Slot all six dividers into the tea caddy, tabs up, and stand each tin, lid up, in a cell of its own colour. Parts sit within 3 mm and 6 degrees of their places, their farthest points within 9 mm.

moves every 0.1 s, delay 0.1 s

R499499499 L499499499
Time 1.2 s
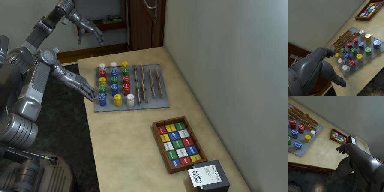C544 R434700458500600500600500499096t515488623i521606624m504606625r487607622l472604602e403666380 L431700562500600500400500501096t515512623i521394624m504394625r487393622l472396602e358700601

R498495499e502500503 L498494499
R497487499500500499500e504500503 L497486499500500499500e505497499
R497479499e504497504 L497478499e511495497
R498477499e503494504 L498478499e515496495
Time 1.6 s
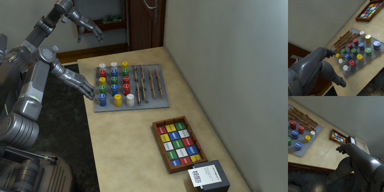C544 R433696458501600500600499499096t515488623i521606624m504606625r487607622l472604602e404666380 L430697562501600500400501502096t515512623i521394624m504394625r487393622l472396602e359699601

R500483499e502494504 L500482499e512495494
R501493499500500501500e504500503 L502492498500500501500e512502495
R501500499 L501499499e509504496
hold
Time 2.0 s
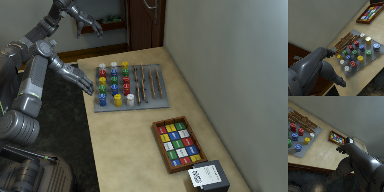C544 R433691458500600500600500499096t515488623i521606624m504606625r487607622l472604602e405664381 L430692562500600499400500501096t515512623i521394624m504394625r487393622l472396602e364698599

hold
hold
hold
B501499500
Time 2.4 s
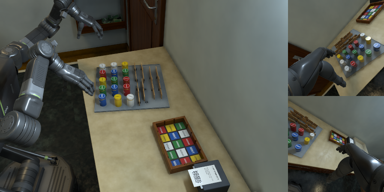C544 R434691458500600500600500499096t515488623i521606624m504606625r487607622l472604602e405665382 L431692562500600500400500501096t515512623i521394624m504394625r487393622l472396602e365699599

B504494500
L500499498 B509485501
B515476501
B521467501
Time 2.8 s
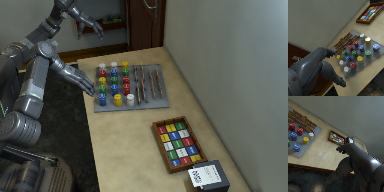C544 R435691455500600499600500499096t515488623i521606624m504606625r487607622l472604602e407665379 L432692559500600499400500501096t515512623i521394624m504394625r487393622l472396602e367699596

B526460501
L501499499 B530453502
B533448502
B535444502
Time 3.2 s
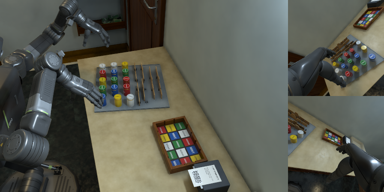C544 R446691437500600500600500499096t515488623i521606624m504606625r487607622l472604602e417665363 L443692541500600500400500501096t515512623i521394624m504394625r487393622l472396602e377699580

B538441502
B539439502
B539438502
B538440502
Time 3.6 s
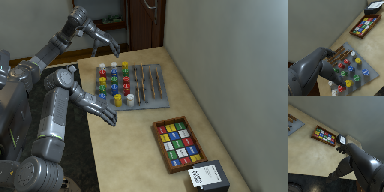C544 R462691414500600500600500500096t515488623i521606624m504606625r487607622l472604602e432665340 L458692517500600500400500500096t515512623i521394624m504394625r487393622l472396602e390699557

B536443502
B533448501
B529453501
B526460501
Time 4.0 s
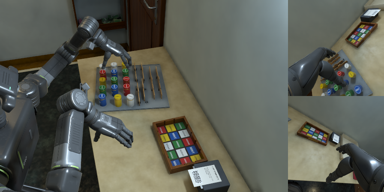C544 R476691391500600500600500500096t515488623i521606624m504606625r487607622l472604602e447664317 L472692495500600500400500500096t515512623i521394624m504394625r487393622l472396602e404699534

B521468502
B515476501
B509485501
B504493500
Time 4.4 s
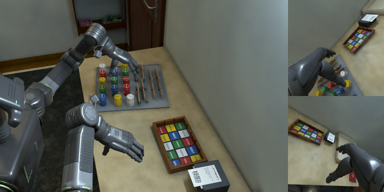C544 R485691378500600500600500501096t515488623i521606624m504606625r487607622l472604602e457664303 L480692482500600500400500500096t515512623i521394624m504394625r487393622l472396602e413699520

hold
hold
hold
hold
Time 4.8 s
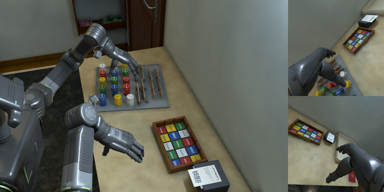C544 R484691379500600500600500501096t515488623i521606624m504606625r487607622l472604602e458664302 L479692483500600499400500499096t515512623i521394624m504394625r487393622l472396602e413699518

hold
hold
hold
hold
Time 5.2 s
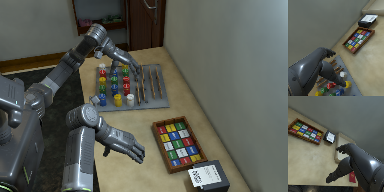C544 R485691378500600500600500500096t515488623i521606624m504606625r487607622l472604602e458665301 L480692482500600500400500500096t515512623i521394624m504394625r487393622l472396602e414699518

hold
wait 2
Li501500500r500508501l500501501
Li502500500m501500500r500538496l502520507
Li502500500m502500500r502563471l505552498
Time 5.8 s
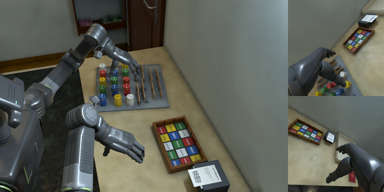C544 R485691378500600500600500501096t515488623i521606624m504606625r487607622l472604602e458665302 L480692482500600500400500500096t515512623i521394624m504394625r488395622l472396602e414699518

Lr502553450l507562471
Lr502526452l505541452
Lr501505473l502513464
Ll500501485
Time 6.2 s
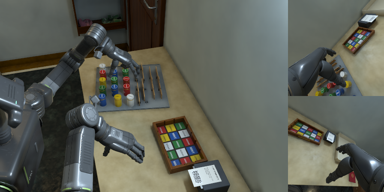C544 R485691378500600500600500501096t515488623i521606624m504606625r487607622l472604602e458664302 L480692482500600500400500500096t515512623i523394624m506394625r490460576l479462578e414699518

Ll501500498
L499499500t500495501i501509501m500506500r500500498l501499496
L500500501t500489501i501514501m500511500
L504502505t500488501i500514500m500512500
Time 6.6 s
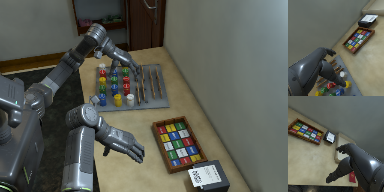C544 R485691378500600500600500501096t515488623i521606624m504606625r487607622l472604602e458664302 L480692482500600500400500500096t515511623i523397625m506395625r490460567l479462562e414699518

L508506512t500487500i500511500m500512500l500500499
L514512521500499500500t500488500i500512500m500512500
L520517530t500487500i500513500m500512500
L525521536500498500500t500487500i500512500m500512500
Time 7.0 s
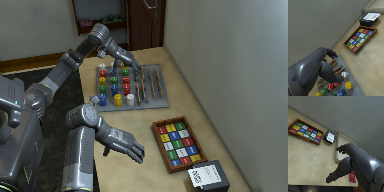C544 R485691378500600500600500501096t515488623i521606624m504606625r487607622l472604602e458664302 L483695487500600499400500499067t515495624i524415625m506411625r490460566l479461560e412700518

L529524541t500489500i500512500m500512500
L531525543501498499500t500490500i500512500m500512500
L531526544501498499500t500491500i500512500m500512500
L531526545501498499500t500491500i500505500m500512500
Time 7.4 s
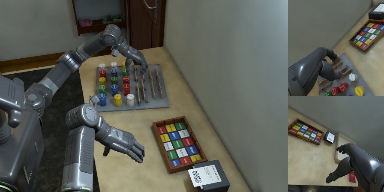C544 R485691378500600500600500501096t515488623i521606624m504606625r487607622l472604602e458665302 L495704503499600499400499497037t515481624i524431625m506426625r490460566l479461560e410702519

L531526545501498500500t500490500i500504500m500505500
L531526544501498499500t500496500m500504500
L531525544501498499500t500496500
L531525543501498499500t500497499i500502499m500503499
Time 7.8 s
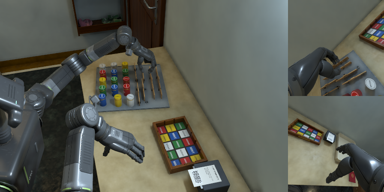C544 R485691378500600500600500501096t515488623i521606624m504606625r487607622l472604602e458665301 L507716522499600499400499494018t515470625i524438626m506436625r490460566l479461560e417706516

L530524542501498499500t501490497i499505498m500506498r500499498l500500498
L527525537501498499500t500499500i500499500m501500500r500499500l501500500
L522524530i500498501r500500501l500500501
L516524521501499500500m500497501l500500501
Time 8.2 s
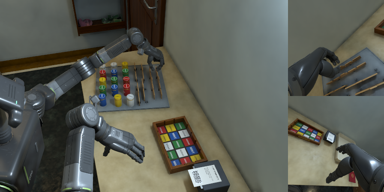C544 R485691378500600500600500501096t515488623i521606624m504606625r487607622l472604602e458664301 L519727539500600499400500492008t516464623i523441624m506441624r490460565l479461559e429706510

L510522513
L505518505
L501513501
L499508499
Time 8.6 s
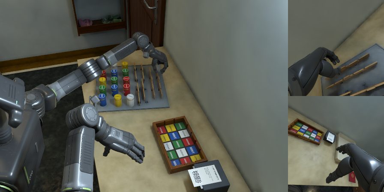C544 R485691378500600500600500501096t515488623i521606624m504606625r487607622l472604602e458664301 L524736546499600500400499491015t515468624i524438626m506438625r490460566l478461560e437705505

L499504499
hold
hold
hold
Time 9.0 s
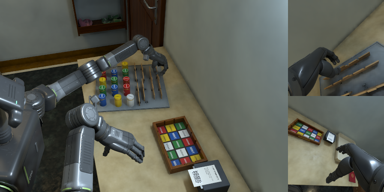C544 R485691378500600500600500501096t515488623i521606624m504606625r487607622l472604602e458664301 L525739546500600500400500491015t515468624i524438626m506438625r490460566l478461560e436706506

hold
hold
L498498498
L497497497
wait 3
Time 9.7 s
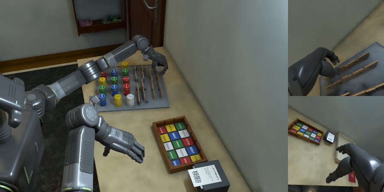C544 R485691378500600500600500501096t515488623i521606624m504606625r487607622l472604602e458664301 L524739545500600500400500491015t515468624i524438626m506438625r490460566l478461560e435707506

L500500500
L500502501
L500508501
L499513499
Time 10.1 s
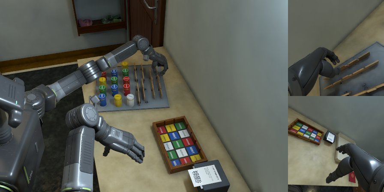C544 R485691378500600500600500501096t515488623i521606624m504606625r487607622l472604602e458664301 L524740546500600500400500491015t515468624i524438626m506438625r490460566l478461560e436707506

L499517499
L499515499500500499500
L498511499
L498506499
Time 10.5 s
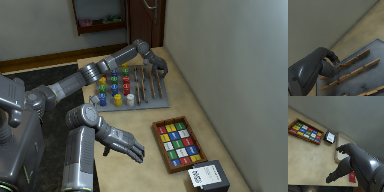C544 R485691378500600500600500501096t515488623i521606624m504606625r487607622l472604602e458664301 L525747546500600500400500491015t515468624i524438626m506438625r490460566l478461560e436710506

hold
L499499498
hold
hold
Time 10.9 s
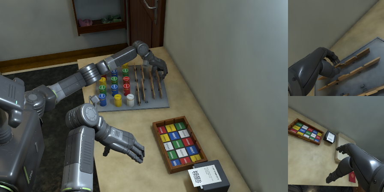C544 R485691378500600500600500501096t515488623i521606624m504606625r487607622l472604602e458664301 L525748546500600500400500491015t515468624i524438626m506438625r490460566l478461560e435711506

hold
L498499499t500495500i500505500m500505500
L499500499
Lt500495500i500506500m500505500
Lt500496500i500506500m500505500
Lt500496500i500506500m500505500
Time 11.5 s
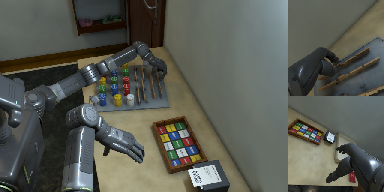C544 R485691378500600500600500501096t515488623i521606624m504606625r487607622l472604602e458664301 L525749546500600500400500491005t515464624i524443626m506443625r490460566l478461560e435711506

Lt500496500i500505500m500505500
Lt500496499i499503499m500501499
L498498499t501489496i498505497m500503497r500499498l501500498
L498496499t502483493i498507496m500505496r500500497l501500497
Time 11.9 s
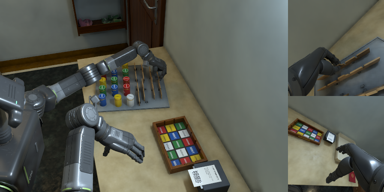C544 R485691378500600500600500501096t515488623i521606624m504606625r487607622l472604602e458664301 L525748546500600500400500491001t515463625i524447626m506446626r490460566l478461560e435711506

L498490499m500506496r500500497
L499479499i498509497m499508497r500500497l501500497
L499468499r500500497
L499459498r500500497l500500498
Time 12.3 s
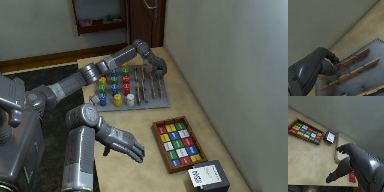C544 R485691378500600500600500501096t515488623i521606624m504606625r487607622l472604602e458664301 L524745546500600500400500491000t515460624i524446626m507446625r490460563l479461557e435710506

L499455497r500500497l500500498
L500459493e505477498
L502467487r500499497l500499498
L504479477500499500500
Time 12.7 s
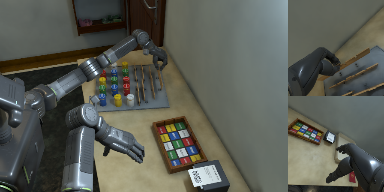C544 R485691378500600500600500501096t515488623i521606624m504606625r487607622l472604602e458664301 L525729545500600500400500491000t515461624i524447626m506447625r490460559l479461554e438701505

L506488466500498499500
L508496455500497499500r500499499l500499498
L510498448
L512498442500498499500
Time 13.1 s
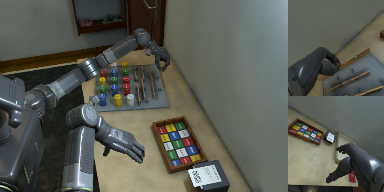C544 R485691378500600500600500501096t515488623i521606624m504606625r487607622l472604602e458665301 L527724533501600500401501488000t515461624i524447626m506447625r490459557l478459552e435704507

L513498441500497499500r499499499l500499500
L513498441500497499500
L513499441500497499500
L512498443500497499500
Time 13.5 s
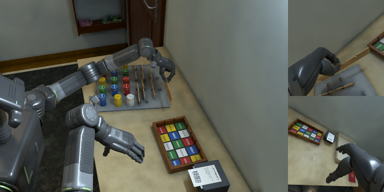C544 R485691378500600500600500501096t515488623i521606624m504606625r487607622l472604602e458665301 L533724510502600501401502485000t515461624i524447626m506447625r490458556l478458551e437709505

L512499442e517502485
L512498442500498499500
L512498441500497499500
L513498441500497499500
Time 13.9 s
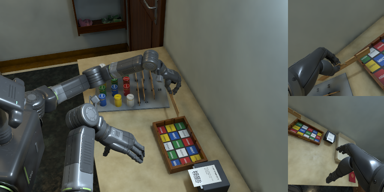C544 R485691378500600500600500501096t515488623i521606624m504606625r487607622l472604602e458664302 L538724488503600501402503481000t515461624i524447626m506447625r490458556l478458551e443710499

L513498441500497499500
L512498442500497499500
L512499442500497499500
L512501445500498499500
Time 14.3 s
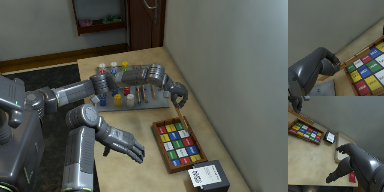C544 R485691378500600500600500501096t515488623i521606624m504606625r487607622l472604602e458664302 L543724464504600501403505477000t515461624i524447626m506447625r490458556l478458551e453711488

L511504449500498499500e518498469
L508509460500498499500e513500476
L505514469
L503519482
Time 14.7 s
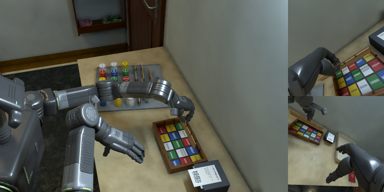C544 R485691378500600500600500501096t515488623i521606624m504606625r487607622l472604602e458664302 L548726444506600501404506474000t515461624i524447626m506447625r490458556l478458551e460710476

L501520492
L499519497
L499514499
L499508500
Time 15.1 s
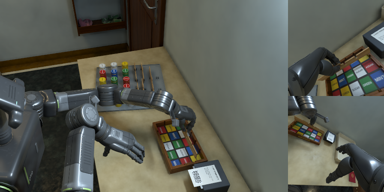C544 R485691378500600500600500501096t515488623i521606624m504606625r487607622l472604602e458664302 L549734440506600501404506473000t515461624i524447626m506447625r490458556l478458551e461714474

L499504500
hold
hold
hold
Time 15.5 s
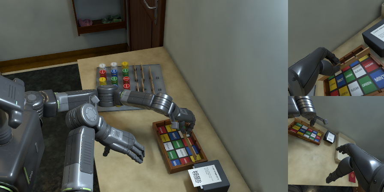C544 R485691378500600500600500501096t515488623i521606624m504606625r487607622l472604602e458664302 L549737440506600501404506474000t515461624i524447626m506447625r490458556l478458551e460716474

hold
hold
L499499500
hold
L499499501
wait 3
L499500500
L498502500501500499500
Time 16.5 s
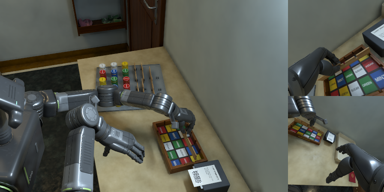C544 R485691378500600500600500501096t515488623i521606624m504606625r487607622l472604602e458664302 L549737440506600501404506474000t515461624i524447626m506447625r490458556l478458551e460716474

L498503501
L498504501
L499504501
L499505500
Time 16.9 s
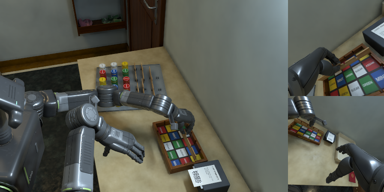C544 R485691378500600500600500501096t515488623i521606624m504606625r487607622l472604602e458664302 L549739440506600502404507474000t515461624i524447626m506447625r490458556l478458551e459717475

L499505499
L499505499
L499505499
L499505500
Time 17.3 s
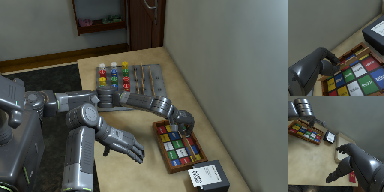C544 R485691378500600500600500501096t515488623i521606624m504606625r487607622l472604602e458664302 L549741440507600502404507474000t515461624i524447626m506447625r490458556l478458551e459718475

L499506500
L499506500
L499506500
L499506501
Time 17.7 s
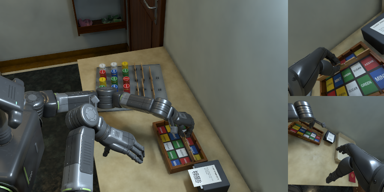C544 R485691378500600500600500501096t515488623i521606624m504606625r487607622l472604602e458664302 L549744440507600502404507474000t516461624i524447626m506447625r490458556l478458551e459720475

L499506501t501486495i498510496r500499499
L498507502
L498507502
L499508501
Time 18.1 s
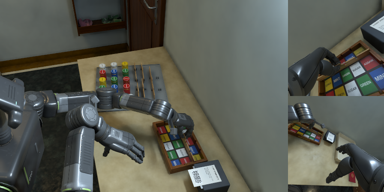C544 R485691378500600500600500501096t515488623i521606624m504606625r487607622l472604602e458664302 L549746440507600502404507474000t516461624i524447626m506447625r490457556l478458551e458721475

L499507501
L499507500
L499506500
L499505500
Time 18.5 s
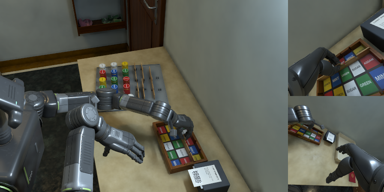C544 R485691378500600500600500501096t515488623i521606624m504606625r487607622l472604602e458664302 L549748440507600502404507474000t515461624i524447626m506447625r490457556l478458551e458722475

hold
hold
L499501500t500489496i498507497m500505497
L499498500t500496499i499502499m500502499
Lt500501500i500499500m500499500
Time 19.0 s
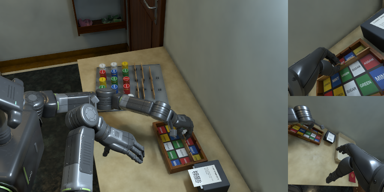C544 R485691378500600500600500501096t515488623i521606624m504606625r487607622l472604602e458664302 L549748440507600502404507474000t515461624i524447626m506447625r490457556l478458551e458722475

L499498500t500501500i500499500m500499500
Lt500502500i500498500m500498500
Lt500502500i500498500m500497500
L498494501t500505500i500493500m500494500r500501501l500501501
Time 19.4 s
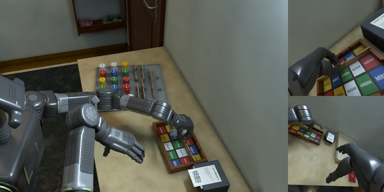C544 R485691378500600500600500501096t515488623i521606624m504606625r487607622l472604602e458664302 L549748440506600502404507474004t515464624i524445626m506445625r490457556l478458551e458722475

L497489504t500505500i500493500m500494500r500501502l500500503
L495479513t500503500r500502506l500501504e498488511
L491471524500501500500r500501504l501502506
L487468536500502501500i499500500r500503504
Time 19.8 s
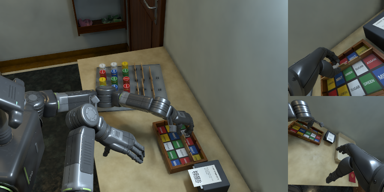C544 R485691378500600500600500501096t515488623i521606624m504606625r487607622l472604602e458664302 L548743444507600502404507474015t515468624i524438626m506439625r490459560l478459554e457720477

L484472545r500502503l501500502
L482483552500502501500r500501503l500500502
L481491556500503501500
L480497556500503502500
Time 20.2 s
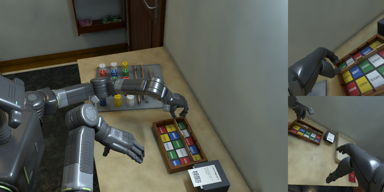C544 R485691378500600500600500501096t515488623i521606624m504606625r487607622l472604602e458664302 L542734462506600502403506477015t515468624i523438626m506438625r490461564l478460558e451716489

L480498556499503502500r500499501l501501501
L480499556499503501500r500499501
L480499556500503501500r500499501e471494526
L481499555500503501500r500500501e473492523
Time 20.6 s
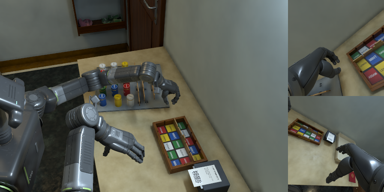C544 R485691378500600500600500501096t515488623i521606624m504606625r487607622l472604602e458664302 L534734485504600501402504481015t515468624i523438626m506438625r490460565l479461560e440716501

L481498556500502501500r500500501
L480499557500502501500
L480498555500502501500
L480499556500503501500
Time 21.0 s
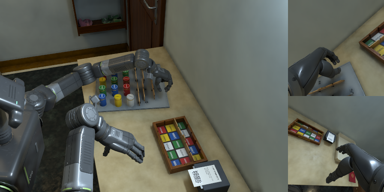C544 R485691378500600500600500501096t515488623i521606624m504606625r487607622l472604602e458665302 L527734508502600501401502484015t515468624i523438626m506438625r490460566l479461560e429713509

L481498555500503501500
L481499554500503501500
L482501552500502501500
L484505545501502501500
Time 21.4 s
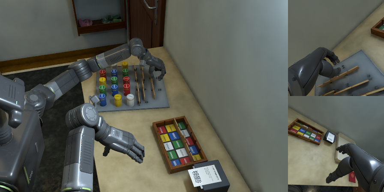C544 R485691378500600500600500501096t515488623i521606624m504606625r487607622l472604602e458665301 L519734531501600500401501488015t515468624i523438626m506438625r490460566l479461560e423711513

L487508536501502501500
L491509523
L494509513
L497506504
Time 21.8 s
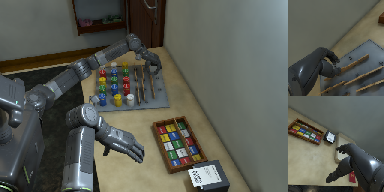C544 R485691378500600500600500501096t515488623i521606624m504606625r487607622l472604602e458665301 L515738544500600500400500490015t515468624i523438626m506438625r490460566l479461560e423710513

L498503501
hold
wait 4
L499498498
hold
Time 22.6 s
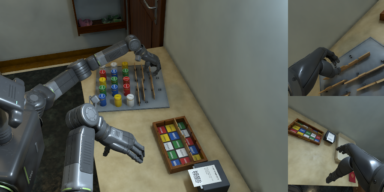C544 R485691378500600500600500501096t515488623i521606624m504606625r487607622l472604602e458665301 L514739545500600501400500490015t515468624i523438626m506438625r490460566l479461560e422710514

hold
hold
L499500500
L500503500
L500509500
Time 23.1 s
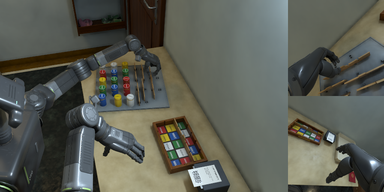C544 R485691378500600500600500501096t515488623i521606624m504606625r487607622l472604602e458665301 L515740545500600501400500490015t515468624i523438626m506438625r490460566l479461560e422710514

L499513499
L499516499500501500500
L499515499
L499511499
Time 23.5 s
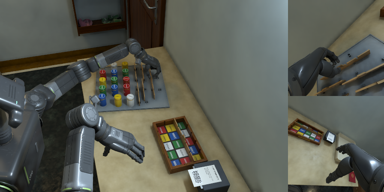C544 R485691378500600500600500501096t515488623i521606624m504606625r487607622l472604602e458665301 L515746545500600500400500491015t515468624i523438626m506438625r490460566l479461560e422712513

L499506499
hold
hold
hold
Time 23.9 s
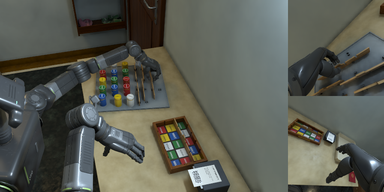C544 R485691378500600500600500501096t515488623i521606624m504606625r487607622l472604602e458665301 L515748545500600500400500491015t515468624i523438626m506438625r490460566l479461560e421714513

L499499498t500497500i500504500m500503500
Lt500495500i500506500m500505500
L499500499t500495500i500506500m500505500
Lt500495500i500506500m500505500
Lt500495500i500506500m500505500
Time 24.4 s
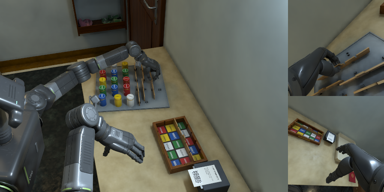C544 R485691378500600500600500501096t515488623i521606624m504606625r487607622l472604602e458665301 L515749545500600500400500491005t515463624i523444626m506443625r490460566l479461560e421714513

Lm500505500
Lt500497499i499504498m500501499
L499498499t501490496i499505497m500503497r500499498l500499498
L499495499t502484493i498507496m500505496r500500497l501500497
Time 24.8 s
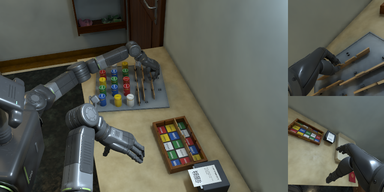C544 R485691378500600500600500501096t515488623i521606624m504606625r487607622l472604602e458665301 L515749545500600500400500491001t515463625i524447626m506446625r490460566l479461560e421714513

L499490499t502484494i498508497m499506497r500500497l501500497
L499478499r500500497l501500497
L498468499i498509497r500500497e504486500
L499459498r500500497l500500498
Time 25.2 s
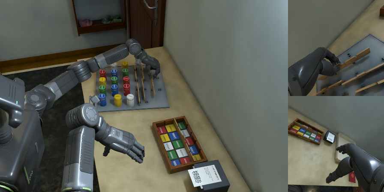C544 R485691378500600500600500501096t515488623i521606624m504606625r487607622l472604602e458665301 L515744545500600500400500491000t515461624i524447626m506446625r490460562l479461556e422713513

L499456498r500500497l500500498
L500459493500499500500
L502467487r500499497l500499498
L504478476500499500500
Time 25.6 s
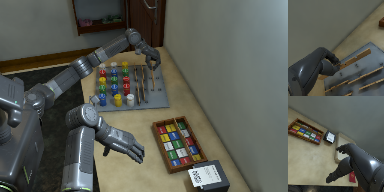C544 R485691378500600500600500500096t515488623i521606624m504606625r487607622l472604602e458664301 L515728544500600500400500490000t515461624i524447626m506446625r490460559l479461554e425706513

L506488466500499499500
L508496454500498499500r500499499l500499498
L509498447500497499500
L510498441500497499500
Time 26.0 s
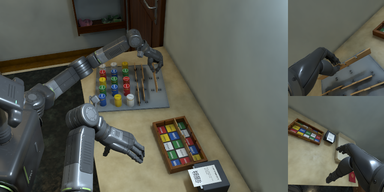C544 R485691378500600500600500501096t515488623i521606624m504606625r487607622l472604602e458664301 L518724529501600500401501488000t515461624i524447626m506446625r490459557l478459552e424707513

L511498440500498499500r499499499l500499500e507504496
L511498440500498499500
L511498441500497499500
L511499441499497499500
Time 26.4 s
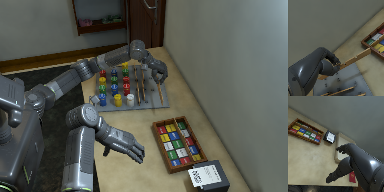C544 R485691378500600500600500501096t515488623i521606624m504606625r487607622l472604602e458664301 L523724506502600501401502484000t515461624i524447626m506446625r490458556l478458551e426709512

L511499442499497499500
L511498441500498499500
L511498440500498499500
L511498441500497499500
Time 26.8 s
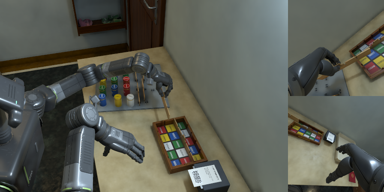C544 R485691378500600500600500501096t515488623i521606624m504606625r487607622l472604602e458664301 L527724483503600501402503481000t515461624i524447626m506446625r490458556l478458551e435711506

L511498441500497499500e529500474
L511498441500497499500e529499472
L511499442500498499500i497509496m500506497r500499500e529499469
L510502444501498499500e527501467
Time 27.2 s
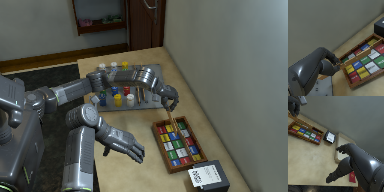C544 R485691378500600500600500501096t515488623i521606624m504606625r487607622l472604602e458664302 L532724459505600501403505476000t515461624i524447626m506446625r490458556l478458551e447712495

L509504449501498499500e523501468
L507509458500498499500
L505514468500498499500
L503519481
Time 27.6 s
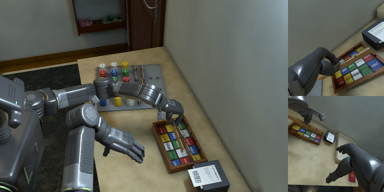C544 R485691378500600500600500501096t515488623i521606624m504606625r487607622l472604602e458664302 L536727440506600502404506474000t515461624i523447626m506446625r490457556l478458551e456712483

L501521491
L499519498
L498515499
L499508500
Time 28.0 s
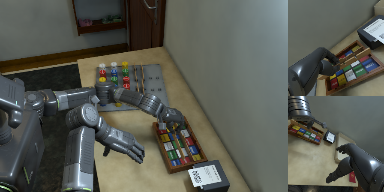C544 R485691378500600500600500501096t515488623i521606624m504606625r487607622l472604602e458664302 L537735437506600502404506473000t515461624i523447626m506446625r490457556l478458551e457717480

L499503500
hold
L499500499
hold
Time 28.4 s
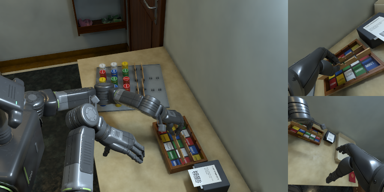C544 R485691378500600500600500501096t515488623i521606624m504606625r487607622l472604602e458664302 L537737437506600502404506473000t515461624i523447626m506446625r490457556l478458551e456718480

hold
L499498500
hold
hold
L499498500
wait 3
L499500500500499500500
L499502500
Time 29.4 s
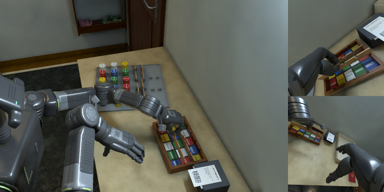C544 R485691378500600500600500501096t515488623i521606624m504606625r487607622l472604602e458664302 L537737437506600502404506473000t515461624i523447626m506446625r490457556l478458551e456718480

L499504499501498499500
L499505498501498499500
L499505498
L499505499
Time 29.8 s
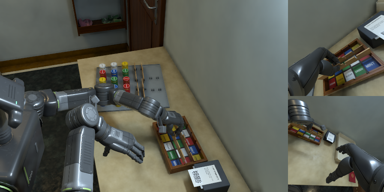C544 R485691378500600500600500501096t515488623i521606624m504606625r487607622l472604602e458664302 L537739437506600503405507471000t515461624i523447626m506446625r490457556l478458551e456719480

L499505500
L499505500
L499505500
L499505499
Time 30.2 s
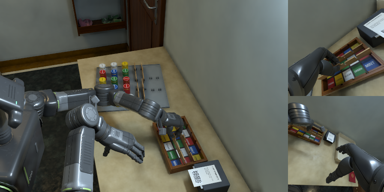C544 R485691378500600500600500501096t515488623i521606624m504606625r487607622l472604602e458664302 L537741437506600503405507471000t515461624i523447626m506446625r490457556l478458551e456720480

L498506500
L499506500
L499506500
L499506500
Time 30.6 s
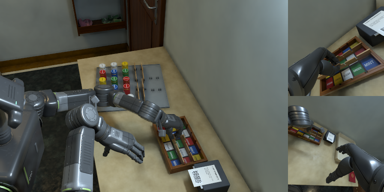C544 R485691378500600500600500501096t515488623i521606624m504606625r487607622l472604602e458664302 L537744437507600503405507471000t515461624i523447626m506446625r490457556l478458551e455722480

L499507501
L499507501
L499508502
L499508501
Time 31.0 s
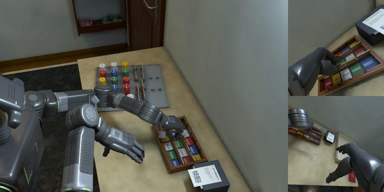C544 R485691378500600500600500501096t515488623i521606624m504606625r487607622l472604602e458664302 L537746436507600503405507471000t515461624i523447625m506446625r490457556l478458551e455723480

L499507501
L499507500
L499507500e499500502
L499506500
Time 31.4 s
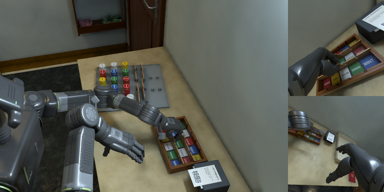C544 R485691378500600500600500501096t515488623i521606624m504606625r487607622l472604602e458664302 L537748437507600503405507471000t515461624i523447625m506446625r490457556l478458551e454724480

hold
hold
L500499500500500500500
L499499500
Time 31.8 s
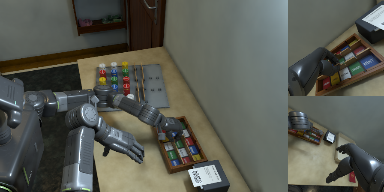C544 R485691378500600500600500501096t515488623i521606624m504606625r487607622l472604602e458664302 L537749437507600503405508471000t515461624i523447625m506446625r490457556l478458551e454723481

hold
hold
hold
hold
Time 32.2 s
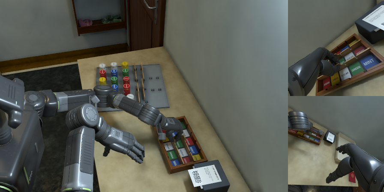C544 R485691378500600500600500501096t515488623i521606624m504606625r487607622l472604602e458664302 L537748437507600502405508471000t515461624i523447625m506446625r490457556l478458551e454723481

L499499499500500501500t501489496i499506497m500504498
L499498499t500496499i500502500m500501500
Lt500501500i500499500m500499500
Lt500502500m500499500
Lt500502500i499498500m500498500
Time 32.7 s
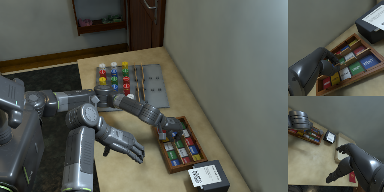C544 R485691378500600500600500501096t515488623i521606624m504606625r487607622l472604602e458664302 L537748437506600502405507471001t515462624i523446626m506445625r490457556l478458551e454723481

L499498500t500502500i500498500m500498500
L498495501t500505500i500493500m500495500r500501501l500501501
L497490505m500495500r500500503l500500503
L494479513i501495500r500500504l500501504
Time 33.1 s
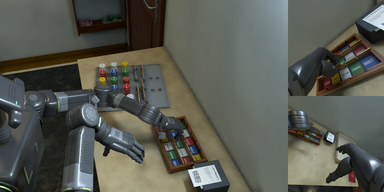C544 R485691378500600500600500501096t515488623i521606624m504606625r487607622l472604602e458664302 L537748437506600502405507471009t515466624i523441626m506441625r490458557l478459552e454723481

L490470523500501500500r500501503l501502506
L485468536500502501500r500503504
L482472545500503501500r500502504l500500502
L479482553500503501500r500501505l500500502
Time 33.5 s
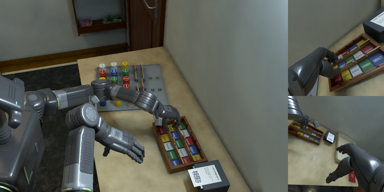C544 R485691378500600500600500501096t515488623i521606624m504606625r487607622l472604602e458664302 L533737448506600502404506473014t515468624i524438626m506439625r490460562l478461558e451719487

L478492555500504502500r500500502e466493537
L478498556500504502500r500500502e462493536
L478498555499504502500l501501501
L478498556499503501500
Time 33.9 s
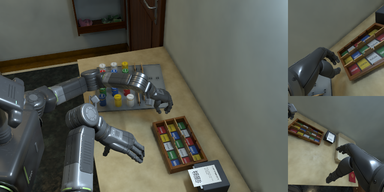C544 R485691378500600500600500501096t515488623i521606624m504606625r487607622l472604602e458664302 L524734470504600502403504478015t515468624i524438626m506439625r490460566l478460559e438716502

L478499555500503501500
L478499555500504501500
L478499555500504502500
L478498555500503502500
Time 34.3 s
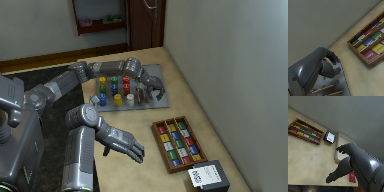C544 R485691378500600500600500501096t515488623i521606624m504606625r487607622l472604602e458664301 L516734493503600501402503483015t515468624i524438626m506439625r490460566l479461560e422713513

L478499555500503501500
L478500555500503501500
L479501552500503501500
L482504544500503501500
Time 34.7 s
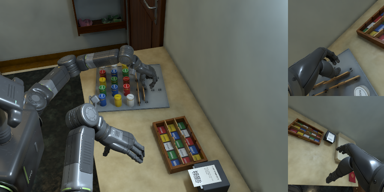C544 R485691378500600500600500501096t515488623i521606624m504606625r487607622l472604602e458664301 L507734515501600500401501487015t515468624i524438626m506439625r490460566l479461560e409708519

L486508535500503501500
L490510524
L494509513
L497506505
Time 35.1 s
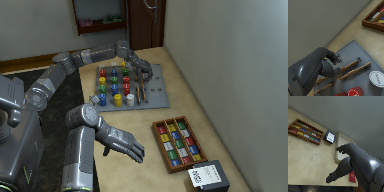C544 R485691378500600500600500501096t515488623i521606624m504606625r487607622l472604602e458664301 L502738529500600500400500490015t515468624i524438626m506439625r490460566l479461560e403705520

L498503501
hold
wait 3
L500499498
hold
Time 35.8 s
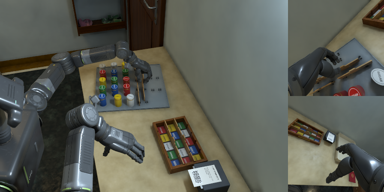C544 R485691378500600500600500501096t515488623i521606624m504606625r487607622l472604602e458664301 L502740530500600500400500490015t515468624i524438626m506439625r490460566l479461560e402705521

L499499498
hold
hold
hold
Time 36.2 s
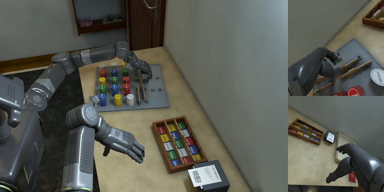C544 R485691378500600500600500501096t515488623i521606624m504606625r487607622l472604602e458664301 L502740529500600500400500490015t515468624i524438626m506439625r490460566l479461560e402705521

L500500500
L500503501500501500500
L499508500
L499513500
L499515499
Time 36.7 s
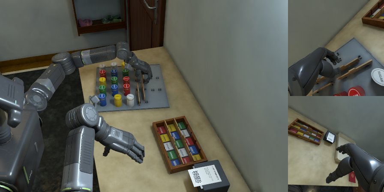C544 R485691378500600500600500501096t515488623i521606624m504606625r487607622l472604602e458664301 L502742530499600500400499491015t515468624i524438626m506439625r490460566l479461560e402706521

L499515499
L499511499
L499506499
hold
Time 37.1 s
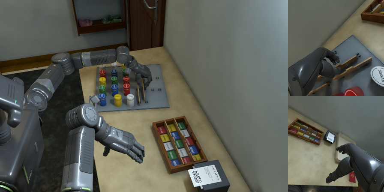C544 R485691378500600500600500501096t515488623i521606624m504606625r487607622l472604602e458664301 L502748530499600500400499491015t515468624i524438626m506439625r490460566l479461560e401706521

hold
hold
L499499499t500496500i500506500m500505500
L499500499
Lt500496500i500506499m500505500
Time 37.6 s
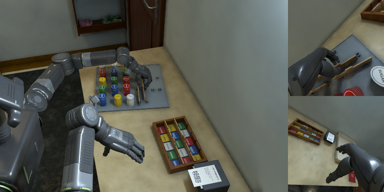C544 R485691378500600500600500501096t515488623i521606624m504606625r487607622l472604602e458664301 L502749530499600500400500491013t515467624i524439626m506440625r490460566l479461560e401706521

Lt500496500i500507499m500505500
Lt500496500m500505500
Lt500496500m500505500
Lt501496499i499500500m500501499l500500499
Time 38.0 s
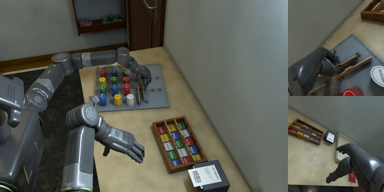C544 R485691378500600500600500501096t515488623i521606624m504606625r487607622l472604602e458664301 L502749530499600500400499491002t515463625i524447625m506446626r490460566l479461560e401706521

L499498499t501490496i499503498m500503497r500499498l500500498
L499495499t502484494i498506497m500505496r500500497l501500497
L499490499i498507497r500500497
L499478499i498508497m499507497r500500497l501499497
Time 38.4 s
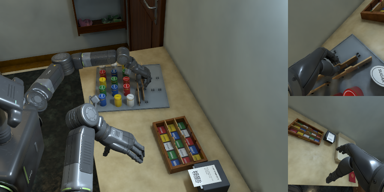C544 R485691378500600500600500501096t515488623i521606624m504606625r487607622l472604602e458664301 L502749530499600500400499491000t515461624i524447625m507446625r490460564l479461558e401706521

L499466499r500500497
L500456499r500500497l500500498
L500455498r500500497l500500498e511494499
L502460493500502500500e512495498
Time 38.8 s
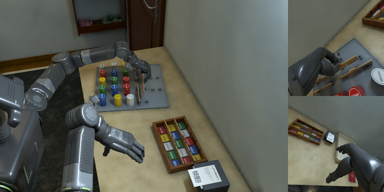C544 R485691378500600500600500501096t515488623i521606624m504606625r487607622l472604602e458664301 L502737530500600500400500491000t515461624i524447625m506447625r490460561l479460555e403705520

L504467487500505500500r500499497l500499498e515498497
L509480476500510500500e517505495
L513491467500513499500
L517497457500517499500r500499499l500499499
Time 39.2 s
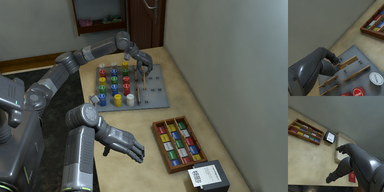C544 R485691378500600500600500501096t515488623i521606624m504606625r487607622l472604602e458665301 L504725525500600500400500498000t515461624i524447625m506447625r490459558l479460553e408705519

L520497452500519499500
L521498449500521499500
L521499449500521499500r499499499l500499499
L521499449499521499500
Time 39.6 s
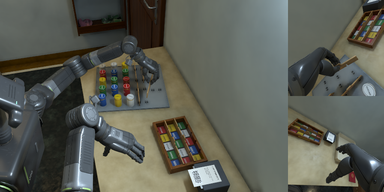C544 R485691378500600500600500501096t515488623i521606624m504606625r487607622l472604602e458665301 L512724507501600500403501523000t515461624i524447625m506447625r490458557l478459552e418708515

L521499448499521499500
L521498448499521499500
L521499448500521499500
L521498448499521499500
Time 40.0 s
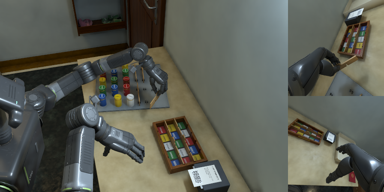C544 R485691378500600500600500501096t515488623i521606624m504606625r487607622l472604602e458665302 L521724487502600499414502550000t515461624i524447625m506447625r490458556l478458551e432711508

L521499449499521499500
L521498449499521499500
L521498449500520499500e533492466
L521498448499520499500e533489462
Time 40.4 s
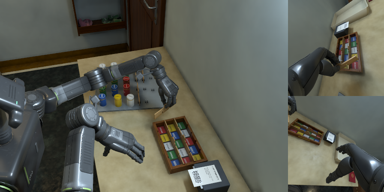C544 R485691378500600500600500501096t515488623i521606624m504606625r487607622l472604602e458664302 L530724466502600497432504573000t515461624i524447625m506447625r490458556l478458551e446711496

L521499449499520499500e532487457
L520500450499520499500e531485453
L519502453499519499500
L515507461500516499500
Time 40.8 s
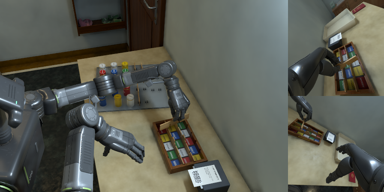C544 R485691378500600500600500501096t515488623i521606624m504606625r487607622l472604602e458664302 L539724446502600495455505589000t515461624i524447625m506447625r490458556l478458551e459706480

L511512470500512499500
L507516482500507499500
L503520491500504499500
L500519497
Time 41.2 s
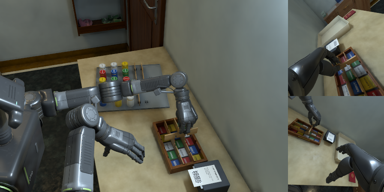C544 R485691378500600500600500501096t515488623i521606624m504606625r487607622l472604602e458664302 L544729433502600494472506596000t515461624i524447625m506447625r490458556l478458551e466702465

L499516500500500500500
L499509500
L498504500
L498501499
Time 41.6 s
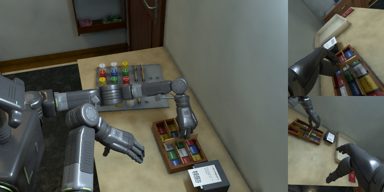C544 R485691378500600500600500501096t515488623i521606624m504606625r487607622l472604602e458664302 L545736433502600494473506596000t515461624i524447625m506447625r490458556l478458551e466705464

hold
Lt500486495r500499499
hold
hold
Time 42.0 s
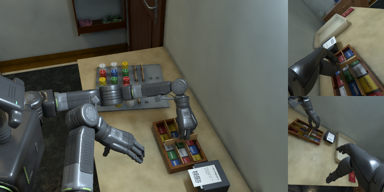C544 R485691378500600500600500501096t515488623i521606624m504606625r487607622l472604602e458664302 L544737433502600494473506596000t515461624i524447625m506447625r490458556l478458551e466706464

hold
hold
L498498500
hold
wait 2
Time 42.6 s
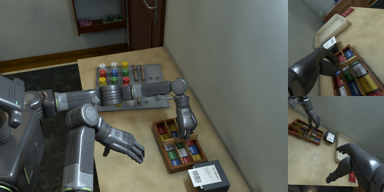C544 R485691378500600500600500501096t515488623i521606624m504606625r487607622l472604602e458664302 L544736433502600494473506596000t514461624i524447625m506447625r490457556l478458551e465706465

hold
L498501499500499501500
L499503499501498502500
L499505499501498502500
L499504498
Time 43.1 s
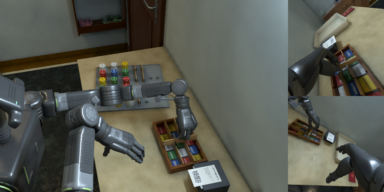C544 R485691378500600500600500501096t515488623i521606624m504606625r487607622l472604602e458664302 L544738433500600495471505596000t514461624i524447625m506447625r490457556l478458551e466706464

L498505499
L498505499
L498505500
L498505500
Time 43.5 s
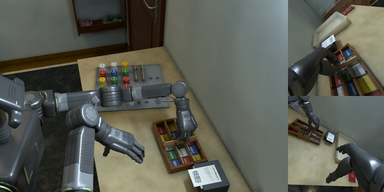C544 R485691378500600500600500501096t515488623i521606624m504606625r487607622l472604602e458664302 L544740432500600495471504596000t514461624i524447625m506447625r490457556l478458551e466707464

L498505500
L499506500
L499506500t502486495
L499506499
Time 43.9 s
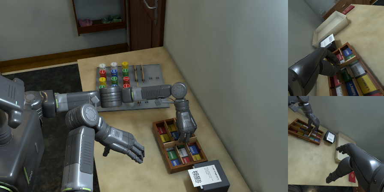C544 R485691378500600500600500501096t515488623i521606624m504606625r487607622l472604602e458664302 L544742432500600495471505596000t514461624i524447625m506447625r490457556l478458551e465708464

L498507499
L497508499
L497508500
L497509500
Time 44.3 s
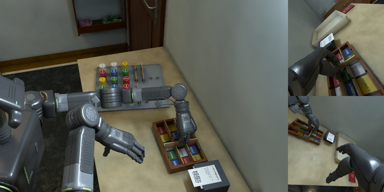C544 R485691378500600500600500501096t515488623i521606624m504606625r487607622l472604602e458664302 L545744432500600495471505596000t513461624i524447625m506447625r490457556l478458551e465709464

L498498499500500500500
hold
L498493499500500500500
hold
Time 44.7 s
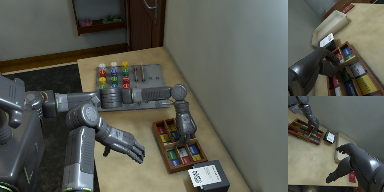C544 R485691378500600500600500501096t515488623i521606624m504606625r487607622l472604602e458664302 L545744432500600495471505596000t514461624i524447625m506447625r490457556l478458551e465710464

L498498500
hold
Lt504487495
L497499499501500499500
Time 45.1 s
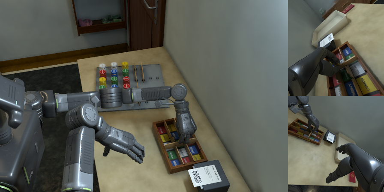C544 R485691378500600500600500501096t515488623i521606624m504606625r487607622l472604602e458664302 L544744432500600495471505596000t514461624i524447625m506447625r490457556l478458551e465709464

L496500499502500497500
L496502499
L497503499
L498505499
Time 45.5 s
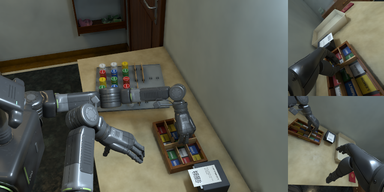C544 R485691378500600500600500501096t515488623i521606624m504606625r487607622l472604602e458664302 L544745432503600497471504596000t514461624i524447625m506447625r490457556l478458551e464712467

L498507500
L499507500
L499507500
L498507499
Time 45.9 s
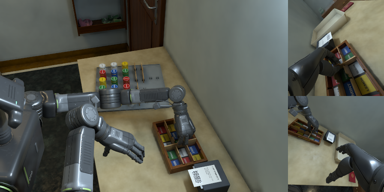C544 R485691378500600500600500501096t515488623i521606624m504606625r487607622l472604602e458664302 L544747432503600497471504596000t514461624i524447625m506447625r490457556l478458551e464713467

L498507500
L498507500
L498507500
hold
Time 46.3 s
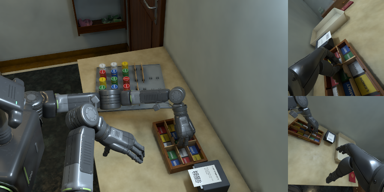C544 R485691378500600500600500501096t515488623i521606624m504606625r487607622l472604602e458664302 L544749432503600497471504596000t514461624i524447625m506447625r490457556l478458551e464714467

hold
L498501500t503489496i498507497m500505497
L498498500t501495499i499503499m500502499
Lt500501500i500499500m500499500
Li500499500
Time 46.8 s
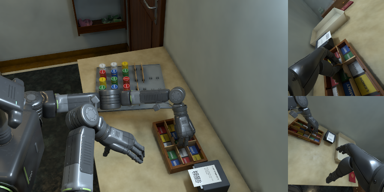C544 R485691378500600500600500501096t515488623i521606624m504606625r487607622l472604602e458664302 L544749432503600497471504596000t514461624i523447625m506446625r490457556l478458551e464714466

Lt500501500i500498500m500498500
L498498500t500502500i500498500m500498500
L498495499t500505500i500495500m500495500r500500501
L498490500t501505500i500494500m500494500r500501502l500500503
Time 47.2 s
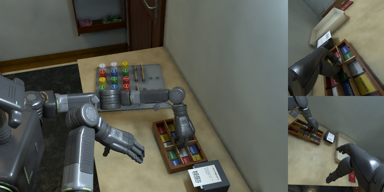C544 R485691378500600500600500501096t515488623i521606624m504606625r487607622l472604602e458664302 L544749432502600497471504596004t514463624i523445625m506444625r490457556l478458551e464714467

L498479502500499499500t501503500r500502506l501502505
L496470506500498499500r500501504l501503506
L492466515500495500500r500501506l500501503
L488470526501492500500r500501505l500500502
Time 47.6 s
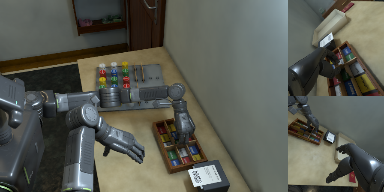C544 R485691378500600500600500501096t515488623i521606624m504606625r487607622l472604602e458664302 L543742434503600497470504595014t514468624i523439625m506438625r490459560l478460555e463712468

L484480538501489500500l500500502
L480490546500487501500r500500502e477506541
L478498551500485501500r500500501
L477498554500484501500l501500501
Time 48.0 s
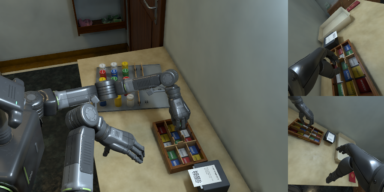C544 R485691378500600500600500501096t515488623i521606624m504606625r487607622l472604602e458664302 L538734447503600498457503590014t515468624i523439625m506438625r490460565l478460558e457712481

L477499553500484500500
L477498554500484501500
L477499553500484501500l500501501
L477498554500484501500
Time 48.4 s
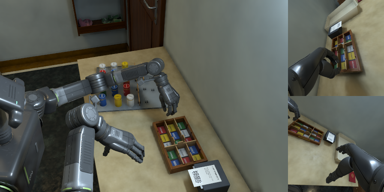C544 R485691378500600500600500501096t515488623i521606624m504606625r487607622l472604602e458664302 L529734469503600499438503578014t515468624i523439625m506438625r490460566l479460559e444715497

L478499553501484501500
L478499554501484501500
L477499554501484501500e469493521
L477498554500484500500e468491520
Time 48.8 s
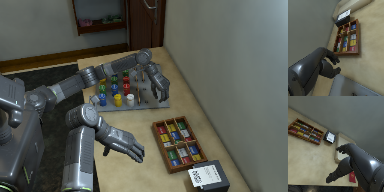C544 R485691378500600500600500501096t515488623i521606624m504606625r487607622l472604602e458664302 L520734491502600500422502562014t515468624i523439625m506438625r490460566l478461560e431715507

L477498553500484500500
L477499554500484500500
L477499554500484501500
L477498554500485501500
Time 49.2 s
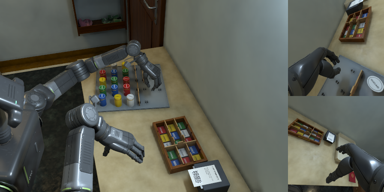C544 R485691378500600500600500501096t515488623i521606624m504606625r487607622l472604602e458664301 L511734513502600500410502543014t515468624i523439625m506438625r490460566l478461560e419712515

L477499553501485501500
L477498553501484500500
L477498554500484500500
L478498554500484501500
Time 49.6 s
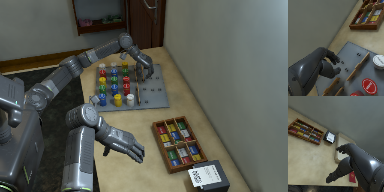C544 R485691378500600500600500501096t515488623i521606624m504606625r487607622l472604602e458664301 L503734535501600500403501523014t515468624i523439625m506438625r490460566l478461560e410709518

L478500552500485501500
L479501549501485501500
L481505543501487500500
L485508533501489500500
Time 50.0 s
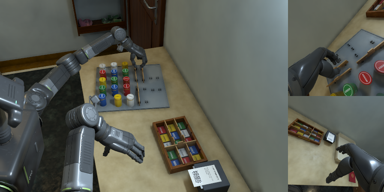C544 R485691378500600500600500501096t515488623i521606624m504606625r487607622l472604602e458664301 L494734557500600499400500502014t515468624i523439625m506438625r490460566l478461560e408706519

L490509522501493500500
L494508512500496500500
L497506504
L499503500
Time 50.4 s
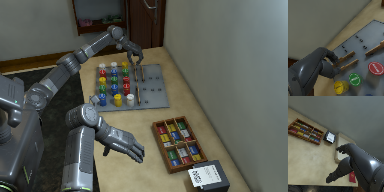C544 R485691378500600500600500501096t515488623i521606624m504606625r487607622l472604602e458665301 L490738568500600499400500490014t515468624i523439625m506438625r490460566l478461560e409706519

hold
hold
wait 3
L499499498
hold
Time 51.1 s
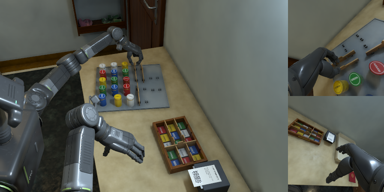C544 R485691378500600500600500501096t515488623i521606624m504606625r487607622l472604602e458664301 L490739568500600499400500490014t515468624i523439625m506438625r490460566l478461560e409707519

hold
hold
L499500499
L500502499501501500500
L500508498
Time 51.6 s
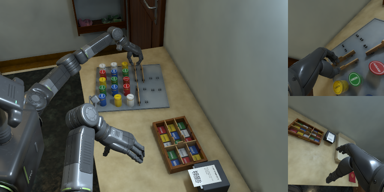C544 R485691378500600500600500501096t515488623i521606624m504606625r487607622l472604602e458664301 L490740568500600499400500490014t515468624i523439625m506438625r490460566l478461560e408707519

L499513498
L498516499
L499515499
L499511499
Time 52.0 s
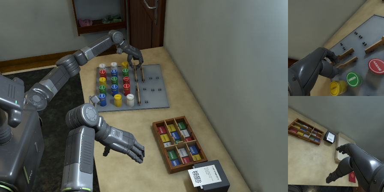C544 R485691378500600500600500501096t515488623i521606624m504606625r487607622l472604602e458665301 L490746568500600500400500491014t515468624i523439625m506438625r490460566l478461560e407708519

L499506498
L499502499
L499499499
hold
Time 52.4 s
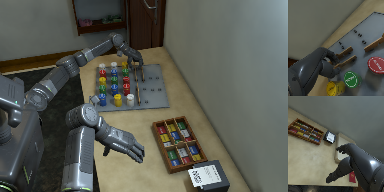C544 R485691378500600500600500501096t515488623i521606624m504606625r487607622l472604602e458664301 L490749568500600500400500491014t515468624i523439625m506438625r490460566l478461560e407709519

hold
L499499499t500497500i500504500m500504500
Le500497500
Lt500497500i500505500m500505500
Lt500497500i500505500m500505500
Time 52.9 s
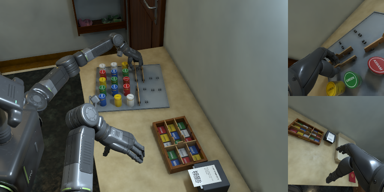C544 R485691378500600500600500501096t515488623i521606624m504606625r487607622l472604602e458664301 L490749568500600500400500491008t515465624i523442625m506441625r490460566l478461560e407709519

Li500505500m500505500
Lt500497500i500505500m500505500
Lt500500501i500503500m500502500
Lt501495499i499502499m500501499r500500499l501500499
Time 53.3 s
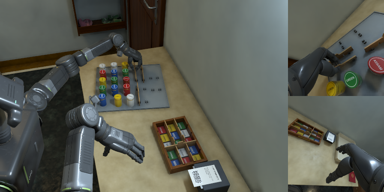C544 R485691378500600500600500501096t515488623i521606624m504606625r487607622l472604602e458664301 L490749568500600500400500491002t515464624i524447626m506447626r490460566l478461560e407709519

L499496499t502488496i499504498m500503498r500500497l501500497
L499491499t502484494i498506497m499505497
L499479498m499506497r500500497l501500497
L498468498t501486495i498509497m499508497r500500497l501499497
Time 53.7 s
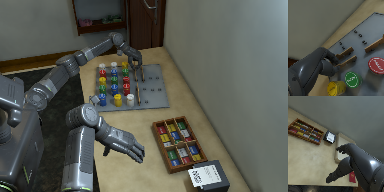C544 R485691378500600500600500501096t515488623i521606624m504606625r487607622l472604602e458664301 L490747568500600500400500491000t515461624i523447625m506447625r490460563l479461557e407708519

L498459499
L499456498m500508496r500500497l500500498
L502460493500501500500r500499497l500500498
L504466488500503500500
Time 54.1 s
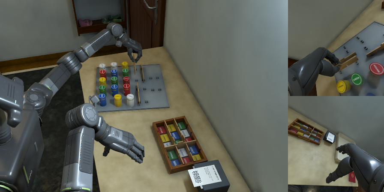C544 R485691378500600500600500501096t515488623i521606624m504606625r487607622l472604602e458664301 L490731567500600500400500491000t515461624i524447626m506447625r490460560l479461554e410705519

L508479478500508500500
L512488468500512500500r500499498l500499498
L517496457500515500500
L519498451500517499500
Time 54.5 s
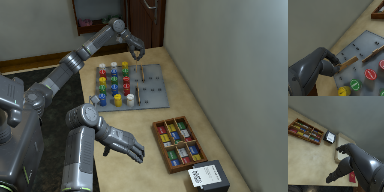C544 R485691378500600500600500501096t515488623i521606624m504606625r487607622l472604602e458664301 L494724558500600500400500503000t515461624i524448626m506447625r490459557l479460552e413703518

L521499446500519499500r499499499l500499499
L522498445499520499500
L523498444499520499500e516505493
L523498444499519499500
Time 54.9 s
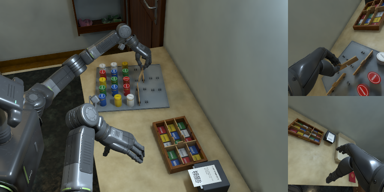C544 R485691378500600500600500501096t515488623i521606624m504606625r487607622l472604602e458664301 L503724537501600500404501529000t515461624i524448626m506447625r490458556l478459551e416706516

L522498445499519499500
L522498445499519499500
L522499445499520499500
L522499445499520499500
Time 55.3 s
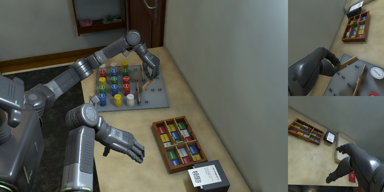C544 R485691378500600500600500501096t515488623i521606624m504606625r487607622l472604602e458664301 L513724515502600499415502553000t515461624i524448626m506447625r490458556l478459551e425708513

L522498445499520499500
L522498446499519499500
L523498445499519499500
L522499445499519499500
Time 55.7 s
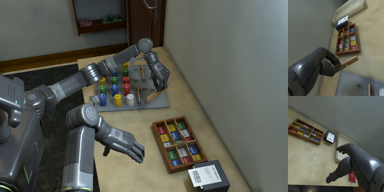C544 R485691378500600500600500501096t515488623i521606624m504606625r487607622l472604602e458664301 L522724493502600497433504574000t515461624i524448626m506447625r490458556l478459551e437710504

L522499445499519499500
L522499446500519500500
L521500448500518500500
L519502452500517499500
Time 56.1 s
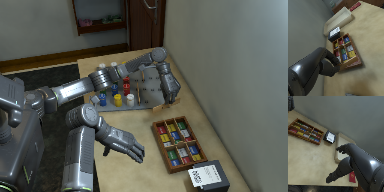C544 R485691378500600500600500501096t515488623i521606624m504606625r487607622l472604602e458664301 L531724472502600496455505589000t515461624i524448626m506447625r490458556l478459551e451707491

L515507461499514499500
L510512471499510499500
L505517484500505500500
L502520492500503500500
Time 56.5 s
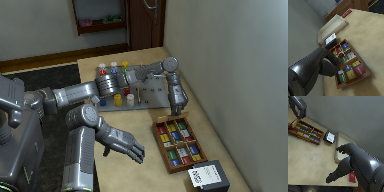C544 R485691378500600500600500501096t515488623i521606624m504606625r487607622l472604602e458664302 L537728457502600494472506596000t515461624i524448626m506447625r490458556l478459551e460704478

L500518497
L499514498
L499508499
L499503499
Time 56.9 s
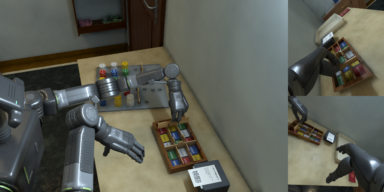C544 R485691378500600500600500501096t515488623i521606624m504606625r487607622l472604602e458664302 L538736456501600494473506596000t515461624i524448626m506447625r490458556l478459551e460707476

L499500499
hold
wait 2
L498500499
L498502499
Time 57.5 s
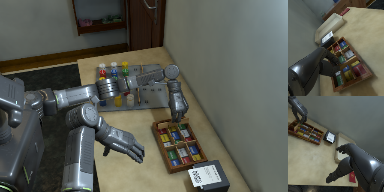C544 R485691378500600500600500501096t515488623i521606624m504606625r487607622l472604602e458664302 L538736456501600494473506596000t515461624i524448626m506447625r490458556l478459551e460708476

L499504499500500501500
L499504499
L499504498e500499501
L498505499e499501503
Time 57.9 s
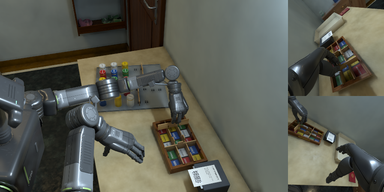C544 R485691378500600500600500501096t515488623i521606624m504606625r487607622l472604602e458664302 L538738456500600494473506596000t515461624i524448626m506447625r490458556l478459551e461708476

L498505500
L498504499
L499505499
L499505499
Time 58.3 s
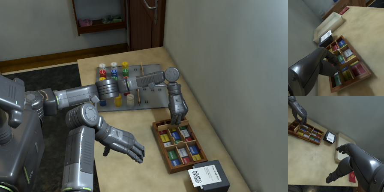C544 R485691378500600500600500501096t515488623i521606624m504606625r487607622l472604602e458664302 L538740456500600494473506596000t515461624i524448626m506447625r490458556l478459551e460709477

L499506498
L498506499
L498506499
L498506499
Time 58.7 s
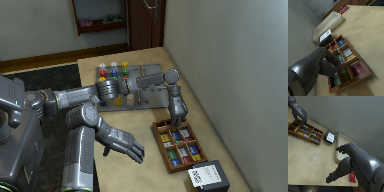C544 R485691378500600500600500501096t515488623i521606624m504606625r487607622l472604602e458664302 L538743456500600494473506596000t515461624i524448626m506447625r490458556l478459551e460710477

L499506499
L499506500
L499506499
L498507499
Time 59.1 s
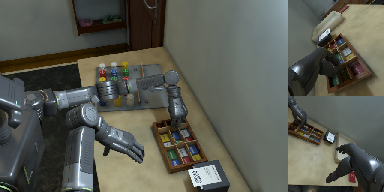C544 R485691378500600500600500501096t515488623i521606624m504606625r487607622l472604602e458664302 L538745456501600494473506596000t515461624i523448626m506447625r490458556l478459551e460711477

L498507499
L498506499
L498506499
L498507499
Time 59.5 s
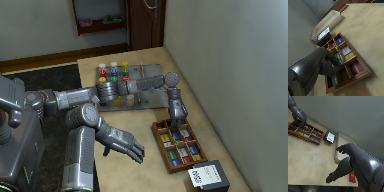C544 R485691378500600500600500501096t515488623i521606624m504606625r487607622l472604602e458664302 L538747456501600494473506596000t515461624i523448626m506447625r490458556l478459551e459713477

L498507499
hold
L499499499500500500500m499506497r500499499
hold
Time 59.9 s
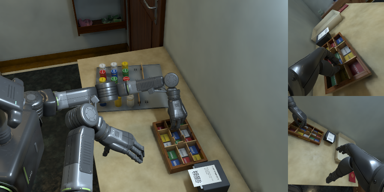C544 R485691378500600500600500501096t515488623i521606624m504606625r487607622l472604602e458664302 L538748456501600494473506596000t515462624i523448626m506448625r490458556l478459551e459713477

hold
hold
hold
hold
L499498499t501490497i499506498m500504498
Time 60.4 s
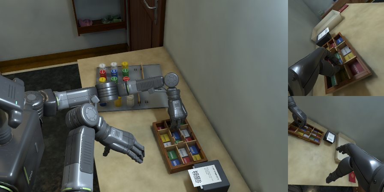C544 R485691378500600500600500501096t515488623i521606624m504606625r487607622l472604602e458664302 L538748456501600494473506596000t515462624i524448626m506447625r490457556l478459551e459713477

Lt500497499i500502499m500501499
L499498499t500501500i500499500m500499500
Lt500501500m500499500
Lt500502500i500498500m500498500
L498497499t500502500i500497500m500498500
L498495501500499500500t500506500i500492500m500493500r500501502l500501501
L497491504500498501500t500505500r500502504l500501503
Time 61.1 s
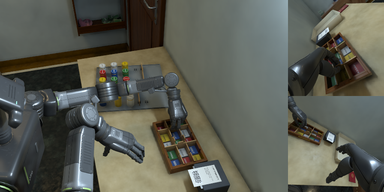C544 R485691378500600500600500501096t515488623i521606624m504606625r487607622l472604602e458664302 L538748456501600494473506596004t515465624i524445626m506445625r490457556l478459551e459713477

L495481512500495500500t500502500r500503504l501502506
L491472521501492500500r500501505
L487469533501488500500
L484473542501485500500r500500502l500500502
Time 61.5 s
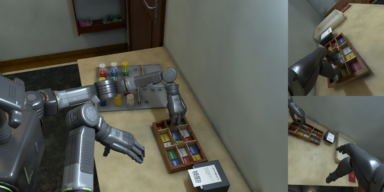C544 R485691378500600500600500501096t515488623i521606624m504606625r487607622l472604602e458664302 L536741461501600494467506594015t515469624i524438626m506439625r490460560l478461556e457712482

L482482550501482500500r500500502l500500502
L481491552500481501500r500500502
L481497553500480501500r500500502l501500502
L481499553501480500500r500500502
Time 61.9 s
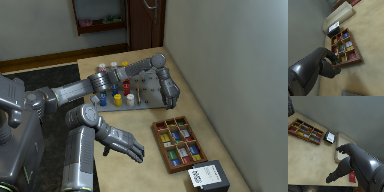C544 R485691378500600500600500501096t515488623i521606624m504606625r487607622l472604602e458664302 L530734480502600496446505584015t515468624i524438626m506439625r490460564l478461558e447712494

L480498554501480500500r500500502e470499527
L480498553501481501500m501499500e472496523
L481498553501480501500e474495520
L481499553501480501500
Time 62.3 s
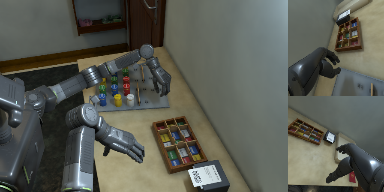C544 R485691378500600500600500501096t515488623i521606624m504606625r487607622l472604602e458664301 L523734502502600497425504566015t515468624i524438626m506439625r490460566l479461560e435712505

L481498553501480500500
L480499555501480501500
L481498554501480501500
L481499553501481501500
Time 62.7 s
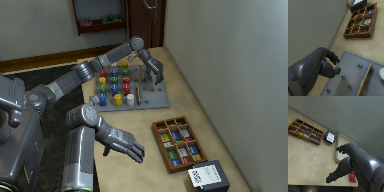C544 R485691378500600500600500501096t515488623i521606624m504606625r487607622l472604602e458664301 L515734524502600498410502543015t515468624i524438626m507438625r490460566l479461560e426711511

L481498553501481500500
L481499554501480500500
L482499552501480501500
L483501549501482501500
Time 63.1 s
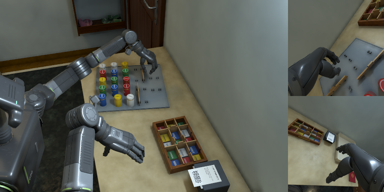C544 R485691378500600500600500501096t515488623i521606624m504606625r487607622l472604602e458665301 L508734546501600499401501517015t515468624i524438626m507438625r490460566l479461560e422708514

L485505542501485501500
L488508532501488501500
L492509520501492500500
L495509511501495500500
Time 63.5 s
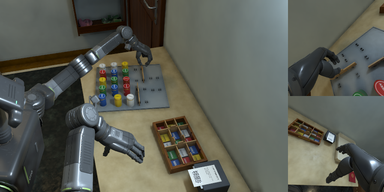C544 R485691378500600500600500501096t515488623i521606624m504606625r487607622l472604602e458665301 L502736564500600499400500495015t515468624i524438626m507438625r490460566l479461560e424704513

L497506504
L499503500
hold
L499499498
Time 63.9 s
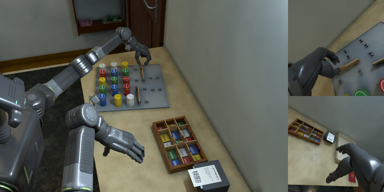C544 R485691378500600500600500501096t515488623i521606624m504606625r487607622l472604602e458665301 L501739567500600499400500490015t515468624i524438626m507438625r490460566l479461560e424705513

hold
hold
L499500499
L499503499
L499508499
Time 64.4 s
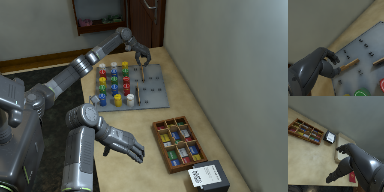C544 R485691378500600500600500501096t515488623i521606624m504606625r487607622l472604602e458665301 L501740567500600500400500490015t515468624i524438626m507438625r490460566l479461560e424705513

L499513499
L499515499
L499516498
L499511498
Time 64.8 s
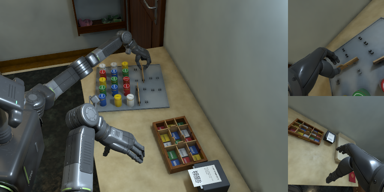C544 R485691378500600500600500501096t515488623i521606624m504606625r487607622l472604602e458665301 L501746567500600499400500491015t515468624i524438626m507438625r490460566l479461560e424707513

L499506499
hold
hold
hold
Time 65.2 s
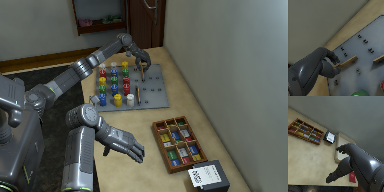C544 R485691378500600500600500501096t515488623i521606624m504606625r487607622l472604602e458665301 L502749567500600500400500491015t515468624i524438626m507438625r490460566l479461560e424709513

hold
L498499498t500498500i500504499m500502500
Lt500496500i500506499m500505500
Lt500496500i500506500
L499499499t500496500i500504500m500505500
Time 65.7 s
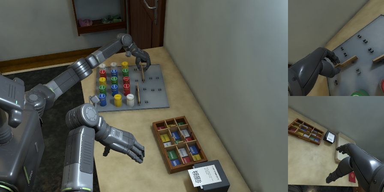C544 R485691378500600500600500501096t515488623i521606624m504606625r487607622l472604602e458665301 L501749567500600500400500491009t515466624i524443625m507441625r490460566l479461560e423709513

Lt500496500i500505500m500505500
Lt500496500i500505500m500505500
Lt500498500i500503500m500505500
Lt501495498i499502499m499502499
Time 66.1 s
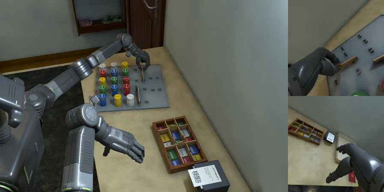C544 R485691378500600500600500501096t515488623i521606624m504606625r487607622l472604602e458665301 L501749567500600500400500490001t515463625i524447626m507446626r490460566l479461560e423709513

L499495498t502489496i498504498m499503498r500500497l500500498
L499491498t502483494i498506497m499505496
L498479499t502485495i498507497r500500497l501500497
L498469498500501500500t502485495i498508497m500507497r500500497l501499497
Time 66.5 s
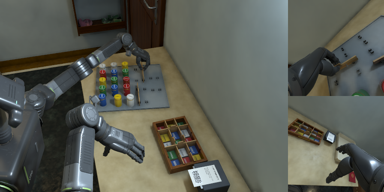C544 R485691378500600500600500501096t515488623i521606624m504606625r487607622l472604602e458665301 L502747567500600500400500491000t515461624i524447625m506446625r490460563l479461558e424709513

L500459495
L502457489500503500500r500500497l500500498
L505459479500506500500m499507496r500500497l500500498
L508465469500510499500e498493501
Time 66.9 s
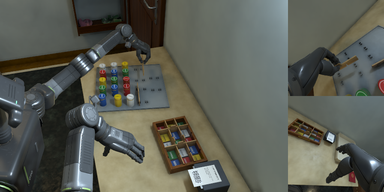C544 R485691378500600500600500501096t515488623i521606624m504606625r487607622l472604602e458665301 L502732565500600499400500493000t515461624i523447626m507446625r490460560l479460555e425702513

L511477458500513499500r500499497l500499498
L513487451500515499500
L516495445500518500500
L517498444500518499500t501486495r500499499l500499498
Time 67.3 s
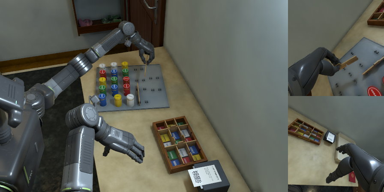C544 R485691378500600500600500501096t515488623i521606624m504606625r487607622l472604602e458664301 L507724548501600500401501512000t515461624i523447626m507447625r490459557l478459552e424703514

L518499443499518499500
L517498443499518499500
L516498444499519499500r499499499
L516499444499518499500e515504491
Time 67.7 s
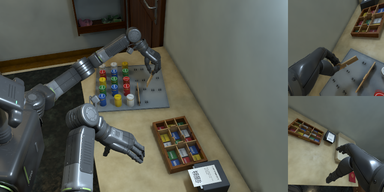C544 R485691378500600500600500501096t515488623i521606624m504606625r487607622l472604602e458665301 L515724526502600500407502536000t515461624i523447626m507446625r490458556l478459551e427707512

L517499444499518499500
L517498443499518499500
L517498443499518500500
L517498444499518500500
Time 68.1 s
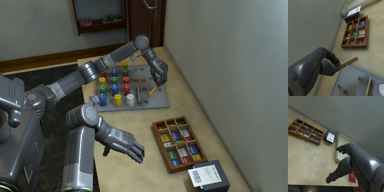C544 R485691378500600500600500501096t515488623i521606624m504606625r487607622l472604602e458664301 L522724503502600498419503559000t515461624i523447626m507446625r490458556l478458551e434709507

L517498445499518499500
L517499444499518499500
L516498444499518499500
L516498444499518499500
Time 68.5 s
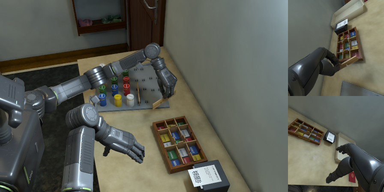C544 R485691378500600500600500501096t515488623i521606624m504606625r487607622l472604602e458664301 L529724481502600496436504577000t515461624i523447626m507447625r490458556l478458551e444709498

L517499444499518499500
L517499444500518499500
L516500447500517499500
L514503453500515500500
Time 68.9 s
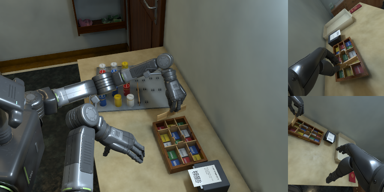C544 R485691378500600500600500501096t515488623i521606624m504606625r487607622l472604602e458664302 L536724459502600495458505590000t515461624i523447626m507447625r490458556l478458551e456707485

L511508463499512500500
L507513472499508499500
L503518483500505499500
L501520492
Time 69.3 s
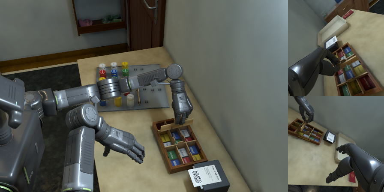C544 R485691378500600500600500501096t515488623i521606624m504606625r487607622l472604602e458664302 L541729445502600494472506596000t515461624i523447626m507446625r490458556l478458551e463704472

L500517498
L499513499
L499508499
L498504500
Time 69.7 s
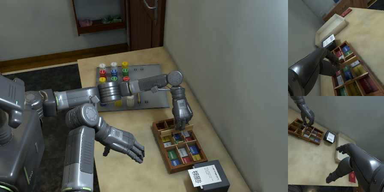C544 R485691378500600500600500501096t515488623i521606624m504606625r487607622l472604602e458664302 L541736444502600494473506596000t515461624i523447626m507446625r490458556l478458551e463708471

hold
hold
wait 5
L499500500500500501500
L499502500
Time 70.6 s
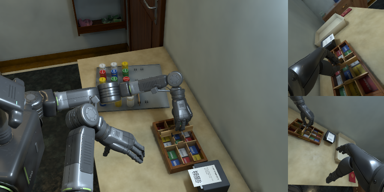C544 R485691378500600500600500501096t515488623i521606624m504606625r487607622l472604602e458664302 L541736444502600494473506596000t515461624i523447626m507446625r490458556l478458551e463709471

L500504499500499502500
L500505498
L499505498501499501500
L498505499
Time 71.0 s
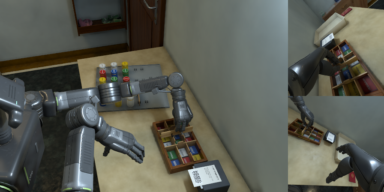C544 R485691378500600500600500501096t515488623i521606624m504606625r487607622l472604602e458664302 L541738444499600494472506596000t515461624i523447626m507446625r490458556l478458551e463708470

L498505500
L499505500
L499505499
L499505499
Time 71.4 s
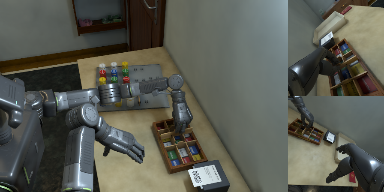C544 R485691378500600500600500501096t515488623i521606624m504606625r487607622l472604602e458664302 L541741444499600495472505596000t515461624i523447626m507446625r490458556l478458551e463709470

L499506499
L499506499
L498506499
L498506500
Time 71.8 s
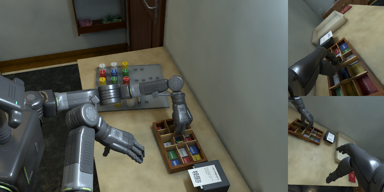C544 R485691378500600500600500501096t515488623i521606624m504606625r487607622l472604602e458664302 L541743444499600495472505596000t514461624i523447625m507446625r490458556l478458551e463711470

L498506500e499500501
L499507500e500500501
L499506500e500501500
L498507499
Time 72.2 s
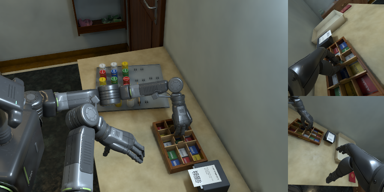C544 R485691378500600500600500501096t515488623i521606624m504606625r487607622l472604602e458664302 L541745444499600495472505596000t514461624i523447625m507446625r490458556l478458551e463711470

L498506499
L498507499
L498506499
L498506499
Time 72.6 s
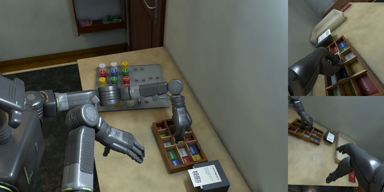C544 R485691378500600500600500501096t515488623i521606624m504606625r487607622l472604602e458664302 L541748444499600495471505596000t514461624i523447625m507446625r490458556l478458551e462713470

L498506500
hold
L499499500500500500500t501486495m499506498r500499500
hold
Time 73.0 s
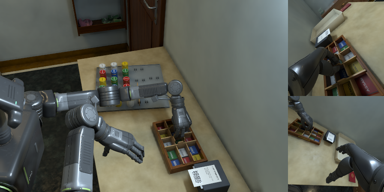C544 R485691378500600500600500501096t515488623i521606624m504606625r487607622l472604602e458664302 L541749444500600495472505596000t514461624i523447625m507447624r490458556l478458551e462713470

L499499499
hold
hold
hold
L498498500500500501500t501488496m499505498
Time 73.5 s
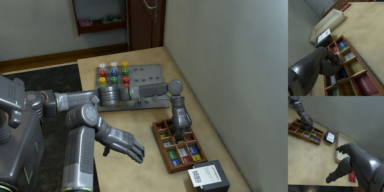C544 R485691378500600500600500501096t515488623i521606624m504606625r487607622l472604602e458664302 L541749444500600495472505596000t514461624i523447625m506446625r490457556l478458551e462713471

Lt500495498i500503499m500502499
Lt500501500i500499500m500499500
hold
Lt500501500i499498500m500498500
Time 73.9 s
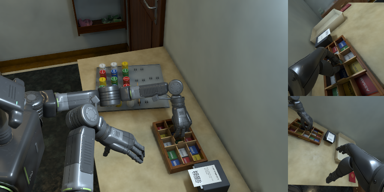C544 R485691378500600500600500501096t515488623i521606624m504606625r487607622l472604602e458664302 L541748444499600495472505596002t514462624i524446626m506445625r490457556l478458551e462713470

L498497499t500502500i500498500m500498500
L499494499t500504500i500495500m500495500
L498490500t501506500i500493500m500494500r500500503l500501501
L496480504500497500500t501504500i500495500r500501504l501502505
L493471509500495500500r500502507l500501504
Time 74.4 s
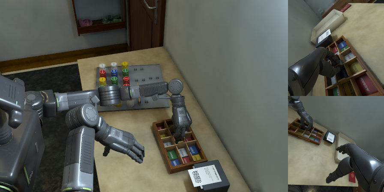C544 R485691378500600500600500501096t515488623i521606624m504606625r487607622l472604602e458664302 L541747444499600495472505596010t514466624i523441626m506441625r490457557l478459551e463712470

L488468518500490499500r500501504l501501506
L483472524501487500500r500500503
L479482532501483500500r500500502l501501504
L477490535501481500500r500500502l500500502
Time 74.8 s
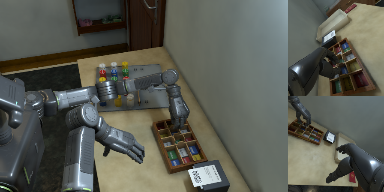C544 R485691378500600500600500501096t515488623i521606624m504606625r487607622l472604602e458664302 L537736451500600495460504592015t515468624i523438626m506438625r490458563l479461557e458713480

L475497538500480500500
L475498538500480500500r500501501
L475499538500480501500e465504534
L475499537501480501500r500501501
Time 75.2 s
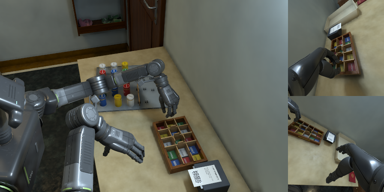C544 R485691378500600500600500501096t515488623i521606624m504606625r487607622l472604602e458664302 L528734466501600496437504578015t515468624i523438626m506438625r490459565l478461559e445718495

L476499538501480501500
L476498538501480500500
L476499537501480501500
L475499538501480501500
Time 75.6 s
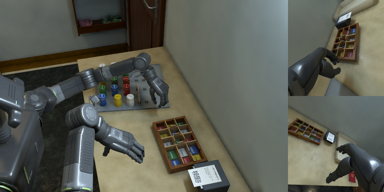C544 R485691378500600500600500501096t515488623i521606624m504606625r487607622l472604602e458664301 L519734482501600497418503557015t515468624i523438626m506438625r490460566l478461559e430718507

L476499538501480501500
L476498538501480500500
L475498538500480500500
L476499537500480501500
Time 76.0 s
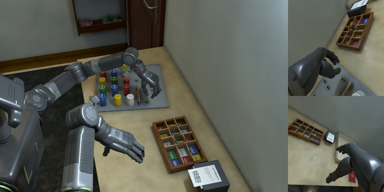C544 R485691378500600500600500501096t515488623i521606624m504606625r487607622l472604602e458664301 L509734497501600499405501532015t515468624i523438626m506438625r490460566l478461559e415715516

L476500536500480501500
L478501535501481501500
L480504530501484501500
L484508523500488501500
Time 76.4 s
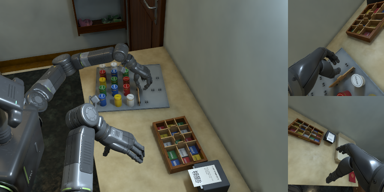C544 R485691378500600500600500501096t515488623i521606624m504606625r487607622l472604602e458664301 L500734513501600499400501505015t515468624i523438626m506438625r490460566l478461559e401707521

L489510515500492500500
L494509509500495500500
L497507503
hold
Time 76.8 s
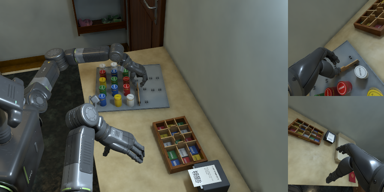C544 R485691378500600500600500501096t515488623i521606624m504606625r487607622l472604602e458665301 L496738520500600499400500492015t515468624i523438626m506438625r490460566l478461559e394700522

L499500499
hold
hold
L499501500501500500500
L499503500
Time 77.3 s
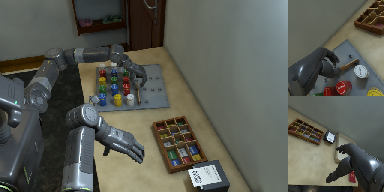C544 R485691378500600500600500501096t515488623i521606624m504606625r487607622l472604602e458665301 L495739520500600499400500491015t515468624i523438626m506438625r490460566l478461559e394700522

L499509500
L499513499
L499517499
L499516499
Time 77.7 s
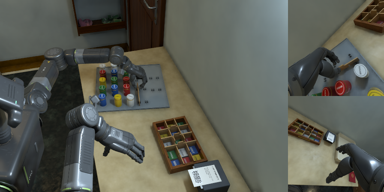C544 R485691378500600500600500501096t515488623i521606624m504606625r487607622l472604602e458665301 L495743521500600500400500491015t515468624i523438626m506438625r490460566l478461559e393700522

L499511499
L499506499
L499502499
hold
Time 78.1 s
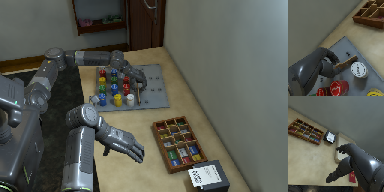C544 R485691378500600500600500501096t515488623i521606624m504606625r487607622l472604602e458665301 L495749521500600500400500491015t515468624i523438626m506438625r490460566l478461559e393700522

hold
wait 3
L500498499
hold
L500498499
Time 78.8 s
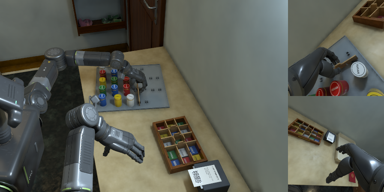C544 R485691378500600500600500501096t515488623i521606624m504606625r487607622l472604602e458665301 L495749521500600500400500491015t515468624i523438626m506438625r490460566l478461559e393700522

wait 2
L499499499t500495500i501506500m500505500
hold
L499500499i500506500m500505500
Lt500496500i500507500m500505500
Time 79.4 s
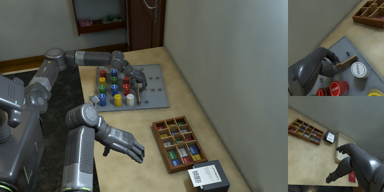C544 R485691378500600500600500501096t515488623i521606624m504606625r487607622l472604602e458665301 L495749521500600500400500491008t515465624i524443626m506442626r490460566l478461559e393700522

Lt500496500m500505500
Lt500496500m500505500
Lt501496499i499504498m500501499
L499498499t501490496i498507497m500503497r500500498l501500498
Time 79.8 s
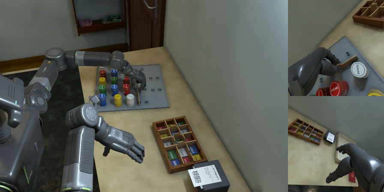C544 R485691378500600500600500501096t515488623i521606624m504606625r487607622l472604602e458664301 L495749521500600500400500491001t515463625i525447627m506447626r490460566l478461559e393700522

L499495499t502484493i497509496m499505496r500500497
L499490499m499506497l501500497
L499478499i497510496r500500497
L499466499t502485495r500500497l501500498
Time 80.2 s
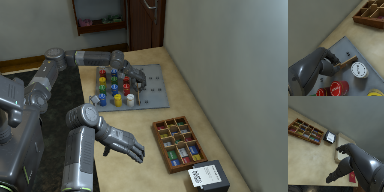C544 R485691378500600500600500501096t515488623i521606624m504606625r487607622l472604602e458665301 L496748521500600500400500491000t515461624i524448626m506447624r490460563l479461557e393700522

L500456499m500506497l501500498
L500455498r500500497l500500498
L502460495500502500500
L504467490500505500500r500499497l500500498
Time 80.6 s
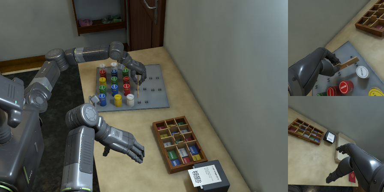C544 R485691378500600500600500501096t515488623i521606624m504606625r487607622l472604602e458664301 L496733520500600500400500491000t515461624i524448626m506447625r490460560l479461555e395702522

L509479482500509500500
L514490476501513499500
L519497468500517499500r500499499l500499499e529515492
L521498464500519499500e531513490
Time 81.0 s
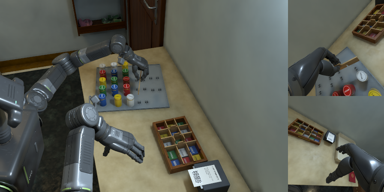C544 R485691378500600500600500501096t515488623i521606624m504606625r487607622l472604602e458665301 L499724514500600500400500503000t515461624i524448626m506446625r490459558l479461553e404708520

L522498462500521499500
L522499461500521499500r499499499l500499499
L522499462500521499500
L522498462499521499500
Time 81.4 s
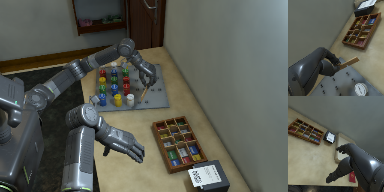C544 R485691378500600500600500501096t515488623i521606624m504606625r487607622l472604602e458664301 L508724500501600499405501530000t515461624i524448626m506446625r490458557l478459552e418713515

L522498462499521499500
L522499461499521499500
L522499461500521498500
L522499462500520499500
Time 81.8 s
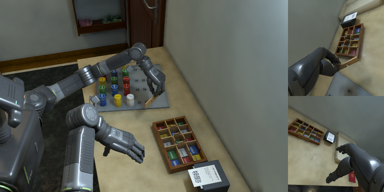C544 R485691378500600500600500501096t515488623i521606624m504606625r487607622l472604602e458664301 L518724485502600498418503557000t515461624i524448626m506446625r490458556l478459551e432715507

L522498463500520499500
L522498462499521499500
L522498462499521499500
L522499462499520499500
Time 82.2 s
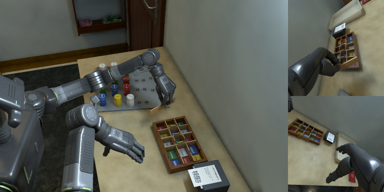C544 R485691378500600500600500501096t515488623i521606624m504606625r487607622l472604602e458664302 L527724470503600497437504578000t515461624i524448626m506446625r490458556l478459551e446714496

L521499463500520499500
L520499465500519499500
L516498471500516499500
L512498478499512499500
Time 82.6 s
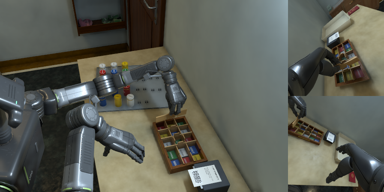C544 R485691378500600500600500501096t515488623i521606624m504606625r487607622l472604602e458664302 L536724456502600495461506592000t515461624i524448626m506446625r490458556l478459551e458707481

L507498487500507500500
L503498493500503500500
hold
hold
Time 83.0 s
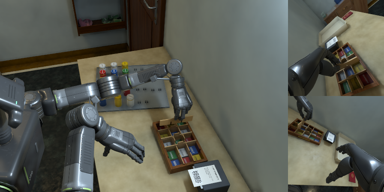C544 R485691378500600500600500501096t515488623i521606624m504606625r487607622l472604602e458664302 L540724449501600494473506596000t515461624i524448626m506446625r490458556l478459551e463700471

hold
hold
L498499499
hold
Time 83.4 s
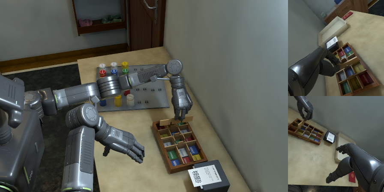C544 R485691378500600500600500501096t515488623i521606624m504606625r487607622l472604602e458664302 L540724449502600494472506596000t515461624i524448626m506446625r490458556l478459551e463701472

hold
hold
L498499499500501500500 B501496500
B504485500
B509469501
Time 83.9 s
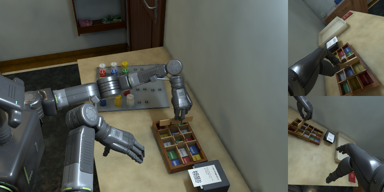C544 R485691378500600500600500501096t515488623i521606624m504606625r487607622l472604602e458664301 L540724449502600494473507596000t515461624i524448626m506446625r490458556l478459551e463701471

B513455501
B514448501
Lt504485495r500499499l500499500 B514449501
B512457501
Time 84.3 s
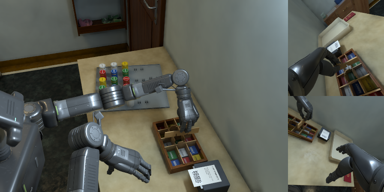C544 R491692358500600500600500501096t515488623i521606624m504606625r487607622l472604602e462665284 L545724429501600494473506596000t515461624i524448626m506446625r490458556l478459551e468701455

L497499506 B508471501
hold
hold
hold
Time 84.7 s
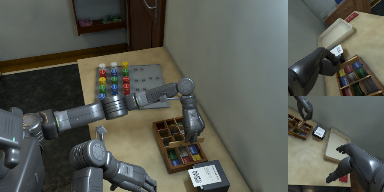C544 R493691348500600500600500501096t515488623i521606624m504606625r487607622l472604602e467664273 L548724420502600494473506596000t515461624i524448626m506446625r490457556l478458551e471701443

hold
hold
hold
hold
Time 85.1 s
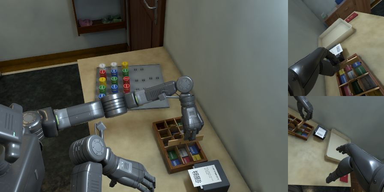C544 R493691350500600500600500501096t515488623i521606624m504606625r487607622l472604602e466664273 L548724421502600494473506596000t515461624i524448626m506446625r490457556l478458551e471701443

hold
hold
hold
hold
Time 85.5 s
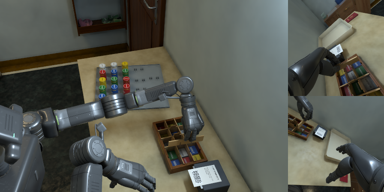C544 R493691350500600500600500501096t515488623i521606624m504606625r487607622l472604602e466664273 L548724421502600494473506596000t515461624i524448626m506446625r490457556l478458551e471701443

L499499499500499500500
L500501498500498500500
L500504499499497501500
L501508499499496501500
L500512499499497501500
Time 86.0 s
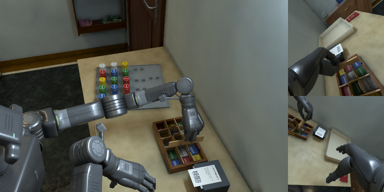C544 R493691350500600500600500501096t515488623i521606624m504606625r487607622l472604602e466664273 L548725421501600494471507595000t515461624i524448626m506446625r490457556l478458551e471701443

L499516499
L499517499
L499517499t503484494
L499514499
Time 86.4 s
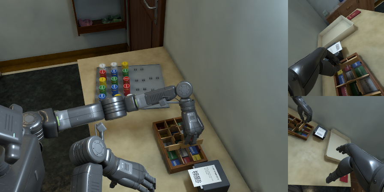C544 R493691350500600500600500501096t515488623i521606624m504606625r487607622l472604602e466664273 L548731421500600493468507594000t515461624i524448626m506446625r490457556l478458551e470706444

L498511499
L498506499
hold
L499499499
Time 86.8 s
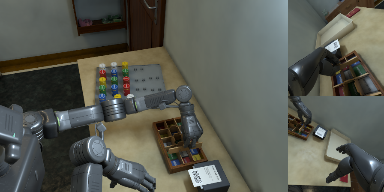C544 R493691350500600500600500501096t515488623i521606624m504606625r487607622l472604602e466664273 L548737421500600493468507594000t515461624i524448626m506446625r490457556l478458551e470709445

hold
hold
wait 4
L499499498
hold
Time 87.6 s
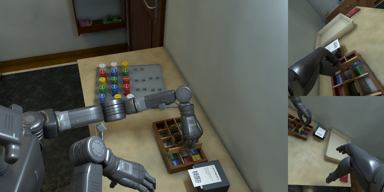C544 R493691350500600500600500501096t515488623i521606624m504606625r487607622l472604602e466664273 L548737421500600493468507594000t515461624i524448626m506446625r490457556l478458551e470709444

hold
L498498499
hold
L498500499
L498502498500499500500
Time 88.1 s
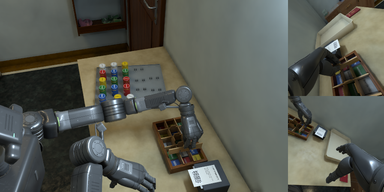C544 R493691350500600500600500501096t515488623i521606624m504606625r487607622l472604602e466664273 L548737421500600493468507595000t515461624i524448626m506446625r490457556l478458551e470709444

L498504497
L498504497500499499500
L498505498
L498505499
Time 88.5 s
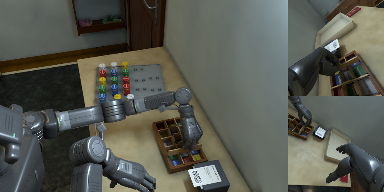C544 R493691350500600500600500501096t515488623i521606624m504606625r487607622l472604602e466664273 L548738420501600493467507594000t515461624i524448626m506446625r490457556l478458551e469711445

L499504499
L499505499
L499505499
L498506500
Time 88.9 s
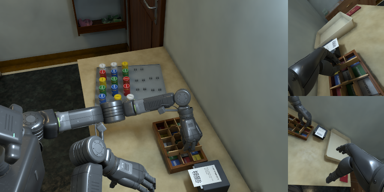C544 R493691350500600500600500501096t515488623i521606624m504606625r487607622l472604602e466664273 L548741420501600492467508594000t515461624i524448626m506446625r490457556l478458551e469713445

L499506500
L499507499
L499506499
L498506499
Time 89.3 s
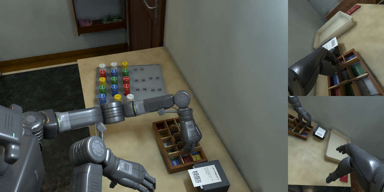C544 R493691350500600500600500501096t515488623i521606624m504606625r487607622l472604602e466664273 L548743420501600492467508594000t515461624i524448626m506446625r490457556l478458551e468714445

L498506500
L499506500
L499507499
L498507499
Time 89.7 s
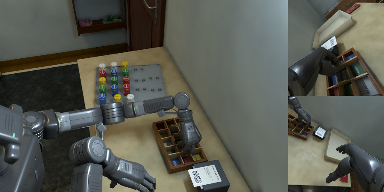C544 R493691350500600500600500501096t515488623i521606624m504606625r487607622l472604602e466664273 L548745420502600492467508594000t515461624i525448626m506446625r490457556l478458551e468715445

L498507499
L498507499
L498507499
L498507499
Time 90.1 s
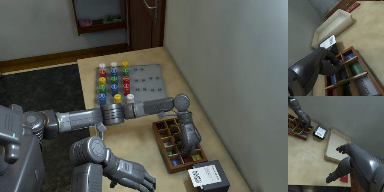C544 R493691350500600500600500501096t515488623i521606624m504606625r487607622l472604602e466664273 L548748420501600492467508594000t515461624i525448626m506446625r490457556l478458551e468716445

hold
hold
L499499499
hold
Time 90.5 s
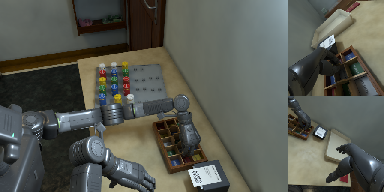C544 R493691350500600500600500501096t515488623i521606624m504606625r487607622l472604602e466664273 L548749420502600492467508594000t515461624i524448626m506446625r490457556l478458551e468717445

hold
hold
hold
hold
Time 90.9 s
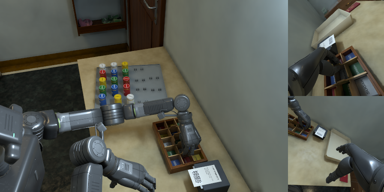C544 R493691350500600500600500501096t515488623i521606624m504606625r487607622l472604602e466664273 L548748420501600493467508594000t515461624i525448626m506446625r490457556l478458551e468717445

L499499498t502491497i498505498m500503499
L499498498t500499500i500501500m500501500
Lt500501500i500499500m500499500
Lt500501500i500498500m500498500
L498498499t500501500i500497500m500498500
Lt500502500i500497500m500497500
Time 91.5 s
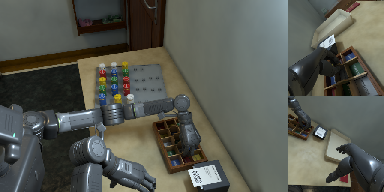C544 R493691350500600500600500501096t515488623i521606624m504606625r487607622l472604602e466664273 L548748420501600493467507594003t514464624i524446626m506445625r490457556l478458551e468717445

L497494501t501508500i500489500m500492500r500501502l500501501
L496490504501499500500t501514500i500485500m500487500r500502506l501502504
L491479512501497500500t500517500i500482499m500484500r500501504l501503504
L485470521501495500500t500514500i499486499m500486500r500503504l501501504
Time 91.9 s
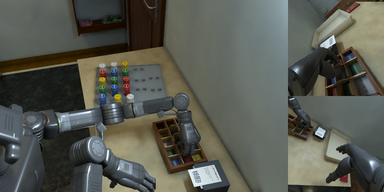C544 R493691350500600500600500501096t515488623i521606624m504606625r487607622l472604602e466664273 L547746421501600493466507594025t515474624i524434626m506434625r490459559l478460554e467716446

L477467533500494500500t500507500m500491500r500502504l500500503
L471472541500492500500t500503500l500500503
L467484547501491501500
L466493548501491501500r500500502
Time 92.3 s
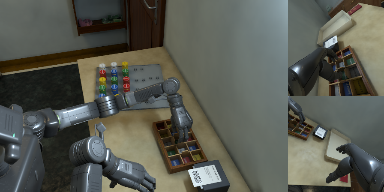C544 R493691350500600500600500501096t515488623i521606624m504606625r487607622l472604602e466664273 L538735435502600494457506590046t515484624i524423625m506423625r490461564l478460558e461717457

L465498550501490501500r500499502l501500501
L466498549501490501500l501500501
L465498550501490501500e462499532
L466498549501491501500
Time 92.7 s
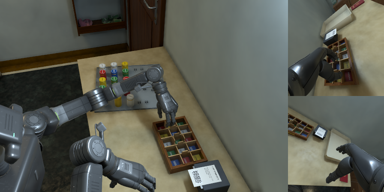C544 R493691350500600500600500501096t515488623i521606624m504606625r487607622l472604602e466664273 L525734455502600496445504584046t515484624i523423625m506423625r490460566l479461559e447720472

L465499550501490501500
L466499549501491501500
L466499550501491501500
L466499550501490500500
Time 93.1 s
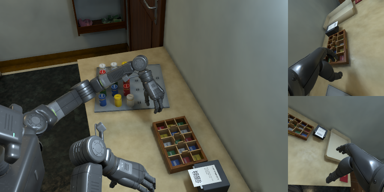C544 R493691350500600500600500501096t515488623i521606624m504606625r487607622l472604602e466664273 L511734476501600497435503576046t515484624i523423625m506423625r490460566l479461559e431718483

L465499550501490500500
L465498549501490501500
L466498549501491501500
L466499549501491501500
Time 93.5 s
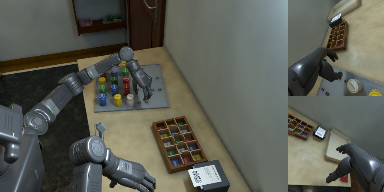C544 R493691350500600500600500501096t515488623i521606624m504606625r487607622l472604602e466664273 L498734496501600498425502566046t515484624i523423625m506423625r490460566l479461559e416714489

L466500549501491501500
L467501547501490501500e477479506
L471504541501492501500e481482503
L476507533501494501500e486483502
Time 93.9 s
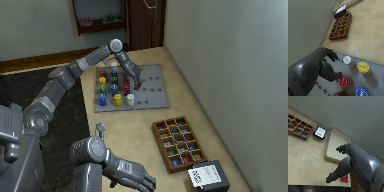C544 R493691350500600500600500501096t515488623i521606624m504606625r487607622l472604602e466664273 L485735516500600499417501556046t515484624i523423625m506423625r490460566l479461559e405706492

L484510521501496501500e492491501
L491510512501497500500e494494501
L496507504
L498504500
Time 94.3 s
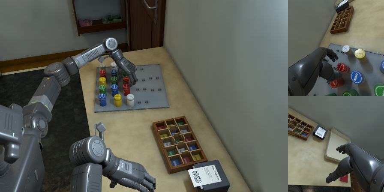C544 R493691350500600500600500501096t515488623i521606624m504606625r487607622l472604602e466665273 L480739525500600500414500551046t515484624i523423625m506423625r490460566l479461559e401701493

hold
hold
hold
L498501498
L498504498
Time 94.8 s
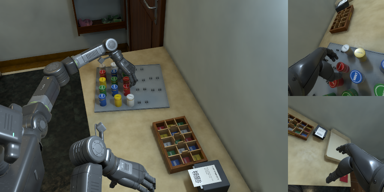C544 R493691350500600500600500501096t515488623i521606624m504606625r487607622l472604602e466665273 L479740525500600500414500551046t515484624i523423625m506423625r490460566l479461559e401701493

L498509498
L499512498
L499511499
L499507499
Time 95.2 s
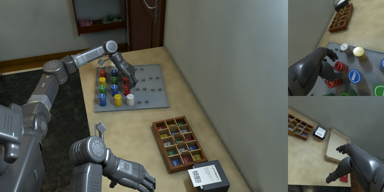C544 R493691350500600500600500501096t515488623i521606624m504606625r487607622l472604602e466665273 L479743525500600500414500551046t515484624i523423625m506423625r490460566l479461559e399698493

L499503498
L499500498
hold
hold
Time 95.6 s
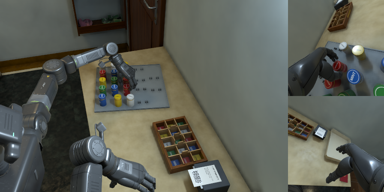C544 R493691350500600500600500501096t515488623i521606624m504606625r487607622l472604602e466664273 L479746525500600500414500551046t515484624i523423625m506423625r490460566l479461559e399697493

hold
L499499499t500495500i500504500m500505500
L499500499
Lt500495500i500504500m500505500
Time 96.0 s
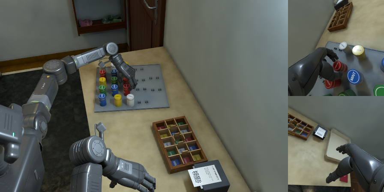C544 R493691350500600500600500501096t515488623i521606624m504606625r487607622l472604602e466664273 L479746525500600500414500551042t515482625i523425625m506425625r490460566l479461559e399698493

Lt500496500i500504500m500505500
Lt500496500i500504500m500505500
Lt500496500i500504500m500505500
Lt500501500i500504501m500500499
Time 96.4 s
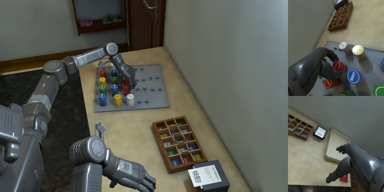C544 R493691350500600500600500501096t515488623i521606624m504606625r487607622l472604602e466665273 L479746525500600500414500551033t515478625i524429625m506430626r490460566l479461559e400698493

L498498498t500498499i500499500m500501499
L498495498t501491498i500501499m500504498r500500499
L499490499t501484496i499504498m500507498r500500497l500500497
L499479499t501484497i499507499m500508498
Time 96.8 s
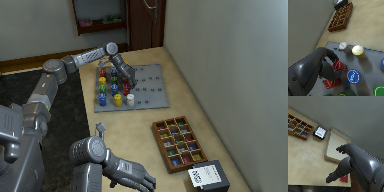C544 R493691350500600500600500501096t515488623i521606624m504606625r487607622l472604602e466665273 L479745524500600500414500551032t515477624i524430625m506430625r490460565l479461559e399697493

L500468497i499507499m499509498r500500497l501500497
L502459494500499500500t501485497r500500497l501499498
L506456487500498500500l501499498
L513459478500497501500t501484496i499507498m500509497r500500497l500500498
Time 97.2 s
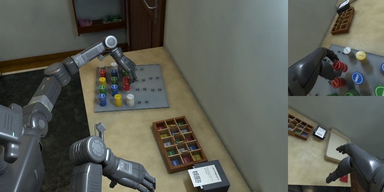C544 R493691350500600500600500501096t515488623i521606624m504606625r487607622l472604602e466665273 L480733523500600500414500550031t515476624i523430625m506431625r490460561l479460555e402702493

L519468468501497501500l500500498
L527480459500496500500r500499497l500500498
L530490454500494500500l500499498
L533496450500494500500
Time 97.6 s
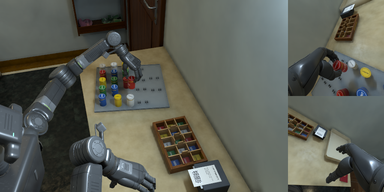C544 R493691350500600500600500501096t515488623i521606624m504606625r487607622l472604602e466664273 L489722511499600500411499546031t515476624i523430625m506431625r490460558l479460553e407705492

L533498450500494499500t500484496r500499499l500499499
L533499449499494499500
L533499450499494499500
L533498450500494500500r500499499
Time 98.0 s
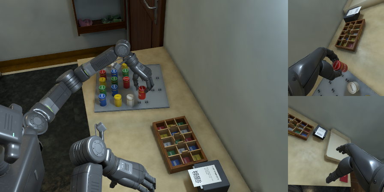C544 R493691350500600500600500501096t515488623i521606624m504606625r487607622l472604602e466664273 L502722491499600500408499538031t515476624i523431625m506431625r490459557l478458552e414710490

L533498450500494500500
L532499450500494499500
L531501452500494499500
L526504459500495499500
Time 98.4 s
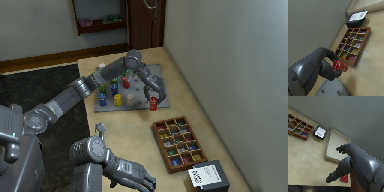C544 R493691350500600500600500501096t515488623i521606624m504606625r487607622l472604602e466664273 L516722471499600500405499530031t515476624i523431625m506431625r490458556l478458551e428715485

L521507467500496500500
L513509478500497500500
L507509487
L502507495
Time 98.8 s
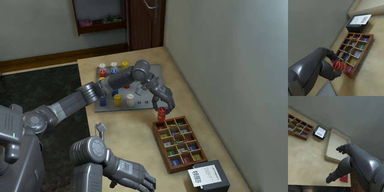C544 R493691350500600500600500501096t515488623i521606624m504606625r487607622l472604602e466664273 L524725460499600500403499525031t515476624i523431625m506431625r490458556l478458551e437718479

L500503498
L499500499
hold
hold
hold
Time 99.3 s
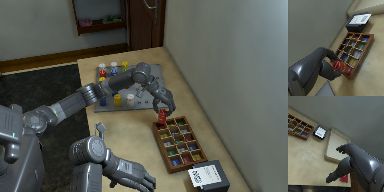C544 R493691350500600500600500501096t515488623i521606624m504606625r487607622l472604602e466664273 L524727459499600500403499525031t515476624i523431625m506431625r490458556l478458551e437719479

L499500499501500498500
L498502499502500498500
L498510499502500498500
L498517499
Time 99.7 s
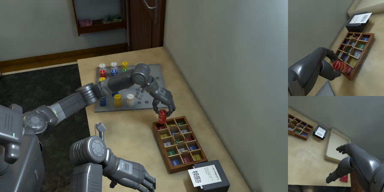C544 R493691350500600500600500501096t515488623i521606624m504606625r487607622l472604602e466664273 L524728459501600502403501525031t515476624i523431625m506431625r490458556l478458551e436720479

L498524499
L499526499e489507503
L499527499
L499524499
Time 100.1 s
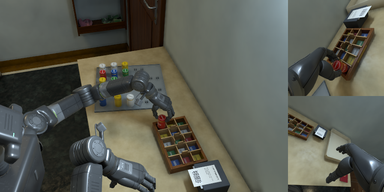C544 R493691350500600500600500501096t515488623i521606624m504606625r487607622l472604602e466664273 L524738459502600502403501525031t515476624i523431625m506431625r490458556l478458551e432723480

L499518499
L499510499
L499504499
hold
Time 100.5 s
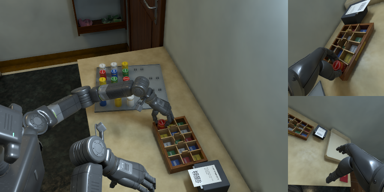C544 R493691350500600500600500501096t515488623i521606624m504606625r487607622l472604602e466664273 L524745459502600502403501525031t515476624i523431625m506431625r490458556l478458551e430725481

hold
Lt500492499i500504500m500504499
L499500499t500501500i500501500m500501500
Li500499500m500499500
Lt500501500i500498500m500498500
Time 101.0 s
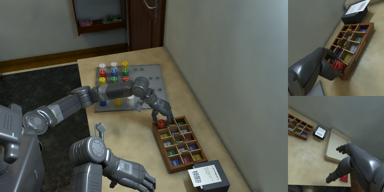C544 R493691350500600500600500501096t515488623i521606624m504606625r487607622l472604602e466664273 L524745459502600502403501525033t515478624i524430625m506430626r490458556l478458551e429725481

Lt500501500i500497500m500498500
L499498499t500502500i500497500m500497500
L499494499t500506500i500495500m500494500r500501503l500501501
L498489500t500505500l501503503
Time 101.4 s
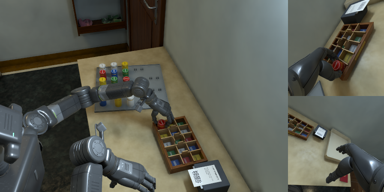C544 R493691350500600500600500501096t515488623i521606624m504606625r487607622l472604602e466664273 L524746459502600502403501525038t515480624i524427625m506427626r490458556l478458551e429725481

L493480504500502500500i500497500r500503504l501502505
L486473509500504500500r500501506l500501503
L476472518500507500500l500500502
L467478525500510500500l500500502
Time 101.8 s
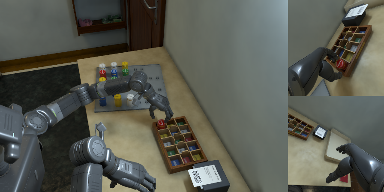C544 R493691350500600500600500501096t515488623i521606624m504606625r487607622l472604602e466664273 L520738461502600502404501529046t515484624i524423625m506423626r490460563l478461556e429723482

L459488532500513500500r500500502
L455496535499515501500l500500502
L455499535499515501500
L456499533500515501500l500500502e450445515
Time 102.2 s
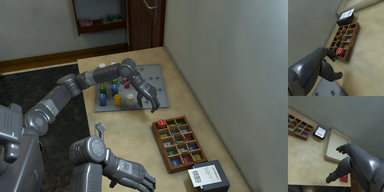C544 R493691350500600500600500501096t515488623i521606624m504606625r487607622l472604602e466664273 L504734475502600501411501545046t515484624i524423625m506423626r490460565l478461558e414715489

L456498532500515501500
L455497534500514501500
L454497536499514501500
L453499536499514501500
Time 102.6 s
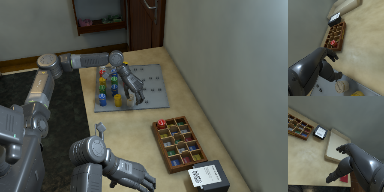C544 R493691350500600500600500501096t515488623i521606624m504606625r487607622l472604602e466665273 L487734488501600501422500562046t515484624i524423625m506423626r490460565l478461560e396689493

L458503532499514501500
L465507527500512501500
L474510519500509501500
L483510511500506500500
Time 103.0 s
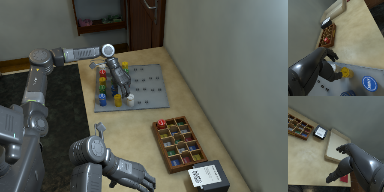C544 R493691350500600500600500501096t515488623i521606624m504606625r487607622l472604602e466665273 L472736501501600500434500575046t515484624i524423625m506423626r490460565l478461560e388681491

L491508504
L497505501
L500502499500500501500
hold
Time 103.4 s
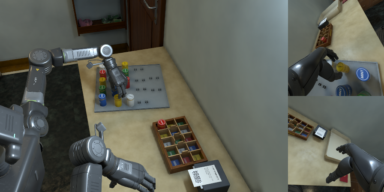C544 R493691350500600500600500501096t515488623i521606624m504606625r487607622l472604602e466665273 L469739504501600500436500577046t515484624i524423625m506423626r490460565l478461560e387681491

hold
hold
L499501499
L500504499
L500509499
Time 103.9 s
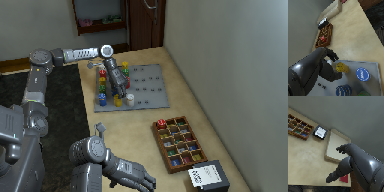C544 R493691350500600500600500501096t515488623i521606624m504606625r487607622l472604602e466665273 L469740504500600500436500577046t515484624i524423625m506423626r490460565l478461560e388682491

L500513499
L499511499
L499507498
hold
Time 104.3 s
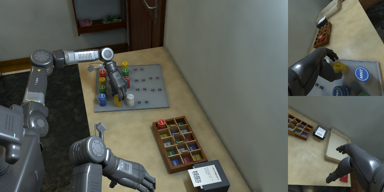C544 R493691350500600500600500501096t515488623i521606624m504606625r487607622l472604602e466665273 L469744504500600500436500577046t515484624i524423625m506423626r490460565l478461560e388683491

hold
hold
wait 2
L500499500
hold
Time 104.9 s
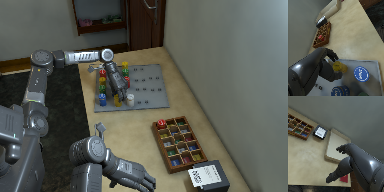C544 R493691350500600500600500501096t515488623i521606624m504606625r487607622l472604602e466665273 L469745503500600500436500577046t515484624i524423625m506423626r490460565l478461560e388683491

hold
L500498499
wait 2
L499500499t500497500i500502500m500503500
Lt500495500i500505500m500506500
Lt500495500
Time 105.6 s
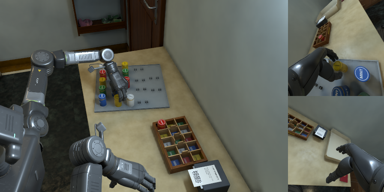C544 R493691350500600500600500501096t515488623i521606624m504606625r487607622l472604602e466665273 L469745504500600500436500577045t515484624i524423625m506423626r490460565l478461560e389683492

Lt500495500i500505500m500506500
Lt500496500i500505500m500506500
L500499499t500496500i500505500m500506500
Lt500501500i500505500m500500499
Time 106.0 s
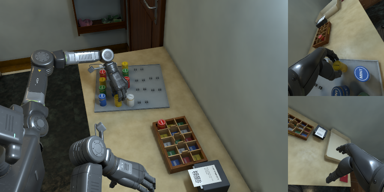C544 R493691350500600500600500501096t515488623i521606624m504606625r487607622l472604602e466665273 L469745504500600500436500577034t515479625i524430625m506430626r490460565l478461560e389683492

Lt501495499i500501500m500502499
L499496499t501487497i499503499m500505498r500499498l501500498
L499491499t502482496i499505498m500508497r500500497
L500479499t501487498i499505499m500507498l501499497
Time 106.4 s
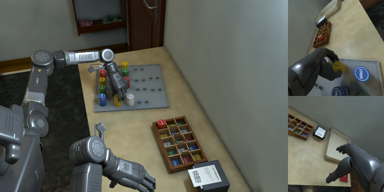C544 R493691350500600500600500501096t515488623i521606624m504606625r487607622l472604602e466665273 L469745504500600500436500577032t515478624i524431626m506431625r490460565l478461559e389683492

L501468498i499506499r500500497
L504458496r500500497l501500498e502494500
L509455493t500487497l500500498e506498501
L518462488m500508498r500500497l500500498e514507503
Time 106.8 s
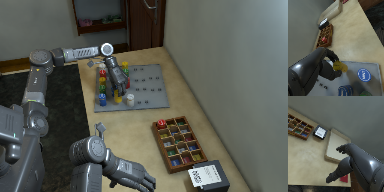C544 R493691350500600500600500501096t515488623i521606624m504606625r487607622l472604602e466665273 L470735503500600500436500577031t515478625i523431625m506432625r491460561l479460556e388682491

L526472483t501485496i500507498m500508497l500500498e522526505
L529481481t501484496m500509497r499499497l500499498e534554507
L527490483t501482496i499508498m500510497l500499498
L526496485l500499498
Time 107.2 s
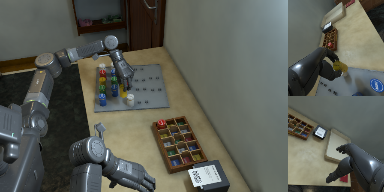C544 R493691350500600500600500501096t515488623i521606624m504606625r487607622l472604602e466664273 L479722497500600500437500578030t515477624i524431625m506432625r491460558l479460553e397691493

L529495482r500499499
L535495477
L543497471501499499500
L550498468m500510496r500498499l500499499
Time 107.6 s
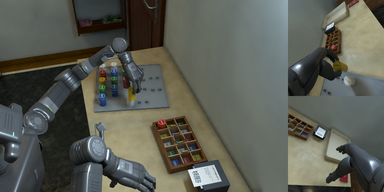C544 R493691350500600500600500501096t515488623i521606624m504606625r487607622l472604602e466664273 L490722491500600500436500577030t515477624i524431625m506432626r490459557l478459552e415710490

L551498468
L551498468
L549498468
L548499468
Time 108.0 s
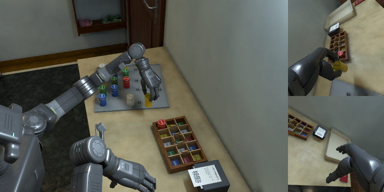C544 R493691350500600500600500501096t515488623i521606624m504606625r487607622l472604602e466664273 L511722478500600500436500577030t515477624i524432625m506432625r490457556l478458551e435712481

L546500470
L540504474
L533507479
L521510486
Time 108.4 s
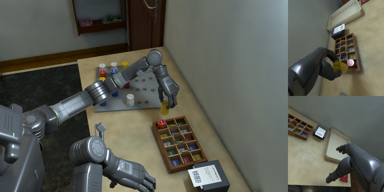C544 R493691350500600500600500501096t515488623i521606624m504606625r487607622l472604602e466664273 L530722466500600500436500577030t515477624i524432625m506432625r490457556l478458551e451709470

L512509491500499499500
L504507496
L501503498
hold
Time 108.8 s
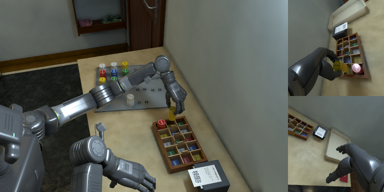C544 R493691350500600500600500501096t515488623i521606624m504606625r487607622l472604602e466664273 L537726462500600500435500576030t515477624i524432625m506432625r490457556l478458551e456709466

hold
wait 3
L498499499
hold
hold
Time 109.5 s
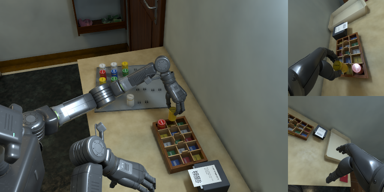C544 R493691350500600500600500501096t515488623i521606624m504606625r487607622l472604602e466664273 L537727463500600500435500576030t515477624i524432625m506432625r490457556l478458551e455709466

hold
L498500498
L498504498500500499500
L498512499
L499519500
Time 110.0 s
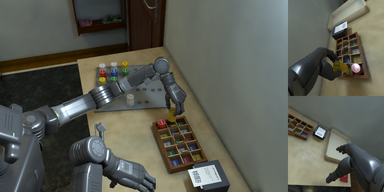C544 R493691350500600500600500501096t515488623i521606624m504606625r487607622l472604602e466664273 L536728462501600500435501576030t515477624i524432625m506432625r490457556l478458551e455710466

L499524499
L499524499
L499524499
L498522499
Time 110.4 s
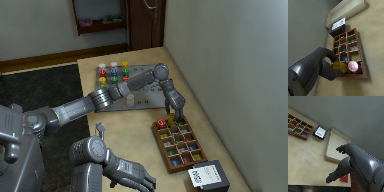C544 R493691350500600500600500501096t515488623i521606624m504606625r487607622l472604602e466664273 L536738462501600500435501576030t515477624i524432625m506432625r490457556l478458551e453716467

L498516499
L499509499
hold
hold
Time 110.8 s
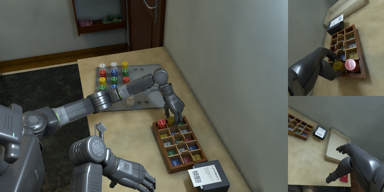C544 R493691350500600500600500501096t515488623i521606624m504606625r487607622l472604602e466664273 L536744462501600500435501576030t515478624i524432625m506432625r490457556l478458551e451719467

hold
L499502499t501486497i499505499m500507497
Lt500495499i500502499m500502499
Lt500501500i500499500m500499500
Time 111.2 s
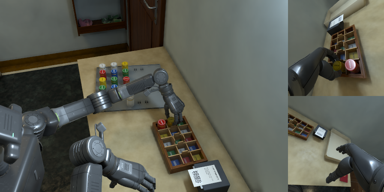C544 R493691350500600500600500501096t515488623i521606624m504606625r487607622l472604602e466664273 L536744462502600499435501576031t515478625i524432625m506432625r490457556l478458551e451719467

Lt500501500i500498500m500499500
L499502499t500501500i500497501m500498500
Lt500501500i500496501m500497500
L499498500t500504500i500492501m500493500r500501501l500501501
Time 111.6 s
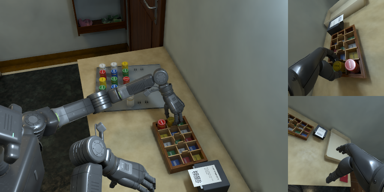C544 R493691350500600500600500501096t515488623i521606624m504606625r487607622l472604602e466664273 L536744462502600499435502576035t514481625i524432624m506430625r490457556l478458551e451720467

L498494501t501506500i500489501m500493500r500501502
L493483504t501503500i500488501r500502506l501502505
L486472509501499500500i500496500r500501504l501501504
L476471517500497500500t500499500i500501500l501501506
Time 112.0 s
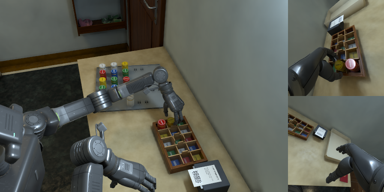C544 R493691350500600500600500501096t515488623i521606624m504606625r487607622l472604602e466664273 L535741464501600500435501576048t515485625i524420626m506423625r490459560l478460554e451719468

L468479524500496500500r500502503
L460490531500496500500r500502503l500501504e465500527
L456495535500496501500r500501503l500500502
L453498537500495501500l500500501
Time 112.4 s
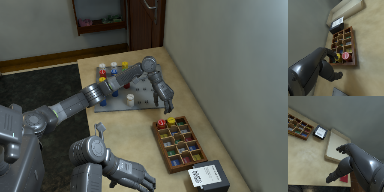C544 R493691350500600500600500501096t515488623i521606624m504606625r487607622l472604602e466664273 L522734474501600500431501573047t515484625i524422626m506423625r490461564l479461559e442717476

L452499537500495501500r500499502
L452499537500495500500
L453499537500496500500
L455499536500496500500
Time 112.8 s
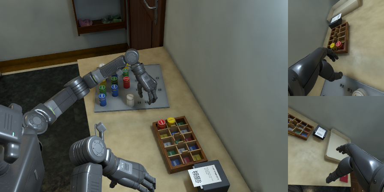C544 R493691350500600500600500501096t515488623i521606624m504606625r487607622l472604602e466664273 L503734490501600500426501567047t515484625i524422626m506423625r490460566l479461560e423716486

L457499534500496501500e453474514
L463499529500496501500e454457512
Re501500503 L471498521e462437507
L476498517500498501500e473436501
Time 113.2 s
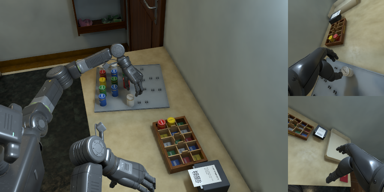C544 R493691350500600500600500501096t515488623i521606624m504606625r487607622l472604602e466664273 L487734503501600500423500564047t515484625i524422626m506423625r490460566l479461560e403706493

L476498518500497500500
L470500523499496500500
L461499531500496500500
L454498537500496500500
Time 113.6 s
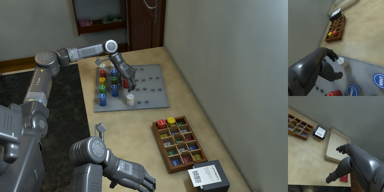C544 R493691350500600500600500501096t515488623i521606624m504606625r487607622l472604602e466665273 L477734512500600500420500560047t515484625i524422626m506423625r490460566l479461560e394684492

L452498537500495500500
L453499536500495501500e484499498
L454501536500495501500e487507500
L459504532500496501500e492512502
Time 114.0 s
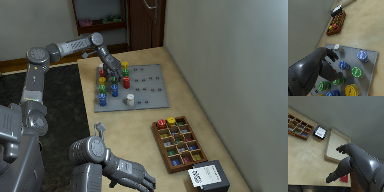C544 R493691350500600500600500501096t515488623i521606624m504606625r487607622l472604602e466665273 L458733527501600500416500555047t515484625i524422626m506423625r490460566l479461560e386679490

L465508527500497501500e496511502
L475510519500498501500e499510501
L485510511e501509501
L493508504e501508501
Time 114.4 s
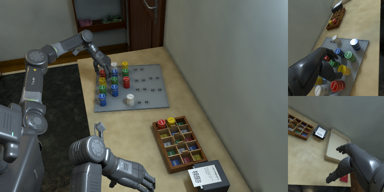C544 R493691350500600500600500501096t515488623i521606624m504606625r487607622l472604602e466665273 L446737538500600500414500551047t515484625i524422626m506423625r490460566l479461560e383683491

L498504500
L499502499
L500500499
hold
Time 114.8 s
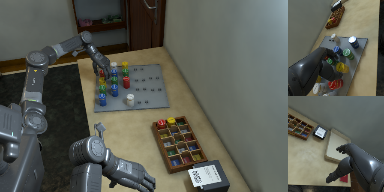C544 R493691350500600500600500501096t515488623i521606624m504606625r487607622l472604602e466665273 L445739538500600500414500551047t515484625i524422626m506423625r490460566l479461560e383684491

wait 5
L501499499
hold
hold
hold
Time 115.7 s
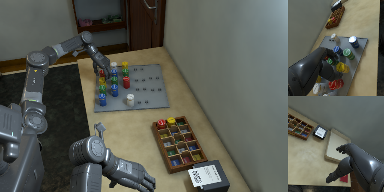C544 R493691350500600500600500501096t515488623i521606624m504606625r487607622l472604602e466665273 L445739538500600500414500551047t515484625i524422626m506423625r490460566l479461560e383685491

L500500499
L500503499
L500509499
L500512499500499500500
L500511499
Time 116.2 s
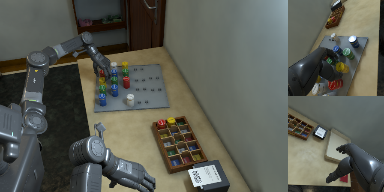C544 R493691350500600500600500501096t515488623i521606624m504606625r487607622l472604602e466665273 L445741539500600500414500551047t515484625i524422626m506423625r490460566l479461560e383685491

L500507499
hold
L499500499
hold
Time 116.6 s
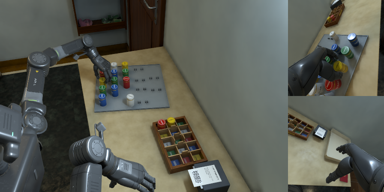C544 R493691350500600500600500501096t515488623i521606624m504606625r487607622l472604602e466665273 L445745539500600500414500551047t515484625i524422626m506423625r490460566l479461560e384686492

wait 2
L500499499t500495500i500505500m500505500
L500500499
Lt500495500i500506500m500505500
Lt500495500i500506500m500505500
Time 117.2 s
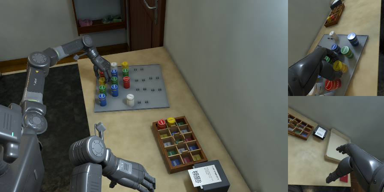C544 R493691350500600500600500501096t515488623i521606624m504606625r487607622l472604602e466665273 L445745539500600500414500551038t515480625i524427626m506427625r490460566l479461560e384686492

Lt500495500i500506500m500505500
Lt500499500i500506500m500505500
Lt500496499i500502499m500501499
Lt501489497i499504498m500503498r500500498l500500498
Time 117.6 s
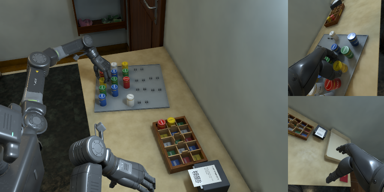C544 R493691350500600500600500501096t515488623i521606624m504606625r487607622l472604602e466665273 L445745539500600500414500551033t515479625i524432626m506431626r490460566l479461560e384686492

L499496499t501481496i499506498m500505498r500500497
L500490498t502481496i499509498m500507498l501500497
L501478497t501483496m500508498r500500497
L503467495i498510498r500500497l501499498
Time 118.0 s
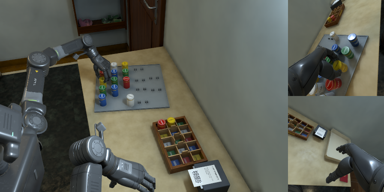C544 R493691350500600500600500501096t515488623i521606624m504606625r487607622l472604602e466665273 L445743539500600500414500551030t515476624i524430625m507430625r491460563l479461557e383686492

L508458490m499509497l501500498
L515455482r500500497l500500498
L524461471500499500500
L531470463t502483496r499499497l500500498e497486496
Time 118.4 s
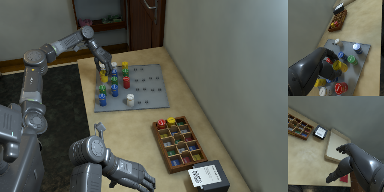C544 R493691350500600500600500501096t515488623i521606624m504606625r487607622l472604602e466665273 L450727534500600500414500551030t515476624i524431626m506431625r491460560l479460554e382682491

L537482458500499499500
L540492455500498499500l500499498
L540498454
L540498454r500499499
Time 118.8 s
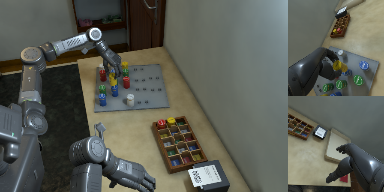C544 R493691350500600500600500501096t515488623i521606624m504606625r487607622l472604602e466665273 L464721517500600500413500549030t515476624i523431626m506431625r490459557l478460552e381678489

L541499454500499500500
L541499454500498500500t501483496r500499499l500499499e519507504
L540499454500498499500
L539498455
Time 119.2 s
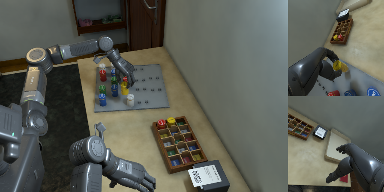C544 R493691350500600500600500501096t515488623i521606624m504606625r487607622l472604602e466665273 L481722499499600500412499547030t515476624i523431626m506431625r490458556l478459551e387680491

L531498464e528537507
L523499473e533562505
L517498481500498499500
L516499482
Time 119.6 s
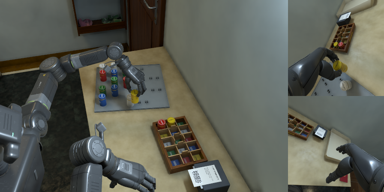C544 R493691350500600500600500501096t515488623i521606624m504606625r487607622l472604602e466665273 L493722486500600500411500547030t515476624i523431626m506431625r490458556l478458551e398694493

L520496477500499500500
L529498466500499500500
L537498458
L540498453500499500500
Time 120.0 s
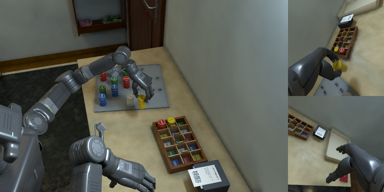C544 R493691350500600500600500501096t515488623i521606624m504606625r487607622l472604602e466665273 L502722475500600500410500544030t515476624i523431626m506431625r490458556l478458551e413711490

L540498454500499500500
L539499454500498499500
L536502458
L530505464501499499500
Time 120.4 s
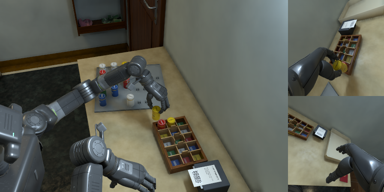C544 R493691350500600500600500501096t515488623i521606624m504606625r487607622l472604602e466665273 L519722457500600500409500543030t515476624i523431626m506431625r490458556l478458551e434717481

L523508473
L514510482500499500500
L507509490
L502506495
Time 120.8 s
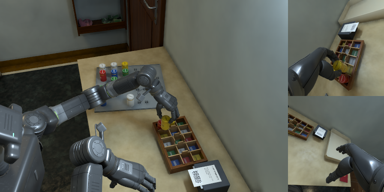C544 R493691350500600500600500501096t515488623i521606624m504606625r487607622l472604602e466664273 L527726447499600500409499542030t515476624i523431626m506431625r490458556l478458551e444719474

L500502498500500499500
hold
hold
hold
hold
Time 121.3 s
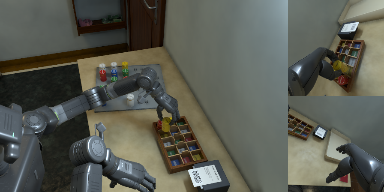C544 R493691350500600500600500501096t515488623i521606624m504606625r487607622l472604602e466664273 L528727447500600500409500541030t515476624i523431626m506431625r490458556l478458551e444720474

hold
L498498500
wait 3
L498501499499500501500
L498505500
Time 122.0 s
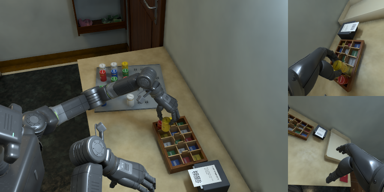C544 R493691350500600500600500501096t515488623i521606624m504606625r487607622l472604602e466664273 L528727447500600500409500541030t515476624i523431626m506431625r490458556l478458551e443720474

L498512500
L499518500
L499523499
L499524499
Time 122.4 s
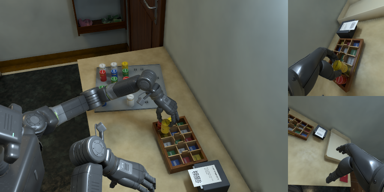C544 R493691350500600500600500501096t515488623i521606624m504606625r487607622l472604602e466664273 L527732447499600499409500541030t515476624i523431626m506431625r490458556l478458551e442722475

L499524499
L499522499
L499516498
L499509499t500483496m500508498r500499500
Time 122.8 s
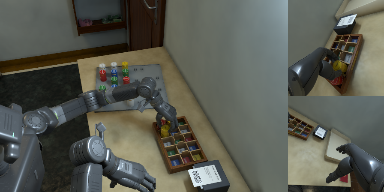C544 R493691350500600500600500501096t515488623i521606624m504606625r487607622l472604602e466664273 L528742447499600499409500541030t515476624i523431626m506431625r490458556l478458551e439726475

L499502499
hold
hold
hold
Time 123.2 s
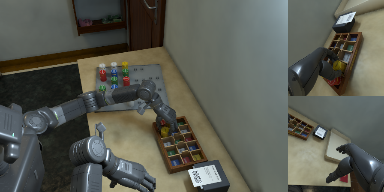C544 R493691350500600500600500501096t515488623i521606624m504606625r487607622l472604602e466664273 L527744447499600499409500541030t514476624i523431625m506431625r490457556l478458551e438727475

L499499499t501492499i500505499m500504499
L499500499t501500500i500500501m500501500
Lt500501500i500499500m500499500
Lt500501500i500498500m500498500
Lt500501500i500498500m500497500
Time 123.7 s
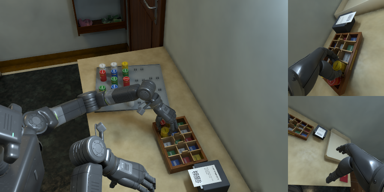C544 R493691350500600500600500501096t515488623i521606624m504606625r487607622l472604602e466664273 L527745447499600499409500541033t514478625i524430626m506430626r490457556l478458551e438727475

Lt500502500i500497500m500497500
L499495499499500500500t500506500i500494500m500494500r500501502l500501501
L498489500t501505500r500502506l501502505
L494480506r500500505l500501504
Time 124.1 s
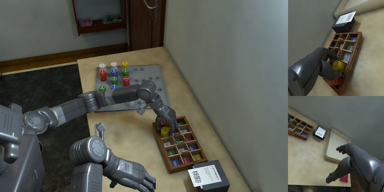C544 R493691350500600500600500501096t515488623i521606624m504606625r487607622l472604602e466664273 L527745447499600499409500541040t514481625i524426626m506426626r490458557l478459551e438727475

L490473512r500501503l500501503
L482473523501499500500r500500502l500500502
L475480532r500500502
L468489540500499500500r500500502l501500502
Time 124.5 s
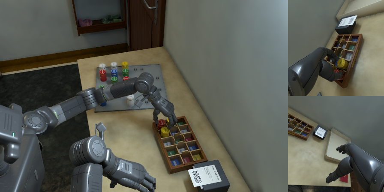C544 R493691350500600500600500501096t515488623i521606624m504606625r487607622l472604602e466664273 L524736452499600499409500541046t515484625i524423626m506423626r490459562l478460556e436723478

L465495545500498500500r500500502
L463498548r500500502l500500502
L463499548501498500500r500500502l500500502
L463499547e451471518
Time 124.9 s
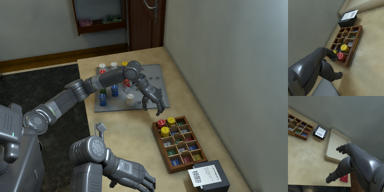C544 R493691350500600500600500501096t515488623i521606624m504606625r487607622l472604602e466664273 L511734470499600499408500539046t515484625i524423626m506423626r490459564l479460558e420718487

L463499547r500501501e447448517
Re500500501 L468499540500499500500e452424511
L472499535e464422502
L475500532500498500500e477447497
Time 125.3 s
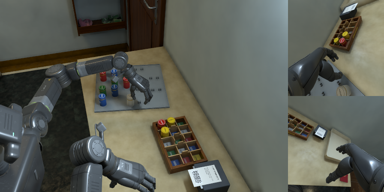C544 R493691350500600500600500501096t515488623i521606624m504606625r487607622l472604602e466665273 L497734489500600499407500538046t515484625i524423626m506423626r490460566l478461560e400699493

L476504531
L478509528500498500500
L484511520
L491509510
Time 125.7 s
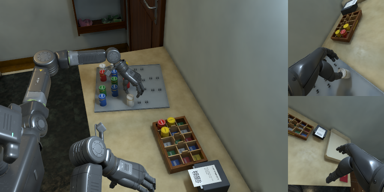C544 R493691350500600500600500501096t515488623i521606624m504606625r487607622l472604602e466664273 L488736501500600500407500536046t515484625i524423626m506423626r490460566l478461560e392683492

L496505502
L499502499
hold
hold
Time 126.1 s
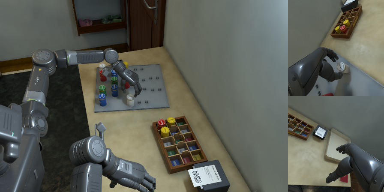C544 R493691350500600500600500501096t515488623i521606624m504606625r487607622l472604602e466664273 L485739504500600500406500535046t515484625i524423626m506423626r490460566l478461560e391682492

L499499499
hold
L499499499
L499500499
L498502499
L498506499
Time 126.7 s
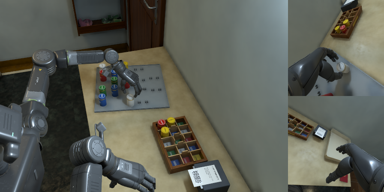C544 R493691350500600500600500501096t515488623i521606624m504606625r487607622l472604602e466664273 L485740504500600500406500535046t515484625i524423626m506423626r490460566l478461560e391683492

L498511499
L499511499
L499508499
L500503499
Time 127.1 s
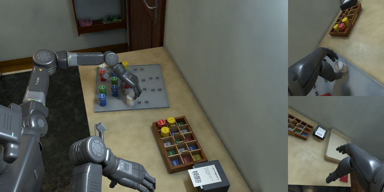C544 R493691350500600500600500501096t515488623i521606624m504606625r487607622l472604602e466664273 L485744504500600500406500535046t515484625i524423626m506423626r490460566l478461560e391683492

hold
hold
hold
L499499499t500496500i500506500m500504500
L499500499t500494500m500505500
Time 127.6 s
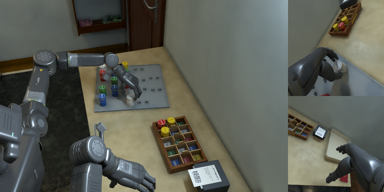C544 R493691350500600500600500501096t515488623i521606624m504606625r487607622l472604602e466664273 L485745504500600500406500535046t515484625i524423626m506423626r490460566l478461560e391684492

Li500507500m500505500
Lt500495500i500507500m500505500
Lt500495500i500507500m500505500
Lt500500499i500502500m500505500
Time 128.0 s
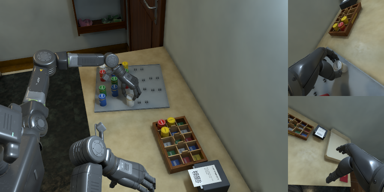C544 R493691350500600500600500501096t515488623i521606624m504606625r487607622l472604602e466664273 L485745504500600500406500535034t515479625i524431626m506429626r490460566l478461560e391684492

Lt500498500i499503499m501501500
L499498500t501491498i499507498m500503498r500500499l501500499
L499495499t501483497i499509498m500505498r500500497l501500497
L500490499t502479495i499511497m500507497
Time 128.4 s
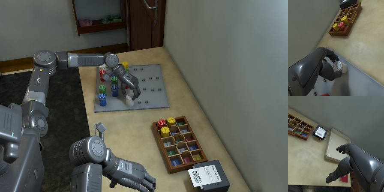C544 R493691350500600500600500501096t515488623i521606624m504606625r487607622l472604602e466664273 L485745504500600500406500535032t515479625i524432626m506432625r490460565l479461559e391684492

L500479498r500500497
L502468496m500508497r500500497l500500498
L506459489i498511497l500500498
L511457481r500500497l500500498
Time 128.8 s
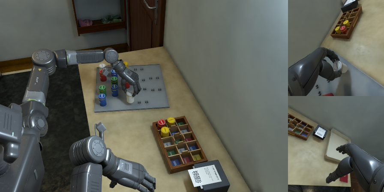C544 R493691350500600500600500501096t515488623i521606624m504606625r487607622l472604602e466664273 L486736504500600500406500535030t514478624i525433626m506432625r490460562l479460556e391682492

L517461471500499500500r500500497l501499498e510499500
L523469465500498500500e515501500
L526481460501498500500t503481496r500499498l500499498e519496499
L527490458500498499500e520485496
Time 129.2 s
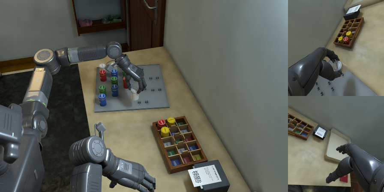C544 R493691350500600500600500501096t515488623i521606624m504606625r487607622l472604602e466664273 L493723492499600500406499534030t514478624i525433626m506432625r491460559l479460553e395682492

L529494454500498499500
L531496452500498499500r499499498l500499498
L533497449500498499500
L533498449500498499500
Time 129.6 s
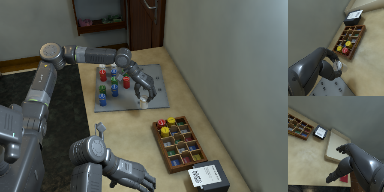C544 R493691350500600500600500501096t515488623i521606624m504606625r487607622l472604602e466665273 L505721474499600501405499531030t515478625i525433626m506432625r490459557l478459551e404672488

L533498449500498499500t503481495m499507498r500498499
L533498450499498499500
L532498450499498498500
L531499452500497498500e538476468
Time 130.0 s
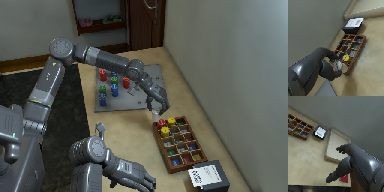C544 R493691350500600500600500501096t515488623i521606624m504606625r487607622l472604602e466664273 L518722454499600500404499529030t515478624i524432626m506432625r490457555l478458551e419659479

L527502457
L522505464500498499500e530493477
L515509475e522504488
L510509485e515507495
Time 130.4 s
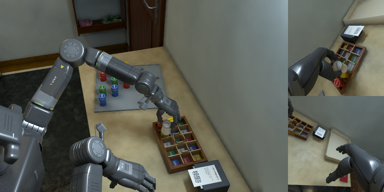C544 R493691350500600500600500501096t515488623i521606624m504606625r487607622l472604602e466664273 L529724438500600501403500526030t515478624i524432626m506432625r490457555l478458551e433652468

L504506493e508506499
L501503496e504506502
Le502505503
L499499499
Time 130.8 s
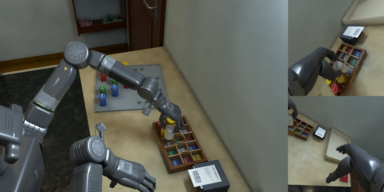C544 R493691350500600500600500501096t515488623i521606624m504606625r487607622l472604602e466664273 L531727435500600500403500525030t515478624i524432626m506432625r490457555l478458551e437655467

hold
hold
hold
L499500500499500500500
L499503500498500501500
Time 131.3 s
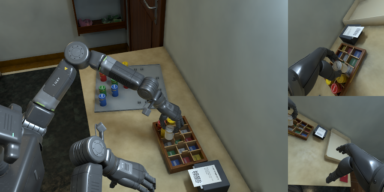C544 R493691350500600500600500501096t515488623i521606624m504606625r487607622l472604602e466664273 L531727435500600500403500526030t515478624i524432626m506432625r490457555l478458551e437655467

L499511499498500501500
L499518499
L499523499
L499525499
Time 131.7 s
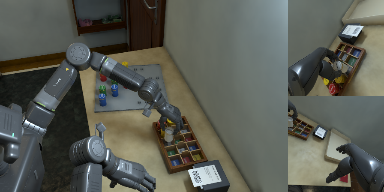C544 R493691350500600500600500501096t515488623i521606624m504606625r487607622l472604602e466664273 L531731435499600498403500526030t515478624i524432626m506432625r490457555l478458551e438658468

L499525499
L499523499
L499516499
L499510499
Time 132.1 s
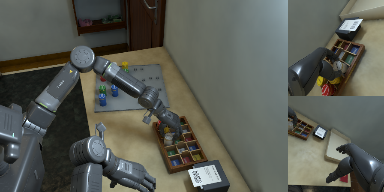C544 R493691350500600500600500501096t515488623i521606624m504606625r487607622l472604602e466664273 L531741435499600498403500526030t515478624i524432626m506432625r490457555l478458551e441661468

hold
L498501499
hold
hold
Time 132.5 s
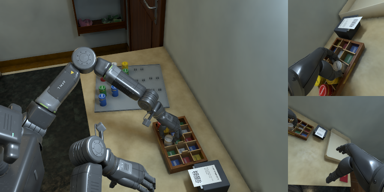C544 R493691350500600500600500501096t515488623i521606624m504606625r487607622l472604602e466664273 L531744435500600498403500526030t515478624i524432626m505432625r490457555l478458551e442661468

Lt502486497i498509498m500505499
L499501499t501495499i499503499m500502499
Lt500501500i500499500m500499500
Lt500501500i500498500m500498500
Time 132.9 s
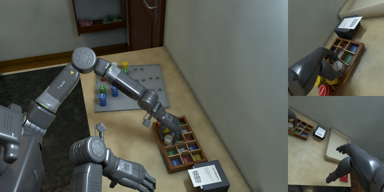C544 R493691350500600500600500501096t515488623i521606624m504606625r487607622l472604602e466664273 L531744435500600498403500526032t515479624i524432626m505433624r490457555l478458551e442661468

L498501499t500501500i500498500m500497501
L498500499t500501500i500497500m500496501
L498497499t500504500i500493500m500492502r500501501l500501501
L498493500t500506500i500492500m501489502r500501502
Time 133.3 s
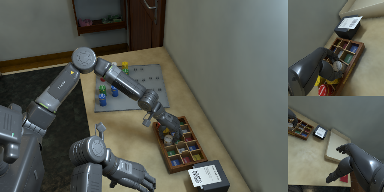C544 R493691350500600500600500501096t515488623i521606624m504606625r487607622l472604602e466664273 L531744435500600498403500525036t515481625i524429626m505431624r490457555l478458551e442661468

L495483504t500503500m501488502r500501505l500501504
L491474510500501500500t500500499m501495500r500501504l501503505
L483473519500502500500t500498500m500501500r500502506l501502506
L476480528500503500500t500499500r500501505
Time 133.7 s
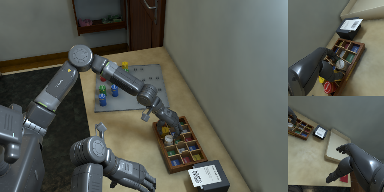C544 R493691350500600500600500501096t515488623i521606624m504606625r487607622l472604602e466664273 L529737438499600498404500526049t515485624i524422626m506420626r490459560l479461555e439660470

L470488536500503500500i500501500r500501505l500499503
L467494542500504500500r500500502l500500502
L465498544500504500500r500500501
L464499544501504500500
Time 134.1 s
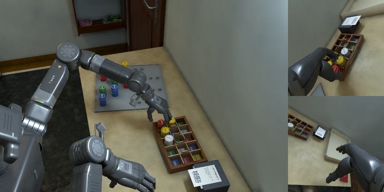C544 R493691350500600500600500501096t515488623i521606624m504606625r487607622l472604602e466664273 L517733453500600498405500531046t515484624i524423626m506422626r490460565l479461559e424666481

L464499544501504500500
L464498545501504501500
L464498545501504501500
L465498545501504501500
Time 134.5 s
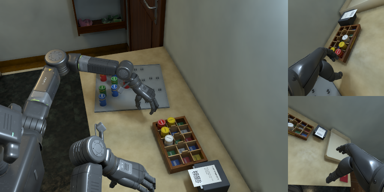C544 R493691350500600500600500501096t515488623i521606624m504606625r487607622l472604602e466664273 L503733472500600498407500536046t515484624i524423626m506422626r490460566l479461559e406682491

L465499545501505500500
L464499545501504500500
L463499545501504501500
L462498546501504501500
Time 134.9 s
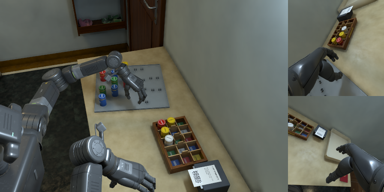C544 R493691350500600500600500501096t515488623i521606624m504606625r487607622l472604602e466664273 L489734489501600499409501542046t515484624i524423626m506422626r490460566l479461559e397710492

L463498547501504501500
L463499546501504501500
L464499545501504501500
L466500542501503501500
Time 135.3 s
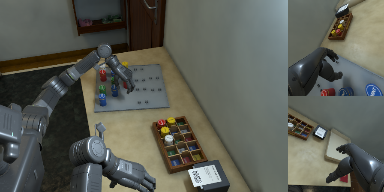C544 R493691350500600500600500501096t515488623i521606624m504606625r487607622l472604602e466664273 L475734508501600499412501547046t515484624i524423626m506422626r490460566l479461559e395720490

L471504536501502501500
L477507529501502501500
L485509519
L491508511501501501500
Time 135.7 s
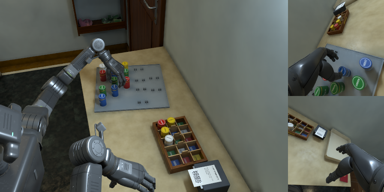C544 R493691350500600500600500501096t515488623i521606624m504606625r487607622l472604602e466664273 L465737521500600499414501551046t515484624i524423626m506422626r490460566l479461559e394720490

L496505504
L499502501
hold
hold
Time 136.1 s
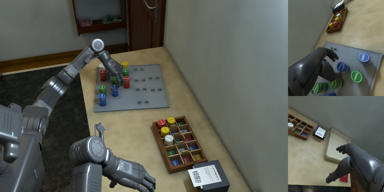C544 R493691350500600500600500501096t515488623i521606624m504606625r487607622l472604602e466664273 L463739523500600500414500551046t515484624i524423626m506422626r490460566l479461559e394720490

L499498499
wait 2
L499501498
L498503498
L498508498
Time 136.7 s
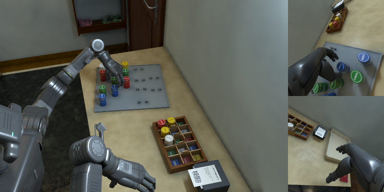C544 R493691350500600500600500501096t515488623i521606624m504606625r487607622l472604602e466664273 L463740523500600500414500551046t515484624i524423626m506422626r490460566l479461559e394721490

L498511499
L499510499
L499506499
hold
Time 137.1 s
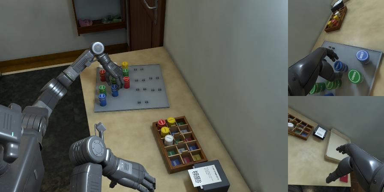C544 R493691350500600500600500501096t515488623i521606624m504606625r487607622l472604602e466664273 L463744523500600500414500551046t515484624i524423626m506422626r490460566l479461559e393723489

L499500499
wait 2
L500499499t500495500i500507500m500506500
L500500499
Lt500495500i500507500m500506500
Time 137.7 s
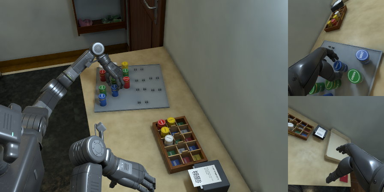C544 R493691350500600500600500501096t515488623i521606624m504606625r487607622l472604602e466664273 L463745523500600500414500551041t515482624i524426626m506425626r490460566l479461559e393724489

Lt500496500i500507500m500506500
Lt500496500i500507500m500506500
Lt500501500i499502500m500506500
Lt500496499i499504499m500502499
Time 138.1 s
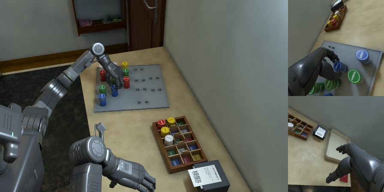C544 R493691350500600500600500501096t515488623i521606624m504606625r487607622l472604602e466664273 L463745523500600500414500551032t515480625i525432626m506432626r490460566l479461559e393724489

L499498499t501488498i499507498m500503498r500500499l500499499
L499496499t501481496i499509497m500505497r500500497l501500497
L499491499t501485497i499507498m500505498l501499497
L501479498i499508498r500500497
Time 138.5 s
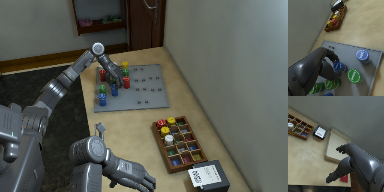C544 R493691350500600500600500501096t515488623i521606624m504606625r487607622l472604602e466664273 L463744523500600500414500551031t515479624i524433626m506433625r490460564l479461558e393724489

L503468496r500500497l501499498
L508459491l500500498
L514457485r500500497l500500498
L523461476
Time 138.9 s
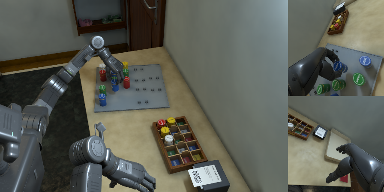C544 R493691350500600500600500501096t515488623i521606624m504606625r487607622l472604602e466664273 L465732521500600500414500551031t515478624i525433626m506432625r490460561l479460555e395718491

L531469468r500499497l500499498e504471505
L537481463t502486497i498509498m500506498l500499498
L541490460500499499500t502484497l500499498
L543496458t503482496i498511497m500507498r499499498
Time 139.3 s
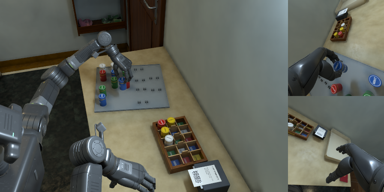C544 R493691350500600500600500501096t515488623i521606624m504606625r487607622l472604602e466665273 L478721509499600500414499551031t515478624i524433626m506433625r490459558l479459552e397707493

L543499458l500499499
L542499459t502482496r499499499
L542499459r500498499
L543499458
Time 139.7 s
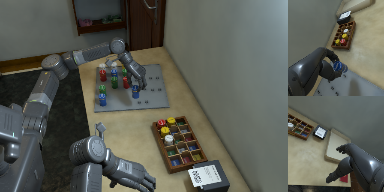C544 R493691350500600500600500501096t515488623i521606624m504606625r487607622l472604602e466664273 L495721493499600500414499550030t515478624i524433626m506433625r490458556l478458551e401690493

L543500458
L543499458
L542499459500499499500
L543499458
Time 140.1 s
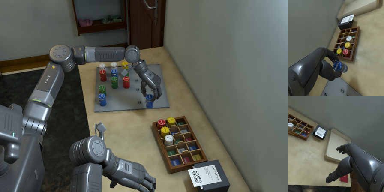C544 R493691350500600500600500501096t515488623i521606624m504606625r487607622l472604602e466664273 L512721477499600500414499550030t515478624i524433626m506433625r490457556l478458551e414673487

L543499458
L542500459
L540501461
L534504467
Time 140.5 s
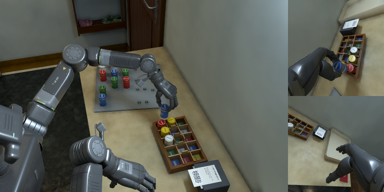C544 R493691350500600500600500501096t515488623i521606624m504606625r487607622l472604602e466664273 L529722460499600500413499550030t515478624i524433626m506433625r490457556l478458551e431666478

L526507474
L516509482
L509509489
L503506496500499499500
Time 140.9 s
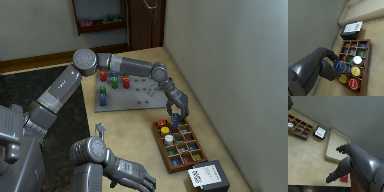C544 R493691350500600500600500501096t515488623i521606624m504606625r487607622l472604602e466664273 L539725451499600500413499550030t515478624i524433626m506433625r490457556l478458551e442666470

L500503498
hold
L499498499
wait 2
L500500499499500501500
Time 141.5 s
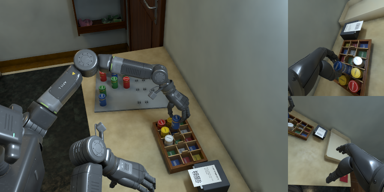C544 R493691350500600500600500501096t515488623i521606624m504606625r487607622l472604602e466664273 L540727450500600500413500549030t515478624i524433626m506433625r490457556l478458551e443667470

L500502499
L500509499499500502500
L499517498
L499523499
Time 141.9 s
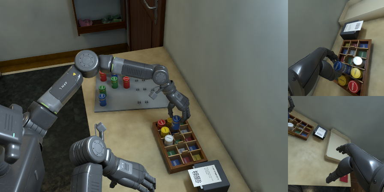C544 R493691350500600500600500501096t515488623i521606624m504606625r487607622l472604602e466664273 L540728450498600499413499549030t515478624i524433626m506433625r490457556l478458551e445668469

L499525499
L499525499
L499523499
L499516499
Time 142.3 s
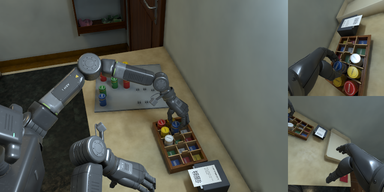C544 R493691350500600500600500501096t515488623i521606624m504606625r487607622l472604602e466664273 L540739450498600499413498549030t515478624i524433626m506433625r490457556l478458551e446672470

L499509499
L499503499
hold
hold
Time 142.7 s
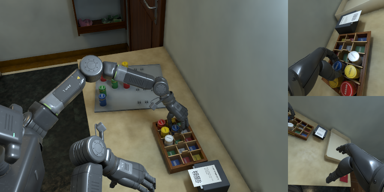C544 R493691350500600500600500501096t515488623i521606624m504606625r487607622l472604602e466664273 L540744450498600499413499549030t515478624i524433626m506433625r490457556l478458551e447674471

hold
L498500499
L498501498500500500500
hold
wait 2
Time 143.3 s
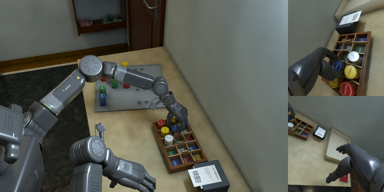C544 R493691350500600500600500501096t515488623i521606624m504606625r487607622l472604602e466664273 L540744450498600498413499549030t515479624i524433626m506433625r490457556l478458551e447675471

L499498499500500500500
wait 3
L499499499t501489498i499506499m500504499
L498500499t500498500i500501500m500501500
L498501499500500501500t500501500i500499500m500499500
L498501499t500501500i500499500m500498500
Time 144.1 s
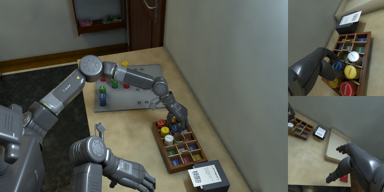C544 R493691350500600500600500501096t515488623i521606624m504606625r487607622l472604602e466664273 L540744450499600498413500549032t515480625i524433626m506432626r490457556l478458551e447675471

Lt500501500i500498500m500498500
Lt500502500i500497500m500497500
Lt500507500i500488500m500492500r500502502l500501502
Li500487500r500501504l501502503
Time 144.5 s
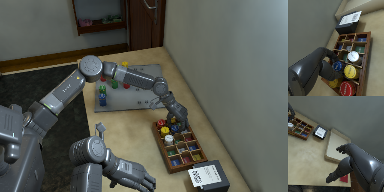C544 R493691350500600500600500501096t515488623i521606624m504606625r487607622l472604602e466664273 L540744450498600498413499549036t515482625i524432625m506429626r490457556l478458551e447675471

Lt500503500i500486500r500502507l501502506
Lt500498500i500496500
Li500502500r500500504l500500503
Li500504500r500500502l500500502
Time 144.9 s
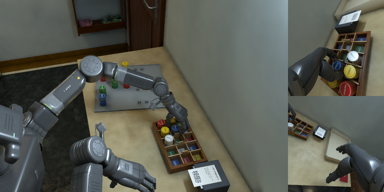C544 R493691350500600500600500501096t515488623i521606624m504606625r487607622l472604602e466664273 L540744450497600498413499549050t515486625i524419626m506423626r490459563l479461557e447675471

Lr500500502l500500502
hold
L499497499r500500502
L499494500r500501501
L497488502
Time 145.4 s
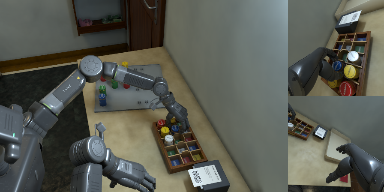C544 R493691350500600500600500501096t515488623i521606624m504606625r487607622l472604602e466664273 L540744450497600498413499549047t515484625i524422626m506423626r490459565l478460559e447675471

L494479507500498500500
L490475514501495500500
L484477525501491499500
L478484534500489500500
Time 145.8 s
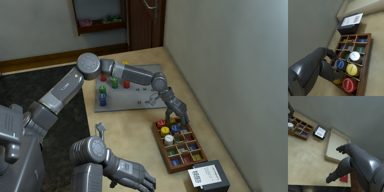C544 R493691350500600500600500501096t515488623i521606624m504606625r487607622l472604602e466664273 L538738453498600498411499546047t515484625i524422626m506423626r490460566l478460559e443672472

L473491543500486500500
L471496547500485500500
L470498549501484500500e467500517
L469499549501484500500e467500515
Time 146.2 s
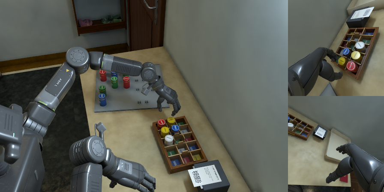C544 R493691350500600500600500501096t515488623i521606624m504606625r487607622l472604602e466664273 L529734469499600498404499529047t515484625i524422626m506423626r490460566l478460559e431670479

L469498549501484500500e468501513
L469498549501484500500
L469499550501484500500
L469499550501484500500
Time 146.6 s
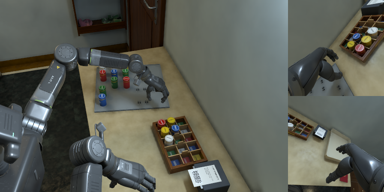C544 R493691350500600500600500501096t515488623i521606624m504606625r487607622l472604602e466664273 L517734490499600498400500507047t515484625i524422626m506423626r490460566l478460559e417670485

L469499550500484500500
L470498549501484501500
L469498550501484501500e480509505
L470497549501484500500e483505503
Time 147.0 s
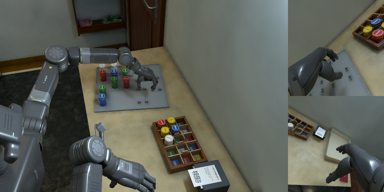C544 R493691350500600500600500501096t515488623i521606624m504606625r487607622l472604602e466664273 L505734510500600498401500485047t515484625i524422626m506423626r490460566l478460559e406676490

L469498549501484500500
L469498550501484501500
L469498550501484501500
L469498549501484500500
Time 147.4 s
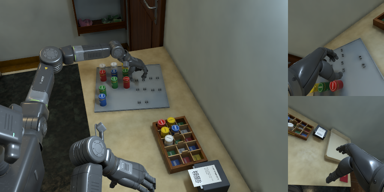C544 R493691350500600500600500501096t515488623i521606624m504606625r487607622l472604602e466665273 L493734530500600499407500464047t515484625i524422626m506423626r490460566l478460559e400678491

L470500547501485500500e499505502
L473502543501486500500e502504501
L477506537501488501500
L482508528501490501500
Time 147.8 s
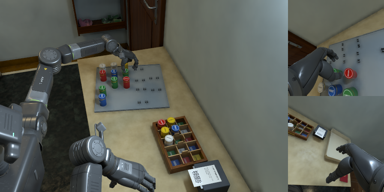C544 R493691350500600500600500501096t515488623i521606624m504606625r487607622l472604602e466665273 L482734550500600499417500445047t515484625i524422626m506423626r490460566l478460559e398680491

L488510517501494501500
L493508508501497500500
L497505502
hold
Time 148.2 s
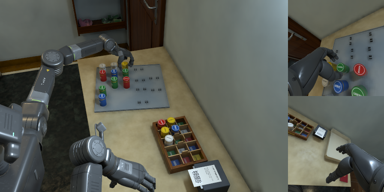C544 R493691350500600500600500501096t515488623i521606624m504606625r487607622l472604602e466665273 L476739559500600500422499437047t515484625i524422626m506423626r490460566l478460559e400684492

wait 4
L499499498
hold
hold
L499498498
hold
hold
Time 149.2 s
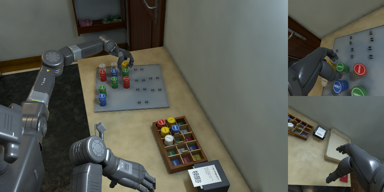C544 R493691350500600500600500501096t515488623i521606624m504606625r487607622l472604602e466665273 L476739559500600500423500437047t515484625i524422626m506423626r490460566l478460559e400684492

L499500498
L498503498
L498508499
L499512499
L499511499
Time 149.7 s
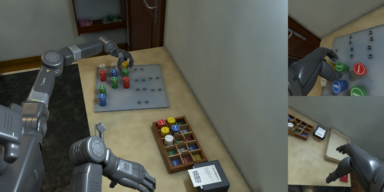C544 R493691350500600500600500501096t515488623i521606624m504606625r487607622l472604602e466665273 L476741559500600500422500437047t515484625i524422626m506423626r490460566l478460559e399685492

L499506498
hold
hold
hold
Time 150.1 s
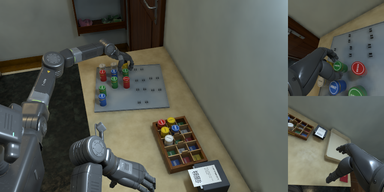C544 R493691350500600500600500501096t515488623i521606624m504606625r487607622l472604602e466665273 L476745559500600500422500437047t515484625i524422626m506423626r490460566l478460559e399686492

L499499499t500497500i500503500m500503500
L499500499t500495500i500505500m500506500
Lt500495500i500505500
Lt500495500i500506500m500506500
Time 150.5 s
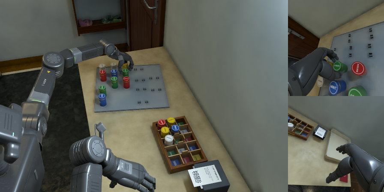C544 R493691350500600500600500501096t515488623i521606624m504606625r487607622l472604602e466665273 L476745559500600500423500437040t515481625i524426626m506427626r490460566l478460559e400687492

Lt500495500i500506500m500506500
Lt500495500i500506500m500506500
Lt500500499i500506500m500501500
Lt500494498i499502499m500503498
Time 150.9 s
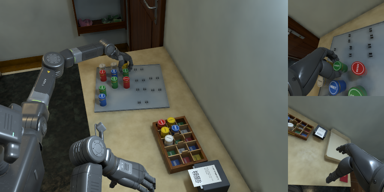C544 R493691350500600500600500501096t515488623i521606624m504606625r487607622l472604602e466665273 L476745559500600500423500437032t515479625i524431626m506431626r490460566l478460559e400687492

L498496499t501486497i499504498m500506497r500499498l501500498
L498491498t502481496i499505498m500507497r500500497
L499479497t501485497m500506498r500500497l501500497
L501468495r500500497
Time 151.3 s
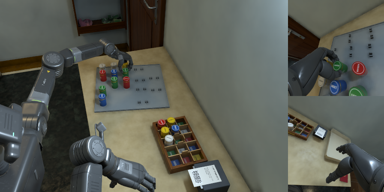C544 R493691350500600500600500501096t515488623i521606624m504606625r487607622l472604602e466665273 L476743559500600500423500437031t515477624i524432625m506432625r490460564l479460557e399686492

L506458490500499500500m500507498r500500497l500500498
L512456483500498500500r500500497l500500498e504473493
L520460472500497500500r500500497l500500498e506468491
L526469464500497500500t501485497i499507499l500499498e508468489
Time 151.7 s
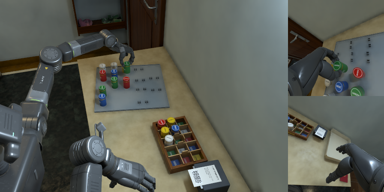C544 R493691350500600500600500501096t515488623i521606624m504606625r487607622l472604602e466665273 L480728554500600500424500435031t515477624i524432625m506431625r490460560l479460555e400678491

L531481457500497500500m500508498r500499497l500499498e511471489
L533491454500496500500t501483496i499508498m500509497l500499498e516473488
L535497453500496499500t501482496l500499498e520475486
L535498453500496499500r499499499e525476484
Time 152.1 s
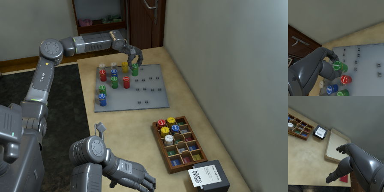C544 R493691350500600500600500501096t515488623i521606624m504606625r487607622l472604602e466664273 L493722537499600500427500432030t515477624i524432625m507432626r490459557l478459552e404665486

L536498452499496499500m499509497l500499499e529477482
L535497453499496500500t502482496r499498499
L535498453500496500500
L534498453500496500500
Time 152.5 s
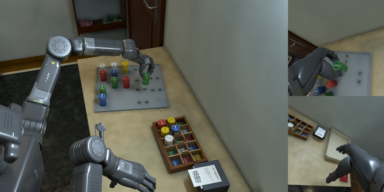C544 R493691350500600500600500501096t515488623i521606624m504606625r487607622l472604602e466664273 L507722519499600500431499428030t515477624i524432625m506432626r490458556l478458551e415656479

L535498452500496499500
L535499453500496499500e531499483
L535498453500496499500e529508489
L535498453500496499500e529513491
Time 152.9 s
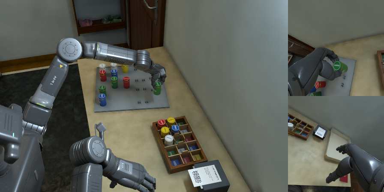C544 R493691350500600500600500501096t515488623i521606624m504606625r487607622l472604602e466664273 L522722500500600500435500424030t515477624i524432625m506432626r490457556l478458551e429651469

L535497453500496500500e532514489
L535498453500496500500e534516486
L534499454500496499500e535518484
L532501456500497499500e533521484
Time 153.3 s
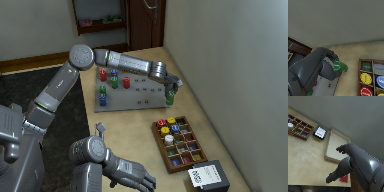C544 R493691350500600500600500501096t515488623i521606624m504606625r487607622l472604602e466664273 L536722481500600500440500420030t515477624i524432625m506432626r490457556l478458551e441656465

L528503462500497499500e531521484
L522507470499497500500e526521486
L513509480e517515490
L507508489
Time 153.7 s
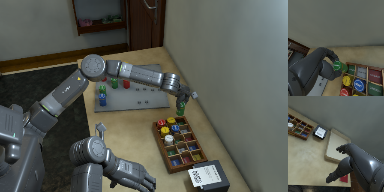C544 R493691350500600500600500501096t515488623i521606624m504606625r487607622l472604602e466664273 L547724467500600499443499418030t515477624i524432625m506432626r490457556l478458551e453664458

L502505495
L500502498
L499500499
hold
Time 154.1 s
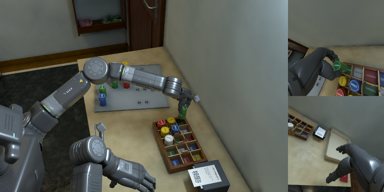C544 R493691350500600500600500501096t515488623i521606624m504606625r487607622l472604602e466664273 L548727466500600499443499418030t515477624i524432625m506432626r490457556l478458551e456666457

hold
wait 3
Lt500482496i499509498
hold
hold
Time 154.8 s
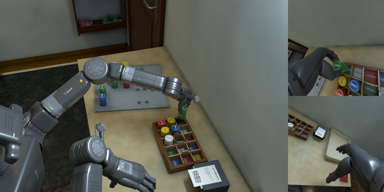C544 R493691350500600500600500501096t515488623i521606624m504606625r487607622l472604602e466664273 L548727466500600499443499418030t515477624i524432625m506432626r490457556l478458551e456666457

L498501499501500500500
L498504499
L498512498
L499518499
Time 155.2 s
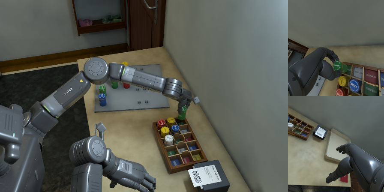C544 R493691350500600500600500501096t515488623i521606624m504606625r487607622l472604602e466664273 L548728466500600500443500418030t514477624i524432625m506432626r490457556l478458551e456667457

L499524499
L499524500
L499524499
L499521499
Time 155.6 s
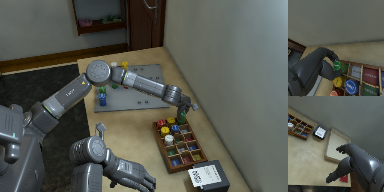C544 R493691350500600500600500501096t515488623i521606624m504606625r487607622l472604602e466664273 L548738466500600500443500418030t514477624i524432625m506432626r490457556l478458551e457670457

L499515498t502482496
L499508499
L499503499
hold
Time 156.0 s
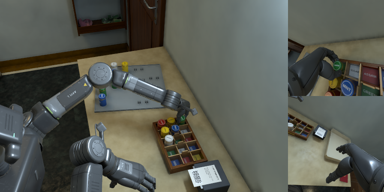C544 R493691350500600500600500501096t515488623i521606624m504606625r487607622l472604602e466664273 L548744466500600500443500418030t514477624i524432625m506432626r490457556l478458551e458673457

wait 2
Lt501491498i499504499m500505498
L499500499t499500500i500500501m500501500
Lt500501500i500499500m500499500
Lt500501500i500498500m500498500
Lt500502500i500498499m500498500
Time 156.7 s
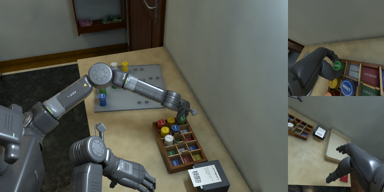C544 R493691350500600500600500501096t515488623i521606624m504606625r487607622l472604602e466664273 L548744466500600500443500418033t514479625i524431626m506431626r490457556l478458551e458673457

L499498499t500502500i500497500m500497500
L498495499t500506500i500493500m500493500r500501504l501502502
L497490500t501504500l500501503
L494481504r500502507l501502505
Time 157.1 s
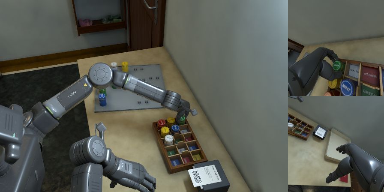C544 R493691350500600500600500501096t515488623i521606624m504606625r487607622l472604602e466664273 L548745466500600500443500418040t514482625i524427626m506427626r490458557l478458551e458673457

L489474510l500501503
L480473518500501500500r500499503l501502503
L471480526500503500500r500500502l501501503
L464488533500503500500r500500502
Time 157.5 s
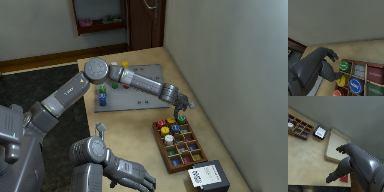C544 R493691350500600500600500501096t515488623i521606624m504606625r487607622l472604602e466664273 L544736470500600500443500418047t515484625i524423625m506422626r490459563l478461556e453669462

L460494538500503500500
L458498539500503500500r500501501l500500501
L457498540500503500500r500501501l500500501
L457498540500503500500
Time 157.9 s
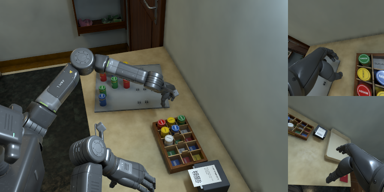C544 R493691350500600500600500501096t515488623i521606624m504606625r487607622l472604602e466664273 L529734485500600500439500421047t515484625i524423625m506422626r490459565l479461559e436668475

L457498540500503500500
L457499540500503501500
L457499540501503501500t500499500
L457499540501503500500
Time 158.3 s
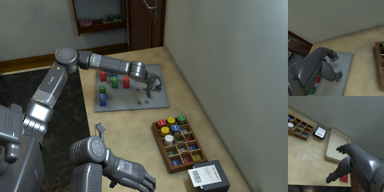C544 R493691350500600500600500501096t515488623i521606624m504606625r487607622l472604602e466664273 L512733501501600500436500423047t515484625i524423625m506422626r490460566l479461559e417675487

L458498540500503500500
L457498540500503500500
L458498540500503500500e473563503
L458500539500503501500e480556497
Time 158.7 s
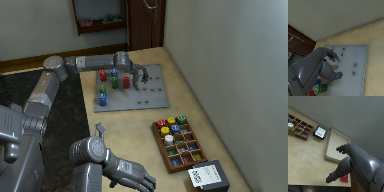C544 R493691350500600500600500501096t515488623i521606624m504606625r487607622l472604602e466664273 L496733518501600500432501426046t515484625i524423625m506422626r490460566l479461559e400696493

L456499541501503501500e485544495
L457498540501503501500
L456499541501503501500
L456498541500503500500
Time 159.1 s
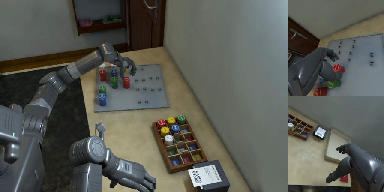C544 R493691350500600500600500501096t515488623i521606624m504606625r487607622l472604602e466665273 L479734534501600500429500429046t515484625i524423625m506422626r490460566l479461559e393716492

L457498540500503500500
L457498540501503501500
L458498540501503501500
L458499539501503501500
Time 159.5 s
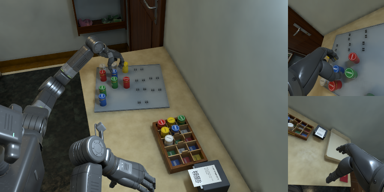C544 R493691350500600500600500501096t515488623i521606624m504606625r487607622l472604602e466665273 L462734551501600499426500432046t515484625i524423625m506422626r490460566l479461559e391721490

L461501537501503500500
L467504531501503500500
L473507525
L482509516
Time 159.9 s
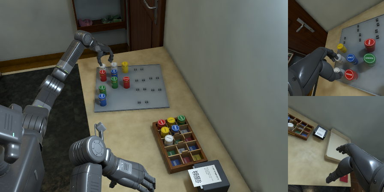C544 R493691350500600500600500501096t515488623i521606624m504606625r487607622l472604602e466665273 L446735566501600500423500436046t515484625i524423625m506422626r490460566l479461559e391718491

L490509509
L496505504
L499502501
L500500499500501500500
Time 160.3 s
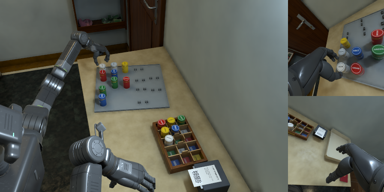C544 R493691350500600500600500501096t515488623i521606624m504606625r487607622l472604602e466665273 L441739571501600500423500436046t515484625i524423625m506422626r490460566l479461559e391717491

L500499498
hold
hold
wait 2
L500499498
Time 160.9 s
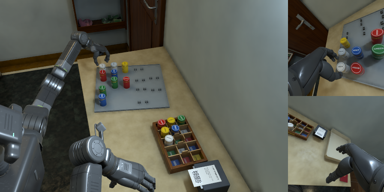C544 R493691350500600500600500501096t515488623i521606624m504606625r487607622l472604602e466665273 L441739571501600500423500437046t515484625i524423625m506422626r490460566l479461559e392717491

hold
hold
hold
L500501498
L500504498
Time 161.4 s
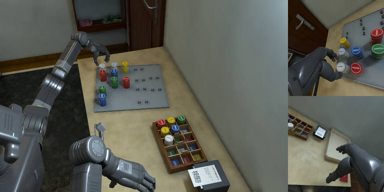C544 R493691350500600500600500501096t515488623i521606624m504606625r487607622l472604602e466665273 L441739571501600500423500437046t515484625i524423625m506422626r490460566l479461559e391717491

L500510498
L500513499
L500512499e497503499
L499507499
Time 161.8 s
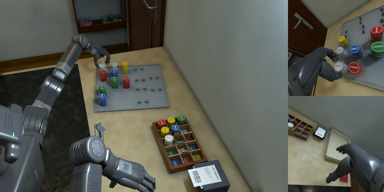C544 R493691350500600500600500501096t515488623i521606624m504606625r487607622l472604602e466665273 L442744571501600500423500437046t515484625i524423625m506422626r490460566l479461559e391720490

L499502498
hold
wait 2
Lt500495500i499505500m500505500
hold
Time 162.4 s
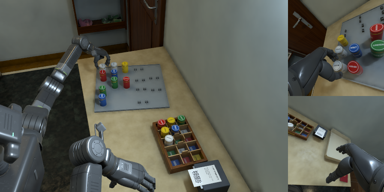C544 R493691350500600500600500501096t515488623i521606624m504606625r487607622l472604602e466665273 L441746570500600500423500437046t515484625i524423625m506422626r490460566l479461559e390720490

Lt500495500i500505500m500506500
Lt500496500i500505500m500506500
Lt500496500i500505500m500506500
Lt500500499i500506500m500501500
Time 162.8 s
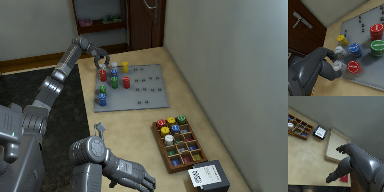C544 R493691350500600500600500501096t515488623i521606624m504606625r487607622l472604602e466665273 L441746570501600500423500437035t515479625i524429626m506429626r490460566l479461559e390720490

Lt500495499i500502500m500502499
Lt501488498i499503499m500505498r500499498l500499499
Lt501482496i499505498m500507497r500500497l501500497
Lt501487497m500506498l501499497
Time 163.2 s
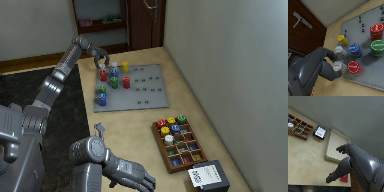C544 R493691350500600500600500501096t515488623i521606624m504606625r487607622l472604602e466665273 L441746570501600500423500437032t515478624i524431626m506431626r490460566l479461559e390720490

L500497499t501487497i499507498m500507497r500500497
L500494499m500508498r500500497l501500498
L500484498t501486498l500500498
L501472497t501486497r500500497l500500498
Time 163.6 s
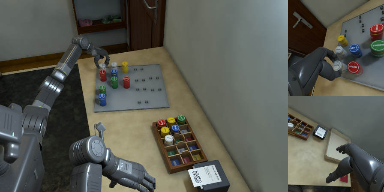C544 R493691350500600500600500501096t515488623i521606624m504606625r487607622l472604602e466665273 L441745571500600500423500437031t515477624i524431625m506431625r490460562l479460556e390720490

L506461493500501501500t501485497l500500498
L512455486500503501500r500499497l500499498
L520456477500506500500l500499498
L528465468500509500500t501484496i499507498m500508497r500499498
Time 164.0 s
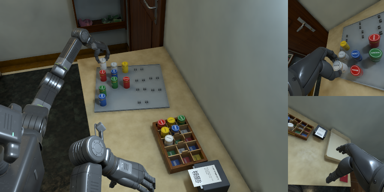C544 R493691350500600500600500501096t515488623i521606624m504606625r487607622l472604602e466665273 L444732568500600500422500438031t515477624i523431625m506431626r490460559l479460553e392714492

L536477461500511500500r500499498l500499499
L540487457500512500500t502482496i499508498m500509497l500499499
L541495455500512500500r500499499
L541499455500512500500r500498499
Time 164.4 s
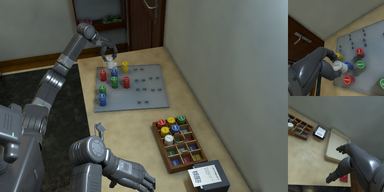C544 R493691350500600500600500501096t515488623i521606624m504606625r487607622l472604602e466665273 L457721554500600500414500449031t515477624i523431625m506431625r490459556l478459551e393712492

L542500454499512499500i499509498e501494501
L542499454499512499500
L542499454499513499500
L542499454500513499500
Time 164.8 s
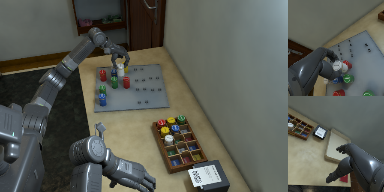C544 R493691350500600500600500501096t515488623i521606624m504606625r487607622l472604602e466664273 L474721536499600500407500464031t515477624i524431625m506431625r490457556l478459551e394710492

L542499455499512499500
L542499455499512500500
L541499455500512499500
L541499454500512499500
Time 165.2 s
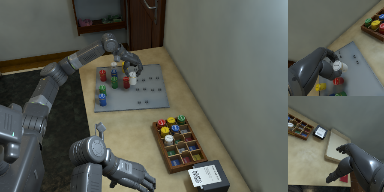C544 R493691350500600500600500501096t515488623i521606624m504606625r487607622l472604602e466664273 L491721519499600500402499481031t515477624i524431625m506431625r490457556l478459551e398700493

L542499454500512499500e525462495
L542498455499512499500e530462491
L542499455499513499500e535466488
L542498456500512499500e538470485
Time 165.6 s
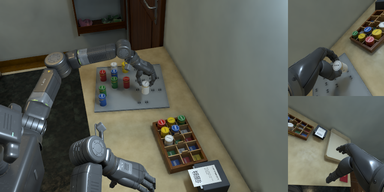C544 R493691350500600500600500501096t515488623i521606624m504606625r487607622l472604602e466664273 L507722500499600500400499498031t515477624i524431625m506431625r490457556l478459551e407684491

L543498455500512499500e541478483
L542498455500512499500
L542498455500513499500
L541498455500512499500
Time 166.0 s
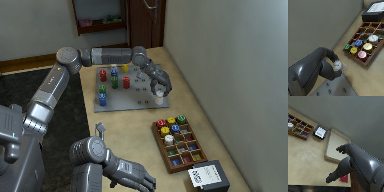C544 R493691350500600500600500501096t515488623i521606624m504606625r487607622l472604602e466665273 L524722483499600500401499515031t515477624i524431625m506431625r490457556l478459551e424674484

L541499455499512499500
L540499456499512499500
L536502460500511499500
L530505466500509499500
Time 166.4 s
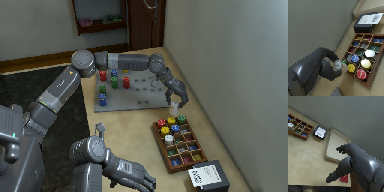C544 R493691350500600500600500501096t515488623i521606624m504606625r487607622l472604602e466664273 L541722465499600500405499531031t515477624i524431625m506431625r490457556l478459551e442672474

L522508474500506499500
L514509484500504499500
L506508492
L501504497
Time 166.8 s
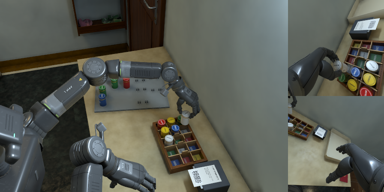C544 R493691350500600500600500501096t515488623i521606624m504606625r487607622l472604602e466664273 L551725454500600500409500541031t515477624i524431625m506431625r490457556l478459551e453675465

L499501498
hold
hold
hold
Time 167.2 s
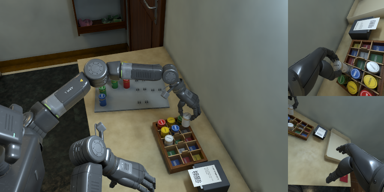C544 R493691350500600500600500501096t515488623i521606624m504606625r487607622l472604602e466664273 L552727454500600500409500541031t515477624i524431625m506431625r490457556l478459551e453676465

hold
hold
L498498500
hold
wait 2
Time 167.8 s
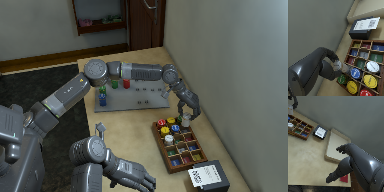C544 R493691350500600500600500501096t515488623i521606624m504606625r487607622l472604602e466664273 L552727454500600500409500541031t515477624i524431625m506431625r490457556l478459551e453676465

L498500498
L498504498501500500500
L498512498
L499519498
L499524499
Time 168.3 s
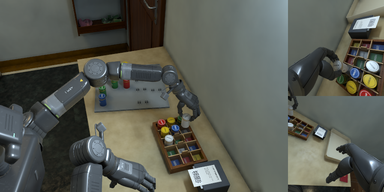C544 R493691350500600500600500501096t515488623i521606624m504606625r487607622l472604602e466664273 L551729454500600501409500541031t515477624i524431625m506431625r490457556l478459551e453676465

L499524499
L499523499
L499522499
L499516499
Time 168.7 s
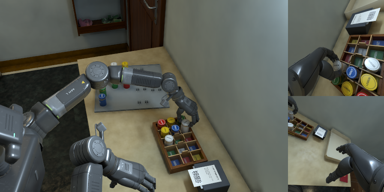C544 R493691350500600500600500501096t515488623i521606624m504606625r487607622l472604602e466664273 L552739454500600501409500541031t515477624i524431625m506431625r490457556l478459551e453680466

L498509499
hold
hold
L499499499
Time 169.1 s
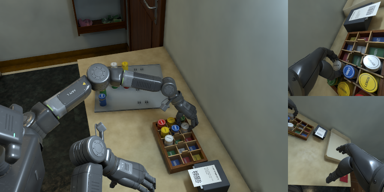C544 R493691350500600500600500501096t515488623i521606624m504606625r487607622l472604602e466664273 L551744454500600501409500541031t515477624i524431625m506431625r490457556l478459551e454683467

hold
hold
Lt500491498i500504499m500505498
L499500499t500499500i500500501m500501500
Lt500501500i500499500m500499500
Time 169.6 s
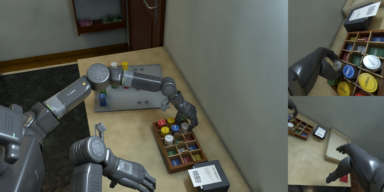C544 R493691350500600500600500501096t515488623i521606624m504606625r487607622l472604602e466664273 L551745454500600501409500541031t515478624i524431625m506431625r490457556l478459551e454683467

Lt500501500i500498500m500498500
Lt500501500i500498500m500497500
Lt500502500i500497500m500497500
L499495499t500506500i500494500m500494500r500502504l500500502
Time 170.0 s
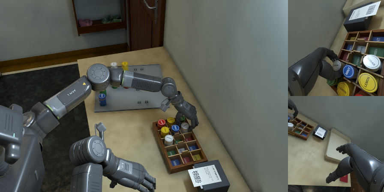C544 R493691350500600500600500501096t515488623i521606624m504606625r487607622l472604602e466664273 L551745454500600501409500541036t515480625i524429625m506428625r490457556l478459551e454683467

L497490500t500504500l500501503
L493480503r500502507l501502506
L487474507500501500500
L477473513500502500500l500500503
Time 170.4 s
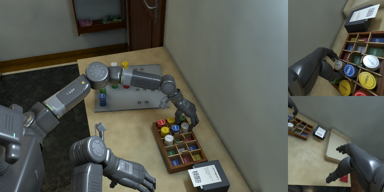C544 R493691350500600500600500501096t515488623i521606624m504606625r487607622l472604602e466664273 L550740455500600501409500541046t515484625i524423625m506423625r490459562l478460556e453681467

L467479519500503500500i500499500r500500502l500500502
L458487525500503500500r500500502l500500502
L454494528500503500500
L451498530500504501500r500500502
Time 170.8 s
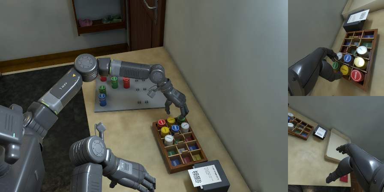C544 R493691350500600500600500501096t515488623i521606624m504606625r487607622l472604602e466664273 L537734463501600501410500544046t515484625i524423625m506423625r490459565l478460559e441678476

L450499530500504501500
L450499530500504501500
L450499531500504500500
L450498531500504500500
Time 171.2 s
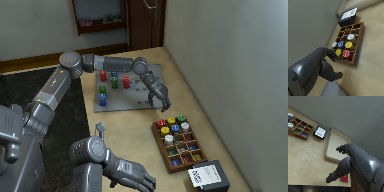C544 R493691350500600500600500501096t515488623i521606624m504606625r487607622l472604602e466664273 L517734476500600501413500549046t515484625i524423625m506423625r490459566l478460559e422682487

L450498530500504501500
L450498530500504501500
L450498530500504501500
L450498531500504501500
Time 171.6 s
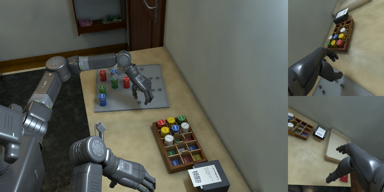C544 R493691350500600500600500501096t515488623i521606624m504606625r487607622l472604602e466665273 L497734488501600501416500554046t515484625i524422625m506423625r490459566l478460559e405693493

L451498531500504501500
L450498532500504501500
L450498532500504501500e477526496
L450498531500504501500e481520496
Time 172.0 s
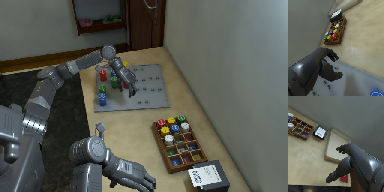C544 R493691350500600500600500501096t515488623i521606624m504606625r487607622l472604602e466665273 L478734501501600501419500558046t515484625i524422625m506423625r490459566l478460559e392707493

L449498531500504501500e484517496
L451499530500504501500e487514496
L453501530500504501500
L460505526500503501500
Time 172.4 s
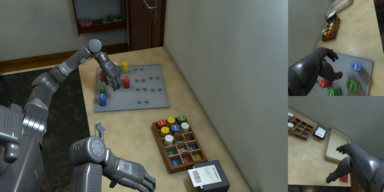C544 R493691350500600500600500501096t515488623i521606624m504606625r487607622l472604602e466665273 L458734513500600500422500563046t515484625i524422625m506423625r490459566l478460559e385715491

L468507520500502501500
L479509512
L488508507500501501500
L495506503
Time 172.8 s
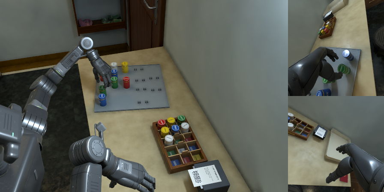C544 R493691350500600500600500501096t515488623i521606624m504606625r487607622l472604602e466665273 L447738521500600500424500565046t515484625i524422625m506423625r490459566l478460559e382718490

L499502500
L500500499
hold
hold
hold
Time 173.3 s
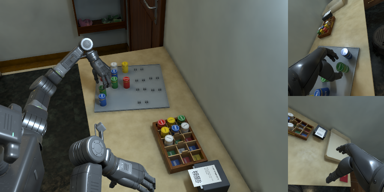C544 R493691350500600500600500501096t515488623i521606624m504606625r487607622l472604602e466665273 L446739521499600500424500565046t515484625i524422625m506423625r490459566l478460559e381719489

hold
L501499499
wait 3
L501500499
L501503499
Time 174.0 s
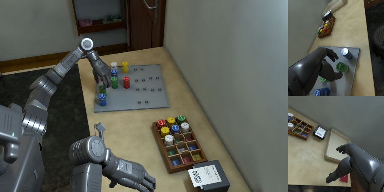C544 R493691350500600500600500501096t515488623i521606624m504606625r487607622l472604602e466665273 L447739521499600500424500565046t515484625i524422625m506423625r490459566l478460559e381719489

L501509499
L500512499
L499511499
L499507499501500499500
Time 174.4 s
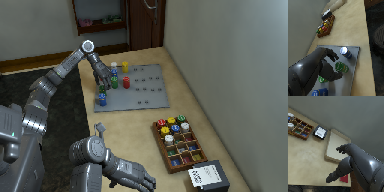C544 R493691350500600500600500501096t515488623i521606624m504606625r487607622l472604602e466665273 L447743521499600500424500565046t515484625i524422625m506423625r490459566l478460559e381720489

hold
hold
hold
L500499499t500497500i500503500m500503500
L500500499t500495500i500505500m500505500
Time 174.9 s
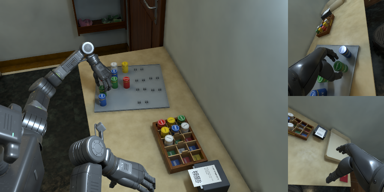C544 R493691350500600500600500501096t515488623i521606624m504606625r487607622l472604602e466665273 L447745521500600500424500565046t515484625i524423625m506423625r490459566l478460559e380721489

Lt500495500i500505500m500505500
Lt500495500i500505500m500505500
Lt500495500i500505500m500505500
Lt500495500i500505500m500505500
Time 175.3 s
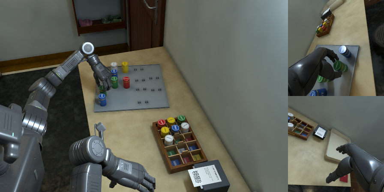C544 R493691350500600500600500501096t515488623i521606624m504606625r487607622l472604602e466665273 L447745521500600500424500565035t515479625i524429625m506429625r490459566l478460559e380721489

Lt500499500i499501500m500501500
Lt500492498i499503499m500503499r500500499
L500496499t501485496i499506498m500505497r500500497l500500498
L500491499t501481495i499508498m500508497l501500497
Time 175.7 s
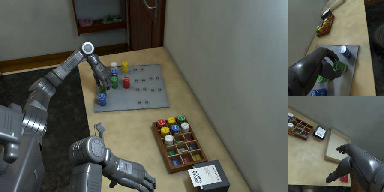C544 R493691350500600500600500501096t515488623i521606624m504606625r487607622l472604602e466665273 L447745521500600500424500565032t515478625i524430625m506431626r490459566l478460559e380721489

L500479499r500500497
L501467498i499509498m500509497r500500497l501499498
L504459495l500500498e509482506
L509456490t502483496r500500497l500500498
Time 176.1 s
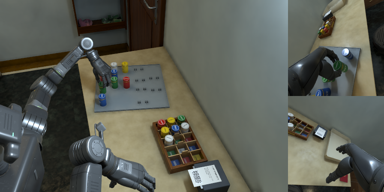C544 R493691350500600500600500501096t515488623i521606624m504606625r487607622l472604602e466665273 L447736521500600500424500565031t515476624i524430625m506431625r490459562l479460556e382719490

L518460482
L528469475500499500500r499500497l500499498
L536482468
L541491464500498500500
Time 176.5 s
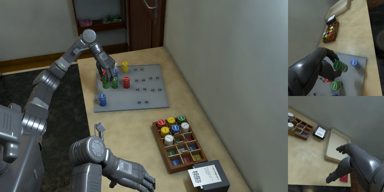C544 R493691350500600500600500501096t515488623i521606624m504606625r487607622l472604602e466664273 L456722514500600501424500565031t515476624i524430625m506431625r490460559l479460553e386712492

L543497462r500499498l500499498
L545498460
L546499459499499499500
L545499460499498499500r500498499
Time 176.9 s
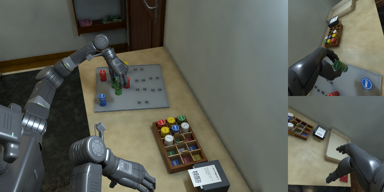C544 R493691350500600500600500501096t515488623i521606624m504606625r487607622l472604602e466664273 L473721499499600501423499564031t515476624i524430625m506431625r490459557l478458551e391706493

L545500460
L545499460500498499500
L544499460e528471498
L545499460500498499500e531472495
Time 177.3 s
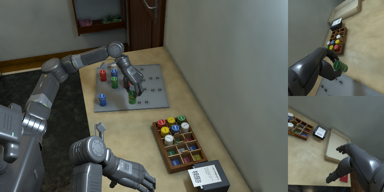C544 R493691350500600500600500501096t515488623i521606624m504606625r487607622l472604602e466664273 L491721483499600500421499562031t515476624i524430625m506431625r490457556l478458551e400696493

L545500460e536474492
L545499460500498499500e538474489
L545499460e540477486
L544498461500498499500e543477482
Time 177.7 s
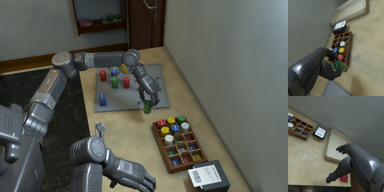C544 R493691350500600500600500501096t515488623i521606624m504606625r487607622l472604602e466665273 L510721467499600500420499560031t515476624i524430625m506431625r490457556l478458551e414684490

L544498461e542480479
L545499461500498499500e544485476
L544499461e544488473
L542501463500498499500
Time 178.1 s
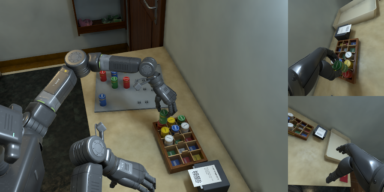C544 R493691350500600500600500501096t515488623i521606624m504606625r487607622l472604602e466664273 L528721452499600500419500558031t515476624i524430625m506431625r490457556l478458551e431676482

L535504469
L528507474
L518509483
L510509490
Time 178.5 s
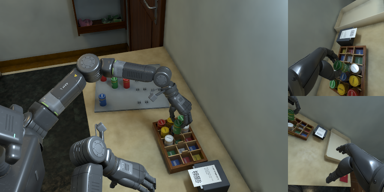C544 R493691350500600500600500501096t515488623i521606624m504606625r487607622l472604602e466664273 L541724440499600500418500557031t515476624i524430625m506431625r490457556l478458551e446674471

L504506496
L500503498
hold
hold
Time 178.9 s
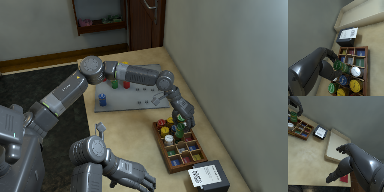C544 R493691350500600500600500501096t515488623i521606624m504606625r487607622l472604602e466664273 L543727438500600500418500557031t515476624i524430625m506431625r490457556l478458551e449675469

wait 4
L498498499
hold
hold
hold
L499501499499500500500
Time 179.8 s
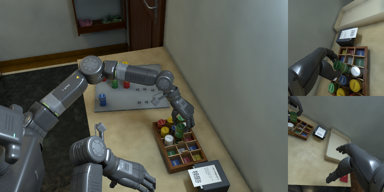C544 R493691350500600500600500501096t515488623i521606624m504606625r487607622l472604602e466664273 L543727438500600500418500557031t515476624i524430625m506431625r490457556l478458551e449675469

L499505500498500499500
L499512500
L498519499
L498524499
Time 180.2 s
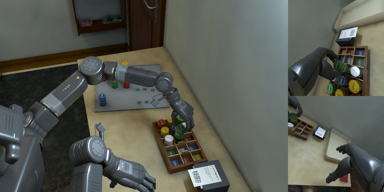C544 R493691350500600500600500501096t515488623i521606624m504606625r487607622l472604602e466664273 L543730438501600498418502557031t515476624i524430625m506431625r490457556l478458551e448676470

L499525499
L499524499e505505499
L499522499e503504498
L499515499e503503498
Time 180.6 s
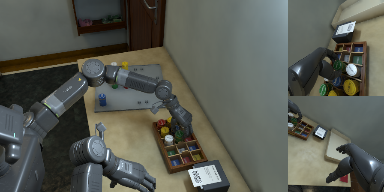C544 R493691350500600500600500501096t515488623i521606624m504606625r487607622l472604602e466664273 L543741439501600498418502557031t515476624i524430625m506431625r490457556l478458551e449680471

L498510499
L499503499
hold
hold
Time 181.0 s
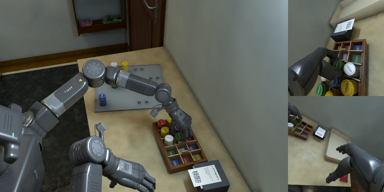C544 R493691350500600500600500501096t515488623i521606624m504606625r487607622l472604602e466664273 L543744438501600498418502557031t515476624i524430625m506431625r490457556l478458551e450680470

hold
Lt501491498i499505499m500504499
L499502500t499500500i500501500m500501500
Lt500501500i500499500m500499500
L498502499t500501500i500498500m500498500
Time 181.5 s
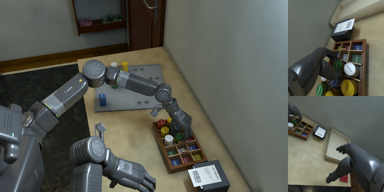C544 R493691350500600500600500501096t515488623i521606624m504606625r487607622l472604602e466664273 L543744439501600498418502557032t515477624i524430625m506431625r490457556l478458551e450681470

Lt500502500i500497500m500497500
Lt501503500i500497500m500497500
L498498500t501507500i500494500m500493500r500501504l500501503
L497493501t501508500m500492500
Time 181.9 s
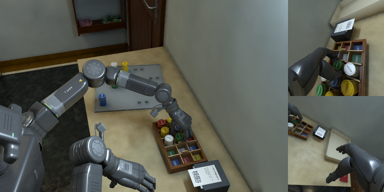C544 R493691350500600500600500501096t515488623i521606624m504606625r487607622l472604602e466664273 L543744438501600498418502557036t514478624i524427625m506428625r490457556l478458551e450681470

L494482506500499500500m500493500r500502507l501502506
L490472513500497500500t500501500m500498500l500501503
L483473524500495500500i499500500m500501500r500501505l500500503
L477480534500494500500m500502500r500500502l500500502
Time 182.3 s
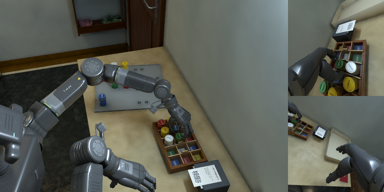C544 R493691350500600500600500501096t515488623i521606624m504606625r487607622l472604602e466664273 L541739441501600498417502556049t515486624i524422625m506420625r490459563l478460556e447678472

L471490543500493500500i500501500r500500502
L468495548500492500500
L466499550501492501500l501500501
L466498550501492501500
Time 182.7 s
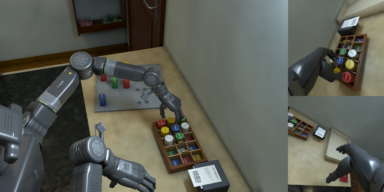C544 R493691350500600500600500501096t515488623i521606624m504606625r487607622l472604602e466664273 L531734457501600498412502547047t515485624i524423625m506422625r490460566l478460558e434678481

L467498549500491501500
L467499550500491501500l500501501
L467499551501491500500
L467499551501492500500
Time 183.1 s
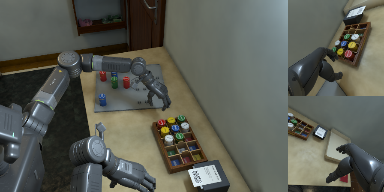C544 R493691350500600500600500501096t515488623i521606624m504606625r487607622l472604602e466664273 L518734478501600498407501536047t515485624i524423625m506422625r490460566l479461559e419682488

L466498551501491500500
L466498551501491501500
L466498550501491501500
L467498550500492501500
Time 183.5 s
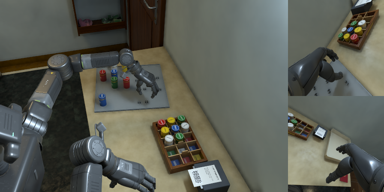C544 R493691350500600500600500501096t515488623i521606624m504606625r487607622l472604602e466664273 L505734499501600499403501525047t515485624i524423625m506422625r490460566l479461560e406690492

L467498550500492500500
L467499550501492500500
L467500550501491501500
L468501547501492501500
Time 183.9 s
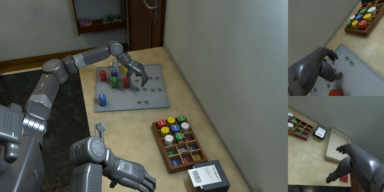C544 R493691350500600500600500501096t515488623i521606624m504606625r487607622l472604602e466664273 L492734520501600499401501513047t515485624i524423625m506422625r490460566l479461560e399698493

L473503540501493501500
L478507533501494500500
L485509522501496500500
L490510513
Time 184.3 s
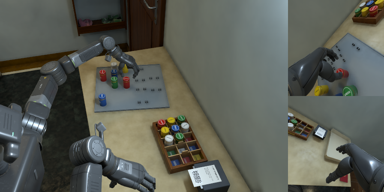C544 R493691350500600500600500501096t515488623i521606624m504606625r487607622l472604602e466664273 L481736537500600500400500503047t515485624i524423625m506422625r490460566l479461560e397700493

L496507504500499501500
hold
L500499498
hold
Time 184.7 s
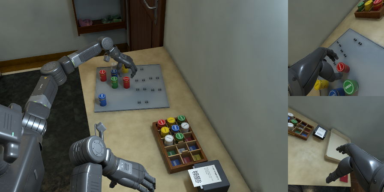C544 R493691350500600500600500501096t515488623i521606624m504606625r487607622l472604602e466664273 L479739540500600499400500501047t515485624i524423625m506422625r490460566l479461560e397700493

hold
hold
L499501499
L498503499
L498508499
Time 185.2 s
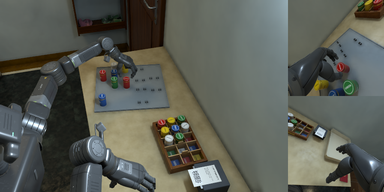C544 R493691350500600500600500501096t515488623i521606624m504606625r487607622l472604602e466664273 L479740540500600500400500501047t515485624i524423625m506422625r490460566l479461560e397700493

L498511498
L498511498
L499506499501500499500
L499502499
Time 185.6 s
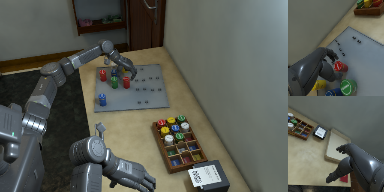C544 R493691350500600500600500501096t515488623i521606624m504606625r487607622l472604602e466664273 L478744540500600500400500501047t515485624i524423625m506422625r490460566l479461560e396702493

hold
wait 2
L499499499t500495500i500505500m500504500
L499500499
Li500505500m500505500
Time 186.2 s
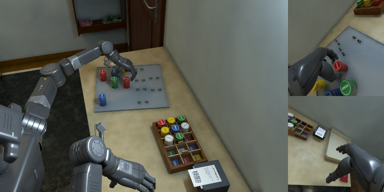C544 R493691350500600500600500501096t515488623i521606624m504606625r487607622l472604602e466664273 L478745540500600500400500501045t515484624i524424625m506423625r490460566l479461560e396702493

Lt500496500i500505500m500504500
Li500505500m500504500
Lt500497500i500505500m500504500
Lt500502500i499500500m500504500
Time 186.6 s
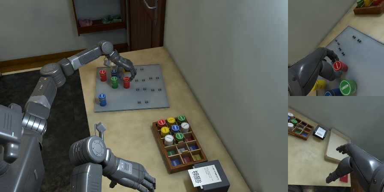C544 R493691350500600500600500501096t515488623i521606624m504606625r487607622l472604602e466664273 L478745541500600500400500501035t515479624i524430626m506429625r490460566l479461560e396702493

L499498498m500505500
L499495498t500496500i499503500m500501500
L499490498t501488498i500507499m500502499r500500498l500499498
L500477498t501487498r500500497l501500497
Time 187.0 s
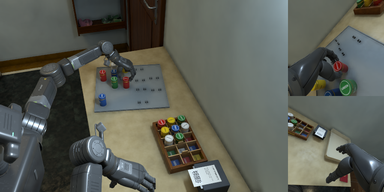C544 R493691350500600500600500501096t515488623i521606624m504606625r487607622l472604602e466664273 L478745540500600500400500501034t515481624i523431626m506432625r490460566l479461560e396702493

L502465495500501500500t501488498i500507498m500504498l501499497
L508456488t501488498r500500497l501499497
L514455479500502500500t501487498i499509498m500506499r500500497
L523461469500504500500t501486497m500505499l500500498
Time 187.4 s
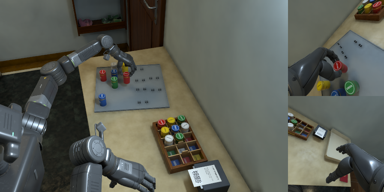C544 R493691350500600500600500501096t515488623i521606624m504606625r487607622l472604602e466664273 L480734539500600500400500502031t515478624i524432626m506432625r490460563l479460556e397700493

L529471461500505500500t502486497i498509498r500500497l500500498
L533483455500506500500t502485497m500505498l500500498
L535492452500506500500r500499497l500499498e513488499
L537497450500506500500t502484497m499506498l500499498e516487497
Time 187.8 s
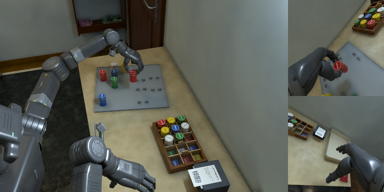C544 R493691350500600500600500501096t515488623i521606624m504606625r487607622l472604602e466664273 L491722525500600501400500508031t515478624i524432626m507432625r490460559l479460554e402693493

L537499450499505500500t503482496i498511497m499507498e520485496
L537498450499506499500r499499498l500499499e523482495
L536499451500506499500l500499499
L536498451500506499500i499511497
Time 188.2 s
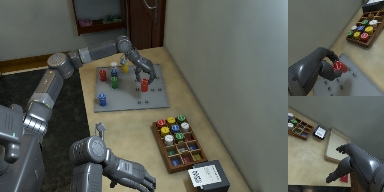C544 R493691350500600500600500501096t515488623i521606624m504606625r487607622l472604602e466665273 L506721505499600500401499516030t515478624i523432626m506433625r490459557l478459552e409686491

L537498451500506500500
L537498451500506500500
L537498451500505499500
L536498451500505499500
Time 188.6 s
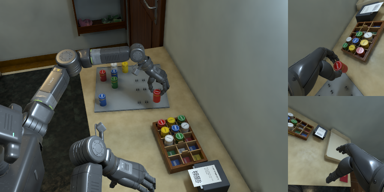C544 R493691350500600500600500501096t515488623i521606624m504606625r487607622l472604602e466664273 L521721486499600500403499524030t515478624i524432626m506433625r490458556l478458551e422678486

L536498451500506499500
L536498451500506499500
L537498451500506500500
L536498452500506500500
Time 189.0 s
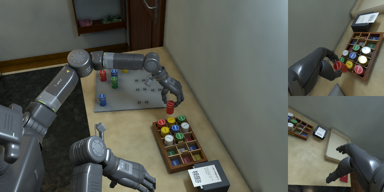C544 R493691350500600500600500501096t515488623i521606624m504606625r487607622l472604602e466664273 L536721466500600500405500532030t515478624i524432626m506433625r490458556l478458551e436673478

L535500453500506499500
L530504459500505499500
L524507467500503499500
L515509478500502500500
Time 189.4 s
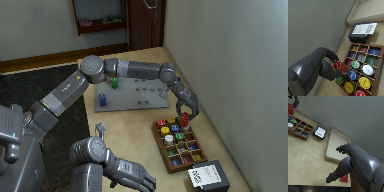C544 R493691350500600500600500501096t515488623i521606624m504606625r487607622l472604602e466664273 L550722448500600500408500539030t515478624i524432626m506433625r490458556l478458551e452673465

L508508487
L503506494500501499500
L500503497
hold
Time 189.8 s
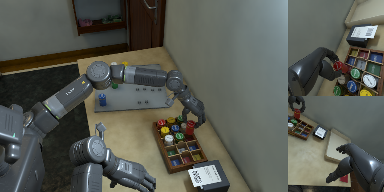C544 R493691350500600500600500501096t515488623i521606624m504606625r487607622l472604602e466664273 L555726442500600500409500541030t515478624i524432626m506433625r490458556l478458551e457675460

hold
hold
L499499500498500501500
L499500500497500501500
L500506500496500501500t501482496m501506498r500499500
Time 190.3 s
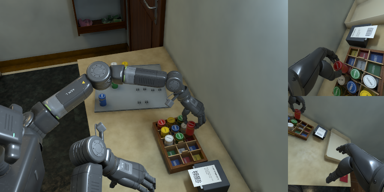C544 R493691350500600500600500501096t515488623i521606624m504606625r487607622l472604602e466664273 L555727441500600499409500542030t515478624i524432626m506433625r490458556l478458551e457676461

L500513500497500501500
L499521500498500501500
L498526499
L498528499
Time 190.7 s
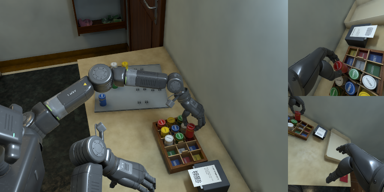C544 R493691350500600500600500501096t515488623i521606624m504606625r487607622l472604602e466664273 L556732442498600495409500542030t515478624i524432626m507433625r490457556l478458551e458679461

L499527498e503510499
L499520499e504505497
L499512499e504501496
L499504499
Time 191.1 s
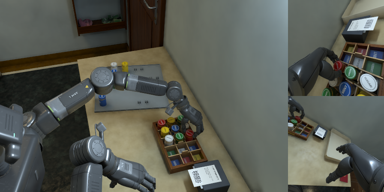C544 R493691350500600500600500501096t515488623i521606624m504606625r487607622l472604602e466664273 L555743442498600495409500542030t515478624i524432626m507432625r490457556l478458551e459683461

hold
hold
hold
Lt502486497i498508498m500505498
L499501499t501495499i499503499m500502499
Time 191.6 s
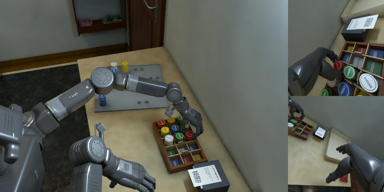C544 R493691350500600500600500501096t515488623i521606624m504606625r487607622l472604602e466664273 L556744442498600495409501542030t515478624i524432626m507433625r490457556l478458551e459683461

Lt500501500i500499500m500499500
Lt500501500i500499500
Lt500501500i500498500m500498500
L498498499t500502500i500498500m500497500
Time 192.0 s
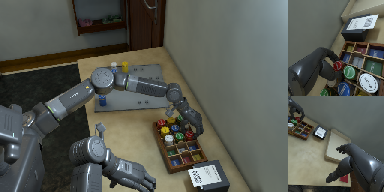C544 R493691350500600500600500501096t515488623i521606624m504606625r487607622l472604602e466664273 L556744441498600495409501542034t515480624i524431626m507431625r490457556l478458551e459683461

L497494501t500505500i500493500m500493500r500501501l500501501
L495489503t500506500i500492500m500492500r500503503l500500503
L488481510500499500500t500503500i500494500r500502506l500501504
L481473517t501500500r500501504l501503504
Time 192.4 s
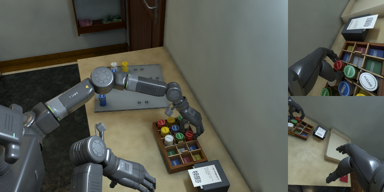C544 R493691350500600500600500501096t515488623i521606624m504606625r487607622l472604602e466664273 L555743442498600495409500542044t515484624i524425626m507425625r490459557l478459552e458682461

L472473527501498500500t500499500r500500503l501502505
L465480534501497500500t500499500r500500502
L460490540501497500500r500500502
L458496541500497500500r500500502l500500502
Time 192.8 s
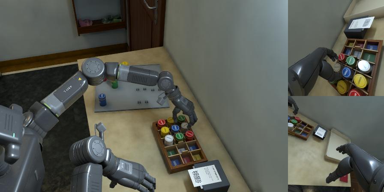C544 R493691350500600500600500501096t515488623i521606624m504606625r487607622l472604602e466664273 L545734452499600496408500539047t515485624i524422626m507422625r490460562l479461558e447676471

L457499542500497500500r500500502
L457498542501497500500r500500502
L457498543501497500500r500500502
L458498542501497500500
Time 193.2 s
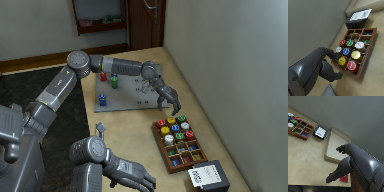C544 R493691350500600500600500501096t515488623i521606624m504606625r487607622l472604602e466664273 L528734470499600496406501535047t515484624i524422626m507422625r490460565l478461560e430678483

L458498542501497501500
L457498542501497501500
L458498542501497500500
L457499543501497500500
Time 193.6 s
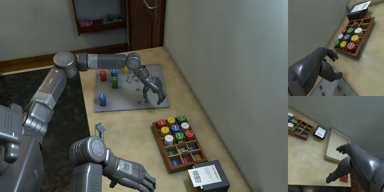C544 R493691350500600500600500501096t515488623i521606624m504606625r487607622l472604602e466664273 L512733487500600497405500531047t515484624i524422626m507422625r490460566l478461560e413685490

L457499542501497500500
L457498542501497501500
L458498543501497501500
L458498543501497501500
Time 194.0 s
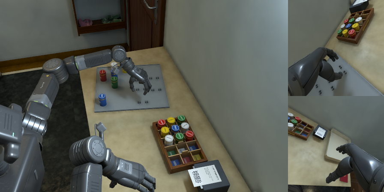C544 R493691350500600500600500501096t515488623i521606624m504606625r487607622l472604602e466664273 L495734505500600498404501527047t515484624i524422626m507422625r490460566l478461560e399698493

L457498544501497500500
L457498543501497500500
L458498542501497500500
L459500541501497501500
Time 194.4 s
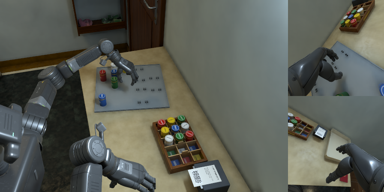C544 R493691350500600500600500501096t515488623i521606624m504606625r487607622l472604602e466665273 L478734522500600499403501523047t515484624i524422626m507422625r490460566l478461560e393708493

L465503536501497501500
L472507529
L481508519501499500500
L488508511501499500500
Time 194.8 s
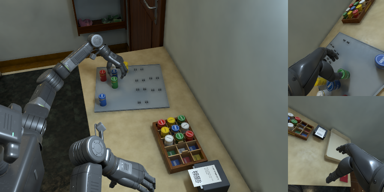C544 R493691350500600500600500501096t515488623i521606624m504606625r487607622l472604602e466665273 L464736537500600499402500519047t515484624i524422626m507422625r490460566l478461560e391711492

L495505504
L498503501
hold
hold
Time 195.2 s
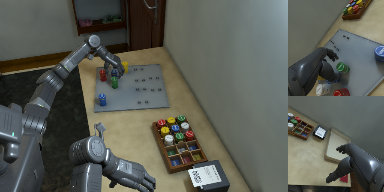C544 R493691350500600500600500501096t515488623i521606624m504606625r487607622l472604602e466665273 L461739540500600500402500518047t515484624i524422626m507422625r490460566l478461560e390712492

hold
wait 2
L500500498e498498500
L500503498e497498500
L499508499
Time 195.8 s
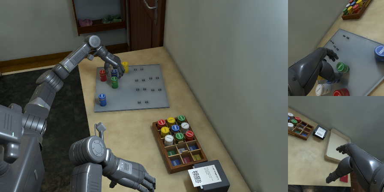C544 R493691350500600500600500501096t515488623i521606624m504606625r487607622l472604602e466665273 L462740540500600500402500518047t515484624i524422626m507422625r490460566l478461560e390712492

L499512499
L499511499
L500507499
hold
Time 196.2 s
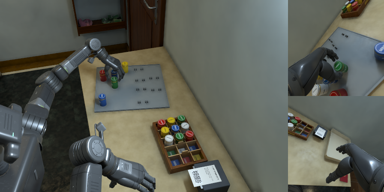C544 R493691350500600500600500501096t515488623i521606624m504606625r487607622l472604602e466665273 L461744540500600500402500519047t515484624i524422626m507422625r490460566l478461560e389713492

hold
hold
L499500498t500497500i500504500m499502500
Lt500495500i500506500m499505500
L499500499t500495500i500506500
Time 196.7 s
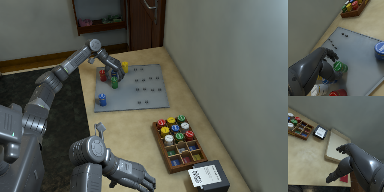C544 R493691350500600500600500501096t515488623i521606624m504606625r487607622l472604602e466665273 L462745540500600500402500518044t515483624i524424626m506423625r490460566l478461560e389714492

Lt500495500i500506500m500504500
Lt500496500i500506500m500504500
Lt500496500i500506500m500504500
Lt500501500i500501500m500504501
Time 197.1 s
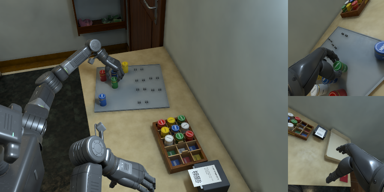C544 R493691350500600500600500501096t515488623i521606624m504606625r487607622l472604602e466665273 L461745540500600500402500518034t515479625i524431626m506429625r490460566l478461560e389714492

Lm500504500
L500495499t500498500i499504499m501500500
L499490499t501489498i499507498m500502498r500500499l501500499
L500479498t501483497i499509498m500504498r500500497l501500497
L500469497t502482496i499509498m500506498
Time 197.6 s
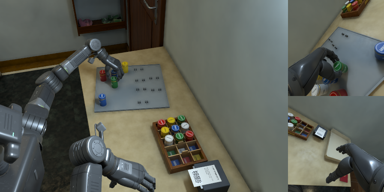C544 R493691350500600500600500501096t515488623i521606624m504606625r487607622l472604602e466665273 L461744540500600500402500518033t515479625i524432626m506431625r490460566l478461560e389713492

L503459494t502486497i499508498m500504499r500500497l501500497
L506456488m500505499r500500497l501500497
L512460478
L518468469i498509498r500500497l500500498
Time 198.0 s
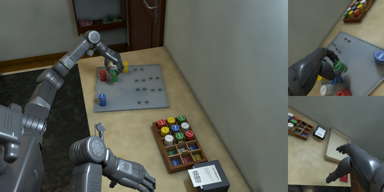C544 R493691350500600500600500501096t515488623i521606624m504606625r487607622l472604602e466665273 L463730538500600500402500518031t514477624i524432626m506431625r490460562l479461556e392709493

L524481460t502486497r500499497l500500498
L528491453l500500498
L530497450t502485497i499510498r500499498l500499498
L531498449t502484496i499511497m499507497r500499498
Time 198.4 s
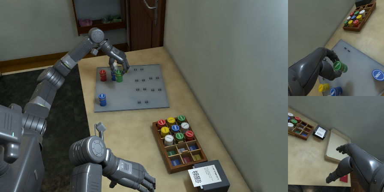C544 R493691350500600500600500501096t515488623i521606624m504606625r487607622l472604602e466665273 L472722524500600500402500518031t514478624i524432626m506431625r490460559l479461553e392708493

L531499448t503482496l500499499
L531499448500499500500i498511497r500499499l500499499
L531499448r499499499
L531498449m500506498l500499499
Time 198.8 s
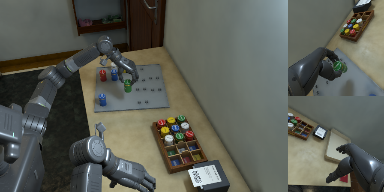C544 R493691350500600500600500501096t515488623i521606624m504606625r487607622l472604602e466665273 L484721503499600500402499518030t515478624i524433626m506432624r490459557l478459552e394706493

L530499450
L531499448
L531499448
L531498449e526471496
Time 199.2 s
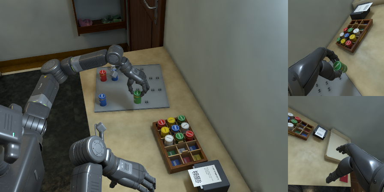C544 R493691350500600500600500501096t515488623i521606624m504606625r487607622l472604602e466664273 L497722483499600500402499518030t515478624i524433626m506432624r490458556l478458551e400695493

L531498449e531470492
L531499449e534470489
L531497449
L531498448
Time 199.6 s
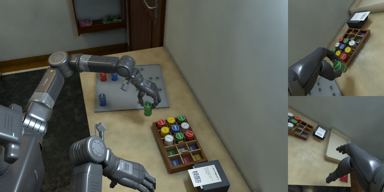C544 R493691350500600500600500501096t515488623i521606624m504606625r487607622l472604602e466664273 L509722463499600500402499518030t515478624i524433626m506432624r490458556l478458551e412682490

L531497449
L530498450500499499500
L529500451
L528501452t501481495r500499499e539486472
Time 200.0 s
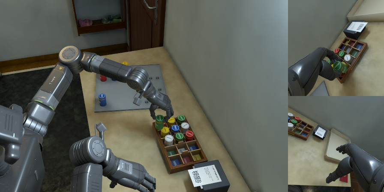C544 R493691350500600500600500501096t515488623i521606624m504606625r487607622l472604602e466665273 L522721443499600500401499517030t515478624i524433626m506432624r490458556l478458551e428670481

L524504459
L519507467
L512509479
L506509487
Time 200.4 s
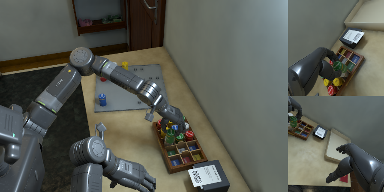C544 R493691350500600500600500501096t515488623i521606624m504606625r487607622l472604602e466664273 L532724426499600500401499517030t514477624i524433626m506432625r490457556l478458551e442666471

L502506494
L500502498
L499500499
hold
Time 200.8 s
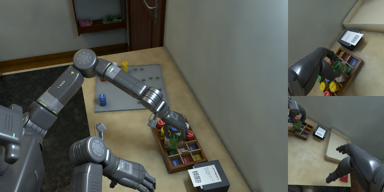C544 R493691350500600500600500501096t515488623i521606624m504606625r487607622l472604602e466664273 L534727423500600500401499517030t514477624i524433626m506432625r490457555l478458551e445666468

hold
Lt503482496
hold
L499498499499500500500
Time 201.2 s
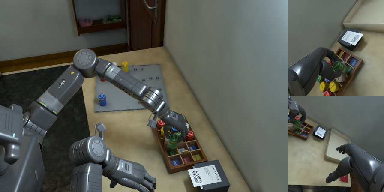C544 R493691350500600500600500501096t515488623i521606624m504606625r487607622l472604602e466664273 L534727423500600500401500517030t514477624i524433626m506432625r490457555l478458551e444666468

L499499499497500500500
L499503499497500500500
L499511500497500500500
L499519499498500500500
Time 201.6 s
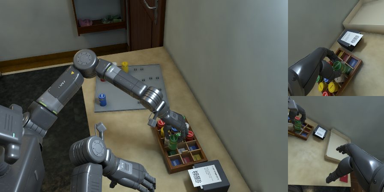C544 R493691350500600500600500501096t515488623i521606624m504606625r487607622l472604602e466664273 L534728423500600497401500517030t514477624i524433626m506432625r490457555l478458551e444667469

L499524499
L498526499
L498527499
L499523499
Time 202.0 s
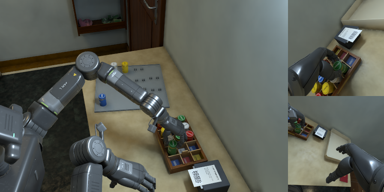C544 R493691350500600500600500501096t515488623i521606624m504606625r487607622l472604602e466664273 L534738423499600495401500517030t514477624i524433626m506432625r490457555l478458551e445670470

L499515499
L499508499
hold
hold
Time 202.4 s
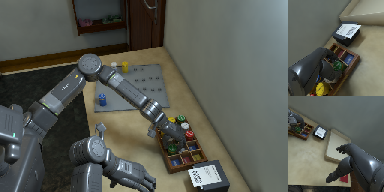C544 R493691350500600500600500501096t515488623i521606624m504606625r487607622l472604602e466664273 L534744423500600495401500517030t514477624i524433626m506432625r490457555l478458551e447672470

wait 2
L499500499t502491498i499506498m500503499
Lt500499500i500500501m500501500
Lt500501500i500499500m500499500
L499500499t500501500i500498500m500498500
Lt500502500i500498499m500497500
Lt500502500i500497500m500497500
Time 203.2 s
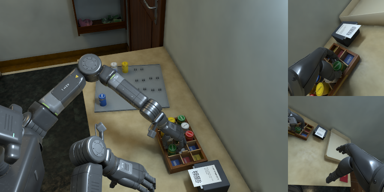C544 R493691350500600500600500501096t515488623i521606624m504606625r487607622l472604602e466664273 L534745422499600495401500517034t514480624i524431626m506430625r490457555l478458551e447672469

L499495500t501506500i500491500m500493500r500501504l500501503
L498490501t501504500i500493500m500495500
L495480506500499500500r500502507l501502506
L491473512500498500500m501499501r500501504l501501504
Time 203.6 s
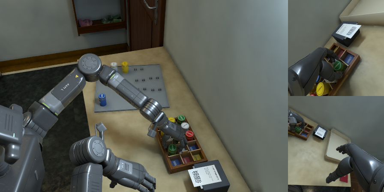C544 R493691350500600500600500501096t515488623i521606624m504606625r487607622l472604602e466664273 L534744423499600495401500517045t515484624i524423626m506424625r490458558l478459553e447672470

L486473524500497500500r500500502l500500503
L480481533500497500500t500499500r500500502l500500502
L475490543501496500500r500501503e465512527
L471495548501495500500
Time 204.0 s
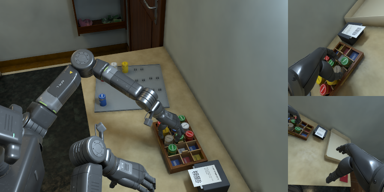C544 R493691350500600500600500501096t515488623i521606624m504606625r487607622l472604602e466664273 L529734432500600495401500513047t515484624i524422626m507423626r490459563l478460557e438670476

L470498551501494500500r500500502l501500501
L470498552501494500500
L470499552501494501500
L470499551501494501500l500501501
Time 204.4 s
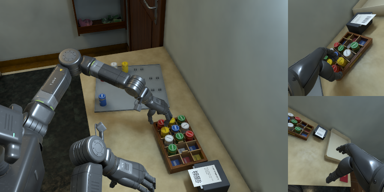C544 R493691350500600500600500501096t515488623i521606624m504606625r487607622l472604602e466664273 L518734452501600496400501506046t515484624i524422626m507423626r490460566l479460559e421678486

L470499551501495501500
L470499551501495500500
L470499551501494500500
L471499550501494500500
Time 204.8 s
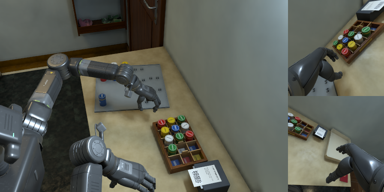C544 R493691350500600500600500501096t515488623i521606624m504606625r487607622l472604602e466664273 L506734473500600497400500498046t515484624i524422626m507423626r490460566l479461560e405690492

L471498551501494501500
L470498552501494501500
L470498551501494500500e481525498
L470498551501495500500
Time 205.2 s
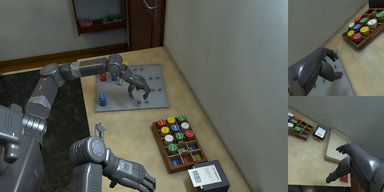C544 R493691350500600500600500501096t515488623i521606624m504606625r487607622l472604602e466665273 L495734494500600497401500490046t515484624i524422626m507423626r490460566l479461560e395705493

L470498552501495501500
L470498551501494501500
L471498551501494500500
L471499551501494500500
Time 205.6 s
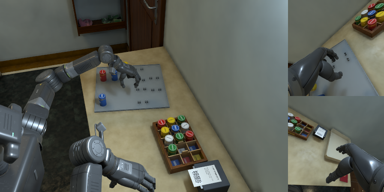C544 R493691350500600500600500501096t515488623i521606624m504606625r487607622l472604602e466664273 L483734515500600498402500482046t515484624i524422626m507423626r490460566l479461560e389712492

L470498552501494500500
L470499551501494501500
L471499550502495501500e502491502
L473500548502495501500
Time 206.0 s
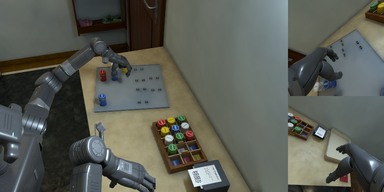C544 R493691350500600500600500501096t515488623i521606624m504606625r487607622l472604602e466664273 L471734536501600498403500474046t515484624i524422626m507423626r490460566l479461560e389714491

L476504541501495500500
L481507532501496500500
L487510522
L493509512501498500500
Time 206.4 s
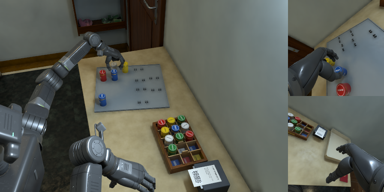C544 R493691350500600500600500501096t515488623i521606624m504606625r487607622l472604602e466665273 L461736553500600499405500468046t515484624i524422626m507423626r490460566l479461560e390710492

L497506505501499500500
L499503501
hold
hold
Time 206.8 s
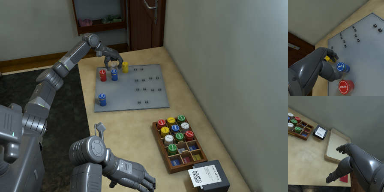C544 R493691350500600500600500501096t515488623i521606624m504606625r487607622l472604602e466665273 L460739557500600500406500467046t515484624i524422626m507423626r490460566l479461560e391710492

hold
hold
L500501498
L500503498
L500508498
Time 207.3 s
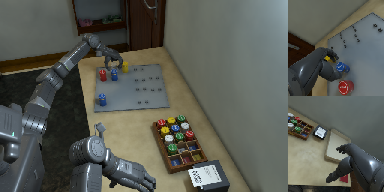C544 R493691350500600500600500501096t515488623i521606624m504606625r487607622l472604602e466665273 L460740557500600500406500467046t515484624i524422626m507423626r490460566l479461560e391710492

L499512498
L499511498
L499507499
hold
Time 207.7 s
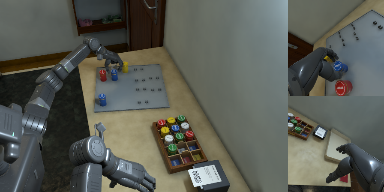C544 R493691350500600500600500501096t515488623i521606624m504606625r487607622l472604602e466665273 L460744557500600500406500467046t515484624i524422626m507423626r490460566l479461560e390712492

hold
hold
L499499499t500497500i499504500m500504500
L499500499t500495500i499506500m500506500
Lt500495500i500506500m500506500
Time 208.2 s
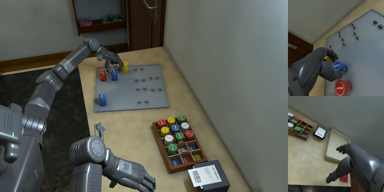C544 R493691350500600500600500501096t515488623i521606624m504606625r487607622l472604602e466665273 L460745557500600500406500467042t515482624i524424626m507425626r490460566l479461560e390712492

Lt500495500i500506500m500506500
Lt500496500i500506500m500506500
Lt500501500i500506500m500503500
Lt500496499i500502499m500502499
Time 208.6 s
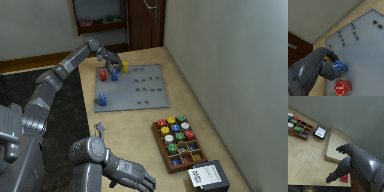C544 R493691350500600500600500501096t515488623i521606624m504606625r487607622l472604602e466665273 L460745557500600500406500467033t515479625i524431626m507431626r490460566l479461560e390713492

Lt501488498i499504499m499504498r500500498l500499498
L500496498t502480496i499506498m499507497r500500497l501500497
L500490498i499508498l501499497
L500479497t501481496i499510498m500510497r500500497l501499497
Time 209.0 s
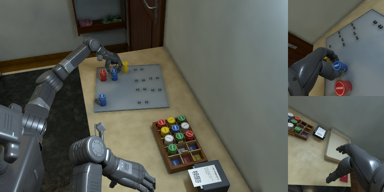C544 R493691350500600500600500501096t515488623i521606624m504606625r487607622l472604602e466665273 L460745557500600500406500467031t515477624i524431626m506432625r490460564l479461557e390713492

L501468495r500500497
L505459489l500500498
L510456481t501482495m500509497r500500497l500500498
L516460469
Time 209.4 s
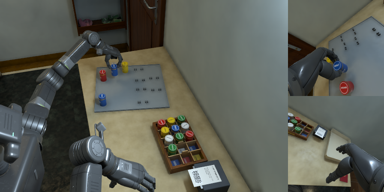C544 R493691350500600500600500501096t515488623i521606624m504606625r487607622l472604602e466665273 L461732554500600500406500467030t515477625i524432626m506432626r490460561l479460555e391710492

L520468460r500499497l500499498
L524481453e496500500
L526491449
L527497447r500499498l500499498
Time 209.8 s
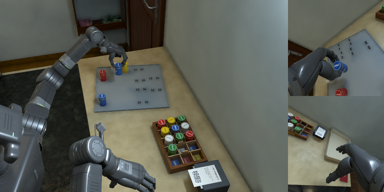C544 R493691350500600500600500501096t515488623i521606624m504606625r487607622l472604602e466665273 L470722539500600501406500467030t515477624i524432626m506432626r490459558l478459552e391709493

L527498447
L528498447499499500500
L528499447r499498499
L527498447
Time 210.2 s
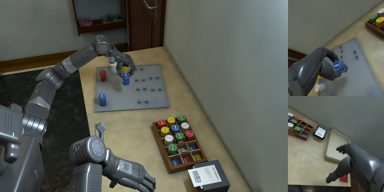C544 R493691350500600500600500501096t515488623i521606624m504606625r487607622l472604602e466665273 L481721518499600500406500466030t515477624i524432626m506432626r490458556l478458551e391709493

L527499447
L527498446
L527498447
L527498447
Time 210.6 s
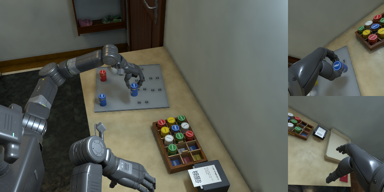C544 R493691350500600500600500501096t515488623i521606624m504606625r487607622l472604602e466665273 L492721496499600500406499466030t515477624i524432626m506432626r490457555l478458551e395702493

L527499447
L527498447
L527498448e532467492
L527498447e535469489
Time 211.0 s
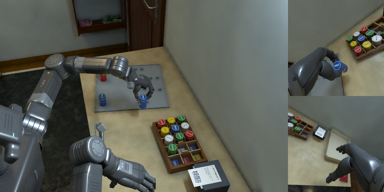C544 R493691350500600500600500501096t515488623i521606624m504606625r487607622l472604602e466665273 L503722476499600500406499466030t515477624i524432626m506432626r490457555l478458551e405689492

L527499446e538469485
L526498448e539470481
L527498447e541471477
L527498447e542475474
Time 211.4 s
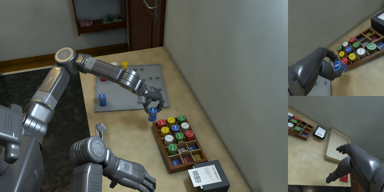C544 R493691350500600500600500501096t515488623i521606624m504606625r487607622l472604602e466665273 L514722455499600500406499466030t515477624i524432626m506432626r490457555l478458551e420676486

L526498447500499499500e542479471
L527498447
L526498448
L526499449
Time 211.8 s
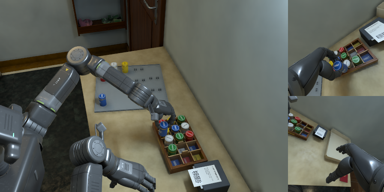C544 R493691350500600500600500501096t515488623i521606624m504606625r487607622l472604602e466664273 L526722434500600500406500465030t515477624i524432626m506432626r490457555l478458551e437667475

L525500451
L521505458
L516507466
L510509478e518507483
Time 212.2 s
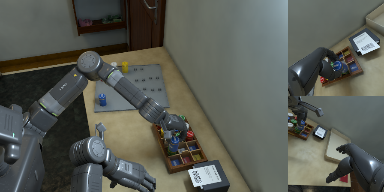C544 R493691350500600500600500501096t515488623i521606624m504606625r487607622l472604602e466664273 L535723415499600500406499465030t515477624i524432626m506432626r490457555l478458551e451662460

L505509487e511507491
L502506496
L500502498
L499500500
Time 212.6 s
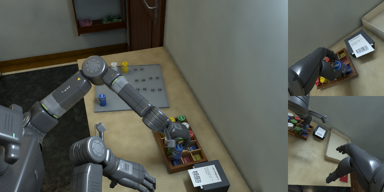C544 R493691350500600500600500501096t515488623i521606624m504606625r487607622l472604602e466664273 L538727411500600500406500465030t515477624i524432626m506432626r490457555l478458551e456664455

hold
hold
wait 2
L498501500
L498505500499500499500
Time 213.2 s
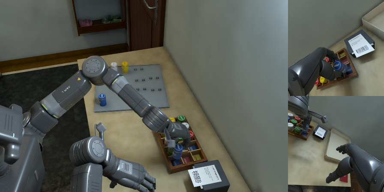C544 R493691350500600500600500501096t515488623i521606624m504606625r487607622l472604602e466664273 L538727411500600500406500465030t515477624i524432626m506432626r490457555l478458551e456664455

L498512500
L499519499
L499524499
L499525499
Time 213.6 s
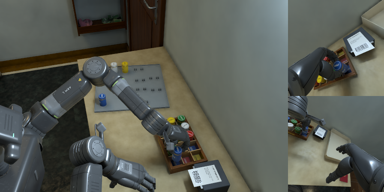C544 R493691350500600500600500501096t515488623i521606624m504606625r487607622l472604602e466664273 L538733411501600499406500465030t515477624i524432626m506432626r490457555l478458551e456666456

L499524499
L499522499
L499515499
L499509499
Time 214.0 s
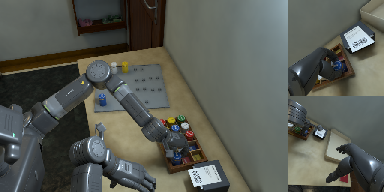C544 R493691350500600500600500501096t515488623i521606624m504606625r487607622l472604602e466664273 L538743411501600499406500465030t515477624i524432626m506432626r490457555l478458551e459670455

hold
hold
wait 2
L499500501
hold
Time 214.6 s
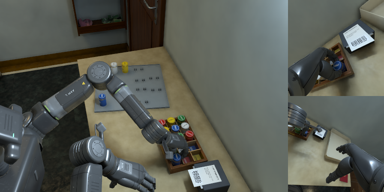C544 R493691350500600500600500501096t515488623i521606624m504606625r487607622l472604602e466664273 L538744411501600499406500465030t515477624i524432626m506432626r490457555l478458551e459671455

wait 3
Lt500491499i499505499m500504499
Lt500499500i500501500m500501500
L499501501t500501500i500499500m500499500
Lt500501500i500498500m500498500
Lt500501500i500497500m500497500
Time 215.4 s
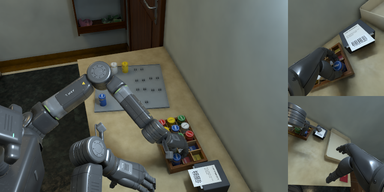C544 R493691350500600500600500501096t515488623i521606624m504606625r487607622l472604602e466664273 L538745411501600499406500465034t515480625i524431626m506431626r490457555l478458551e459671455

L499498499t500502500i500497500m500497500
L498495501t500507500i500492500m500492500r500502504l500501503
L496490504500499499500t500505500
L493481512500498499500t500502500i500496500r500502507l501502506
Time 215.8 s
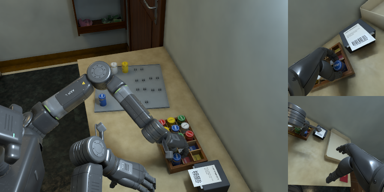C544 R493691350500600500600500501096t515488623i521606624m504606625r487607622l472604602e466664273 L537744412501600499406500465044t515484625i524424626m506425626r490458558l478459552e459671455

L488473521500497500500r500500504l500501503
L483474534500495500500r500500504l500500503e476494525
L478480542500493500500l500500502e471498530
L475489550500492500500r500500502e468504533
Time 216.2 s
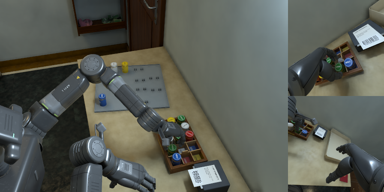C544 R493691350500600500600500501096t515488623i521606624m504606625r487607622l472604602e466664273 L533735422502600499408501460047t515484625i524422626m506422626r490459563l478460557e452667462

L474495551500492501500r500500502e466506532
L473498552500492501500l501500501e465510531
L473499553501492501500r500501501e464513529
L473498553501492500500r500501501
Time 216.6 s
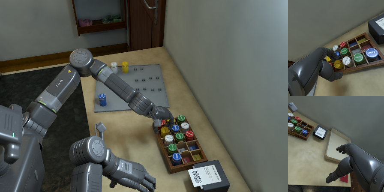C544 R493691350500600500600500501096t515488623i521606624m504606625r487607622l472604602e466664273 L522734443501600499414500450047t515484625i524422626m506422626r490459565l478460558e438670475

L473499552501492500500l500501501
L473498552500492500500
L473499552500492501500
L473499552501492500500
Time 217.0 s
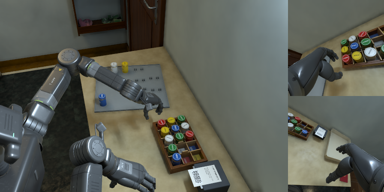C544 R493691350500600500600500501096t515488623i521606624m504606625r487607622l472604602e466664273 L512734464501600499420500440047t515484625i524422626m506422626r490460566l478461559e423677486

L474498552501492500500
L473499552501492500500
L473498553500492501500
L473499552500492501500
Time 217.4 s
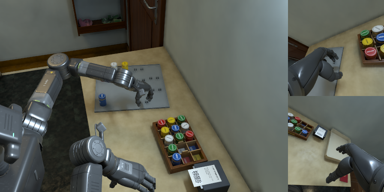C544 R493691350500600500600500501096t515488623i521606624m504606625r487607622l472604602e466664273 L501734486501600499427501432047t515484625i524422626m506422626r490460566l478461559e408688492

L473498552501492500500
L473499552501492500500
L473498552501492500500
L473498553501491500500e485517500
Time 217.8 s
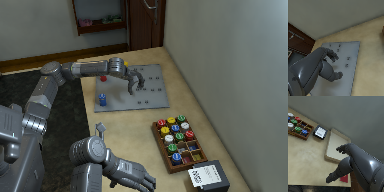C544 R493691350500600500600500501096t515488623i521606624m504606625r487607622l472604602e466665273 L491734507501600499435500424047t515484625i524422626m506422626r490460566l478461559e397700493

L473498553501491500500e489512499
L473499552501492501500
L474498552500492500500
L474499552500492500500
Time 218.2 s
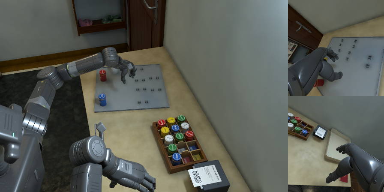C544 R493691350500600500600500501096t515488623i521606624m504606625r487607622l472604602e466665273 L480734529501600500444500417047t515484625i524422626m506422626r490460566l478461559e392707493

L474498552501492500500
L473498552501492500500
L473498552501492501500
L474499551501492500500
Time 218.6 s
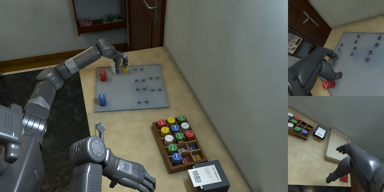C544 R493691350500600500600500501096t515488623i521606624m504606625r487607622l472604602e466665273 L470734550501600499453499412047t515484625i524422626m506422626r490460566l478461559e391708493

L476501548501492500500
L478505542501493500500
L483506533501495500500
L489509522501497500500
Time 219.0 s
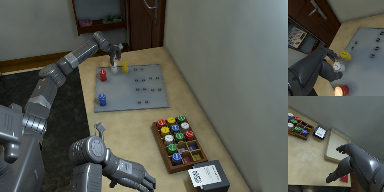C544 R493691350500600500600500501096t515488623i521606624m504606625r487607622l472604602e466665273 L461736569500600499462499407047t515484625i524422626m506422626r490460566l478461559e395704493

L494508513501498500500
L497506505
hold
L499500498
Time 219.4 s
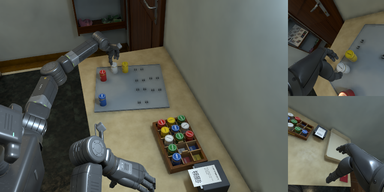C544 R493691350500600500600500501096t515488623i521606624m504606625r487607622l472604602e466665273 L458739574500600500464500407047t515484625i524422626m506422626r490460566l478461559e397700493

hold
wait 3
L500499498
hold
hold
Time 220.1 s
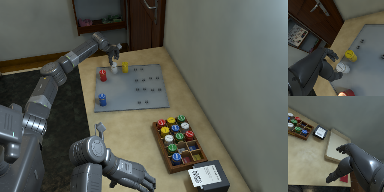C544 R493691350500600500600500501096t515488623i521606624m504606625r487607622l472604602e466665273 L458739574500600500465500406047t515484625i524422626m506422626r490460566l478461559e397701493

L499498498
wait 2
L498500499
L497503499
L497509499
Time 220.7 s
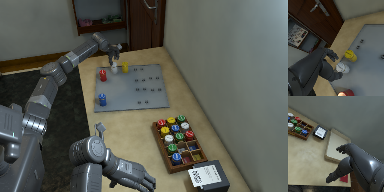C544 R493691350500600500600500501096t515488623i521606624m504606625r487607622l472604602e466665273 L458740574500600500464500407047t515484625i524422626m506422626r490460566l478461559e397701493

L498512499
L499511499
L500506498
hold
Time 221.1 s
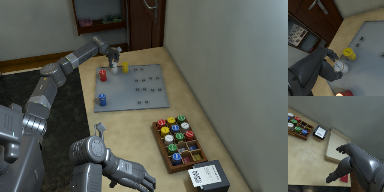C544 R493691350500600500600500501096t515488623i521606624m504606625r487607622l472604602e466665273 L458745574500600500464500407047t515484625i524422626m506422626r490460566l478461559e396702493

L499499498
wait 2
Lt500495500i500507500m500506500
hold
Lt500495499i500508499m500506499
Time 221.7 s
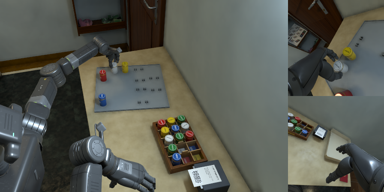C544 R493691350500600500600500501096t515488623i521606624m504606625r487607622l472604602e466665273 L458745574500600500464500407045t515483625i524424626m506423626r490460566l478461559e396703493

Lt500495499i500508499m500506499
Lt500496500i500507500m500506500
Lt500501500i499501500
Lt500499500i499502499m500500499
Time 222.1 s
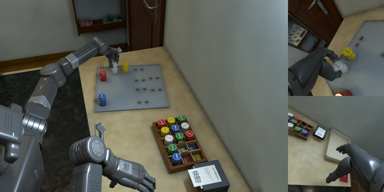C544 R493691350500600500600500501096t515488623i521606624m504606625r487607622l472604602e466665273 L458745574500600500465500407033t515480624i525432626m506431625r490460566l478461559e396703493

Lt501491499i499504499m500502499r500500499l501500499
Lt501484497i499508498m500504498r500500497l501499497
Lt502481496i499509498m500507498
L499496499i499510498r500500497l501500497
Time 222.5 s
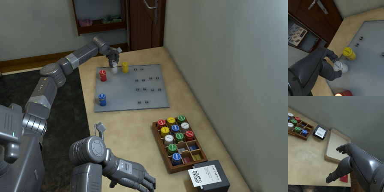C544 R493691350500600500600500501096t515488623i521606624m504606625r487607622l472604602e466665273 L458745574500600500465500407032t515479624i524432626m506432625r490460565l479461558e396703493

L499493499t501482496i499512497m500509497r500500497l501500498
L500484498l500500498
L500473496i498511497r500500497l500500498
L504462491500502500500
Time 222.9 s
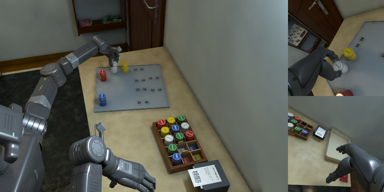C544 R493691350500600500600500501096t515488623i521606624m504606625r487607622l472604602e466665273 L458743574500600500465500406031t515478624i525433626m507432625r490460561l479460555e396702493

L508455483500505501500t502482496m499508498r500499497l500499498
L515457473501508501500
L521464462501511500500
L526477454500514500500r500499498l500499498
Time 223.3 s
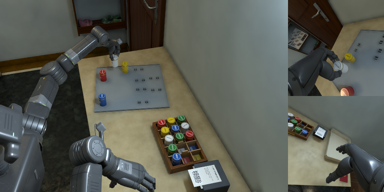C544 R493691350500600500600500501096t515488623i521606624m504606625r487607622l472604602e466665273 L462727569500600500459500409031t515478624i524433626m506433625r490460558l478460553e397700493

L529488450499516500500
L530496447499517500500e496504501
L531499446499517500500r500498499e496501500
L531500446499517500500
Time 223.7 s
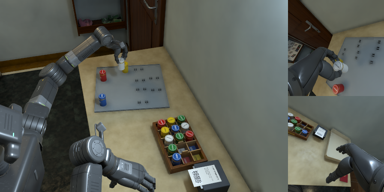C544 R493691350500600500600500501096t515488623i521606624m504606625r487607622l472604602e466665273 L473721550500600501441501419031t515478624i524433626m506433625r490459556l478459551e396703493

L531499446499517500500
L531499447499517500500
L531499447499517499500
L531499447499517499500
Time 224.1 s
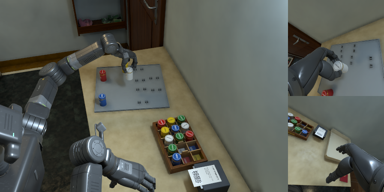C544 R493691350500600500600500501096t515488623i521606624m504606625r487607622l472604602e466665273 L485721529499600501424500435031t515478624i524433626m506433625r490457556l478459551e396701493

L531499446500517500500
L531498446500517500500
L530499447499516500500
L530499447499516499500
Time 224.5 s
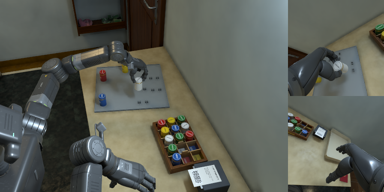C544 R493691350500600500600500501096t515488623i521606624m504606625r487607622l472604602e466665273 L498721508499600501411500454031t515478624i524433626m506433625r490457556l478459551e401695493

L530498447499517499500
L530498447500517499500
L531498447500517500500e528478491
L531499448500516500500
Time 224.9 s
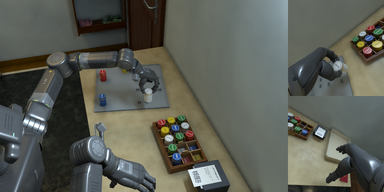C544 R493691350500600500600500501096t515488623i521606624m504606625r487607622l472604602e466665273 L510721487500600500403500476031t515478624i524433626m506433625r490457556l478459551e409684491

L531499447499517500500
L530498448499516499500
L530497447500517499500
L530498448500516499500
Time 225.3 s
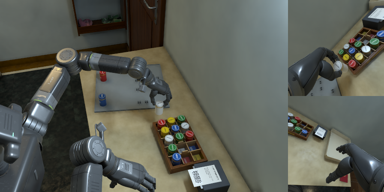C544 R493691350500600500600500501096t515488623i521606624m504606625r487607622l472604602e466664273 L523722466499600500400499499031t515478624i524433626m506433625r490457556l478459551e423676485

L530498448500516499500
L530499448499516499500
L529499448500516499500
L526503453500515500500t500482495
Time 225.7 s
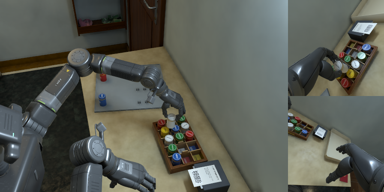C544 R493691350500600500600500501096t515488623i521606624m504606625r487607622l472604602e466664273 L536721445500600500402500522031t515478624i524433626m506433625r490457556l478459551e438671476

L522506460500513500500
L516508471499509500500
L510509482500506499500
L504508491
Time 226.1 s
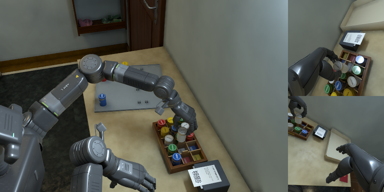C544 R493691350500600500600500501096t515488623i521606624m504606625r487607622l472604602e466664273 L545724429499600500408499539030t514478624i524433626m506433625r490457556l478459551e450672466

L500505496500501499500
L499501498
hold
Lt502482496m500508497
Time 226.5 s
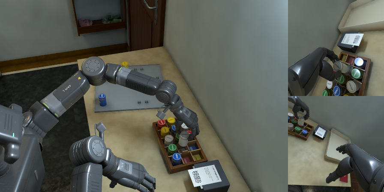C544 R493691350500600500600500501096t515488623i521606624m504606625r487607622l472604602e466664273 L546727426500600500409500541030t514478624i524433626m506433625r490457556l478459551e452673465

hold
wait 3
L498498500
hold
hold
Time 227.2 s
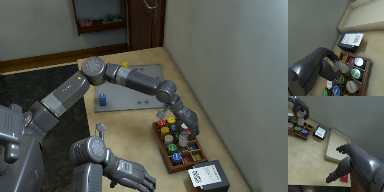C544 R493691350500600500600500501096t515488623i521606624m504606625r487607622l472604602e466664273 L546727427500600500409500541031t514478624i524433626m506433625r490457556l478459551e452673465

hold
L500501498500500499500
L500505498
L499512498499500499500
L499518499
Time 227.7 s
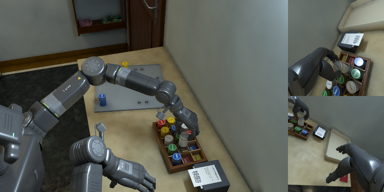C544 R493691350500600500600500501096t515488623i521606624m504606625r487607622l472604602e466664273 L546728426501600500409501541031t514478624i524433626m506433625r490457556l478459551e452673465

L499523499500500499500
L499524499
L498524499
L498522499
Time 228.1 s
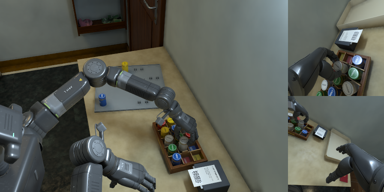C544 R493691350500600500600500501096t515488623i521606624m504606625r487607622l472604602e466664273 L547737426502600500409502541031t514478624i524433626m506433625r490457556l478459551e452677466

L499515499e504504498
L499509499e504501497
L499502499
L499500499
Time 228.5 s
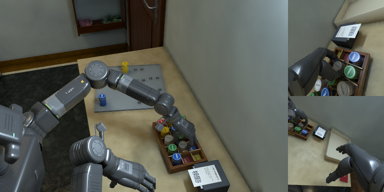C544 R493691350500600500600500501096t515488623i521606624m504606625r487607622l472604602e466664273 L547744426502600500409502541030t514478624i524433626m506433625r490457556l478459551e453679466

Lt503482496i499510498
hold
hold
L499500498
L499500497
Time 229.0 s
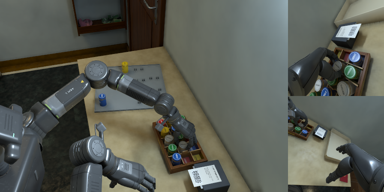C544 R493691350500600500600500501096t515488623i521606624m504606625r487607622l472604602e466664273 L547744426502600499409502541030t515479624i525433626m506433625r490457556l478459551e453678466

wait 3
Lt501491499i499505499m500504499
L499501498t500499500i500500501m500501500
Lt500501500i500499500m500499500
Lt500501500i500498500m500498500
Lt500501500i500496500m500497500
Lt501501500i500495500m500497500
L498497500t501506500i500486500m500492500r500501504l500500502
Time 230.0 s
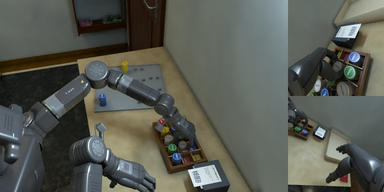C544 R493691350500600500600500501096t515488623i521606624m504606625r487607622l472604602e466664273 L547744426502600499409502541035t514483624i524434626m506431625r490457556l478459551e454679466

L496492502i500484500l500501503
L491482509500498500500t500503500i500484500r500502507l501502506
L484474517500497500500t500499500i500496500m500498500l500501503
L476473528500496500500t500497500i500503500r500499503
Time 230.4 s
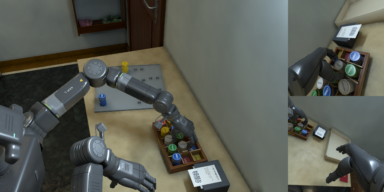C544 R493691350500600500600500501096t515488623i521606624m504606625r487607622l472604602e466664273 L545740429502600499408502540052t515487624i524417625m506423625r490459562l478460555e452677467

L469480535500496501500t500497500i500505500r500500502l500500502
L465489542500495501500r500500502
L464495544500494500500i500502500
L463499545501494500500r500501501l501500502
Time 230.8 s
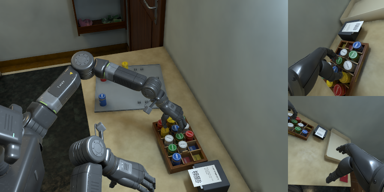C544 R493691350500600500600500501096t515488623i521606624m504606625r487607622l472604602e466664273 L532734444502600499406502534047t515484624i524422625m506423625r490459565l478460558e438675477

L463498544501494501500r500501501
L463498544500494501500
L463498544500494501500
L462499545500494501500
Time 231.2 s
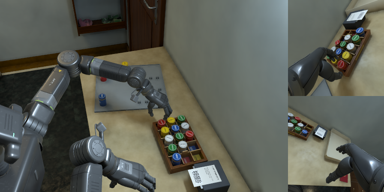C544 R493691350500600500600500501096t515488623i521606624m504606625r487607622l472604602e466664273 L518734462502600500403502526046t515484624i524423625m506423625r490460566l479460559e421680487

L462499545500494501500
L463499544500494501500
L463498544501494500500
L463498544501494500500
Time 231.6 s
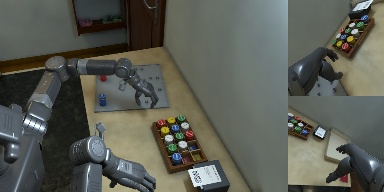C544 R493691350500600500600500501096t515488623i521606624m504606625r487607622l472604602e466664273 L503734480501600499402501517046t515484624i524423625m506423625r490460566l479460559e404692493

L462498545501494501500
L463498545500494501500e477527498
L463498546500494501500
L462499546501494501500
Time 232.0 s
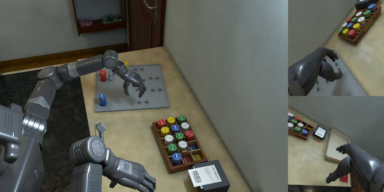C544 R493691350500600500600500501096t515488623i521606624m504606625r487607622l472604602e466665273 L489734499501600499400501509046t515484624i524423625m506423625r490460566l479460559e392707493

L463498545501494501500
L463498545501494501500
L463498545500494501500
L464498544500494500500
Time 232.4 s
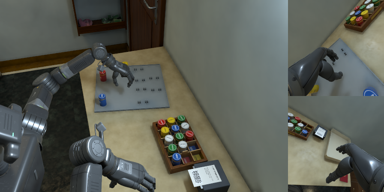C544 R493691350500600500600500501096t515488623i521606624m504606625r487607622l472604602e466665273 L474734517500600500400500501046t515484624i524423625m506423625r490460566l479460559e385715491

L464498544501494500500
L463498545501494501500e497499500
L463498545501494501500e498495501
L464499544500494501500e501492502
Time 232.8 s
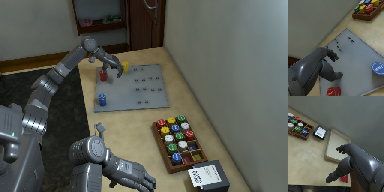C544 R493691350500600500600500501096t515488623i521606624m504606625r487607622l472604602e466665273 L459734536500600500400500493046t515484624i524423625m506423625r490460566l479460559e383718490

L466501541500495500500e503492502
L471504535501496501500
L478507528501496501500
L486509518
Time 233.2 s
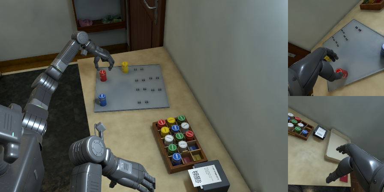C544 R493691350500600500600500501096t515488623i521606624m504606625r487607622l472604602e466665273 L446735551500600499401500486046t515484624i524423625m506423625r490460566l479460559e384715491

L492509510
L496506504
L498503500
L500500499
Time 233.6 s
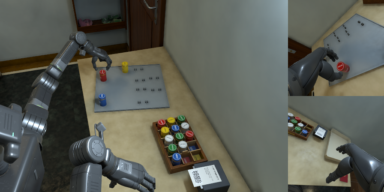C544 R493691350500600500600500501096t515488623i521606624m504606625r487607622l472604602e466665273 L443739556500600499401499484046t515484624i524423625m506423625r490460566l479460559e385715491

hold
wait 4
L501498498
hold
hold
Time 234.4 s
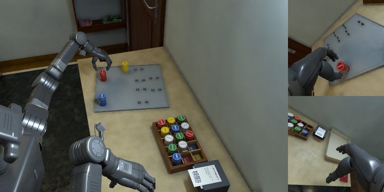C544 R493691350500600500600500501096t515488623i521606624m504606625r487607622l472604602e466665273 L443739556499600500401499484046t515484624i524423625m506423625r490460566l479460559e384715491

hold
L501501498500499499500
L502504498
L501509498
L500512499
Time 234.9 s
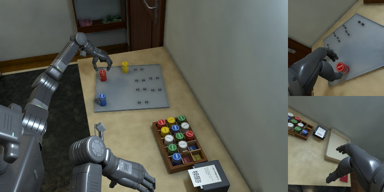C544 R493691350500600500600500501096t515488623i521606624m504606625r487607622l472604602e466665273 L444740555500600500401500483046t515484624i524423625m506423625r490460566l479460559e384716491

L499512499
L500507499
hold
hold
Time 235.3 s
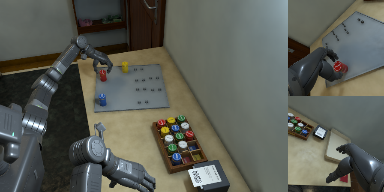C544 R493691350500600500600500501096t515488623i521606624m504606625r487607622l472604602e466665273 L444745555500600500401500483046t515484624i524423625m506423625r490460566l479460559e383717490

hold
L499499499t500495500i500505500m500505500
hold
Lt500495500i500505500m500505500
Lt500496500i500505500m500505500
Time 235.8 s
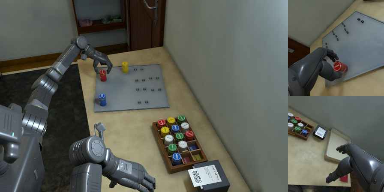C544 R493691350500600500600500501096t515488623i521606624m504606625r487607622l472604602e466665273 L444745555500600500401500483039t515481625i524426626m506426625r490460566l479460559e383718490

Lt500496500i500505500m500505500
Lt499500500i500505500m500505500
Lt500498500i500501500m500501500
Lt501490498i500503499m500503499r500500499l500500499
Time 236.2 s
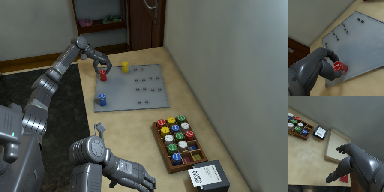C544 R493691350500600500600500501096t515488623i521606624m504606625r487607622l472604602e466665273 L444745555500600500401500483033t515479625i524431626m506431626r490460566l479460559e383718490

Lt501483496i499505498m500505497r500500497l500500497
Lt502480495i499508498m500508497
L500496499t501483496r500500497
L500493498t501483496i499509498m499510497r500500497l501499498
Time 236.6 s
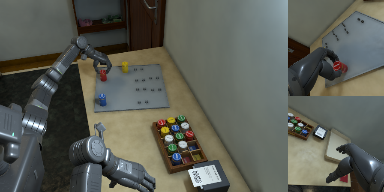C544 R493691350500600500600500501096t515488623i521606624m504606625r487607622l472604602e466665273 L444745555500600500401500483031t515477624i524431625m507430625r490460564l479460557e383718490

L500484498l501499498
L500473498t502483496r500500497l500499498
L502462496
L505456492500501500500m500509497r500500497l500500498
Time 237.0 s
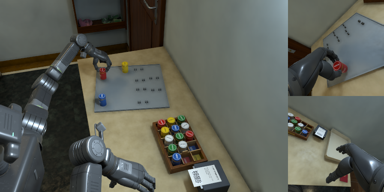C544 R493691350500600500600500501096t515488623i521606624m504606625r487607622l472604602e466665273 L444740555500600500401500483031t515477624i524432625m506431625r491460560l479459554e384716491

L512458484501502500500
L519464474500503500500r499499498l500499498
L526476465500504501500e499496500
L530488458500505501500
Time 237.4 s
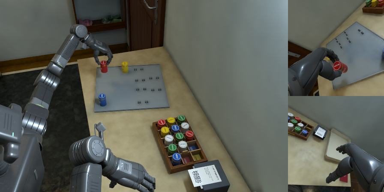C544 R493691350500600500600500501096t515488623i521606624m504606625r487607622l472604602e466665273 L448724550501600500401501486031t515477624i524432625m506431625r490460558l479459552e387711492

L534496453500506500500r500499499l500500499
L535498451499506499500
L536499451499506499500
L536499451500506500500r500498499
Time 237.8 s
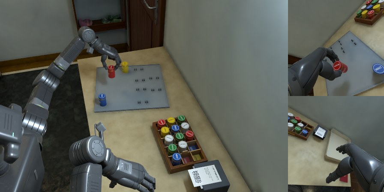C544 R493691350500600500600500501096t515488623i521606624m504606625r487607622l472604602e466665273 L461721532500600501400500493031t515477624i524432625m506431625r490459556l478458551e386712492

L536499451500506500500
L536498450499506499500
L536498452499506499500
L536498451500506499500
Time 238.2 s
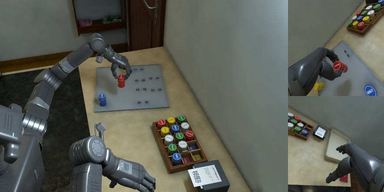C544 R493691350500600500600500501096t515488623i521606624m504606625r487607622l472604602e466665273 L476721513499600501400499501031t515477624i524432625m506431625r490457556l478458551e389710492

L536499451500506500500
L536499450500506499500
L535498452500505499500
L535498452499505499500
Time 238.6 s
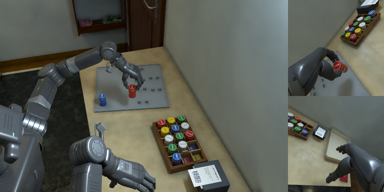C544 R493691350500600500600500501096t515488623i521606624m504606625r487607622l472604602e466665273 L490721493499600501400499510031t515477624i524432625m506431625r490457556l478458551e395702493

L536498451499506500500
L536498451500506500500e532470495
L535498451500506499500
L535499452500506499500
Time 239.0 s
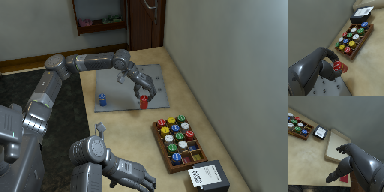C544 R493691350500600500600500501096t515488623i521606624m504606625r487607622l472604602e466664273 L505721474499600501402499517031t515477624i524432625m506431625r490457556l478458551e407689492

L535498452500506499500
L536498451500506499500
L536498451500505499500
L535498452500505499500
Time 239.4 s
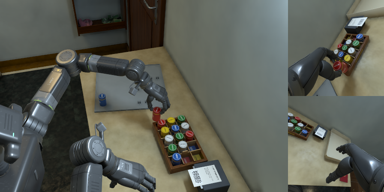C544 R493691350500600500600500501096t515488623i521606624m504606625r487607622l472604602e466664273 L519721455499600500403499526031t515477624i524432625m506431625r490457556l478458551e423678486

L535498452500506499500e541488474
L535498452500506499500e543494471
L534499452500506500500e542496468
L534500453500505500500e539495465
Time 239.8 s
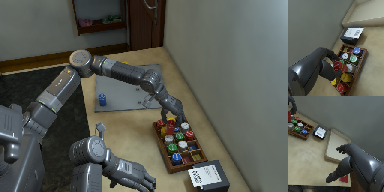C544 R493691350500600500600500501096t515488623i521606624m504606625r487607622l472604602e466664273 L534721436500600501406500533031t515477624i524432625m506431625r490457556l478458551e440672475

L531501457499505499500e536498466
L525505464500504499500e529503471
L518509474500503499500
L511509484500502499500
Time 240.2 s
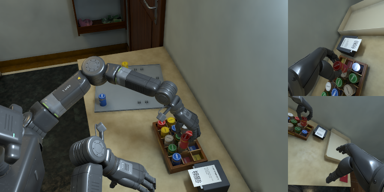C544 R493691350500600500600500501096t515488623i521606624m504606625r487607622l472604602e466664273 L547723419499600500408499540031t515477624i524432625m506431625r490457556l478458551e454672462

L505508492
L501504496
hold
hold
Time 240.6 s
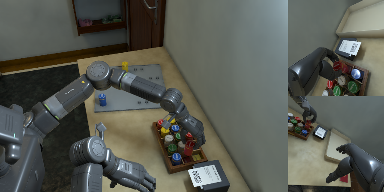C544 R493691350500600500600500501096t515488623i521606624m504606625r487607622l472604602e466664273 L550726414500600500409500541031t515477624i524432625m506431625r490457556l478458551e458673458

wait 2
L498499500
hold
L498499500t501483496i498510498
hold
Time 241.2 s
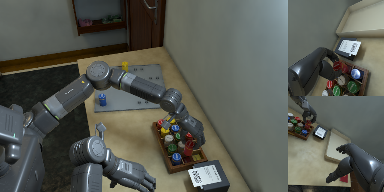C544 R493691350500600500600500501096t515488623i521606624m504606625r487607622l472604602e466664273 L550727414500600500409500541031t515477624i524432625m506431625r490457556l478458551e458674458

hold
L498500499499500499500
L497504499498500499500
L497511499
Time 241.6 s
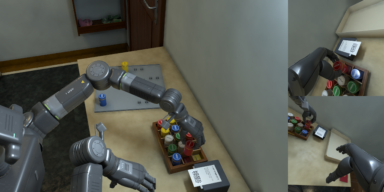C544 R493691350500600500600500501096t515488623i521606624m504606625r487607622l472604602e466664273 L550727414501600499409501541031t515477624i523432626m506431625r490457556l478458551e457674459

L498518499
L499524498
L499525499
L499525499
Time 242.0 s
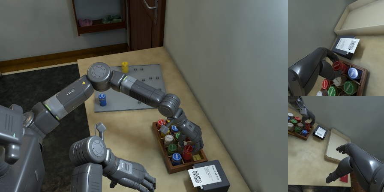C544 R493691350500600500600500501096t515488623i521606624m504606625r487607622l472604602e466664273 L549735414501600498409501541031t515477624i523432626m506431625r490457556l478458551e458676460

L499523499
L499517499
L499509499
L499502499
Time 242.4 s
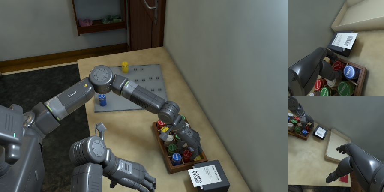C544 R493691350500600500600500501096t515488623i521606624m504606625r487607622l472604602e466664273 L550744414501600498409502541031t515477624i523432626m506431625r490457556l478458551e459680460

hold
hold
hold
L499501498500500500500
L500500498
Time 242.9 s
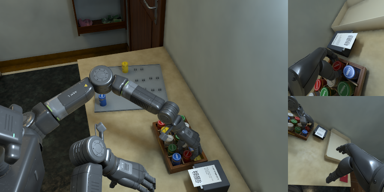C544 R493691350500600500600500501096t515488623i521606624m504606625r487607622l472604602e466664273 L550744414501600498409502541030t515477624i523432626m506431625r490457556l478458551e459680460

hold
hold
Lt501482496m500508498
hold
hold
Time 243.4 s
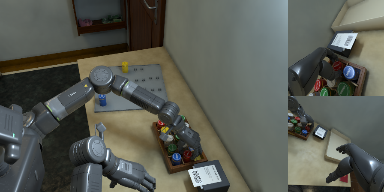C544 R493691350500600500600500501096t515488623i521606624m504606625r487607622l472604602e466664273 L550744414501600498409502541030t515477624i523432626m506431625r490457556l478458551e459680460

L499501498t501491499i499505499m500504499
Lt501500500i500499500m500500499
L499502499t500501500m500499500
Lt501501500i500498500m500498500
L499500499t500501500i500498500m500498500
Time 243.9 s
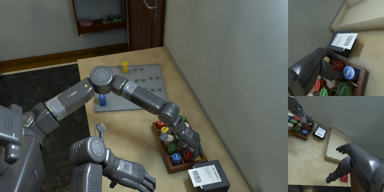C544 R493691350500600500600500501096t515488623i521606624m504606625r487607622l472604602e466664273 L550745414501600498409502541034t514479625i523431626m506430625r490457556l478458551e459681460

Lt500502500i500497500m500497500
L498494499t500506500i500492500m500494500r500502504l500501503
L497490500t500504500m500494500
L494481504r500502507l501502506
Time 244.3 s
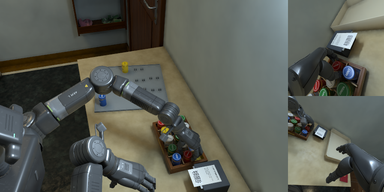C544 R493691350500600500600500501096t515488623i521606624m504606625r487607622l472604602e466664273 L550745414501600498409502541040t514482625i523427626m506427625r490458556l478459551e459680460

L489475509500501500500
L480473517500503500500r500501504l500500503
L471479524500504500500r500500502l500500502e474490524
L463488531500505500500r500500502l500500502e466493530
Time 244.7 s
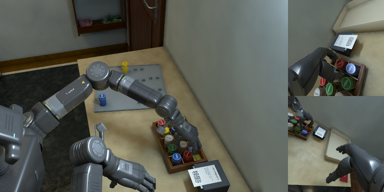C544 R493691350500600500600500501096t515488623i521606624m504606625r487607622l472604602e466664273 L546737417501600498410502543047t514484625i523422626m506422625r490460563l479461557e454677464

L458494535500505500500r500500502e461494531
L456499537500506501500e459501531
L456498538500506501500e457507530
L455499538501506501500e454516530
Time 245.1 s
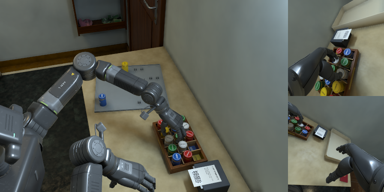C544 R493691350500600500600500501096t515488623i521606624m504606625r487607622l472604602e466664273 L530734431502600498413502549047t514484625i523422626m506422625r490460566l478461559e439675477

L455499538501505500500
L456499538501505501500
L456499538500506501500
L456499537500506501500
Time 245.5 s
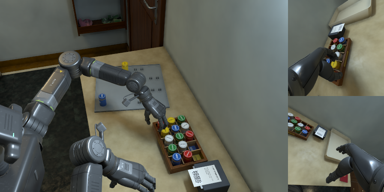C544 R493691350500600500600500501096t515488623i521606624m504606625r487607622l472604602e466664273 L513734447501600499417502555047t514484625i523422626m506422625r490460566l478461559e420682488

L456499538500506501500
L456498539501506501500
L456498539501506501500
L456498539501505500500
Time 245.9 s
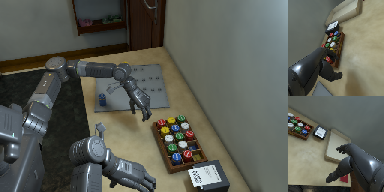C544 R493691350500600500600500501096t515488623i521606624m504606625r487607622l472604602e466664273 L495734462501600498422502562047t514484625i523422626m506422625r490460566l478461559e402695493

L456498539501505501500
L456498538501506501500e472528496
L455499539501506501500e475522495
L455499539501506501500e478521494
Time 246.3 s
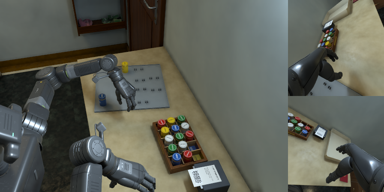C544 R493691350500600500600500501096t515488623i521606624m504606625r487607622l472604602e466665273 L478734478501600499427501568047t514484625i523422626m506422625r490460566l478461559e389709492

L456498539501505501500e480516494
L457499538501505501500e484511495
L459501536500505501500
L466505531500505501500
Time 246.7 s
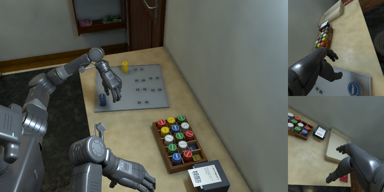C544 R493691350500600500600500501096t515488623i521606624m504606625r487607622l472604602e466665273 L460734493501600500432501574047t514484625i523422626m506422625r490460566l478461559e380716490

L472508525501504501500
L482509516
L489508509501501501500
L495506503
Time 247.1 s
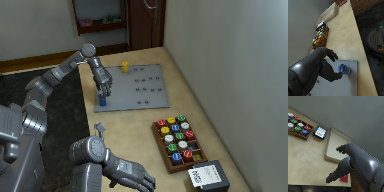C544 R493691350500600500600500501096t515488623i521606624m504606625r487607622l472604602e466664273 L449737504501600500436501577047t514484625i523422626m506422625r490460566l478461559e377719488

L498503501
hold
L501499499
hold
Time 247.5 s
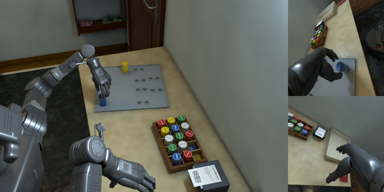C544 R493691350500600500600500501096t515488623i521606624m504606625r487607622l472604602e466664273 L448739505500600500437500577047t514484625i523422626m506422625r490460566l478461559e376720488

L500499499
hold
L499500499
L500502498
L500506498
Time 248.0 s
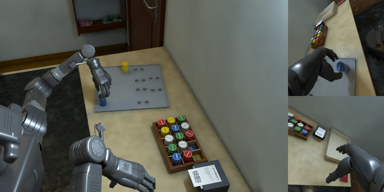C544 R493691350500600500600500501096t515488623i521606624m504606625r487607622l472604602e466664273 L448740505500600500437500577047t514484625i523422626m506422625r490460566l478461559e376720488

L500511499
L500512499
L500509499
L500504499
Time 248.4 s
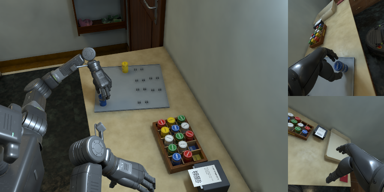C544 R493691350500600500600500501096t515488623i521606624m504606625r487607622l472604602e466664273 L448744505500600500437500577047t514484625i523422626m506422625r490460566l478461559e375721487

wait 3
L499499499
Lt501497500i500503500m500503500
Lt501494500i500505500m500505500
L500500499i500505500
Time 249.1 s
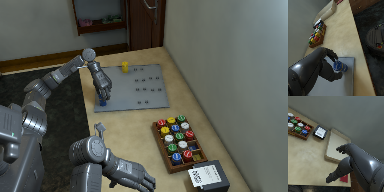C544 R493691350500600500600500501096t515488623i521606624m504606625r487607622l472604602e466664273 L448745505500600500437500577046t515484625i523423626m506423625r490460566l478461559e375722487

Lt500495500i500506500m500505500
Lt500495500i500506500m500505500
Li500506500m500505500
Lt500499500i500502500m501500500
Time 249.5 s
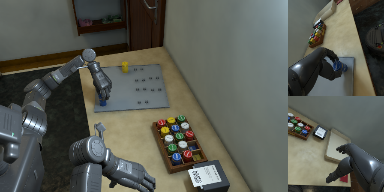C544 R493691350500600500600500501096t515488623i521606624m504606625r487607622l472604602e466664273 L448745505500600500437500577034t515478625i523429626m506429625r490460566l478461559e375722487

Lt500492498i500504499m500502499r500500499
Lt501485496i500506498m500505498r500500497l501500498
L500496499t501481495i499509497m500508497
L500490499t502483496r500500497l501500497
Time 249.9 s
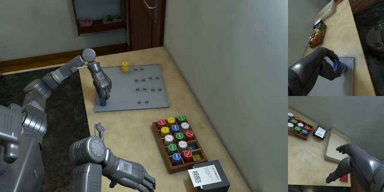C544 R493691350500600500600500501096t515488623i521606624m504606625r487607622l472604602e466664273 L448745505500600500437500577031t515477624i524430626m506430625r490460565l479461559e375722487

L501478498i498510498m500509497r500500497
L503468496t502483496r500500497l500500498e508487506
L510459492500499500500i499510498r500500497l500500498
L518456486500498500500
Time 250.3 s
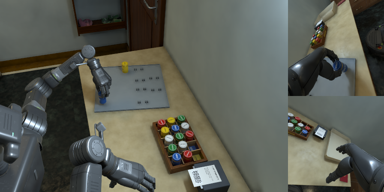C544 R493691350500600500600500501096t515488623i521606624m504606625r487607622l472604602e466665273 L448738504500600500437500577030t515476624i524431626m506430625r490460561l479460556e376720488

L530460479500497500500r500499497l500499498
L538469473500496500500
L545482469500496500500l500499498
L548491467500495500500
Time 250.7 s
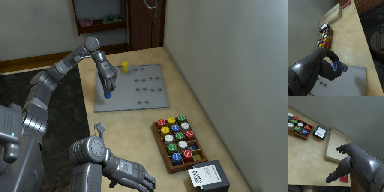C544 R493691350500600500600500501096t515488623i521606624m504606625r487607622l472604602e466665273 L459723497500600500434500575030t515476624i524431626m507430625r490459558l479460553e384712491

L550498465500495500500r499499499l500499498
L549499465500495499500
L549500465500495499500
L549499466500495499500r500499499
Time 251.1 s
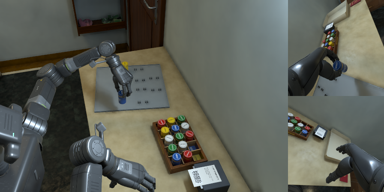C544 R493691350500600500600500501096t515488623i521606624m504606625r487607622l472604602e466665273 L479721484499600500429499570030t515476624i524431626m507430625r490459557l478459551e394702493

L549499466500495499500
L549499466500495499500e537474495
L549499465500495499500e539476491
L550500465500495499500
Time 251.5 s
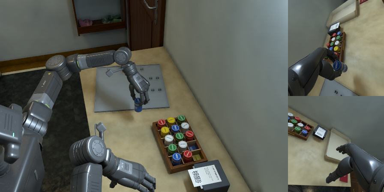C544 R493691350500600500600500501096t515488623i521606624m504606625r487607622l472604602e466664273 L499721470499600500424499566030t515476624i524431626m507430625r490458556l478458551e408690492

L550499466500495499500
L549499466500495499500
L549499466500495499500
L549499466500495499500
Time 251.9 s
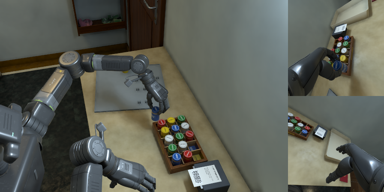C544 R493691350500600500600500501096t515488623i521606624m504606625r487607622l472604602e466664273 L519722456499600500420499560030t515476624i524431626m507430625r490458556l478458551e426680485

L549499466500495499500
L549499466500495499500e545486463
L549499466500495499500
L547500468501495499500
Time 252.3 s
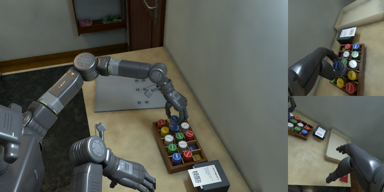C544 R493691350500600500600500501096t515488623i521606624m504606625r487607622l472604602e466664273 L539722443499600499416500555030t515476624i524431626m507430625r490458556l478458551e444674473

L540504472501496499500
L532508478500497499500
L520510486500498499500
L511509492t503483496r500499500
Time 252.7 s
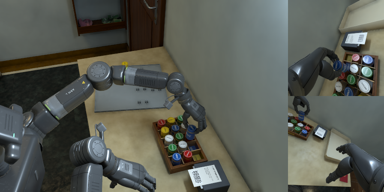C544 R493691350500600500600500501096t515488623i521606624m504606625r487607622l472604602e466664273 L555724432499600500414499550030t515476624i524431626m507430625r490458556l478458551e459675457

L504506496
L501503498
hold
hold
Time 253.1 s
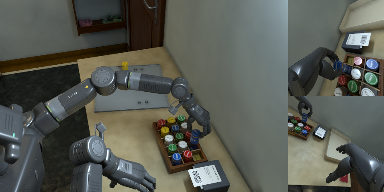C544 R493691350500600500600500501096t515488623i521606624m504606625r487607622l472604602e466664273 L559727429500600500413500550030t517476624i524431626m506431625r490457556l478458551e462677454

hold
L498501500
L498504500499500500500
L498512500
L499519499
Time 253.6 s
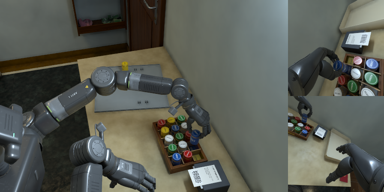C544 R493691350500600500600500501096t515488623i521606624m504606625r487607622l472604602e466664273 L559728430500600499413500550030t517476624i524431626m506431625r490457556l478458551e462678455

L499524499
L498525499
L498524499e502506499
L498522499t500482495m499507498e502501496
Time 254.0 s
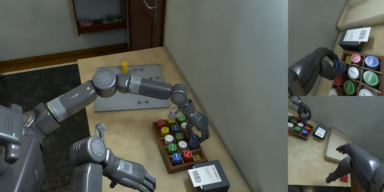C544 R493691350500600500600500501096t515488623i521606624m504606625r487607622l472604602e466664273 L559737430500600499413500550030t517476624i524431626m506431625r490457556l478458551e462682456

L499514499e502499495
L499508498e504500495
L499503498
L499501499
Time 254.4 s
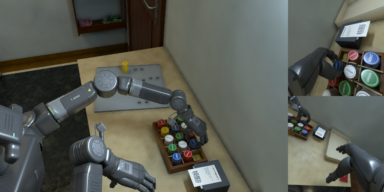C544 R493691350500600500600500501096t515488623i521606624m504606625r487607622l472604602e466664273 L558744429500600499413500550030t516476624i524431626m506431625r490457556l478458551e463682455

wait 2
Lt501491498i499505499m500504499
L499502500t500499500i500500501m500501500
Lt500501500i500499500m500499500
Lt500501500i500498500m500498500
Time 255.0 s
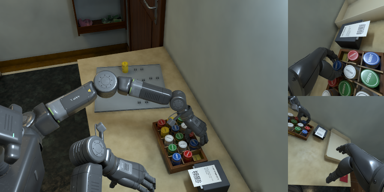C544 R493691350500600500600500501096t515488623i521606624m504606625r487607622l472604602e466664273 L559745429500600499413501550031t516477624i524430626m506431625r490457556l478458551e463682454

Lt500502500i500498499m500497500
Lt500502500i500497500m500497500
L498495499t500506500i500493500m500494500r500502503l500501503
L499489499t500505500i500494500r500503504
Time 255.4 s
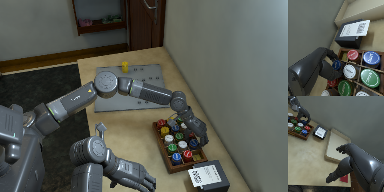C544 R493691350500600500600500501096t515488623i521606624m504606625r487607622l472604602e466664273 L559746430500600499413500550037t516479624i524428626m506427625r490457556l478458551e463682454

L499478499i500497500r500502506l501502506
L499468499
L499462499t499500500m501500500l500500503
L499464499r500500502l500500502e498491497
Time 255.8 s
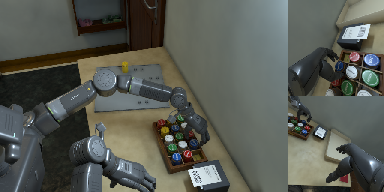C544 R493691350500600500600500501096t515488623i521606624m504606625r487607622l472604602e466664273 L559738430500600499413501550046t516484624i524423626m506423625r490460562l479461556e462679454

L499473498r500500502l500500502e499496498
L499484499r500500502
L499492499r500500502
hold
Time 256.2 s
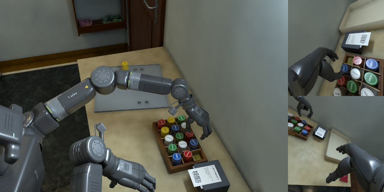C544 R493691350500600500600500501096t515488623i521606624m504606625r487607622l472604602e466664273 L559728430500600499413500549046t515484624i524423626m507423625r490460565l478461559e462676454

hold
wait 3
L499498500
L498496503501499499500
L498492508502498499500
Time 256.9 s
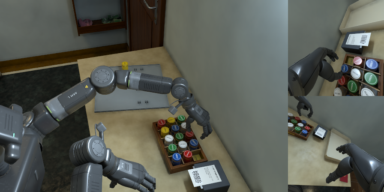C544 R493691350500600500600500501096t515488623i521606624m504606625r487607622l472604602e466664273 L559727430500600499413500550046t515484624i524423626m507423625r490460566l478461559e462675454

L497487515503497499500
L496483523504496499500
L495478531505494498500
L494473537506492497500
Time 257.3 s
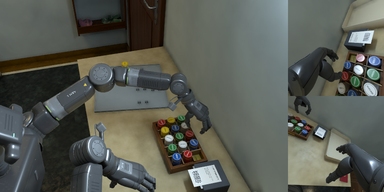C544 R493691350500600500600500501096t515488623i521606624m504606625r487607622l472604602e466664273 L558723435501600502411500546046t515484624i524423626m507423625r490460566l478461559e460673455

L491469543506491497500
L487465549507490496500
L483461555507489496500
L478459560508487496500e476479513
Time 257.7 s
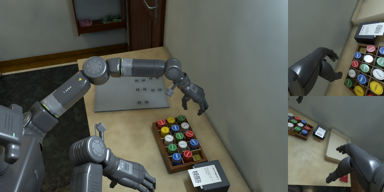C544 R493691350500600500600500501096t515488623i521606624m504606625r487607622l472604602e466664273 L555712453505599511406500535046t515484624i524423626m507423625r490460566l478461559e453667460

L473457565507485496500
L467457568507483496500
L461459570506482496500
L454460573506481496500
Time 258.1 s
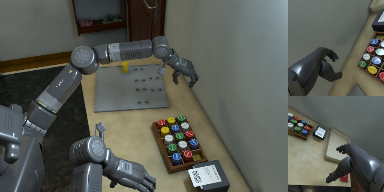C544 R493691350500600500600500501096t515488623i521606624m504606625r487607622l472604602e466664273 L545696479507597521401504516046t515484624i524423626m507423625r490460566l478461559e442660467

L448464574504481496500e462490517
L443469574503480496500e460493517
L438475572502479496500e459498517
L434483569501479496500e459503519
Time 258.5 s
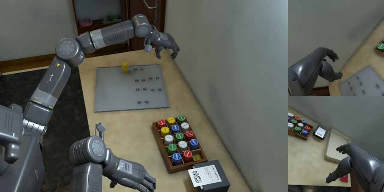C544 R493691350500600500600500501096t515488623i521606624m504606625r487607622l472604602e466664273 L526682510506596528401509490046t515484624i524423626m507423625r490460566l478461559e426656474

L432492567499479496500e459509518
L433500561498480497500e462513517
L434510556496480498500e464518516
L439518548495481498500e468521515
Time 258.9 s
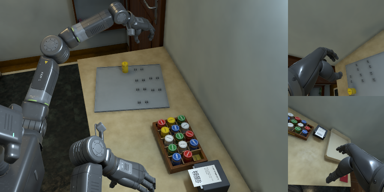C544 R493691350500600500600500501096t515488623i521606624m504606625r487607622l472604602e466665273 L499678537503596528409515462046t515484624i524423626m507423625r490460566l478461559e409659482

L443526543494482498500e471525514
L450533535494484498500
L459538528493486499500
L468541520492488499500
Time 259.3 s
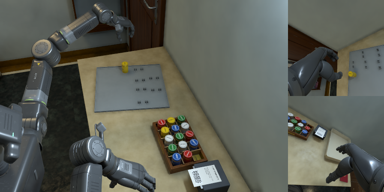C544 R493691350500600500600500501096t515488623i521606624m504606625r487607622l472604602e466665273 L476688555501598520421513440046t515484624i524423626m507423625r490460566l478461559e397669488

L476542515492489500500
L486542508493491500500e496531507
L494540503494492501500e500530505
L501537498494494500500e504529505
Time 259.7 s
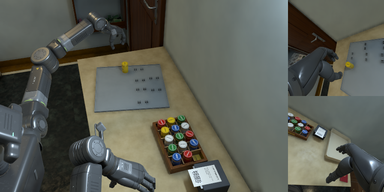C544 R493691350500600500600500501096t515488623i521606624m504606625r487607622l472604602e466665273 L466706562500600509432507427046t515484624i524423626m507423625r490460566l478461559e393681491

L507533495495495500500e508527504
L513528492496497500500e512525503
L517524490497498501500
L520519488497498500500
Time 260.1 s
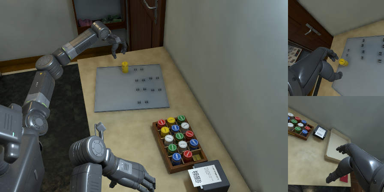C544 R493691350500600500600500501096t515488623i521606624m504606625r487607622l472604602e466665273 L469720561499600502437501422046t515484624i524423626m507423625r490460566l478461559e395692493

L521515487e516517501
L522509487e516513500
L522506487e517510500
L521502488e517507499
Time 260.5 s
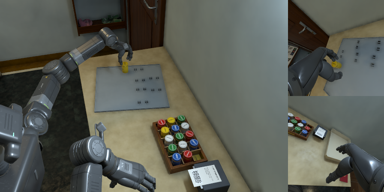C544 R493691350500600500600500501096t515488623i521606624m504606625r487607622l472604602e466664273 L478727556499600499439499421046t515484624i524423626m507423625r490460566l478461559e401699493

L519501489e515506498
L516498490
L514497491
L510496492501500499500
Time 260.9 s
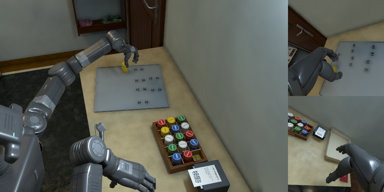C544 R493691350500600500600500501096t515488623i521606624m504606625r487607622l472604602e466665273 L486728552499600499438499421046t515484624i524423626m507423625r490460566l478461559e407701492

L508497494
L504497496
hold
L500498498
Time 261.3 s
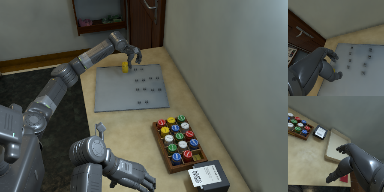C544 R493691350500600500600500501096t515488623i521606624m504606625r487607622l472604602e466665273 L490727550500600500439500421046t515484624i524423626m507423625r490460566l478461559e410702492

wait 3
L498498500
L497498503500499500500
L493499509500497500500
L489500516500494500500
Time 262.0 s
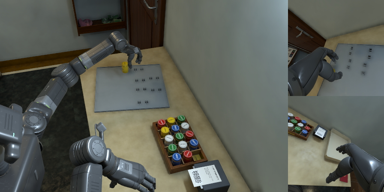C544 R493691350500600500600500501096t515488623i521606624m504606625r487607622l472604602e466665273 L490727550500600500439500421046t515484624i524423626m507423625r490460566l478461559e410702492

L484502525501491500500
L480505532501489500500
L477510537500487500500
L478514537500487500500
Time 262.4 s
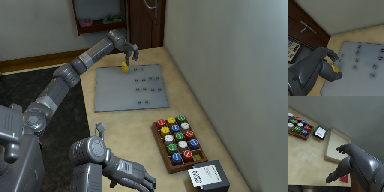C544 R493691350500600500600500501096t515488623i521606624m504606625r487607622l472604602e466665273 L484729560500600500448500415046t515484624i524423626m507423625r490460566l478461559e413702491

L480517531501489500500
L484517524501491500500
L489514515501494500500
L494510508
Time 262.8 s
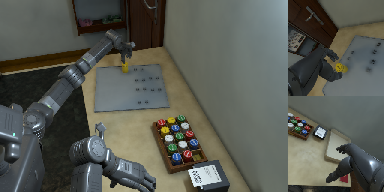C544 R493691350500600500600500501096t515488623i521606624m504606625r487607622l472604602e466665273 L477736573500600499462500408046t515484624i524423626m507423625r490460566l478461559e419702490

L497506503501499500500
L498502500
hold
hold
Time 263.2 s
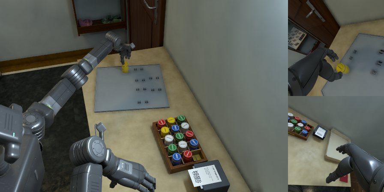C544 R493691350500600500600500501096t515488623i521606624m504606625r487607622l472604602e466665273 L475739576500600500464500407046t515484624i524423626m507423625r490460566l478461559e422702489

hold
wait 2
L498498497
hold
hold
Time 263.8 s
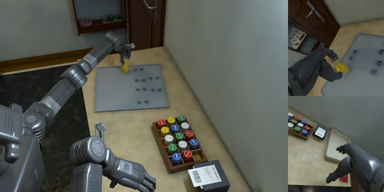C544 R493691350500600500600500501096t515488623i521606624m504606625r487607622l472604602e466665273 L475739575500600500464500407046t515484624i524423626m507423625r490460566l478461559e421702489

hold
L498500498
L496503498
L496509499
L497513499
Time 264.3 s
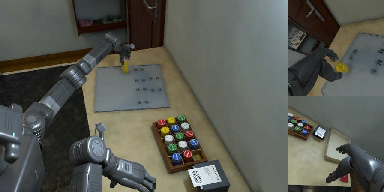C544 R493691350500600500600500501096t515488623i521606624m504606625r487607622l472604602e466665273 L475740575500600500464500407046t515484624i524423626m507423625r490460566l478461559e420703490

L499512498
L499507498
L499502498
hold
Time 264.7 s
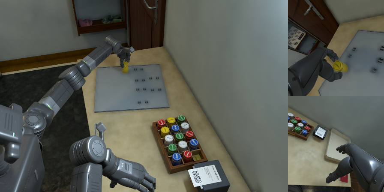C544 R493691350500600500600500501096t515488623i521606624m504606625r487607622l472604602e466665273 L474745575500600500464500407046t515484624i524423626m507423625r490460566l478461559e418705490

hold
Lt500497500i500504499m500502500
Lt500495500i500506499m500505500
Li500506500
Lt500496500i500504500m500505500
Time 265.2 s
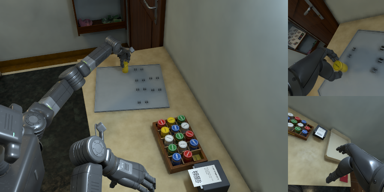C544 R493691350500600500600500501096t515488623i521606624m504606625r487607622l472604602e466665273 L474745575500600500464500407039t515481624i524427625m507426625r490460566l478461559e418705490

Lt500496500i500504500m500505500
Lt500496500i500505500m500505500
Lt501500500i499500500m499500500
Lt501493498i499502499m500502499r500500499
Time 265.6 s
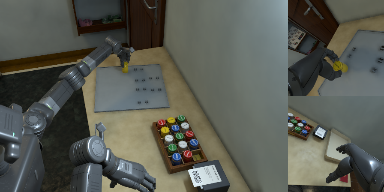C544 R493691350500600500600500501096t515488623i521606624m504606625r487607622l472604602e466665273 L474745575500600500464500407033t515479625i524431626m507430625r490460566l478461559e418705490

Lt501486497i499505499m500505498r500500497l501500498
Lt501482496i499508498m500508497
Lt501484496r500500497l501500497
L498495498i499510498m499509498r500500497
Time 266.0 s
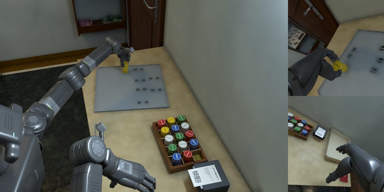C544 R493691350500600500600500501096t515488623i521606624m504606625r487607622l472604602e466665273 L474745575500600500464500407031t515476624i524430625m506430625r490460563l479461557e418705490

L498490498t500484496i499509498l500500498
L499478497r500500497l500500498
L501467495500501500500m500508497l500500498
L505458488500503500500
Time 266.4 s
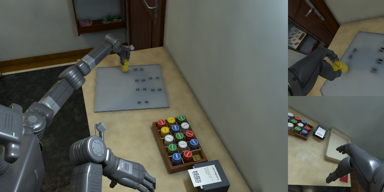C544 R493691350500600500600500501096t515488623i521606624m504606625r487607622l472604602e466665273 L474740575500600500464500407031t515477624i524431625m506431625r490460560l479460554e418704490

L509456479500505500500r500499498l500499498e495489502
L515461468500509500500e486494503
L520469459500512500500
L526481452500514500500r499499498l500499499
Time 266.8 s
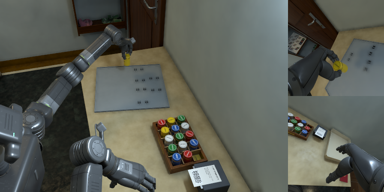C544 R493691350500600500600500501096t515488623i521606624m504606625r487607622l472604602e466665273 L479724566500600500456500410031t515477624i524431625m506431625r490459558l479459552e416700491

L528491447500515500500
L528498446499516500500
L528499446499516500500r500498499l500499499
L529499446499516500500
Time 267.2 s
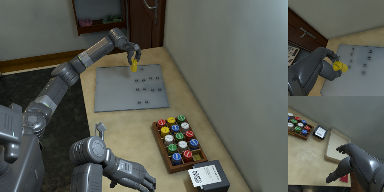C544 R493691350500600500600500501096t515488623i521606624m504606625r487607622l472604602e466665273 L490721546500600501438500421031t515477624i524431625m506431625r490458556l478459552e411701492

L529499446499516500500
L529499446499516499500
L528498446499516499500
L528498446500516500500e515505496
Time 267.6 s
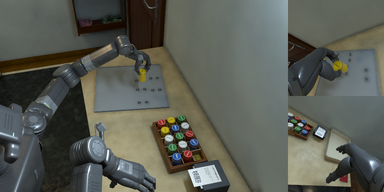C544 R493691350500600500600500501096t515488623i521606624m504606625r487607622l472604602e466665273 L502722525500600500423500437031t515477624i524431625m506431625r490457556l478458551e412702491

L529498446500516500500e519504495
L529498447500515500500
L528498447499515500500
L528498447499515500500
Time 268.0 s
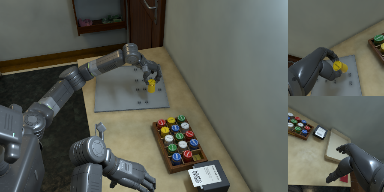C544 R493691350500600500600500501096t515488623i521606624m504606625r487607622l472604602e466665273 L514721504500600501411500455031t515477624i524431625m506431625r490457556l478458551e419704490

L528498446500516499500
L528498446500516499500
L528498447500516500500
L528499448500516500500
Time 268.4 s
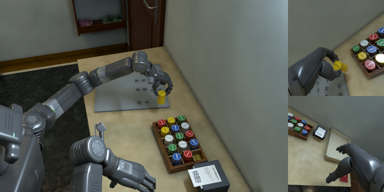C544 R493691350500600500600500501096t515488623i521606624m504606625r487607622l472604602e466664273 L526721482500600500403500475031t515477624i524431625m506431625r490457556l478458551e431707485

L528499447500516500500
L528498448499515499500
L528498446499515500500
L528498447500515500500
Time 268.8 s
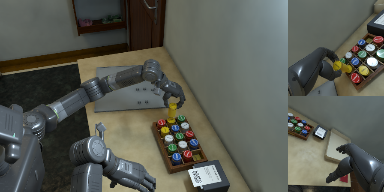C544 R493691350500600500600500501096t515488623i521606624m504606625r487607622l472604602e466664273 L537721462500600500400500497031t515477624i524431625m506431625r490457556l478458551e444709477

L528499446500516500500e531495471
L528498447500516499500
L528498447500516499500
L527500448500515499500t499484496
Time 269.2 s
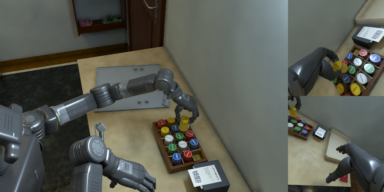C544 R493691350500600500600500501096t515488623i521606624m504606625r487607622l472604602e466664273 L549721441500600500402500519031t515477624i524431625m506431625r490457556l478458551e456707465

L526501450500514499500
L522504457500512499500
L518507464500510500500
L511510477500507500500
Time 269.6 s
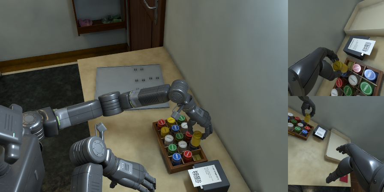C544 R493691350500600500600500501096t515488623i521606624m504606625r487607622l472604602e466664273 L559723422500600500407500537031t513476624i524431625m506430625r490457556l478458551e467705450

L506509486500504499500
L502507495t502484497
L500503498
hold
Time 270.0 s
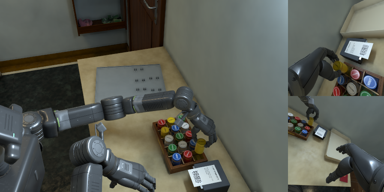C544 R493691350500600500600500501096t515488623i521606624m504606625r487607622l472604602e466664273 L562727417500600500409500541031t513477624i524431625m506431625r490457556l478458551e470705445

hold
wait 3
L498499501
hold
hold
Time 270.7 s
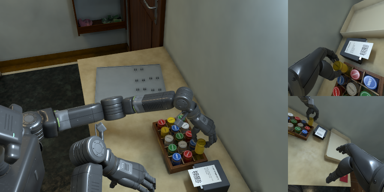C544 R493691350500600500600500501096t515488623i521606624m504606625r487607622l472604602e466664273 L562727417500600500409500541031t514477624i524431625m506431625r490457556l478458551e470706445

hold
L498501499
L498504499
L498512499
L498518499
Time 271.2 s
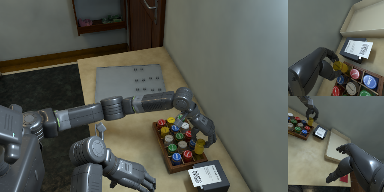C544 R493691350500600500600500501096t515488623i521606624m504606625r487607622l472604602e466664273 L562728417500600500409500541031t514477624i524431625m506431625r490457556l478458551e469707445

L498523499
L499524499
L499524499
L499522499
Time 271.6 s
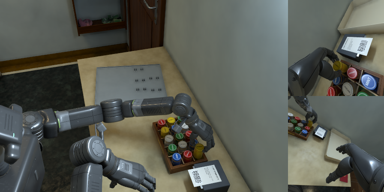C544 R493691350500600500600500501096t515488623i521606624m504606625r487607622l472604602e466664273 L561737417500600500409500541031t514477624i524431625m506431625r490457556l478458551e468712446

L499515499
L499508499
L499502499
hold
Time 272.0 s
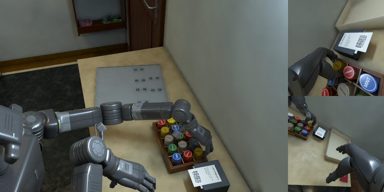C544 R493691350500600500600500501096t515488623i521606624m504606625r487607622l472604602e466664273 L562744417500600500409500541031t514477624i524431625m506431625r490457556l478458551e467716447

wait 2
L499500500t501492498i499504499m500504498
L499501500t500499500i500500501m500501500
Lt500501500i500499500m500499500
Lt500501500i500498500m500498500
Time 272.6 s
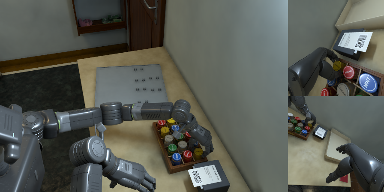C544 R493691350500600500600500501096t515488623i521606624m504606625r487607622l472604602e466664273 L562744417500600500409500541033t514478624i524430626m506430625r490457556l478458551e467716446

Lt500502500i500498499m500498500
Lt500503500i500497500m500497500
L498496499t501506500i500494500m500494500r500502504l501502502
L498492499t501504500r500501504l500501502
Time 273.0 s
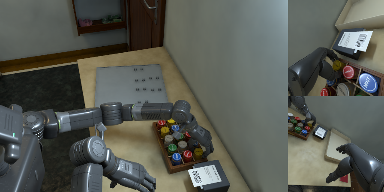C544 R493691350500600500600500501096t515488623i521606624m504606625r487607622l472604602e466664273 L562745417500600500409500541038t514481624i524427625m506427625r490457556l478458551e467716446

L499484499r500502507l500501504
L499475499r500500504l500501503e504485500
L497467498r500500503l501502504
L494461497r500500502l501502503
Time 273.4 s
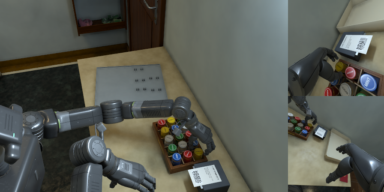C544 R493691350500600500600500501096t515488623i521606624m504606625r487607622l472604602e466664273 L561738417500600500409500541046t514484624i524423625m506423625r490459562l478460555e468713447

L487459494r500500502l501501504
L480459491r500500502l500500502
L471459487r500500502
L464459483r500501501l500500501
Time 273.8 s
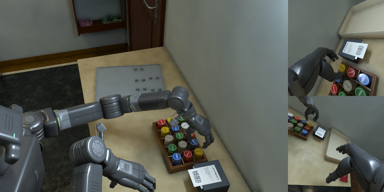C544 R493691350500600500600500501096t515488623i521606624m504606625r487607622l472604602e466664273 L556723415501600500409501541046t515484624i524423625m506422625r490459565l479461559e468707449

L458465480r500501501
L455472478e492495514
L453481477
L453489478
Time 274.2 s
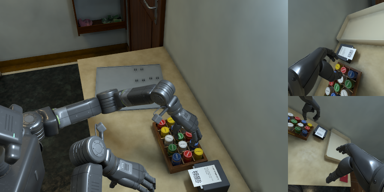C544 R493691350500600500600500501096t515488623i521606624m504606625r487607622l472604602e466664273 L540710407501600500409501541046t515484624i524423625m506422625r490460566l479461560e465705454

L456496479
L462498482
L470500485
L478500489
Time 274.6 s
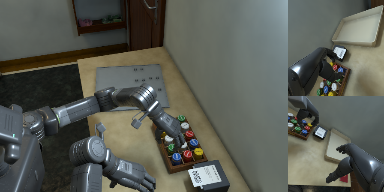C544 R493691350500600500600500501096t515488623i521606624m504606625r487607622l472604602e466664273 L523708400501600500409501541046t515484624i524423625m506422625r490460566l479461560e462706459

L487499493
L493499496
hold
L498499499
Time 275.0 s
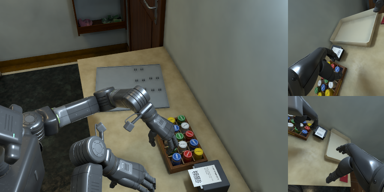C544 R493691350500600500600500501096t515488623i521606624m504606625r487607622l472604602e466664273 L519708397500600500409500541046t515484624i524423625m506422625r490460566l479461560e461707459

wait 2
L500500500t501497500i500501500m500501500
L502501502t501493500i500503500m500503500r500500498l500499498
L507505508500501500500t500498500i500501500m500501500r500500499l501500500
L512508514500502500500t500501500r500500501
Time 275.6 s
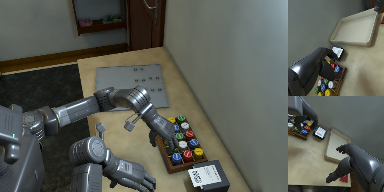C544 R493691350500600500600500501096t515488623i521606624m504606625r487607622l472604602e466664273 L519709398500600500409500541040t515480624i524425625m506424625r490460565l478461559e461707459

L519514522500503500500i500499500r500500501l500500501
L526518529500504500500t500502500
L531522535500504500500
L533524537500504500500
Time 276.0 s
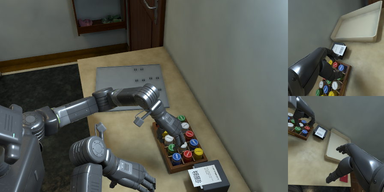C544 R493691350500600500600500501096t515488623i521606624m504606625r487607622l472604602e466664273 L528715408500600500411500546043t515482624i524424625m506424625r490460566l478461560e459710462

L533525537500504499500
L530525533500504499500
L525524527501504499500
L518525520
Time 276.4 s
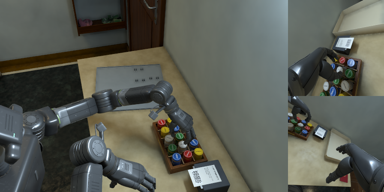C544 R493691350500600500600500501096t515488623i521606624m504606625r487607622l472604602e466664273 L541726422500600499414500551044t515483624i524424625m506424625r490460566l478461560e458713462

L511523511501502499500
L505521506
L501515501
L499511500
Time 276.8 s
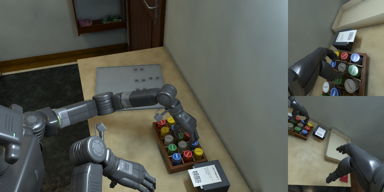C544 R493691350500600500600500501096t515488623i521606624m504606625r487607622l472604602e466664273 L546735427500600500415500553044t515483624i524424625m506424625r490460566l478461560e458716461

L499506499500500500500
L499503499
hold
hold
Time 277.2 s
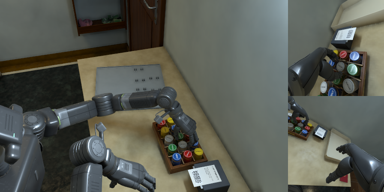C544 R493691350500600500600500501096t515488623i521606624m504606625r487607622l472604602e466664273 L546738427500600500415500553044t515483624i524424625m506424625r490460566l478461560e457718462

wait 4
L499498498
hold
hold
hold
L499500499
L499501499
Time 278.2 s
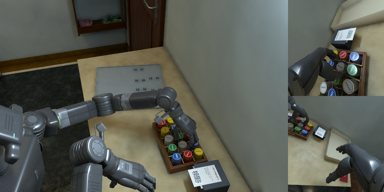C544 R493691350500600500600500501096t515488623i521606624m504606625r487607622l472604602e466664273 L546738427500600500415500553044t515483624i524424625m506424625r490460566l478461560e457718461

L499505499
L499508499
L499510500
L499509500
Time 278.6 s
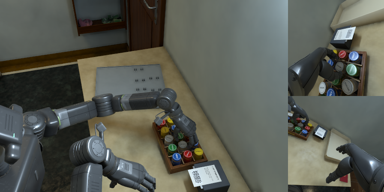C544 R493691350500600500600500501096t515488623i521606624m504606625r487607622l472604602e466664273 L546740427500600500415500553044t515483624i524424625m506424625r490460566l478461560e457719462

L499507499
L499503499
hold
L499499499
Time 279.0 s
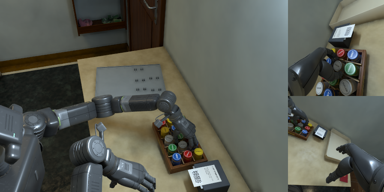C544 R493691350500600500600500501096t515488623i521606624m504606625r487607622l472604602e466664273 L546744427500600500415500553044t515483624i524424625m506424625r490460566l478461560e456721462

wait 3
Lt500495500i500505500m500504500
hold
Lt500495500i500505500m500504500
Lt500496500i500505500m500504500
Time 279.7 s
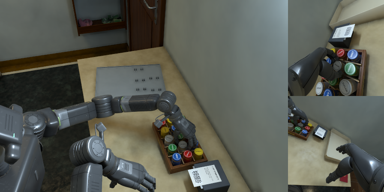C544 R493691350500600500600500501096t515488623i521606624m504606625r487607622l472604602e466664273 L546744427500600500415500553036t515479624i524428625m506427625r490460566l478461560e456721462

Lt500496500i500505500m500504500
Lt500501500i499500500m500504500
Lt500496499i499502500m500501500
Lt501489498i499505499m500503499r500500498l501500498
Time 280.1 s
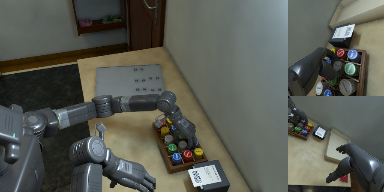C544 R493691350500600500600500501096t515488623i521606624m504606625r487607622l472604602e466664273 L546744427500600500415500553034t515479625i524430626m506430625r490460566l478461560e456721462

Lt501482496i499508498m500505498r500500497
Lt501482496i499509498m500507498r500500497l501500497
L500499498t501482495i499510497m500508497r500500497
L501498497i499510498r500500497l501500497
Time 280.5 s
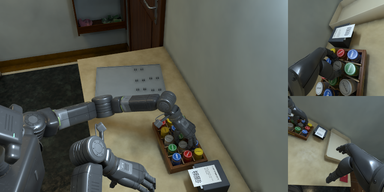C544 R493691350500600500600500501096t515488623i521606624m504606625r487607622l472604602e466664273 L546744427500600500415500553031t515476624i523431625m506430625r490460563l479461557e456721462

Lr500500497
Lr500500497l500500498
Lr500500497l500500498
L499499499
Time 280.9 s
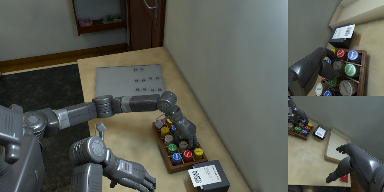C544 R493691350500600500600500501096t515488623i521606624m504606625r487607622l472604602e466664273 L546744426500600500415500553030t515476624i524431626m506430625r490460560l479461554e457720461

Lr500499498l500499498
hold
hold
Lt502482496r499499499l500499499
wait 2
Lr500498499l500499499
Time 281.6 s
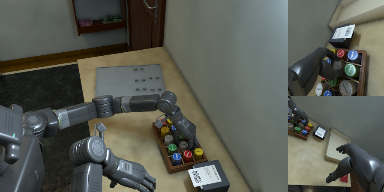C544 R493691350500600500600500501096t515488623i521606624m504606625r487607622l472604602e466664273 L546744426500600500415500553030t515476624i524431626m506430625r490459557l478459551e457721461

hold
L499500499
hold
hold
hold
L498500499
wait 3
Lt501491498i500505499m500504499
Lt500501500i500501500m500501500
Li500499500m500499500
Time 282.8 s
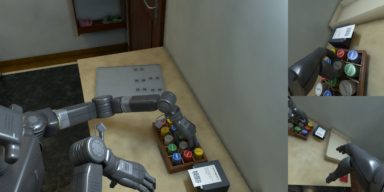C544 R493691350500600500600500501096t515488623i521606624m504606625r487607622l472604602e466664273 L546744426500600500415500553031t515476624i524431626m506430625r490457556l478458550e456721461

Lt500501500i500498500m500498500
Lt500501500i500497500m500497500
Lt500502500i500496500m500497500
Lt500503500i500495500
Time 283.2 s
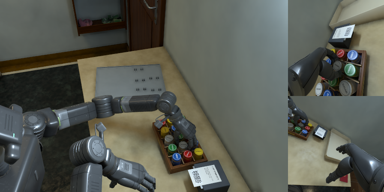C544 R493691350500600500600500501096t515488623i521606624m504606625r487607622l472604602e466664273 L546744426500600500415500553035t514479625i524430625m506428625r490457556l478458550e456721461

Lt500502500i500495500
hold
Li500497501
hold
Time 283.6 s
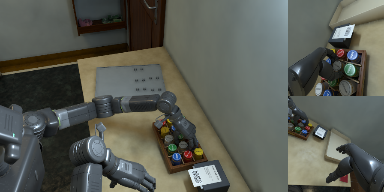C544 R493691350500600500600500501096t515488623i521606624m504606625r487607622l472604602e466664273 L546744426500600500415500553040t514481625i524426625m506426625r490457556l478458550e456721461

hold
R499499499 Li499498500
hold
L500498499i500499500
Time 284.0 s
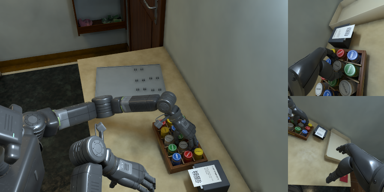C544 R493691350500600500600500501096t515488623i521606624m504606625r487607622l472604602e466664273 L546744426500600500415500553041t514481625i524425626m506426625r490457556l478458550e456721461

L499495499i501500500
L499489499e501492501
L499480499i500501500r500502502l500501502
L498470499r500502504l500502504
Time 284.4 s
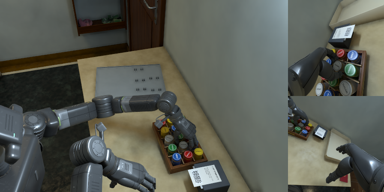C544 R493691350500600500600500501096t515488623i521606624m504606625r487607622l472604602e466664273 L546743426500600500415500553041t514481625i524425626m506426625r490457556l478458550e457720461

L496465497t501499500r500501503l500501503
L491460495i500501500r500501506l501501505
L485459491
L476458487r500501505l500500503
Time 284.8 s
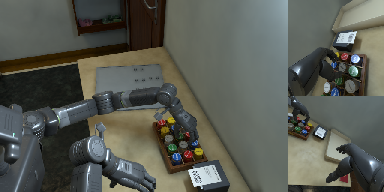C544 R493691350500600500600500501096t515488623i521606624m504606625r487607622l472604602e466664273 L545730425500600500415500553040t515481625i523425626m506426625r490459560l478460555e458714461

L469459483r500500502l500500502
L462459479r500500502
L457462476
L455466474l501500501
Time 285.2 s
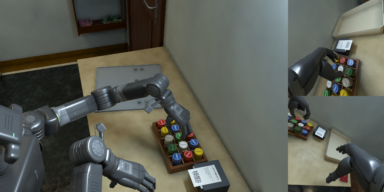C544 R493691350500600500600500501096t515488623i521606624m504606625r487607622l472604602e466664273 L534714420500600500415500553039t515481625i524426626m506426625r490460565l478460558e457709464

L454475475e495491507
L455485475
L454492474l500501501
L457497476
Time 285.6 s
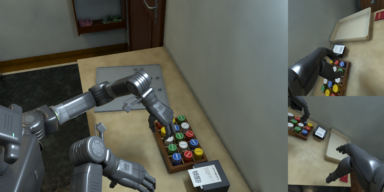C544 R493691350500600500600500501096t515488623i521606624m504606625r487607622l472604602e466664273 L516704410501600500415500553039t515481625i524426626m506426625r490460566l479460559e455706467

L461499478
L467499482
L475499485
L483499490
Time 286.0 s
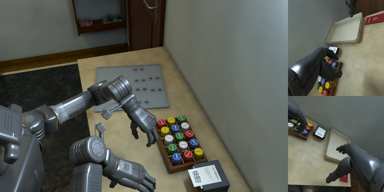C544 R493691350500600500600500501096t515488623i521606624m504606625r487607622l472604602e466664273 L500704401500600500415500553039t515481625i524426626m506426625r490460566l479461560e454706468

L490499494
L495499497
hold
hold
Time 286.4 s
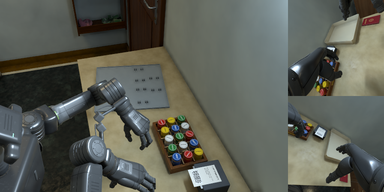C544 R493691350500600500600500501096t515488623i521606624m504606625r487607622l472604602e466664273 L495704399500600500415500553039t515481625i524426626m506426625r490460566l479461560e454706468

hold
L501499499t500503500i500497500m500497500
L503501500
L510504502
L518509505500501500500
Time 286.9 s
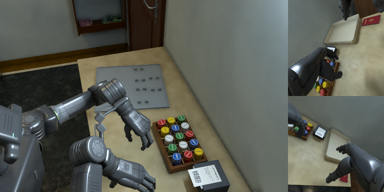C544 R493691350500600500600500501096t515488623i521606624m504606625r487607622l472604602e466664273 L496704399500600500415500553044t515483624i524423626m506424625r490460566l479461560e455706467

L528514507
L536518509500502500500
L544521511500503499500
L548523513500503499500
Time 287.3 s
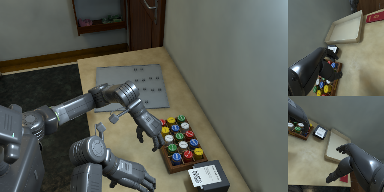C544 R493691350500600500600500501096t515488623i521606624m504606625r487607622l472604602e466664273 L509710402499600500416499555045t515483624i524423626m506423625r490460566l479461560e455709467

L551526514500503499500
L551526514500503499500
L550525513500503499500
L548524513500503499500
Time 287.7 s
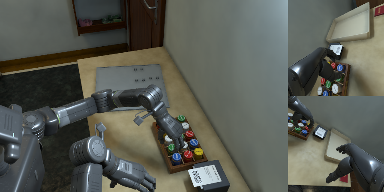C544 R493691350500600500600500501096t515488623i521606624m504606625r487607622l472604602e466664273 L530721408499600500419500558045t515483624i524423626m506423625r490460566l479461560e457713463

L544524511
L538524510501502499500
L527522506
L518520504500501499500
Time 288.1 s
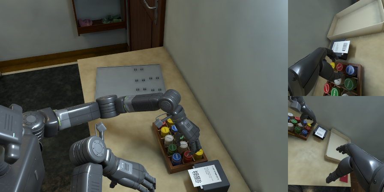C544 R493691350500600500600500501096t515488623i521606624m504606625r487607622l472604602e466664273 L547731413499600500421499561045t515483624i524423626m506423625r490460566l479461560e463714455

L509516502
L503511501
L500505499
L499502499
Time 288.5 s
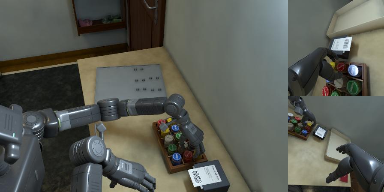C544 R493691350500600500600500501096t515488623i521606624m504606625r487607622l472604602e466664273 L550738414500600500421500561045t515483624i524423626m506423625r490460566l479461560e464716452

hold
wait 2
L499500499
L499502499
L499505499
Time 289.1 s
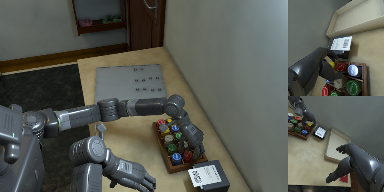C544 R493691350500600500600500501096t515488623i521606624m504606625r487607622l472604602e466664273 L550738414500600500421500561045t515483624i524423626m506423625r490460566l479461560e464717452

L499508499
L499510500
L499511500
L499508500e499501502
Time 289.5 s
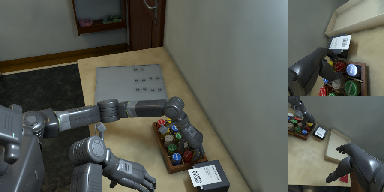C544 R493691350500600500600500501096t515488623i521606624m504606625r487607622l472604602e466664273 L551742414500600500421500561045t515483624i524423626m506423625r490460566l479461560e463718453

L499504499
L499501499
hold
hold
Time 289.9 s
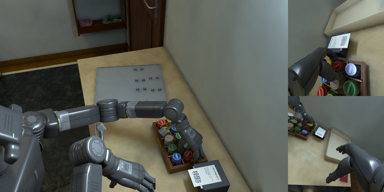C544 R493691350500600500600500501096t515488623i521606624m504606625r487607622l472604602e466664273 L551744414500600500421500561046t515484624i524423626m506423625r490460566l479461560e463719453

Lt500494500i500506500m500505500
hold
Lt500494500i500506500m500505500
Lt500495500i500506500m500505500
Lt500496500i500506500m500505500
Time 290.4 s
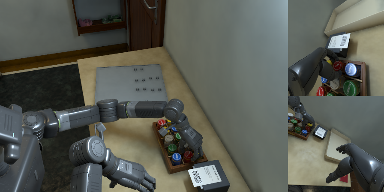C544 R493691350500600500600500501096t515488623i521606624m504606625r487607622l472604602e466664273 L550744414500600500421500561035t515479625i524429626m506429625r490460566l479461560e463719453

Lt500500499i500502500m500505500
Lt500496499i500503499m500501500
Lt501489498i499506498m500503499r500500498l500499498
Lt501481497i499509498m500505498r500500497l501500497
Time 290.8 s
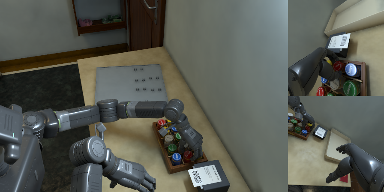C544 R493691350500600500600500501096t515488623i521606624m504606625r487607622l472604602e466664273 L551744414500600500421500561033t515480624i524432626m506432626r490460566l479461560e463719453

Lt501480496i499509498m500506497l501499497
L498500500i499510498m500507498r500500497l501499497
L497499501m500507498r500500497
L496499501l500500498
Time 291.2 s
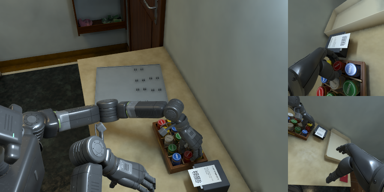C544 R493691350500600500600500501096t515488623i521606624m504606625r487607622l472604602e466664273 L550744414500600500421500561031t515478624i524432626m506432625r490460562l479460556e463719453

Lt502482496i498511497m500508497r500500497l500500498
L498500500
Lr500499497l500499498
L499500500
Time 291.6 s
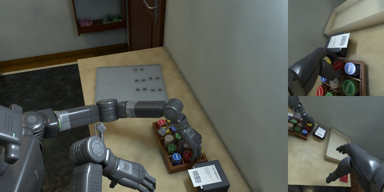C544 R493691350500600500600500501096t515488623i521606624m504606625r487607622l472604602e466664273 L550744414500600500421500561031t515478624i524432626m506432625r490460559l479460554e462719454

hold
Lr499499498l500499498
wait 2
Lt501491498i499505499m500504499
L499499500t501500500i500501500m500501500r501500501l500501501
Lt500501500i500499500m500499500
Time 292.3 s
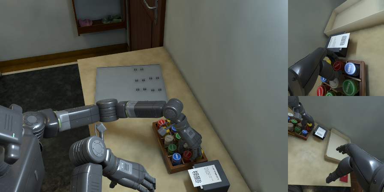C544 R493691350500600500600500501096t515488623i521606624m504606625r487607622l472604602e466664273 L550744414500600499421500561031t515478624i524432626m506432625r490458556l478458551e462719454

Lt500502500i500498500m500498500
Lt499502500i500498500m500498500
Lt500502500i500497500m500497500
L499496499t500502500m500497500
L499493499t499500500i500496500r499501502l501500502
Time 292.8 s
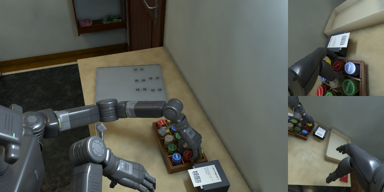C544 R493691350500600500600500501096t515488623i521606624m504606625r487607622l472604602e466664273 L550744414500600500421500561037t515481624i524429626m506429625r491458557l478459552e462719454

L499487499t500499500m500498500r500503503l501502503
L499480499i500499499r500501506l501501505
L498472498
L496466498r500500503l500500503
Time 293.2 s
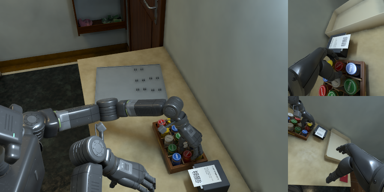C544 R493691350500600500600500501096t515488623i521606624m504606625r487607622l472604602e466664273 L550740414500600500421500561040t515481624i524425626m506426625r491461560l479461555e463717454

L491463496r500500502
L486462493r500500502l500500502
L479462490
L472463487r499500502
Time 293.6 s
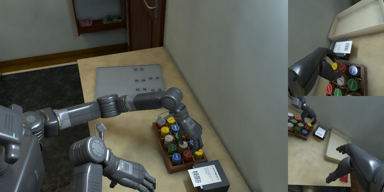C544 R493691350500600500600500501096t515488623i521606624m504606625r487607622l472604602e466664273 L547727413500600500421500561040t515481624i524426625m506426625r491460564l479461558e464712454

L465462484
L460463482
L458467481
L456471480e496490508
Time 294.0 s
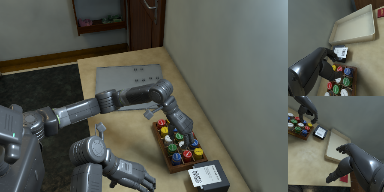C544 R493691350500600500600500501096t515488623i521606624m504606625r487607622l472604602e466664273 L534712407500600500421501561040t515481624i524426625m506426625r490460566l479460559e462708458

L456480480e495493508
L456487480
L457495480
L458498481
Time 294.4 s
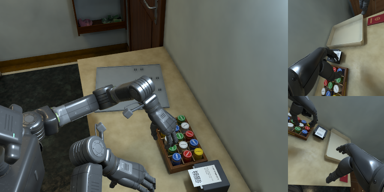C544 R493691350500600500600500501096t515488623i521606624m504606625r487607622l472604602e466664273 L517704400501600500421501561040t515481624i524426625m506426625r490460566l478460559e460705461

L463499483
L468499485
L475499488
L482499491
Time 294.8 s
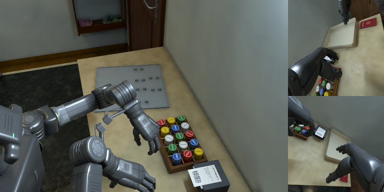C544 R493691350500600500600500501096t515488623i521606624m504606625r487607622l472604602e466664273 L502703393500600500421500561040t515481624i524426625m506426625r490460566l478460559e459706462

L490498494
L495499497
hold
L498499499
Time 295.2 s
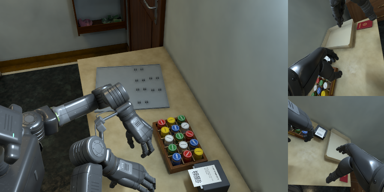C544 R493691350500600500600500501096t515488623i521606624m504606625r487607622l472604602e466664273 L497703391500600500421500561040t515481624i524426625m506426625r490460566l478460559e459706462

hold
hold
hold
hold
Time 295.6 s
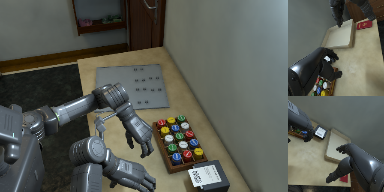C544 R493691350500600500600500501096t515488623i521606624m504606625r487607622l472604602e466664273 L497703391500600500421500561040t515481624i524426625m506426625r490460566l478460559e459706462

hold
hold
hold
hold
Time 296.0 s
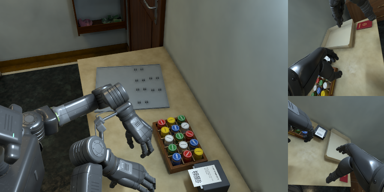C544 R493691350500600500600500501096t515488623i521606624m504606625r487607622l472604602e466664273 L497703391500600500421500561040t515481624i524426625m506426625r490460566l478460559e459706462

done
